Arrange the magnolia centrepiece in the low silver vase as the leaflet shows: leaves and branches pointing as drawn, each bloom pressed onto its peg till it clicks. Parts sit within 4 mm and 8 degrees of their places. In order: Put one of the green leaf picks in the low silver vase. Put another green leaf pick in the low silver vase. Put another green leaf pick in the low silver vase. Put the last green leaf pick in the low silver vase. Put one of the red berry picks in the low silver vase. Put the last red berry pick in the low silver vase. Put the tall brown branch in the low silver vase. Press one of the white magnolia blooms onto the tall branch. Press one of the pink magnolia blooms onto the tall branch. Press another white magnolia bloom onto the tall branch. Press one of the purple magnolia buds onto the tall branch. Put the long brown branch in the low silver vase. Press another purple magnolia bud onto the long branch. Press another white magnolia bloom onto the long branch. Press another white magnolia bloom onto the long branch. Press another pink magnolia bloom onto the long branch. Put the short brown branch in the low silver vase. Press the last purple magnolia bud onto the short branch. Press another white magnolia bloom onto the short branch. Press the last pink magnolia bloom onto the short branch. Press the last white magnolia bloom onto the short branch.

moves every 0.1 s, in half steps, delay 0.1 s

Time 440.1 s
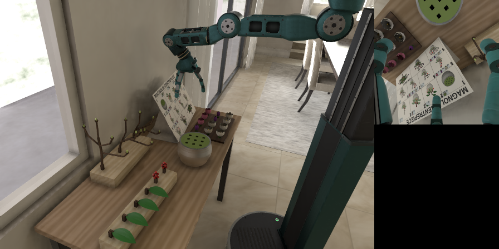C530 R503618532500600500400500498148t500416653i573542653m427542653e542540505

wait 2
R495504497502504501500
R489510496504508505500
R482518495509514508500
R475524491513520510500
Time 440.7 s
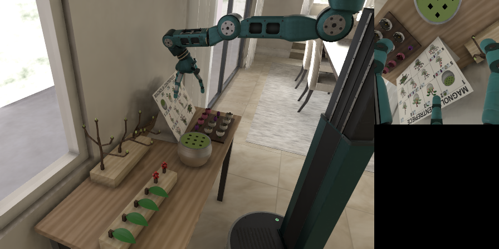C530 R501620531498600502400498502148t500416653i573542653m427542653e542542504

R471530486514526512500
R469534485516532513500e505550480
R470538481517538514500e506562476
R472542475516542516500e507564474
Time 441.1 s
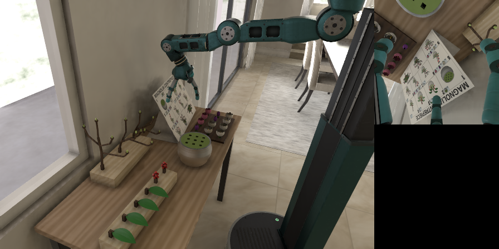C530 R495626529491598515403488523148t500416653i573542653m427542653e543552500

R475540470516548516500e509558471
R481540464515550515500e514560467
R490540460513552514500e518564469
R499542453511554513500e523566467
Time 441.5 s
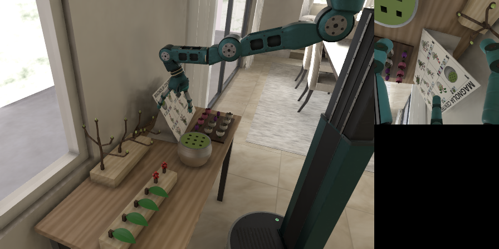C530 R491635522489595530419474552148t500416653i573542653m427542653e545564493

R509540448508556511500e527566467
R518536444504556509500
R526534441502554505500
R530532441501552503500
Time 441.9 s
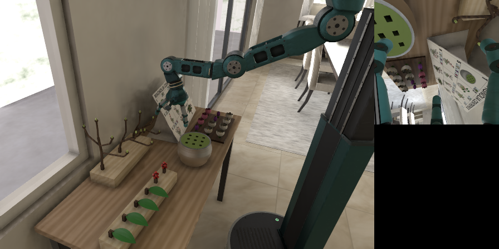C530 R493643511496592538449465579148t500416653i573542653m427542653e551578486

R533528441499548502500
R535526442497542501500
R535522446496538500500
R532516451495534497500
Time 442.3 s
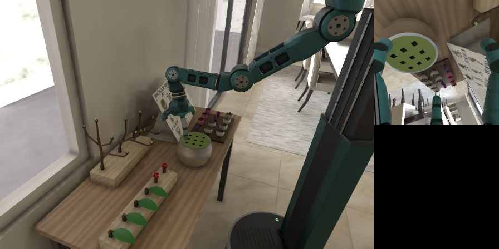C530 R501649498508593537478466591148t500416653i573542653m427542653e558587480

R528512458495526497500
R523508467495520497500
R517506478497514496500
R509504489499508497500
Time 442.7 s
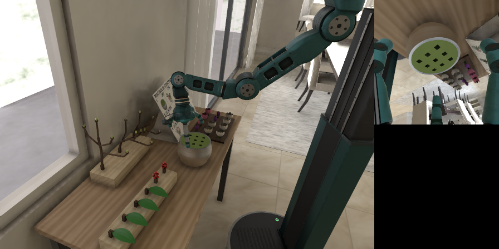C530 R506651490517594531495469595148t500416653i573542653m427542653e561591478

hold
R500500500
hold
hold
B500500502
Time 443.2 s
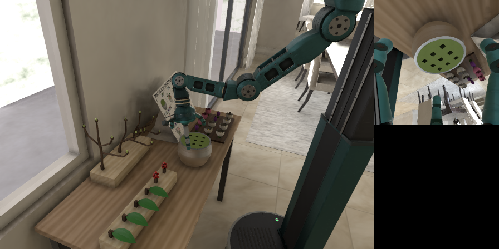C530 R507652489518593531497469595148t500416653i573542653m427542653e561592478

B500500512
B500500528
R499500497 B500500545
B500500558
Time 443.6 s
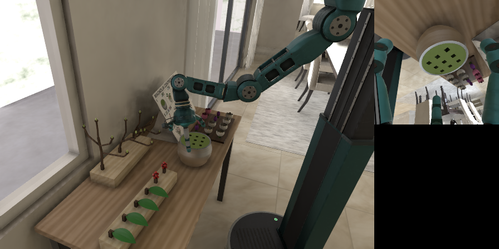C530 R506652479516593532490470595148t500416653i573542653m427542653e561592472

R500500496 B500500565
B500500568
B500500565
B500500557
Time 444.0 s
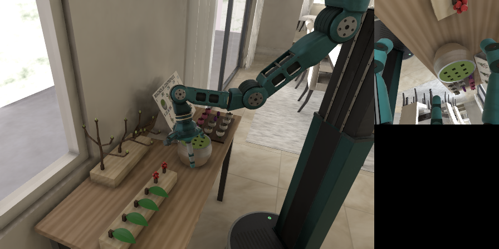C530 R507652453509593535472469591148t500416653i573542653m427542653e562592457

B500500544
B500500528
B501500512
R500500504 B507500507
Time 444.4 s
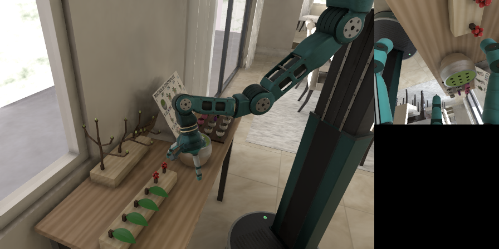C530 R509652440506593535463469588148t500416653i573542653m427542653e563592449

B517500512
B528501523
R492504493 B539501533
B549502540
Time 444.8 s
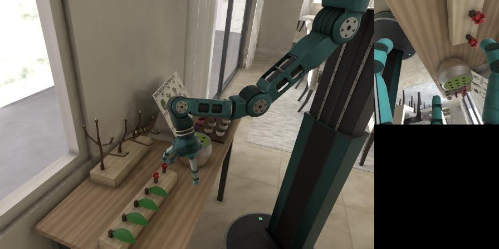C530 R502651429504594535458470585148t500416653i573542653m427542653e555592441

B556502546
B561503552
R501500498 B565503554
B567503555
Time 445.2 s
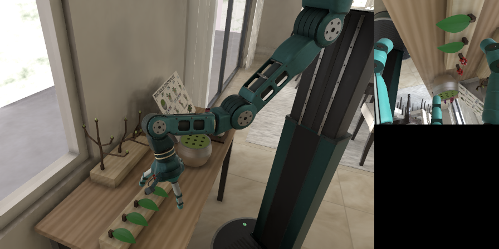C530 R485652397499593536446469578148t500416653i573542653m427542653e537592417

B567503555
B564503555
B559503550
B553503544
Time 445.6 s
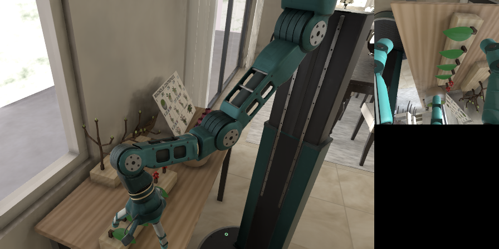C530 R474652361493593535434469568148t500416653i573542653m427542653e522592389

B545502537
B535501528
B525501519
R502496505 B514501511
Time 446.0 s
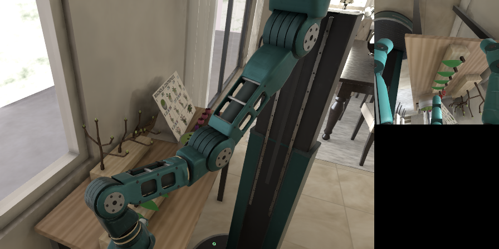C530 R470652339490593535428469562148t500416653i573542653m427542653e515592372

R501496507
hold
hold
hold
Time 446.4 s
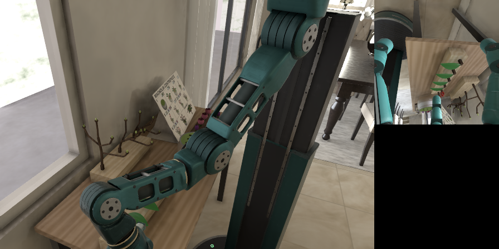C530 R470651339489593534428469562148t500416653i573542653m427542653e515592371

hold
hold
R492504514496506500500t500505500i495497500m505497500 B500500500
R483508534491514500500t500511500i491495500m509495500
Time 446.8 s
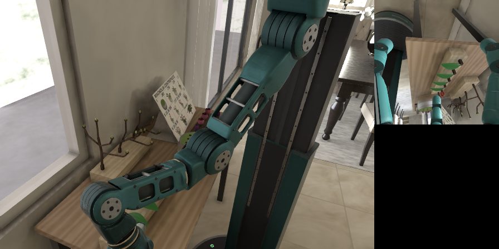C530 R470652339490594533428470563148t500417653i572541653m428541653e515592372

R472514558487522499500t500512500i490494500m510494500
R463518574484530500500t500509500i491495500m509495500
R458524580483534502500t500506500i491495500m509495500
R458526580484536500500t500505500i491495500m509495500
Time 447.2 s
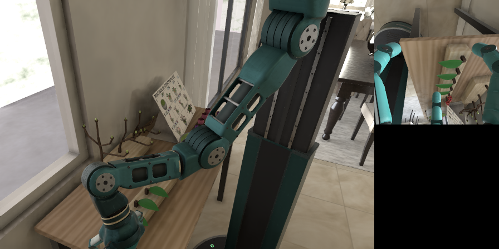C530 R463656353496597524443478579122t500430653i560534653m440534653e514597384

R456526579486536501500t500505500i491495500m509495500
R453524579485536503500t500506500i491495500m509495500
R455522576485534503500t500507500i490494500m510494500
R457518568484534505500t500508500i490494500m510494500
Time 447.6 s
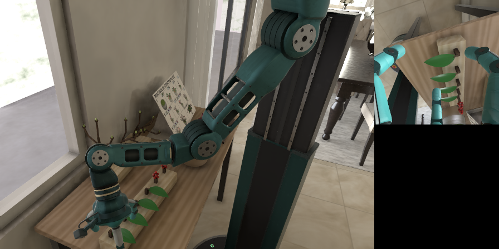C530 R453661370500599513467488593101t500437653i549528653m451528653e511598395

R460516555484536505500t500508500i490494500m510494500
R467518543485534503500t500508500i490494500m510494500
R476524526489524503500t500508500i490494500m510494500
R487528516494514503500t500508500i489494500m511494500
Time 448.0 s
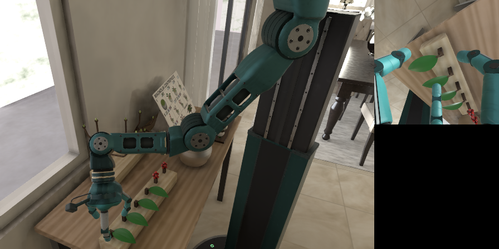C530 R446665379500600502489498599076t500447653i537521653m463521653e509598403

R494522506t500511500i489494500m511494500
R497514501t500512500i489494500m511494500
R498506499t500512500i495497500m505497500
Rt500513500i495497500m505497500
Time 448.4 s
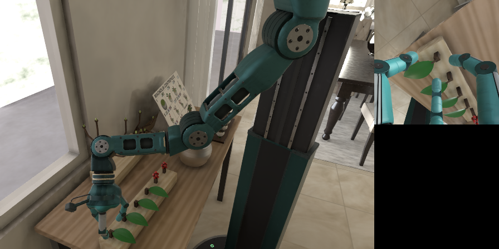C530 R445669380499600501492499600049t500460653i526515653m474515653e509597403

Rt500513500
Rt500508497i488493495m512493495
R502502501t500502500i499500500m501500500
R502508501t500502500i501501500m499501500
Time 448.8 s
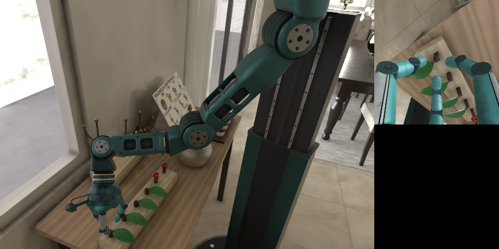C530 R445669380499600501492499600030t500472651i518511651m482511651e509597403

R502518501
R500524500
R500528500
R500532500
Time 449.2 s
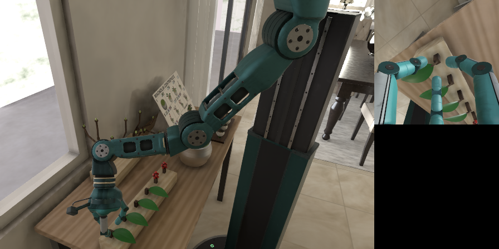C530 R445674380499600501492499600036t500473652i523513652m477513652e507596403

R502536501
R500530500
R500520500t500503500i498499500m502499500
R500510500t500505500i496498500m504498500
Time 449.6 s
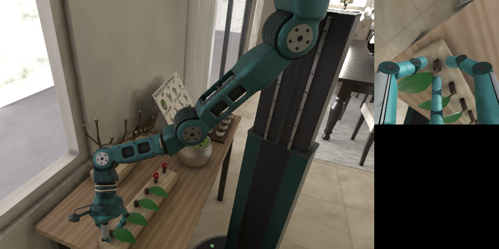C530 R445680380499600501492499600036t500474652i523513652m477513652e504593403

Rt500505500
Rt500505500i496498500m504498500
R500500500t500505500i496498500m504498500
Rt500505500i496498500m504498500
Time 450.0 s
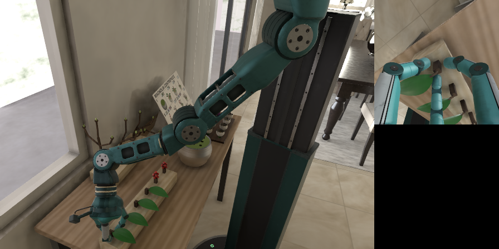C530 R445680380499600501492499600025t500480652i518511652m482511652e503593403

Rt500505500i496498500m504498500
Rt500505500i496498500m504498500
Rt500505500i496498500m504498500
Rt500505500i496498500m504498500
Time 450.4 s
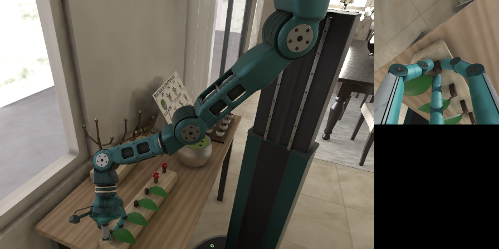C530 R445680380499600501492499600015t500486653i514508652m486508653e503593403

Rt500501500i496497500m501500500
Rt500499500i496497500
Rt500505498i495497498m506496497
R500496500t500514494i487493492m516491491
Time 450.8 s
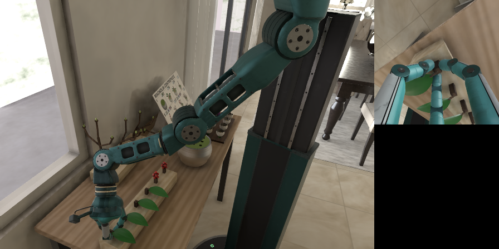C530 R445680380499600501492499600012t500487653i511506653m486508653e503593403

R500490500t500518491i483490488m521487487
R503480499i483490488
R501468498
R500458500
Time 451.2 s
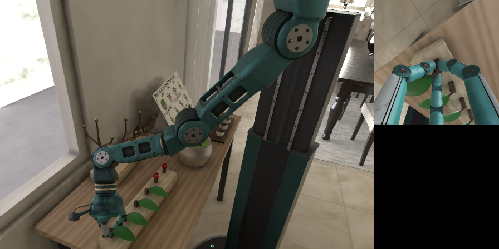C530 R445676380499600501492499600008t500489652i510506652m487508653e506596403

R500452500m520488487
R500454500
R500462500t500517490i482490487m522486485
R500478500t500516491i484491489m521487487
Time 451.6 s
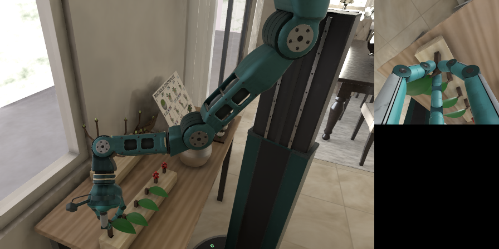C530 R445667380499600501492499600008t500489652i509505651m487508652e509598403

Rt500515491i485492490m520487487
Rt500515492m520487487
Rm520487487
R499498502
R494486506m520487487
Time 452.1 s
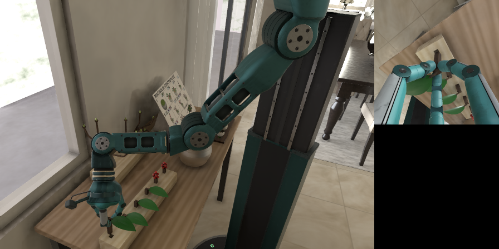C530 R445666380499600501492499600008t500489652i510506651m487508653e510598403

R487472516m520487487
R472456537503496499500m520487487
R460448560507492499500m520487487
R455444576507492499500t499515492m520487487
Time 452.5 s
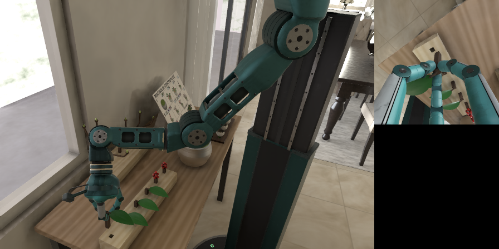C530 R441659386499600502490498599008t500489652i510506651m487508652e504594406

R456446583507492499500t499515492m520486487
R461448586505492498500t499515492m520486487
R466448589505490498500t499515492i485492491m520486487
R472448592505490498500t499515492i485492491m520486487
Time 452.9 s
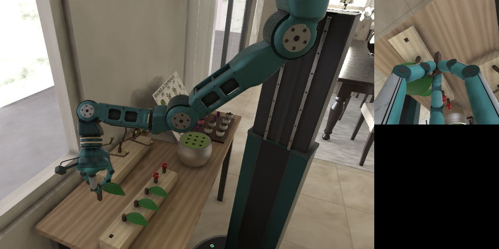C530 R432648404499600507484493598008t500489652i510505651m487508653e495584414

R476448592507490499500t499515492i485492491m520486487
R482448593505490498500t499515492i485492491m520486487
R487448593505490498500t499515492i485492491m519486487
R492448596505490498500t499515492i485492491m519486487
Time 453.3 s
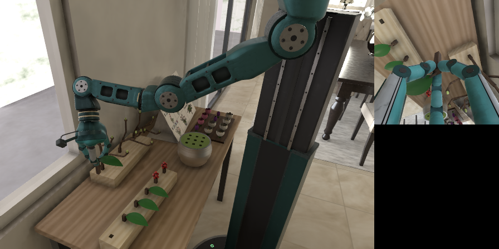C530 R428637424499599510476490597008t500489652i510506651m487508653e488573424

R498450598505490498500t499515492i485492491m519486487
R500454598506490501500t499515492i485493491m519486487
R502458599507490504500t499515492i485493491m519486487
R505462601508490507500t499515492i485493491m519485487
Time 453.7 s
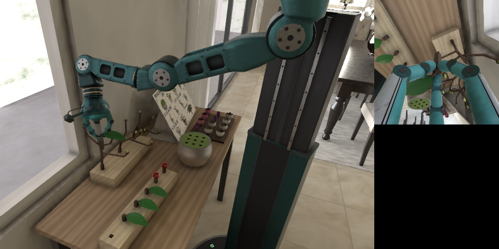C530 R427626445497599514469486594008t500489652i510506651m487508652e485561434

R507468602508488507500t499515492i485493491m519485487
R513474604509486508500t499515492i485493491m519485487
R519480605511484509500t499516491i483492490m520485486
R528492602512480507500t499515492i485493491m519485487
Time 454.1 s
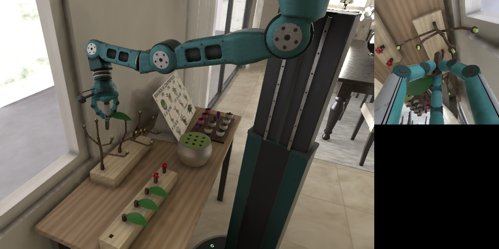C530 R429620468490598519461478590008t500489652i510506651m487508653e488556445

R533496601514476503500t499515492i485493491m519485487
R542506597513470501500t499516491i483492490m520484486
R548512591512466500500t499516491i483492490m521484486
R552518579508464498500t499515491i485493491m519485486
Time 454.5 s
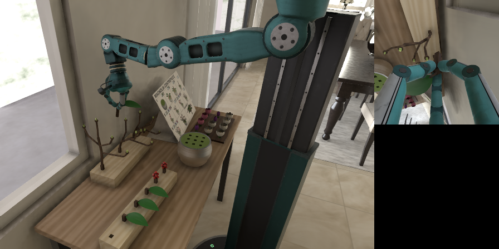C530 R436620489483595525445470578008t500489652i510506651m487508652e493556454

R553516569507464495500t499516491i484492490m521484485
R552514559504464493500t499515491i485493491m520485486
R551512549501464494500t499516491i484493490m521484485
R553514541499462493500t499518490i481491488m523483483
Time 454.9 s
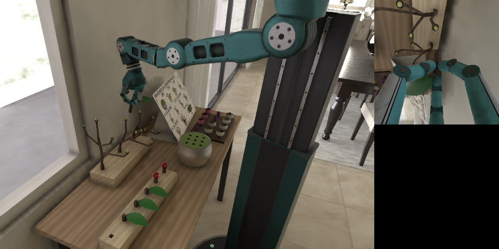C530 R447623504480595523425469559008t500489652i510506651m487508652e498558460

R556518536499464490500t499520488i479490486m525481480
R558520532497464489500t499521487i478489485m527481479
R561524530496464491500t499521487i478489485m527481479
R565528527497464489500t499521487i478490485m526481479
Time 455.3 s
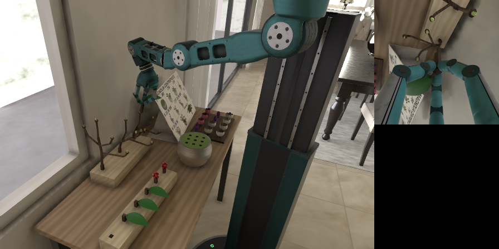C530 R458627510480597517412475540008t500490652i510505651m487508652e502560463

R569530525499464490500t499521487i478490485m526481480
R575534521500464488500t499521487i478490485m526481480
R584538517499464486500t498521487i479490485m526481480
R591538510499466486500t498521488i479490486m526481480
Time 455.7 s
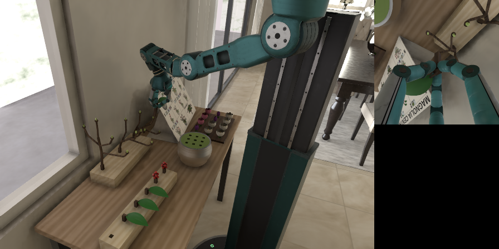C530 R475634516485598509402484512008t500490652i509505651m487508652e512573464

R598538502500468484500t498521487i479490486m526481480
R599536491498472483500t498521487i479490486m526481480
R596534485496476482500t498521487i479490486m526481480
R585532483498480483500t498521487i479490486m526481480
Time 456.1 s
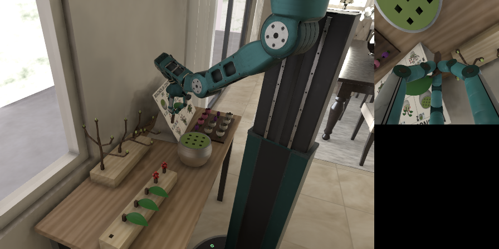C530 R496642516494600505401495490008t500490652i509505651m487508652e523588458

R571530484499484486500t498521487i479490486m526481480
R550526489500490491500t498518489i482492489m523482483
R529522493501494494500t498515492i487495493m519484487
R515516497t498515492i487495493m519484486
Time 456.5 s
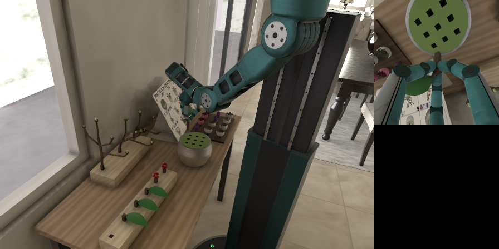C530 R510648513502600504402503480008t500490652i509505651m487508652e529596453

R505512498t498515492i487495493m521483485
Rt498515492i486495493m521483485
R500502500t498515492i486495493m521483485
R500500500500498500500t498515492i486495493m521483485
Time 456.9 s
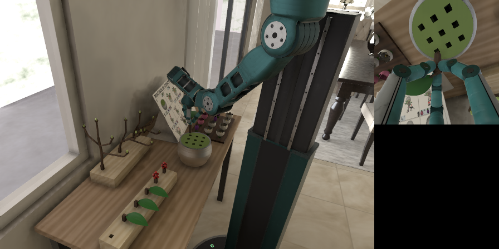C530 R511651513504600504402504479008t500489652i510506652m487508652e530596452

Rt498515491i486495492m521483484
R500500500500500500500t498515491i486495492m521483484
Rt498515491i486495492m521483484
Rt498515492i486495493m521483485
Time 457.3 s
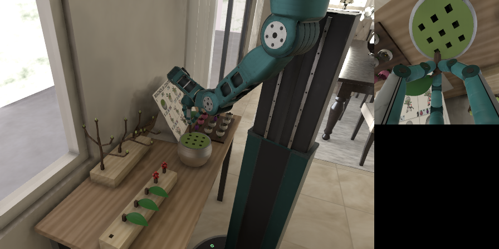C530 R511651513504600504402504478008t500489652i510506652m487508652e530596452

R503508502498502503500t498515492i487495493m521483484
R507518504497502505500t498515492i487495493m521483484
R505520503498502503500t498515492i487495493m521483484
R502520501t498515492i487495493m521483484
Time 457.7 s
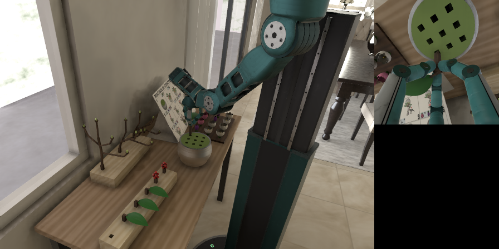C530 R512654513501600503402502479008t500489652i510506652m487508652e531596453

R500524500t498515492i487495493m521483484
R500530500t498515492i487496493m521483484
R500534500t498515492i487496493m521483484
R500536500t498515492i487496493m521483484
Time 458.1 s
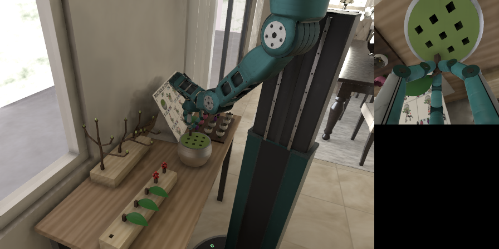C530 R512659513501600503402502480008t500489652i510506652m487507652e531596453

R501534498t498515492i487496493m521483484
R501528498t498515492i487496493m521483484
R500522500t498515492i487496493m521482484
R500516500t498515491i487496493m521482484
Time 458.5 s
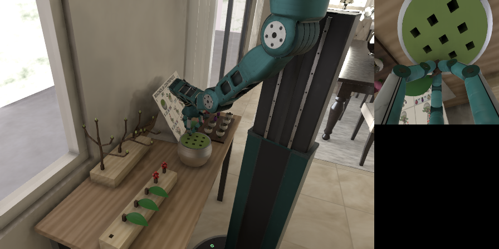C530 R512666513501600503402502480008t500489652i510506652m487507652e530595454

R500512500t498515492i487496494m521482484
R500508500t498515492i487496494m521482484
R501506498t498516491i486495492m522482483
Rt498518489i483494490m524481480
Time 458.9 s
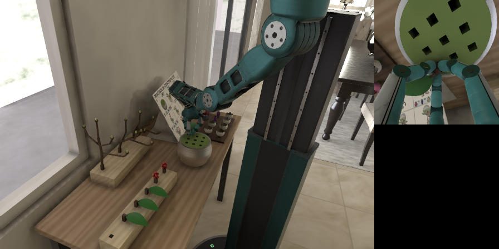C530 R512667514501600503402502480008t500489652i510506652m487507652e529594455

Rt498520488i481492488m526480479
Rt498521488i480492488m525480480
Rt499516491i485494491m520485486
R501504498t500505497i495498497m507494496
R501502498t500499500i501500500m499500500
R501500498t500499500i501501500
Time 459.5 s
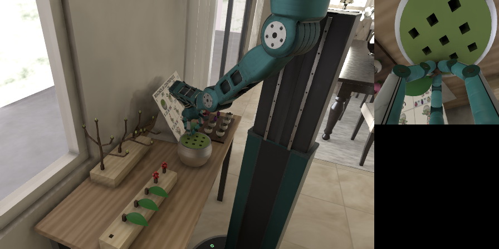C530 R512667514501600503402502480010t500488652i510506651m486508652e530594455

Rt500498500i502501500m499501500
Rt500498500i502501500m499501500
Rt500493500i505503501m496502500
Rt500487500i510506501m490506500
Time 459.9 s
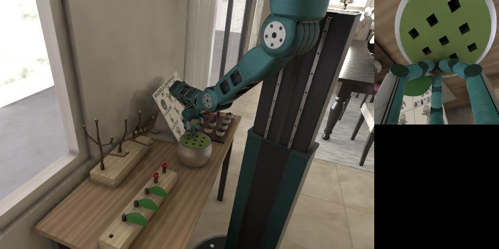C530 R512667513501600503402502480016t500485652i513507651m484509653e530594455

hold
Ri507504500m495503500
hold
R498496499i502501500m501499500
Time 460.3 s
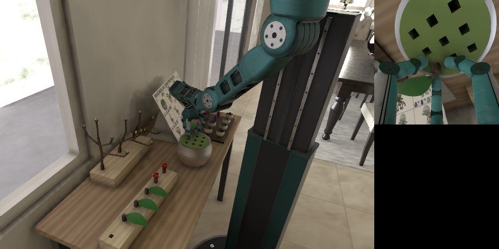C530 R512667513501600503402502480036t500474652i522513652m476514653e530594455

R496484495501500503500
R492474486503504504500
R478474458506510510500
R461478430508516518500
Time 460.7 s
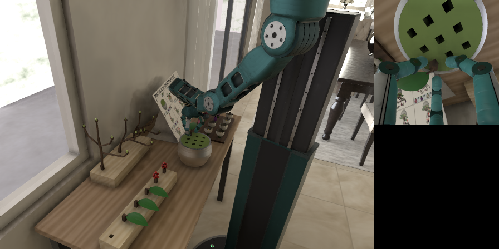C530 R509663510498600505401498483036t500474652i523513652m477513653e531598450

R454492410510522524500
R452502405509524525500
R452506414510522526500
R452506425514520528500
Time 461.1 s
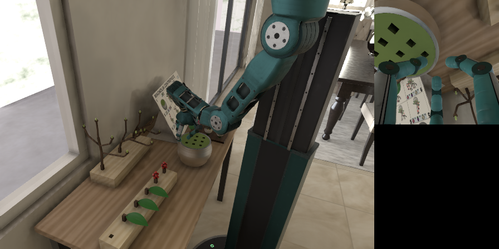C530 R499662491481597515402482498036t500474652i523513652m477513653e537608434

R457504430511520529500
R462502428508522530500
R467498429505524528500
R470496431501526526500
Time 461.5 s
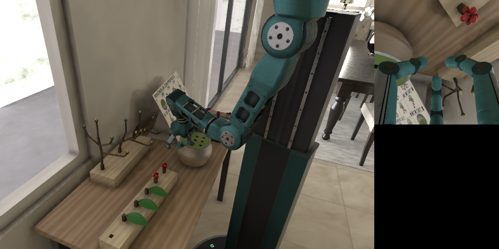C530 R490662476465590527409461512036t500474652i523513652m477513653e545612421

R474496433498528524500
R477498434496528523500
R481500436493530521500
R482500437490532517500
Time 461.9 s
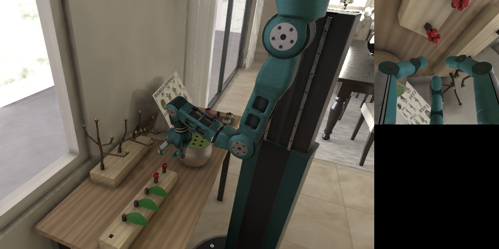C530 R485661462458584534421448531036t500474652i523513652m477513653e551614414

R482500437488532514500
R482502437486532513500
R481504436483532509500
R480504434481532505500
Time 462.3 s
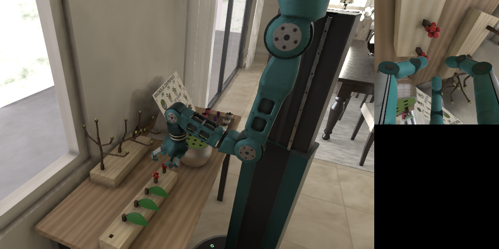C530 R481662448459584536436445554036t500474652i523513652m477513653e553615411

R477502430479530504500
R475504426477530501500
R470504423475528495500
R465504423475526491500
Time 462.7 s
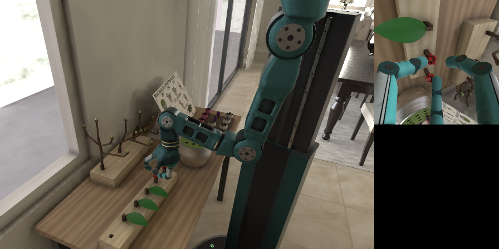C530 R476663432467589531451456575036t500474652i523513652m477513653e549614411

R458504424475526491500
R450504426475528491500
R449504431476528489500
R450504433476528489500
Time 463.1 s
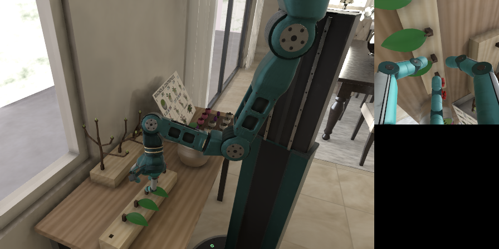C530 R466664416479596521465473590036t500474652i523513652m477513653e537612411

R451504436477526487500
R452504439477526487500
R455506441478526486500
R464510446480526487500
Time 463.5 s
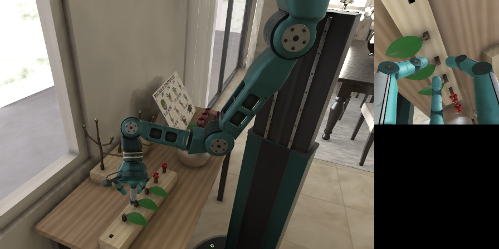C530 R457665402493599508482491598036t500474652i523513652m477513653e524607411

R472514459485520489500
R484516475491512495500
R492514489495504497500
R498512495498502499500
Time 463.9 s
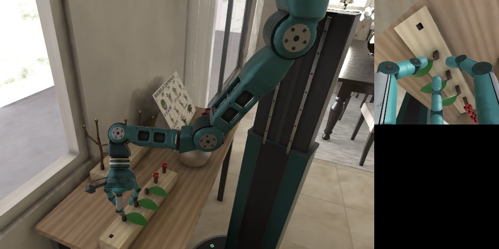C530 R453668396499600501492499600036t500474652i523513652m477513653e517603410

R498506499
hold
hold
R501520503
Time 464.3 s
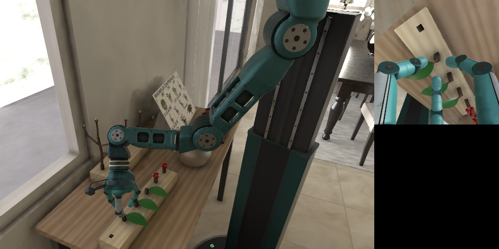C530 R453669396499600501492499600036t500474652i523513652m477513653e517603410

R503540504
R503544504
R499540502
R500530500
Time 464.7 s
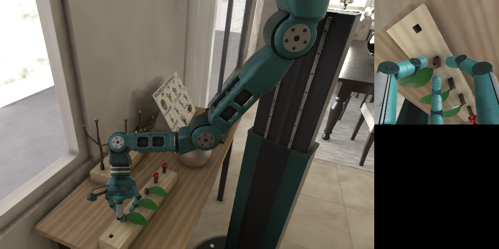C530 R453677396499600501492499600036t500474652i523513652m477513653e516603410

R500520500t500502500i498499500m503499500
R500510500t500504500i496498500m504497500
R500504500
Rt500504500i496498500m505497500
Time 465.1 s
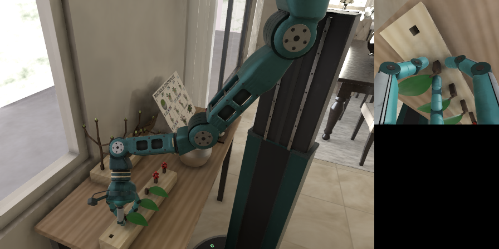C530 R453681396499600501492499600030t500477652i520512652m480511653e515602410

Rt500504500i496498500m505497500
Rt500504500i496498500
Rt500504500i496498500m505497499
Rt500504500i496498500m505497500
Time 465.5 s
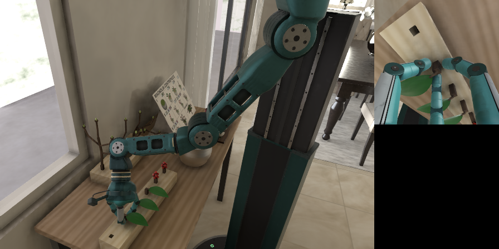C530 R453681396499600501492499600021t500481652i516509652m485509653e515602410

Rt500504500i496498500
Rt500504500i496498500m499500500
Rt500504500i496498500
Rt500502500i496498500
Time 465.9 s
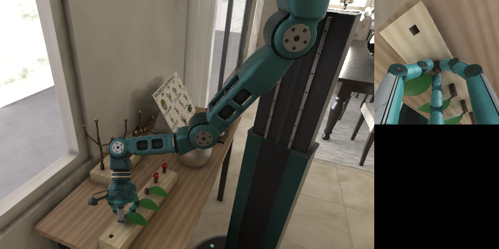C530 R453681396499600501492499600013t500486652i512507653m486508653e515602410

Rt500500499i499500500m501499499
R500496500t500505497i493496495m510494495
R500490500t500511494i486492491m517490491
R500478500t500515493i482490488m520488488
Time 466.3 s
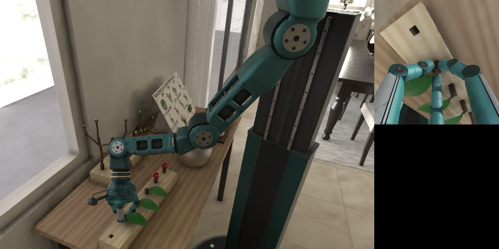C530 R453680396499600501492499600010t500487651i510506651m487507652e515602410

R501468498
R501458498t500514493
R500454500m519488488
R500456500
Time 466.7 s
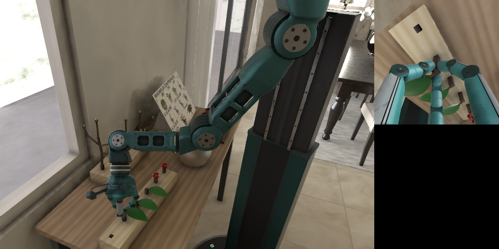C530 R453671396499600501492499600008t500488651i509505651m488507652e517603410

R500462500t500515492i483490488m521488487
R500478500
hold
R500500500
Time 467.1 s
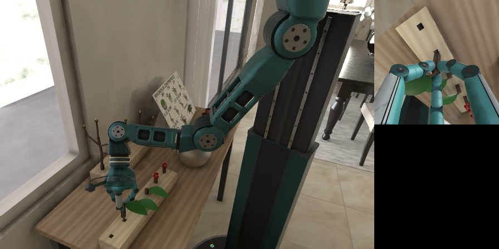C530 R453666396499600501492499600008t500488651i509505651m488507652e518604410

hold
R499498502
R493486505500498500500
R482470511503494502500
R459454525507486504500i483491489m520487487
R441446540511480504500m520487486
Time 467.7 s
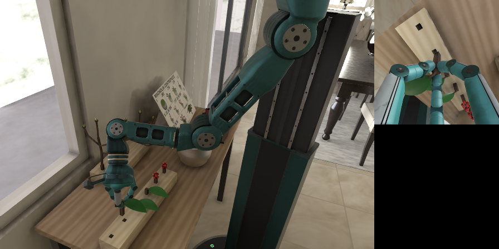C530 R450662398498600503489497599008t500488651i509505651m488507652e514601411

R428440551513476505500m520487486
R427438558513474505500m520487486
R430434559513472505500m520487486
R436430561512472502500m520487486
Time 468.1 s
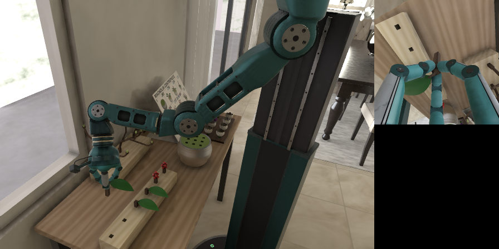C530 R435649409493599511472487595008t500488651i509505651m488507652e498588414

R443426562512470502500m520486486
R447424566511470504500t499516490i482490488m521486485
R456424571510468503500m521486485
R463424574508468502500m521486485
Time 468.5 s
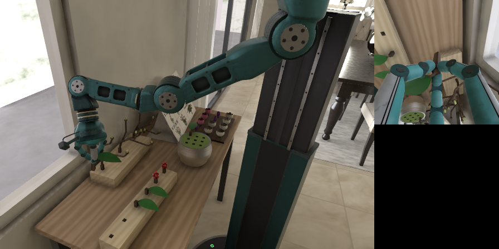C530 R422634423487598517452479585007t500488651i509505651m488507652e486570420

R468426578509468505500t499516491m521485485
R472432583509468509500m521485485
R479438591508468511500t499516491m521485485
R485446597509468512500t499516491m521485485
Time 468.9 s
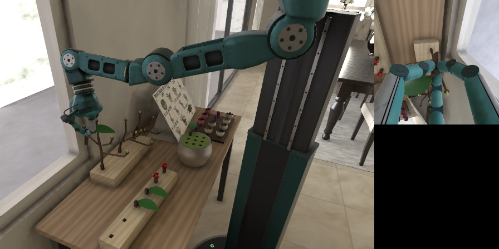C530 R416619441478596518434472570007t500488651i509505651m488507652e481554429

R494456602510466510500t499516491m521485485
R504468603510466510500t499516491m521485485
R517480601510464506500t499517491i481490488m522484484
R530494594511462501500t499518490i480489487m523483483
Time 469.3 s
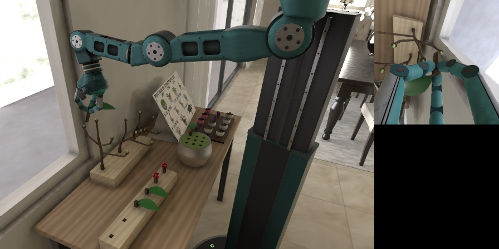C530 R415610463466592517422462549007t500488651i509505651m488507652e483549439

R539504586509462496500t499519489i479488485m524483481
R550516578508464491500t499519489m524483482
R562528574505466487500t499519489m524483482
R571538570503468486500t499519489m524483482
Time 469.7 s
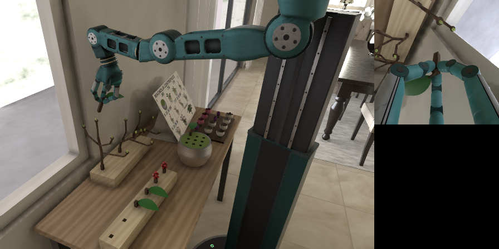C530 R424612481466593513410463524007t500488651i508505651m488507652e487550448

R576540570505470487500t499519489m524483482
R577540571506474490500t499519489m524482482
R582540566506478490500t499519489m524482482
R585540561504480489500t499519489m524482482
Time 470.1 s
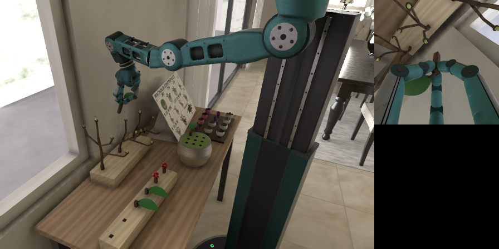C530 R441620496472595509404471503007t500488651i508505651m488507652e496562454

R587540553504482489500t499519489m524482482
R591540551503484490500t499519489m524482482
R595540544503486490500t499519489m524482482
R599538537504488489500t499519488m524482481
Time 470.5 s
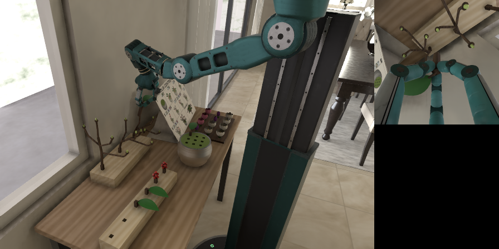C530 R460629508478597508403479490007t500488651i508505651m488507652e506574458

R601538529504490489500t499519488m524482481
R602536523502492488500t499519489i480489486m524482481
R606534516501492487500t499519489m524482481
R607532509501492487500t499519489m524482481
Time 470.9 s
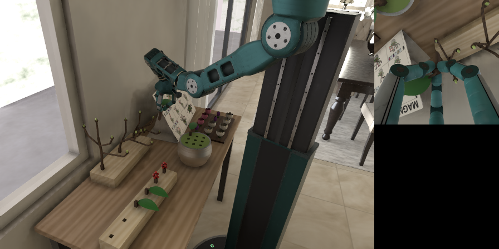C530 R482637514486599508402487482007t500488651i508505651m488507652e519586457

R606530502501494487500t499519489m524482481
R608530496501494487500t499519489m524481481
R607528489499496486500t499519489i480489486m524481481
R604526482498496487500t499519489i480489486m524481481
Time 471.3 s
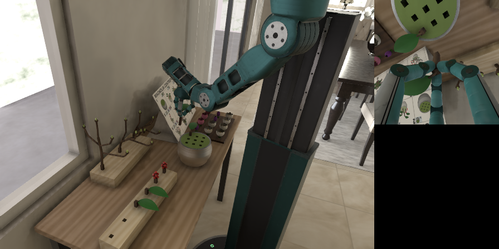C530 R505644514494600507403496477007t500488651i508505651m488507652e531597451

R591524480498498487500t499519489m524481481
R575524480497498489500t499519489m524481481
R552520485498498492500t499519489m524481481
R534516489t499519489m524481481
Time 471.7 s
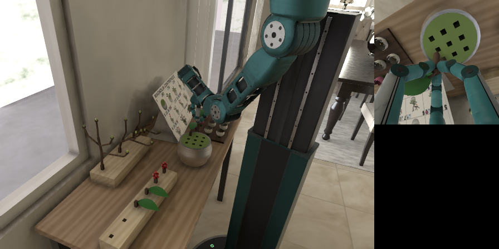C530 R522648510501600505403503475007t500488651i508505651m488507652e538602447

R517514494499500497500t499519489i481489487m524481481
R509510496t499519489m524481481
R503506499t499519489m524481481
Rt499519489m524481481
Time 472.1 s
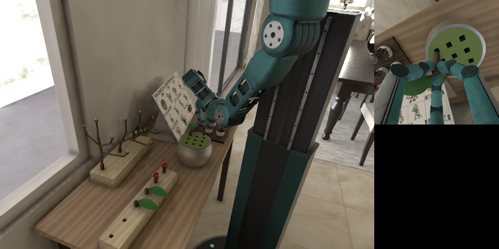C530 R528651508504600505403505475007t500488651i508505651m488507652e540604444

Rt499519489m524481480
Rt499519489i481490487m524481480
R500500500t499519489m524481480
R503506499499500502500t499520488m524481480
R504514500498498503500t499520488i481490487m524481480
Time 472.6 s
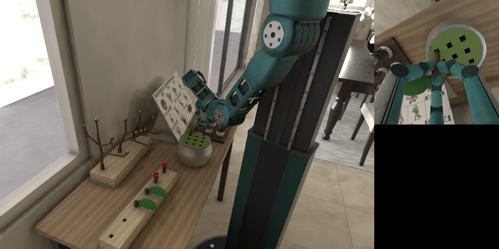C530 R528652508503600504403504475007t500488651i508505651m488507652e540604444

R504518500498498503500t499520488m524480480
R502520501t499520488m524480480
R500524500t499520489m524480480
R500528500t499520489m524480480
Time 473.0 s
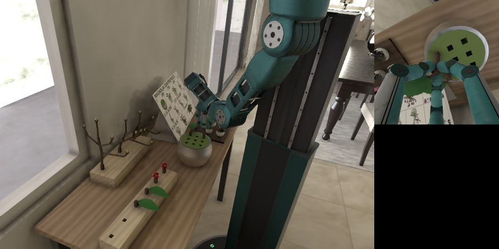C530 R528656509502600503403503474007t500488651i508505651m488507652e541605444

R500534500t499520489i482490488m524480480
R500538500t499520488m524480480
R500534500502500501500t499520488m524480480
R501528498t499520488m524480480
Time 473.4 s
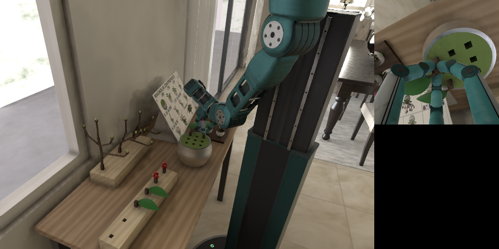C530 R528664509502600504403503474007t500488651i508505651m488507652e541605444

R501522498t499520488i482490488m524480480
R500516500t499520488i482490488m524480480
R500510500t499520488i482490488m524480480
R500508500t499520487i482490488m524480479
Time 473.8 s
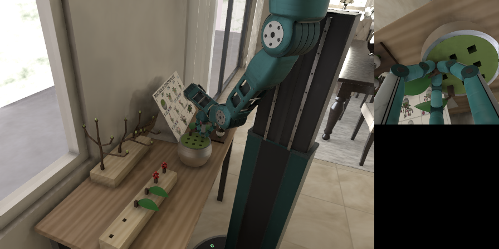C530 R528667509501600504403502474007t500488651i508505651m488507652e541605444

Rt499520488i482490488m524480480
Rt499519488i482491488m523480481
Rt499519488m523480481
Rt498519489i483491489m523480481
Rt499515492i487493492m519486487
Rt500505498i495498498m506494497
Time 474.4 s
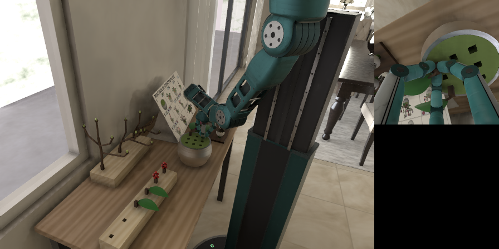C530 R528668509501600504403502474007t500488651i508505651m488507652e541605444

R501502498t500499500i501500500m499500500
R498500499t500499500
Rt500499500i502501500m499501500
R500500500t500498500i502501500m499501500
Rt500494499i507504500m496503499
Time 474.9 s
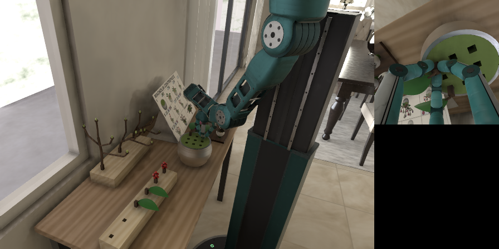C530 R528668509501600504403502474012t500486652i510506651m486508652e541605444

Rt500487500i511507501m490506500
Rt500490500i511506501m491505500
Rt500494501m495503501
R498496499
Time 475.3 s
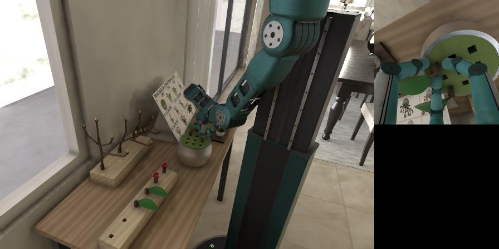C530 R528667509501600504403502474033t500474652i520512652m478513652e541605444

R498484495498498499500
R496470486498492499500
R487462465498480499500
R481466444497470496500t500499500i501501500
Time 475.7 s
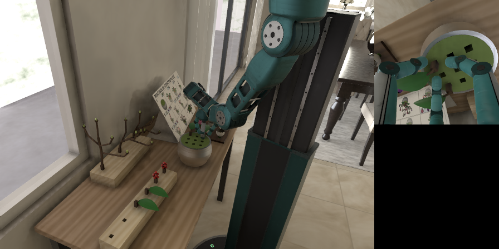C530 R527663507502600503405503470035t500474652i522513652m477513653e542607440

R482476435496464495500
R482486435496462495500
R482494437496462495500
R483496440496464495500
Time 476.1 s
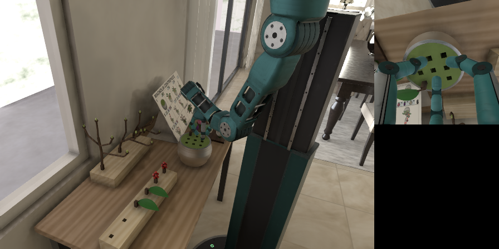C530 R524658495504600502414504449037t500473652i523513652m477513653e544610431

R483496440496464495500
R482498442497462496500
R481498444499462497500
R480496445500462500500
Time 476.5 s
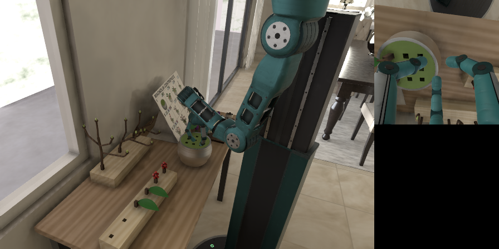C530 R519658480507600502435506425037t500473652i523513652m477513653e550614419

R476496448499462502500m499500500
R473496450499462502500
R468496450498462503500
R464498450499462506500
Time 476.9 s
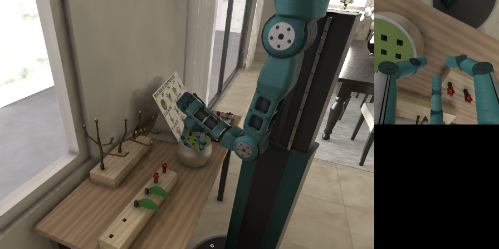C530 R514657469506600504458506409037t500473652i523513652m477513653e555615412

R459498450499464506500
R458498452499464506500
R457498451498462508500
R455498450498462508500
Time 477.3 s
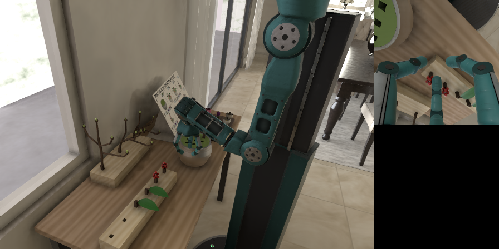C530 R505656458501600504485504401037t500473652i523513652m477513653e559615409

R453498449498464508500
R454498451497464505500
R454498451498462503500
R453500453498462503500
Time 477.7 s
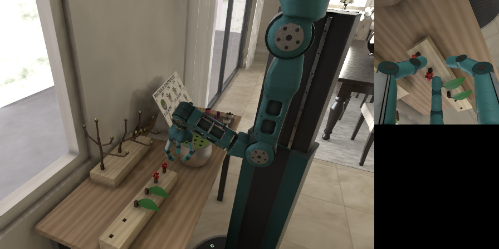C530 R495656448496600503512503401037t500473652i523513652m477513653e560615408

R454504456499462502500
R454504459499462502500
R455506457500462500500
R454508459501462498500
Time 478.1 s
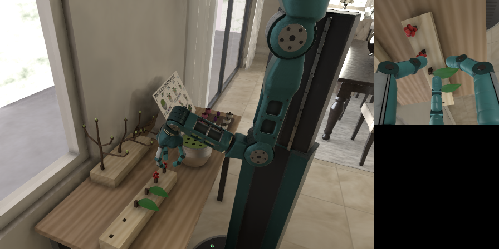C530 R485656438495600501540503408037t500473652i523513652m477513653e558615409

R453510458499462497500
R454510456499464497500
R455512454499464497500
R456514455500462500500
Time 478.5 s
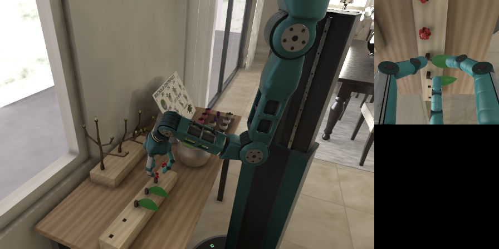C530 R475659429497600501563502423037t500473652i523513652m477513653e552614409

R457516453500462500500
R457520451501462498500
R457524451501464498500
R461528455500468500500
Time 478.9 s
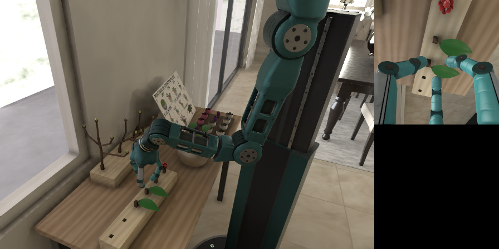C530 R466663418499600501583502444037t500473652i523513652m477513653e546614408

R473528467500478500500
R484524480499486502500
R494518490
R499512497497498501500
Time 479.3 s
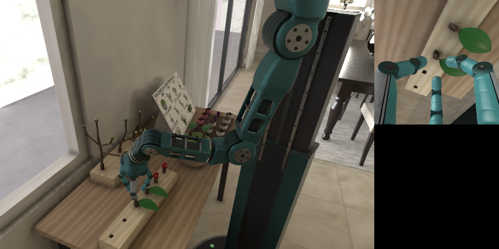C530 R460668412499600501590501457037t500473652i523513652m477513653e543613407

hold
R500500500500500500500
hold
hold
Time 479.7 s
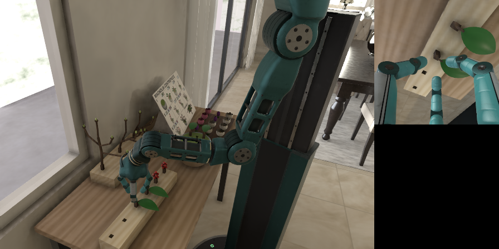C530 R460669412499600500590501457037t500473652i523513652m477513653e543613407

R497520501
R495540504
R498546503
R499540502
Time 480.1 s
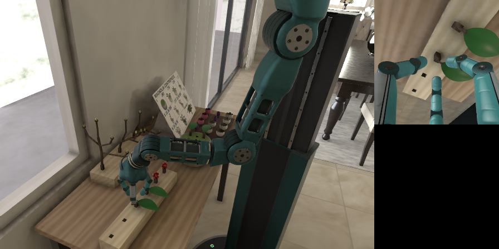C530 R460675412499600500590501457037t500473652i523513652m477513653e542613407

R500530500
R500518500t500502500i498499500m503498500
R500510500t500504500i496498500m505497500
Rt500504500
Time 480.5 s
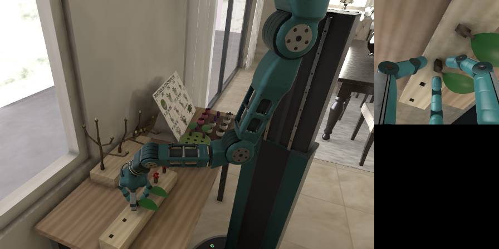C530 R460680412499600500590501457035t500474652i523513652m478513653e542613407

R500502500t500504500i496498500m505497499
Rt500504500i496498500m505497499
Rt500504500m504497500
Rt500504500i496498500m504498500
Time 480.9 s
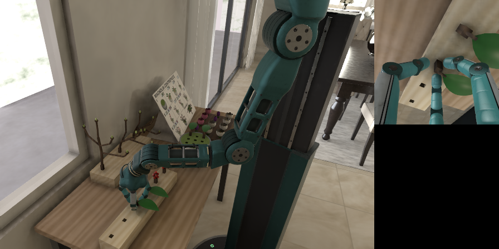C530 R460681412499600500590501457024t500479652i518510652m484509652e542613407

Rt500504500i496498500m503498500
Rt500504500i496498500m504498500
Rt500504500i496498500m504498500
Rt500504500i496498500m504498500
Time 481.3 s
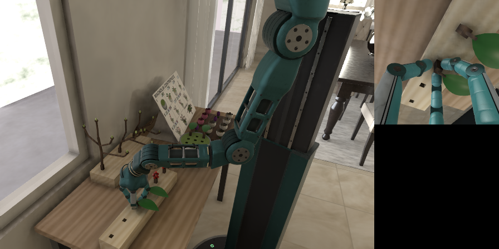C530 R460681412499600500590501457015t500484652i514508652m487507652e542613407

Rt500504500i501500500m499500500
Rt500504500
R500496500t500504500
R500490500t500504501
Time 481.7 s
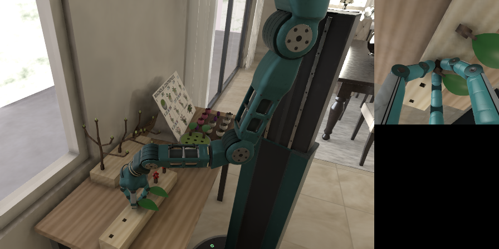C530 R460681412499600500590501457012t500489652i515509653m487508653e542613407

R500478500t500503498i494497497m506497497
R500468500t500511493i484491491m516491491
R503458499t500518488i476486484m524486484
R503452499t500517489i477487484m523487483
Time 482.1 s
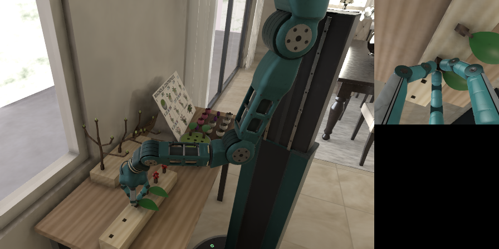C530 R460675412499600500590501457000t500494650i508504649m493504650e543613407

R500454500i481489487m521488485
R497464501t500500502i503502504m499501503
R497478501i502501504
R500492500t500501502m500500502
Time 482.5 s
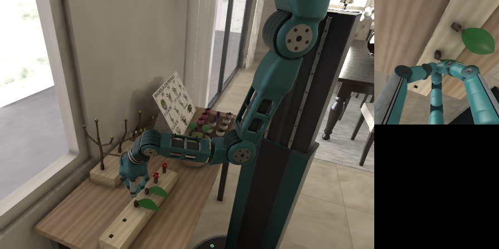C530 R460667412499600500590501457000t500493651i508504650m493504651e542613407

Rt500503500i498499501m503498500
Ri496498500m504498500
R500502500t500497499i501501500m498501500
R500506500t500491499i506504499m493504499
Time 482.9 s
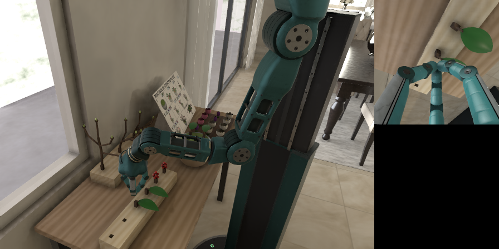C530 R460666412499600500590501457000t500492653i508505653m493504653e542613407

R500512500t500486499i511507499m488507499
R500516500t500484500i514508500m486508500
R501516498
R501516498
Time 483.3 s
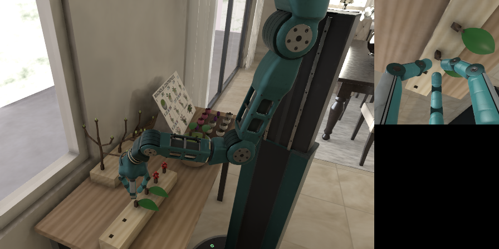C530 R460669412499600500590501457028t500477652i519511652m481511652e543613407

R500516500
R500520500t500499500
R500526500
R500534500
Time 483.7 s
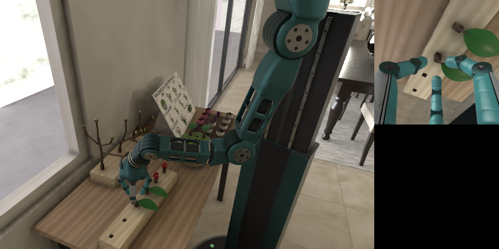C530 R460673412499600500590501457036t500474652i523513652m477513653e543613407

R500538500
R500530500
R500518500t500503500i498499500m503498500
R500510500t500505500i496498500m505497500
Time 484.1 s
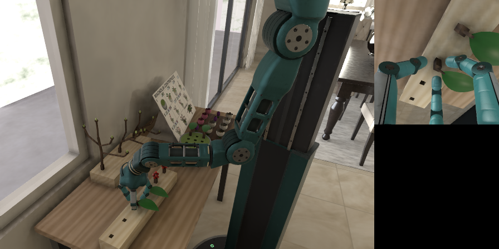C530 R460680412499600500590501457036t500473652i523513652m477513653e542613407

Rt500505500
R500502500t500505500i496498500m505497500
Rt500505500i496497500m505497500
Rt500505500i496498500m505497500
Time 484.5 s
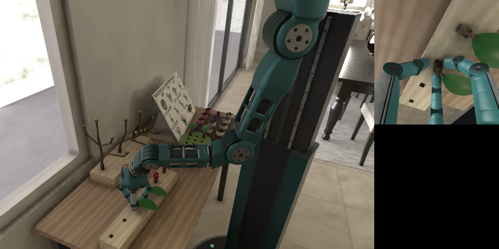C530 R460681412499600500590501457025t500479652i519511652m483510653e542613407

Rt500505500i496497500m505497500
Rt500505500i496497500m505497500
Rt500505500i496497500m505497500
Rt500505500i495497500m505497500
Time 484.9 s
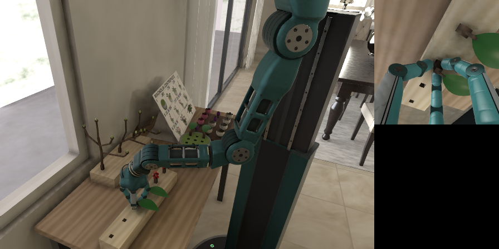C530 R460681412499600500590501457014t500486652i515508653m488507653e542613407

Rt500505500i500500499m501500499
Rt500501500i498499499m503498499
Rt500507496i487493493m513492492
R500496500t500515491i477487486m523487485
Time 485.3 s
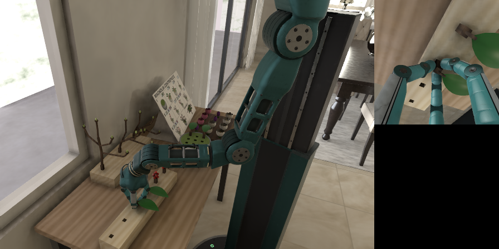C530 R460681412499600500590501457011t500489653i515508653m489507654e542613407

R500490500t500520487i471484480m529484478
R500478500
R501468498t500518489
R501456498
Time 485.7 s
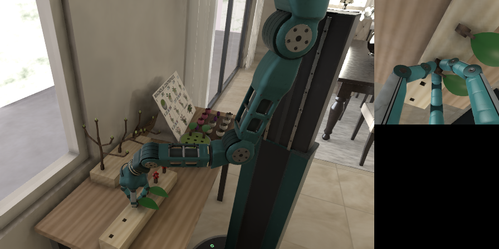C530 R460678412499600500590501457006t500491651i513507652m490506653e542613407

R500452500
R500454500m528485479
R500462500
R500478500
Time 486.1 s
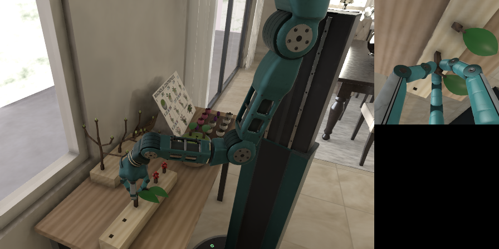C530 R460668412499600500590501457006t500491651i513507652m490506653e543613407

hold
hold
hold
R503484504500502500500
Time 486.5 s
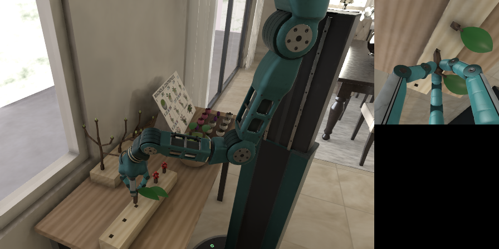C530 R460666412499600500590501457006t500491651i513507652m490506653e543613407

R507468513500506500500t500517490i472485480m528485479
R519452536497516501500i472485480m528485479
R532446557496526500500i472485480m528485479
R542450572496534500500i472486480m528485479
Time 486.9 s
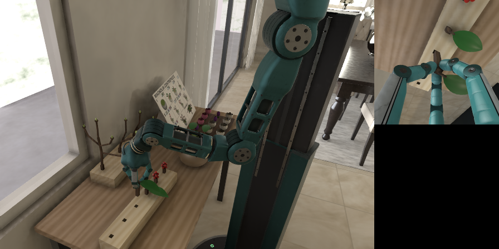C530 R464657419498600499585501447006t500491651i513507652m490506653e545613409

R548460575497536501500i472486480m529486479
R548468575499538502500i472486480m529486479
R548474570499538502500i472486480m529486479
R543480570500538500500i472486480m529486479
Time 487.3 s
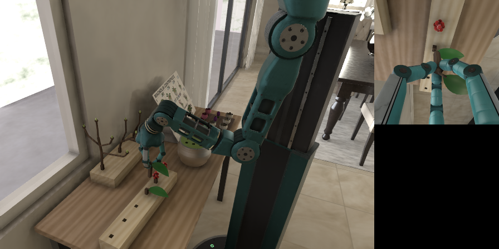C530 R474650435496600497567501426006t500491651i513507652m490506653e549614411

R541484571501538498500i472486480m529486479
R537490573499538497500t500516490i472486480m529486479
R534494574497538496500i471486480m529486479
R535498577496538495500i471486480m529486479
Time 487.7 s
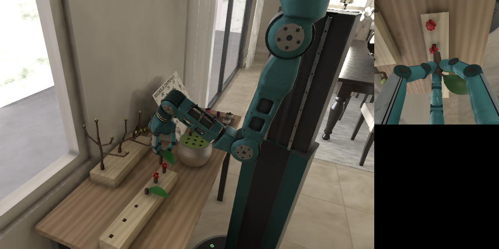C530 R482647450496600497544499410006t500491651i513507652m490506653e549614413

R534500579496538495500i471486480m529486479
R535502581497538496500i471486480m529486479
R535500586498538495500i471486480m529486478
R538498588498538495500i471486480m529486478
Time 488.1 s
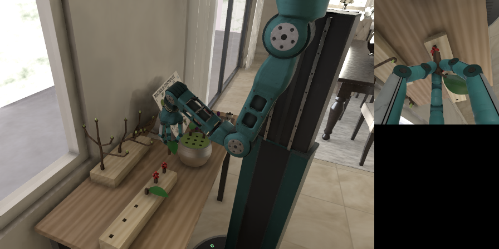C530 R490647468498600494517495402006t500491651i513507652m490506653e545613419

R542498590499538497500i471486480m529487479
R546498590499538497500i471487480m529487479
R550500587500538496500i471487480m529487479
R548504577502534497500i471487480m529487479
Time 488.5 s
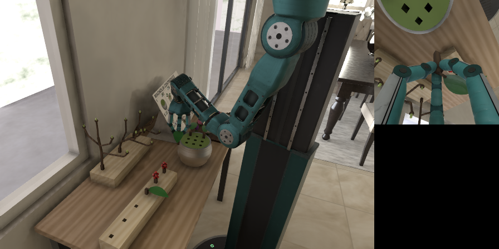C530 R499647487498600493488493401006t500491651i513507652m490506653e541610428

R545510564502528497500i471487480m529487479
R533514544502520497500i471487480m530487479
R520516525503512499500i471487480m530487479
R509514512i471487480m530487479
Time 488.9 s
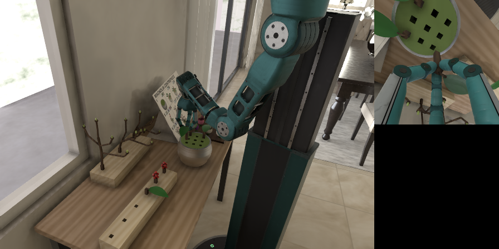C530 R507650497499600494473494404006t500492651i513507652m490506653e541609433

R503512504i471487480m530487479
Rt500516491i471487480m530487479
R500502500i470487480m530487479
Ri470487479m530487478
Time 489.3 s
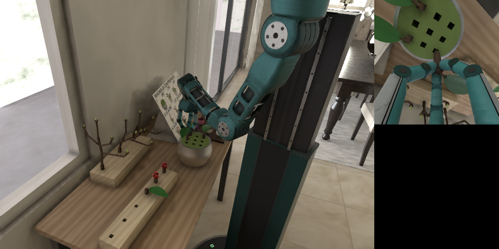C530 R507652498498600495472495404006t500491651i513507652m490506653e542609433

Ri470487479m530487478
R500500500i470487479m530487478
R499506502500502500500i470487479m530488478
R499514502i470487479m530488478
R499518502i470487479m530488478
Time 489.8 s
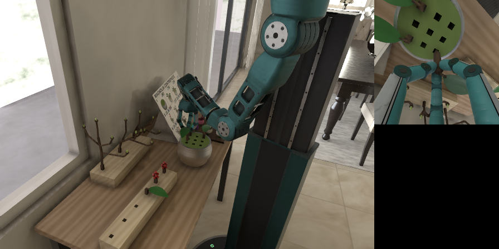C530 R507653498498600495471495404006t500491651i513507652m490506653e542609433

R502520501t500515491i470487479m530488478
R502524501i470487479m530488478
R500530500i470487479m530488478
R501536498i470487479m530488478
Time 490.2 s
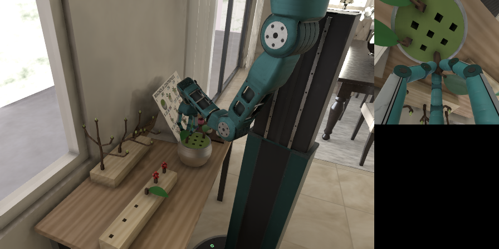C530 R507657498498600495471495404006t500491651i513507652m490506653e542609432

R501536498i470487479m530488478
R500534500i470487479m530488478
R501530498i470487479m530488478
R501522498i470487479m530488478
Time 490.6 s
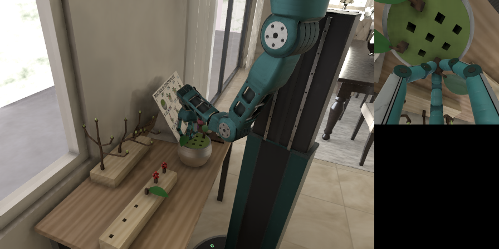C530 R507665498498600495472495404006t500491651i513507652m490506653e543610432

R502516501i470487478m530488478
R502510501i469487478m530488478
R502508501i469487479m530488479
Ri470488480m530488479
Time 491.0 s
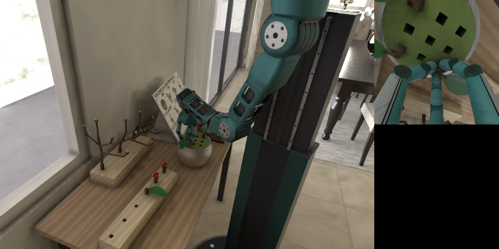C530 R507668498498600495472495404006t500492651i512507652m490506653e543610432

R501506498t500514492i470488480m530488479
Ri470488480m530488479
Ri470488480m530488479
Rt500511494i477490486m523490485
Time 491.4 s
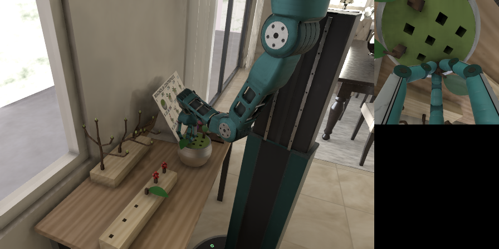C530 R507668498498600495472495404007t500491651i513507652m490506653e543610432

R501504498t500504498i491497496m509497496
R501502498t500499500i501500500m499500500
Rt500499500
R501502498t500498500i501501500m499501500
Rt500498500i501501500m499501500
Rt500493500i504503499m494503499
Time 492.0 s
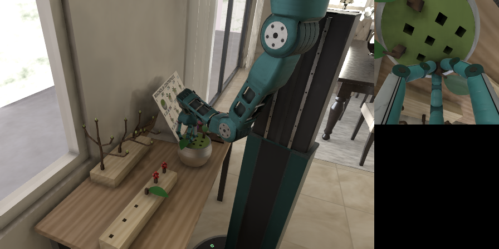C530 R507668498498600495471495404012t500489651i515509653m488507653e543610432

Rt500487501i510506500m489507499
Rt500487501i509505500m488507499
Rt500491501i505503500m493504500
hold
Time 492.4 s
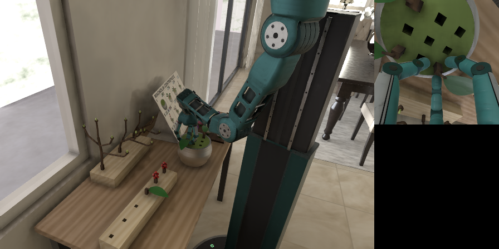C530 R507668498498600495471495404035t500476652i523513652m477513652e543610432

R499496502t500498500
R500484500
R499466497500496500500
R497444489502486501500
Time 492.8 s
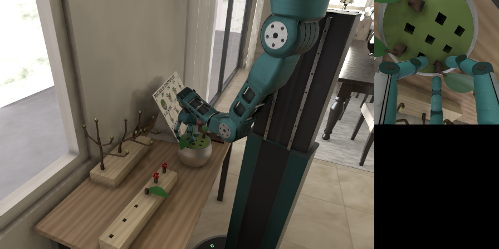C530 R507664498498600495472495404036t500474652i523513652m477513652e543610431

R493426480504476500500
R488430468507468499500
R484448459507464499500
R478464449506462501500
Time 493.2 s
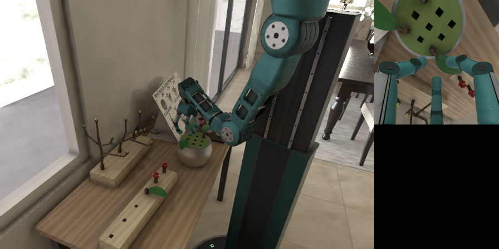C530 R505651492499600500494500400037t500474652i523513652m477513652e545612426

R475474438504462500500
R469484425502462501500
R465494414498462503500
R463506411496462503500
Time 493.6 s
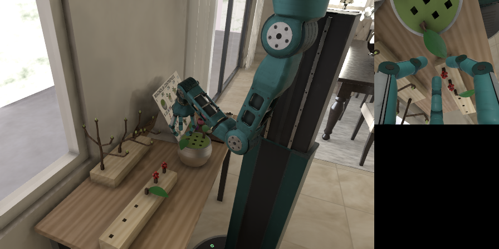C530 R498647477498600502522502403036t500474652i523513652m477513652e550614418

R459514413495462502500
R458524419496462500500
R457530425496462500500
R456532432497460498500
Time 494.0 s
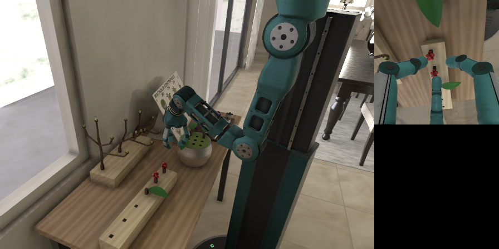C530 R489651459498600499549500413036t500474652i523513652m477513652e553614413

R454530435497460498500
R452528434498462499500
R451528436500462500500
R454528435502462501500
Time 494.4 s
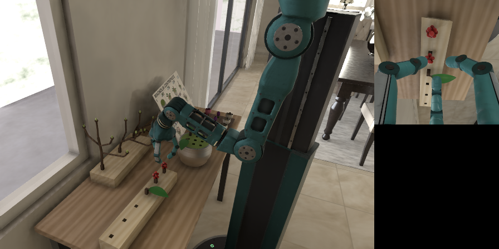C530 R479657445501600498572498430036t500474652i523513652m477513652e552614411

R454528435503462504500
R457532437503464504500
R461534442501468503500
R472532457501476503500
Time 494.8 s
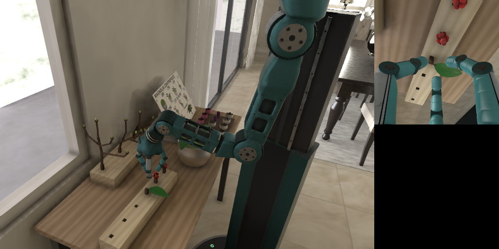C530 R470664432500600500588500452036t500474652i523513652m477513652e550614410

R485528473501486503500
R495522488
R498514495500498500500
R500506500
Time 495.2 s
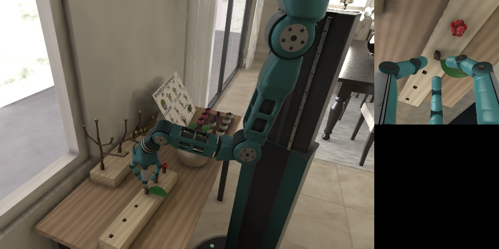C530 R468669428499600501591501458036t500474652i523513652m477513652e550614410

hold
hold
R500500500
R500502500
R500518500
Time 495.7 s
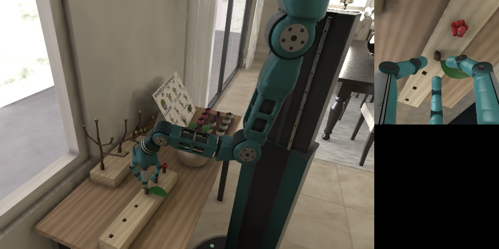C530 R468669428499600501591501458036t500474652i523513652m477513652e550614410

R499534502
R497542501
R498542499
R501532498
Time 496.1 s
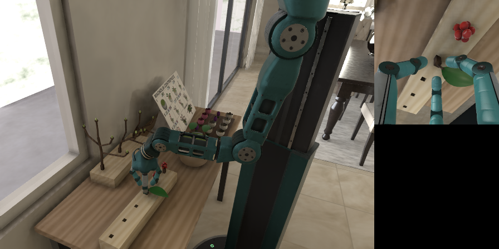C530 R467678428499600501591501458036t500474652i523513652m477513652e549614410

R500520500t500502500i499499500m502499500
R500512500t500504500i496498500m504498500
Rt500504500
Rt500504500i496498500m504498500
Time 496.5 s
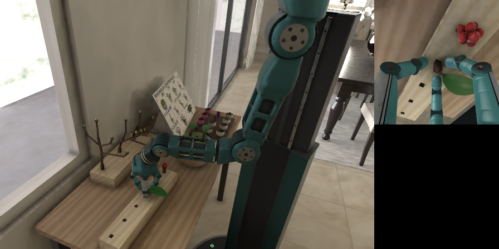C530 R467681428499600501591501458030t500477652i520512652m480512652e549614410

R500500500t500504500i496498500m504498500
Rt500504500i496498500m504498500
Rt500504500i496498500m504498500
Rt500504500i496498500m504498500
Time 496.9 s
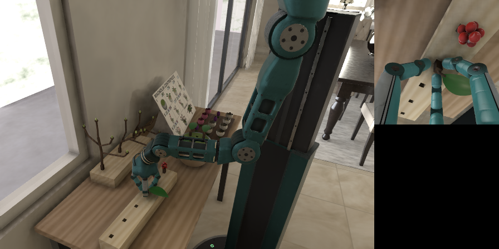C530 R467681428499600501591501458021t500482652i516509652m484509652e549614410

Rt500504500i496498500m504498500
Rt500504500i496498500m504497500
Rt500504500i496498500m504497500
Rt500504500i501500500m505497500
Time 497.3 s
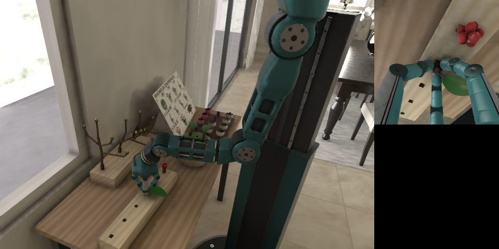C530 R468681428499600501591501458013t500486652i513508653m487507653e549614410

Rt500504500m500500499
R500498500t500501500i498499499m502499499
R500492500t500506497i487492494m511494494
R500480500t500513492i477487487m521488487
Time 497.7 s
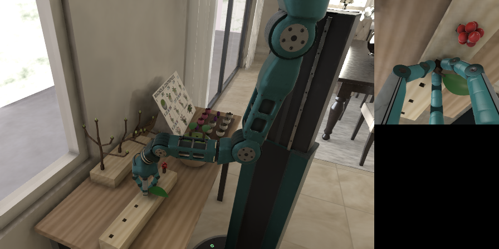C530 R467680428499600501591501458010t500489652i513508653m488507653e549614410

R500468500t500520488i472484480m528484480
R500458500t500518488m527485480
R500452500t500517489
R500456500
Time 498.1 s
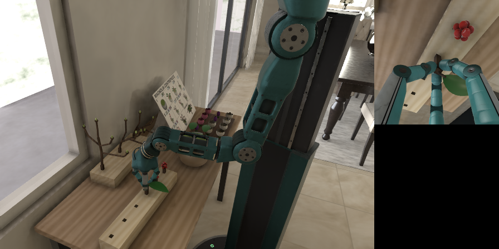C530 R468672428499600501591501458006t500491651i512507652m490506652e549614410

R500462500t500516490
R500476500
hold
hold
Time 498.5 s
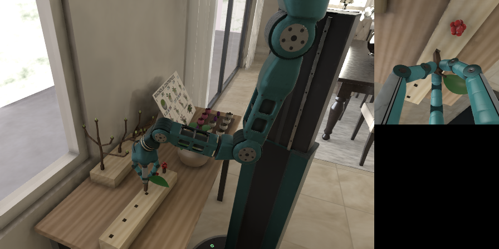C530 R468666428499600501591501458006t500492650i512507652m490506652e549614410

hold
R503484504500502500500
R509468508497506501500i473485480m527486480
R532454520494516499500i473485480m527486480
R552448534492526498500i472485480m527486480
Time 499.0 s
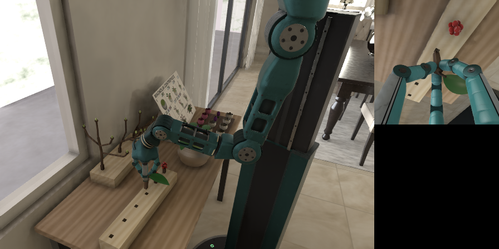C530 R469662429499600499589501455006t500492650i512507652m490506652e551614410

R562454544492534498500i472486480m527486480
R566464546490536497500i472486480m527486480
R563470547492538498500t500515491i472486480m527487480
R560474549494538499500i472486480m527487480
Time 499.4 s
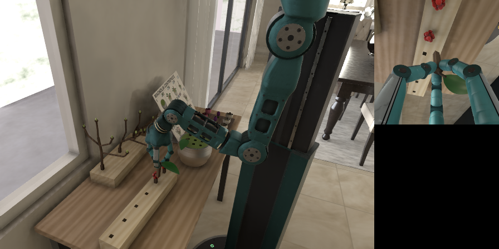C530 R482652438499600493576496435006t500492650i512507652m490506652e556615410

R555476554497538498500i472486480m527487480
R553478557499538497500i472486480m527487480
R552480559499540497500i472486480m527487480
R550482558501540498500i472486480m528487480
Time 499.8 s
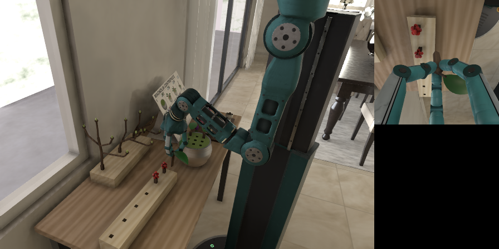C530 R494647450497600491554494416006t500491650i512507652m490506652e558615410

R547486559502538497500i472486480m528487480
R546490560500538496500i472486480m528487480
R543494563500538496500i472486480m528488480
R542496565501538494500i472486480m528488480
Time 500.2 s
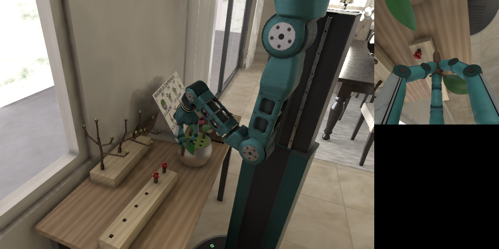C530 R505645462496600491527493404006t500491650i512507652m490506652e556615412

R541498566501538494500i472486480m528488480
R540502568501538494500i471486480m528488480
R541506574502538497500i471486479m528488480
R541508574502536497500i471487479m528488480
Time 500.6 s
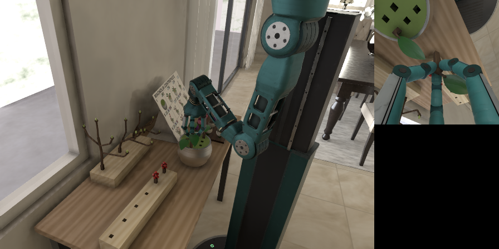C530 R513645477497600493499493400006t500491650i512507652m490506652e553614418

R542514569501534494500i471487479m528488480
R539518561501530494500i471487479m528488480
R528522543502522497500i471487479m528488480
R516522525501512498500i471487479m528488480
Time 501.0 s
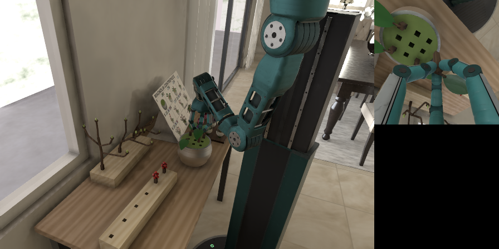C530 R522648491498600493475493403006t500492650i512507652m490506652e550613425

R509518509501506498500i471487479m528488480
R503512504i471487479m529489480
R500506500i471487479m529489480
Ri471487479m529489480
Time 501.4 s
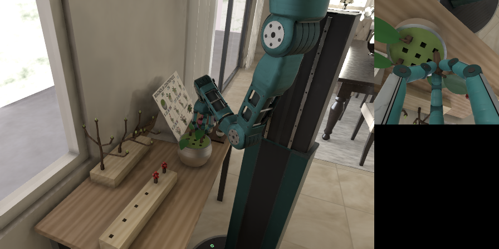C530 R523652493499600494471494405006t500492650i512507652m490506652e551613426

Ri471487479m529489480
Rt500514492i471487479m529489480
R500502500i471487479m529489480
R500508500i471487479m529489480
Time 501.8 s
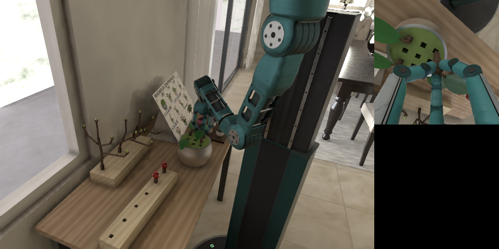C530 R523652493499600494471494404006t500491651i512507652m490506652e551613425

R500514500502498501500i470487479m529489480
R500516500i470487479m529489480
R500518500i470487479m529489480
R500524500i470487479m529489480
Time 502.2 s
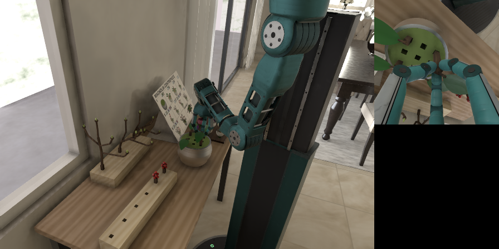C530 R523655494498600495472494404006t500491651i512507652m490506652e551613424

R500530500i470487479m529489480
R500534500i470487479m529489480
R500536500i470487479m529489480
R501534498i470487479m529489480
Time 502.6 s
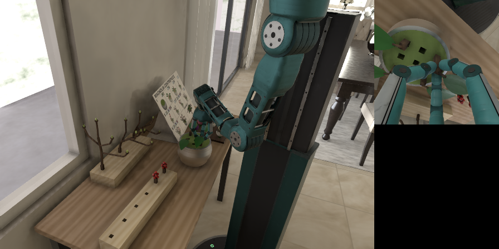C530 R523662494498600494472494404006t500491651i512507652m490506652e552613423

R501530498i470487478m529489479
R501522498i470487478m529489479
R500516500i470487478m529489479
R500512500i470487479m529489480
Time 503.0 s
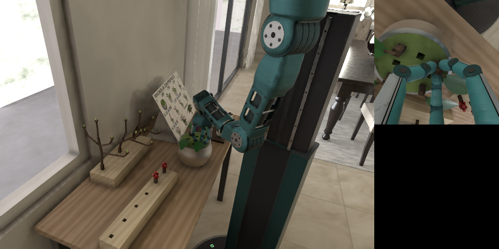C530 R523667493498600495472494404006t500491651i512507652m490506652e552613422

R500508500t500513492i470487479m529489480
Ri471488480m529490481
Ri471488480m529490481
Ri471488480m529490481
Rt500513493i471488480m529490481
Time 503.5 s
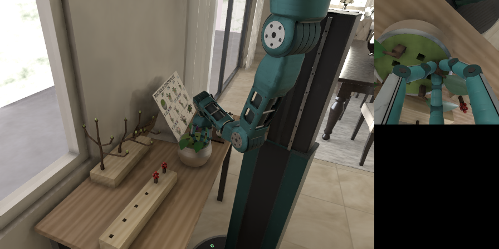C530 R523668494498600495472495404006t500491650i512507652m490506652e552613423

Rt500510495i477490486m522491486
R501506498t500503498i492497496m508497496
R501504498t500499500i501500500m499500500
R501502498t500499500
Rt500498500i501501500m499501500
Rt500498500i501501500m499501500
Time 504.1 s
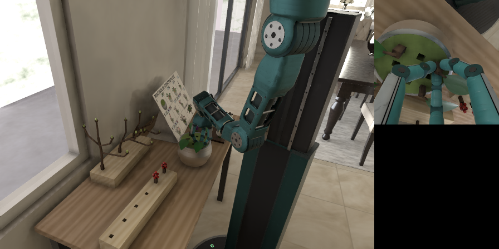C530 R523668494498600495472495404010t500490651i514508652m488507652e552613422

Rt500493500i504503499m495503499
Rt500487501i511506499m489506499
Rt500487501i509505500m489506500
Ri506503501m493504501
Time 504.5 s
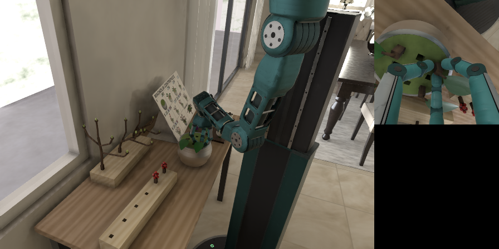C530 R523668493498600495472494404026t500480651i520511652m482511652e552613422

R499496502t500496501
R499484502
R499466502
R500440504
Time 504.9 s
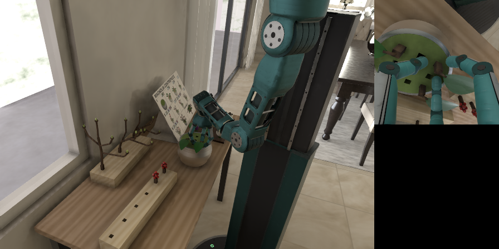C530 R523666494498600495472494404037t500474652i523513653m477513653e552613423

R494422506499500502500t500497500i502501500m498501500
R472428489497500505500
R445448467495496509500t500497500
R431474443492492509500
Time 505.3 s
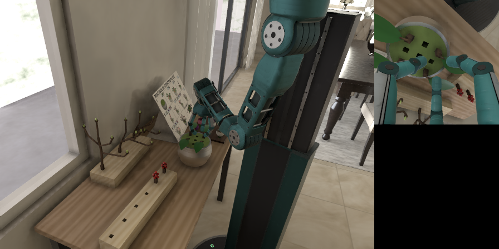C530 R519651492496600494472493404040t500472652i525514653m475514653e550613425

R430490429492492509500
R435500420491492509500
R441506417488490509500
R446514417488490509500
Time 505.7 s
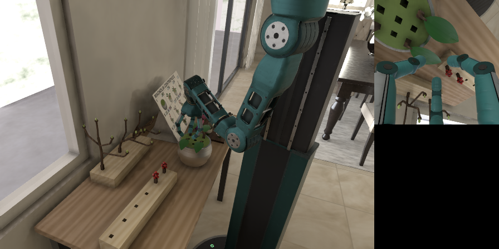C530 R505649477490599488479486403042t500471652i525514653m475515653e549613421

R447524418490488506500
R444538428496488500500
R438546435500490496500
R431538439509492489500
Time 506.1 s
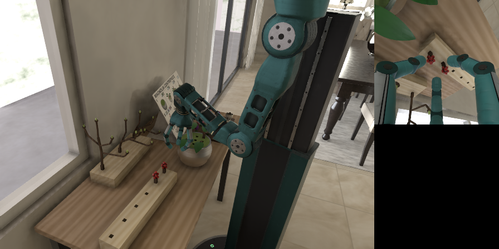C530 R493655460489598483488481403042t500471652i525515653m475515653e548614416

R428524437517494486500
R435514441520496488500
R449512448518498492500
R467514465514498496500
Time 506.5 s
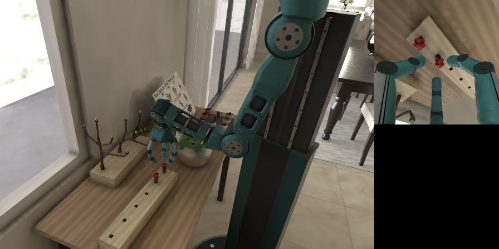C530 R479661448499600494490494401042t500471652i525515653m475515653e539612414

R481516480507498499500
R493514492504500500500
R497512496
hold
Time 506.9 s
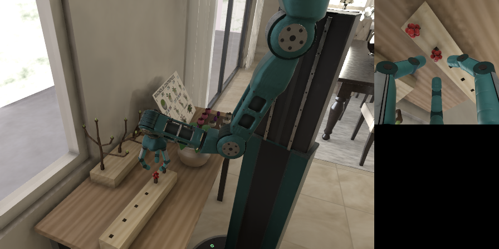C530 R475664444500600500491500400042t500471652i525515653m475515653e538612413

hold
hold
R500520500
R501540503
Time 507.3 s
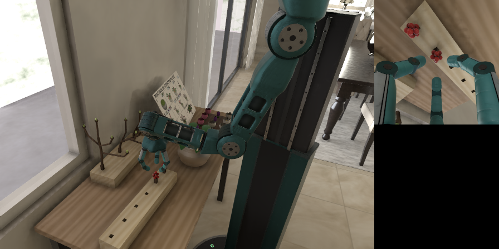C530 R475665444500600500491500400042t500471652i525515653m475515653e538612413

R502546501
R500540500
R500530500
R500518500t500503500i497498500m503498500
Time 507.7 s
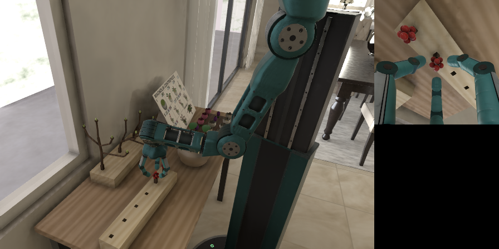C530 R475674444500600500491500400042t500471652i525515653m475515653e538612413

R500510500t500505500i495497500m505497500
Rt500505500
R500502500t500505500i495497500m505497500
Rt500505500i495497500m505497500
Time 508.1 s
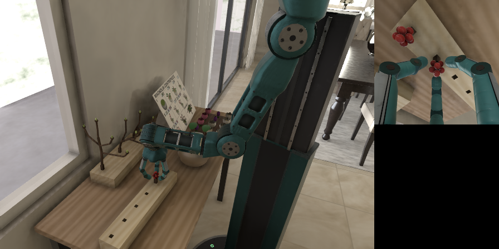C530 R475676444500600500491500400032t500475652i521512653m479512653e538612413

Rt500505500i495497500m505497500
Rt500505500i495497500m505497500
Rt500505500i498499500m505497500
Rt500504498i494496497m506496497
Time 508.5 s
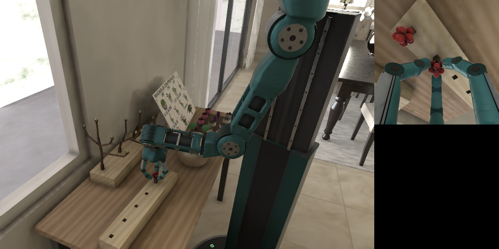C530 R475676444500600500491500400022t500481653i517510654m484509654e538612413

Rt500512493i483490490m516491490
Rt500519489i474485483m525486483
Rt500521489i474485482m526485482
Rm525486483
R500494500
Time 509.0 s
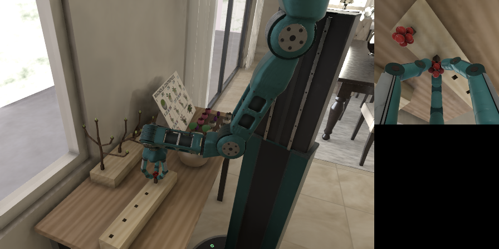C530 R475676444500600500491500400019t500481652i515509652m485508652e538612413

R500488500
R500478500
R500470500
R500460500
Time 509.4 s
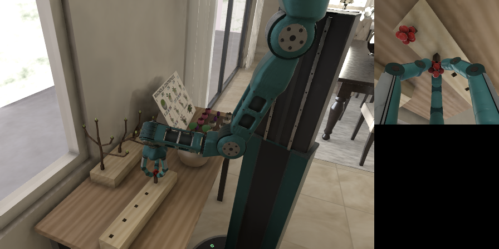C530 R475672444500600500491500400019t500481652i515509652m485508652e538612413

R500452500
R500454500
R500462500
R500478500
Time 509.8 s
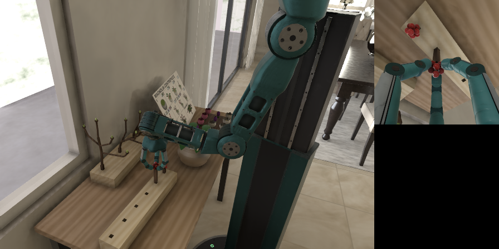C530 R475662444500600500491500400019t500481652i515509652m485508652e538612413

hold
hold
R500486504
R501468514498500499500
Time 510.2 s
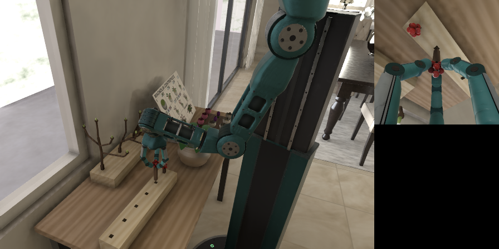C530 R475660444500600500491500400019t500481652i515509652m485508652e537612413

R504452539497500501500
R511442563496500500500
R517442580t500521489i476485483m524485483
R523448591497498501500i476485483m524485483
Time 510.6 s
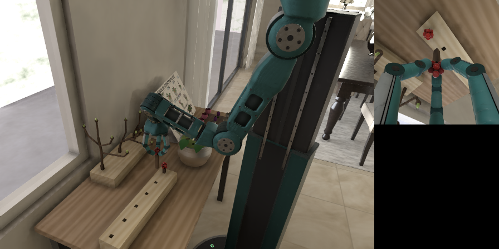C530 R477649456500600498491498400019t500481652i515509652m486508652e535610418

R531454593499498502500i476485484
R538458592501498503500i476485484m524485484
R542464592500498504500i476484484m524485484
R544470593499496506500i476484484m524485484
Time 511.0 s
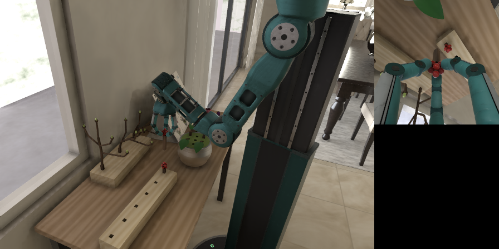C530 R485640476498600496493496400019t500481652i515509652m486508652e534609426

R549480594500494504500i476484484m524485484
R552490591502492501500i476484484m524485484
R562502583505490498500i476484484m524485484
R570514571509486496500i476484484m524485484
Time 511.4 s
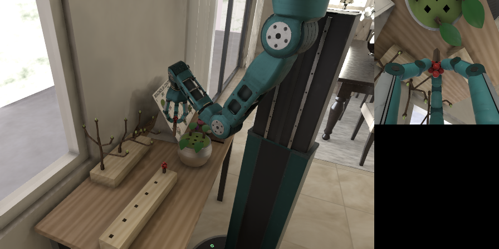C530 R496638495497600496499496400019t500481652i515509652m486508652e537607435

R567526556509486496500i476484484m524485484
R556532538507488495500i476484484m523485484
R537532523506492497500i477484484m523485484
R521528512505496498500i477484484m523485484
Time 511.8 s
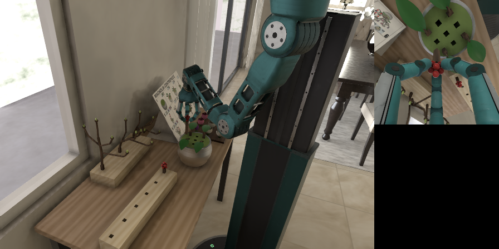C530 R508644505500600501508501400019t500481652i515509652m486508652e543609435

R507520504i477484484m523485484
R502514501i477484484m523485484
Ri477484484m523485484
R501502498i477484484m523485484
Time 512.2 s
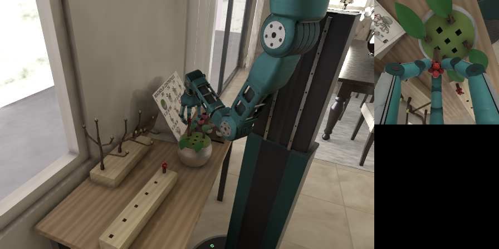C530 R509647505500600502508502400019t500481652i515509652m486508652e544610433

Ri477484484m523485484
Ri477484484m523485484
Ri477484484m523484484
R501506498i477484484m523484484
R501512498i477484484m523484484
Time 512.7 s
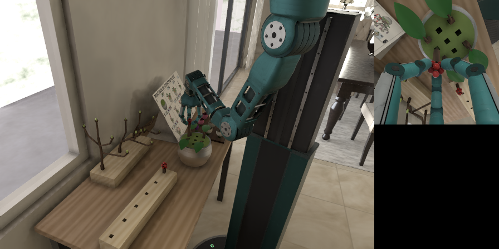C530 R509648505500600503508503400019t500481652i515509652m486508652e545610433

R503516499i477483484m523484484
R503518499i477483484m523484484
R500524500i477483484m523484484
R500528500503498499500i477483484m523484484
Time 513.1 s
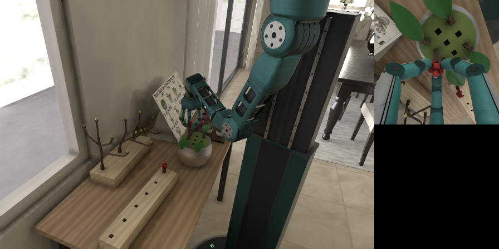C530 R509652505500600503508503400019t500481652i515509652m486508652e545610432

R500534500i477483484m523484484
R501538498500500500500i477483484m523484484
R501536498i477483484m523484484
R501530498i477483484m523484484
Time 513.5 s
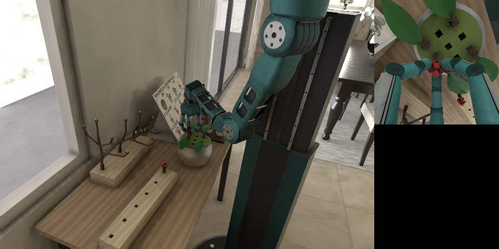C530 R509659505500600503508503400019t500481652i515509652m486508652e546611431

R500522500i478483484m523484484
R500516500i478483484m523484484
R500510500i478483484m523484484
R500506500i478483484m523484484
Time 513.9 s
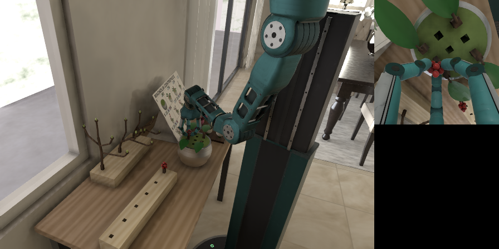C530 R509663505500600503509503400019t500481652i515509652m486508652e546611430

R501506498i478483484m523484484
Ri478483484m522484484
Ri478483484m522484484
Ri478483484m522484484
Rt500516492i483487489m517487489
R501504498t500506498i494495497m506495497
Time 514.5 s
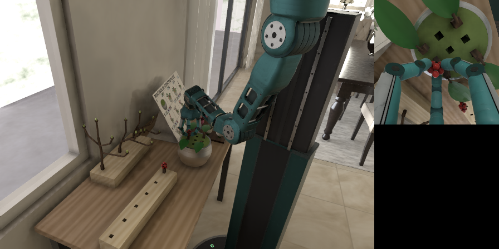C530 R509663505500600503509503400020t500480652i515509652m485509652e546611430

R501502498t500499500i501500500m499500500
R500500500t500499500
Rt500498500i501501500m499501500
Rt500498500i502501500m498501500
Rt500495500i506503500m494504500
Rt500493500i507504500m493504500
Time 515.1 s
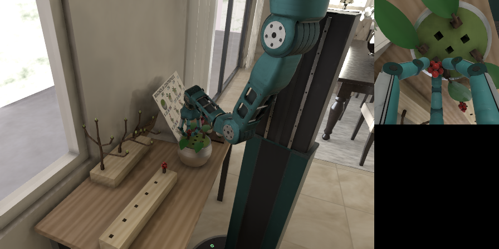C530 R509663505500600503509503400027t500477652i518510652m482510652e546611430

Rt500496500
hold
R500496500
R499484497
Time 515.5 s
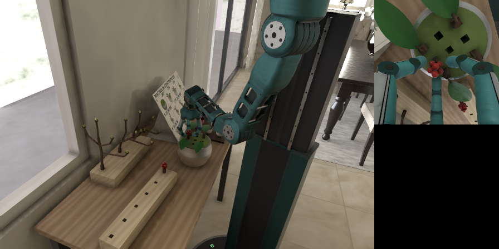C530 R509663505500600503508503400038t500472653i524514652m477513652e546611430

R496468491
R483456470497500501500
R466452446t500498500i502501500m498501500
R452468425496500503500
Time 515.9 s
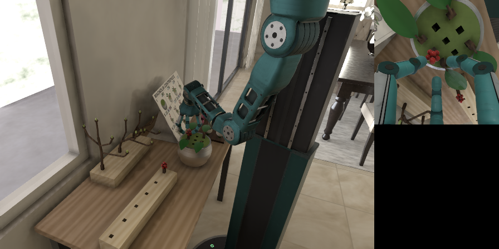C530 R505654499499600502508502400039t500472652i524514652m476514652e546611428

R446492412496504503500
R444506407498510503500
R443510406499514502500
R446518408498516499500
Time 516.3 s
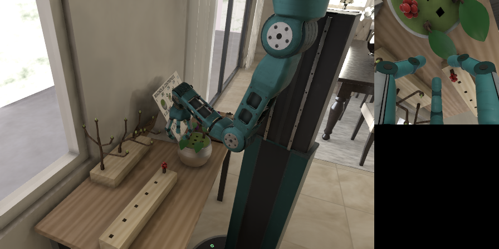C530 R495654482497600502504502400042t500471653i526515652m475515652e546612422

R450524410496516495500
R457528421496514495500
R464528437497510498500
R478530458
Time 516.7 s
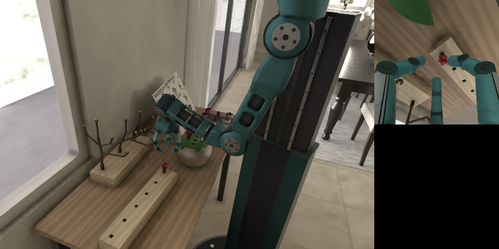C530 R484659463500600500492500400042t500471653i526515652m475515652e542612417

R488528477500502500500
R496520491
R499512497
R500506500
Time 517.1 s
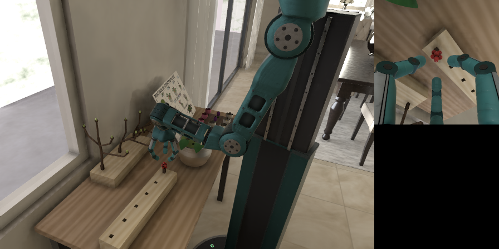C530 R483664460500600501491501400042t500471653i526515652m475515652e542612416

hold
hold
R499520502
R499538502
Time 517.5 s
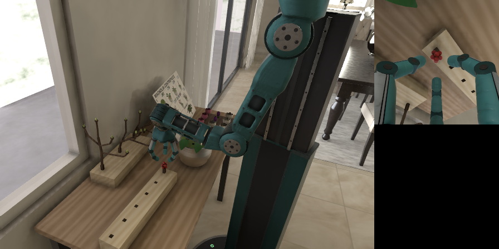C530 R483666460500600500491500400042t500471653i526515652m475515652e542612416

R501544503
R500540500
R500532500
R500520500499500502500t500503500i498499500m502499500
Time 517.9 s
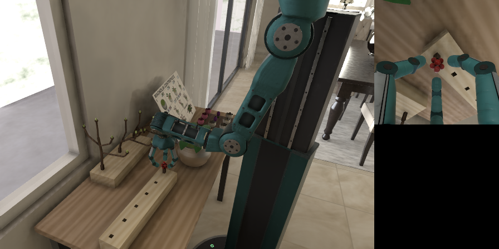C530 R483674460500600500491500400042t500471653i526515652m475515652e541612416

R500510500t500505500i496498500m504498500
Rt500505500
Rt500505500i496498500m504498500
R500500500t500505500i496498500m504498500
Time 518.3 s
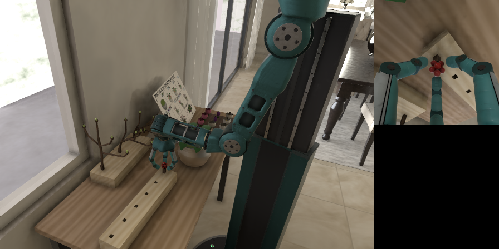C530 R483676460500600500491500400033t500476652i522513652m478513652e542612416

Rt500505500i496498500m504498500
Rt500505500i496498500m504498500
Rt500505500i496498500m504498500
Rt500505500i496498500m504498500
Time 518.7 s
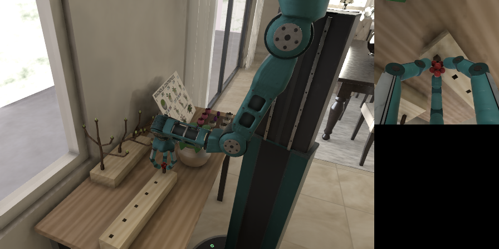C530 R483676460500600500491500400023t500482653i518511653m483510652e542612416

Rt500500499i501500500m504498500
Rt500505497i494496497m506497497
Rt500513493i483490491m515491491
Rt500517492i480488488m518490489
R500496500i481489489
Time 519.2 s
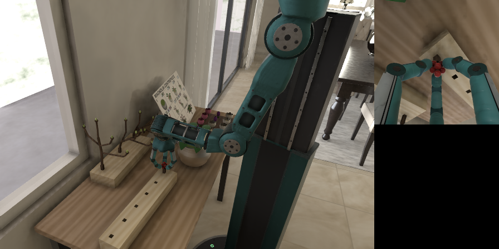C530 R483676460500600500491500400020t500483652i517510652m485509652e542612416

R500488500t500515493
R500478500
R500470500
R500458500
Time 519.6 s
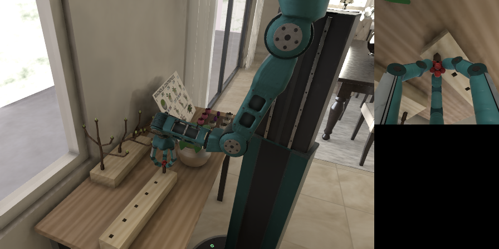C530 R483672460500600500491500400019t500483652i517510652m485509652e542612416

R500452500
R500454500
R500464500
R500478500
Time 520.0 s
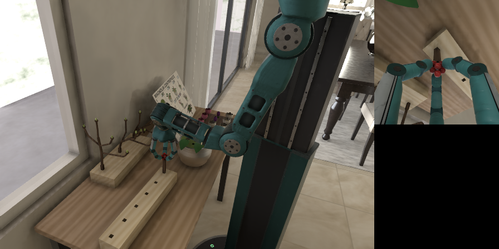C530 R483662460499600500491500400019t500483652i517510652m485509652e542612416

hold
hold
hold
R501484503
R507466508
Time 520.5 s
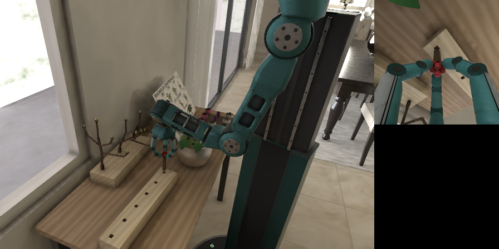C530 R483661460500600500491500400019t500483652i517510652m485509652e541612417

R519442524498500499500
R535428540
R549424555497498501500
R560430561496496503500t500517492i479487487m519489488
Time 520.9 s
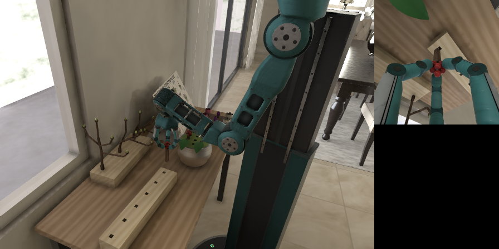C530 R488648466500600499491499400019t500483652i517510652m485509652e541612420

R565436564493494505500t500519490i477485485m522488486
R570444564493492505500t500517492i479486487m520489488
R573466571496490503500t500515493i481488489m517490490
R575488574501490498500t500514493i482488489
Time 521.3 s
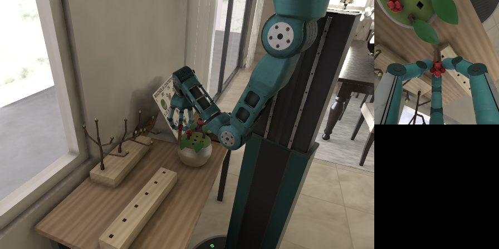C530 R502635480496600494496494400019t500483652i517510652m485509651e544611427

R577510575506492494500t500516492i481487488
R576524570508492493500t500518491i478486486m520489487
R566536558508494493500t500520489i476484484m523487485
R554540544509498496500t500521489i475484483m524486484
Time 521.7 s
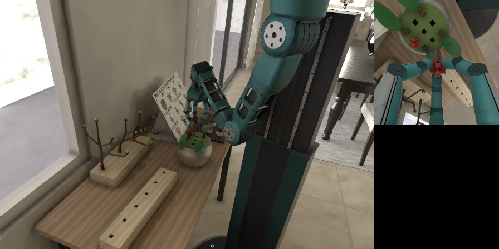C530 R518638496500600497503497400019t500483652i517510652m485509651e549611429

R535538527506500497500i475484483
R518532512504500497500i475484483
R507522504t500518490i478485485m521488487
R503514502503500499500t500514493i482488489m516491491
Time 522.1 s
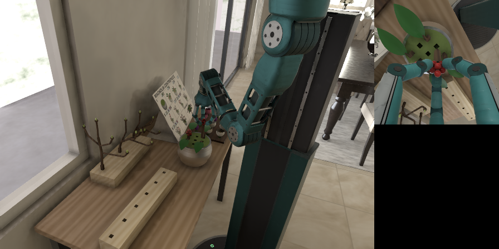C530 R525645501502600500503500400019t500484652i517510652m485509651e551612428

R502508501i482487489
R500502500i482487489
Ri482487489
Ri482487489
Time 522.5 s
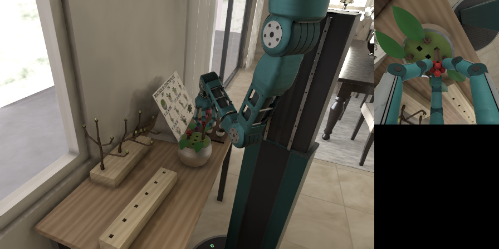C530 R525647501502600501503501400019t500483652i517510652m485509651e551612427

Ri482487489
R500506500502502501500i482487489
R500512500502504501500i482487489
R498516499i482487489
R500518500i482487489
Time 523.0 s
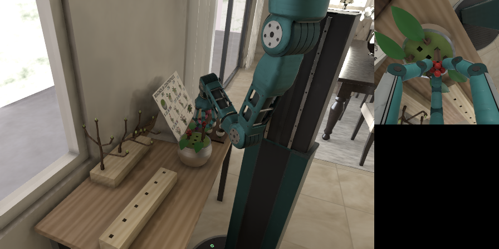C530 R525649501502600502502502400019t500483652i517510652m485509651e552613426

R501524498i482487489
R501530498i482487489
R500536500i482487489
R500536500i482487489
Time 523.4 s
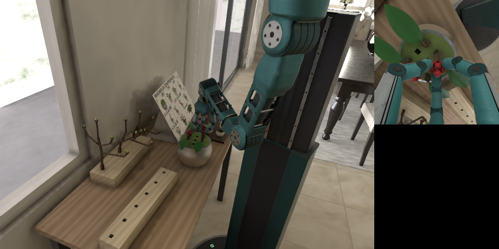C530 R525655501502600502502502400019t500483652i517510652m485509651e553613425

R500534500i482487489
R500530500i482487489
R500522500i482487489
R500516500i482487489
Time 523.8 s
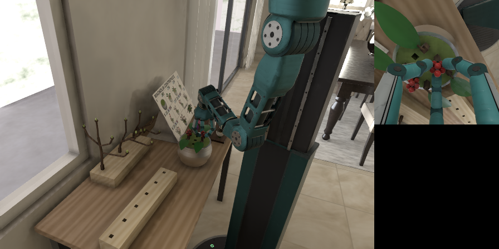C530 R525661501502600502502502400019t500483652i517510652m485509651e553613424

R500512500i482487489
R501508498i482487489
R501506498t501516492i481486488m518490490
Rt501518491i479484486m520489488
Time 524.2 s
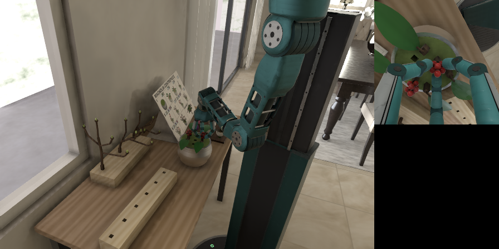C530 R525663501502600502502502400019t500484652i517510652m485509651e553613423

Rt501520490i476483484m522488486
R501506498500500500500t501520489i475482483m523487485
Rt501520489i475482483
Rt501516492i481486488m518490489
R499504497t500505498i493495497m506496497
R499502497t500499500i501500500m499500500
R500500500t500499500
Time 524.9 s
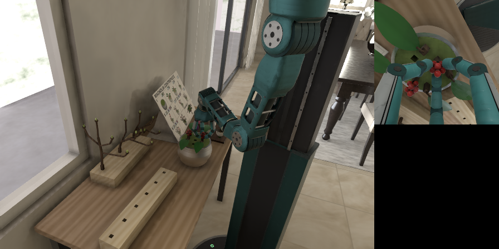C530 R525662501502600503502503400020t500483652i517510652m485509651e553613423

Rt500498500i501501500m499501500
Rt500498500i502501500m498501500
Rt500493500i505503500m495503500
Rt500492500i507504500m493504501
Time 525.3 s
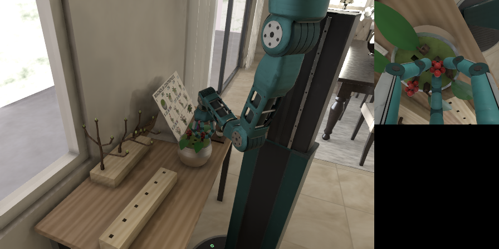C530 R525663501502600502502502400025t500480652i520511652m483510652e553613423

Ri504502500m495503501
Ri501501500
R500496500m499501500
R498484499
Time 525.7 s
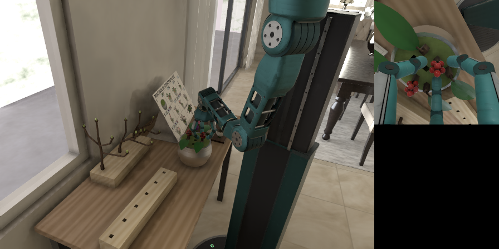C530 R525662501502600502502502400038t500473652i524514652m477513652e553613423

R493468496500498500500
R474446490499492497500
R453432481499486493500t500503500i498499500m502499500
R429436472499480490500t500503499i497498499m503498499
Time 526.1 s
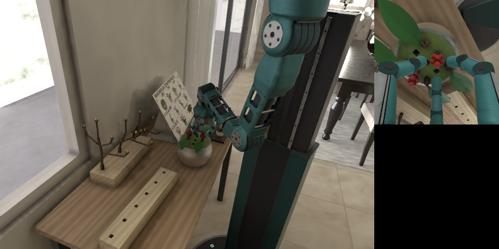C530 R521654499503600503505502400038t500473652i524514652m477513652e551613425

R414450466498478492500t500510496i488493495m512493495
R405460465497478494500t500501500i499499500m501499500
R405464465493480496500t500507497i491495496m509495496
R403466469490482497500t500496502i504503503m495503503
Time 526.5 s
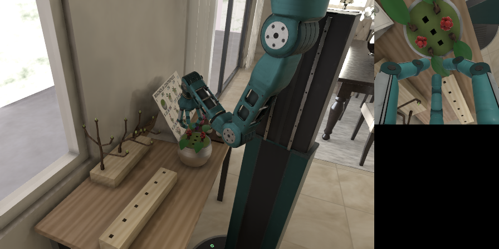C530 R503643492509600502521500402024t500479651i517510650m483510650e541610429

R404466471490482497500
R402464475492482498500
R401466477494480499500
R400466478496480500500
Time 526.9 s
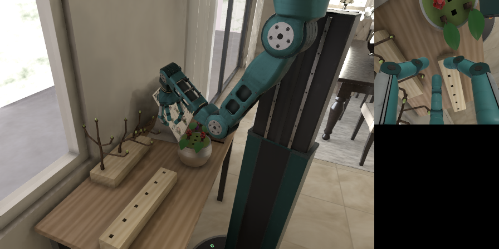C530 R482636486511599498534494406031t500476652i520512652m480512652e527604434

R400466478496478503500
R401466477498478503500
R402466475500478504500
R402466470501478507500
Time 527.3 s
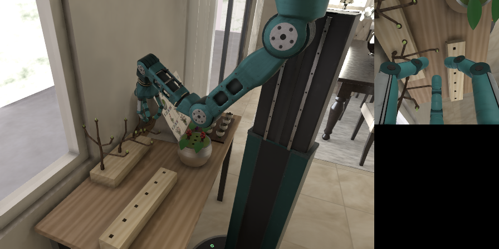C530 R464630482511599497547492412031t500476652i521512652m479512653e517597436

R403466469501478507500
R406466463501478507500
R408466460502478508500
R411468455501480510500
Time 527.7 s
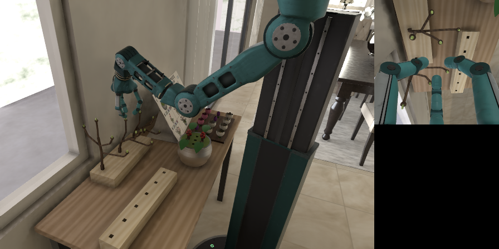C530 R440622474507600499563495422031t500476652i521512652m479512653e502586435

R414468452501480510500
R427476455500482509500
R440484460501484507500
R458494469499490506500
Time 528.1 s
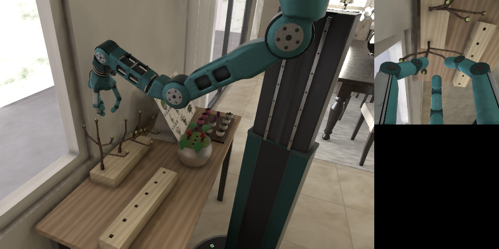C530 R423616465501600500573499432032t500476652i521512652m479512653e494578431

R472502480500494504500
R485506489501496503500
R494508494
hold
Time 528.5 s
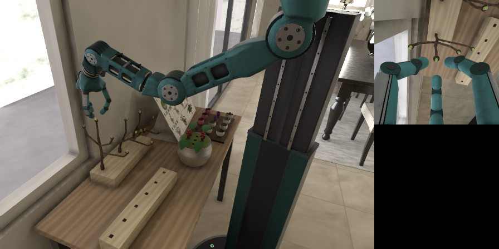C530 R417616461499600501576501436032t500476652i521512652m479512653e492576430

hold
hold
R501520503
R502538505
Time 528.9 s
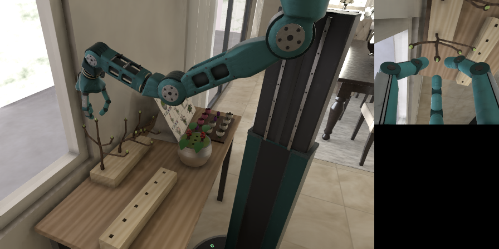C530 R417617461499600501576501436032t500476652i521512652m479512653e492577430

R502546505
R501542503
R500530500
R500518500
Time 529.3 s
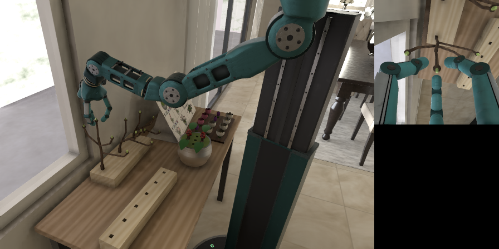C530 R417626461499600500576501435032t500476652i521512652m479512653e494579430

R501510498
R501506498
hold
hold
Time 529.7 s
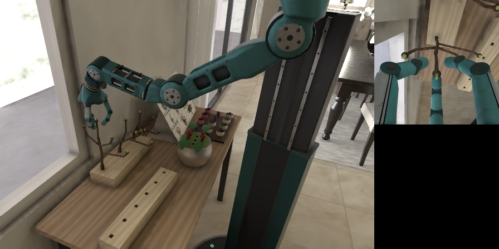C530 R417628461499600501576501435032t500476652i521512652m479512653e494579430

Rt500502500i498499500m503499500
Rt500504500i496497500m504497500
hold
Rt500504500i495497500m505497500
Rt500504500i495497500m505497500
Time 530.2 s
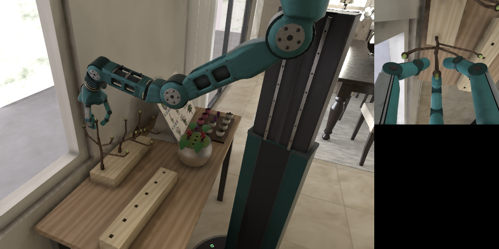C530 R417628461499600501576501435024t500479652i517510653m483510653e494579430

Rt500504500
Rt500504501i495497500m505497500
Rt500504501i495497500m505497500
Rt500505500
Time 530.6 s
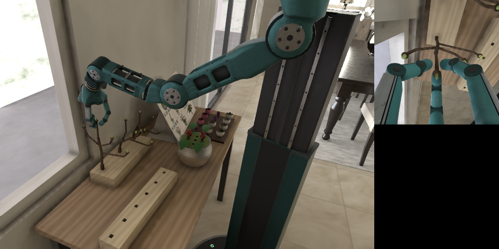C530 R417628461499600501576501435013t500484653i512507653m488507653e494579430

Rt500502499i498499499m502499499
Rt500507497i491495495m509495495
R497500501t500514493i482489488m518489488
Rt500522486i472484478m528484478
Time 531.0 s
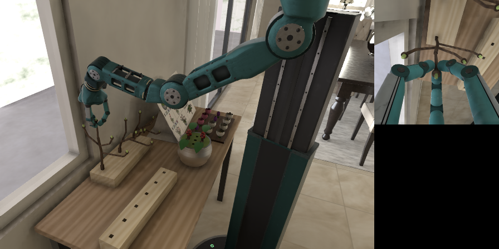C530 R417628461499600501576501435004t500488652i508505652m492505652e494579430

R497498501t500524485i471483475m529483475
R498498499t500524484
R498494499
R500488500i472484476m528484476
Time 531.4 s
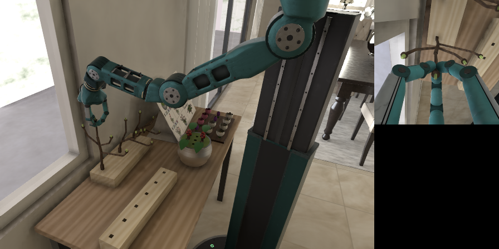C530 R417628461499600501576501435000t500490651i507504651m494504651e493578430

R500476500
R500468500
R500458500
R500452500
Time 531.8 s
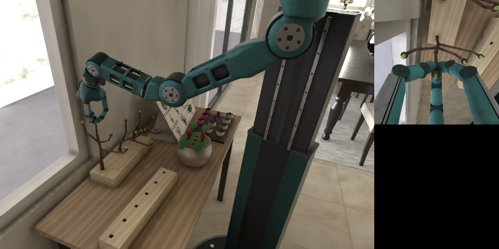C530 R417623461499600501576501435000t500490651i507504651m493504651e493577430

R500454500
R502462501
R502476501
hold
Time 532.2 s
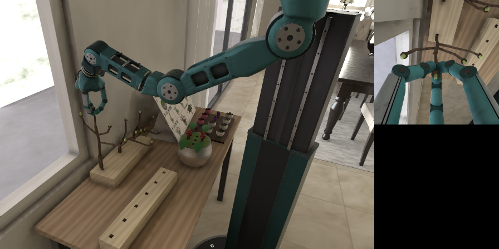C530 R417614462499600501576502435000t500490651i507504651m494504651e491575430

hold
hold
R499484493500498500500
R503468483500496500500
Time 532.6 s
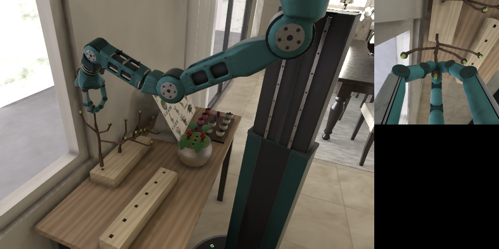C530 R417614462499600501576501436000t500490651i507504651m494504651e491575430

R507454456498490499500
R514452425499484497500
R521458404500478496500
R526470396500476496500
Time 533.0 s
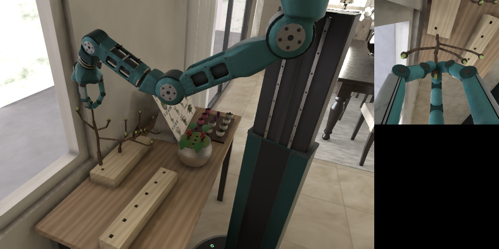C530 R419604450499600500582501443000t500490651i507504651m494504651e491577424

R531480391497476496500
R534486393497476498500
R538488395497476498500
R539488393496476500500
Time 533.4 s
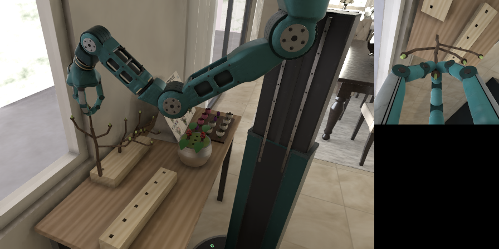C530 R425600428500600500591499458000t500490651i507504651m494504651e494583414

R541488394495476502500
R541490394495476502500
R542490393495478502500
R541488394494478503500
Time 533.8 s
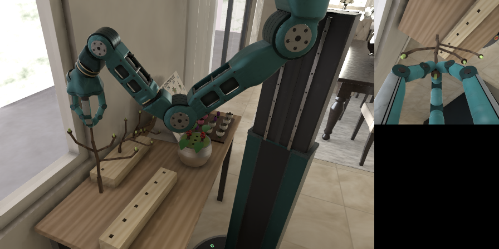C530 R434597405499600497597500475000t500490651i506504651m494504651e498588403

R540488396494478503500
R540486396496478503500
R541486394497478501500
R541486397499478502500i473483476m527483476
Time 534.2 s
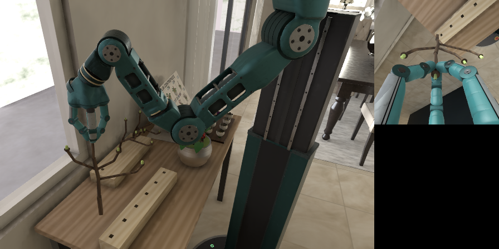C530 R443595382497600493600502491000t500490651i506504651m494504651e502590392

R542484395499476502500i473483476m527483476
R542482395502476501500i473483476m527483476
R541482397502476501500i473483476m527483476
R541482397502476501500i473483477m527483477
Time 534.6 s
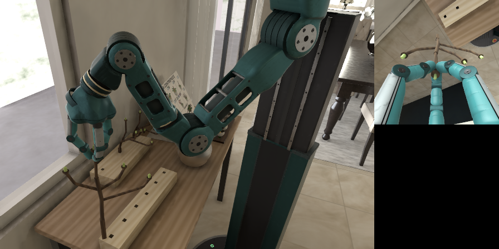C530 R451591360497600494600504508000t500489651i506504651m494504651e505588380

R541478397503476502500i473483477m527483477
R541476397503476502500i473483477m527483477
R541476397502476501500i473483477m527483476
R541476397502476501500i474483477m527483476
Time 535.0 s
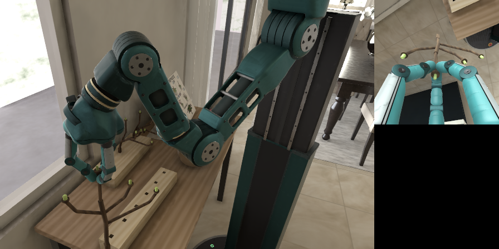C530 R460587338496600496596505526000t500489651i506504651m494504651e509584366

R540474399502476501500i474483477m527483476
R540474403500476500500i474483477m527483477
R536476415500480500500i474483477m527483477
R530478430500484500500i474483477m527483477
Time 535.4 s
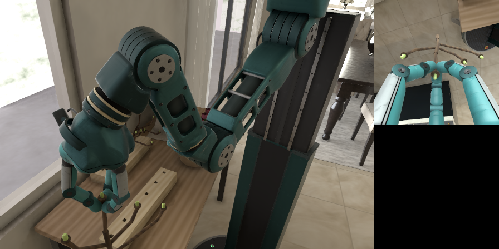C530 R469582316497600497590504543000t500489651i506504651m494504651e514577354

R523484451498488499500i474483477m527483477
R516490468498492499500i474483477m527482477
R508494482i474483477m527482477
R504494489497498501500i474483477m526482477
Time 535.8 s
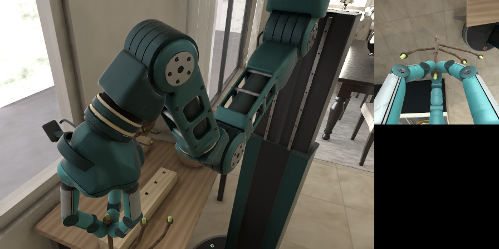C530 R474579307497600497587504549000t500489651i506504651m494504651e516573350

Ri474483477m526482477
R501500498i474483477m526482477
Ri474483477m526482477
Ri474483477m526482477
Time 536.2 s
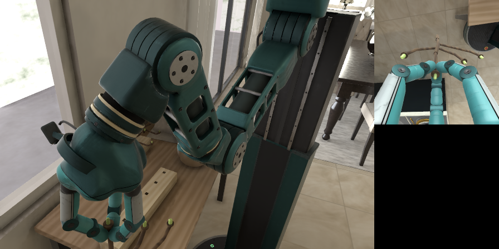C530 R474578305497600496587505550000t500489651i506504651m494504651e516573350

Ri474482477m526482477
Ri474482477m526482477 B496500499
Ri474482478m526482477 B488500499
Ri474482478m526482477 B478500498
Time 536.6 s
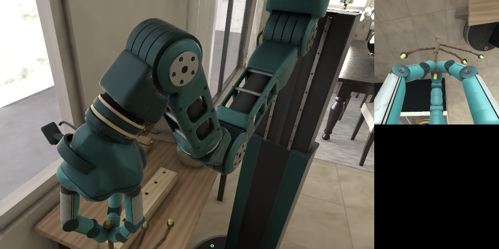C530 R474579306497600496587505550000t500489651i506504651m494504651e517573351

R505494507500500500500i474482478m526482477 B469500497
Ri474482477m526482477 B460500496
Ri474482477m526482477 B453500495
Rt500525484i474482477m526482477 B447500494
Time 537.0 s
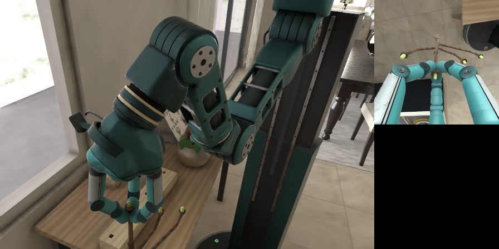C530 R483578318497600496587504549000t500489651i506504651m494504651e527573364

Ri474482477m526482477 B441500493
Ri474482477m526482477 B437501492
R503498502i474482477m526482477 B433501492
Ri474482477m526482477 B430501493
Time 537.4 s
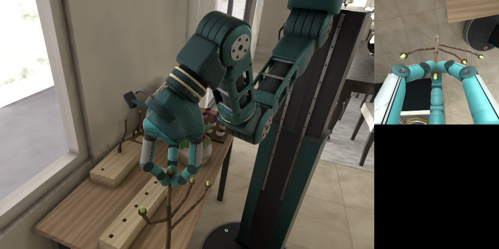C530 R497578339497600496588504547000t500489651i506504651m494504651e543573385

Ri474482477m526482477 B429500494
Ri475482477m526482477 B429500493
Ri475482477m526481477 B431500492
Ri475482477m526481477 B433501492
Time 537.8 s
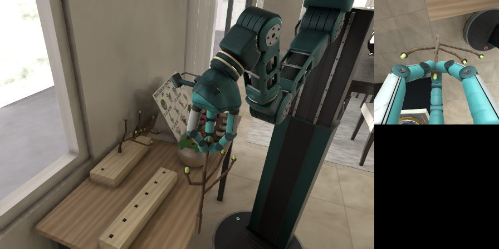C530 R517578363497600496589504545000t500489651i506504651m494504651e563573408

Ri475482477m526481477 B437501493
Rt500525483i475482477m526481477 B441500494
Ri475482477m526481477 B447500496
Ri475482477m525481477 B453500495
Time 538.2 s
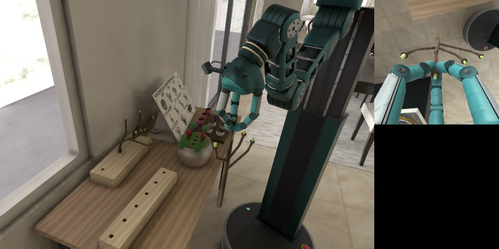C530 R533578384497600496590505543000t500489651i506504651m494504651e580573427

Ri475482477m525481477 B461500495
Ri475482477m525481477 B470500496
Ri475482477m525481477 B479500497
Ri475482477m525481477 B488500499
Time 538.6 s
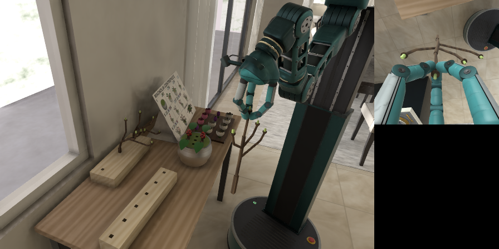C530 R543578396497600496590505542000t500489651i506504651m494504651e587573436

Ri475482477m525481477 B496500499
Ri475482477m525481477 B500500495
Ri475482477m525481477 B501500489
Ri475482477m525481477 B500500481
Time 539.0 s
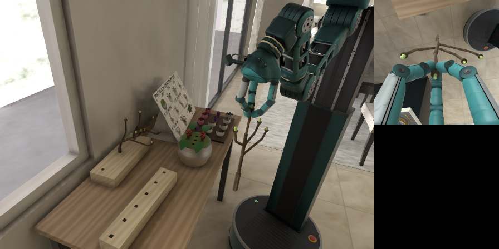C530 R543578399497600496591504541000t500489651i506504651m494504651e588573439

Ri475482478m525481477 B500500474
R500498504i475482478m525481477 B500500467
Ri475482478m525481477 B500500461
R497500501i475481478m525481477 B500500455
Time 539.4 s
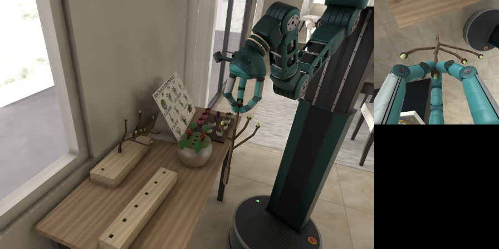C530 R534578408497600496594504534000t500489651i506504651m494504651e582573445

Ri475481478m525481477 B500500450
R499500502i475481478m525481477 B500500444
Ri475481478m525481477 B500500439
Ri475481478m525481477 B500500434
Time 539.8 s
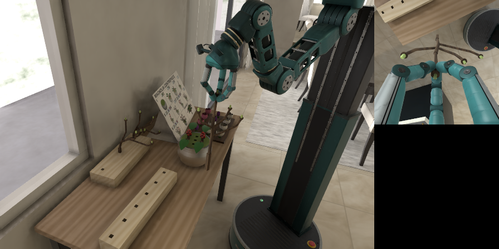C530 R520578428496600497598504519000t500489651i506504651m494504651e573573458

Ri476481478m525481477 B500500430
Ri476481478m525481478 B500500425
Ri476481478m525481478 B500500422
R499500502i476481478m525481478 B500500420
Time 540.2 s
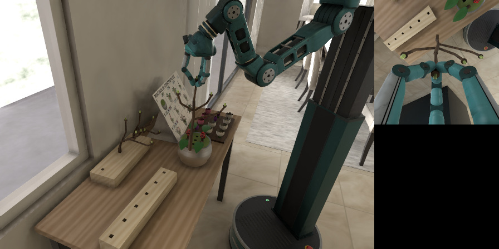C530 R507578458496600498600504498000t500489651i506504651m494504651e565573476

Ri476481478m525481478 B500500417
Ri476481478m525481478 B500500416
R502498501i476481478m525481478 B500500414
Ri476481478m525481478 B500500414
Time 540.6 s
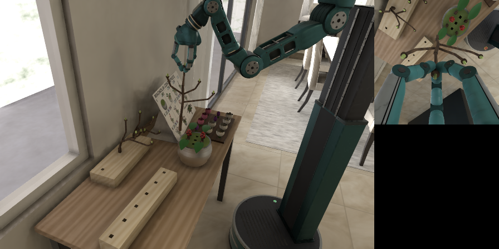C530 R499578496495600499596504473000t500489651i506504651m494504651e560573500

Ri476481479m525481478 B500500414
Ri476481479m524481478 B500500414
Ri476481479m524481478 B500500415
Ri476481479m524481478 B500500416
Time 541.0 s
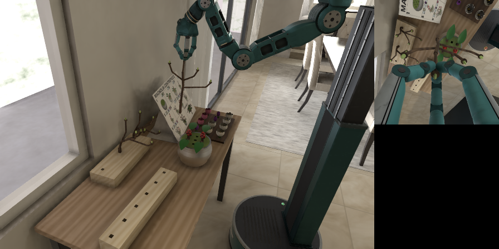C530 R502578535495600500586504450000t500489651i506504651m494504651e561573523

Ri476481479m524481478 B500500419
Ri476481479m524481478 B500500422
Ri476481479m524480478 B500500426
Ri476481479m524480478 B500500429
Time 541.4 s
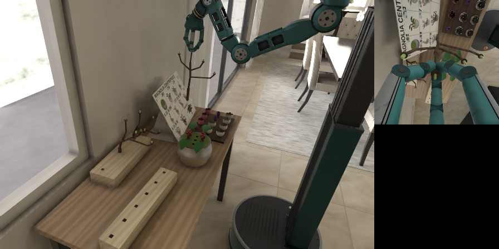C530 R513578570495600501572504431000t500489651i506504651m494504651e568573544

Ri477481479m524480478 B500500433
R499500497i477481479m524480478 B500500438
Ri477481479m524480478 B500500444
Ri477481479m524480478 B500500449
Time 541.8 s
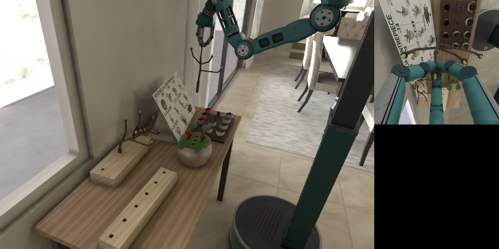C530 R528578596496600502557504418000t500489651i506503651m494504651e576573560

Ri477481479m524480478 B500500454
Ri477481479m524480478 B500500460
Rt500526482i477481479m524480478 B500500467
R499498497i477481479m524480478 B500500474
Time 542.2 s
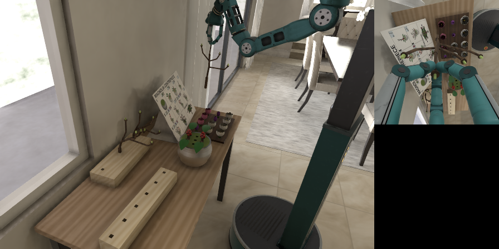C530 R541578612496600503546504411000t500489651i506503651m494504651e583573569

Ri477481479m524480478 B500500481
Ri477481479m524480478 B500500488
R498500499i477481479m524480478 B500500494
R498500499i477481479m524480478
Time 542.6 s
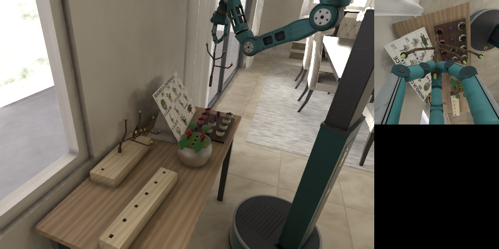C530 R546578617496600503541504409000t500489651i506504651m494504651e586573571

Ri477481479m524480478
Ri477481479m524480478
Ri477481479m524480478
Ri477481479m524480478
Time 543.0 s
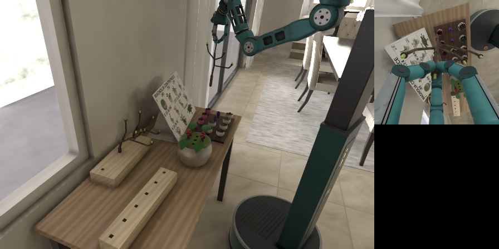C530 R546578617496600503541504409000t500489651i506504651m494504651e586573571

Ri477481479m523480478
Ri477481479m523480478
Ri478481479m523480478
Ri478481479m523480478
Ri478481479m523480478
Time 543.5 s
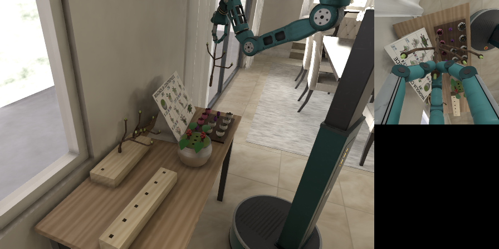C530 R546578617496600503541504409000t500489651i506503651m494504651e586573571

R492502489501498498500i478481480m523480478
R481504473501494498500i478481480m523480478
R461508446500490496500i478481480m523480478
R447512422501486494500i478481480m523480478
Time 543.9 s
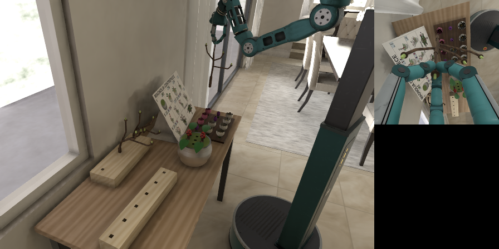C530 R542579612498600503545504411000t500489651i506503651m494504651e583574567

R442516408504484493500i478481480m523480478
R442518403504484493500i478481480m523480478
R447518402503484495500i478481480m523480478
R453516400502484497500i478481480m523480479
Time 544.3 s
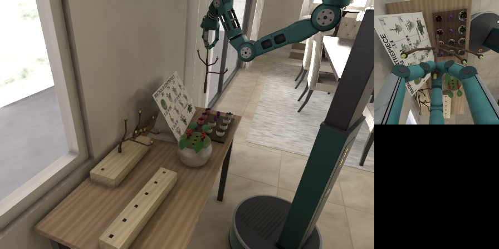C530 R530583591502600506555504417000t500489651i506503651m494504651e576577554

R458516399503486499500i478481480m523480479
R459516397502488501500i478481480m523480478
R463514394501486503500i478481481m523480479
R466510392501486503500i478481481m523480479
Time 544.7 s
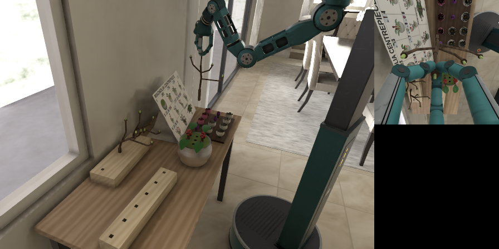C530 R521586569501600508564505423000t500489651i506503651m494504651e573580540

R472504390501484498500i478481481m523479479
R476498391498480495500i478481480m523479479
R484494390498478492500i478481480m523479479
R488490390499478490500i478481480m523479479
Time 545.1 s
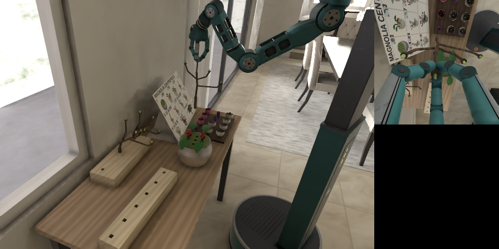C530 R516586546503600508574503433000t500489651i506503651m493504651e571579526

R495494390498482492500i479481480m523479478
R499500387496484495500i479481481m523479479
R502512389494488499500i479481481m523479479
R506524396492494502500i479481481m523479479
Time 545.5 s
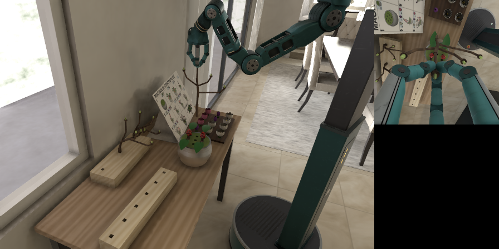C530 R515587522506600507581499442000t500489651i506503651m493504651e570578513

R509536411492500507500i479481481m523479479
R509544427491502509500i479481481m523479479
R507542451492502507500i479481481m523479479
R503534474495502504500i479481481m523479479
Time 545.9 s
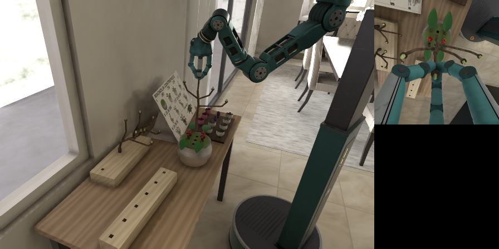C530 R517595505501600501581500442000t500489651i506503651m493504651e576584506

R501524489496502503500i479481481m523479479
R500516496i479481481m523479479
R500508500i479481481m522479479
Ri479481481m522479479
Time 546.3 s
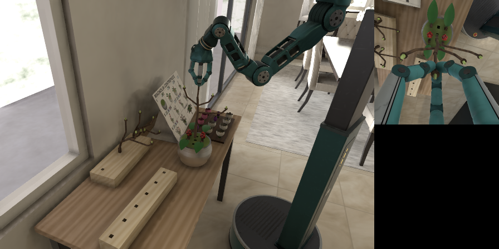C530 R517599504500600499581500441000t500489651i506503651m493504651e578587506

Ri479481481m522479479
Ri479481481m522479479
Ri479481481m522479479
R501506498i479481481m522479478
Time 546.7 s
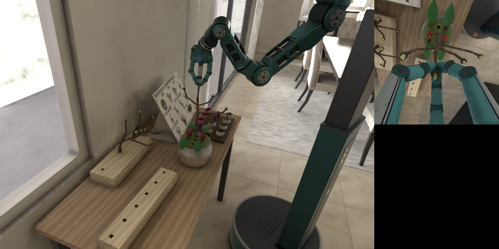C530 R517599504500600499581500441000t500489651i506503651m493504651e578587506

R500514496502498501500i480481481m522479478
R500518496i480481481m522479478
R499518497i480481481m522479479
R500516500i480481481m522479479
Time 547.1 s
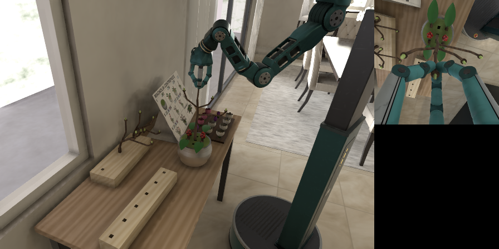C530 R517603503499600500581501442000t500489651i506503651m493504651e580588505

R500512500i480481481m522479479
Ri480482482m522479479
Ri480482482m522479479
Ri480482482m522479479
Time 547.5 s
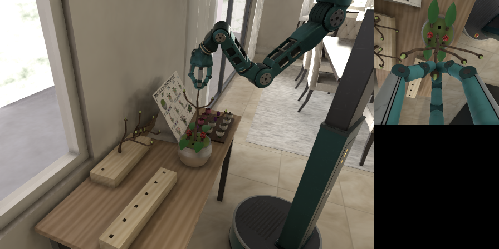C530 R517603503499600500581501442000t500489651i506503651m493504651e580589505

Ri480482482m522479479
Ri480482482m522479479
R502500501i481482482m522479479
R502490501i481482482m522478479
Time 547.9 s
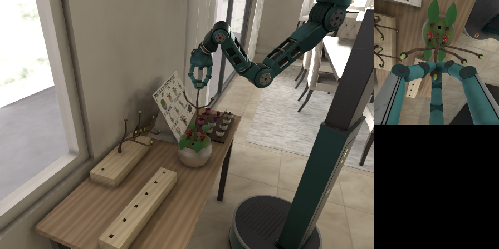C530 R517603503499600500581501442000t500489651i506503651m493504651e580589505

R499488502t499527481i481482482m522478479
Ri481482482m522478479
R500496500i481482482m522478479
Ri481482482m522478479
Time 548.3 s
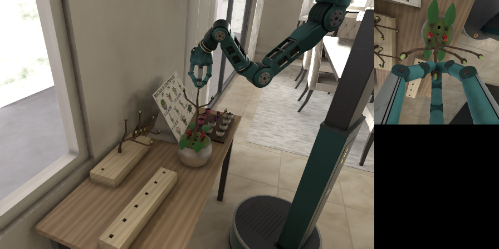C530 R517601503499600500581501442000t500489651i506504651m493504651e579588505

Ri481482482m522478479
Ri481482482m522478479
R502502501i481482482m521478479
R503504502500502500500i481482482m521478479
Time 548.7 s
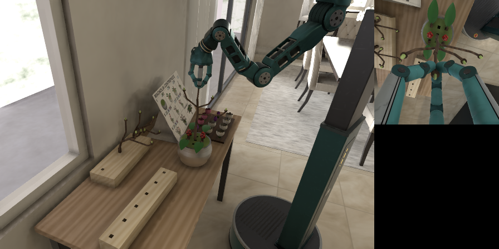C530 R517601503499600500581501442000t500489651i506504651m493504651e579588505

R503506502i481482482m521478479
R502508501i481482482m521478479
R500510500i481482482m521478479
R500510500i481482483m521478479
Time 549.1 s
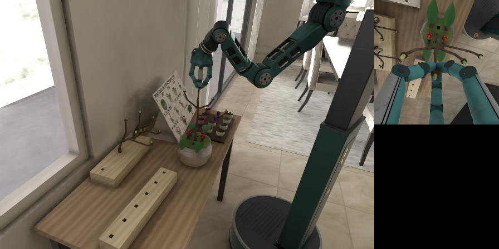C530 R517603503499600500581501441000t500489651i506504651m493504651e580589506

R500508500i481482483m521478479
Ri481482483m521478479
R502502501i481482483m521478479
Ri481482483m521478479
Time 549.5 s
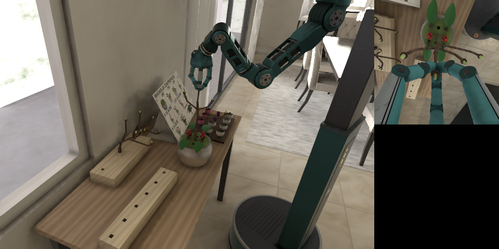C530 R517604503499600500581501441000t500489651i506504651m493504651e581589506

Ri481482483m521478479
R500502500i481482483m521478479
R503512499i481482483m521478479
R506524497i481482483m521478479
R507534495i481482483m521478479
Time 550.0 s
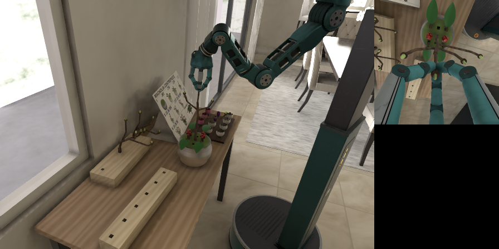C530 R518606503499600500581501441000t500489651i506504651m493504651e582591506

R507536495t499527481i481482483m521478479
R504532497t499527481i482482483m521478479
R501526498t499527481i482481483m521478479
R500520500t499527481i482481483m521478479
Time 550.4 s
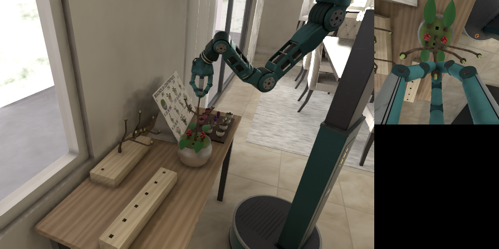C530 R519613503499600500581501441000t500489651i506504651m493504651e586594506

R500514500i482481483m521478479
R500510500i482481483m521478479
R502510501i482481483m521478479
Ri482481483m521478479
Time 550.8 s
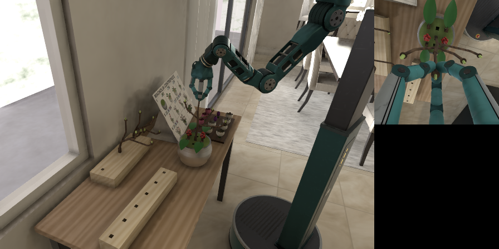C530 R519615503499600500581501441000t500490651i506504651m493504651e586595506

Ri482481483m521478479
Ri482481483m521478479
Ri482481483m521478479
R500508500t500517490i488489491m514486489
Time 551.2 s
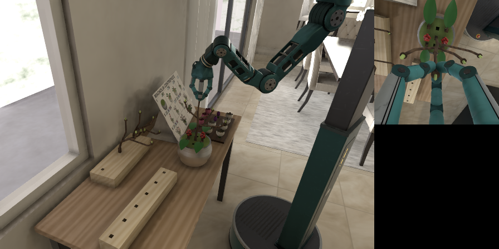C530 R519615503499600500581501441000t500490651i506504651m493504651e586595507

R500504500t500503499i498498499m503497499
R500502500t500499500i501500500m499500500
R500502500t500499500i501501500m499501500
R500502500t500499499i501501499m498501499
R502500501t500498499i502501499
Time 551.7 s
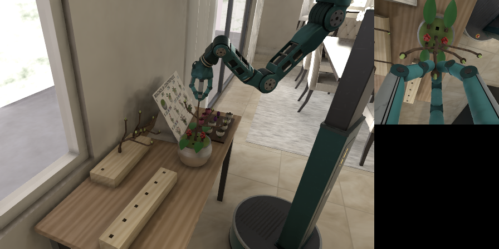C530 R518615503499600500581501441005t500487652i508505651m492505652e586595506

R502500501t500492500i509505500m491505500
Rt500487501i512507501m489507501
Rt500491501
Rt500497501
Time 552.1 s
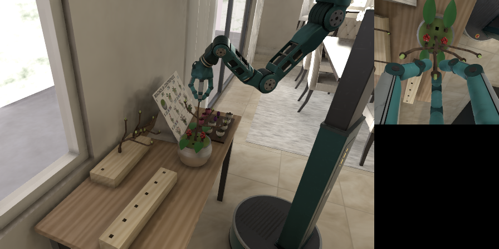C530 R519615503499600500581501441024t500477652i516509651m484510652e586595507

R500492500i502501501
R500476500
R495454509498500499500
R485432526497498496500
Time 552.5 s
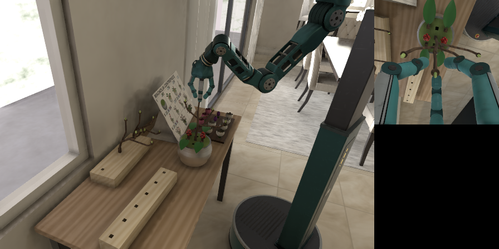C530 R519612503499600500581500441030t500477653i520512652m480512652e584593506

R485442551497502494500t500495500i505503500m496503500
R496484580499514490500t500489500i510506500m491505500
R513526596501526487500t500485500i514508500m487508500
R527546600502530488500
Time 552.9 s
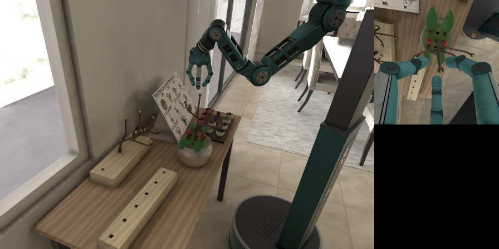C530 R517605516505600498577495436043t500470653i526515652m475515652e578589514

R537554594505530491500
R543558586505528496500
R545564580503522502500
R543572575502518508500
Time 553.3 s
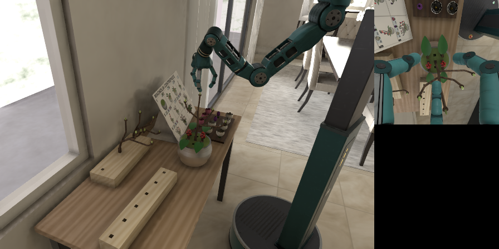C530 R525616535510599499561493421062t500461653i534520653m466519652e586596522

R545580571501518510500
R545584564501520510500
R548586557502524508500
R551588552502526505500
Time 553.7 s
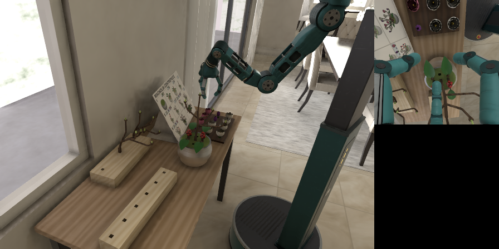C530 R534634550503600498549497413062t500461653i534520653m466520652e602606527

R554586546503524504500
R558588544501524503500
R563586540502524501500
R566588534502524501500
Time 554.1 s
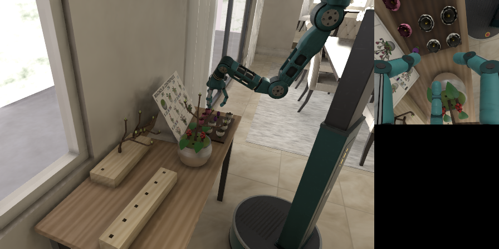C530 R546652560500600498532498405062t500461653i534520653m466520652e616611528

R562582528502522501500
R555574521502518501500
R542562514502514501500
R528546507503508499500
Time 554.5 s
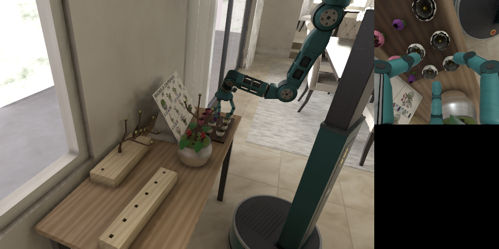C530 R559669565499600499518499402062t500461653i534520653m466520652e625613526

R516530504503504499500
R508518502500502500500
R502510501
R500504500
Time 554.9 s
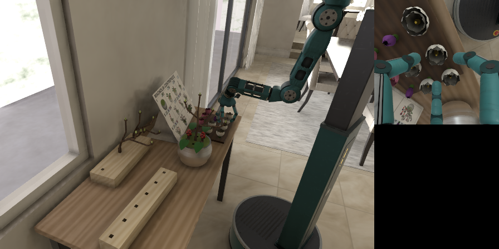C530 R562675566499600500515500401062t500461653i534520653m466520652e627614526

R500500500
hold
hold
R501518503
R503536504
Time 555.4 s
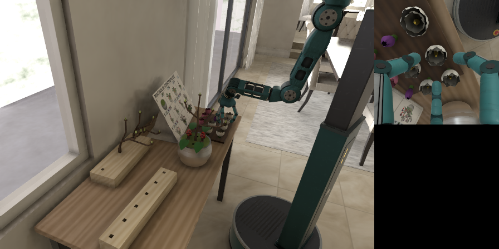C530 R562677566500600500515500401062t500461653i534520653m466520652e627614526

R501544503
R499542502
R500530500
R500518500t500503500i497499500m502499500
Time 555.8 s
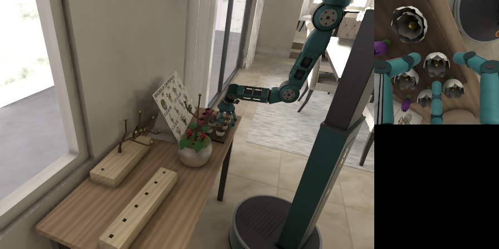C530 R562686567500600499515499401062t500461653i534520653m466520652e625613527

R500510500t500505500i496497500m504498500
Rt500505500
Rt500505500i496497500m504498500
R500500500t500505500i496497500m504498500
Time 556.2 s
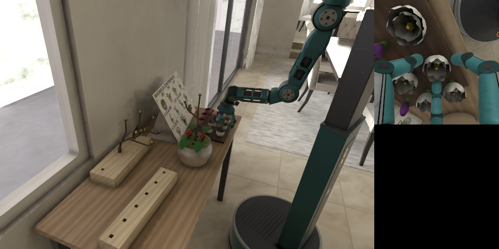C530 R562687567499600500515500401052t500466653i530517652m470518652e625613527

Rt500505500i496497500m504498500
Rt500505500i496497500m504498500
Rt500500499i500500499m504498500
Rt500504499i495497499m504498499
Rt500513495i484491493m514492494
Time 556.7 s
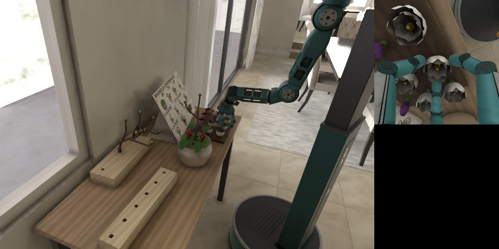C530 R562687567499600500515500401046t500469653i528516653m473516653e625613527

Rt500521492i474485488m523487489
R500494500t500523490i472484485m526485486
R500488500
R500476500t500521491
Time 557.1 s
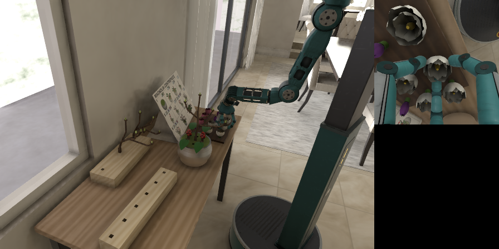C530 R562686567499600500515500401042t500472652i527515652m475515652e625614527

R500468500
R500470500
R500480500
R500490500
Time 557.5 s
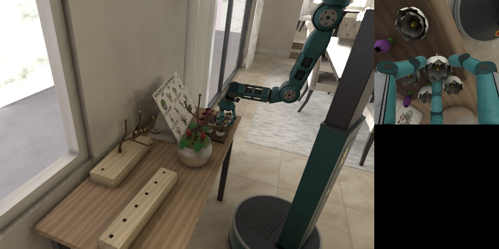C530 R562680567499600500515500401042t500472652i527515652m475515652e626614526

hold
hold
hold
R504498497497508501500
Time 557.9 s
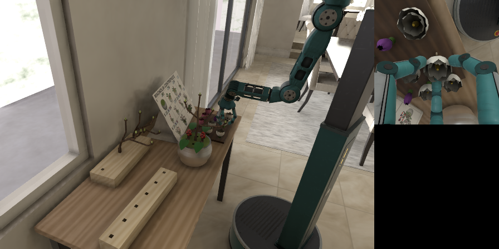C530 R562680567500600500515500401042t500472652i527515652m475515652e626614526

R509496491494518503500
R514494487493526505500
R516494484490532506500
R515492481487536507500
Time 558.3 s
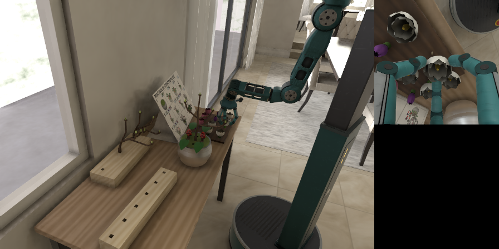C530 R565678564496600494497494400042t500472652i527516652m475515652e628614526

R515492481487536507500
R513492480490536506500
R512494479490536506500
R510494478490536506500
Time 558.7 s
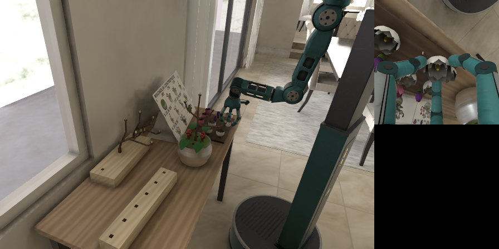C530 R567677560488599488471485405042t500472652i527516652m475515652e631614525

R507492479489534508500m526487487
R505492478489534508500m526487487
R505492480490536506500m526487487
R505494480490536506500m526487487
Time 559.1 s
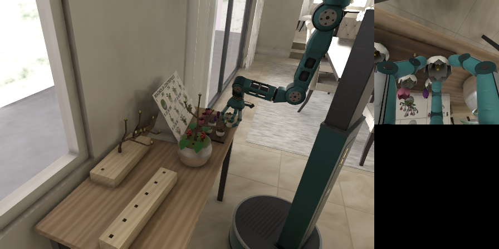C530 R569675555479597486448477418042t500472652i527516652m475515652e633615524

R503494479492536507500m526487487
R503494479493536505500m526487487
R502494476493536505500m526487487
R501496478492536507500m526487487
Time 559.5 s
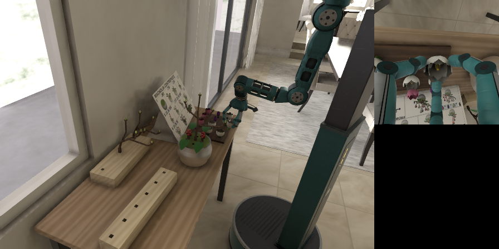C530 R569674550471595487430470436042t500472652i527516652m475515652e635615523

R499496477492536507500m526487487
R498496476493536505500m526487487
R498498476493538505500m526487487
R498498478494538506500m526487487
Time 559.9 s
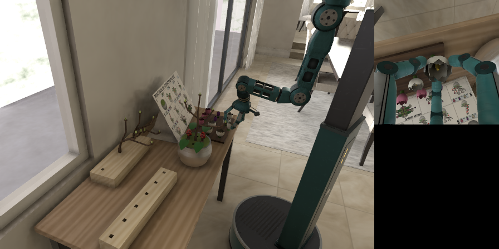C530 R568673545464593491416463459042t500472652i527516652m475515652e637615522

R498500476494536506500m526487487
R496500475493536505500m526488487
R499502474491536504500m526488487
R499502474491536504500t500520492m527488487
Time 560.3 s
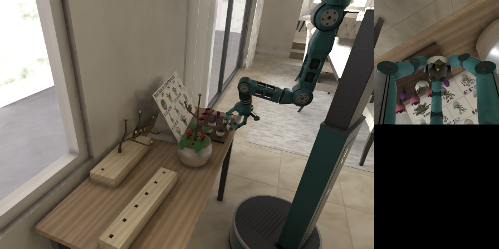C530 R568673540459591498410459485042t500473652i527516652m475515652e639615521

R497502473491536504500m527488487
R497502473489536503500m527488487
R499502472487536502500i472484485m527488486
R501500473487536502500m527488486
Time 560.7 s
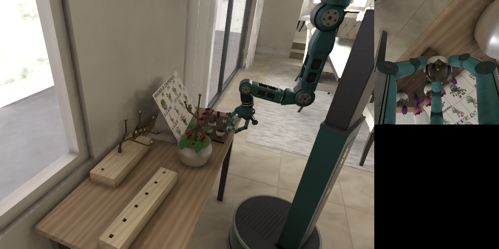C530 R567673534457590503411457513042t500473652i527516652m475515652e641615521

R500498475486536501500m527488486
R500496475485534498500m527488487
R499494474483534497500m527488487
R497490477485534498500m527488486
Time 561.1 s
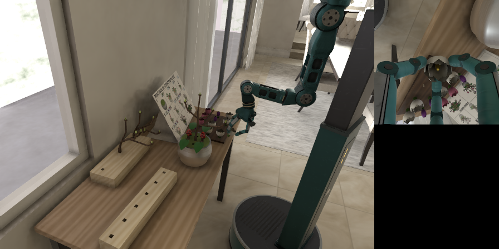C530 R567673529458591505417460540042t500473652i527516652m475515651e642615521

R494488478485534498500m527488486
R492484482485534498500m527489486
R489480482486534497500m527489487
R485476485486536497500m527489487
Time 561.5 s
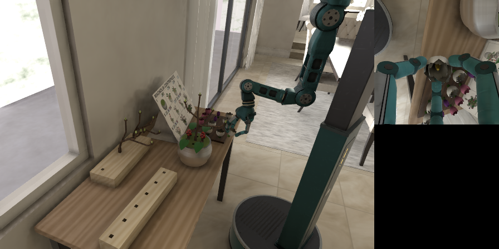C530 R566669525461592505430467564042t500473652i527516652m475515651e641615521

R483474486487536495500m527489487
R481470489490536494500m527489487
R481466489491536495500m527489486
R478462490491536495500m527489486
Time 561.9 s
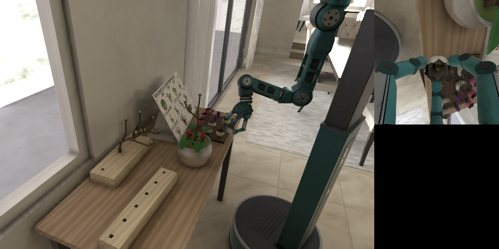C530 R562663522467594508449475582042t500473652i527516652m475515651e637615522

R477460492494536494500m527489487
R477458492497536494500i471484485m527489487
R478456490497538494500i471484485m527489487
R480456487497538494500i471484485m527489487
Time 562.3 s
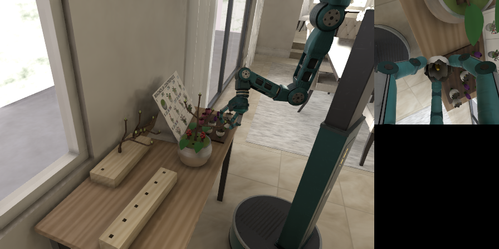C530 R557654520474596513473480594042t500473652i527516652m475515651e630614522

R482454483497538494500i472484486m527490487
R483452481497536494500m528490487
R483452477496536495500i471484485m528490487
R485452473494538494500i471484485m528490487
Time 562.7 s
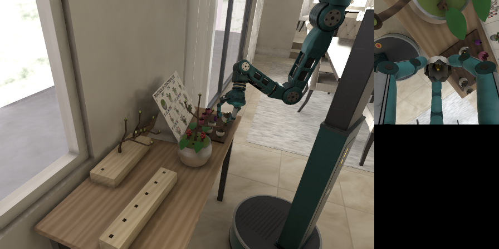C530 R554644516482597517498483598042t500473652i527516652m475515651e623613522

R487452470492538493500t501519492i471484485m528490487
R489452466491538495500i472485486m528490487
R491452463491536495500i472485486m528490487
R493454459489536496500i471485485m528490487
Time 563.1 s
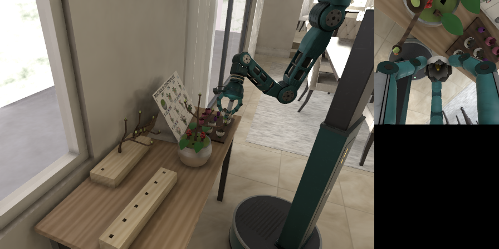C530 R552634509491598515525488596042t500473652i527516652m475515651e616612520

R494454458489536496500i471485485m528490487
R496458454486534497500i471485485m528490487
R495462451484532496500i472485486m528490487
R496474459486526497500i472485486m528490487
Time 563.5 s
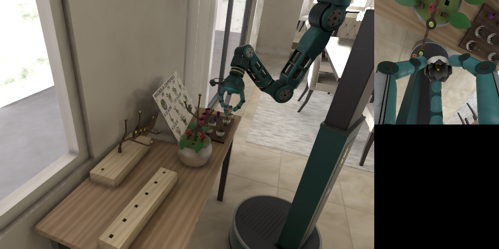C530 R551625499497600506549496587042t500473652i527516652m475515651e611610517

R499484469489518499500t501518492i471485485m528490487
R499496481494512499500i471485485m528490487
R500504491i471485485m528491487
Ri472485486m528491487
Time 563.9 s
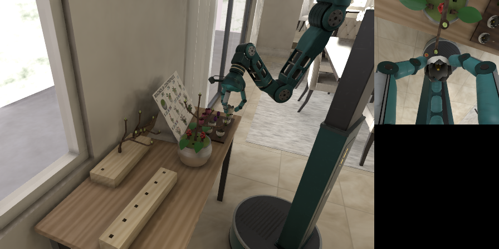C530 R550623494498600502557500582042t500473652i527516652m475515651e610609516

R500502500i471485486m528491487
Ri471485485m528491486
Ri471485485m528491487
R500502500i471485485m528491487
R494510499i471485485m528491487
R489520499i471485485m528491487
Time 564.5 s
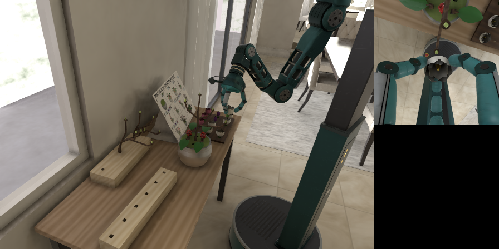C530 R550624494498600502557500582042t500473652i527516652m475515651e610609516

R492522498t501518493i471485485m528491487
R498518499i471485485m528491487
R500514500i471485485m528491487
R500510500i471485485m528491487
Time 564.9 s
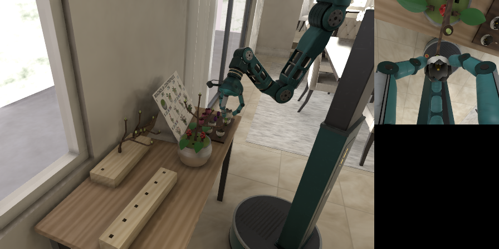C530 R549628493498600502557500582042t500473652i527516652m475515651e612610516

R500508500i471485485m528491487
R500506500i471485485m528491487
R500504500t501517493i471485485m528491487
Rt501517493i471485485m528492487
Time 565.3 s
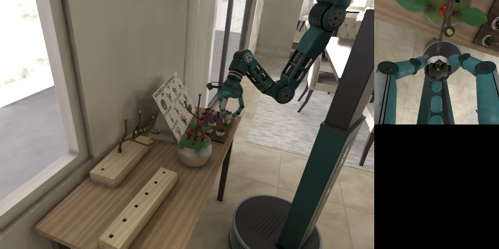C530 R549630493498600502557500582042t500473652i527516652m475515651e613610516

Rt501517493i471485485m528492487
Rt501517493i471485485m528492487
Rt501517493i471485485m528492487
R500504500500502500500t501517493i471485485m528492487
R500508500t501517493i471485485m528492487
R500510500t501517493i471485485m528492487
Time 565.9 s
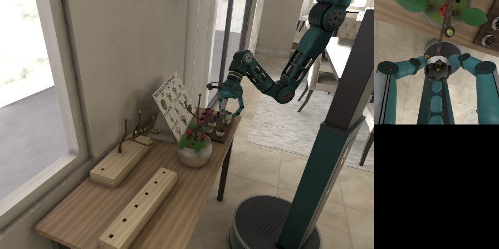C530 R549630493498600502557500582042t500473652i527516652m475515651e613611516

R502508501t501517493i471485485m528492487
R499508502t501517493i470485485m528492487
R497508501t501517493i471486485m528492487
Rt501517493i471486485m528492487
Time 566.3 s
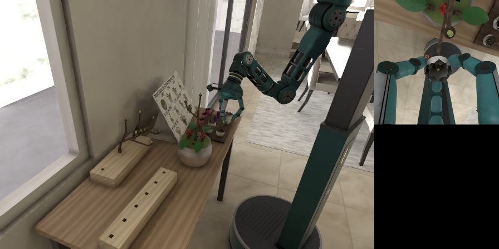C530 R549631493498600502557500582042t500473652i527516652m475515651e614611516

Rt501517493i471486485m529492487
Rt501517493i471486485m529492487
Rt501517493i471486485m529492487
Rt501513495i478489490m522494491
Rt500504499i492496498m508498498
R497502501t500499500i500500501m499500500
Rt500499500i501500500
R497502501t500498500i501501500m499501500
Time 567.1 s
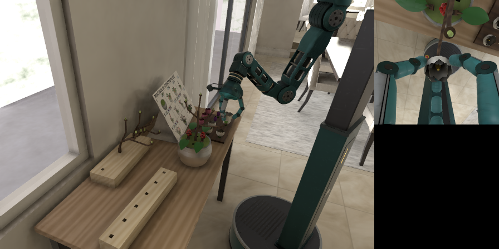C530 R549631493498600502557500582045t500472652i529516653m473516652e614611516

Rt500498500i501501500m499501500
R499500502t500493500i504502500m496502500
Rt500493500i505503500m495503500
Ri504502499
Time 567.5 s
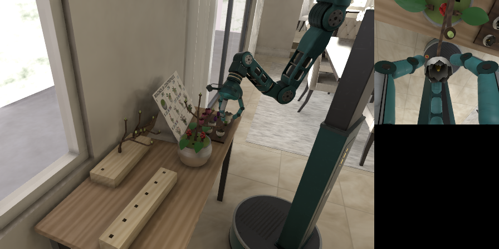C530 R549631494498600502557500582054t500466652i532518653m469518652e614611516

R500498500i501500500m499501501
R501484503i499499500
R499468511498502499500
R496462539497512498500
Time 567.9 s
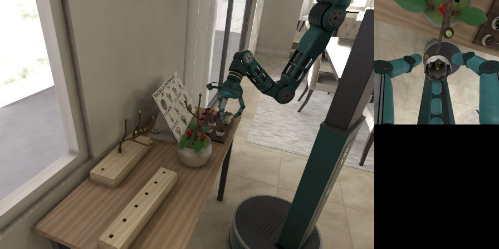C530 R549628494498600501558500582057t500464652i532519652m468519653e612610517

R492466571497524498500t500501500i499499500m501499500
R488490592497532498500t500503499i496497499m505497498
R486520600497536498500t500501500i499499500m501500500
R485544597498538499500
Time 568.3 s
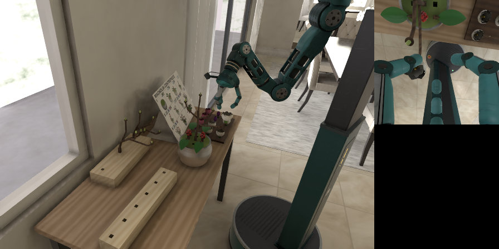C530 R546626512500600498574502567052t500465652i530517652m471517652e611610522

R484554590500538500500t500499501
R482562586503536499500
R480566585505534498500
R477568586505532498500
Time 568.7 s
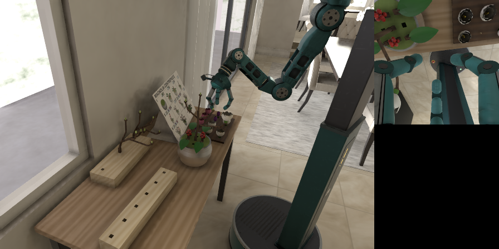C530 R543638531500600498589500545054t500464653i530518652m469518653e615611527

R476568588503532499500
R478566589501532498500
R476564588501534498500
R474562588502536501500
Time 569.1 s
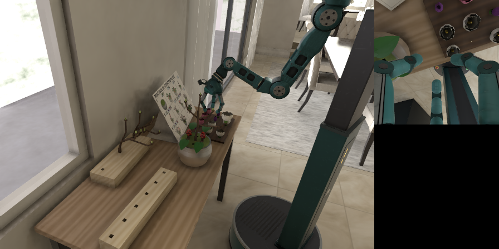C530 R538653550503600498598498522054t500464653i530518652m469518653e613610531

R473560590502536501500
R472558592503536502500
R473556590503536502500
R477552579504532505500
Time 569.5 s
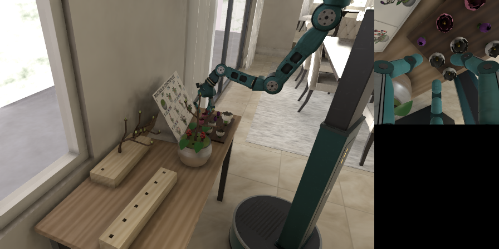C530 R532665569502600498600498495054t500464653i530518652m469518653e607606538

R480546564504526505500
R488538542503518504500
R492530523503510502500
R497522510
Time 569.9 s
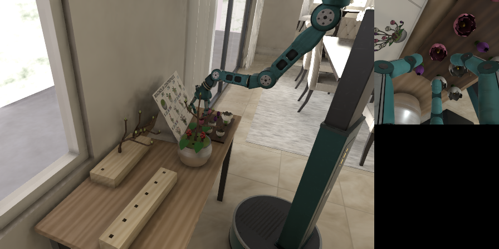C530 R530674579500600499598500481054t500464653i530518652m469518653e603603543

R498514503502502501500
hold
hold
hold
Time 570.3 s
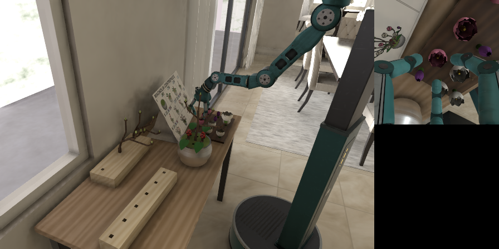C530 R529676580500600500598500480054t500464653i530518652m469518653e602603544

hold
R501520498
R501538498
R501544498
R498540499
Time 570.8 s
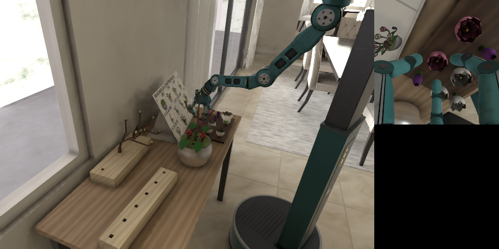C530 R530682579500600500598500480054t500464653i530518652m469518653e600601545

R500530500
R500518500t500503500i498499500m503498500
R500510500t500505500i496498500m505497500
Rt500505500
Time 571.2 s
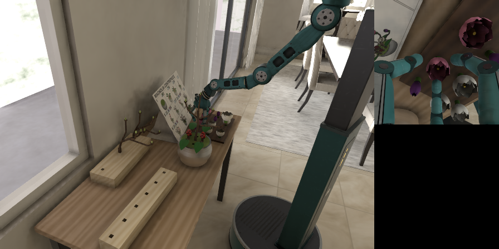C530 R529687579500600500598500480050t500467653i529517652m471517653e598600546

R500502500t500505500i496498500m505497500
Rt500505500i496498500m505497500
Rt500505500i496498500m505497500
Rt500505500i496498500m505497500
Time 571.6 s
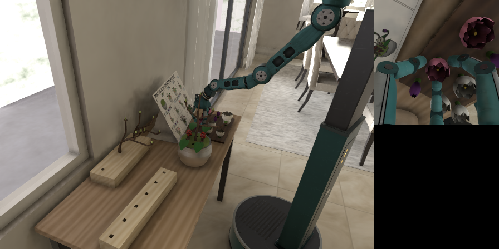C530 R529687579500600500598500480039t500473653i525515652m477513653e597599546

Rt500505500i501500500m501500500
Rt500504498i495497498m506496497
Rt500512495i484491493m517490492
Rt500518491i475486487m525486486
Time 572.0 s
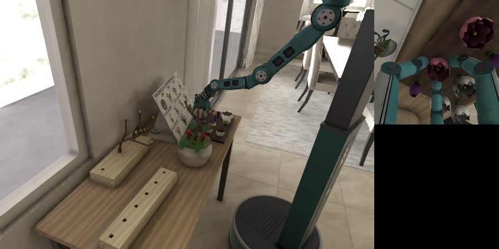C530 R529687579500600500598500480036t500475652i524514652m478513653e597599546

R500494500t500515494i480489491m520489490
R500486500t500515494m520489490
R500476500i480489490m520489489
R501470498t500515493i479488490m521488489
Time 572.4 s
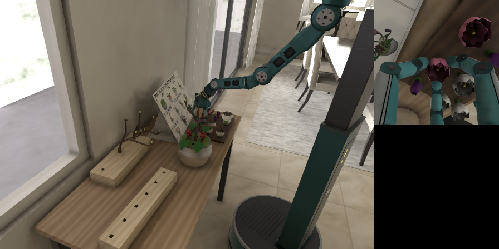C530 R529685579500600500598500480034t500476652i524514652m479512652e599601545

R500470500t500516493
R500478500i478488489m522488488
Rm523488488
R500498500t500517492i477487488
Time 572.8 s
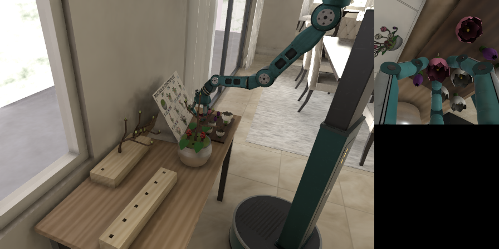C530 R529680579500600500598500480034t500476652i524514652m479512652e601602544

Rm523487487
Rt500518492i476487488m524487487
R501496498i475486487m525487486
R498488487500496500500m525486486
R493476471500490500500t500519491i474486486m526486485
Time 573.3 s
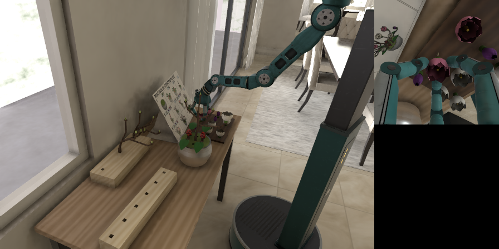C530 R529679579500600500598500480034t500476652i524514652m479512652e602603543

R492454449497482501500m526486485
R493434430497476501500i474485485m527486484
R497424420497474501500t500520490i473485485m527486484
R503422417497474501500
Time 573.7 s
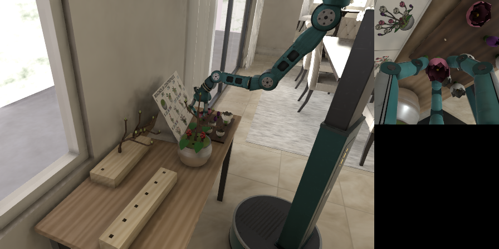C530 R528668567499600499600501494034t500476652i523514652m479512652e606606537

R509422418497476501500
R513422420496476500500
R514422421495476502500
R514422421495476502500
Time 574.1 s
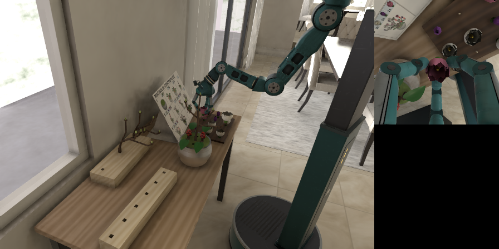C530 R530651550498600497599502512034t500476652i523514652m479512652e610609531

R515422419495476502500i473485485m527486484
R513420420495476502500i473485485m527486484
R509420418496474503500i473485485m527486484
R506420419498472503500i473485485m527486484
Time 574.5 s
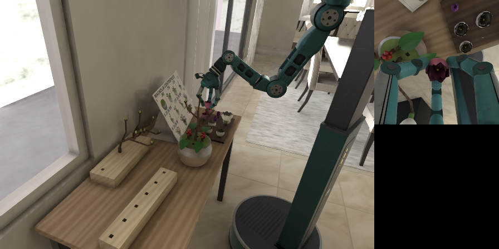C530 R533635533496600494596505529034t500476652i523514652m479512652e608609528

R507422417501472503500i473486485m527486484
R507424417503472499500i473486485m527486485
R505426418505474498500i473486485m527486485
R501430420507478499500i473486485m527486485
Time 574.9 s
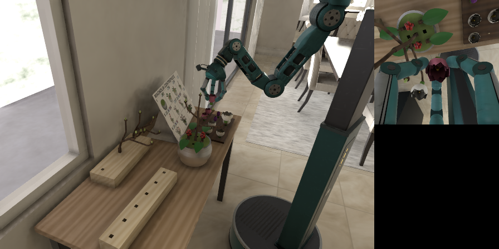C530 R535618515496600495587506548034t500476652i523514652m479512652e600605523

R498444426505482498500i473486485m527486485
R497462436504488497500i473486485m527486485
R495488456502492497500i473486485m527487485
R497508473i473486485m527487485
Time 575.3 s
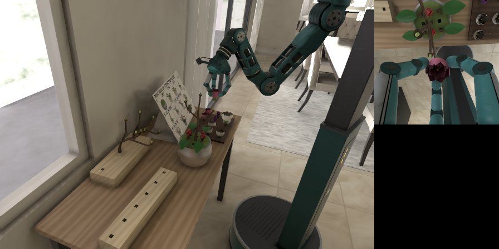C530 R534608501497600499581503558034t500476652i523514652m479512652e593601516

R498514487i473486485m527487485
R500512496i473486485m527487485
R500508500i473486485m527487485
Ri473486485m527487485
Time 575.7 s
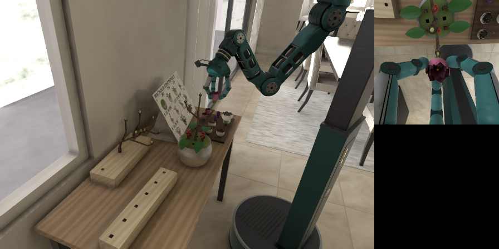C530 R534610498498600499581502559034t500476652i523514652m479512652e594601515

Ri473486485m527487485
Ri473486485m527487485
R502502501i473486485m527487485
R502512501i473486485m527487485
R501522503i473486485m527487485
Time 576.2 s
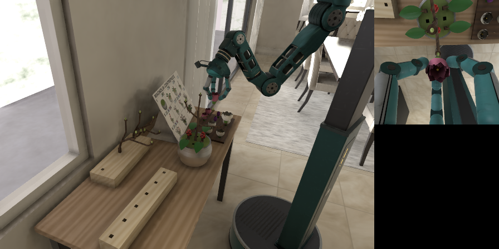C530 R534611498498600499581502559034t500476652i523514652m479512652e595602515

R499524502i473486485m527487485
R500520500i473486485m527487485
R500516500i473486485m527487485
R500510500i473486485m527487485
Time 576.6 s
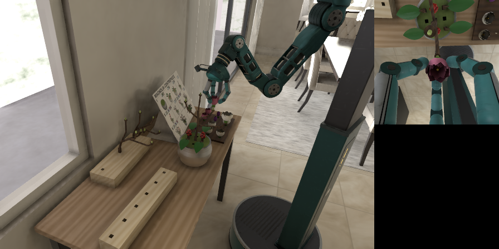C530 R534616498498600499581502559034t500476652i523514652m479512652e598604516

R500508500i473486485m527487485
R500508500i473486485m527487485
Ri473486485m527487485
Ri473486485m527487485
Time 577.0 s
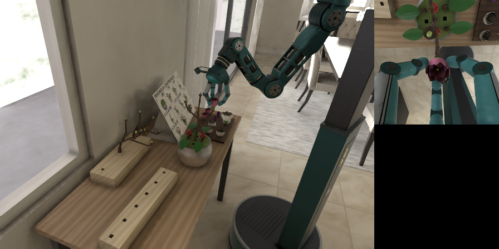C530 R534618498498600499581502559034t500476652i523514652m479512652e599604516

Ri473486485m527487485
Ri473486485m527487485
Ri473486485m527488485
R502504501i473486485m527488485
R502508501i473486485m527488485
R500508500t500520491i473486485m527488485
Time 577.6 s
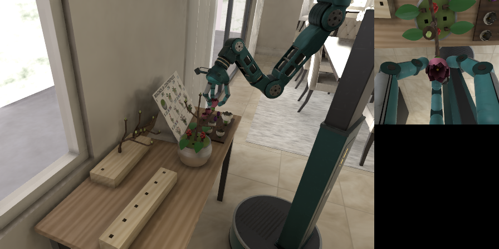C530 R534618498498600499581502559034t500476652i523514652m479512652e599604516

R500508500i473486485m527488485
R500508500i473486485m527488485
R500510500i473486485m527488485
Ri473486485m527488485
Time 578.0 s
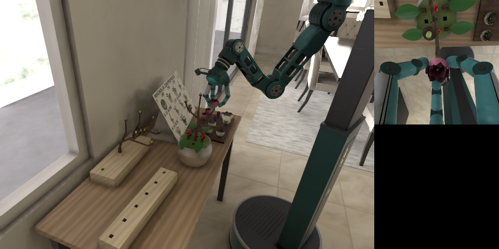C530 R534619498497600499581503559034t500476652i523514652m479512652e600605516

Ri473486485m528488485
Ri473486485m528488485
Ri473486486m528488485
R497508501t500515493i479489490m521491490
R497506501t500505498i492496497m508497497
R499502502t500499500i501500500m499500500
Rt500499500
R497500501t500499500i501501500m499501500
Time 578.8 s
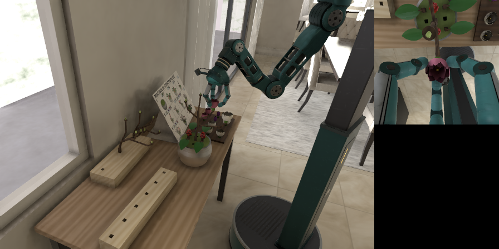C530 R534619498498600499581503559037t500475652i525514652m478513652e599605516

Rt500498500i502501500m499501500
R500500500t500494500i504502500m495503500
Rt500493500i505503500m494503500
Rt500495500i503502500
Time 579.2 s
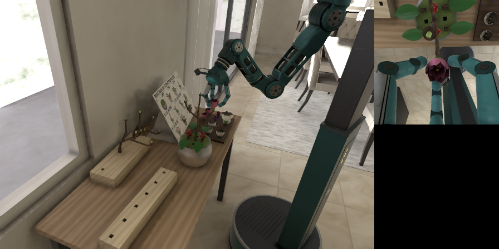C530 R534619498498600499581502559044t500471652i527516652m475515652e599605516

R500498500i500500501m498501500
R501484503
R502468508i499499500
R505458532497502496500
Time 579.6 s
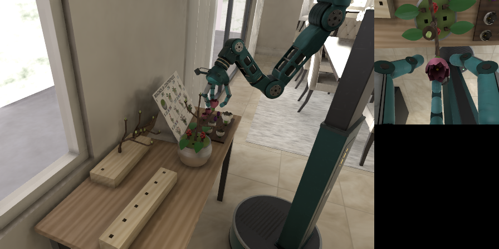C530 R534618498498600499581502559050t500467652i529517653m471517652e599604516

R511462559498502492500t500497500i503502500m497502500
R516496578499500490500t500494500i506503500m495503500
R522538583500498491500m495503500
R528568577502494492500
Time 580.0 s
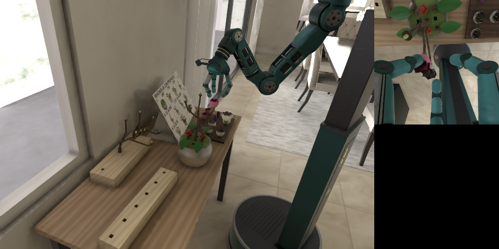C530 R537613511503600498581499559057t500463652i532518652m468518652e597603523

R527580566505490496500
R524586559502490497500
R523588557499492497500
R523590557499492497500
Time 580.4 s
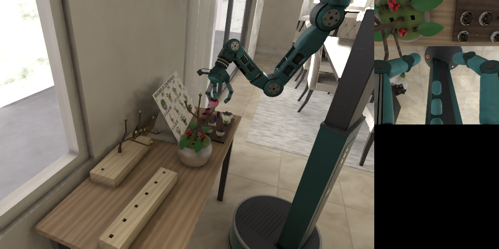C530 R542630526507600499577496564062t500461652i534520652m466520652e608608528

R523590557498492499500
R523588557497490501500
R526588556498490503500
R530588553501490507500
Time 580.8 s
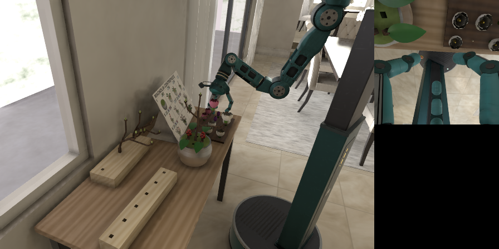C530 R547649538507600497573497569062t500461652i534520652m466520652e616611530

R530588549502490508500
R528582541504490509500
R523570529502492508500
R514552517502496505500
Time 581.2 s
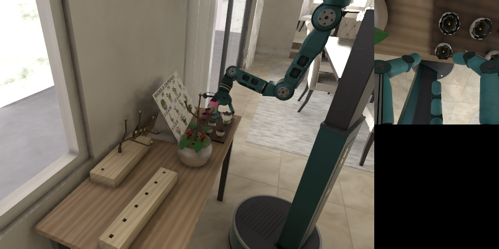C530 R553668547502600499568500574062t500461652i534520652m466520652e623613530

R509536509503498504500
R503522504
R502514501
R500506500
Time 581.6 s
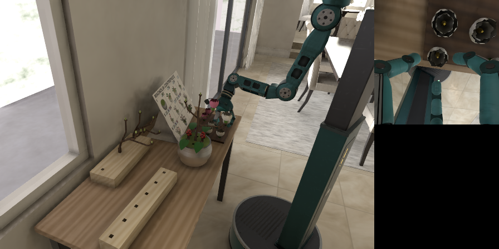C530 R555675549499600500566501575062t500461652i534520652m466520652e624613530

hold
hold
R500518500
R502538501
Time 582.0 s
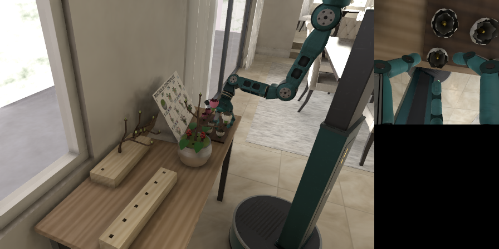C530 R555676549499600500567501575062t500461652i534520652m466520652e624613530

R502546501
R500540500
R500530500
R500520500t500502500i498499500m502499500
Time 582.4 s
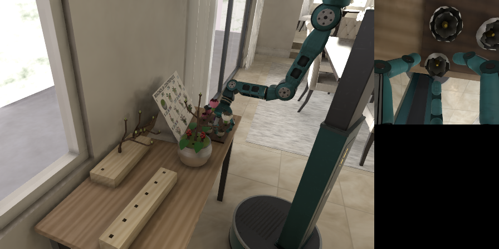C530 R555685549499600500567501575062t500461652i534520652m466520652e623613531

R500510500t500504500i496498500m504497500
R500504500
R500502500t500504500i496498500m504498500
Rt500504500i496498500m504498500
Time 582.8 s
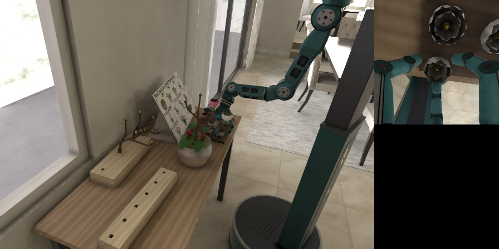C530 R555687549499600500567501575054t500465652i531518652m470518652e623613531

Rt500504500i496498500m504498500
Rt500504500i496498500m504498500
Rt500504500i496498500m504498500
Rt500504500i499500500m501500500
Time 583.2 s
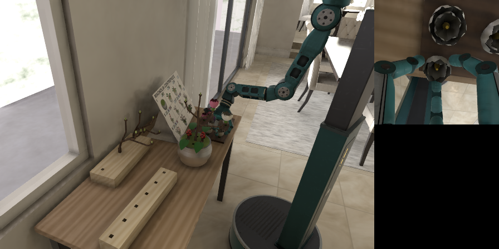C530 R555687549499600500567501575045t500470652i527516653m473516653e623613531

Rt500503499i495497498m505497498
Rt500510496i484491493m516491493
R500494500t500518492i475486487m525485487
R500486500t500520491i473484486m527484486
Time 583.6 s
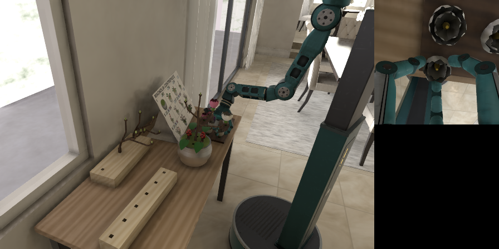C530 R555686549499600500566501575042t500472652i526515652m475515652e623613531

R500476500
R502470501
R502472501
R500478500
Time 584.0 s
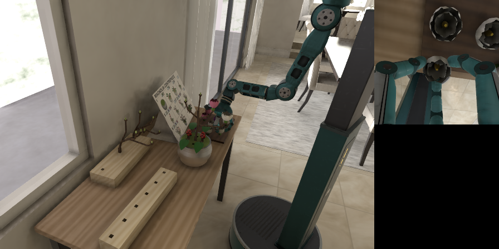C530 R555681549499600500566501575041t500472651i525515652m475514652e624613530

hold
hold
R500500500
hold
R498496499
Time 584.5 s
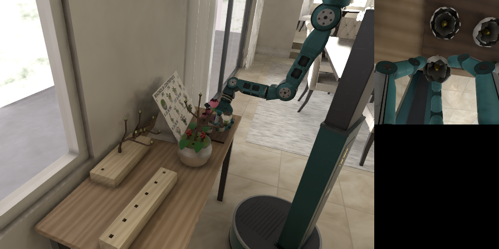C530 R555679549499600500566501575041t500472651i525515652m475514652e624613530

R491486495
R482472492499498502500
R468448484500496504500
R457428474500496504500
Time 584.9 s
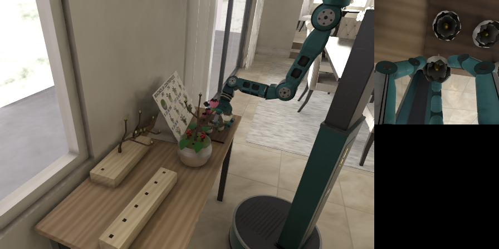C530 R552675548498600500566501575041t500472651i525515652m475514652e622613530

R454418467500494504500
R452416464499494506500
R451416461497492505500
R450418458496492503500
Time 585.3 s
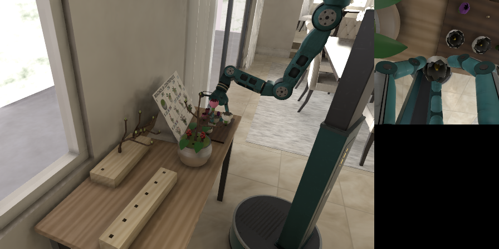C530 R544660542495600500563504578041t500472651i525515652m475514652e618612530

R451420457496492503500
R451418457496490503500
R449418456496490503500
R447418455496490503500
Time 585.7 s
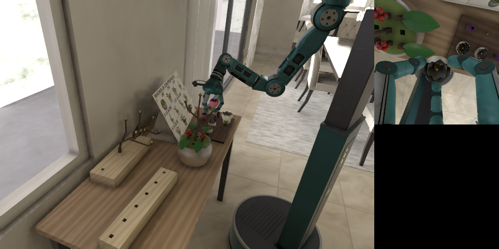C530 R532640532492600497557507582041t500472651i525515652m475514652e604606531

R447420455496490503500
R448422457497490501500
R446422456500492500500
R446422458501492498500
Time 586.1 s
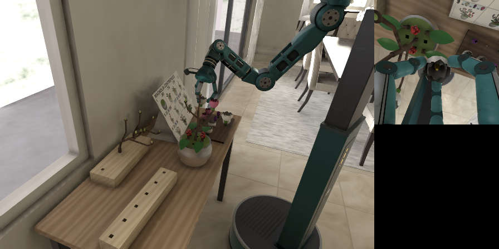C530 R520623522492600494551509586041t500472651i525515652m475514652e589598530

R446426456502494497500
R448430457505498496500
R458444460505500496500
R467458465505500496500
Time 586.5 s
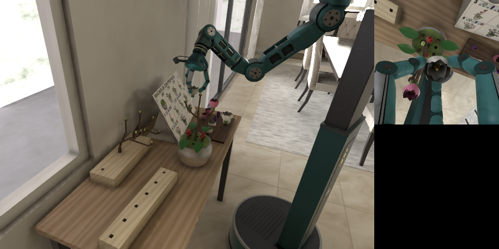C530 R509607513495600497548505587041t500472651i525515652m475514652e575585525

R476480473504502497500
R483496481503502499500
R490508490
R495510497502500501500
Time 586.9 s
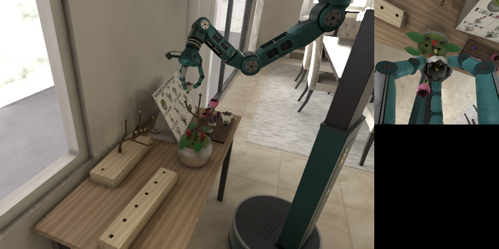C530 R504604508497600500549502587041t500472651i525515652m475514652e571581522

hold
hold
hold
R500514500
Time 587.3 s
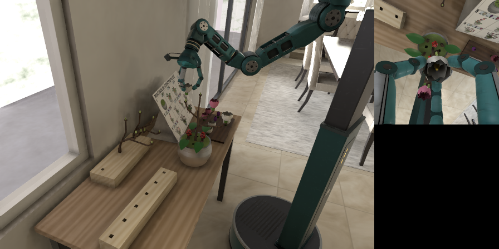C530 R504605507497600500549501587041t500472651i525515652m475514652e572581522

R497528501
R497530501
R497520501
R500514500
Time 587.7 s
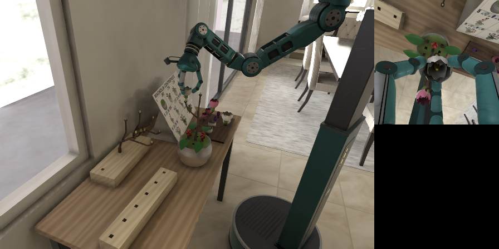C530 R504610508497600500549501587041t500472651i525515652m475514652e573583522

R500510500
R500508500
R500506500
hold
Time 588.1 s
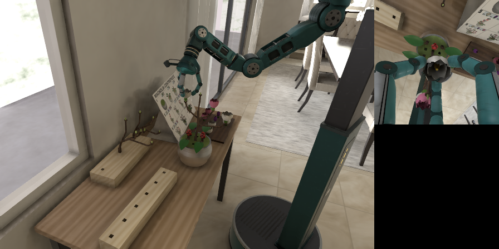C530 R503612508497600500549501587041t500472651i525515652m475514652e573583522

R500502500
hold
hold
R502504501
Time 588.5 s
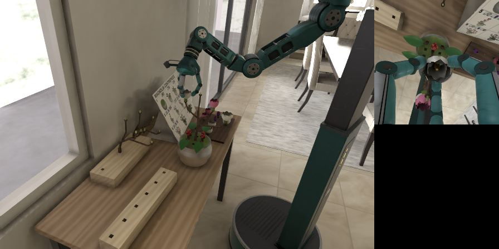C530 R503613507497600500549501587041t500472651i525515652m475514652e574584522

R500506500
R500508500
R500510500
R502510501
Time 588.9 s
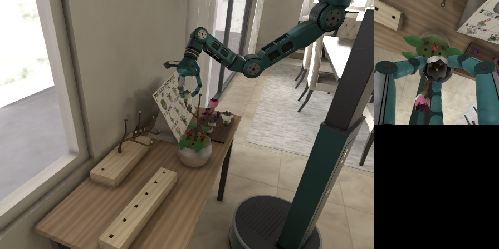C530 R503614507496600500549502587041t500472651i525515652m475514652e574584522

R503512499
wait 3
R502508501t500510497i486492495m514492495
R502504501t500500501i499500500m501500500
R502502501t500499500i501500500m499500500
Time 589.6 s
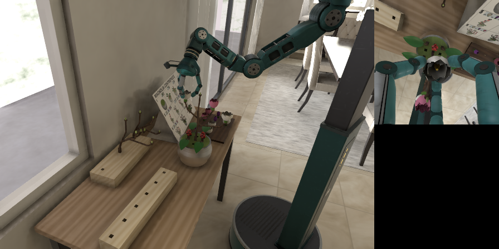C530 R503613507496600500549502587042t500471652i526515652m475515652e574584522

R503502499t500499500i501501500m499501500
Rt500498499i501501499m499501499
Rt500498500i502501500m498501500
R500500500t500494500i504502500m495503500
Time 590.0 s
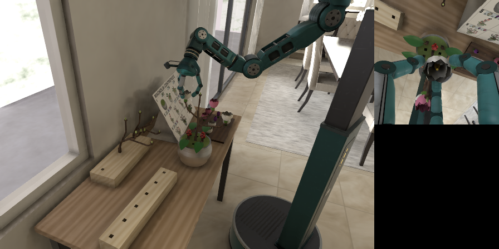C530 R504614507497600500549501587047t500469651i528516652m473516652e574584522

Ri504502501
R499496502t500496501
R501484503
R504468509498502499500
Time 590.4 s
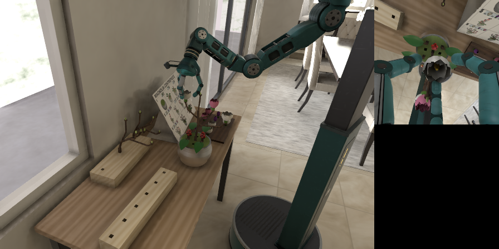C530 R504612508497600500549501587056t500464652i532518653m469518652e574584522

R512460536498508499500
R522464567497514496500t500503500i497498500m502499501
R529490587496520495500t500505500i495497500m503498501
R534518595496522495500t500505500m504498500
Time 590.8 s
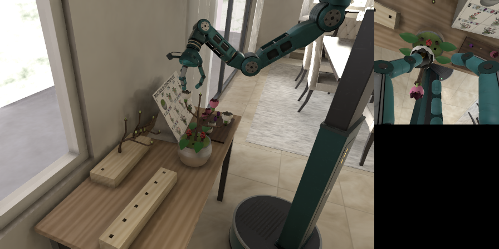C530 R507606520498600498557502582053t500466653i530517653m469518653e574584529

R537540594500524496500t500505500i495497500m505497500
R537548589502524497500t500501500i499499500m502499500
R538556583502522497500t500506498i492495497m508495497
R538560579502522497500t500502500i498499500m502499500
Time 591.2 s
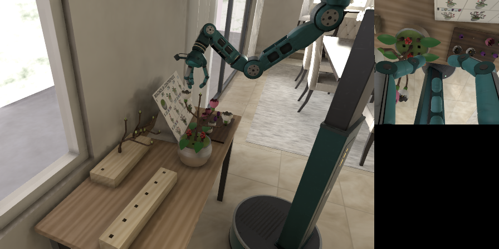C530 R516616539501600498570501571043t500470652i525515652m474515652e583591537

R539562577504522497500t500506498i492496497m508495497
R544562577504522497500t500512496i485491494m515491494
R547562576504522497500t500499501i502501501m499501501
R545562575503522499500
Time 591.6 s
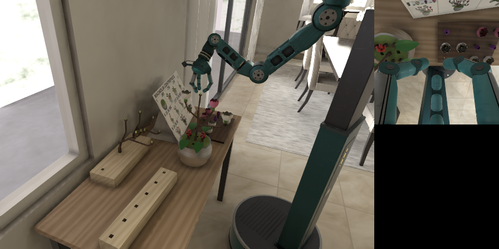C530 R525629556502600500581498558019t500480650i514508648m485509648e593598542

R547560576502524501500
R546558578499526502500
R545558580499526502500
R542558581499526502500
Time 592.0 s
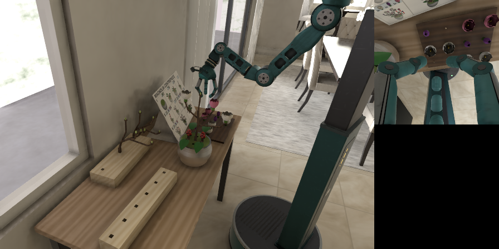C530 R535642572501600498591499542039t500472653i524514652m476514652e603602546

R542558581501528503500
R545558580501528503500
R546558578502528501500
R549558576502528501500
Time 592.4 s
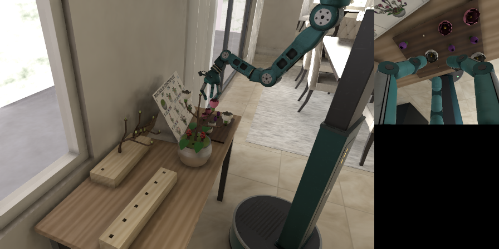C530 R544655590500600498597501523039t500472653i524514652m476514652e609604550

R552562570502528501500
R552562566502526501500
R548558554503522499500
R538552542503518499500
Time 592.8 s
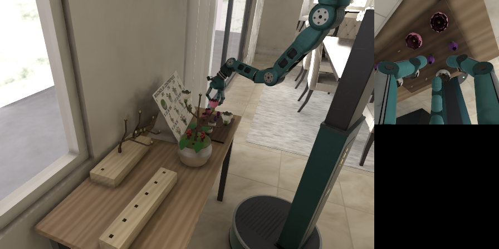C530 R555668604499600498600501504039t500472653i524514652m476514652e614604554

R527542526503512499500
R517530514503506499500
R508518507
R503512502502502501500
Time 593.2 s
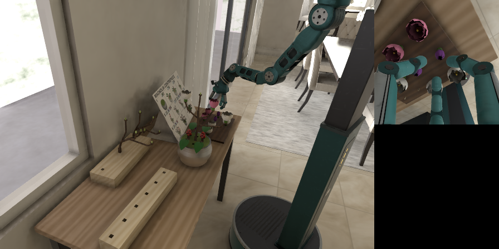C530 R559675608500600500600500498039t500472653i524514652m476514652e615604555

hold
R500502500500500500500
hold
R500500500
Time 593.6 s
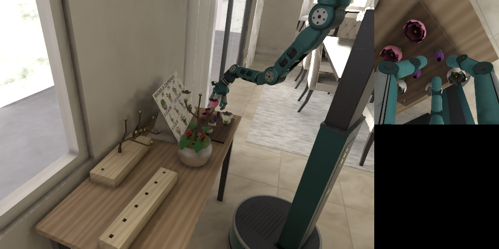C530 R559676608499600500600501497039t500472653i524514652m476514652e615604555

R500504500
R503520502
R505536503
R503542502
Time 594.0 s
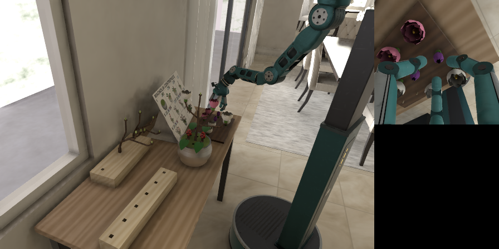C530 R560679608500600500600500497039t500472653i524514652m476514652e615604556

R501540503
R500530500
R500520500t500503500i498499500m502499500
R498510499t500506500i496498500m504498500
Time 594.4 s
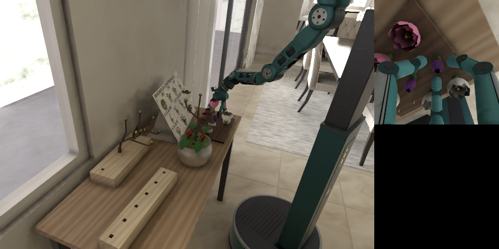C530 R560687608499600500600501497039t500473653i524514652m476514652e613601559

R500504500
R500502500t500506500i496498500m504497500
Rt500506500i496498500m504497500
Rt500505500i496498500m504498500
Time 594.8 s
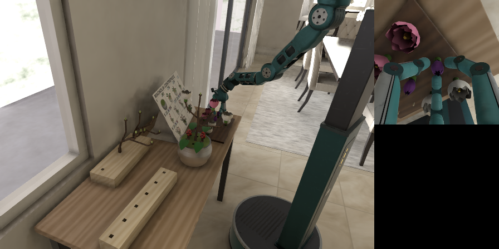C530 R560687608499600500600501497027t500480653i520511652m481511653e612601560

Rt500506500i496498500m504497500
Rt500506500i496497500m504497500
Rt500502499i498499499m502499499
Rt500508495i488493494m511493494
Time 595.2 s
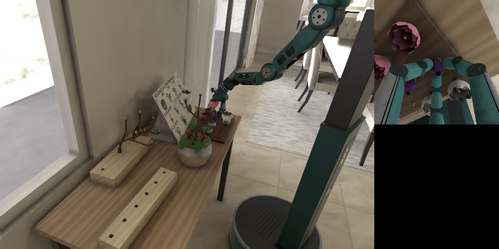C530 R560687608499600500600501497021t500484654i518510653m483510653e612601560

Rt500516491i479488487m521488487
R500494500t500521487i473485482m526485482
R500486500
R501476498t500520489
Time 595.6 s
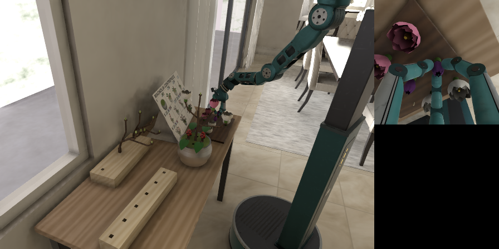C530 R560686608499600500600501497018t500485652i516509652m484509652e613601559

R501470498
R500470500
R500478500
R500490500
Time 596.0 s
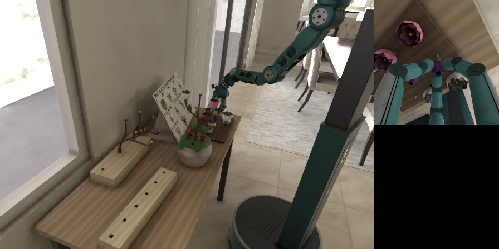C530 R560680608499600500600501497018t500485652i516509652m484509652e615603556

hold
hold
R492490489498500499500
R483478472496498495500
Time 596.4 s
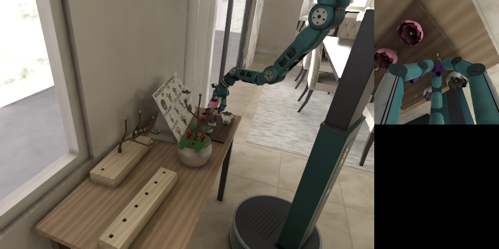C530 R560680608499600500600501497018t500485652i516509652m484509652e615603556

R473460450494494494500
R466444433493494492500
R463436422493494492500
R463432422496492491500
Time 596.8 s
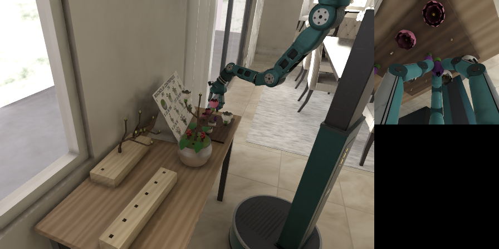C530 R553668594505600495600495502018t500485652i516509652m484509652e613605549

R466430421496492491500
R465430423498492492500
R465432423498492495500
R466430421501490498500
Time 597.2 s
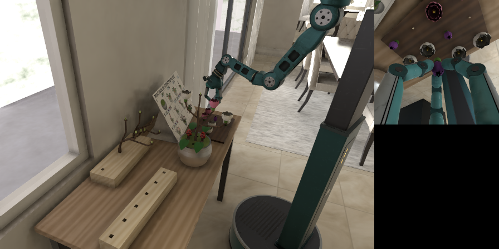C530 R545653578510599495599490508017t500485652i516509652m484509652e609606543

R466430421503488499500
R464430420503486499500
R464432420500486500500
R466432421501486503500
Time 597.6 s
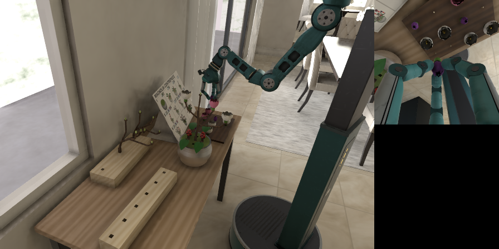C530 R538638560511599498598490517017t500485652i516509652m484509652e604605538

R469432421501486503500
R470432419500486504500
R470432419498486503500
R472432418498486503500
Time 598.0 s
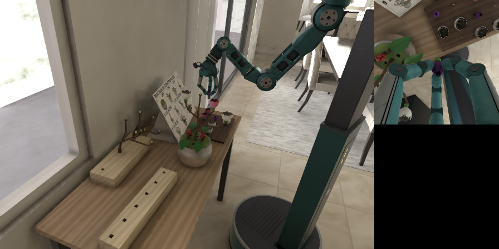C530 R531624543508600500596493527017t500485652i516509652m485509652e596602533

R472430418498486503500
R474430419497486505500
R474430419497488505500
R476430420497488505500
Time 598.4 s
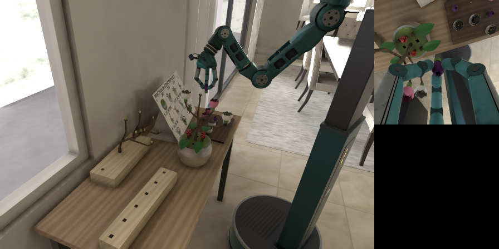C530 R526609526504600500593496537017t500485652i516509652m485509652e587596527

R476432420500486504500
R478436424502488505500
R481446432503490506500
R486460444504492505500
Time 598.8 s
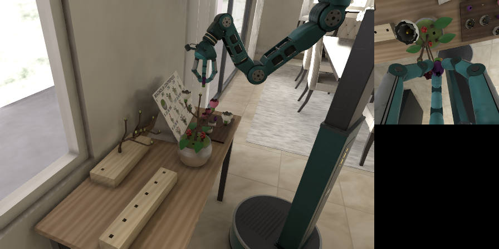C530 R521595510500600501589500545017t500485652i516509652m485509652e578589519

R488484459503494504500
R492502473501496503500
R496512486
R497510496
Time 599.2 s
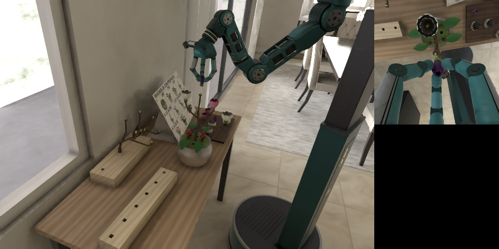C530 R519594503498600502588501548017t500485652i516509652m485509652e577587514

R500506500
hold
hold
R500500500502500501500
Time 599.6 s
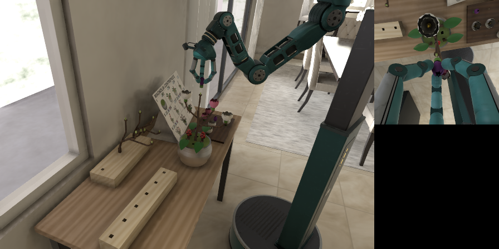C530 R519595503498600502588501548017t500485652i516509652m485509652e578588514

hold
hold
R500514500
R500528500
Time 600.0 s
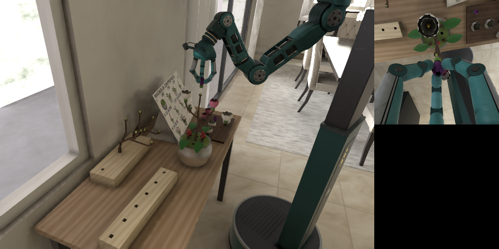C530 R519596503498600503588501548017t500485652i516509652m485509652e578588514

R500528500
R500520500t500519490m525487484
R500514500
R500512500
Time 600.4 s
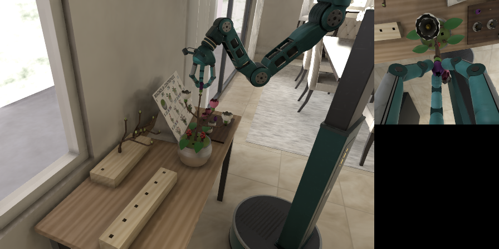C530 R519601503498600503588500548018t500485652i516509652m485509652e581591514

R500508500
R500506500
R500504500
hold
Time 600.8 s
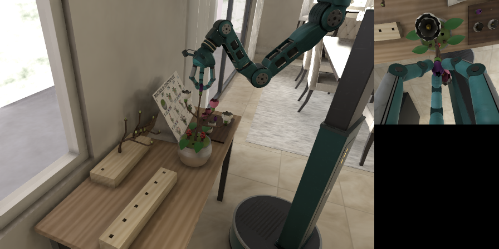C530 R519602503498600503588501548018t500485652i516509652m485509652e582592515

hold
R500504500
R500508500
R502508501
R502510501
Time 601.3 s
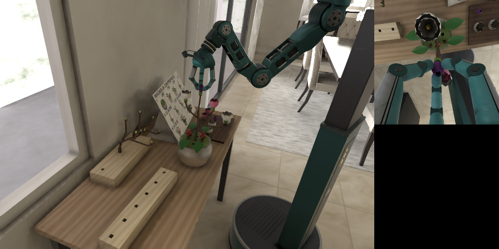C530 R519603503498600503588501548017t500485652i516509652m485509652e582592515

R500510500
R500512500
hold
R499512502
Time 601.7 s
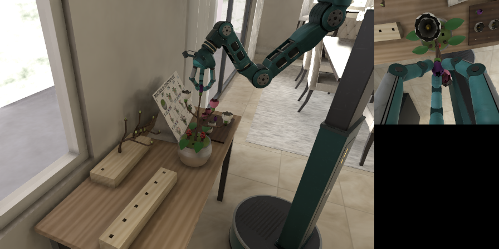C530 R519603503497600503588501548017t500485652i516509652m485509651e582592515

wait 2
R500508500t500515493i480489488m519490489
R500504500t500505498i493496497m507496497
R499502502t500499500i501500500m499500500
R499502502t500499500
R500502500t500498500i501501500m499501500
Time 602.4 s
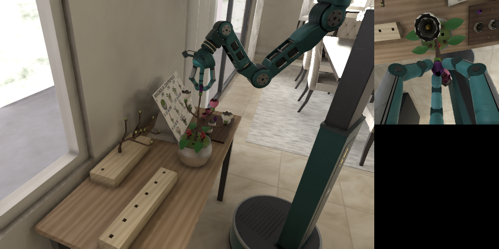C530 R519603503498600503588501548021t500483652i518510652m483510652e582592515

Rt500498500i501501500m498501500
Rt500493500i504502500m496503500
Rt500493500i505503500m495503500
Ri503502500m497502500
R500496500
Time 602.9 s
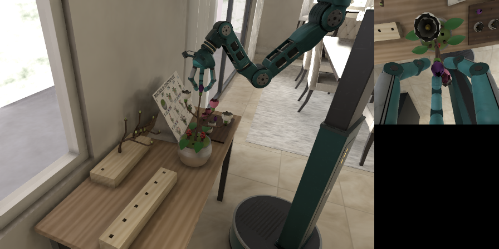C530 R519603503498600503588500548032t500476652i521512652m479512652e582592515

R501482503
R497466510502498501500i499500500
R488450530505494503500
R477442554510492503500m499500500
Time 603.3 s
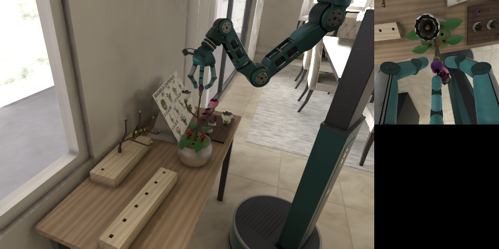C530 R518598504497600504587501549033t500475652i522513652m478513652e578589516

R469452576513488505500t500504499i495497498m504498499
R464466590515486506500t500501500i499500500m501500500
R465476595516484504500t500504498i494497498m505497498
R468478594514482503500t500498501i502501501m499501501
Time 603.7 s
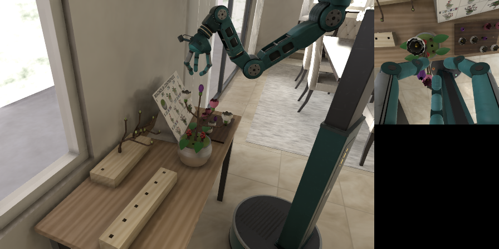C530 R511589521493599513583499556029t500477652i519511651m480512651e572581524

R471480585512484502500
R475482569511488504500
R482488549509492505500
R487492532505494503500
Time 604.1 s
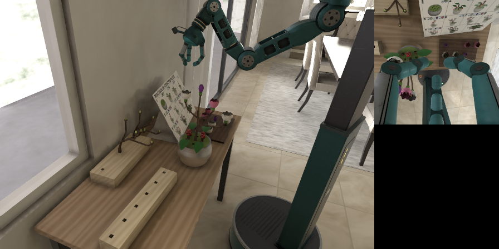C530 R505585538489597521576495565031t500476653i520512652m479512652e569577532

R492494518503496502500
R496496511
hold
hold
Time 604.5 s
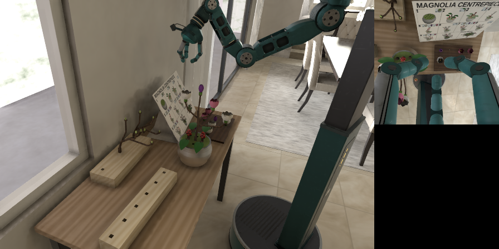C530 R504584542487597523575494566032t500476653i521512652m479512652e569576533

hold
B500500506
B500500520
R499498497 B500500538
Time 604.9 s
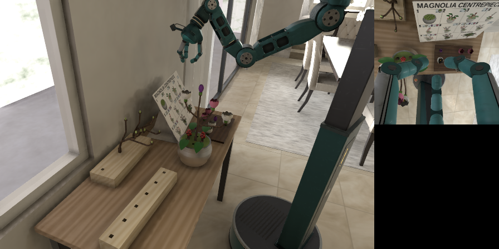C530 R503584539486597522573495568032t500476653i521512652m479512652e568576531

B500500553
R498500495 B500500560
B500500558
B500500548
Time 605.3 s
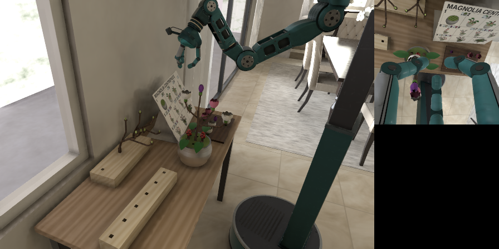C530 R499584513483597520561494579032t500476653i521512652m479512652e565575517

B500500532
B501500514
R501500507 B505500509
B512500517
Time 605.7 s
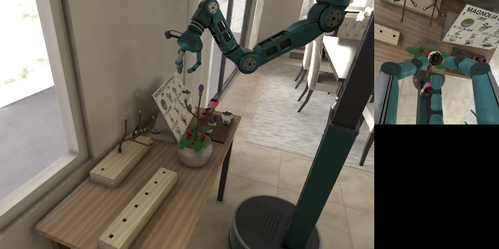C530 R499584503482596519556494583032t500476653i521512652m479512652e564576511

R497502501 B520501533
B528501546
B535502556
R494502499 B540502564
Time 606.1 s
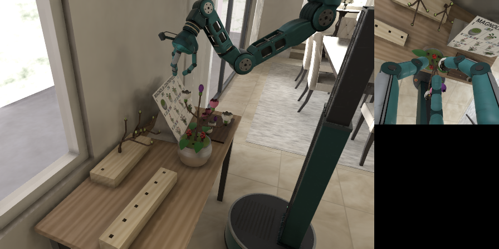C530 R491584490479596516545495589032t500476653i521512652m479512652e555576506

R498500499500498500500 B544503572
B546503575
R501500498 B547503576
B546503575
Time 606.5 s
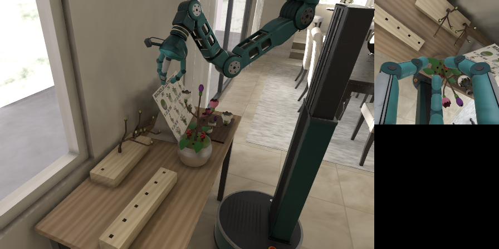C530 R481584464476596511524495597032t500476653i521512652m479512652e540576493

B545503573
B541503567
B536502558
B530502547
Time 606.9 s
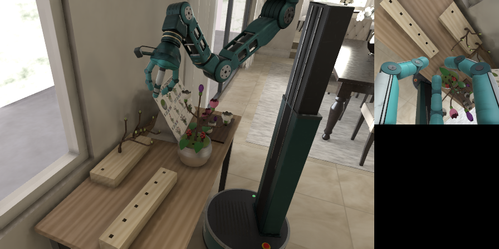C530 R477584437475597506504494600032t500476653i521512652m479512652e529576478

B523501535
R503498502 B514501523
R503498504 B506501510
hold
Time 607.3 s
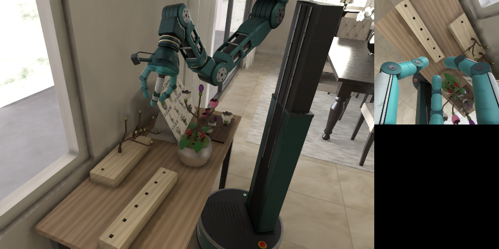C530 R477584428474597504496494600032t500476653i521512652m479512652e526576472

R504496505
R501498503500502500500
hold
hold
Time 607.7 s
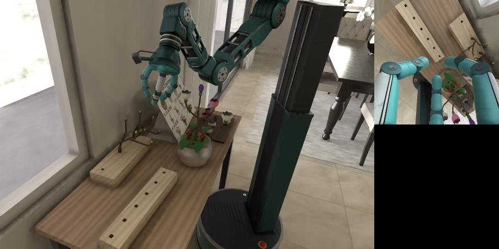C530 R477584428474596505497495600032t500476653i521512652m479512652e526576473

hold
hold
hold
hold
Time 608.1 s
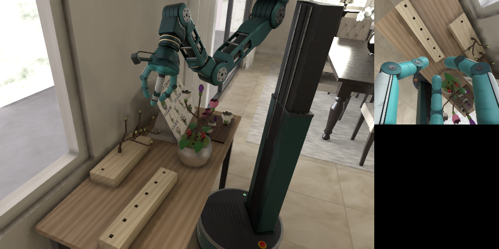C530 R477584428474596505497494600032t500476653i521512652m479512652e526576473

B500500500
R498510499e500508500
R500526500e500524500
R500540500e502540501
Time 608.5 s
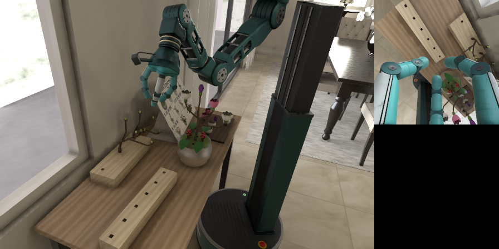C530 R477587428474597505497494600032t500476653i521512652m479512652e526578473

R500548500e502546501
R500550500e502548501
R500544500e500544500
R500530500e497536498
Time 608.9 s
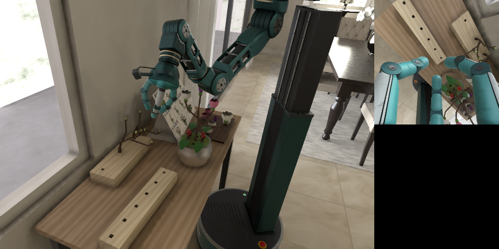C530 R477597428474596505497494600032t500476653i521512652m479512652e526588473

hold
hold
hold
hold
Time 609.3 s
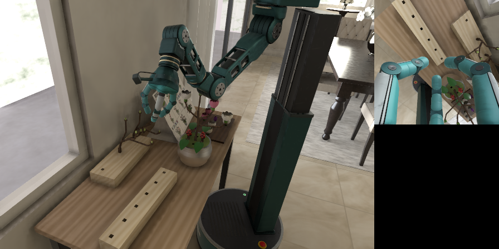C530 R477598428474596504497495600032t500476653i521512652m479512652e526590472

hold
R490508510504500497500
R477514524507500495500
R461520545509500491500
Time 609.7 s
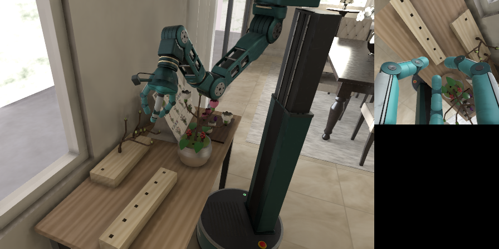C530 R475600430476597507497492600032t500476653i521512652m479512652e524589474

R447526562511500488500
R438530573510500487500
R436528577506502485500
R436528581502504485500
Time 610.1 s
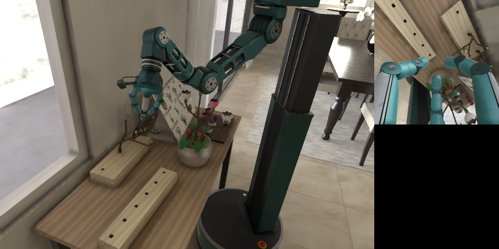C530 R463606445486598514496485599032t500476653i521512652m479512652e516586482

R439528580497504485500
R442530582494502485500
R446534584493500487500
R450536585491500491500
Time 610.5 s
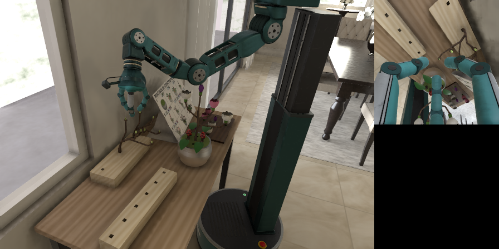C530 R451612463497599511496489599032t500476653i521512652m479512652e508582494

R457538586491502492500
R460538588490504497500
R464538585490504501500
R470542575492504502500
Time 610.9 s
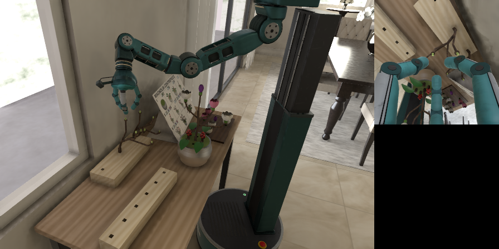C530 R442621481500600504498496600032t500476653i521512652m479512652e504581507

R478540559494504503500
R487534536496504503500
R494528519
R498520508499502502500
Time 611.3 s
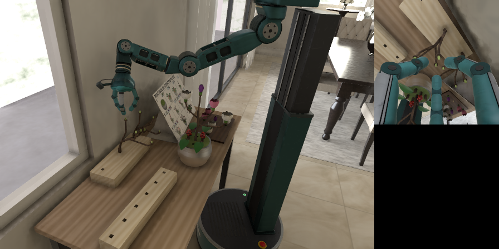C530 R439628490499600500501500600032t500476653i521512652m479512652e504582513

R499514502
hold
R499502502
hold
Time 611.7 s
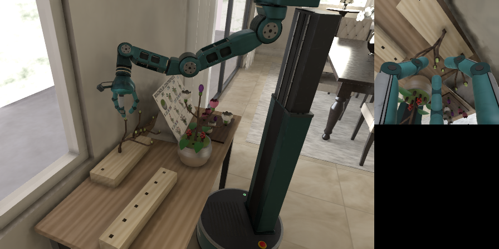C530 R439630490499600500501500600032t500476653i521512652m479512652e505583513

R500500500
R501502498
R498520499
R496542500
R498548499
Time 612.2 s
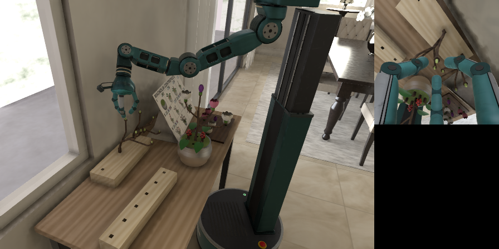C530 R438633490499600500501500600032t500476653i521512652m479512652e505583513

R498542499
R500530500
R500520500
R500510500
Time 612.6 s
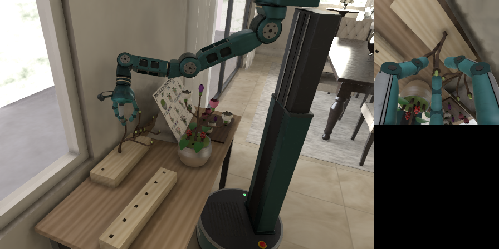C530 R438641490499600500501500600032t500476653i521512652m479512652e505584513

R500504500
hold
Rt500506500i496498500m504498500
hold
Rt500506500m504498500
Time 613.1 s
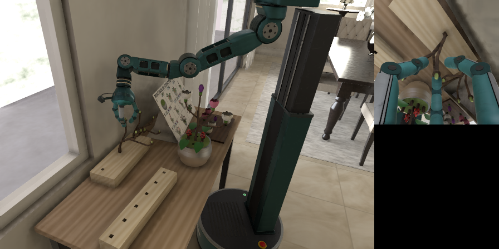C530 R438642490498600500501500600028t500478653i520511652m480511652e505584513

Rt500506500i496498500m504497500
Rt500506500i496498500m504498500
Rt500506500i496498500m504498500
Rt500505500i496498500m504497500
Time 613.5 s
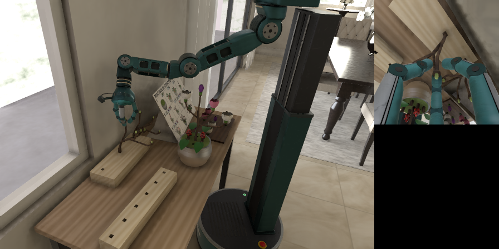C530 R438642490498600500501500600018t500485653i516509652m484509653e505584513

Ri496498500m504497500
Ri496498500m505497500
Rt500503498i497498498m504498498
Rt500513493i486492491m514492491
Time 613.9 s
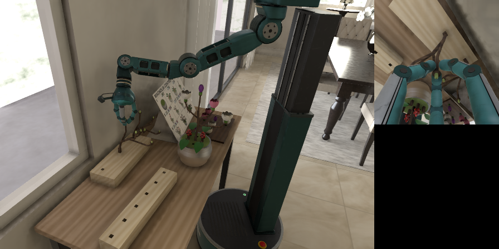C530 R438642490498600500501500600007t500489653i511506652m489506653e505584513

R497500501t500516491i483490488m518490487
R496500503t500513493i486492491m515491490
Rt500514492i484491489m517490488
R497496501t500517491i481489487m520488486
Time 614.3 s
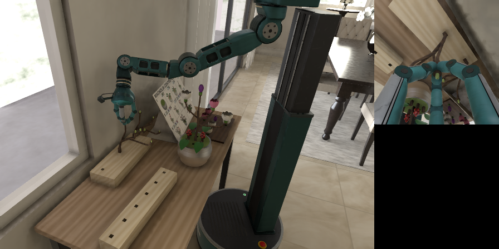C530 R438642491499600500501500600002t500492651i508505650m491505651e504583513

R498492499
R500484500
R500474500
R500462500
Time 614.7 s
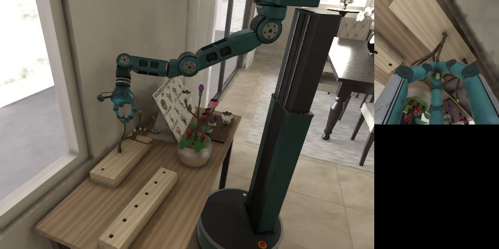C530 R437640491498600500501500600001t500493652i508505650m491505651e504583513

R500452500
R502452501
R502458501
R500470500
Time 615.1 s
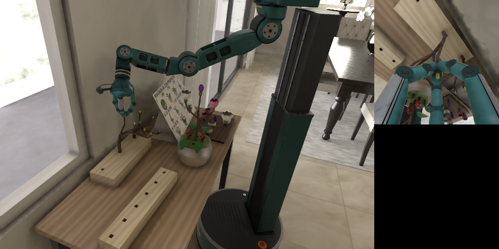C530 R437630491498600500501500600001t500493652i508505650m491505651e504582513

R500486500
hold
hold
hold
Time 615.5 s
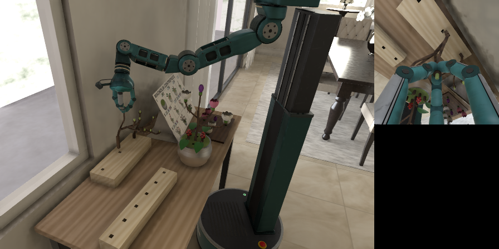C530 R437628491498600500501500600001t500493652i508505650m491505651e504581513

R500490500t500516490i480490487m521489486e500490500
R500476500i480490487m521489486e500476500
R500460500i480490487m521489486e500462500
R500450500i480490487m521489486e498454499
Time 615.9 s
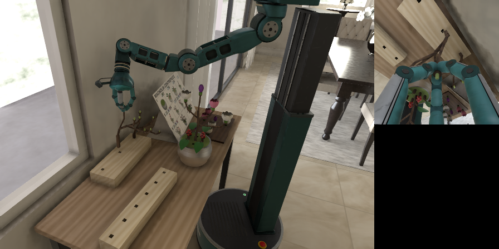C530 R437624491498600500501500600001t500493652i508505650m491505651e503576513

R500444500i480490486m521489486e498452499
R500452500i480490486m521489486e500456500
R500460500i480490486m521489486e500460500
R500462500i480490486m521489486e500460500
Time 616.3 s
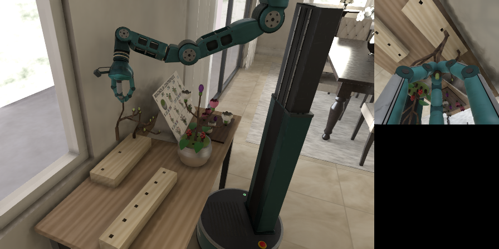C530 R437613491498600500501500600001t500493652i508505650m491505651e503567513

R502460501i480491486m521489486e500460500
R502464501i480491486m521489486e502460501
R502478501i480491486m521489486e502468501
R500492500i480491486m521489486
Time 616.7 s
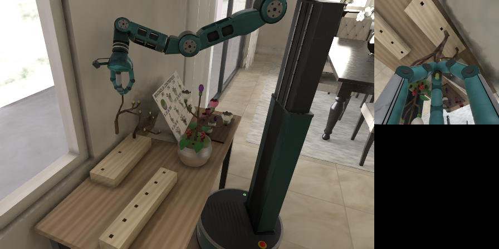C530 R437606491498600500501500600001t500493652i508505650m491505651e503559513

Ri480491486m521490486
Ri480491486m521490486
Ri480491487m521490486
Ri480491486m521490486
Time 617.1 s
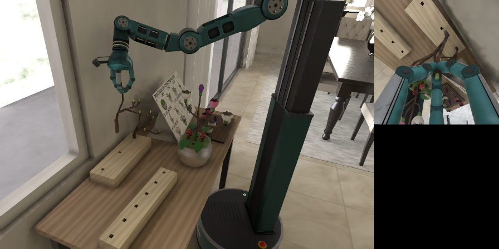C530 R437605491499600500501500600001t500493652i508505650m491505651e503558513

R501500498502496501500i480491486m521490486
R502504492505488503500i480491486m521490486
R504510484510480503500i479491486m521490486
R505514478513472505500i479492486m521490486
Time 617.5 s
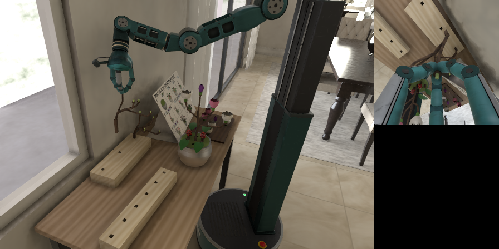C530 R438606490497600503495497600001t500493652i508505650m491505651e503558511

R506514476515466506500i479492486m521490486
R507514474513464505500i479492486m521490486
R506514476512464507500i479492486m521490486
R506512476510464506500i479492486m521490486
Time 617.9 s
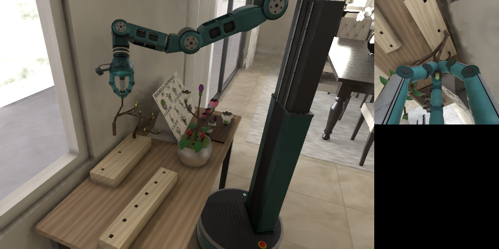C530 R439609485491599511472487595001t500493652i508505650m491505651e504557506

R506512476511464504500i479492486m521490486
R506510476511462504500i479492486m521490486
R507510474511462504500i479492486m521490486
R507508474510464503500i479492486m521490486
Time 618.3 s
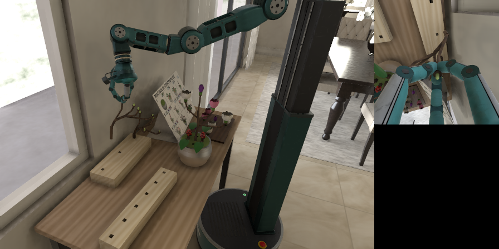C530 R440612480484597516447478582001t500493651i508505650m491505651e504555500

R507508474508462502500i479492486m521490486
R507508474507462504500i479492486m521490486
R509508475507462504500i479493486m521490486
R508508477506462501500i479493486m521490486
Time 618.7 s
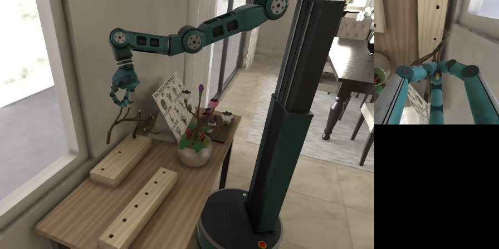C530 R441614474477596516428472563001t500493651i508505650m491505651e505554495

R509508475506462501500i479493486m521490486
R509504475506462501500i479493486m521490486
R509506475504462500500t499516490i479493486m521491486
R508504477504462500500t499516490i479493486m521491486
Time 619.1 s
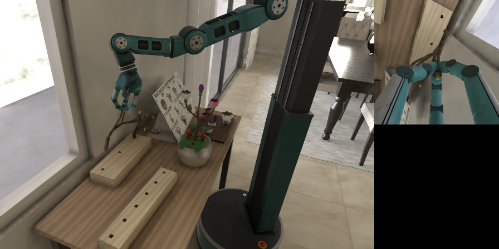C530 R443615469471595513413469539001t500494651i508505650m491505651e506552491

R510504478504462500500t499516490i478493486m522491486
R510504478503462499500t499516490i478493486m522491486
R509504480501462498500i478493486m522491485
R508502482501462498500i478493486m522491485
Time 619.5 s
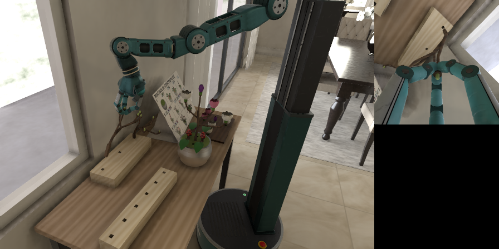C530 R445617464469595506406468512001t500494651i508505650m491505651e507551488

R510502483501462498500t499515490i478493486m522490485
R510500483501460498500t499515490i478493486m522490485
R507500483500460500500t499515490i478493486m522490485
R504498484498462499500t499515491i478493486m522490485
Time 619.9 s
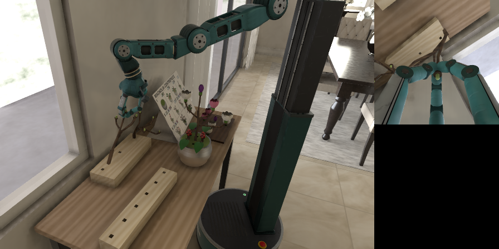C530 R446617460469595498406470484001t500494651i508505650m491505651e507551486

R503498486498462499500t499515491i478493486m522490485
R502496488498462499500t499515491i478493486m522490485
R504496489498462499500t499515491i478493486m522490485
R503492490496462500500t499515491i478493486m522490485
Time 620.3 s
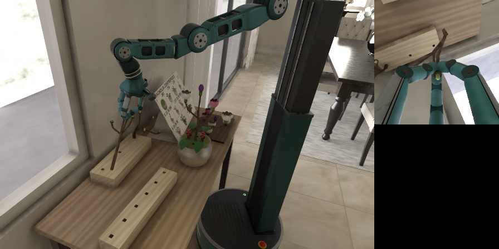C530 R447617457472595488414470458001t500494651i508505650m491505651e507549484

R503490490496462500500t499515491i478493486m522490485
R502488492498462499500t499515491i478494486m522490485
R503486490498462499500t499515491i478494486m523490485
R506486490499462497500t499515491i478494486m523490485
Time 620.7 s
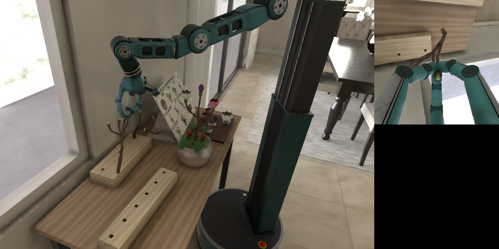C530 R448614454478595478429469436001t500494651i508505650m491505651e508549484

R509484489499462497500i478494486m523490485
R508480486498460499500t499514492i478494486m523490485
R510482487499460497500t499514492i477494486m523490485
R510480487499462497500t499514492i477494486m523490485
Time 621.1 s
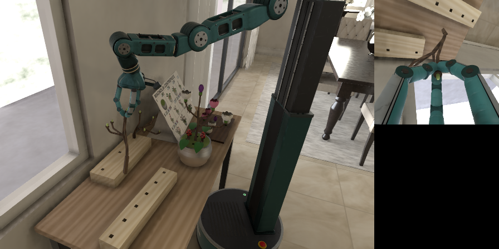C530 R450611451487595472450469419001t500494651i508505650m491505651e508547483

R510478487499462497500t499515491i477494485m523490484
R512480486501462498500t499514491i477494485m523490484
R512480486500462500500t499514491i477494485m523490484
R514482487498462499500t499514491i477494485m523490484
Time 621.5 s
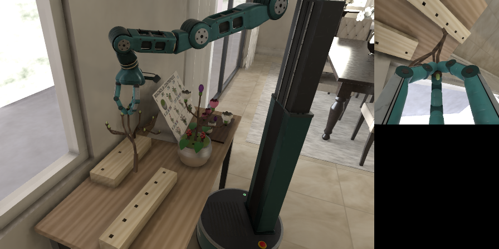C530 R453607448497595470474470408001t500494651i508505650m491505651e508546481

R516484488498460499500t499514492i477494486m523490485
R516484488500460500500t499514492i477494485m523490484
R516486488500462500500t499514492i477494485m523490484
R517488491500462500500t499514492i477494485m524490484
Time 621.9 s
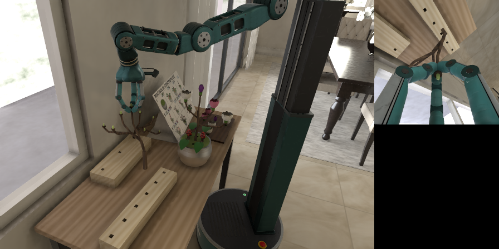C530 R456604446505595469499469405001t500494651i508505650m491505651e510548479

R517492494498462499500t499514492i477494485m524490484
R519496495497462501500t499514492i477494485m524490484
R520498497499462502500t499514492i477494485m524490484
R522500501499462502500t499514492i477494485m524490484
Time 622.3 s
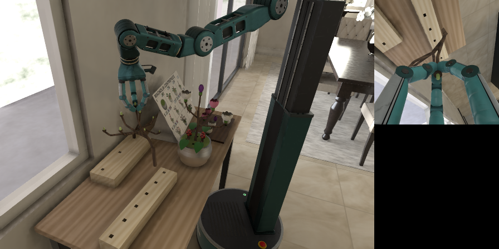C530 R460602444515595472529468410001t500494651i508505650m491505651e513554478

R525502505498460503500t499514492i477494485m524490484
R527506508498460503500t499513492i477494485m524490484
R530508512498462503500t499513492i477494485m524490483
R531510518497462505500t499513492i477494485m524490483
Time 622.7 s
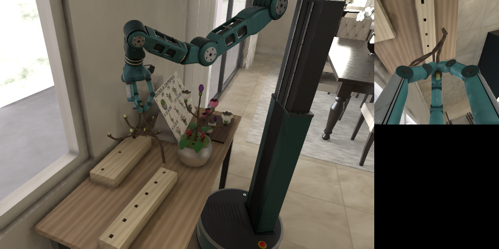C530 R466602446520595476554469422001t500494651i508505650m491505651e518564480

R536514522499462506500t499513492i477494485m524490483
R539516529499462506500t499513492i477494485m524490483
R545516534500462509500t499513492i477494485m524490483
R547514538500462509500t499513492i477495485m524490483
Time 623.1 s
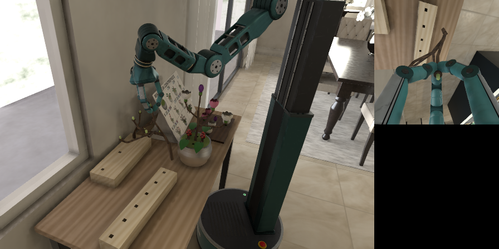C530 R473605451521596481575471441001t500494651i508505650m491505651e526577484

R552514543501462510500t499514492i475494484m526489482
R555514549501464510500t499514492i476494484m525490482
R560514552503464511500t499514492i475494484m526489482
R565512557505464512500t499516490i473492481m529488479
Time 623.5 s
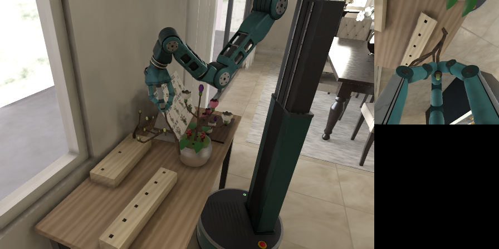C530 R485609461518598487591479464001t500494651i508505650m491505651e537589492

R571512562505464512500t499519488i470490477m531486475
R575510567507464513500t499520487i469490476m532485474
R573508566507466513500t499519487i469490476m532485473
R564504561506470515500t499519487i469490476m532485473
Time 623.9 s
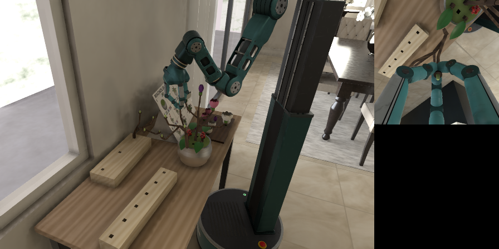C530 R500611475510599495599490489000t500494651i508505650m491505651e552600502

R552504550506476515500t499519487i469490476m532486474
R538506535506482510500t499517489i471491478m530487477
R522508522503488506500t499514491i473493481m527489480
R510508510t499511493i476495485m525491483
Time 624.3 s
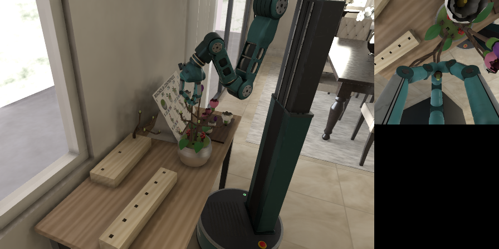C530 R510612484501600499600499505000t500495651i508505650m491505651e564605509

R504508505t499511493i476495485m526490482
Rt499512493i476495485m526490482
Rt499512493i476495485m526490482
Rt499512493i476495485m526490482
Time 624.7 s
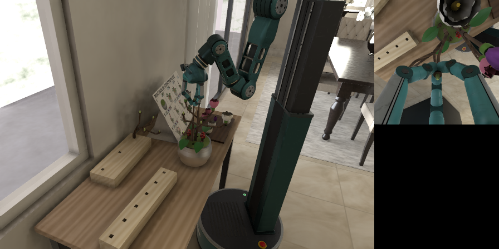C530 R511613485500600500600500506001t500494651i508505650m491505651e566605510

Rt499512493i476495485m526490482
R501500498t499512493i476496485m526490482
R505504496t499512493i476496485m526490482
R510508494t499512494i476496485m526490482
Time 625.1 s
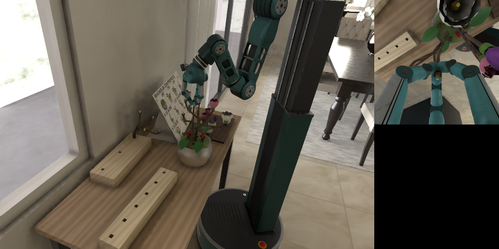C530 R511613485500600500600500506001t500494651i508505650m491505651e566605510

R510510494t499512494i476496485m526490482
R509508496t499512494i476496485m526490482
Rt499512493i476496485m526490482
R501500498t499512493i476496485m526490482
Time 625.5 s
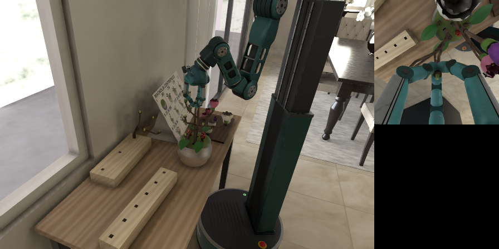C530 R513615484500600500600500506001t500494652i508505650m491505651e568605511

Rt499512493i476496485m526490482
Rt499512493i476496485m526490482
R497502501t499511493i476496485m526490482
R494504499500496500500t499511493i476496485m526490481
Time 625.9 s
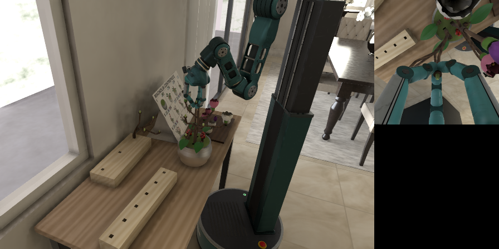C530 R513615484500600500600500506001t500494651i508505650m491505651e568605511

R491506500t499511493i476496485m526490481
R494508499t499511494i476496485m526490482
R498510499t499512494i476496485m526490482
R502510501t499512494i476496485m526490482
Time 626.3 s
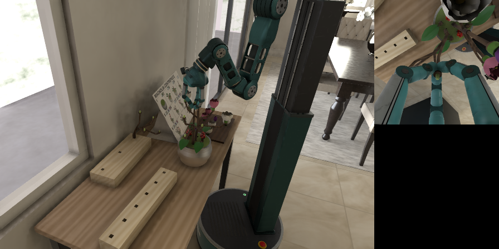C530 R511617484500600499600500508001t500494651i508505650m491505651e568605511

R502510501t499514492i473494483m529488479
R501510503t499516489i471493479m532487475
R501510503t499519488i469491477m534485472
Rt499518488i469491477m532487475
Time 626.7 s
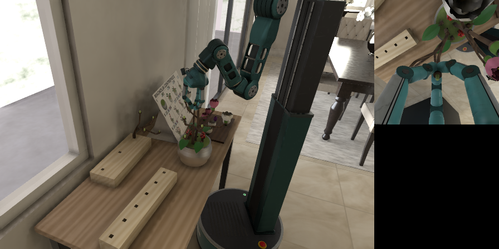C530 R511617483499600499600501508000t500494651i508504649m491505651e569606512

Rt499518489i469491477m530488477
R501504503t499517489i469491477m530488477
R501494503t499517489i469491477m531488477
R501488503t499517489i469491477m531488476
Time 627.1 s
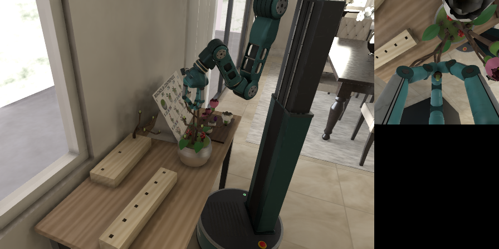C530 R511617484500600499600500508000t500494651i508504649m491505651e568606511

Rt499516490i470493479m530488477
R500494500t499510494i476496486m524493485
Rt499510494i476496486m524492484
Rt498510494i476496486m527490481
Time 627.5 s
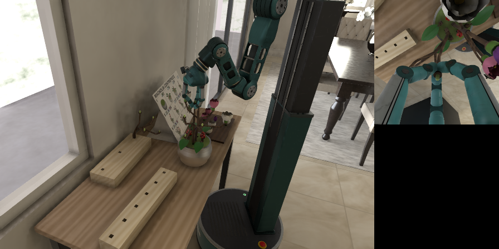C530 R511615484500600500600500508000t500494651i508505650m491505651e567605511

Rt498511494i476496486m528490481
Rt498511494i476496486m528490481
R502504497t498511494i476496486m528490481
R506508494500502500500t498511494i476496486m527491481
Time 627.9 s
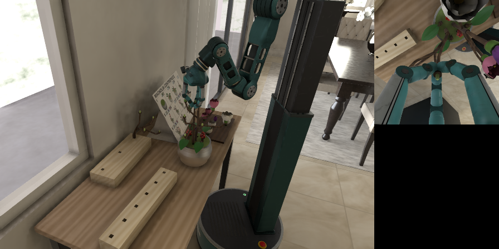C530 R511615484500600500600500508001t500493651i508505650m491505651e567605511

R505510496t498511494i476496486m527491481
R504510497t498511494i476496486m527491481
R501510498t498511494i476496486m528491481
R500510500t498511494i476496486m528491481
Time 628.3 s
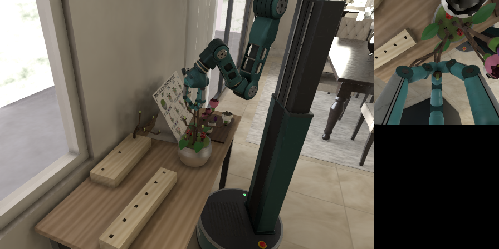C530 R512617483500600500600500507001t500493651i508505650m491505651e569606512

Rt498511494i476496486m528491481
Rt498511494i476496486m528491481
Rt498511494i476496486m528491481
Rt498511494i476496486m528491481
R500500500t498511494i476496486m528491481
R501508503t498511494i476496486m528491481
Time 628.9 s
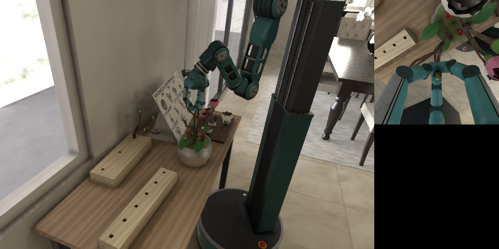C530 R512618483500600500600500507001t500493651i508505650m491505651e570606512

R502520508t498511494i476496486m528491481
R503528511t498511494i476496486m528491481
R502532513t498511494i476496486m528491481
R501532507t498511494i476496486m528491481
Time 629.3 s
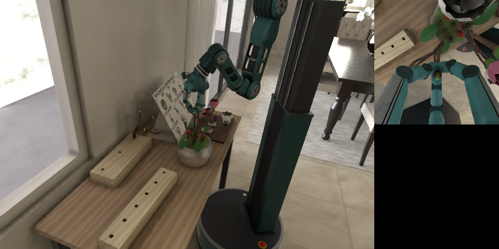C530 R513623484500600500600500507001t500493651i508505650m491505651e574606515

R501530503t498511494i476496486m528491481
R500524500t498511494i476496486m528491481
R500516500t498511494i476496486m528491481
R500510500t498511494i476495486m528491481
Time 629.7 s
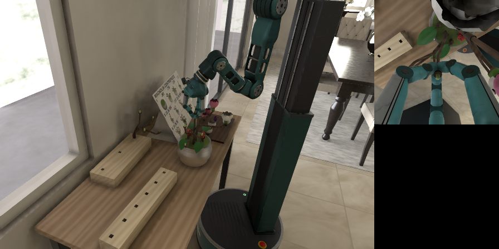C530 R513629485500600500600500507001t500493651i508505650m491505651e577607517

R500508500t498511494i476495486m528491481
Rt498513492i474494482m530489477
Rt498516490i471492480m533488474
R501508503t498518489i469490477m535486471
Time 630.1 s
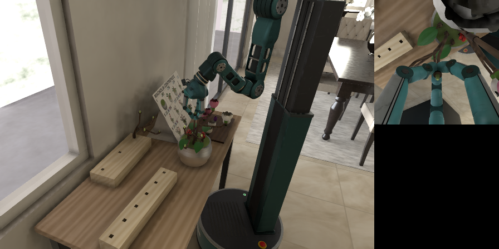C530 R512629485499600499600501507000t500494651i508504650m491505651e577607517

Rt498518489i469491477m532488475
Rt499514492i475490483m525489483
R502504501t499505497i489497494m511496494
R502502501t500499500i500500501m501500500
R501502503t500498500i501501500m499500500
R501500503t500498500i501501500m499500500
Rt500498499i502501499m499501499
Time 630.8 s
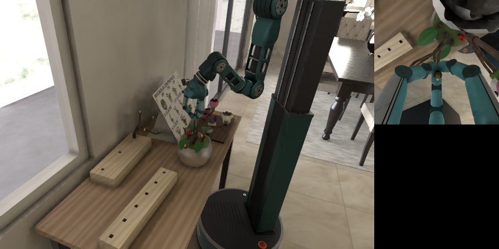C530 R513629485500600499600500507005t500492651i510506650m489506652e577607517

Rt500494500i505503500m496502499
Rt500487501i512507501m490506500
Rt500488501i511506502m490506501
Rt500491501i507504502m494504501
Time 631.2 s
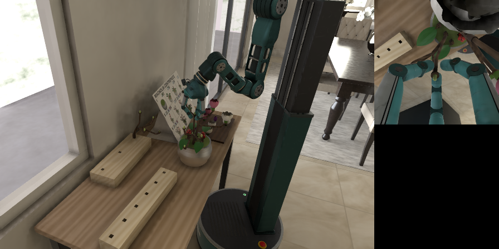C530 R513629485500600500600500507025t500481652i518511651m482511651e577607517

Ri501501502m498501501
R498486499
R495468497501498503500
R482442492502496508500
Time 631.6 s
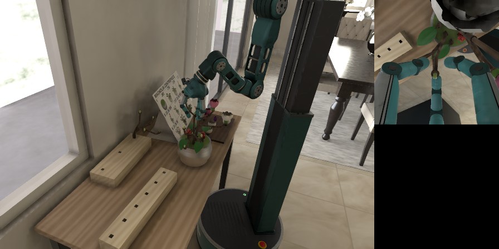C530 R512626485499600500600501507030t500477652i520512653m479512652e575607516

R466422490504494514500t500497500i502501499m498501500
R446420495505498519500t500495500i505503499m496502500
R428430506504504521500t500495500i505503500
R424448533501514519500
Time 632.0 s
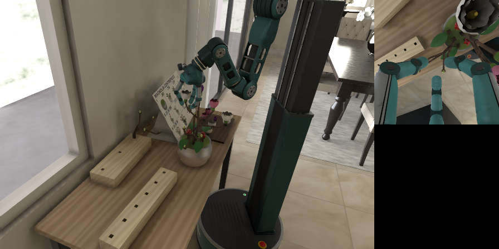C530 R501610484486599503599513509037t500473652i523513652m477513652e563604509

R430468564497524514500
R444488588493530508500
R457504597494530503500
R469522600497528501500
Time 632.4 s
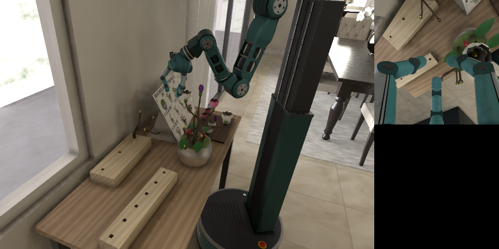C530 R488606501481598502597519489040t500472652i525514653m476514652e557603512

R479536598498528499500
R488546594500526496500
R497556592501522494500
R507562586501520494500
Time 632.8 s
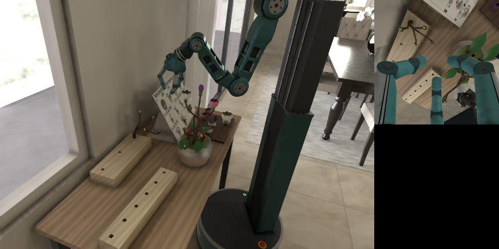C530 R485616522485599504594516470040t500472652i525514653m476514652e561604518

R515568584501522494500
R524570580500522496500
R530572577498522495500
R537574569498524495500
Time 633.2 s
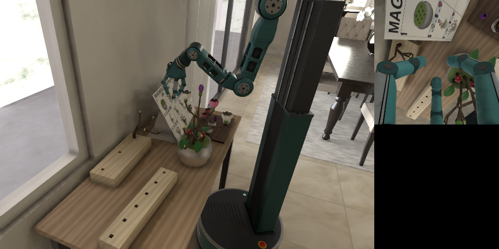C530 R490631539490599505589511456040t500472652i525514653m476514652e569606521

R542574565498524495500
R549574560498524495500
R554574555497524496500
R560576549497522496500
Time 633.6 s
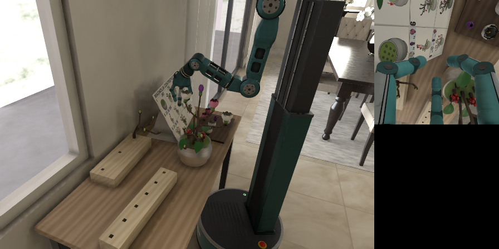C530 R500647552495600504580506440040t500472652i525514653m476514652e578607520

R565578543497522496500
R567578535497522496500
R567576528497522496500
R560570520497520496500
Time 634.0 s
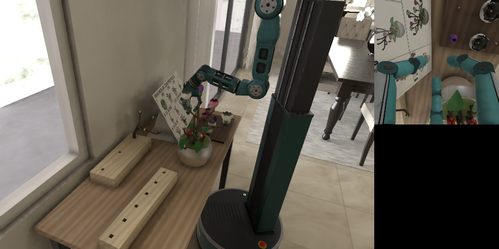C530 R514663560498600501569502428040t500472652i525514653m476514652e586606517

R550562512497516498500
R536546506498510499500
R521532503500506500500
R511522501
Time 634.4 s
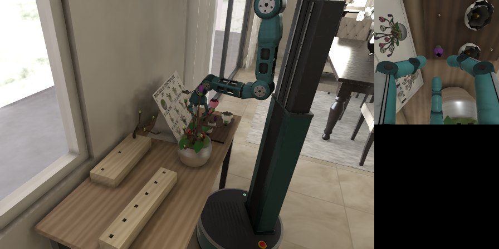C530 R522674562499600500563500422040t500472652i525514653m476514652e589606514

R506514501501502498500
R502506501
hold
hold
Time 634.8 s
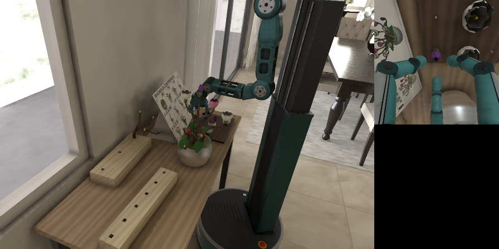C530 R523676562500600500562500422040t500472652i525514653m476514652e589606514

hold
R497520501
R496538503
R496544503
R497540501
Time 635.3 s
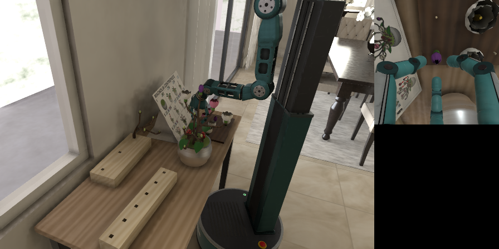C530 R523681562500600500562500422040t500472652i525514653m476514652e588606515

R498530499
R501520498t500502500i497498500m502499500
R501510498t500504500i495497500m504498500
R500504500t500504500
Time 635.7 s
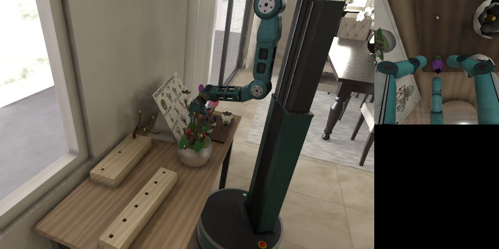C530 R523687562500600500562500422038t500473652i524514653m476514652e586606516

Rt500504500i495497500m504498500
Rt500504500i495497500m504498500
Rt500504500i495497500m504498500
Rt500504500i495497500m504498500
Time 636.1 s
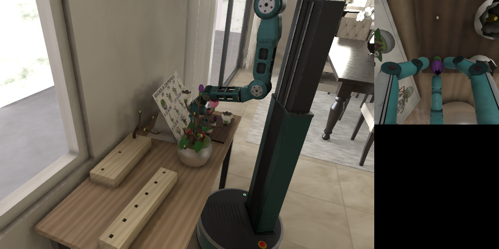C530 R523687562500600500562500422027t500478652i518510653m481511652e586606516

Rt500504500i495497500m504498500
R500502500t500499500i499500499m504498500
R500502500t500504498i493496496m505497497
R500500500t500512494i483490490m515492491
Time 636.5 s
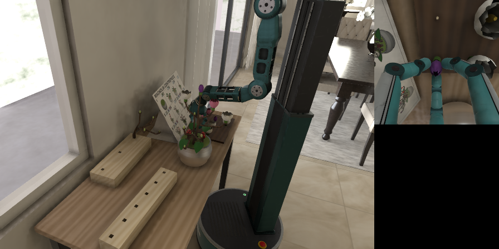C530 R523687562500600500562500422022t500479653i516509653m484509653e586606516

R500496500t500519491i476486485m522487486
R500488500t500515493i481489489m517490490
R500476500
R500468500
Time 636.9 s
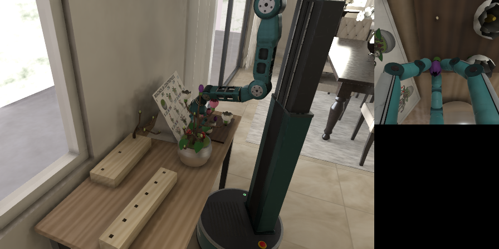C530 R523686562500600500562500422019t500481652i514508652m485509652e587606515

R500470500
R500478500
R500488500
hold
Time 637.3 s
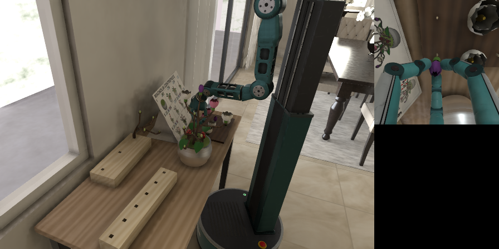C530 R523680562500600500562500422019t500481652i514508652m485509652e588606515

hold
hold
R486488497501496503500
R472472493503492504500
R453450485503486506500
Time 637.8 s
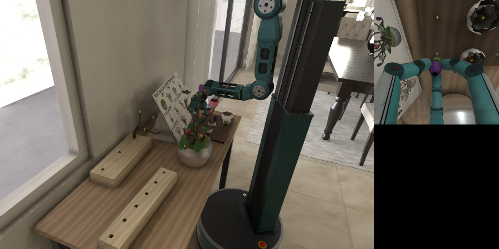C530 R521678562499600500563501423019t500481652i514508652m485509652e588606515

R439434478504482509500
R433424467506478510500t500515493i483489490m516489491
R433422460504478509500i483489490m516489491
R439422454502478508500t500517491i481487487m519488488
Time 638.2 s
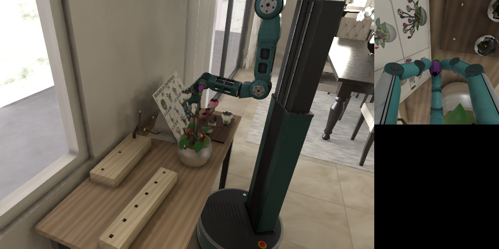C530 R508664556492600504573508432019t500481652i514508652m485509652e586607517

R442420447501478510500t500519490i478486485m521486486
R448422441501480507500t500521489i476484483m523485484
R451424436500480504500i476484483m523485484
R456428432499482502500i477485484m523485484
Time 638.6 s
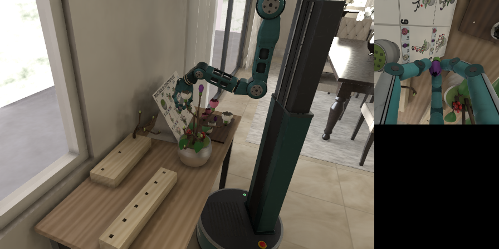C530 R496647545486599504582514445018t500481652i513508652m485509651e581607519

R459430426499482502500i477485484m523485484
R462434421500484500500i477485484m523485484
R464436418502486497500i477485484m523485484
R464440413503486495500i477484484m523485484
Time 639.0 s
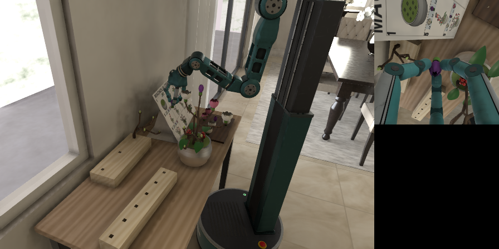C530 R487632528485599503588515456018t500481652i513508652m485509651e569606519

R466446410505486496500i477484484m523485484
R471456404508486498500i477484484m523484484
R479462399508486498500t500516492i484488490m516488490
R490470396505486498500t500515493i485488491m515488491
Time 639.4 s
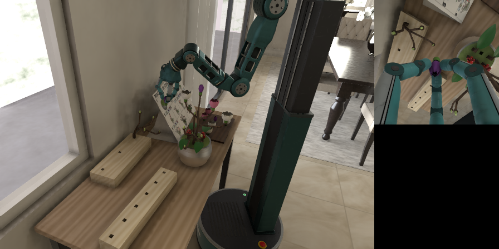C530 R481622511487599506592515464018t500481652i513508652m485509651e559604514

R500480393504488497500i485488491m515488491
R516492394502492497500i485488490m515488490
R526500396498494495500i485488490m515488490
R539508398497496494500i485488490m515488490
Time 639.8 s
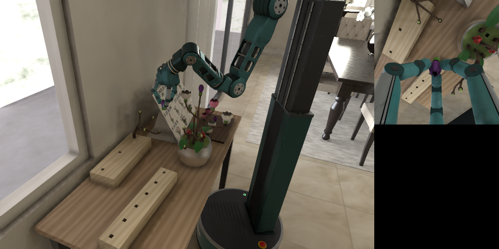C530 R482618486488599509595514473018t500480652i513508652m485509652e553600502

R547516403495498493500i485488490m515488490
R555522409493500492500i485488490m515488490
R560526417493500492500t500517491i484487489m516487489
R557530431493502492500t500519490i481486487m519485487
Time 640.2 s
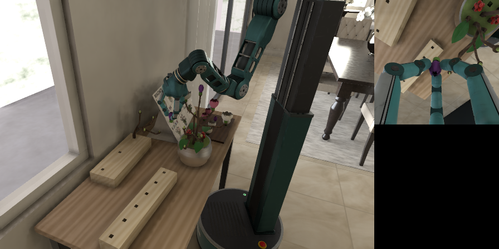C530 R493622465494600506596508474018t500480652i513508652m485509652e556599495

R551534446495502493500t500516492i485488490m515487490
R536532465496502495500t500518491i483486488m517486488
R520526481t500516492i485488490m515487490
R509518491i486487490m515487490
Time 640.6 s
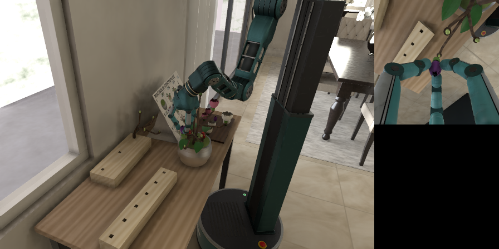C530 R502628455498600503596503472018t500481652i513508652m485509651e559600494

R504512497498500499500i486487490m514487490
R500506500i486487490m514487490
Ri486487490m514487490
R500500500i486487491m514487491
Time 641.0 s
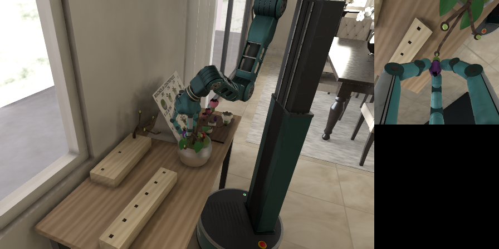C530 R503631454498600502596502472018t500481652i513508652m485509651e560600494

Ri486487491m514487491
R500502500i486487491m514486491
R502512501i486487490m514486490
R503524499i486487491m514486491
R503526499i486487491m514486491
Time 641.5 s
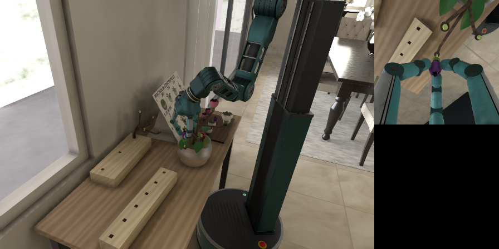C530 R503633454498600502596502472018t500481652i513508652m485509651e560601495

R500520500i486487491m514486491
R500514500i486487491m514486491
R500510500i486487491m514486491
R500508500i486487491m514486491
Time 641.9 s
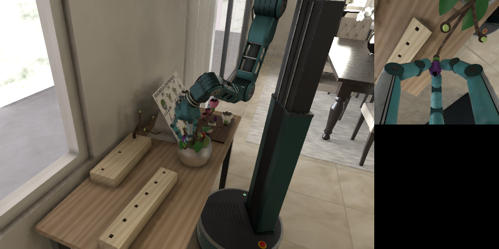C530 R503637454498600502596502472018t500481652i513508652m485509652e561601496

R500508500t500517492i486487491m514486491
Ri487487491m514486491
Ri487487491m514486491
Ri487487491m514486491
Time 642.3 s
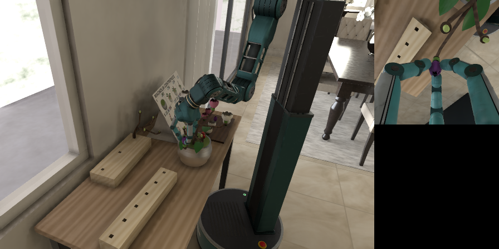C530 R503638454498600502596502472018t500481652i513508652m485509652e561601496

Ri487487491m514486490
Ri487487491m514486490
R500504500i487487491m514486490
R500508500i487487491m514486490
R500508500t500517491i487487491m513486490
R500508500i487487491m513486491
R502508501i487487491m513486491
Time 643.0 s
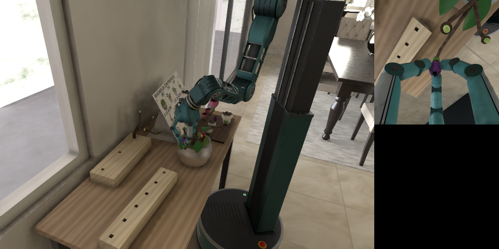C530 R503639454498600502596503472018t500481652i513508652m485509651e562601497

R502508501t500518491i486486490m514485490
Rt500520489i483485488m517484488
Rt500522488i481484486m519482486
Rt500523487i480483485m521482485
Rt500522488i480483485m520482485
Rt500516492i484487490m516487490
R499502502t500506498i495495497m506495497
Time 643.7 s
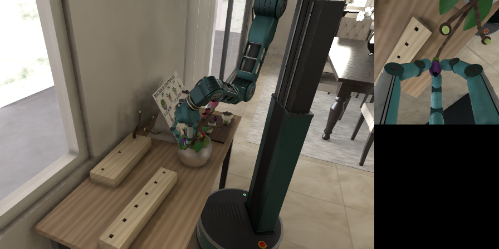C530 R503640454498600502596503472018t500480652i513508652m485509651e562602497

Rt500499500i501500500m499500500
R500502500t500499500i501501500
Rt500499500i502501500m499501500
R500502500t500498500i502501500m498501500
Rt500497500i503501500m497502500
R500500500
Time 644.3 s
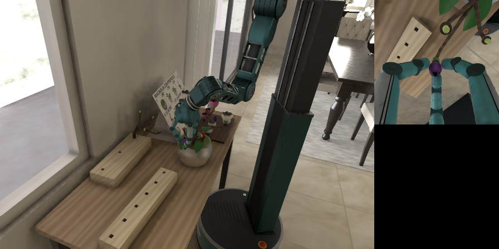C530 R503640454498600502596502472025t500477652i516509652m482510652e562602497

Rt500499500
R500496500t500501500i504502500
R497484501501502498500t500501500m498501501
R490468501502504497500t500499500
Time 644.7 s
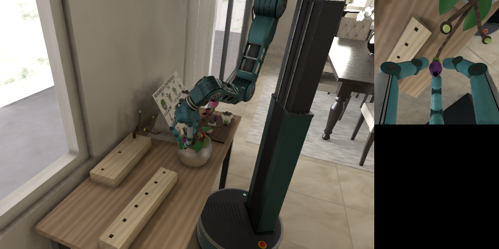C530 R503638454499600502596502472029t500477652i520511652m480511652e561601496

R466458504507512488500i502501500
R444456510509520480500t500497500i503502500m497502500
R433466522509526475500t500492500i508504500m493504500
R431478533510528474500t500487500i512507500m488507500
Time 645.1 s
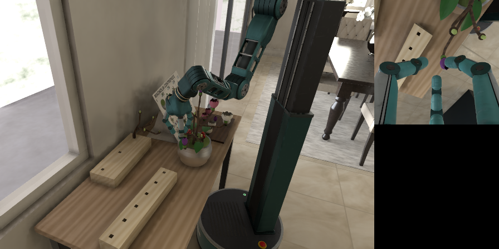C530 R494630457512599507591492459037t500473652i523513652m477513652e548594488

R437482547510528474500t500488500i511506500m489506500
R444484560508528477500
R449490575507530479500
R455496585507532479500
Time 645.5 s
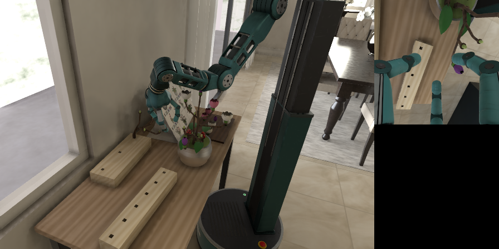C530 R482627469531595508578479440061t500461652i533519652m467519652e531584488

R462502596506532481500
R472508603505532482500
R485514609507532483500
R493516611506532485500
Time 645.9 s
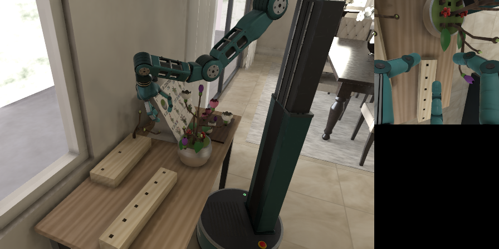C530 R476628490546589503557473423061t500461652i534520652m466519652e521579498

R504522612504532489500
R512526610503532490500
R521532606504532493500
R528534602503532495500
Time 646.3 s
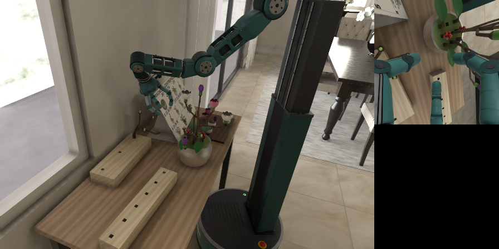C530 R478634514553585492534471411061t500461652i534520652m466519652e520581511

R538538599504534497500
R544540593503536502500
R551544586505536507500
R555546581508536511500
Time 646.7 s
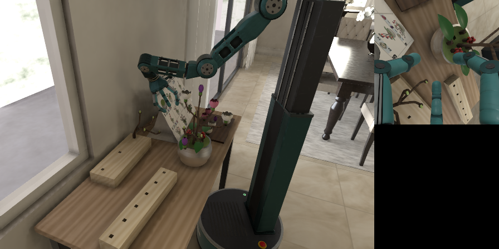C530 R487643534548586480510473404061t500461652i534520652m466519652e527588523

R560550577508534514500
R565552573509532517500
R569552569513532518500
R574550569515530518500
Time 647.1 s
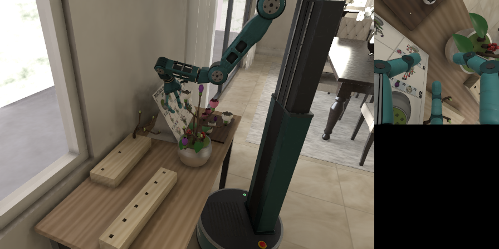C530 R501654549531592476488479403061t500461652i534520652m466519652e544598529

R579548565516528516500
R583546560516528516500
R588542556517526514500
R594538550517526514500
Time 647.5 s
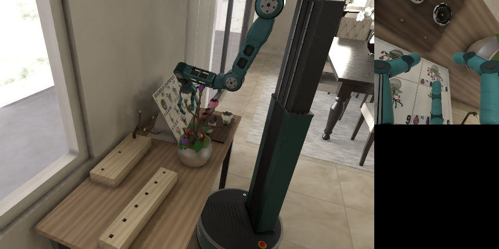C530 R518664563516597482470487405061t500461652i534520652m466519652e563605528

R597534543520526513500
R599532537520526513500
R589530525519522511500
R575528517516518509500
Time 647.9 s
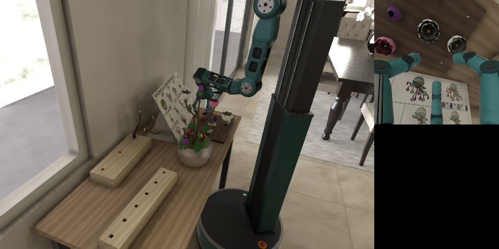C530 R538671571503600493454496411061t500461652i534520652m466519652e580607520

R554524510512514507500
R532520504508508502500
R515518502504504500500
R506514501
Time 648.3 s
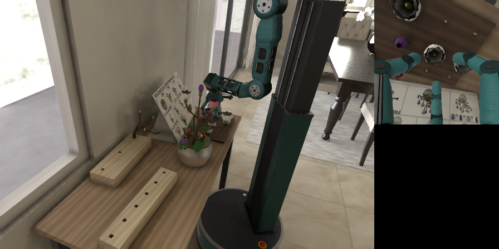C530 R546675573500600499447499415061t500461652i534520652m466519652e586606515

hold
hold
hold
R499518502
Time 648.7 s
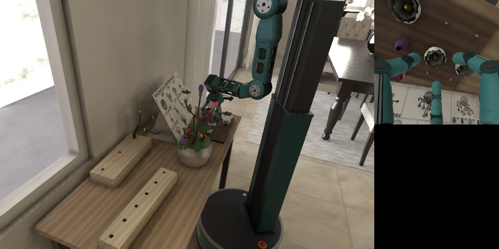C530 R546676573500600499447499415061t500461652i534520652m466519652e586606515

R498536503
R498544503
R498540503
R500530500
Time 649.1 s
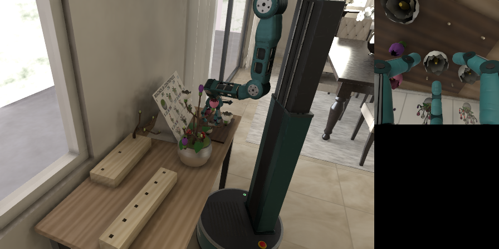C530 R546684573500600499447499415061t500461652i534520652m466519652e584607517

R500520500t500502500i498499500m502499500
R500510500t500504500i496498500m504498500
R500504500
Rt500504500i496498500m504498500
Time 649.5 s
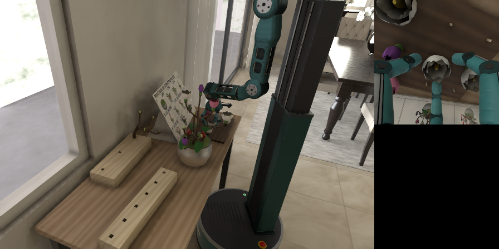C530 R546687573500600499447499415055t500464652i531518652m469518652e583607517

Rt500504500i496498500m504498500
Rt500504500i496498500m504498500
R500500500t500504500i496498500m504498500
Rt500504500i496498500m504498500
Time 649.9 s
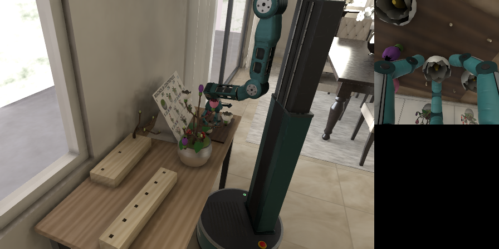C530 R546687573500600499447499415046t500469652i527516652m473515652e583607517

Rt500499500i501500500m504498500
Rt500506498i491495497m509495497
Rt500515494i480489491m519489491
R500494500t500522491i472484486m526485486
R500486500
R500476500i474485486
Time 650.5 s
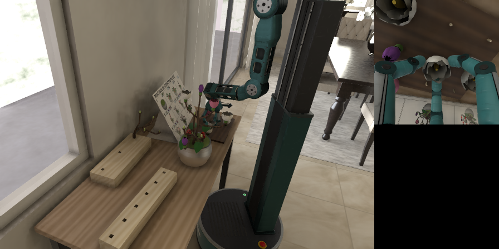C530 R546686573500600499447499415042t500471651i525515652m475514652e583607517

R500470500
R500472500
R501478498
R500488500
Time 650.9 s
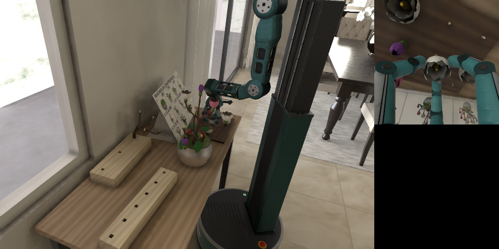C530 R546681573500600500447500415041t500471651i525515652m476514652e585607516

hold
hold
hold
R489484499500494500500
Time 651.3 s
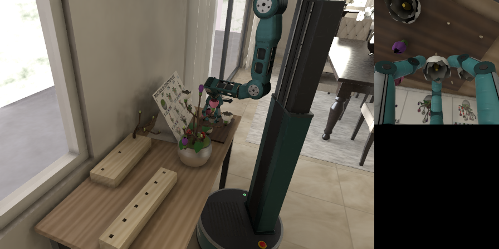C530 R546680573500600499447499415041t500471651i525515652m476514652e585607516

R475466495501484498500
R456442489499474497500
R441424483497466496500
R436414476497462496500
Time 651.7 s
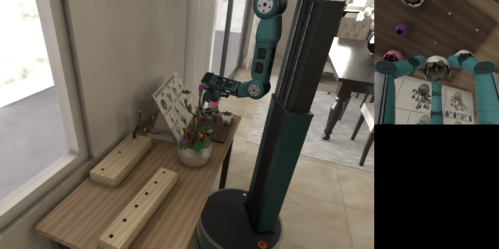C530 R537668571502600499463500407041t500471651i525515652m476514652e584607517

R440414469499462497500
R442414461498460499500
R445414455498460499500
R448416453499460502500
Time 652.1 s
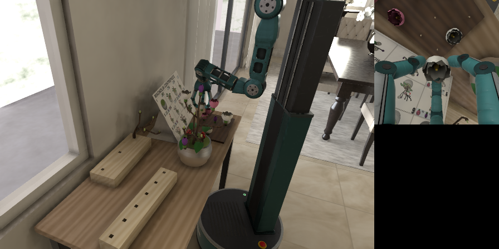C530 R525650563504600500491500400041t500471652i525515652m476514652e580607520

R450418449498462503500
R452420446500462504500i475484487
R453422441501462507500i475484487
R455422438500462509500i475484487
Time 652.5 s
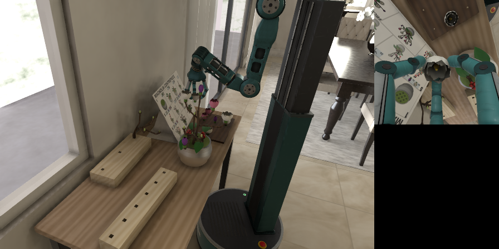C530 R515632552500600502520502402041t500471652i525515652m476514652e575607521

R454424435501462510500i475484487
R451426431502464513500i475484487
R450428429500464516500i476484487
R451432427500466516500i476484487
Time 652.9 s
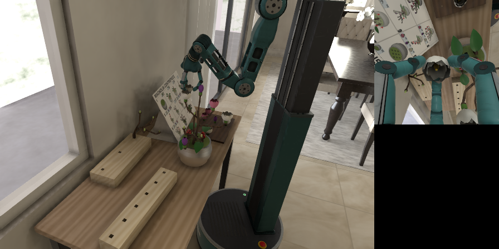C530 R504616537490599502546507411041t500471652i525515652m476514652e566605520

R453436424500466516500i476484487
R459442418500466516500i476484487
R465448414499464513500i476484487
R477460414500462509500i476484487
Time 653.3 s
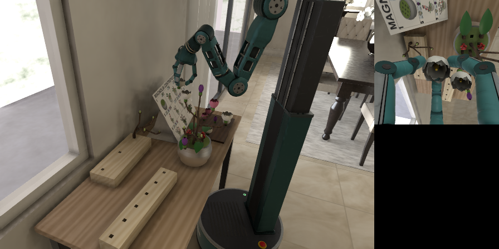C530 R495603519479598499566514426041t500471652i525515652m476514652e556603514

R487472413501462503500i476484487m524485487
R499490412503462499500i476484487m524485487
R510506412503460495500i476484487m524485487
R524522412505462491500i476484487m524485487
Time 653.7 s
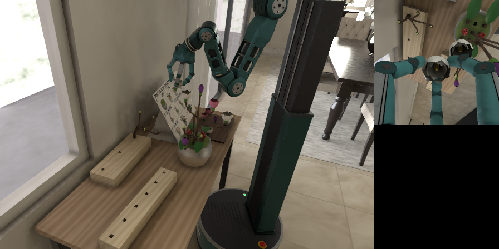C530 R494601500480598496584515448041t500471652i525514652m476514652e554602508

R534532414504464489500i476484487m524485487
R547542416505464487500i476484487m524485487
R555550418506464485500i476484487m524485487
R563556425506466485500i476484487m524485487
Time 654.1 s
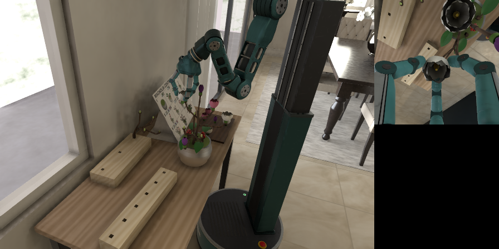C530 R504609482490599497596508473041t500471652i525514652m476514652e561603505

R566560436508470486500i476484487m524485487
R562560450507474488500i476484487m524484487
R552556465506480490500i476484487m524484487
R537546479505486491500i476483487m524484487
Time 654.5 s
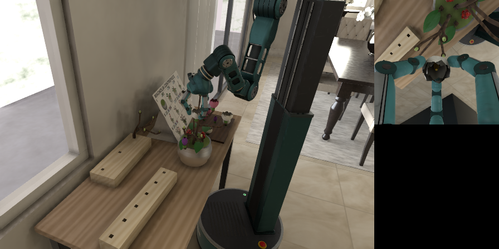C530 R517622471500600502600501493041t500470652i525514652m476514652e569605507

R520534488501492494500i476483487m524484487
R510522494499496497500i476483487m524484487
R504514497i476483487m524484487
Ri476483487m524484487
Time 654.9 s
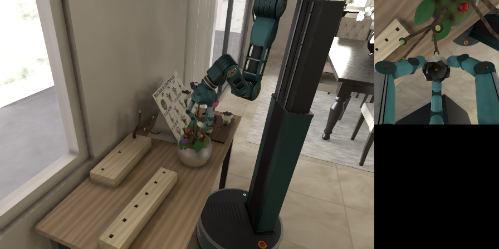C530 R520627469502600503600498497041t500470652i525514652m475514652e572606509

Ri477483487m524484487
Ri477483487m524484487
Ri477483487m524484487
R499502502i477483487m524484487
R501512503i477483487m524484487
R503524504i477483487m524484487
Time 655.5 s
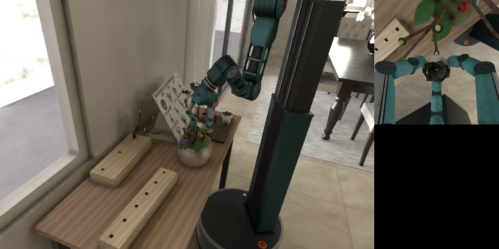C530 R520628469502600503600498497041t500470652i525514652m475514652e573606510

R503524502i477483487m524484487
R502520501i477483487m524484487
R500514500i477483487m524484487
R500512500i477483487m524484487
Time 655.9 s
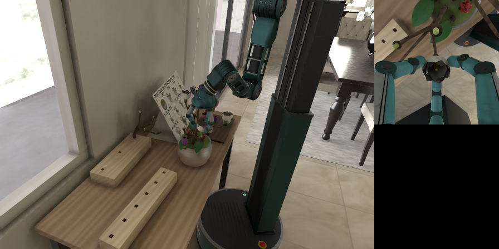C530 R521633470502600503600498497041t500470652i525514652m475514652e574606512

R500510500i477483487m524484487
R500508500i477483487m524484487
Ri477483487m524484487
Ri477483487m524484487
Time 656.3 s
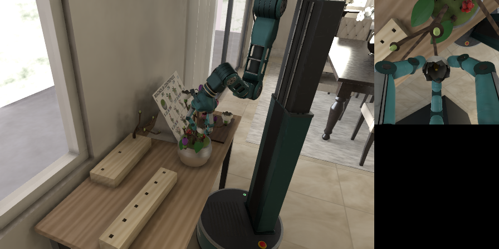C530 R521635470502600503600498497041t500470652i525514652m475514652e575606513

Ri477483487m524483487
Ri477483487m524483487
Ri477483487m524483486
R500504500i477482487m524483486
R500508500i477482487m524483487
R500508500i477482487m524483487
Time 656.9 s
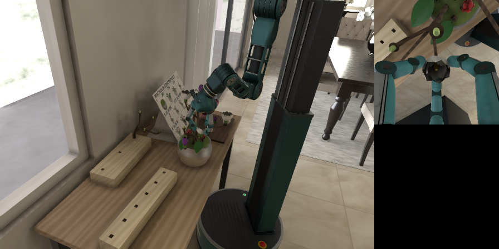C530 R520635470502600503600498497041t500470652i525514652m476514652e575606513

R500508500i477482487m524483487
R499508502i477482487m524483486
R501508503i477482487m524483486
R501508503i477482487m524483486
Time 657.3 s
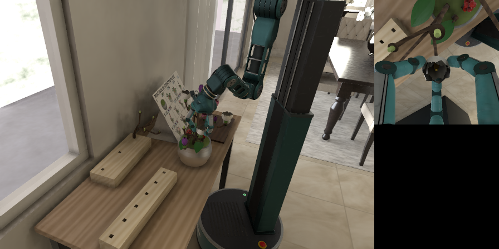C530 R521636469502600502600499497041t500471651i525514652m475514652e575606513

Ri477482487m524483486
Ri477482487m523483486
Ri477482487m523483486
Rt500515494i483486491m518487491
R498504503t500505499i494495498m507495498
R498502503t500499500i501500500m500500501
Rt500499500m499500500
R499502502t500498500i501501500m499501500
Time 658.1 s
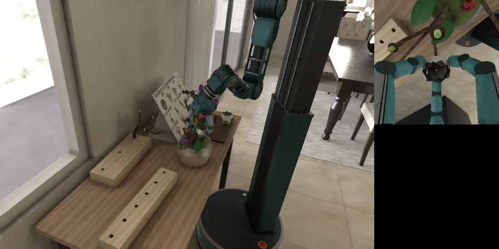C530 R520636469502600503600498497044t500469652i526515652m474515652e575606513

Rt500498500i502501500m499501500
Rt500496500i503502500m497502500
Ri503502500
Rt500499500i502501500
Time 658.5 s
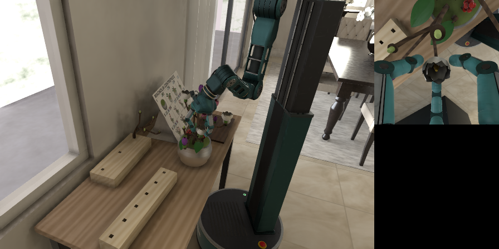C530 R520636470502600503600498497051t500465652i529517652m471517652e575606513

R499496502t500499500i502501500m498501500
R499484502m498501500
R494466503501502503500i502501500
R478440511503508506500t500499500
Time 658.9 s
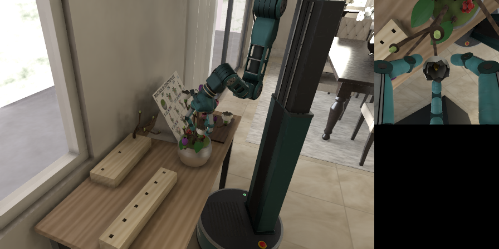C530 R520633470501600503600499496055t500464652i531518652m469518652e574606512

R461422520505514512500t500496500i503502500m497502500
R450416532506520515500
R446420543506526515500
R447426550506532515500
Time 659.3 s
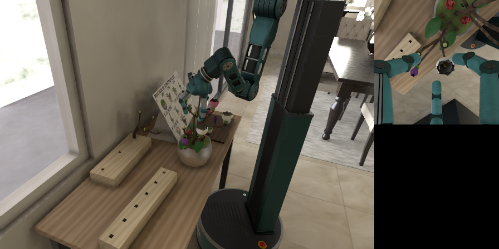C530 R510616477492599507598509482061t500461652i534519652m466519652e566604505

R451434555506534515500
R457444561504534514500
R464454565502534513500
R471466568502536513500
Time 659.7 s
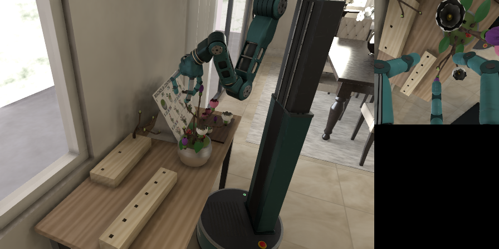C530 R500603490485598511589519458062t500460652i534520652m466520652e557601501

R474476570500536512500
R482488573499536511500
R487500577497538510500
R495514579497538505500
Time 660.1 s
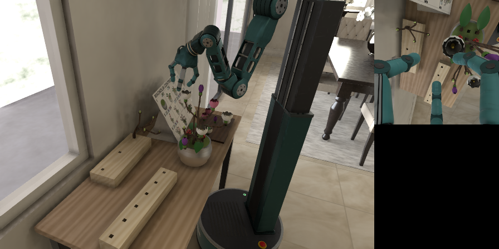C530 R496600505481597515573524436062t500460652i534520652m466520652e554601505

R501524581498538503500
R510538581497538501500
R517548580499536497500
R526560576498536495500
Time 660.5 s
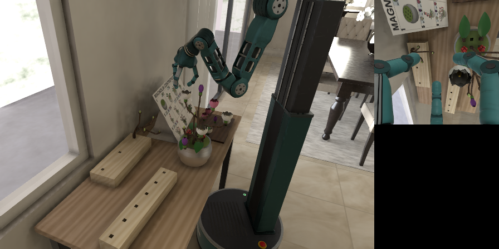C530 R498608523485597517552522418062t500460652i534520652m466520652e559604512

R532568570498536492500
R536572566496536491500
R539574561496536491500
R542578556495536493500
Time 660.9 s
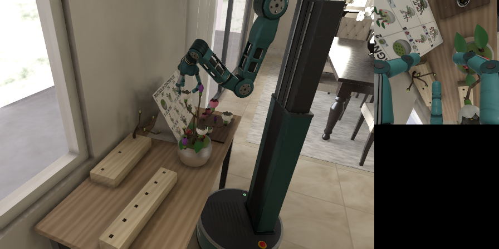C530 R506623537496599516530517406062t500460652i534520652m466520652e568606518

R545578550494538494500
R547578547492538498500
R547576542494536499500
R548574536495536502500
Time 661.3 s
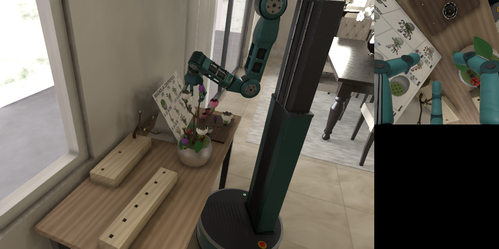C530 R516640548503599511503511401062t500460652i534520652m466520652e577607520

R549572532495536502500
R551572528494536503500
R552570522494536503500
R554572519494538503500
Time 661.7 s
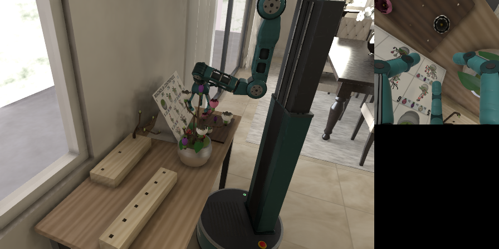C530 R527656553503600505476505403062t500460652i534520652m466520652e585607519

R552570513495536504500
R548568508495534504500
R543562506496530503500
R530548503499520502500
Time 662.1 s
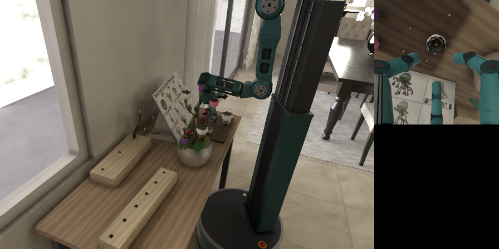C530 R537670556500600500452500412062t500460652i534520652m466520652e589606516

R518534501499512502500
R507522499
R505514498500502500500
hold
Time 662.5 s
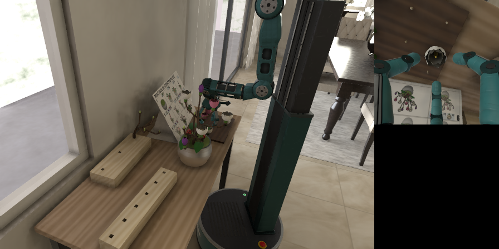C530 R539676556500600500447499415062t500460652i534520652m466520652e590606515

hold
hold
R497520501
R496538503
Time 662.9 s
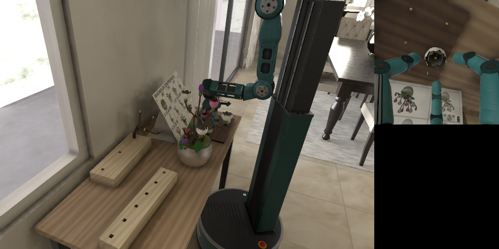C530 R539678556500600500447500415062t500460652i534520652m466520652e590606516

R498544503
R499540502
R500530500
R500518500t500502500i498499500m502499500
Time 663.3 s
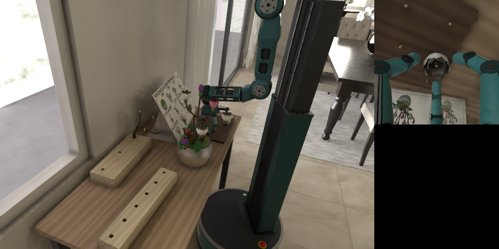C530 R539686556500600500447500415062t500460652i534520652m466520652e587606517

R500510500t500504500i496498500m504498500
hold
R500502500t500504500i496498500m504498500
Rt500504500i496498500m504498500
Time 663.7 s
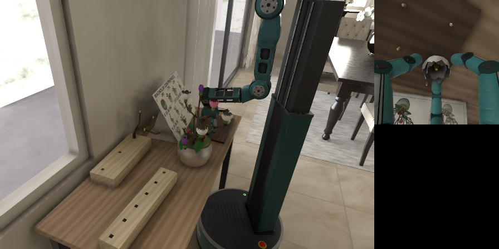C530 R539687556500600500447500415054t500465652i530518652m470518652e587606517

Rm504498500
Rt500503500i496498500m504498500
Rt500503500i497498500m504498500
Rt500503500i496498500m504498500
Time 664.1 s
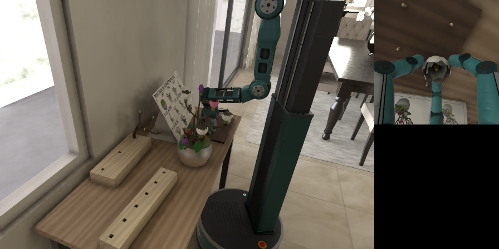C530 R539687556500600500447500415045t500468652i527516652m474515653e587606517

Rt500502500i496498499m504498499
Rt500510497i486492494m514492494
R500494500t500518493i476486488m524486488
R500488500t500521491i474485486m526485485
R500476500
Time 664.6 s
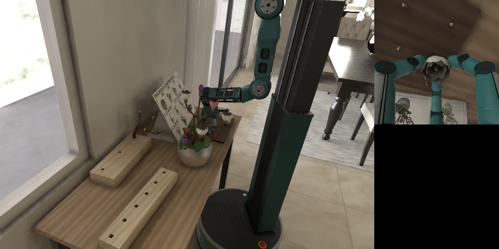C530 R539686556500600500447500415042t500470652i525515652m476514652e587606517

R500468500m525485486
R500470500
R500480500
R500490500
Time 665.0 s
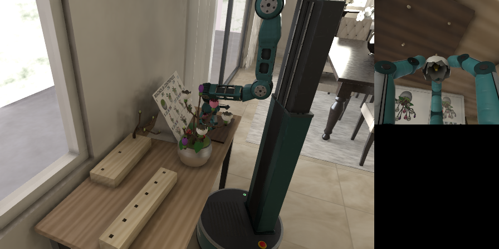C530 R539680556500600500447500415041t500470651i525515652m476514652e589606516

R500496500
hold
hold
R492484498500494500500
R480464495502486501500
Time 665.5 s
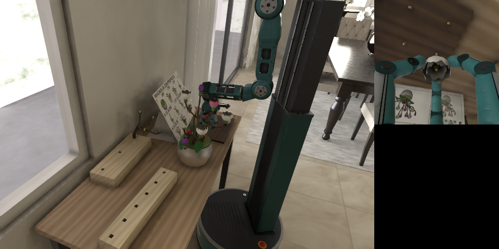C530 R539680556500600500447500415041t500470651i525515652m476514652e589606516

R467436489503476502500
R459414484503468502500
R457402478503464502500
R458398477503462502500
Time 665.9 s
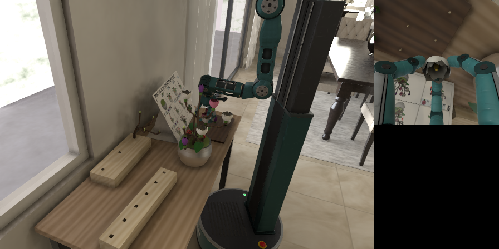C530 R532665553498600502465501406041t500470651i525515652m476514652e590606517

R461398471503462502500
R462396470505462503500
R463398468506460506500
R464402466507460504500
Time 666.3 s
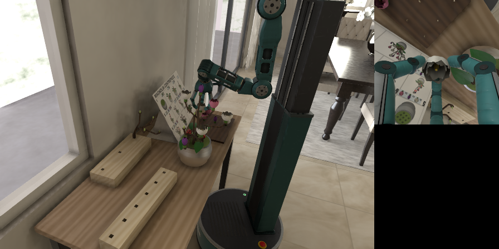C530 R523642547495600505492505400041t500470651i525515651m476514652e587607519

R463406463507462504500
R458410460507462504500
R453416458509462505500
R449420456509462505500
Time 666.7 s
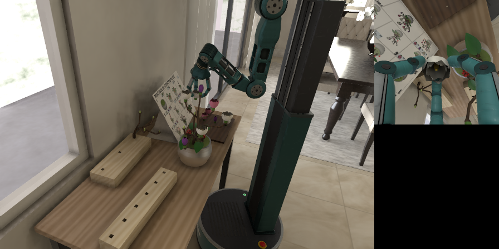C530 R515623539490599509520511403041t500470651i525514651m476514652e576607519

R449428451509462505500
R451436448509462505500
R455444445507462504500
R457452442505460503500
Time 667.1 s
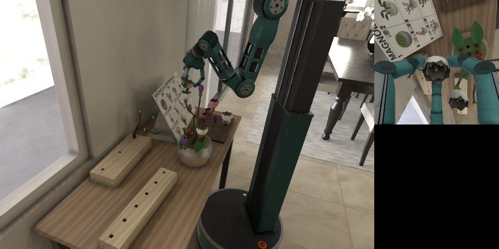C530 R504608529483598512546519413041t500470651i525514651m476514652e562605515

R460462436505460503500
R465472432504462500500
R471484429504462497500
R475492422502460497500
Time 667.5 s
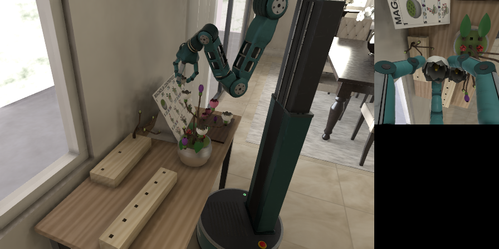C530 R496600515479597511568522431041t500470652i525514651m476514652e555602509

R484502418499462493500
R492512415499462490500
R500522413500462488500
R508528413499464486500
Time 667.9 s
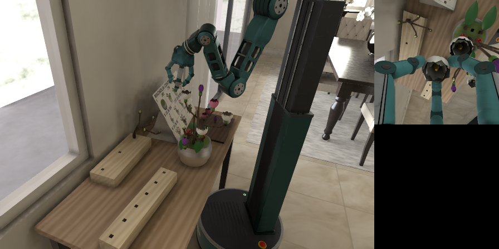C530 R493602497483598507587518454041t500470652i525514651m476514652e553601504

R517536413498466483500
R523542414499466481500i476485487m524486487
R529546424498470483500i476485487
R528548438499476486500i476485487
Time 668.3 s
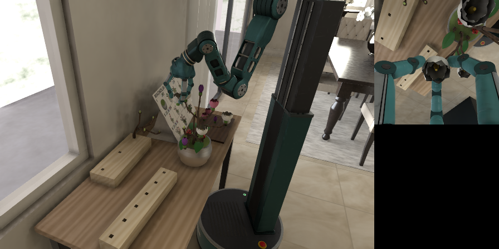C530 R497610478494600504597506477041t500470652i525514651m476514652e555600500

R522542460500484488500i476485487m524485487
R514532478499490493500i476485487
R508520491i476485487
R502514497i476485487
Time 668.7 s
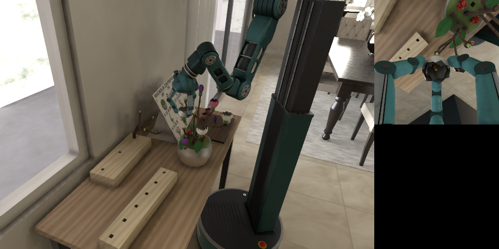C530 R502618470501600504599499488041t500470652i525514651m476514652e558601500

R500508500498500499500i476484487
R500502500i476484487
Ri476484487
Ri476484487
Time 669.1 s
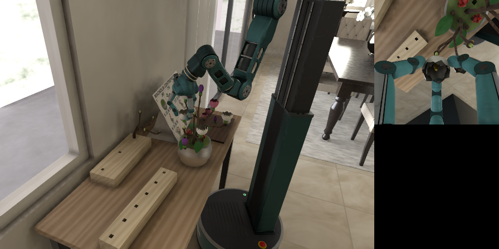C530 R502619470502600503599499488041t500470652i525514651m476514652e558601500

R500502500i476484487
R501510503i476484487m524485487
R503520504i476484487m524485487
R503522504i476484487m524485487
R501520503i476484487m524485487
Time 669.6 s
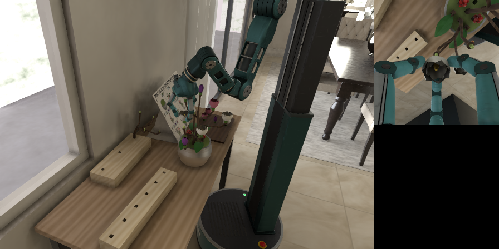C530 R502622470502600503599499488041t500470652i525514651m476514652e560602502

R500516500i476484487m524485487
R500510500i476484487m524485487
R500508500i476484487m524485487
R500506500i476484487m524485487
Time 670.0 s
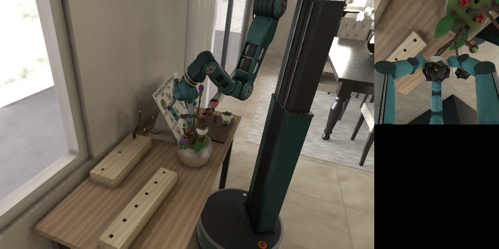C530 R502625471502600503599499488041t500470652i525514651m476514652e561603503

R500504500i476484487m524485487
Ri476484487m524485487
Ri476484487m524485487
Ri476484487m524485487
Ri476484487m524485487
R500504500i477484487m524485487
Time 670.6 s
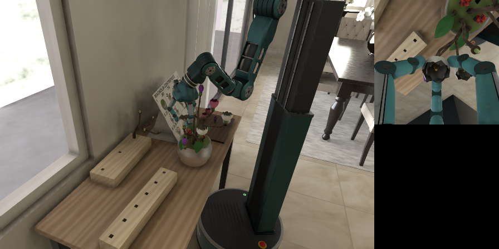C530 R502626471502600503599499488041t500470652i525514651m476514652e561603503

R500508500t500520491i477484487m524485487
R500510500i477484487m524485487
R500508500i477484487m524485487
R499506502i477484487m524485487
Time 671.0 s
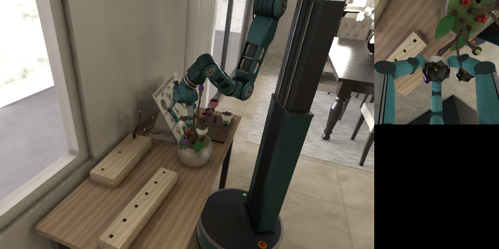C530 R502627470502600503599499488041t500470651i525514651m476514652e562603503

R501508503i477484488m524485488
Ri477484488m524485488
Ri477484488m524485488
Ri477484488m524485488
Ri477484488m524485488
Rt500515494i482488491m519488491
R502504501t500505499i494496498m507496498
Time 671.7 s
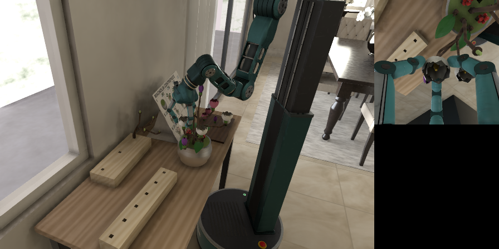C530 R502627470501600503599499488044t500469652i526515652m475515652e562603504

R502502501t500499500i501500500m499500500
Rt500499500
R501500503t500499500i501501500m499501500
Rt500498500i502501500m498501500
Rt500497500i503502500m497502500
Rt500497500
Ri502501500m497502500
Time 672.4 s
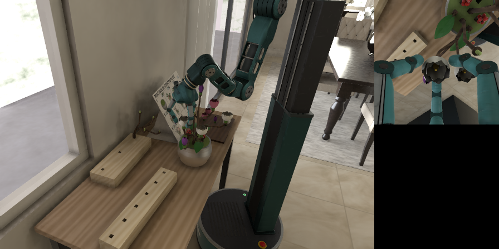C530 R502627471502600503599499488050t500466652i529516652m472516652e562603504

R500498500i502501500m497502500
R500484500
R498464499497500501500t500499501i502501501
R494436503493502505500
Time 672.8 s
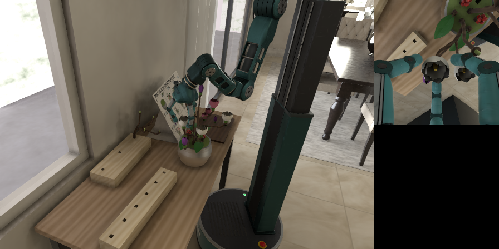C530 R502625471502600503599499488055t500464652i531518652m469518652e560603503

R487414511488506509500
R482408529483510514500t500504499i495497499m505497499
R477414549481516517500t500501500i499500500m500500501
R477434574484522516500
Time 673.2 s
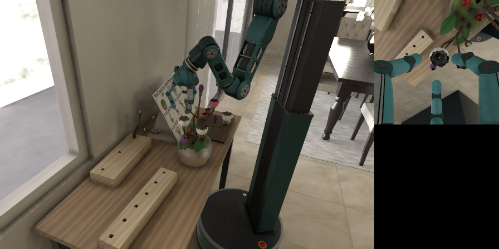C530 R499610473495600495599504484055t500464652i531518653m469518652e556601501

R479456591490526513500m498501501
R485482601495530509500
R492498605499532506500
R499510605503532504500
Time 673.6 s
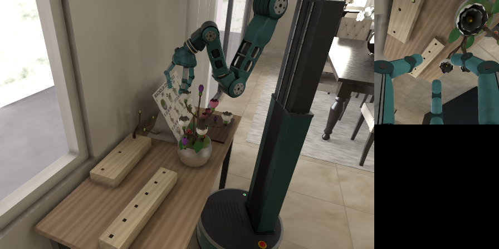C530 R494600494482598488592512462054t500465652i531518653m469518653e553602509

R506518604506530501500
R511524603507530499500
R516528603508530498500
R522532600507528495500
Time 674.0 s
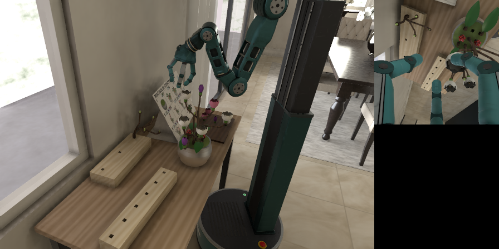C530 R496604517480598495581514443055t500465652i531518653m469518653e560604517

R527536595508526493500
R532542591508524493500
R535548588509522491500
R540552584508520491500
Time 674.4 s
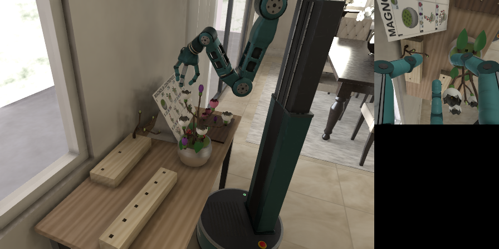C530 R502612537484599503570513430055t500465652i531518653m469518653e569606520

R539556581505518491500
R538562579505516491500
R538568576503516490500
R533570576504516493500
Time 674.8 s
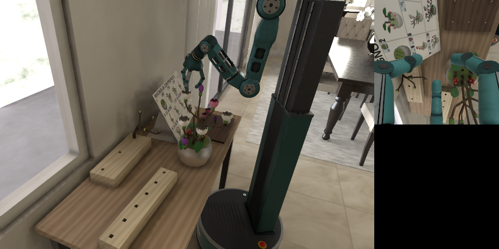C530 R511624555492599508561511421055t500465652i531518653m469518653e579607520

R531570575503516495500
R530568577504518497500
R530568578503520499500
R530564578503520502500
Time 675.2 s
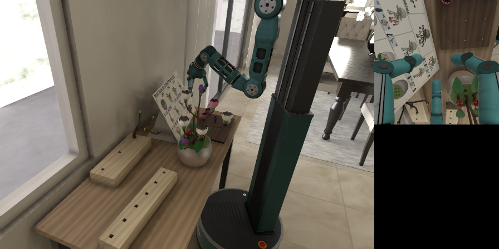C530 R518639571497600509550510414055t500465653i531518653m469518653e582607519

R530562581505520503500
R535560581506520501500
R539560581508520502500
R543558579508520502500
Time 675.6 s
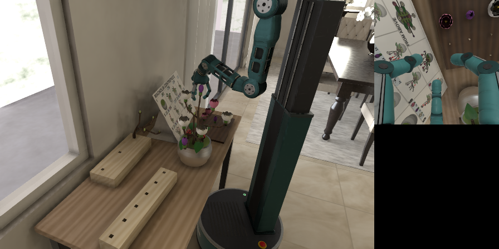C530 R525652589497599512537512408055t500465653i531518653m469518653e580607520

R547558576507520504500
R551558572507520504500
R553558569508518502500
R548554557508516502500
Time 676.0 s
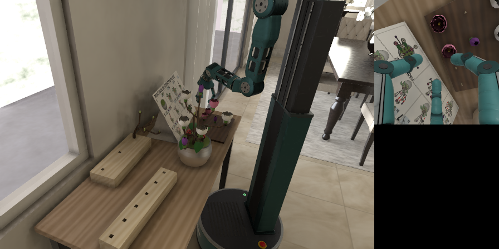C530 R536665604497599516522516404055t500465653i531518653m469518653e578607524

R541546546508512502500
R527536529506508501500
R515526518504506500500
R507518508
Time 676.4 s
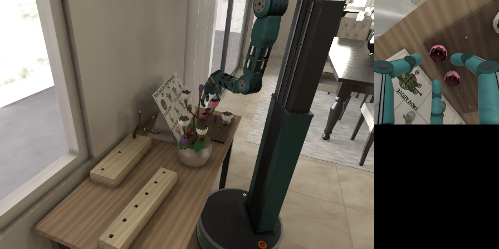C530 R544674613497598520514520403055t500465653i531518653m469518653e577606527

R503512504
R502506501500500500500
hold
hold
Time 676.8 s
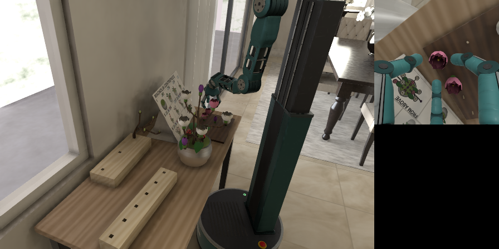C530 R545677614497598521513521403055t500465653i531518653m469518653e576606528

R496508503
R494514503
R495518504
R496524503
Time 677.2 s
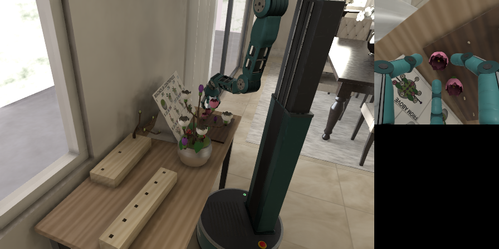C530 R544679614497598521513521403055t500465653i531518653m469518653e576606529

R500532500
R501536498
R500530500
R500518500t500503500i497499500m503498500
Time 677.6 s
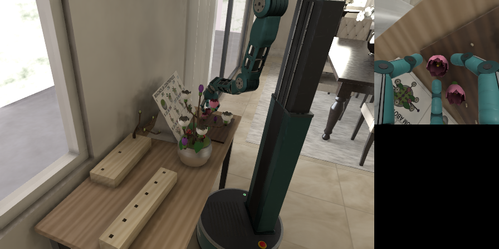C530 R544686614497598520513521403055t500465653i531518653m469518653e574606532

R500510500t500505500i496497500m505497500
Rt500505500
R500502500t500505500i495497500m505497500
Rt500505500i496497500m505497500
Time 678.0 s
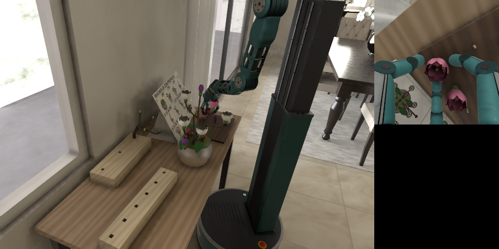C530 R544687615497598521513521403045t500469652i527516653m473515653e574606532

Rt500505500i496497500m505497500
Rt500505500i495497500m505497500
Rt500507497i490494496m510494495
Rt500515493i480488490m520488489
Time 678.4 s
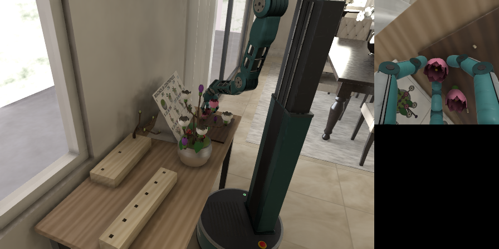C530 R544687615497598521513521403038t500473653i524514653m476514653e574606532

Rt500521489i472484483m528484483
hold
R500494500t500520491m526485485
R500486500
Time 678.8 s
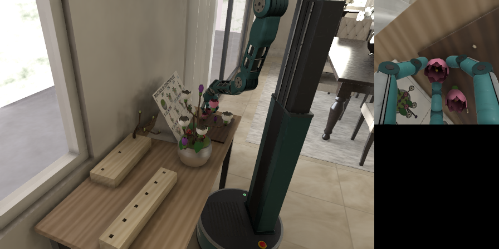C530 R544687615497598521513521403036t500475651i523513652m477513652e574606532

R500476500
R500468500
R500470500
R500478500
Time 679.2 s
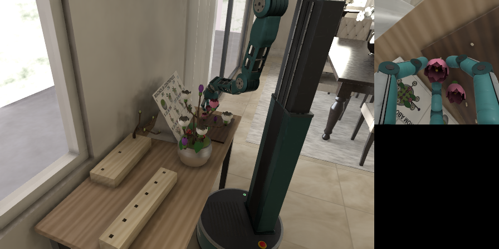C530 R544681615497598521513521403036t500475651i523513652m477513652e575606530

hold
hold
R500500500
hold
R498496499
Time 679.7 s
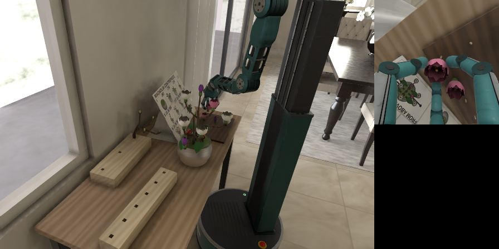C530 R544680615497598521513521403036t500475651i523513652m477513652e576606529

R495484497500498500500
R488468493499496497500
R470446481500490496500
R454430467502484492500
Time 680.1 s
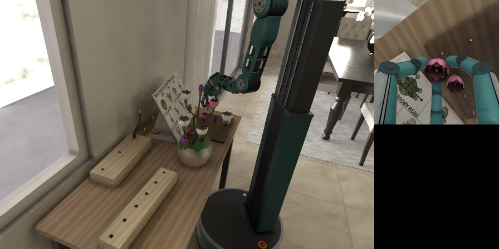C530 R540673613498598521517521404036t500475651i523513652m477513652e576606527

R446422454502480492500
R445422446500478491500
R447426438500476491500
R450428433500476491500t500519492i473485484m527486485
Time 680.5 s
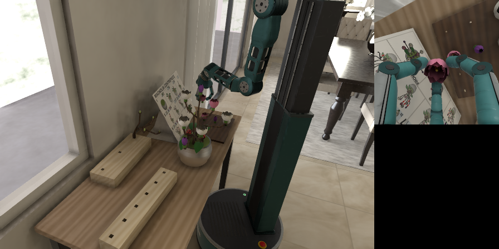C530 R529657602501597522534521408036t500475651i523513652m477513652e578607523

R455428429500476491500i473485484m527486485
R460430427499476493500i473485484m527486485
R465430423501476494500i473485484m527486485
R471430420501478494500i473485484m527486485
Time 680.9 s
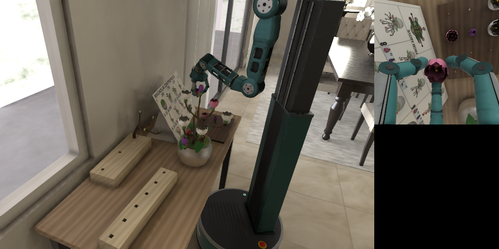C530 R521641586502597524551520416036t500475652i523513652m477513652e580607520

R476432416501478494500i473486484m527486485
R481434416499478493500i473486484m527486485
R483434415500478496500i473486484m527486485
R484434413500478496500i473486485m527486485
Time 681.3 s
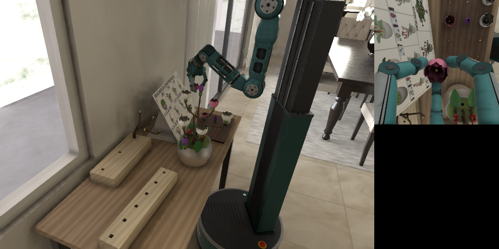C530 R516627568502596527564519426035t500475652i523513652m477513652e580607520

R485436412499480497500i473486485m527486485
R481438411501480498500i473486485m527486485
R476442408502482501500i473486485m527486485
R471446408501482503500i473486485m527486485
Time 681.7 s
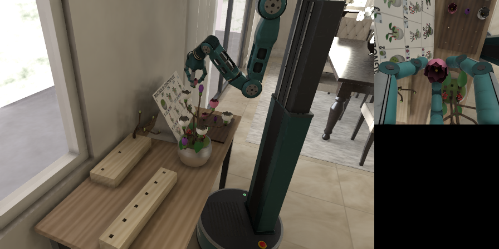C530 R512613549499596529575520437035t500475652i523513652m477513652e575607520

R467448408500482504500i473486485m527486485
R467450408502482505500i473486485m527486485
R469452405501482507500i473486485m527486485
R473456400501480507500i473486484m527486485
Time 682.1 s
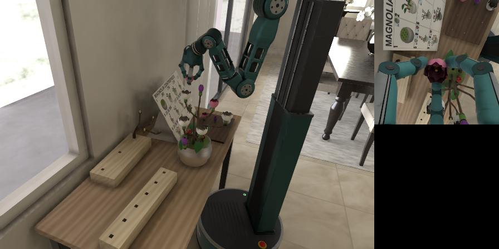C530 R506603529490595529582524448035t500475652i523513652m477513652e564605514

R480460400499478506500i473486484m527486485
R489464397498476508500i473486485m527486485
R497472395494474506500i473486485m527486485
R507484394492472502500i473486485m527486485
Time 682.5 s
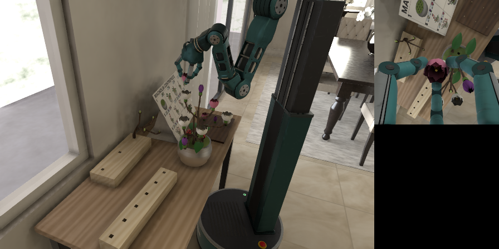C530 R503595507480595526588529463035t500474652i523513652m477513652e558602504

R522506400489472499500i473486485m527486485
R532528410485472494500i473486485m527486485
R534546434485478489500i474486485m527486485
R532556459486484488500i474486485m527486485
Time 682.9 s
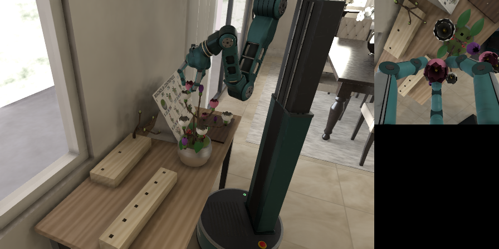C530 R509600487480597514595523478035t500474652i523513652m477513652e563603502

R523550479491492491500i474486485m527486485
R512538491494496494500i474486485m527486485
R505524496i474486485m527486485
R500516500i474486485m527486485
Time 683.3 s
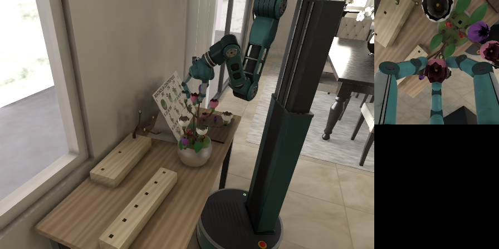C530 R512608484484598509597517481035t500474652i523513652m477513652e568605507

Ri474486485m527486485
R500502500i474486485m527486485
Ri474486485m527486485
Ri474486485m527486485
R500502500i474486485m527486485
R503514499i474486485m527486485
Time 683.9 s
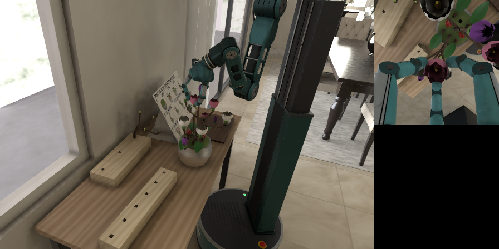C530 R512609484484598509597517481035t500474652i523513652m477513652e569605507

R505526498i474486485m527486485
R505526498i474486485m527486485
R503522499i474487485m527486485
R500516500i474487485m527486485
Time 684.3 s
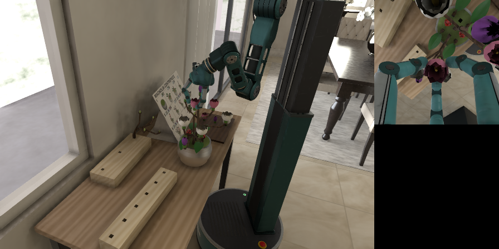C530 R513613484484598509597517481035t500474652i523513652m477513652e571606510

R499510502i474487485m527486485
R499508502i474487485m527486485
R500506500i474487485m527486485
R500504500i474487485m527486485
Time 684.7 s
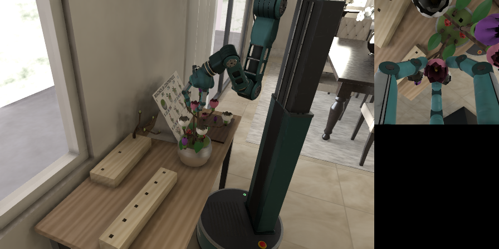C530 R513616484484598509597517481035t500474652i523513652m477513652e573606512

Ri474487485m527486485
Ri474487485m527486485
Ri474487485m527486485
R500500500i474487485m527486485
R500504500i474487485m527486485
R500508500i474487485m527486485
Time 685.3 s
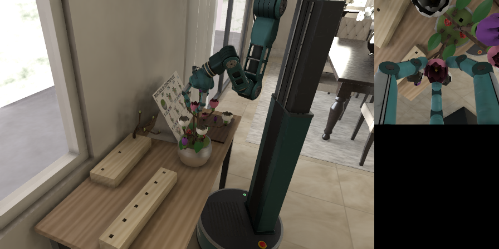C530 R513617484484598509597517481035t500474652i523513652m477513652e574606512

R500508500i474487485m527486485
R500506500i474487485m527486485
R502508501i474487485m527486485
R502508501t500520491i474487485m527486485
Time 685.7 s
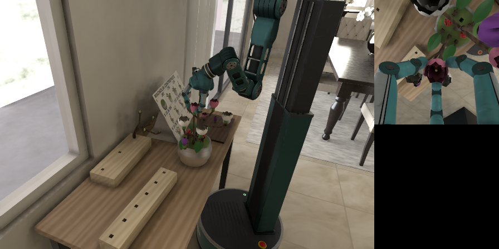C530 R513618484484598508597518481035t500474652i522513652m477513652e574606513

Ri474487486m527486485
R500508500i474487486m527486486
Ri474487486m527486486
Ri474487486m527486486
R499506502t500515494i480490490m521489490
R499504502t500505498i493496497m507496497
R500502500t500499500i501500500m499500500
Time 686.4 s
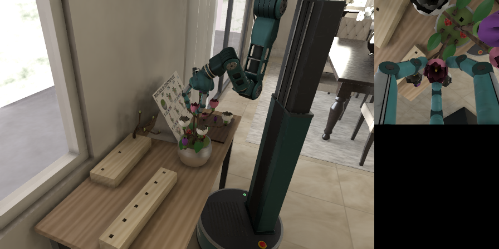C530 R513618484484598508597518481036t500474652i523513652m477513652e574606513

R500502500t500499500
R500500500t500498500i501501500m499501500
Rt500498500i501501500m498501500
Rt500497500i503502500m497502500
hold
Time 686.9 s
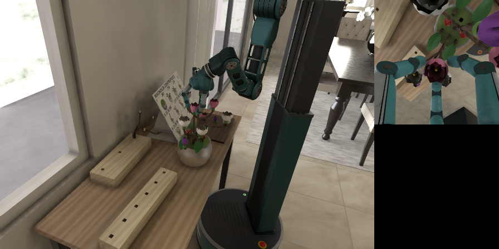C530 R513618484484598509597517481043t500470652i525515652m474515652e574606513

hold
R497484501t500499500
R490464501503502499500t500499500m499501500
R467442498507510499500t500499500
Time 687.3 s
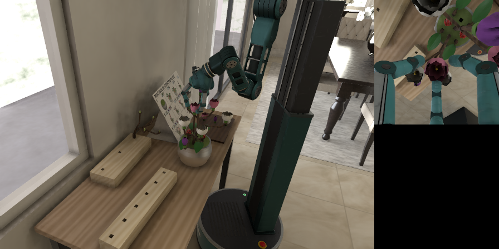C530 R512615484484598509597517481047t500469652i527516652m472516652e572606510

R442430493512518500500t500502500i499499500m502499500
R422428493515524497500t500504500i497498500m504498500
R408436497517528494500t500504500
R401448504518532492500t500504500i497498500m504498500
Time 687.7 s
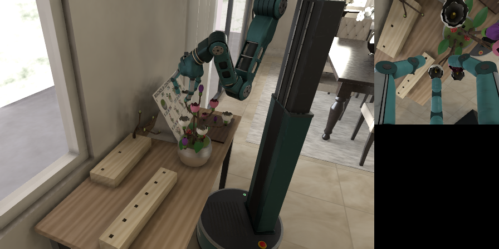C530 R497600483489597522593518467041t500472652i525515652m475515652e551597494

R403464514518532489500t500504500i497498500m504498500
R407492526513532484500
R414522539507530483500t500501500
R418544553502530485500t500508497i490494496m510494495
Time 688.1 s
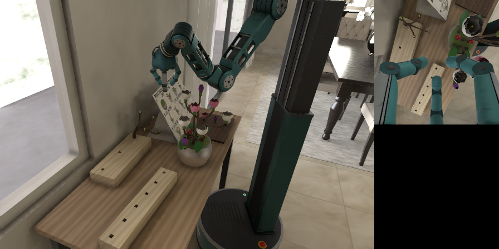C530 R477597489507594532584512447034t500475652i523513652m478512652e532585489

R422556562495530488500t500501500i499500500m502499500
R427554569490530497500t500508497i491495496m510494496
R430548576486530504500t500496502i503502503m495503503
R433548579484530512500i503502502
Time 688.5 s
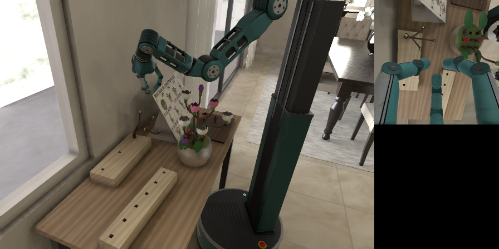C530 R462608503519595524571504429020t500481650i516509650m485509650e521579498

R440556579483528518500
R451570571483524522500
R464586560481522526500
R478590543482518524500
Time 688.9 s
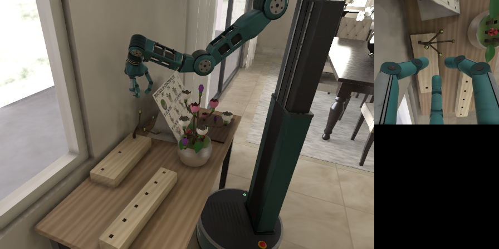C530 R450622518509599509555503417032t500476653i521512652m479512653e519580509

R490584526485512519500
R496566511490506513500
R500546504495504509500
R500526500497502505500
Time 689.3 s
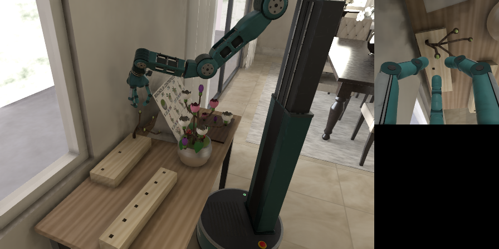C530 R449636521499600501550501413032t500476653i521512652m479512653e523584513

R501516498
hold
hold
R500500500
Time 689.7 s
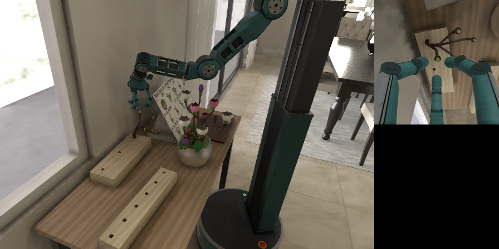C530 R449638521498600500549501413032t500476653i521512652m479512653e524585513

hold
R500504500
R501520503
R501536503
R501544503
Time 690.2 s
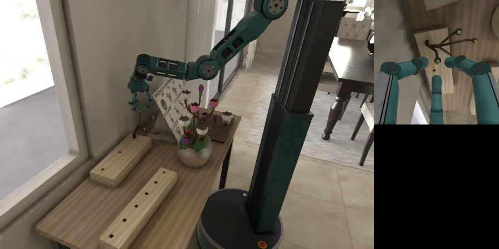C530 R449642522499600500549501413032t500476653i521512652m479512653e524585513

R500540500
R500530500
R500520500
R500510500
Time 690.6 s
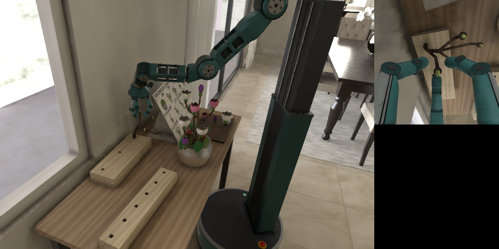C530 R449649522499600500549501413032t500476653i521512652m479512653e524585513

R500504500
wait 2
Rt500503500i498499500m503498500
Rt500505500i496498500m505497500
Rt500505500
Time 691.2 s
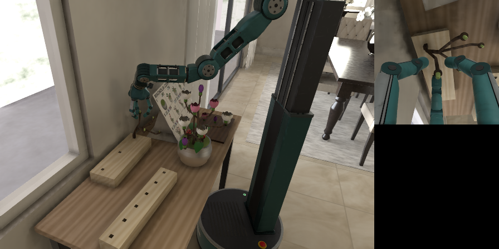C530 R449650522498600500549501413028t500478653i520512652m481511653e524585513

Rt500505500i496498500m505497500
Rt500505500i496498500m505497500
Rt500505500i496498500m505497500
Rt500505500i496498500m505497500
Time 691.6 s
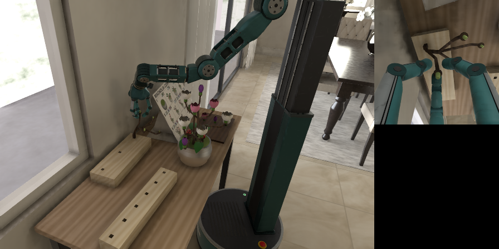C530 R449650522498600500549501413016t500484653i515509652m486508653e524585513

Rt500505500i496497500m505497500
Rt500504500i496497500
Ri496497500m502499499
Rt500506497i493496496m508495495
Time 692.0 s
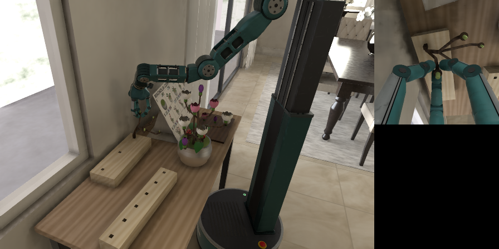C530 R449650522498600500549501413006t500489653i511506653m491505653e524585513

R498500499t500514492i483490489m518489488
Rt500522486i474485479m528484478
R497500501t500524484i471483475m530483474
hold
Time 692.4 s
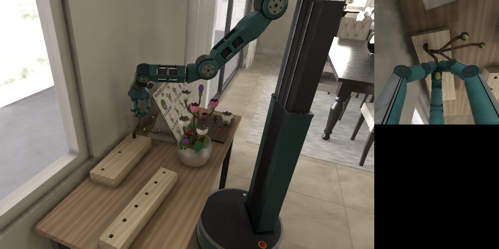C530 R448650522498600500549501413001t500492651i509505651m494504651e523585513

R500494500m528484476
R500488500
R500478500
R500468500
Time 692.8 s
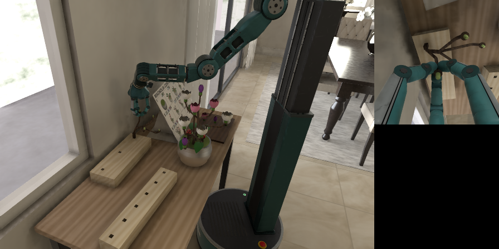C530 R448647522498600500549501413000t500492651i509505651m494503651e524585513

R502458501
R502454501
R500456500
R500462500
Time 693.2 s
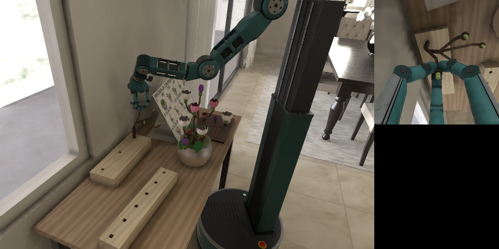C530 R448638522498600500549501413000t500492651i509505651m494503651e524585513

R500476500
hold
hold
hold
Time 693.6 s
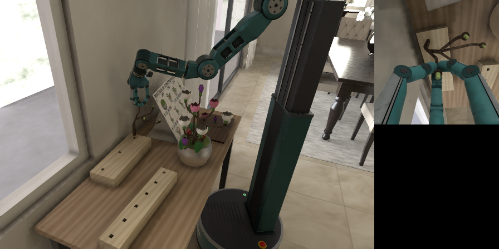C530 R448635522498600500549501413000t500492651i509505651m494503651e523585513

R497484496498504499500
R497470494498510499500
R492468486496520500500
R488476480493532501500
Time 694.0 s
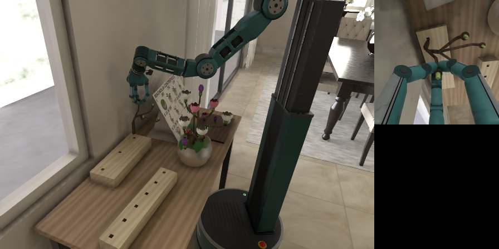C530 R448631520498600499543499410000t500492651i509505651m494503651e521582513

R488486477491538500500
R489492478494538499500
R490496481496538500500
R490496481497538501500i471482475m529485476
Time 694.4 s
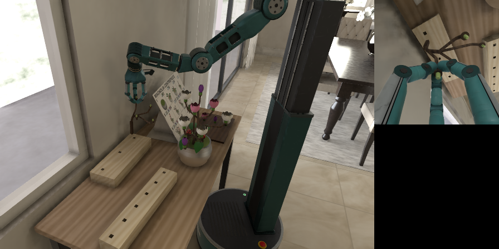C530 R445629515497600494516495401000t500492651i509505651m494503651e515575510

R492498482496538503500i471482475m529485476
R494500483498538503500i471482475m529485476
R494500485501538503500t501522485i471482475m529485476
R496500486501538503500t501522485i471482475m529485476
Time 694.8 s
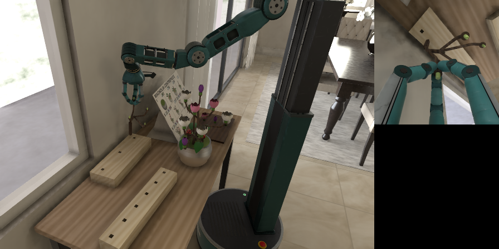C530 R444629512494600494491494401000t500492651i509505651m494503651e511571509

R499500486503538504500t501522485i471482475m529485476
R500502484503538504500i471482475m529485476
R502502480502538505500t501522486i471482475m529485476
R505502480501538507500t501522486i471482475m529486476
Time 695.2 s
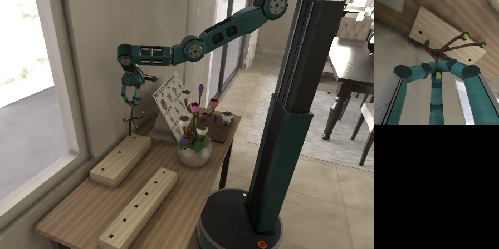C530 R443629508489599499460494408000t500492651i509505651m494503651e507563505

R505504478499536506500t501522486i471482475m529486477
R505504475499536506500t501522486i471482475m529486477
R506506469498538508500t501522486i471482475m529486477
R508506465495538509500t501522486i471482475m529486476
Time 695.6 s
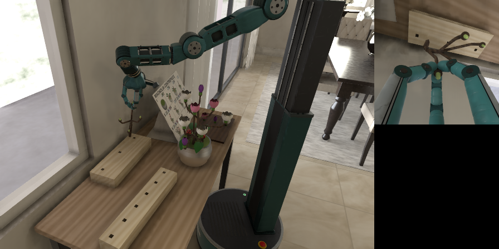C530 R444630503484599502437491423000t500492651i509505651m494503651e506560503

R508506461493536508500t501522486i471482475m529486476
R508506457492536507500t501522486i471482475m529486476
R508506452490536506500t501522486i471482475m529486476
R509504450488536505500t501522486i471482475m529486476
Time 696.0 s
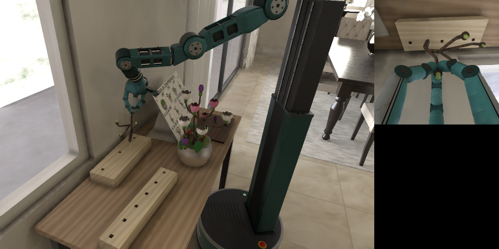C530 R446632494479598501419483443000t500492651i509505651m494503651e507560500

R510502449489538503500t501522486i471482475m529486476
R511500447489538503500t501522486i471482475m529486476
R511498447490536501500t501522486i471482475m529486476
R513496448488536500500t501522486i471482475m529486476
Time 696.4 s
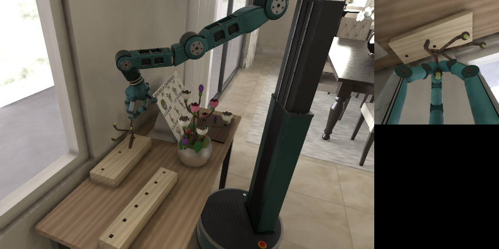C530 R448632482477597501407478469000t500492651i509505651m494503651e507559496

R512492445488536500500t501522485i471482474m529486476
R515492449489536499500t501522485i471482474m529486476
R514490451490538497500t501522485i471481474m529486476
R515490453491538495500t501522485i470481474m529486476
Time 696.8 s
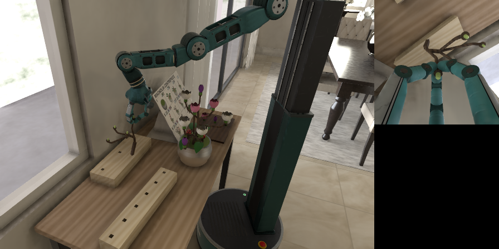C530 R451630471478597500403478497000t500492651i509505651m494503651e508559493

R515488453493538496500t501522486i470481474m529487476
R516488454493536496500t501522486i471482475m529487477
R517488457494536494500t501522486i471482475m529487477
R518486460494538494500t501522486i471481474m529487476
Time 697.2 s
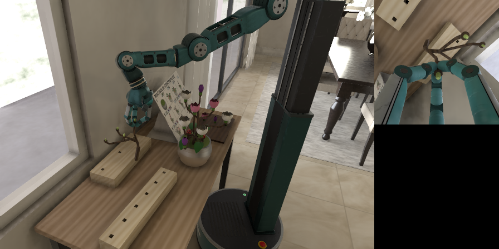C530 R455628461481598501405481525000t500492651i509505651m494503651e509559490

R520484461493538492500t501522486i470481474m529487477
R523486463493536492500t501522486i470481474m529487477
R522484464496536491500t501522486i471481475m529487477
R526486466497536489500t502522486i471482475m529487477
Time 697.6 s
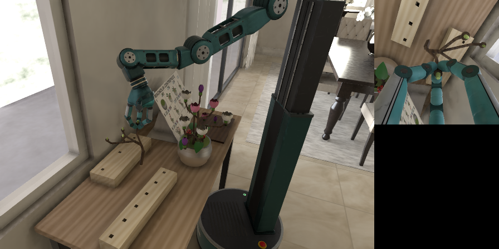C530 R460625453488599502415488551000t500493651i509505651m494503651e512562488

R528482465495536488500t502522486i471481475m529487477
R530484466495536488500t502522486i471481474m529487477
R526484473494530490500t502521486i471481474m529487477
R522488480496522491500t502521486i471481475m529487477
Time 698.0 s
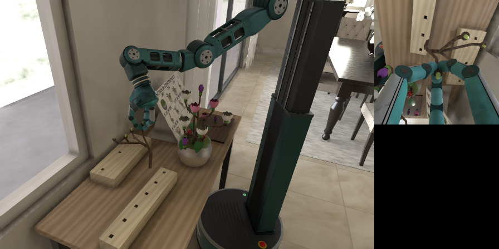C530 R466621446496600501430497571000t500493651i509505651m494503651e515566487

R515492485497514494500t502521486i471481475m529487477
R509496491497510496500t502521486i471481474m529487477
R504498497t502521486i470481474m529487477
Rt502521486i471481474m529488477
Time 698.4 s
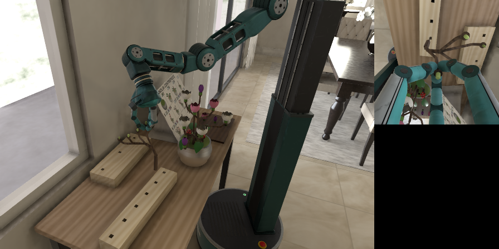C530 R468620444500600500435500576000t500493651i509505651m494503651e516567487

R500498500t502521486i471481474m529488477
Rt502521486i471481474m529488477
Rt502521486i471481474m529488477 B499500501
Rt502521486i471481474m529488477 B492500510
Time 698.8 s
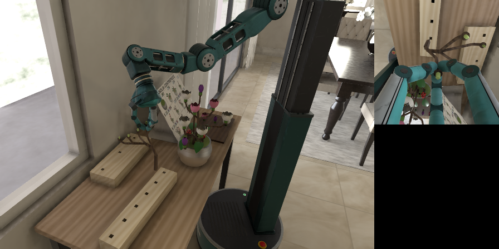C530 R468620444500600499435500576000t500493651i509505651m494503651e516567487

Rt502521486i471481474m529488477 B480500526
R506496497t502521486i471481474m529488477 B467499545
Rt502521486i471481474m529488477 B457498558
R516494495t502521486i471481474m529488477 B451497564
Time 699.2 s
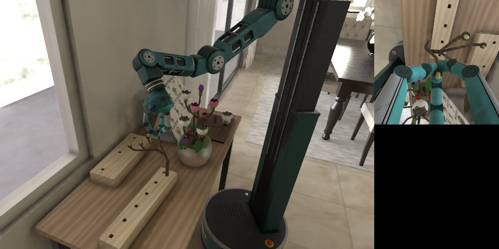C530 R489620430500600499427501568000t500493651i509505651m494503651e533567479

Rt502521486i471481474m529488477 B452497562
Rt502521486i471481474m529488477 B459498553
R490500506500500500500t502521486i471481474m529488477 B470499538
Rt502521486i471481474m529488477 B484499520
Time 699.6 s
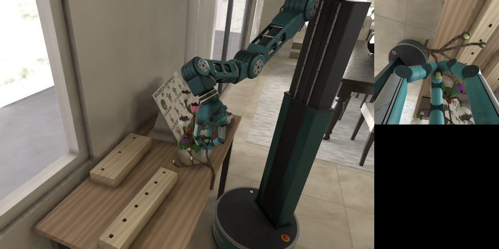C530 R525619417499600500417499556000t500493651i509505651m494503651e558568471

R486506501t502521486i471481474m529488478 B495500511
R488506500t502521486i471481474m529488478 B500500515
R495504497501500498500t502521486i471481474m529489478 B501500524
Rt502521486i471481474m529489478 B501500522
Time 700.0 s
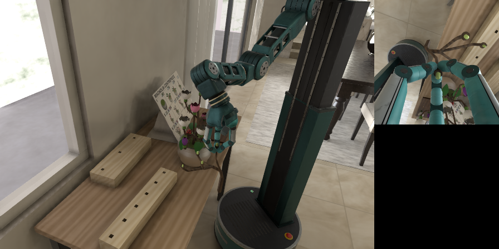C530 R530620412500600500414500552000t500493651i509505651m494503651e562567468

R507496499t502521486i471481474m529489478
R503496504t502521486i471481474m529489478
Rt502521486i471481474m529489478
Rt502521486i471481474m529489478
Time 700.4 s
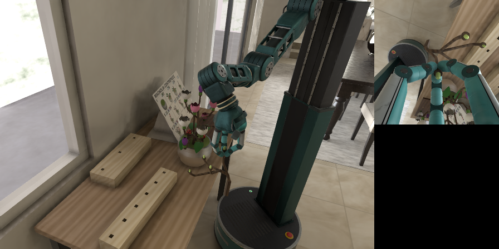C530 R533620410500600500413500550000t500493651i509505651m494503651e563567467

Rt502521486i471481474m529489478
Rt502521486i471481474m529489478
Rt502521486i471481474m529489478
Rt502521486i471481474m529489478
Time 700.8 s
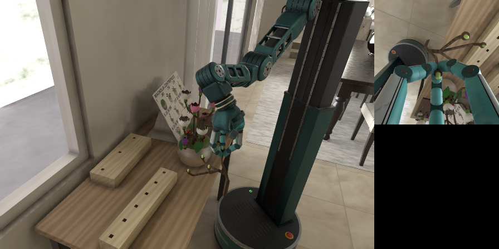C530 R532620410500600500413500550000t500493651i509505651m494503651e563567467

Rt502521486i471481474m529489478
Rt502521486i471481474m529489478
R493500505500502500500t502521486i471481474m529489478
R480496512500510500500t502521486i471481474m529489478
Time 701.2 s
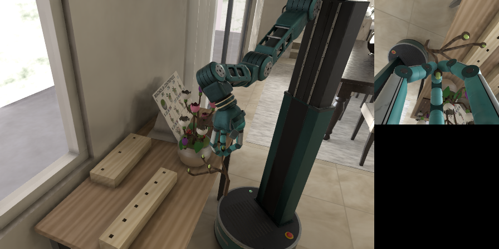C530 R532620411500600500414500550000t500493651i509505651m494503651e562567467

R459494525502518501500t502521486i471481474m529489478
R435490542502528501500t502521486i471481474m529490478
R420486556502536501500t502521487i471481474m529490479
R416484563503538502500t502521487i471481474m529490479
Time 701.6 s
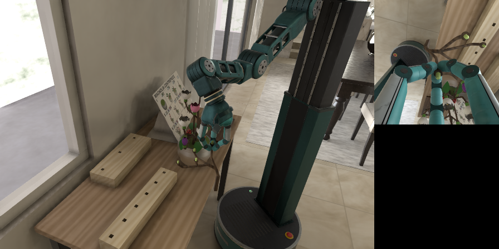C530 R519618419499600501425499566000t500493651i509505651m494503651e557566472

R420484565503538502500t502521487i471481474m529490479
R423484567503538499500t502521487i470481474m529490479
R426484571503538499500t502521486i470481473m529490478
R430482576503538499500t502521487i470481474m529490479
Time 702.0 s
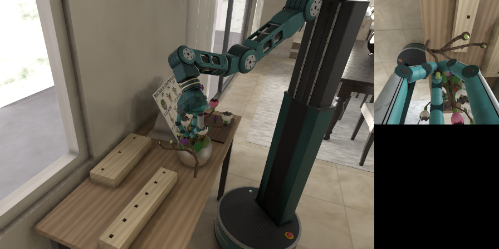C530 R503615433500600503447497585000t500492651i509505651m494503651e549564480

R435482579503538499500t502521486i471481474m529490479
R439480580503538499500t502521486i471481474m529490479
R442480582503538499500t502521486i471481474m529490479
R446480584501538498500t502521487i470481474m529490479
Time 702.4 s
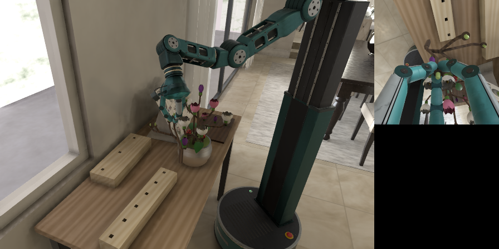C530 R489611451503600505473496596000t500492651i509505651m494503651e543562490

R451478587501538498500t502521487i471481474m529490479
R459476589502538497500t502521486i471481474m529490479
R466474593502538497500t502521486i471481474m529490479
R473472597500538496500t502521486i471481474m528491479
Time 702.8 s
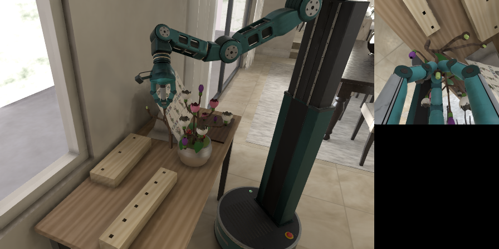C530 R480605470507600504501496600000t500492651i509505651m494503651e539562501

R483472600500538496500t502521486i471481474m528491479
R493472604501538494500t502521486i471481474m528491479
R501472604500538496500t502520486i471481474m528491479
R514472606502538497500t502520486i471481474m528491479
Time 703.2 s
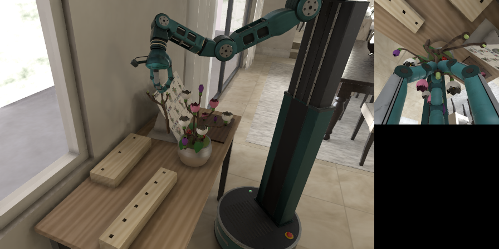C530 R478599492511599501529496596000t500493651i509505651m494503651e539564513

R527478604504536497500t502520487i471481474m528491480
R540484600503536499500t502520487i471481474m528491480
R555494595503536499500t503520487i471481474m528491480
R570506583504538500500t503520487i471481474m528491480
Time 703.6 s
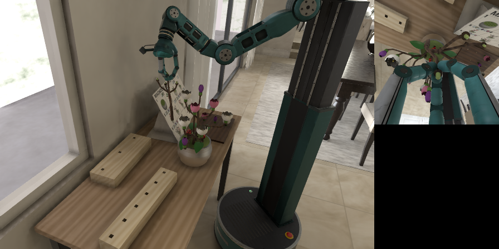C530 R486596513511599499554495584000t500493651i509505651m494503651e545573524

R580520565503538502500t503520487i471481474m528491480
R588536540504534505500t503520487i471481474m528491480
R592548515504530505500t503520487i471481474m528491480
R591558493503526506500t503520487i471481474m528491480
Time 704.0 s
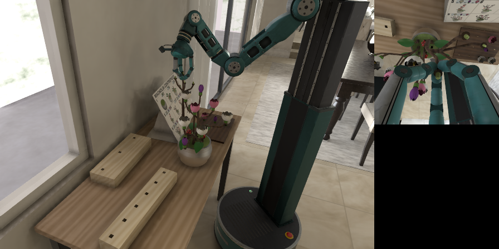C530 R504603523507600499574495567000t500492651i510505651m494503651e561589528

R583564482502522508500t503520487i471481474m528492480
R573562476502516508500t503520487i471481474m528492480
R555552480502512505500t503520487i471481474m528492480
R535540487501506503500t503520487i471481473m528492480
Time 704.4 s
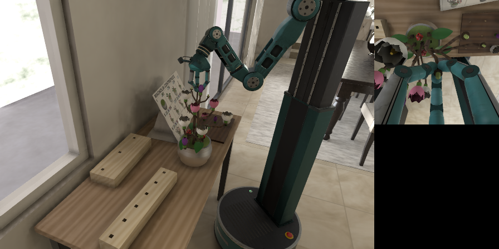C530 R520615519501600499582499557000t500493651i510505651m494503651e583601523

R517530494502502501500t503520487i471481473m528492480
R506522497t503520487i471481473m528492480
R501514498500500500500t503520487i471481473m528492480
Rt503520488i471481474m528492481
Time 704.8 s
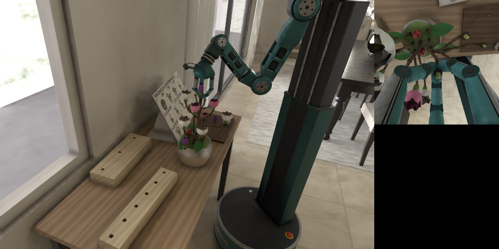C530 R522620518500600500583500556000t500493651i510506651m494503651e588603522

Rt503520488i471481474m528492481
Rt503520488i471481474m528492481
Rt503520487i470481473m528492480
R501502498t503520487i470481473m528492480
R504506497500502500500t503520487i470481474m528493481
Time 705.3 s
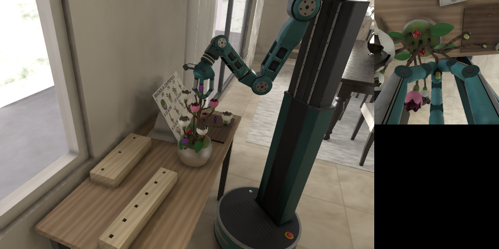C530 R522620518500600500583500556000t500492651i509505651m494503651e588603522

R505512496t503520487i471481474m528493481
R504516497t503520487i471481474m528493481
R501516498t503520487i470481473m528493481
R500514500t503520487i470480473m528493481
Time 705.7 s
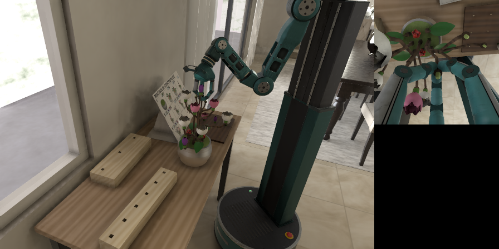C530 R523623518500600500583500555000t500492651i510505651m494503651e591604521

R500510500t503520487i471481474m528493481
Rt503520487i471481474m527493481
Rt503520487i471481473m527493481
Rt503520487i470480473m527493481
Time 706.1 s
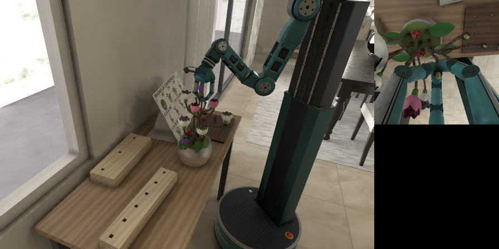C530 R523624518500600500583500555000t500493651i510506651m494503651e591604521

Rt503520488i470480474m527493482
R501504498t503519488i470480474m527494482
R501492498t503519488i470480474m527494482
R501486498t503520488i470480474m527494482
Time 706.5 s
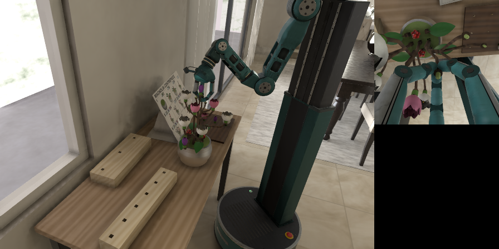C530 R523624518500600500583500555000t500493651i510506651m494503651e591604521

R498488499t503520488i470480474m527494482
Rt503520487i470480473m527494482
Rt503520487i470480473m527494482
Rt503520487i470480473m527494482
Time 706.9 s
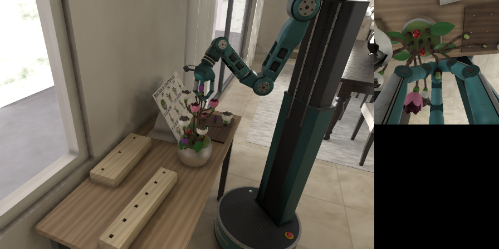C530 R523622518500600500583500555000t500492651i510506651m494503651e590604522

R497500501t503520487i470480473m527494482
R492504502t503520487i470480473m527494482
R489508503t503520487i470480473m527494482
R492510502t503520487i470480473m527494482
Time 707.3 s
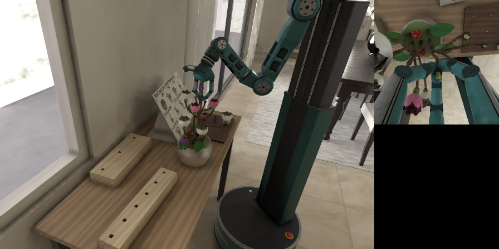C530 R521623518500600500583500555000t500492651i510506651m494503651e589604522

R497510501t503520487i470480473m527495482
R502510501t503520487i470480473m527495482
R502508501t503520487i470480473m527495482
Rt503520487i470480473m527495483
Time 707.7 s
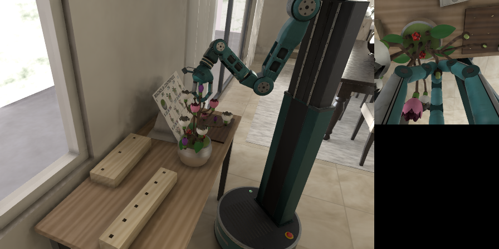C530 R521625518500600500583500555000t500492651i510506651m494503651e590604522

Rt503520487i470480473m527495483
Rt503520487i470480473m527495483
Rt503520487i470480472m527495482
R502504501t503520487i470480472m527495482
R505514503t503520487i470480472m527495482
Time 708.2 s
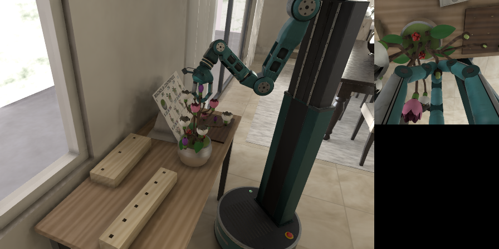C530 R521625518500600500583500555000t500492651i510506651m494503651e591604522

R508526507t503520488i470480473m527495483
R509536509t503520488i470480473m527495483
R507538508t503520487i470480472m527495482
R504534505t503520487i470479472m527495482
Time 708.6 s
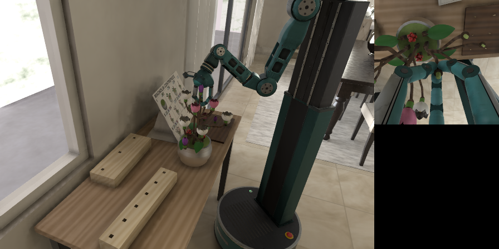C530 R523632520500600500583500555000t500493651i510506651m494503651e595605521

R501526503t503520487i470480473m527496483
R502520501t503520487i470480473m527496482
R500514500t503520487i470480473m527496482
R500510500t503519488i470480473m527496483
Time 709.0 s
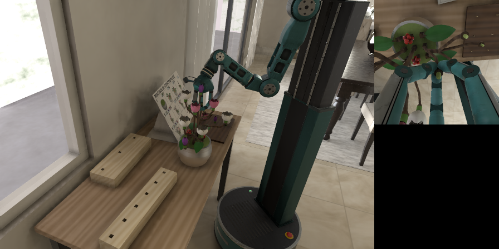C530 R523637520500600500583500555000t500493651i510506651m494503651e597605521

R500508500t503519488i471480474m527496483
Rt503519487i471480473m527496483
R501508498t503519487i471480473m527496483
Rt503519487i471479473m527496483
Rt503519488i471479473m527497483
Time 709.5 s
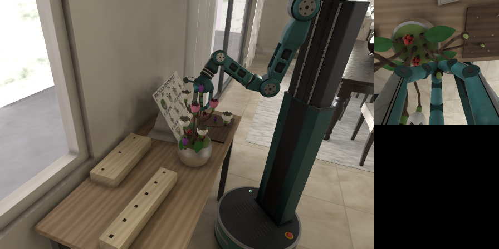C530 R523637520500600500583500555001t500492651i510506651m494503651e598605521

Rt502512494i481486486m517498491
R501504498t500502499i496497498m503500499
R501502498t500499500i501500500m499500500
R498502499t500499500m499501500
R498500499t500498500i501501500m499501500
Rt500498500i501501500m498501500
Rt500491500i506504500m491505500
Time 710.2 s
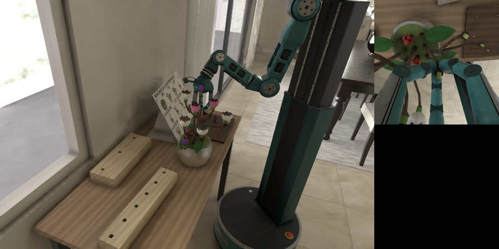C530 R523637520500600500583500555006t500490651i512507652m492504651e597605521

Rt500488501i511506500m488507501
Ri508505500
Rt500494501i504502501
R500494500
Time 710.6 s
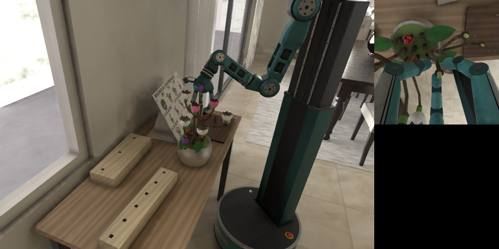C530 R523637520500600500583500555028t500479652i521512652m482511652e597605521

R502478501
R502462513499504502500
R502448538497510501500
R505458565497514501500t500495500i503502500m496502500
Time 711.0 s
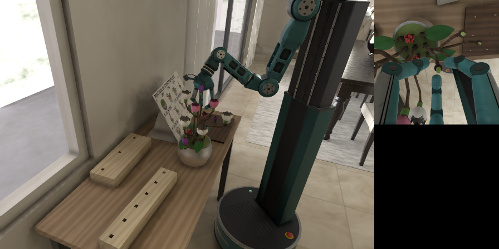C530 R523631522499600499584501554030t500477652i521512653m480511652e595605522

R513496587501516498500i504502500m495503500
R522534597503518495500t500495500
R529554596503518495500
R533562589503516495500
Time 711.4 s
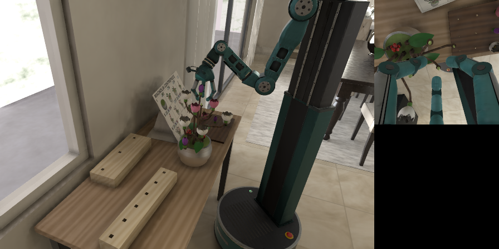C530 R526632541501600499590499543039t500472652i524514653m476514652e596605526

R536566582503514495500
R540568580501512494500
R542570581500512496500
R542570581499514497500
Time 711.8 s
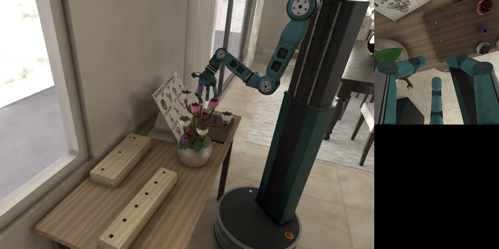C530 R535646559505600499594495533040t500472652i524514653m475514652e600605528

R544566582499514502500
R545564583501514503500
R548562582503514504500
R547560576503512506500
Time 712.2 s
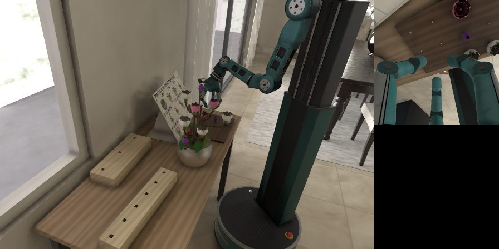C530 R544661576504600497597496523040t500472652i524514653m475514652e602605532

R541556566504512505500
R533550551505510503500
R522538531505506503500
R512528516
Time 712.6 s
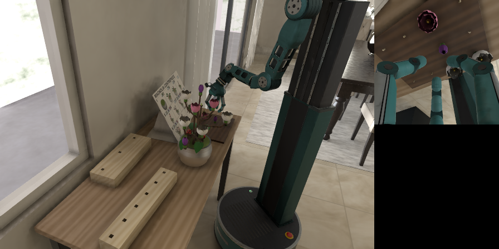C530 R552672589501600499599499515040t500472652i524514653m475514652e603604536

R503518506502502501500
R502512501
hold
hold
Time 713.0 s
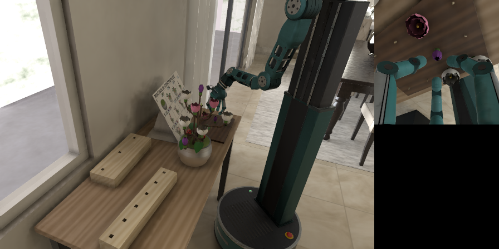C530 R553676590500600500599500514040t500472652i524514653m475514652e603604537

hold
R497518501
R496538503
R496544503
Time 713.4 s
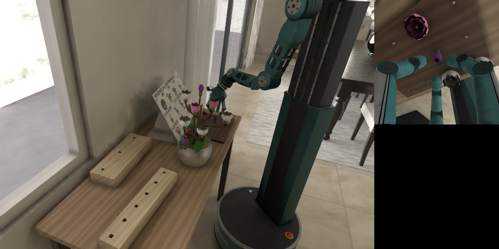C530 R553680591500600500599500514040t500472652i524514653m475514652e602604538

R498540499
R500530500
R500520500t500503500i497498500m502499500
R500510500t500505500i495497500m504498500
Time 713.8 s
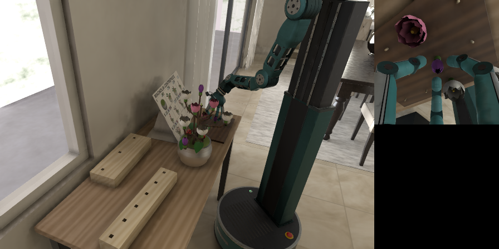C530 R553687591500600500599500514040t500472652i524514653m475514652e600603541

R501504498t500505500
R500502500t500505500i495497500m504498500
Rt500505500i495497500m504498500
Rt500505500i495497500m504498500
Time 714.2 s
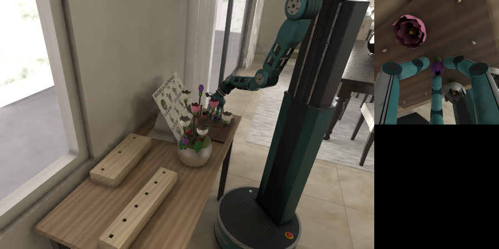C530 R553687591500600500599500514027t500478652i518511653m480512652e600603541

Rt500505500i495497500m504498500
Rt500505500i495497500m504497500
Rt500503498i495497497m505497498
Rt500511495i485491491m515491492
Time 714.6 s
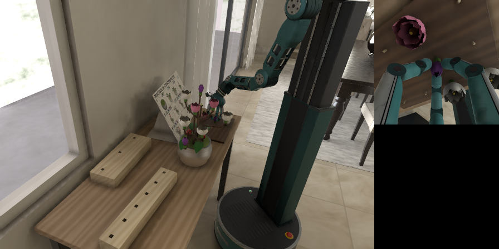C530 R553687591500600500599500514021t500482653i515509654m482510653e600603541

Rt500518490i476486483m524486485
R500494500t500520488i474485481m526485482
R500486500t500520489i474485482
R500476500t500519490i475486483
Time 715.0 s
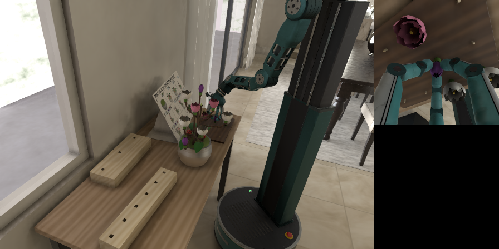C530 R553686591500600500599500514018t500484651i514508652m483510652e601603540

R501468498
R501470498
R500478500
hold
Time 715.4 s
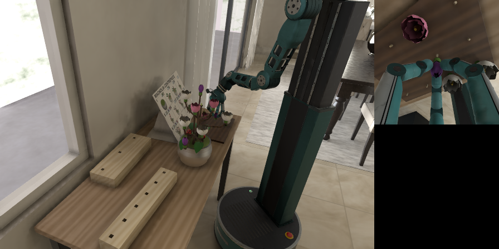C530 R553680591500600500599500514018t500484651i514508652m483510652e602604538

hold
R500500500
hold
R498498499
R495488493501500498500
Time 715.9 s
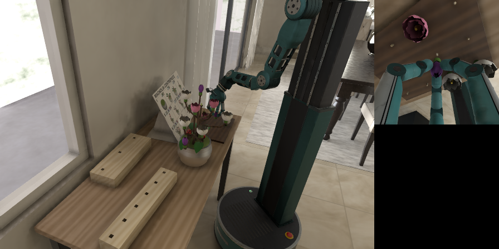C530 R553680591500600500599500514018t500484651i514508652m483510652e602604538

R489474482
R480456466500500496500
R473438450499500493500
R470430440499502493500
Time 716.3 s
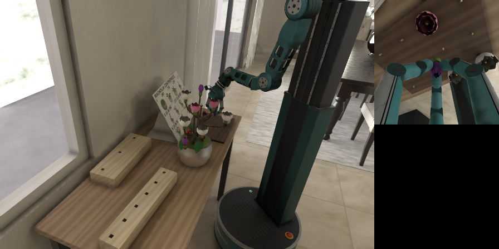C530 R549671584503600500599497514018t500484651i514508652m483510652e603605533

R469428437501506494500
R468426439503508495500
R465426439502510497500
R461426439500508500500i475487484
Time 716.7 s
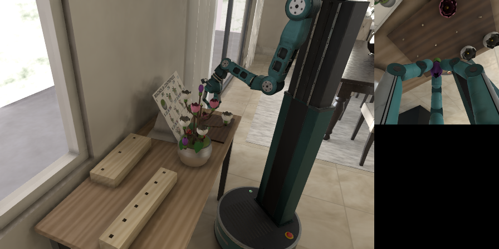C530 R542655571507600502599493509018t500484651i514508652m483510652e604606527

R459430438498504503500
R460436436497502505500
R463442436496502507500
R471454440494500506500
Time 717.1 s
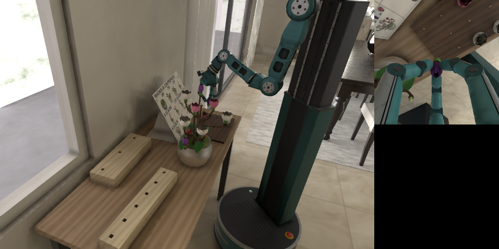C530 R534641557503600501600497506018t500484652i513508652m483510652e602606525

R479468447494500506500i476487484m526485482
R484484459495500504500
R489498471496500503500
R494506485i476487484
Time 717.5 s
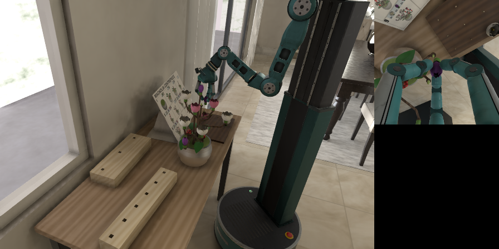C530 R530637548500600498600500506018t500484652i513508652m483510652e602606524

R498510495499500502500i476487484
R500508500499500502500i476488484
Ri476488484m526484482
Ri476488484
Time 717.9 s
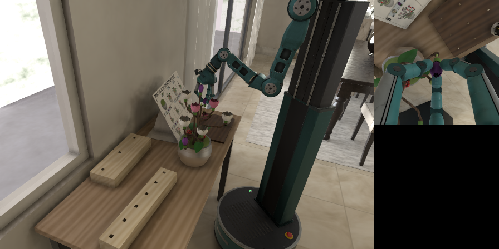C530 R530638547499600497600501506018t500484652i513508652m483510652e603606524

Ri476488484
Ri476488484
R499510497i476488484
R500522496i476488484
R501524498i476488484m526484482
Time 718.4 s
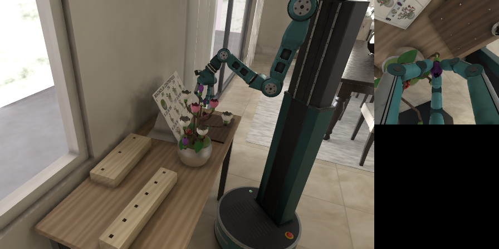C530 R530640547499600497600501506018t500484652i513508652m483510652e603606523

R500520500i476488485m526484482
R500514500i476488485m526484482
R500510500i476488485m526484482
R500508500i476488485m526484482
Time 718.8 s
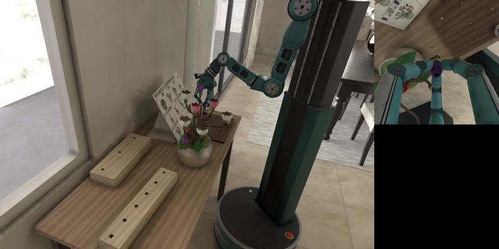C530 R529644547499600497600501507018t500484652i513508652m483510652e604606523

R500508500i476488485m526484482
Ri476488485m526484482
Ri476488485m526484482
Ri476488485m526484482
Ri476488485m526484482
Ri476488485m526484482
R500504500i476488485m526484482
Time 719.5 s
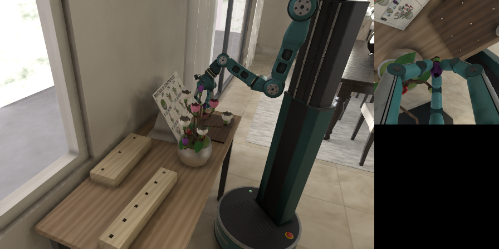C530 R529645547499600497600501506018t500484652i513508652m483510652e605606523

R500508500i476488485m526484482
R500508500i476488485m526484482
R500508500i476489485m526484482
R500508500t499519490i476489485m526484482
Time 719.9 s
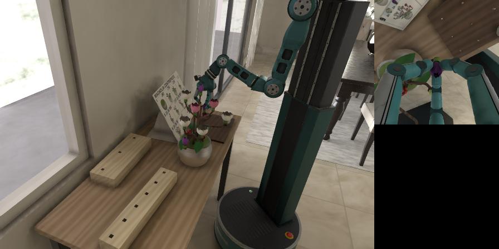C530 R529646547499600497600501506018t500484652i513508652m483510652e605606522

Rt499519490i476489485m526484482
R500506500t499519490i476489485m526484482
Rt499519490i476489485m526484482
Rt499519490i476489485m526484482
Rt499519490i476489485m526484482
Rt499514493i481491490m520487488
R500504500t500505498i493497497m507495497
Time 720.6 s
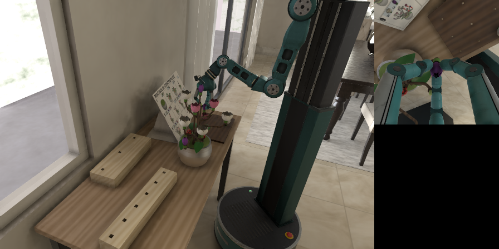C530 R529646547499600497600501506018t500484652i514508652m483510652e605606523

R500502500t500499500i501500500m499500500
Rt500499500
R499500497t500498500i501501500m499501500
Rt500498500i502501500m499501500
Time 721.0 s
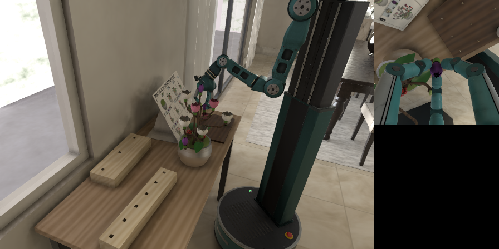C530 R529646547499600497600501506022t500481652i516509652m481511652e605606522

Rt500495500i505503500m496502500
R500500500t500495500i506503499
Ri505503500m498501500
R499498502
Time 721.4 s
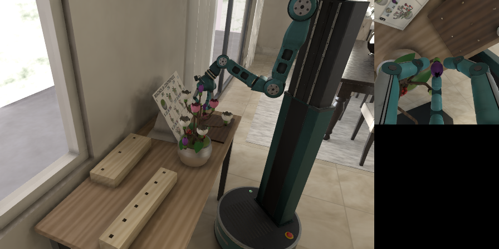C530 R529646547499600497600501506032t500476652i521512652m478513652e605606522

R503484504i501500500
R509472512501498498500
R528474536505494496500
R545484562507490492500t500496500i503502500m497502500
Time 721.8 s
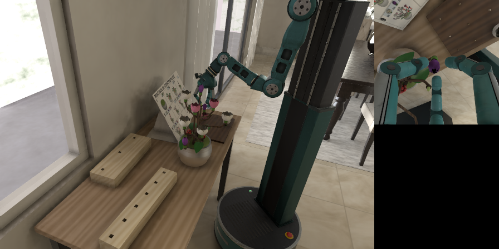C530 R532642550501600499600500508033t500476652i521512652m478513652e604606523

R558504576508488491500t500490500i508505500m492504500
R563524581507486492500t500486500i512507500m488507500
R566538578505484496500
R566542578504484497500
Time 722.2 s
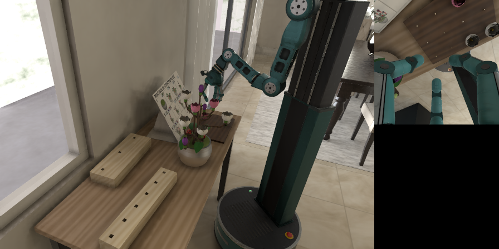C530 R545646567505600503598495518057t500463652i531518652m468518652e606606525

R563544576502484501500
R559548579496484503500
R557554578491486504500
R556556577488490505500
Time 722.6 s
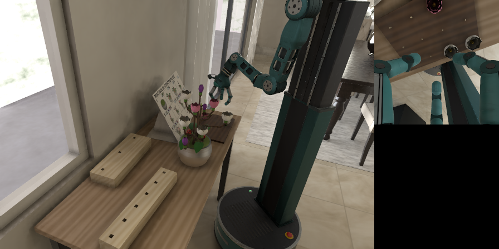C530 R557654581503600502596497528062t500461652i534519652m466520652e606606528

R559556574494494503500
R563554567
R559550554504500500500
R550546542
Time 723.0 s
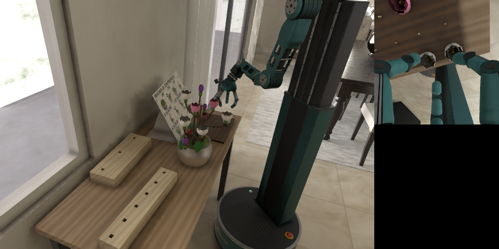C530 R571668598500600498595500532062t500461652i534520652m466520652e606604541

R533540527504500500500
R517530514
R506520506
R502514501
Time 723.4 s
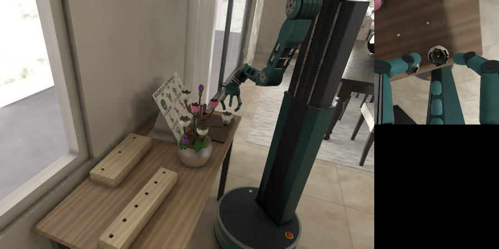C530 R576675602500600499595500532062t500461652i534520652m466520652e607603545

hold
R500502500
hold
hold
R501518498
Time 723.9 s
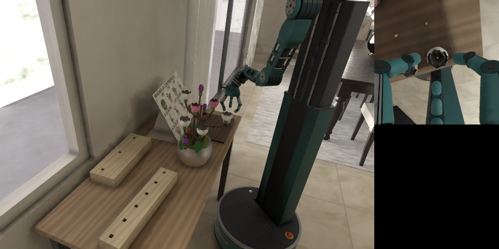C530 R576676602500600500595500532062t500461652i534520652m466520652e607603545

R501536498
R501544498
R500540500
R502530501
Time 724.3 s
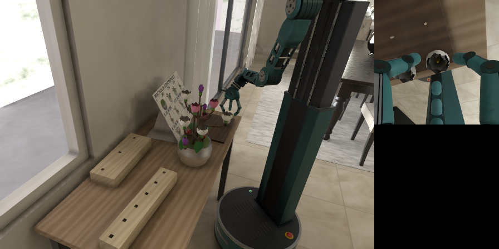C530 R576683601500600499595500532062t500461652i534520652m466520652e606602548

R500520500t500502500i498499500m502499500
R500510500t500504500i496498500m504498500
R500504500
Rt500504500i496498500m504498500
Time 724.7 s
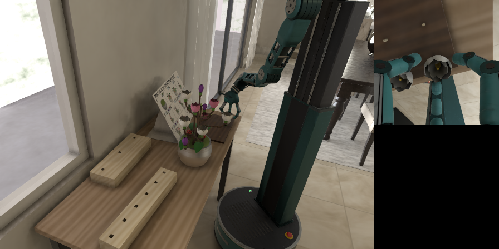C530 R576687602500600500595500532057t500464652i532518652m468519652e606601549

Rt500504500i497498500m504498500
R500500500i497498500m504498500
Rt500504500i497498500m504498500
Rt500504500i497498500m504498500
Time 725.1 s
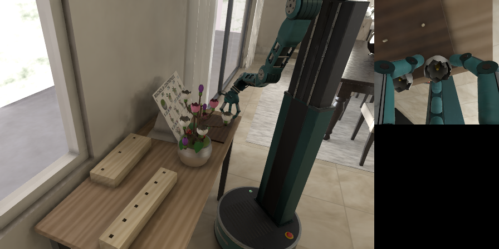C530 R576687602500600500595500532048t500468652i528516652m472516652e606601549

Ri497498500m504498500
Ri496498499m504498499
Rt500510496i486492494m514492494
R500496500t500518493i476486489m524486488
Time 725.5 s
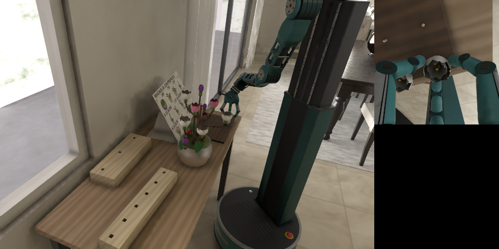C530 R576687602500600500595500532043t500470652i526515652m474515652e606601549

R500488500t500521491i474485486m527485485
R500476500m526485486
R500468500i475486487
R501470498
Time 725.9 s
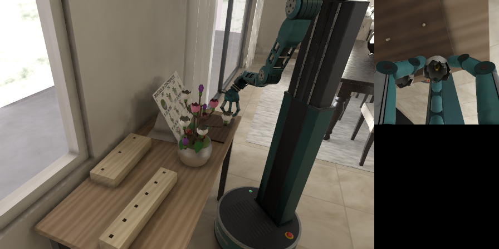C530 R576682602500600500595500532041t500472652i525515651m475514652e606602547

R501478498
R500490500
hold
hold
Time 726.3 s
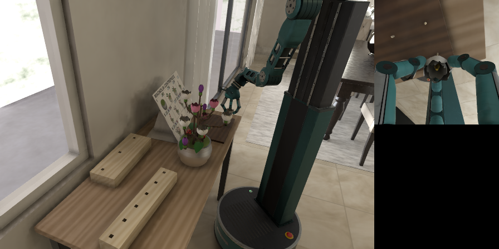C530 R576680601500600500595500532041t500472652i525515651m475514652e607602546

R489488491500498500500
R478474478500496500500
R463458459498492499500
R452442446498486499500
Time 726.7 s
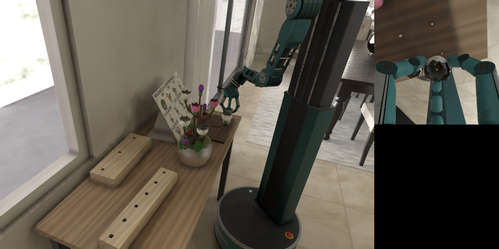C530 R572674597501600499594500535041t500472652i525515651m475514652e606604541

R449434435498484499500
R450432429498484499500
R454432426498484499500
R456432423498482499500
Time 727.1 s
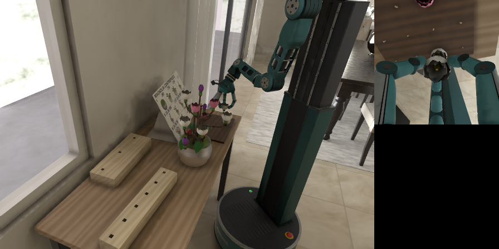C530 R561660583502600499589499546041t500472652i525515651m475514652e606605532

R455436420498480499500
R455440420499480502500
R456444418498480503500
R457446414496480503500
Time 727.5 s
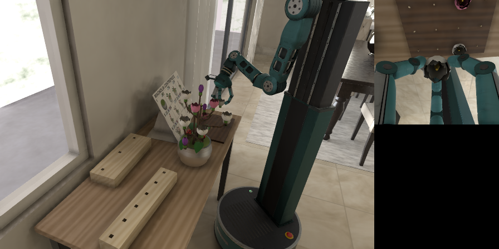C530 R553648567501600500582499557041t500472652i525515651m475514652e606606528

R458448410496480503500
R461450410495480502500
R463452411497480501500
R464454413497482501500
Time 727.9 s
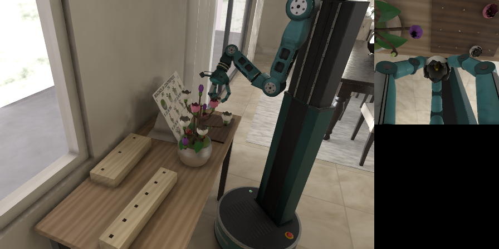C530 R544636546501600498572501570041t500472652i525515651m475514652e605606525

R468464422499484502500
R474476435499488502500
R481492453499492502500
R487508470499496502500
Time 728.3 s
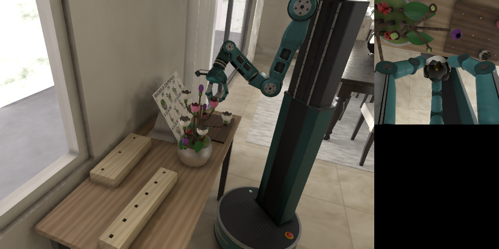C530 R538630532500600499565501576041t500472652i525515651m475514652e602606524

R493514487
R497512496
R500506500
hold
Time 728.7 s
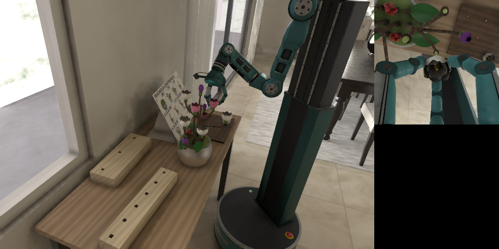C530 R537633530500600498564501577041t500472652i525515651m475514652e603606523

hold
R498512499
R497524498
R499526497
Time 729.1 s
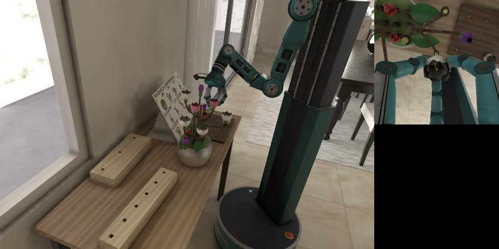C530 R537635530500600498564501577041t500472652i525515651m475514652e604606522

R501520498
R500514500
R500510500
R500508500
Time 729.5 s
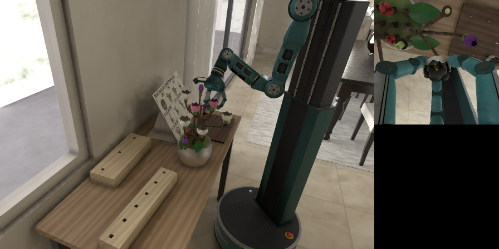C530 R537639530500600498564502577041t500472652i525515651m475514652e605606522

R500508500
hold
hold
hold
R500504500
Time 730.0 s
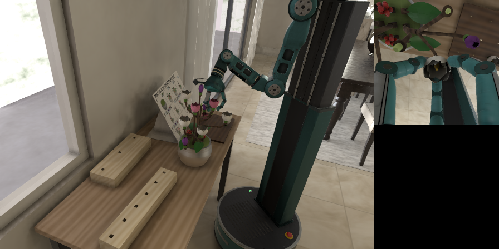C530 R537640529500600498564502577041t500472652i525515651m475514652e606606522

R500508500
R500508500
R500508500
R500508500
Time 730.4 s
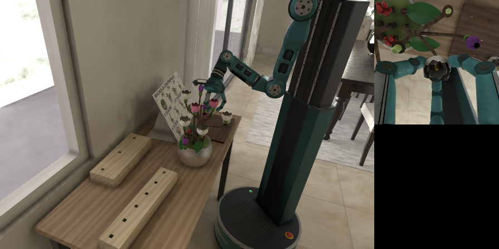C530 R537641530499600498564502577041t500472651i525515651m475514652e606606522

R500510500
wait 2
R498506499t500515494i481488491m519489491
R498502499t500505498i493496498m507496498
Rt500499500i501500500m499500500
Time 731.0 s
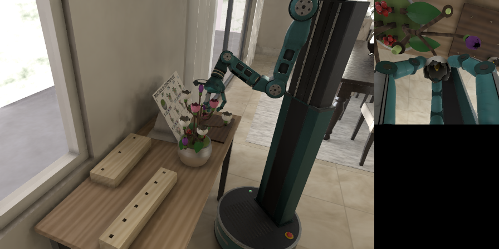C530 R537641530499600498564502577041t500472651i526515651m475514652e606606522

R498500499t500499500
Rt500498500i501501500m499501500
Rt500498500i502501500m499501500
Rt500495500i504502500m496502500
Ri504502500m495503500
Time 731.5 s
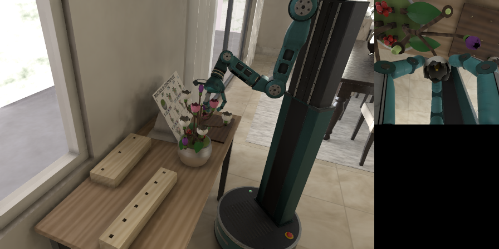C530 R537641530500600498564502577047t500468652i528516652m472516652e606606522

Rt500496500
R500498500t500498501
R501484503
R499470511502502501500i501500501
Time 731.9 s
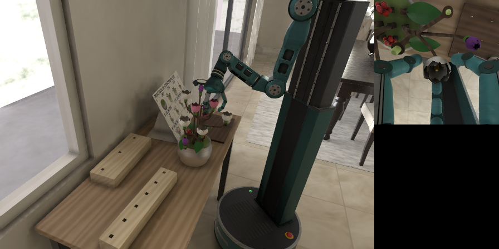C530 R537640530500600498564502577056t500464652i531518652m468519652e606606522

R492462539504514500500
R490462568505526498500i499500500m501499500
R487482589504532497500t500504499i495497499m504498499
R489506597505536496500t500501500i499499500m501499500
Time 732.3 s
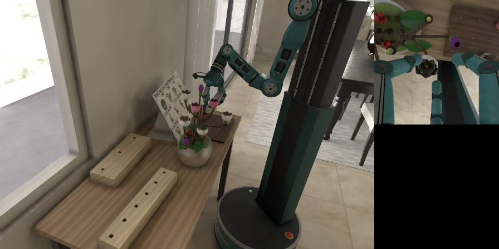C530 R535633540500600501573500568057t500464653i532518652m468518652e600606526

R493526595503536495500
R496536589503536495500
R497550583501536494500t500499500
R496560578500538496500
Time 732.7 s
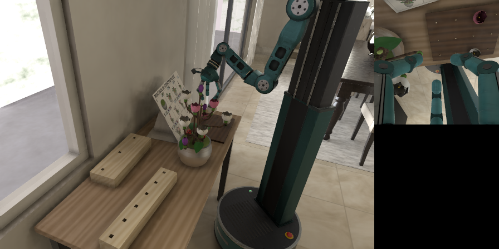C530 R534639560504600502589496546054t500465652i530518653m469518652e596604531

R495566579501538498500
R494566581504536500500
R498566581505536503500
R503562577506536506500
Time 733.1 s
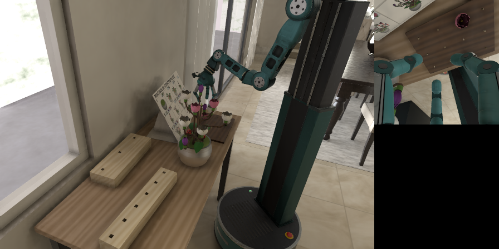C530 R533653577506600500598494520054t500464652i531518653m469518652e594603536

R509560569503536506500
R513560562503536506500
R514562553502534505500
R513560542500530504500
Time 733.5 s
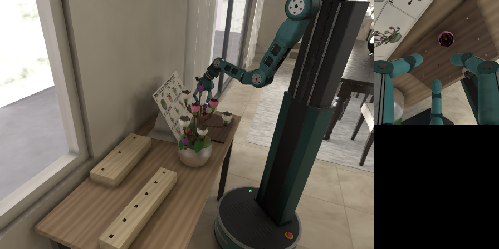C530 R535665592503600500600497493054t500464652i531518653m469518652e594602541

R509548528500520504500
R506536515501510503500
R502524505502504501500
R502514501502502501500
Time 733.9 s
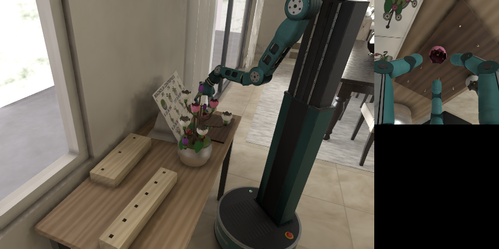C530 R537675597501600499598499480054t500464652i531518653m469518652e593601544

R501506498
hold
hold
hold
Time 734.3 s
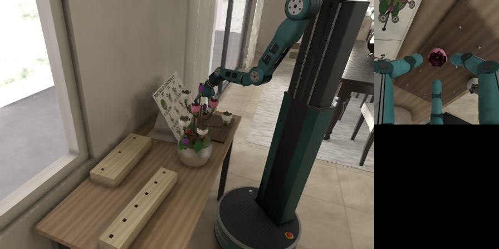C530 R537676597500600500598500480054t500464652i531518653m469518652e593601544

R500520500
R501538498
R501546498
R500542500
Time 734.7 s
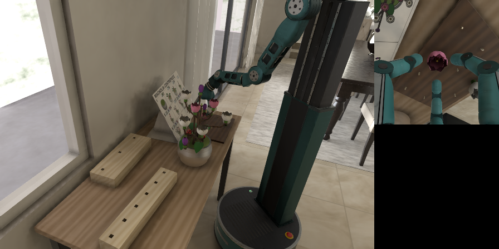C530 R537683597500600500598500480054t500464652i531518653m469518652e592600546

R499530502
R500518500t500503500i497498500m502499500
R500510500t500505500i495497500m504498500
hold
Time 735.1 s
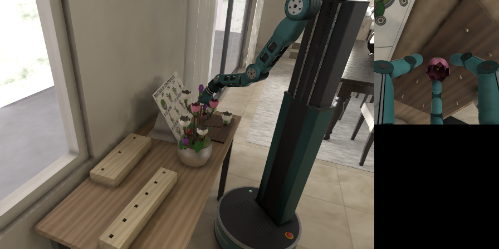C530 R537688597500600500598500480050t500467652i529516653m471517652e590598548

Rt500505500i495497500m503498500
Rt500505500i495497500m503498500
Rt500505500m503498500
Rt500505500i495497500m503498501
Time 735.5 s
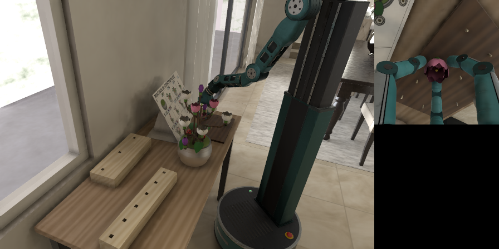C530 R537688597500600500598500480040t500473652i524514653m474515652e590598548

Rt500499500i500500499m503498501
R499502497t500499500i500500499m504498500
Rt500505498i493496497m505497498
R500500500t500514495i483490493m514492493
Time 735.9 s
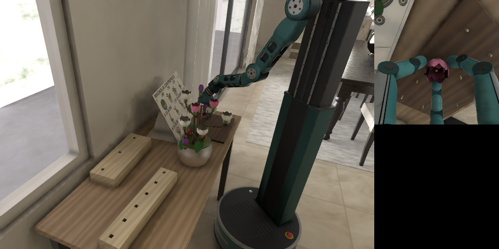C530 R537688597500600500598500480038t500473653i524514652m477513653e590598548

R500494500t500518493i478487490m519489490
R500486500
R500476500
R500468500
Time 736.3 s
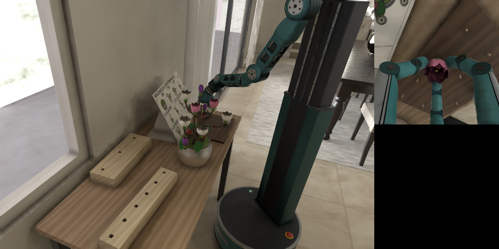C530 R537685597500600500598500480035t500475652i522513652m478513652e591599546

R500470500
R500478500
hold
R500498500
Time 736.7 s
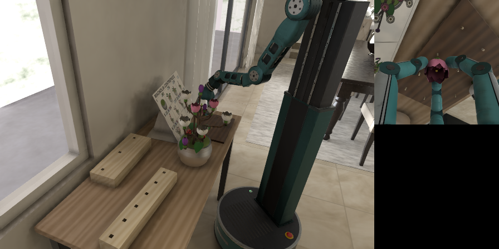C530 R537680597500600500598500480035t500475652i522513652m478513652e592600545

hold
hold
R495488488500496500500
R489472475499492502500
R482452454497486501500
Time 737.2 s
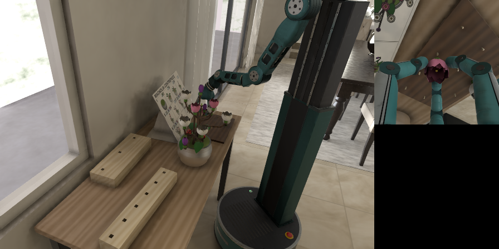C530 R536679595500600500598500482035t500475652i522513652m478513652e593601543

R477434439497482501500t500517493i478488489m519489491
R476424429498482499500i477488489
R476420427498484499500t500519492i475487487m521488489
R476418427497484501500t500521491i473485485m524487487
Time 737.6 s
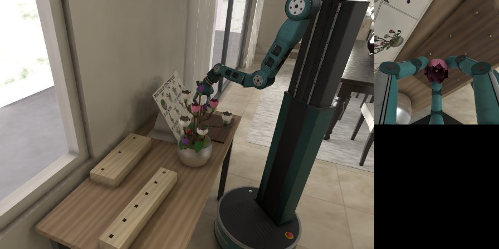C530 R531664582500600499600500494034t500475652i522513652m478513652e596604535

R476416429496486503500t500522490i471485483m525486486
R474418428496488503500i471485483
R472418427496486503500i471485483
R474422424496484500500i471485483
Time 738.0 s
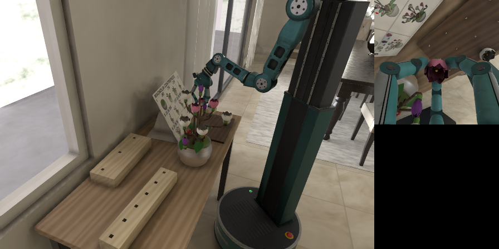C530 R526646567498600498600502504034t500475652i522513652m478513652e596604531

R475426422497482496500i471485483
R474430419497480496500i471485483
R474434419499480497500i471485483
R477448426500484500500i471485483
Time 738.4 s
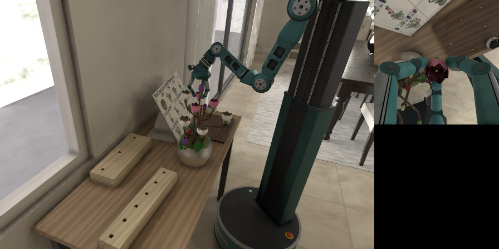C530 R521631550500600496598501517034t500475652i522513652m478513652e590603529

R481464436499488502500i471485483
R487486454499492502500i471485483
R492504470499494502500t500516493i478489489m518490492
R497514485i478490489m517491492
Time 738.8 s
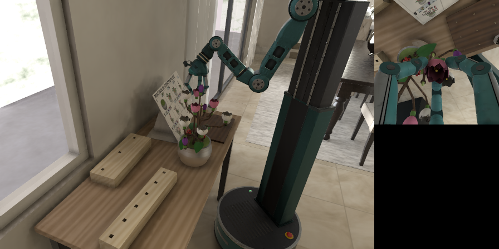C530 R517625538499600497597501525034t500475652i522513652m478513652e588603527

R498512495i478490489m517491492
Ri478490489m517491492
R500502500i478490489m517491492
Ri478490489m517491492
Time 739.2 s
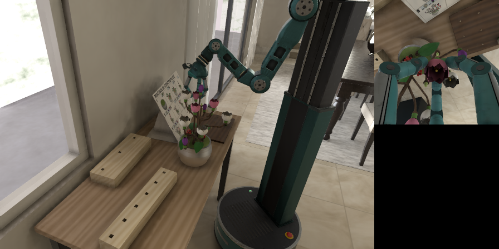C530 R517627537499600497596502526034t500475652i522513652m478513652e589603526

Ri478490489m517491492
R500502500i478490489m517491492
R500512500i478490489m517491492
R502524501i478490489m517491492
R502526501i478490489m517491492
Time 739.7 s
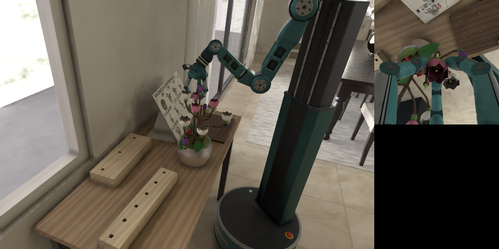C530 R517630537499600497596502526034t500475652i522513652m478513652e590603526

R500520500i478490489m517491492
R500514500i478490489m517491492
R500510500i478490489m517491492
R500508500i477490489m517491492
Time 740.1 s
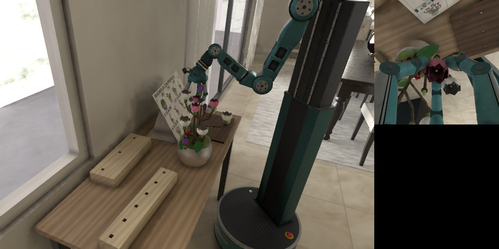C530 R517633537499600497596502526034t500475652i522513652m478513652e592604525

R500508500i477490489m517491492
Ri477490489m517491492
Ri477490489m517491492
Ri477490489
Ri477490489
R500500500i477490489
R500504500i477490489m517491493
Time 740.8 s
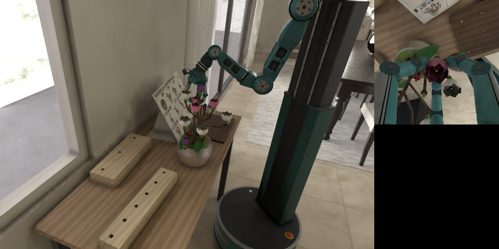C530 R517634537499600497596502526034t500475652i522513652m478513652e592604525

R500508500i477491489m517491493
R500508500i477491489m517491493
R501510498t500517493i476490488m518490491
R501510498t500519492i473488486m521489490
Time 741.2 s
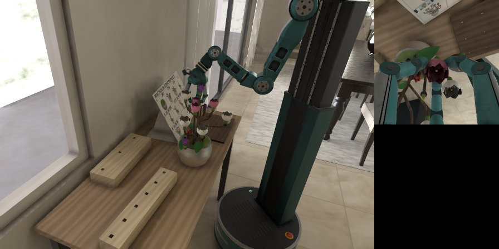C530 R517635537498600497596502526034t500475652i522513652m478513652e592604525

R501512498t500521491i471487484m523488488
Rt500522489i470486482m524487487
Rt500522490i470486483
Ri470486483m524487488
Ri470487483m524487488
Rt500517493i476490488m518490492
R502506497t500506498i491496497m507497498
R502504497t500499500i501500500m499500500
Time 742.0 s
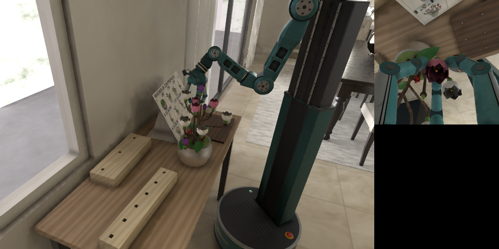C530 R517635537498600497597503526035t500474652i522513652m478513652e592604525

R502502497t500499500
Rt500498500i501501500m499501500
Rt500498500i501501500m498501500
Rt500495500i504502500m496503500
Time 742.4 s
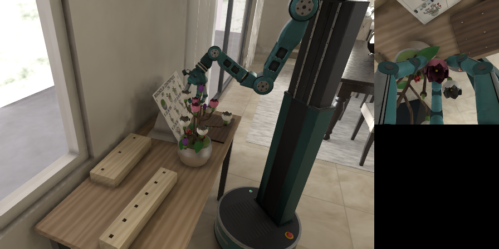C530 R517635537499600497596502526040t500472652i525514653m476514652e592604525

Rt500495500i505503500m495503501
R500498500t500497500i504502500m497502501
R500496500i502501500
R499482502
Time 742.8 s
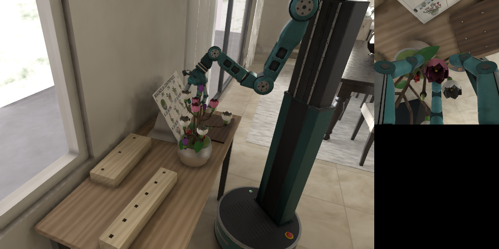C530 R517635537499600497596502526049t500467653i529517653m472516653e592604525

R503468506
R517452523498498499500
R536448543497496496500t500497500i502501500m497501500
R554476560496496495500t500493500i505503500m494504500
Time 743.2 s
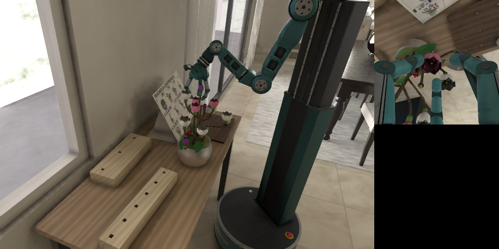C530 R521626541500600496596502528050t500467653i529517653m472516653e590603528

R568518568495498497500t500494500
R572548563494498499500
R572560556496500500500
R564570554
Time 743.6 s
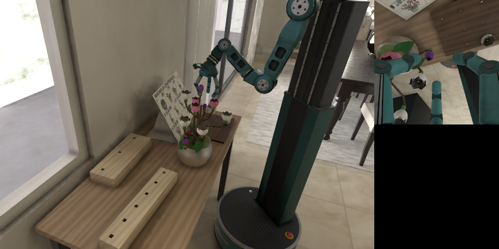C530 R535634555500600492596502529061t500461653i534519653m466520653e600605529

R556576556
R549576560503498499500
R550574562505498498500
R557572562505498498500
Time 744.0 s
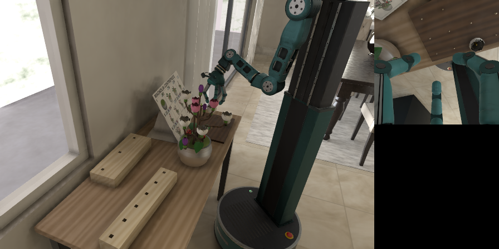C530 R547650567501600492596502529062t500461653i534519653m466520653e605606528

R564568558507498499500
R568564554507498499500
R568562550509498500500
R562560541
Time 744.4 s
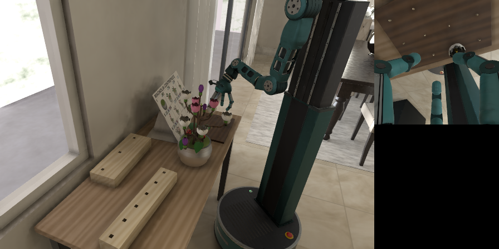C530 R561664579500600497595501531062t500461653i534519653m466520653e608606528

R550556530504498500500
R533544519504498500500
R518532508
R508522502503500499500
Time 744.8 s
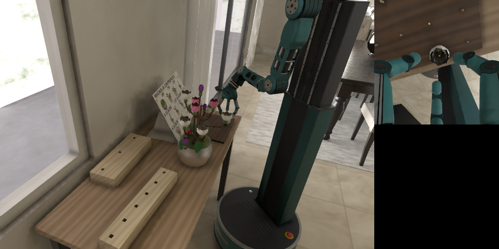C530 R569674584500600499595501532062t500461653i534519653m466520653e609606529

R503514502
hold
hold
hold
R500520500
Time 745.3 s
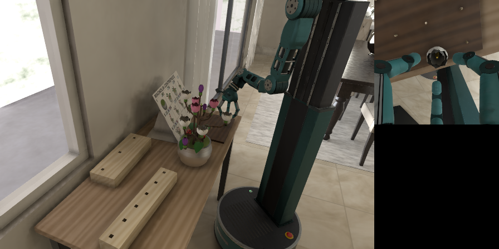C530 R569676584500600500595500532062t500461653i534519653m466520653e609606529

R500538500
R498544499
R498540499
R500530500
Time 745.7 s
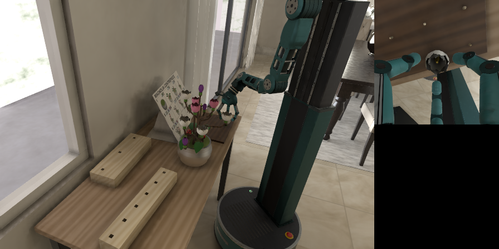C530 R569683584500600500595500532062t500461653i534519653m466520653e608606531

R500518500t500503500i497498500m503498500
R500510500t500505500i495497500m505497500
R500506500t500505500
Rt500505500i495497500m505497500
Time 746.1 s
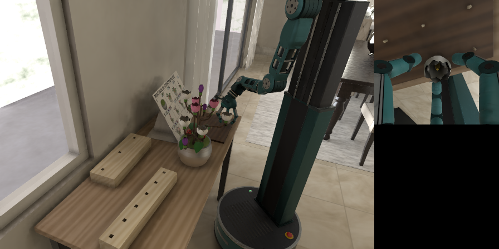C530 R569687584500600500595500532055t500464653i531518653m469518653e608606532

Rt500505500i495497500m505497500
Rt500505500m505497500
Rt500505500i495497500m505497500
Rt500504499i495497498m506497498
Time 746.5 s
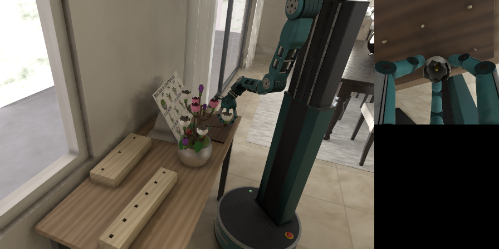C530 R569687584500600500595500532045t500469653i527515653m473516653e608606532

Rt500512496i484491493m516491493
Rt500519491i475486486m525485486
Rt500522490i473484485m528484484
R500494500
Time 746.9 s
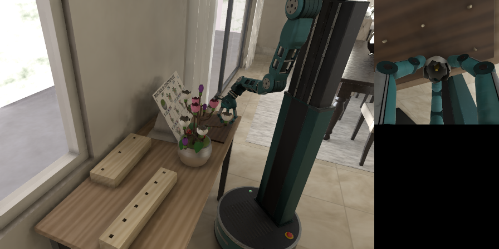C530 R569687584500600500595500532042t500471652i525515652m474515652e608606532

R500486500m527485485
R500476500
R500468500
R500470500
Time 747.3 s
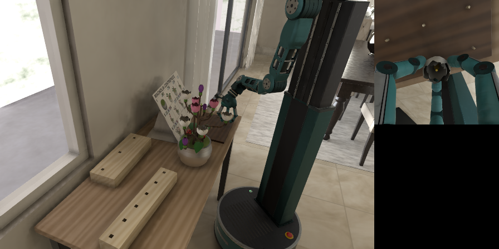C530 R569684584500600500595500532041t500471652i525514652m475515652e608606531

R500480500
R500490500
hold
hold
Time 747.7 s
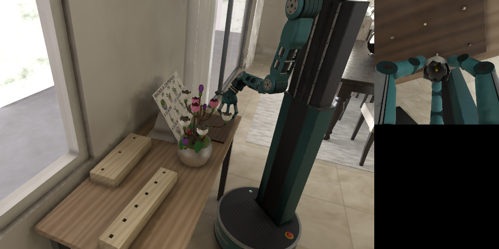C530 R569680584500600500595500532041t500471652i525514652m475515652e608606530

hold
R491488491498498499500
R481474480
R469456465497496498500
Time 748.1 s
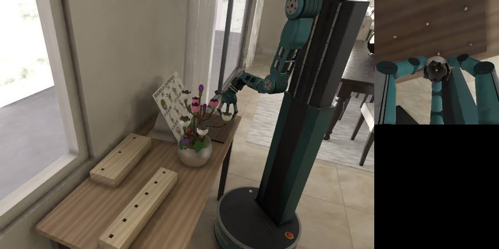C530 R567677582500600499595500533041t500471652i525514652m475515652e609606529

R458442452495494497500
R454432442495492497500
R456428439495492497500
R459426438497494498500
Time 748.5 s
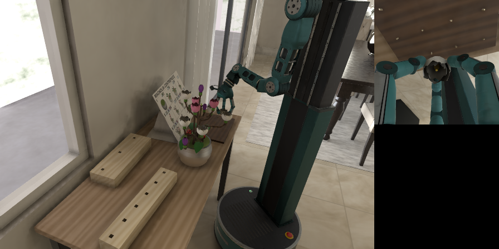C530 R558663571503600496593499537041t500471652i525514652m475515652e609607524

R462426437497494498500
R463426436497492498500
R461426439498492499500
R458424440498492499500
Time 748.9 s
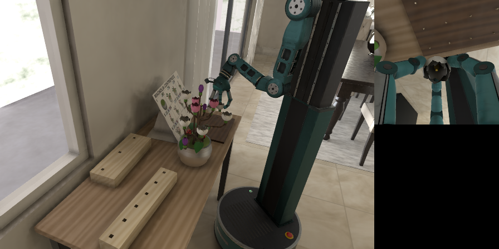C530 R550647557505600496591498542041t500471652i525514652m475514652e609607523

R456422443500494500500
R456424443500496500500
R454426442500498500500
R451428440503502499500
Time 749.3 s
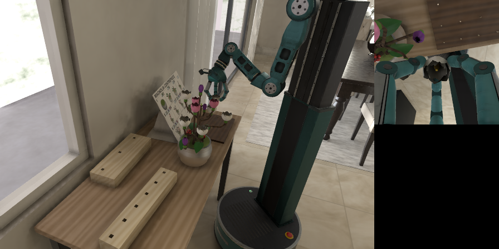C530 R541631545505600497589497545041t500471652i525514652m475514652e602606525

R450432438
R449440435501502503500
R450448433501502507500
R457462437501500507500
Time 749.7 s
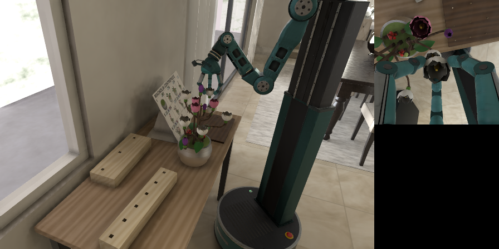C530 R530618531503600499590498543041t500471652i525514652m475514652e591604525

R464476446499500506500
R474494460497500505500
R484508475
R493514487
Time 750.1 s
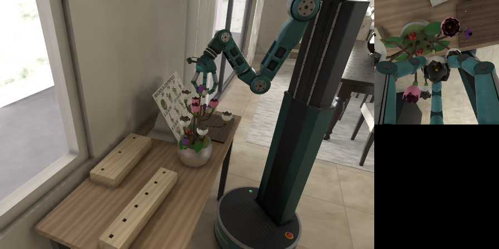C530 R524616522500600498590501544041t500471652i525514652m475514652e587603523

R497512496
hold
R502502501
hold
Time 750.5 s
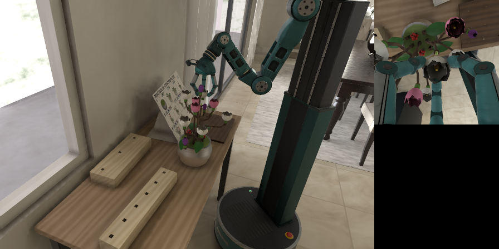C530 R524617521500600498590501544041t500471652i525514652m475514652e589603523

R500500500
R500502500
R497512501
R495522502m527486486
R496524503
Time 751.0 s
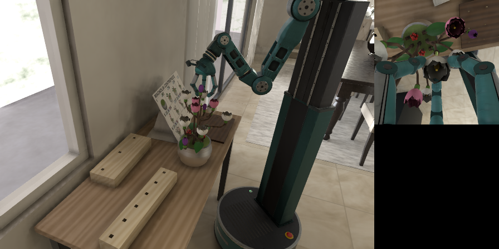C530 R523619521500600498590501544041t500471652i525514652m475514652e590604523

R499520502
R500514500
R500510500
R501508498
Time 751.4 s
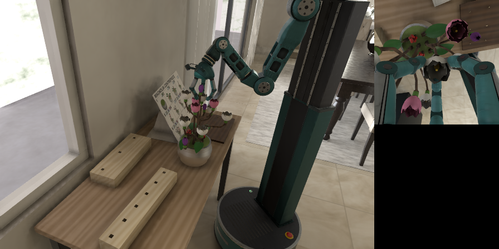C530 R523623522500600498590501544041t500471652i525514652m475514652e592604522

R500508500
R500504500
hold
hold
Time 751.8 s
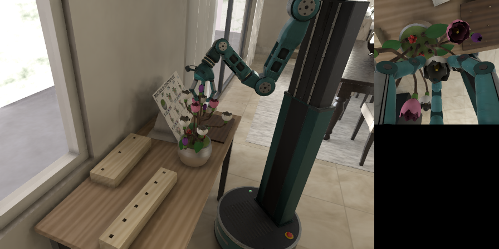C530 R523624522500600498590501544041t500471652i525514652m475514652e592604522

R500504500
R500508500
R500508500
R500510500
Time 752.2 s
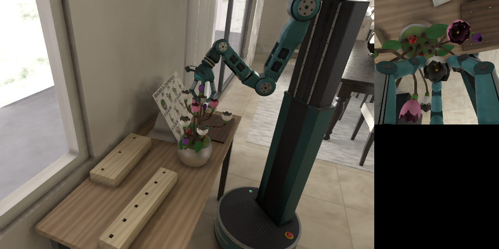C530 R523625522499600498590502544041t500471652i525515652m475514652e593604522

R501512498
R501512498
Ri474485486m527486486
Rm527486486
R501512498m527486486
Rm527486486
Rt500516494i480488491m521489491
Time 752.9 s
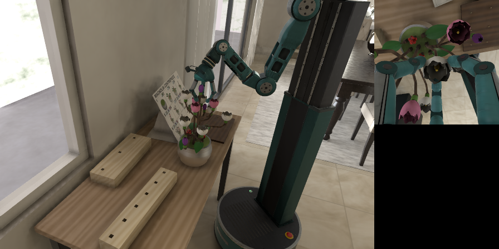C530 R523625522499600498590502544041t500471652i525515652m475514652e593604522

R501508498t500505498i493496498m507496498
R501504498t500499500i501500500m499500500
R500502500t500499500
R500500500t500499500i501501500m499501500
Rt500498500i501501500m499501500
Rt500495500i504502500m495503500
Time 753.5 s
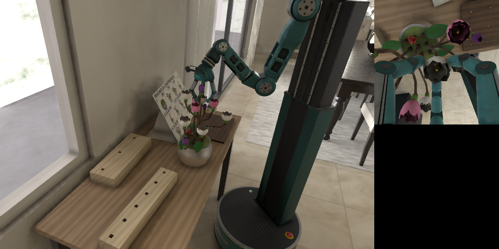C530 R523625522500600498590501544046t500469652i527516652m473516652e593604522

Rt500494500i505503500m495503500
Ri504502500
R500498500t500498500
R498486499
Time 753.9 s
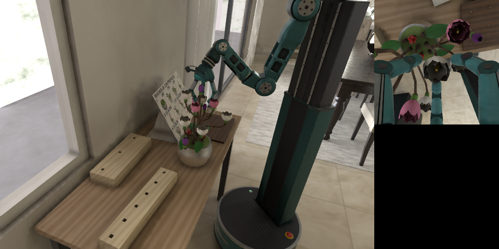C530 R523625522500600498590501544057t500463652i532518652m468518652e593604522

R496470503502500501500
R488448514503502502500
R479434525503504502500t500496500i503502500m497502500
R463436541505504503500t500491500i508505500m492504500
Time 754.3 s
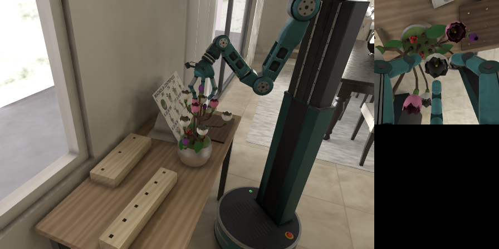C530 R521616524498600500590502543058t500463652i532518652m468519652e585602524

R450446552506504501500t500486500i512507500m488507500
R444448558503502499500t500483500i515509500m485509500
R445448557498498499500t500482500i516509500m484509500
R451454551497496498500i512507500m488507500
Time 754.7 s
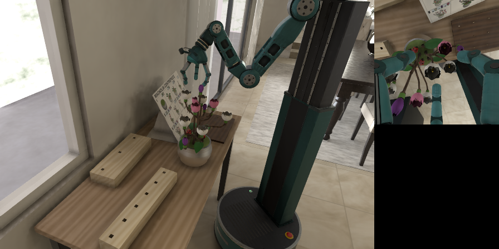C530 R512606533498600502591501541083t500450652i543525653m457525653e573597528

R459464544
R471474532498498499500
R482482520
R489488512
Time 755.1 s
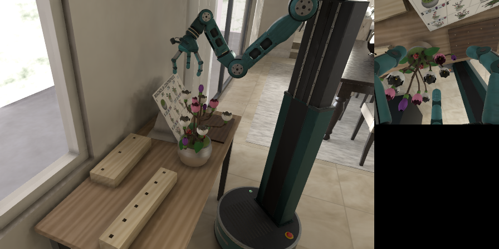C530 R503597543499600500590501543109t500437652i554531653m446531653e562588536

R493494508499500502500
hold
hold
R500500500
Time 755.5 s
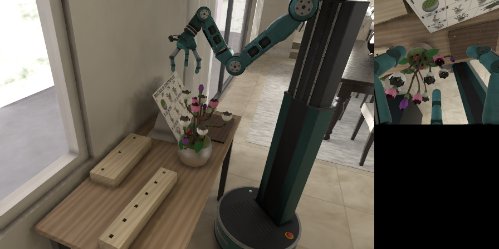C530 R502596544499600499590501543109t500437652i554531653m446531653e561587537

hold
hold
hold
hold
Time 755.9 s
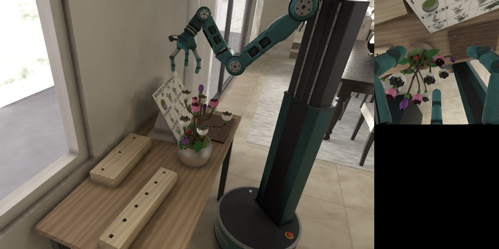C530 R502596544499600499590501543109t500437652i554531653m446531653e561587537

hold
hold
hold
hold
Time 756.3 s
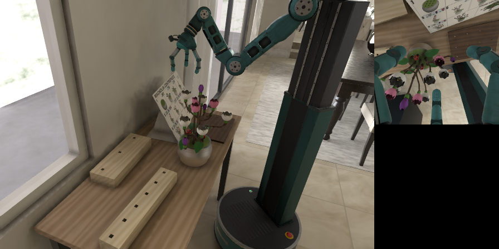C530 R502596544499600499590501543109t500437652i554531653m446531653e561587537

done
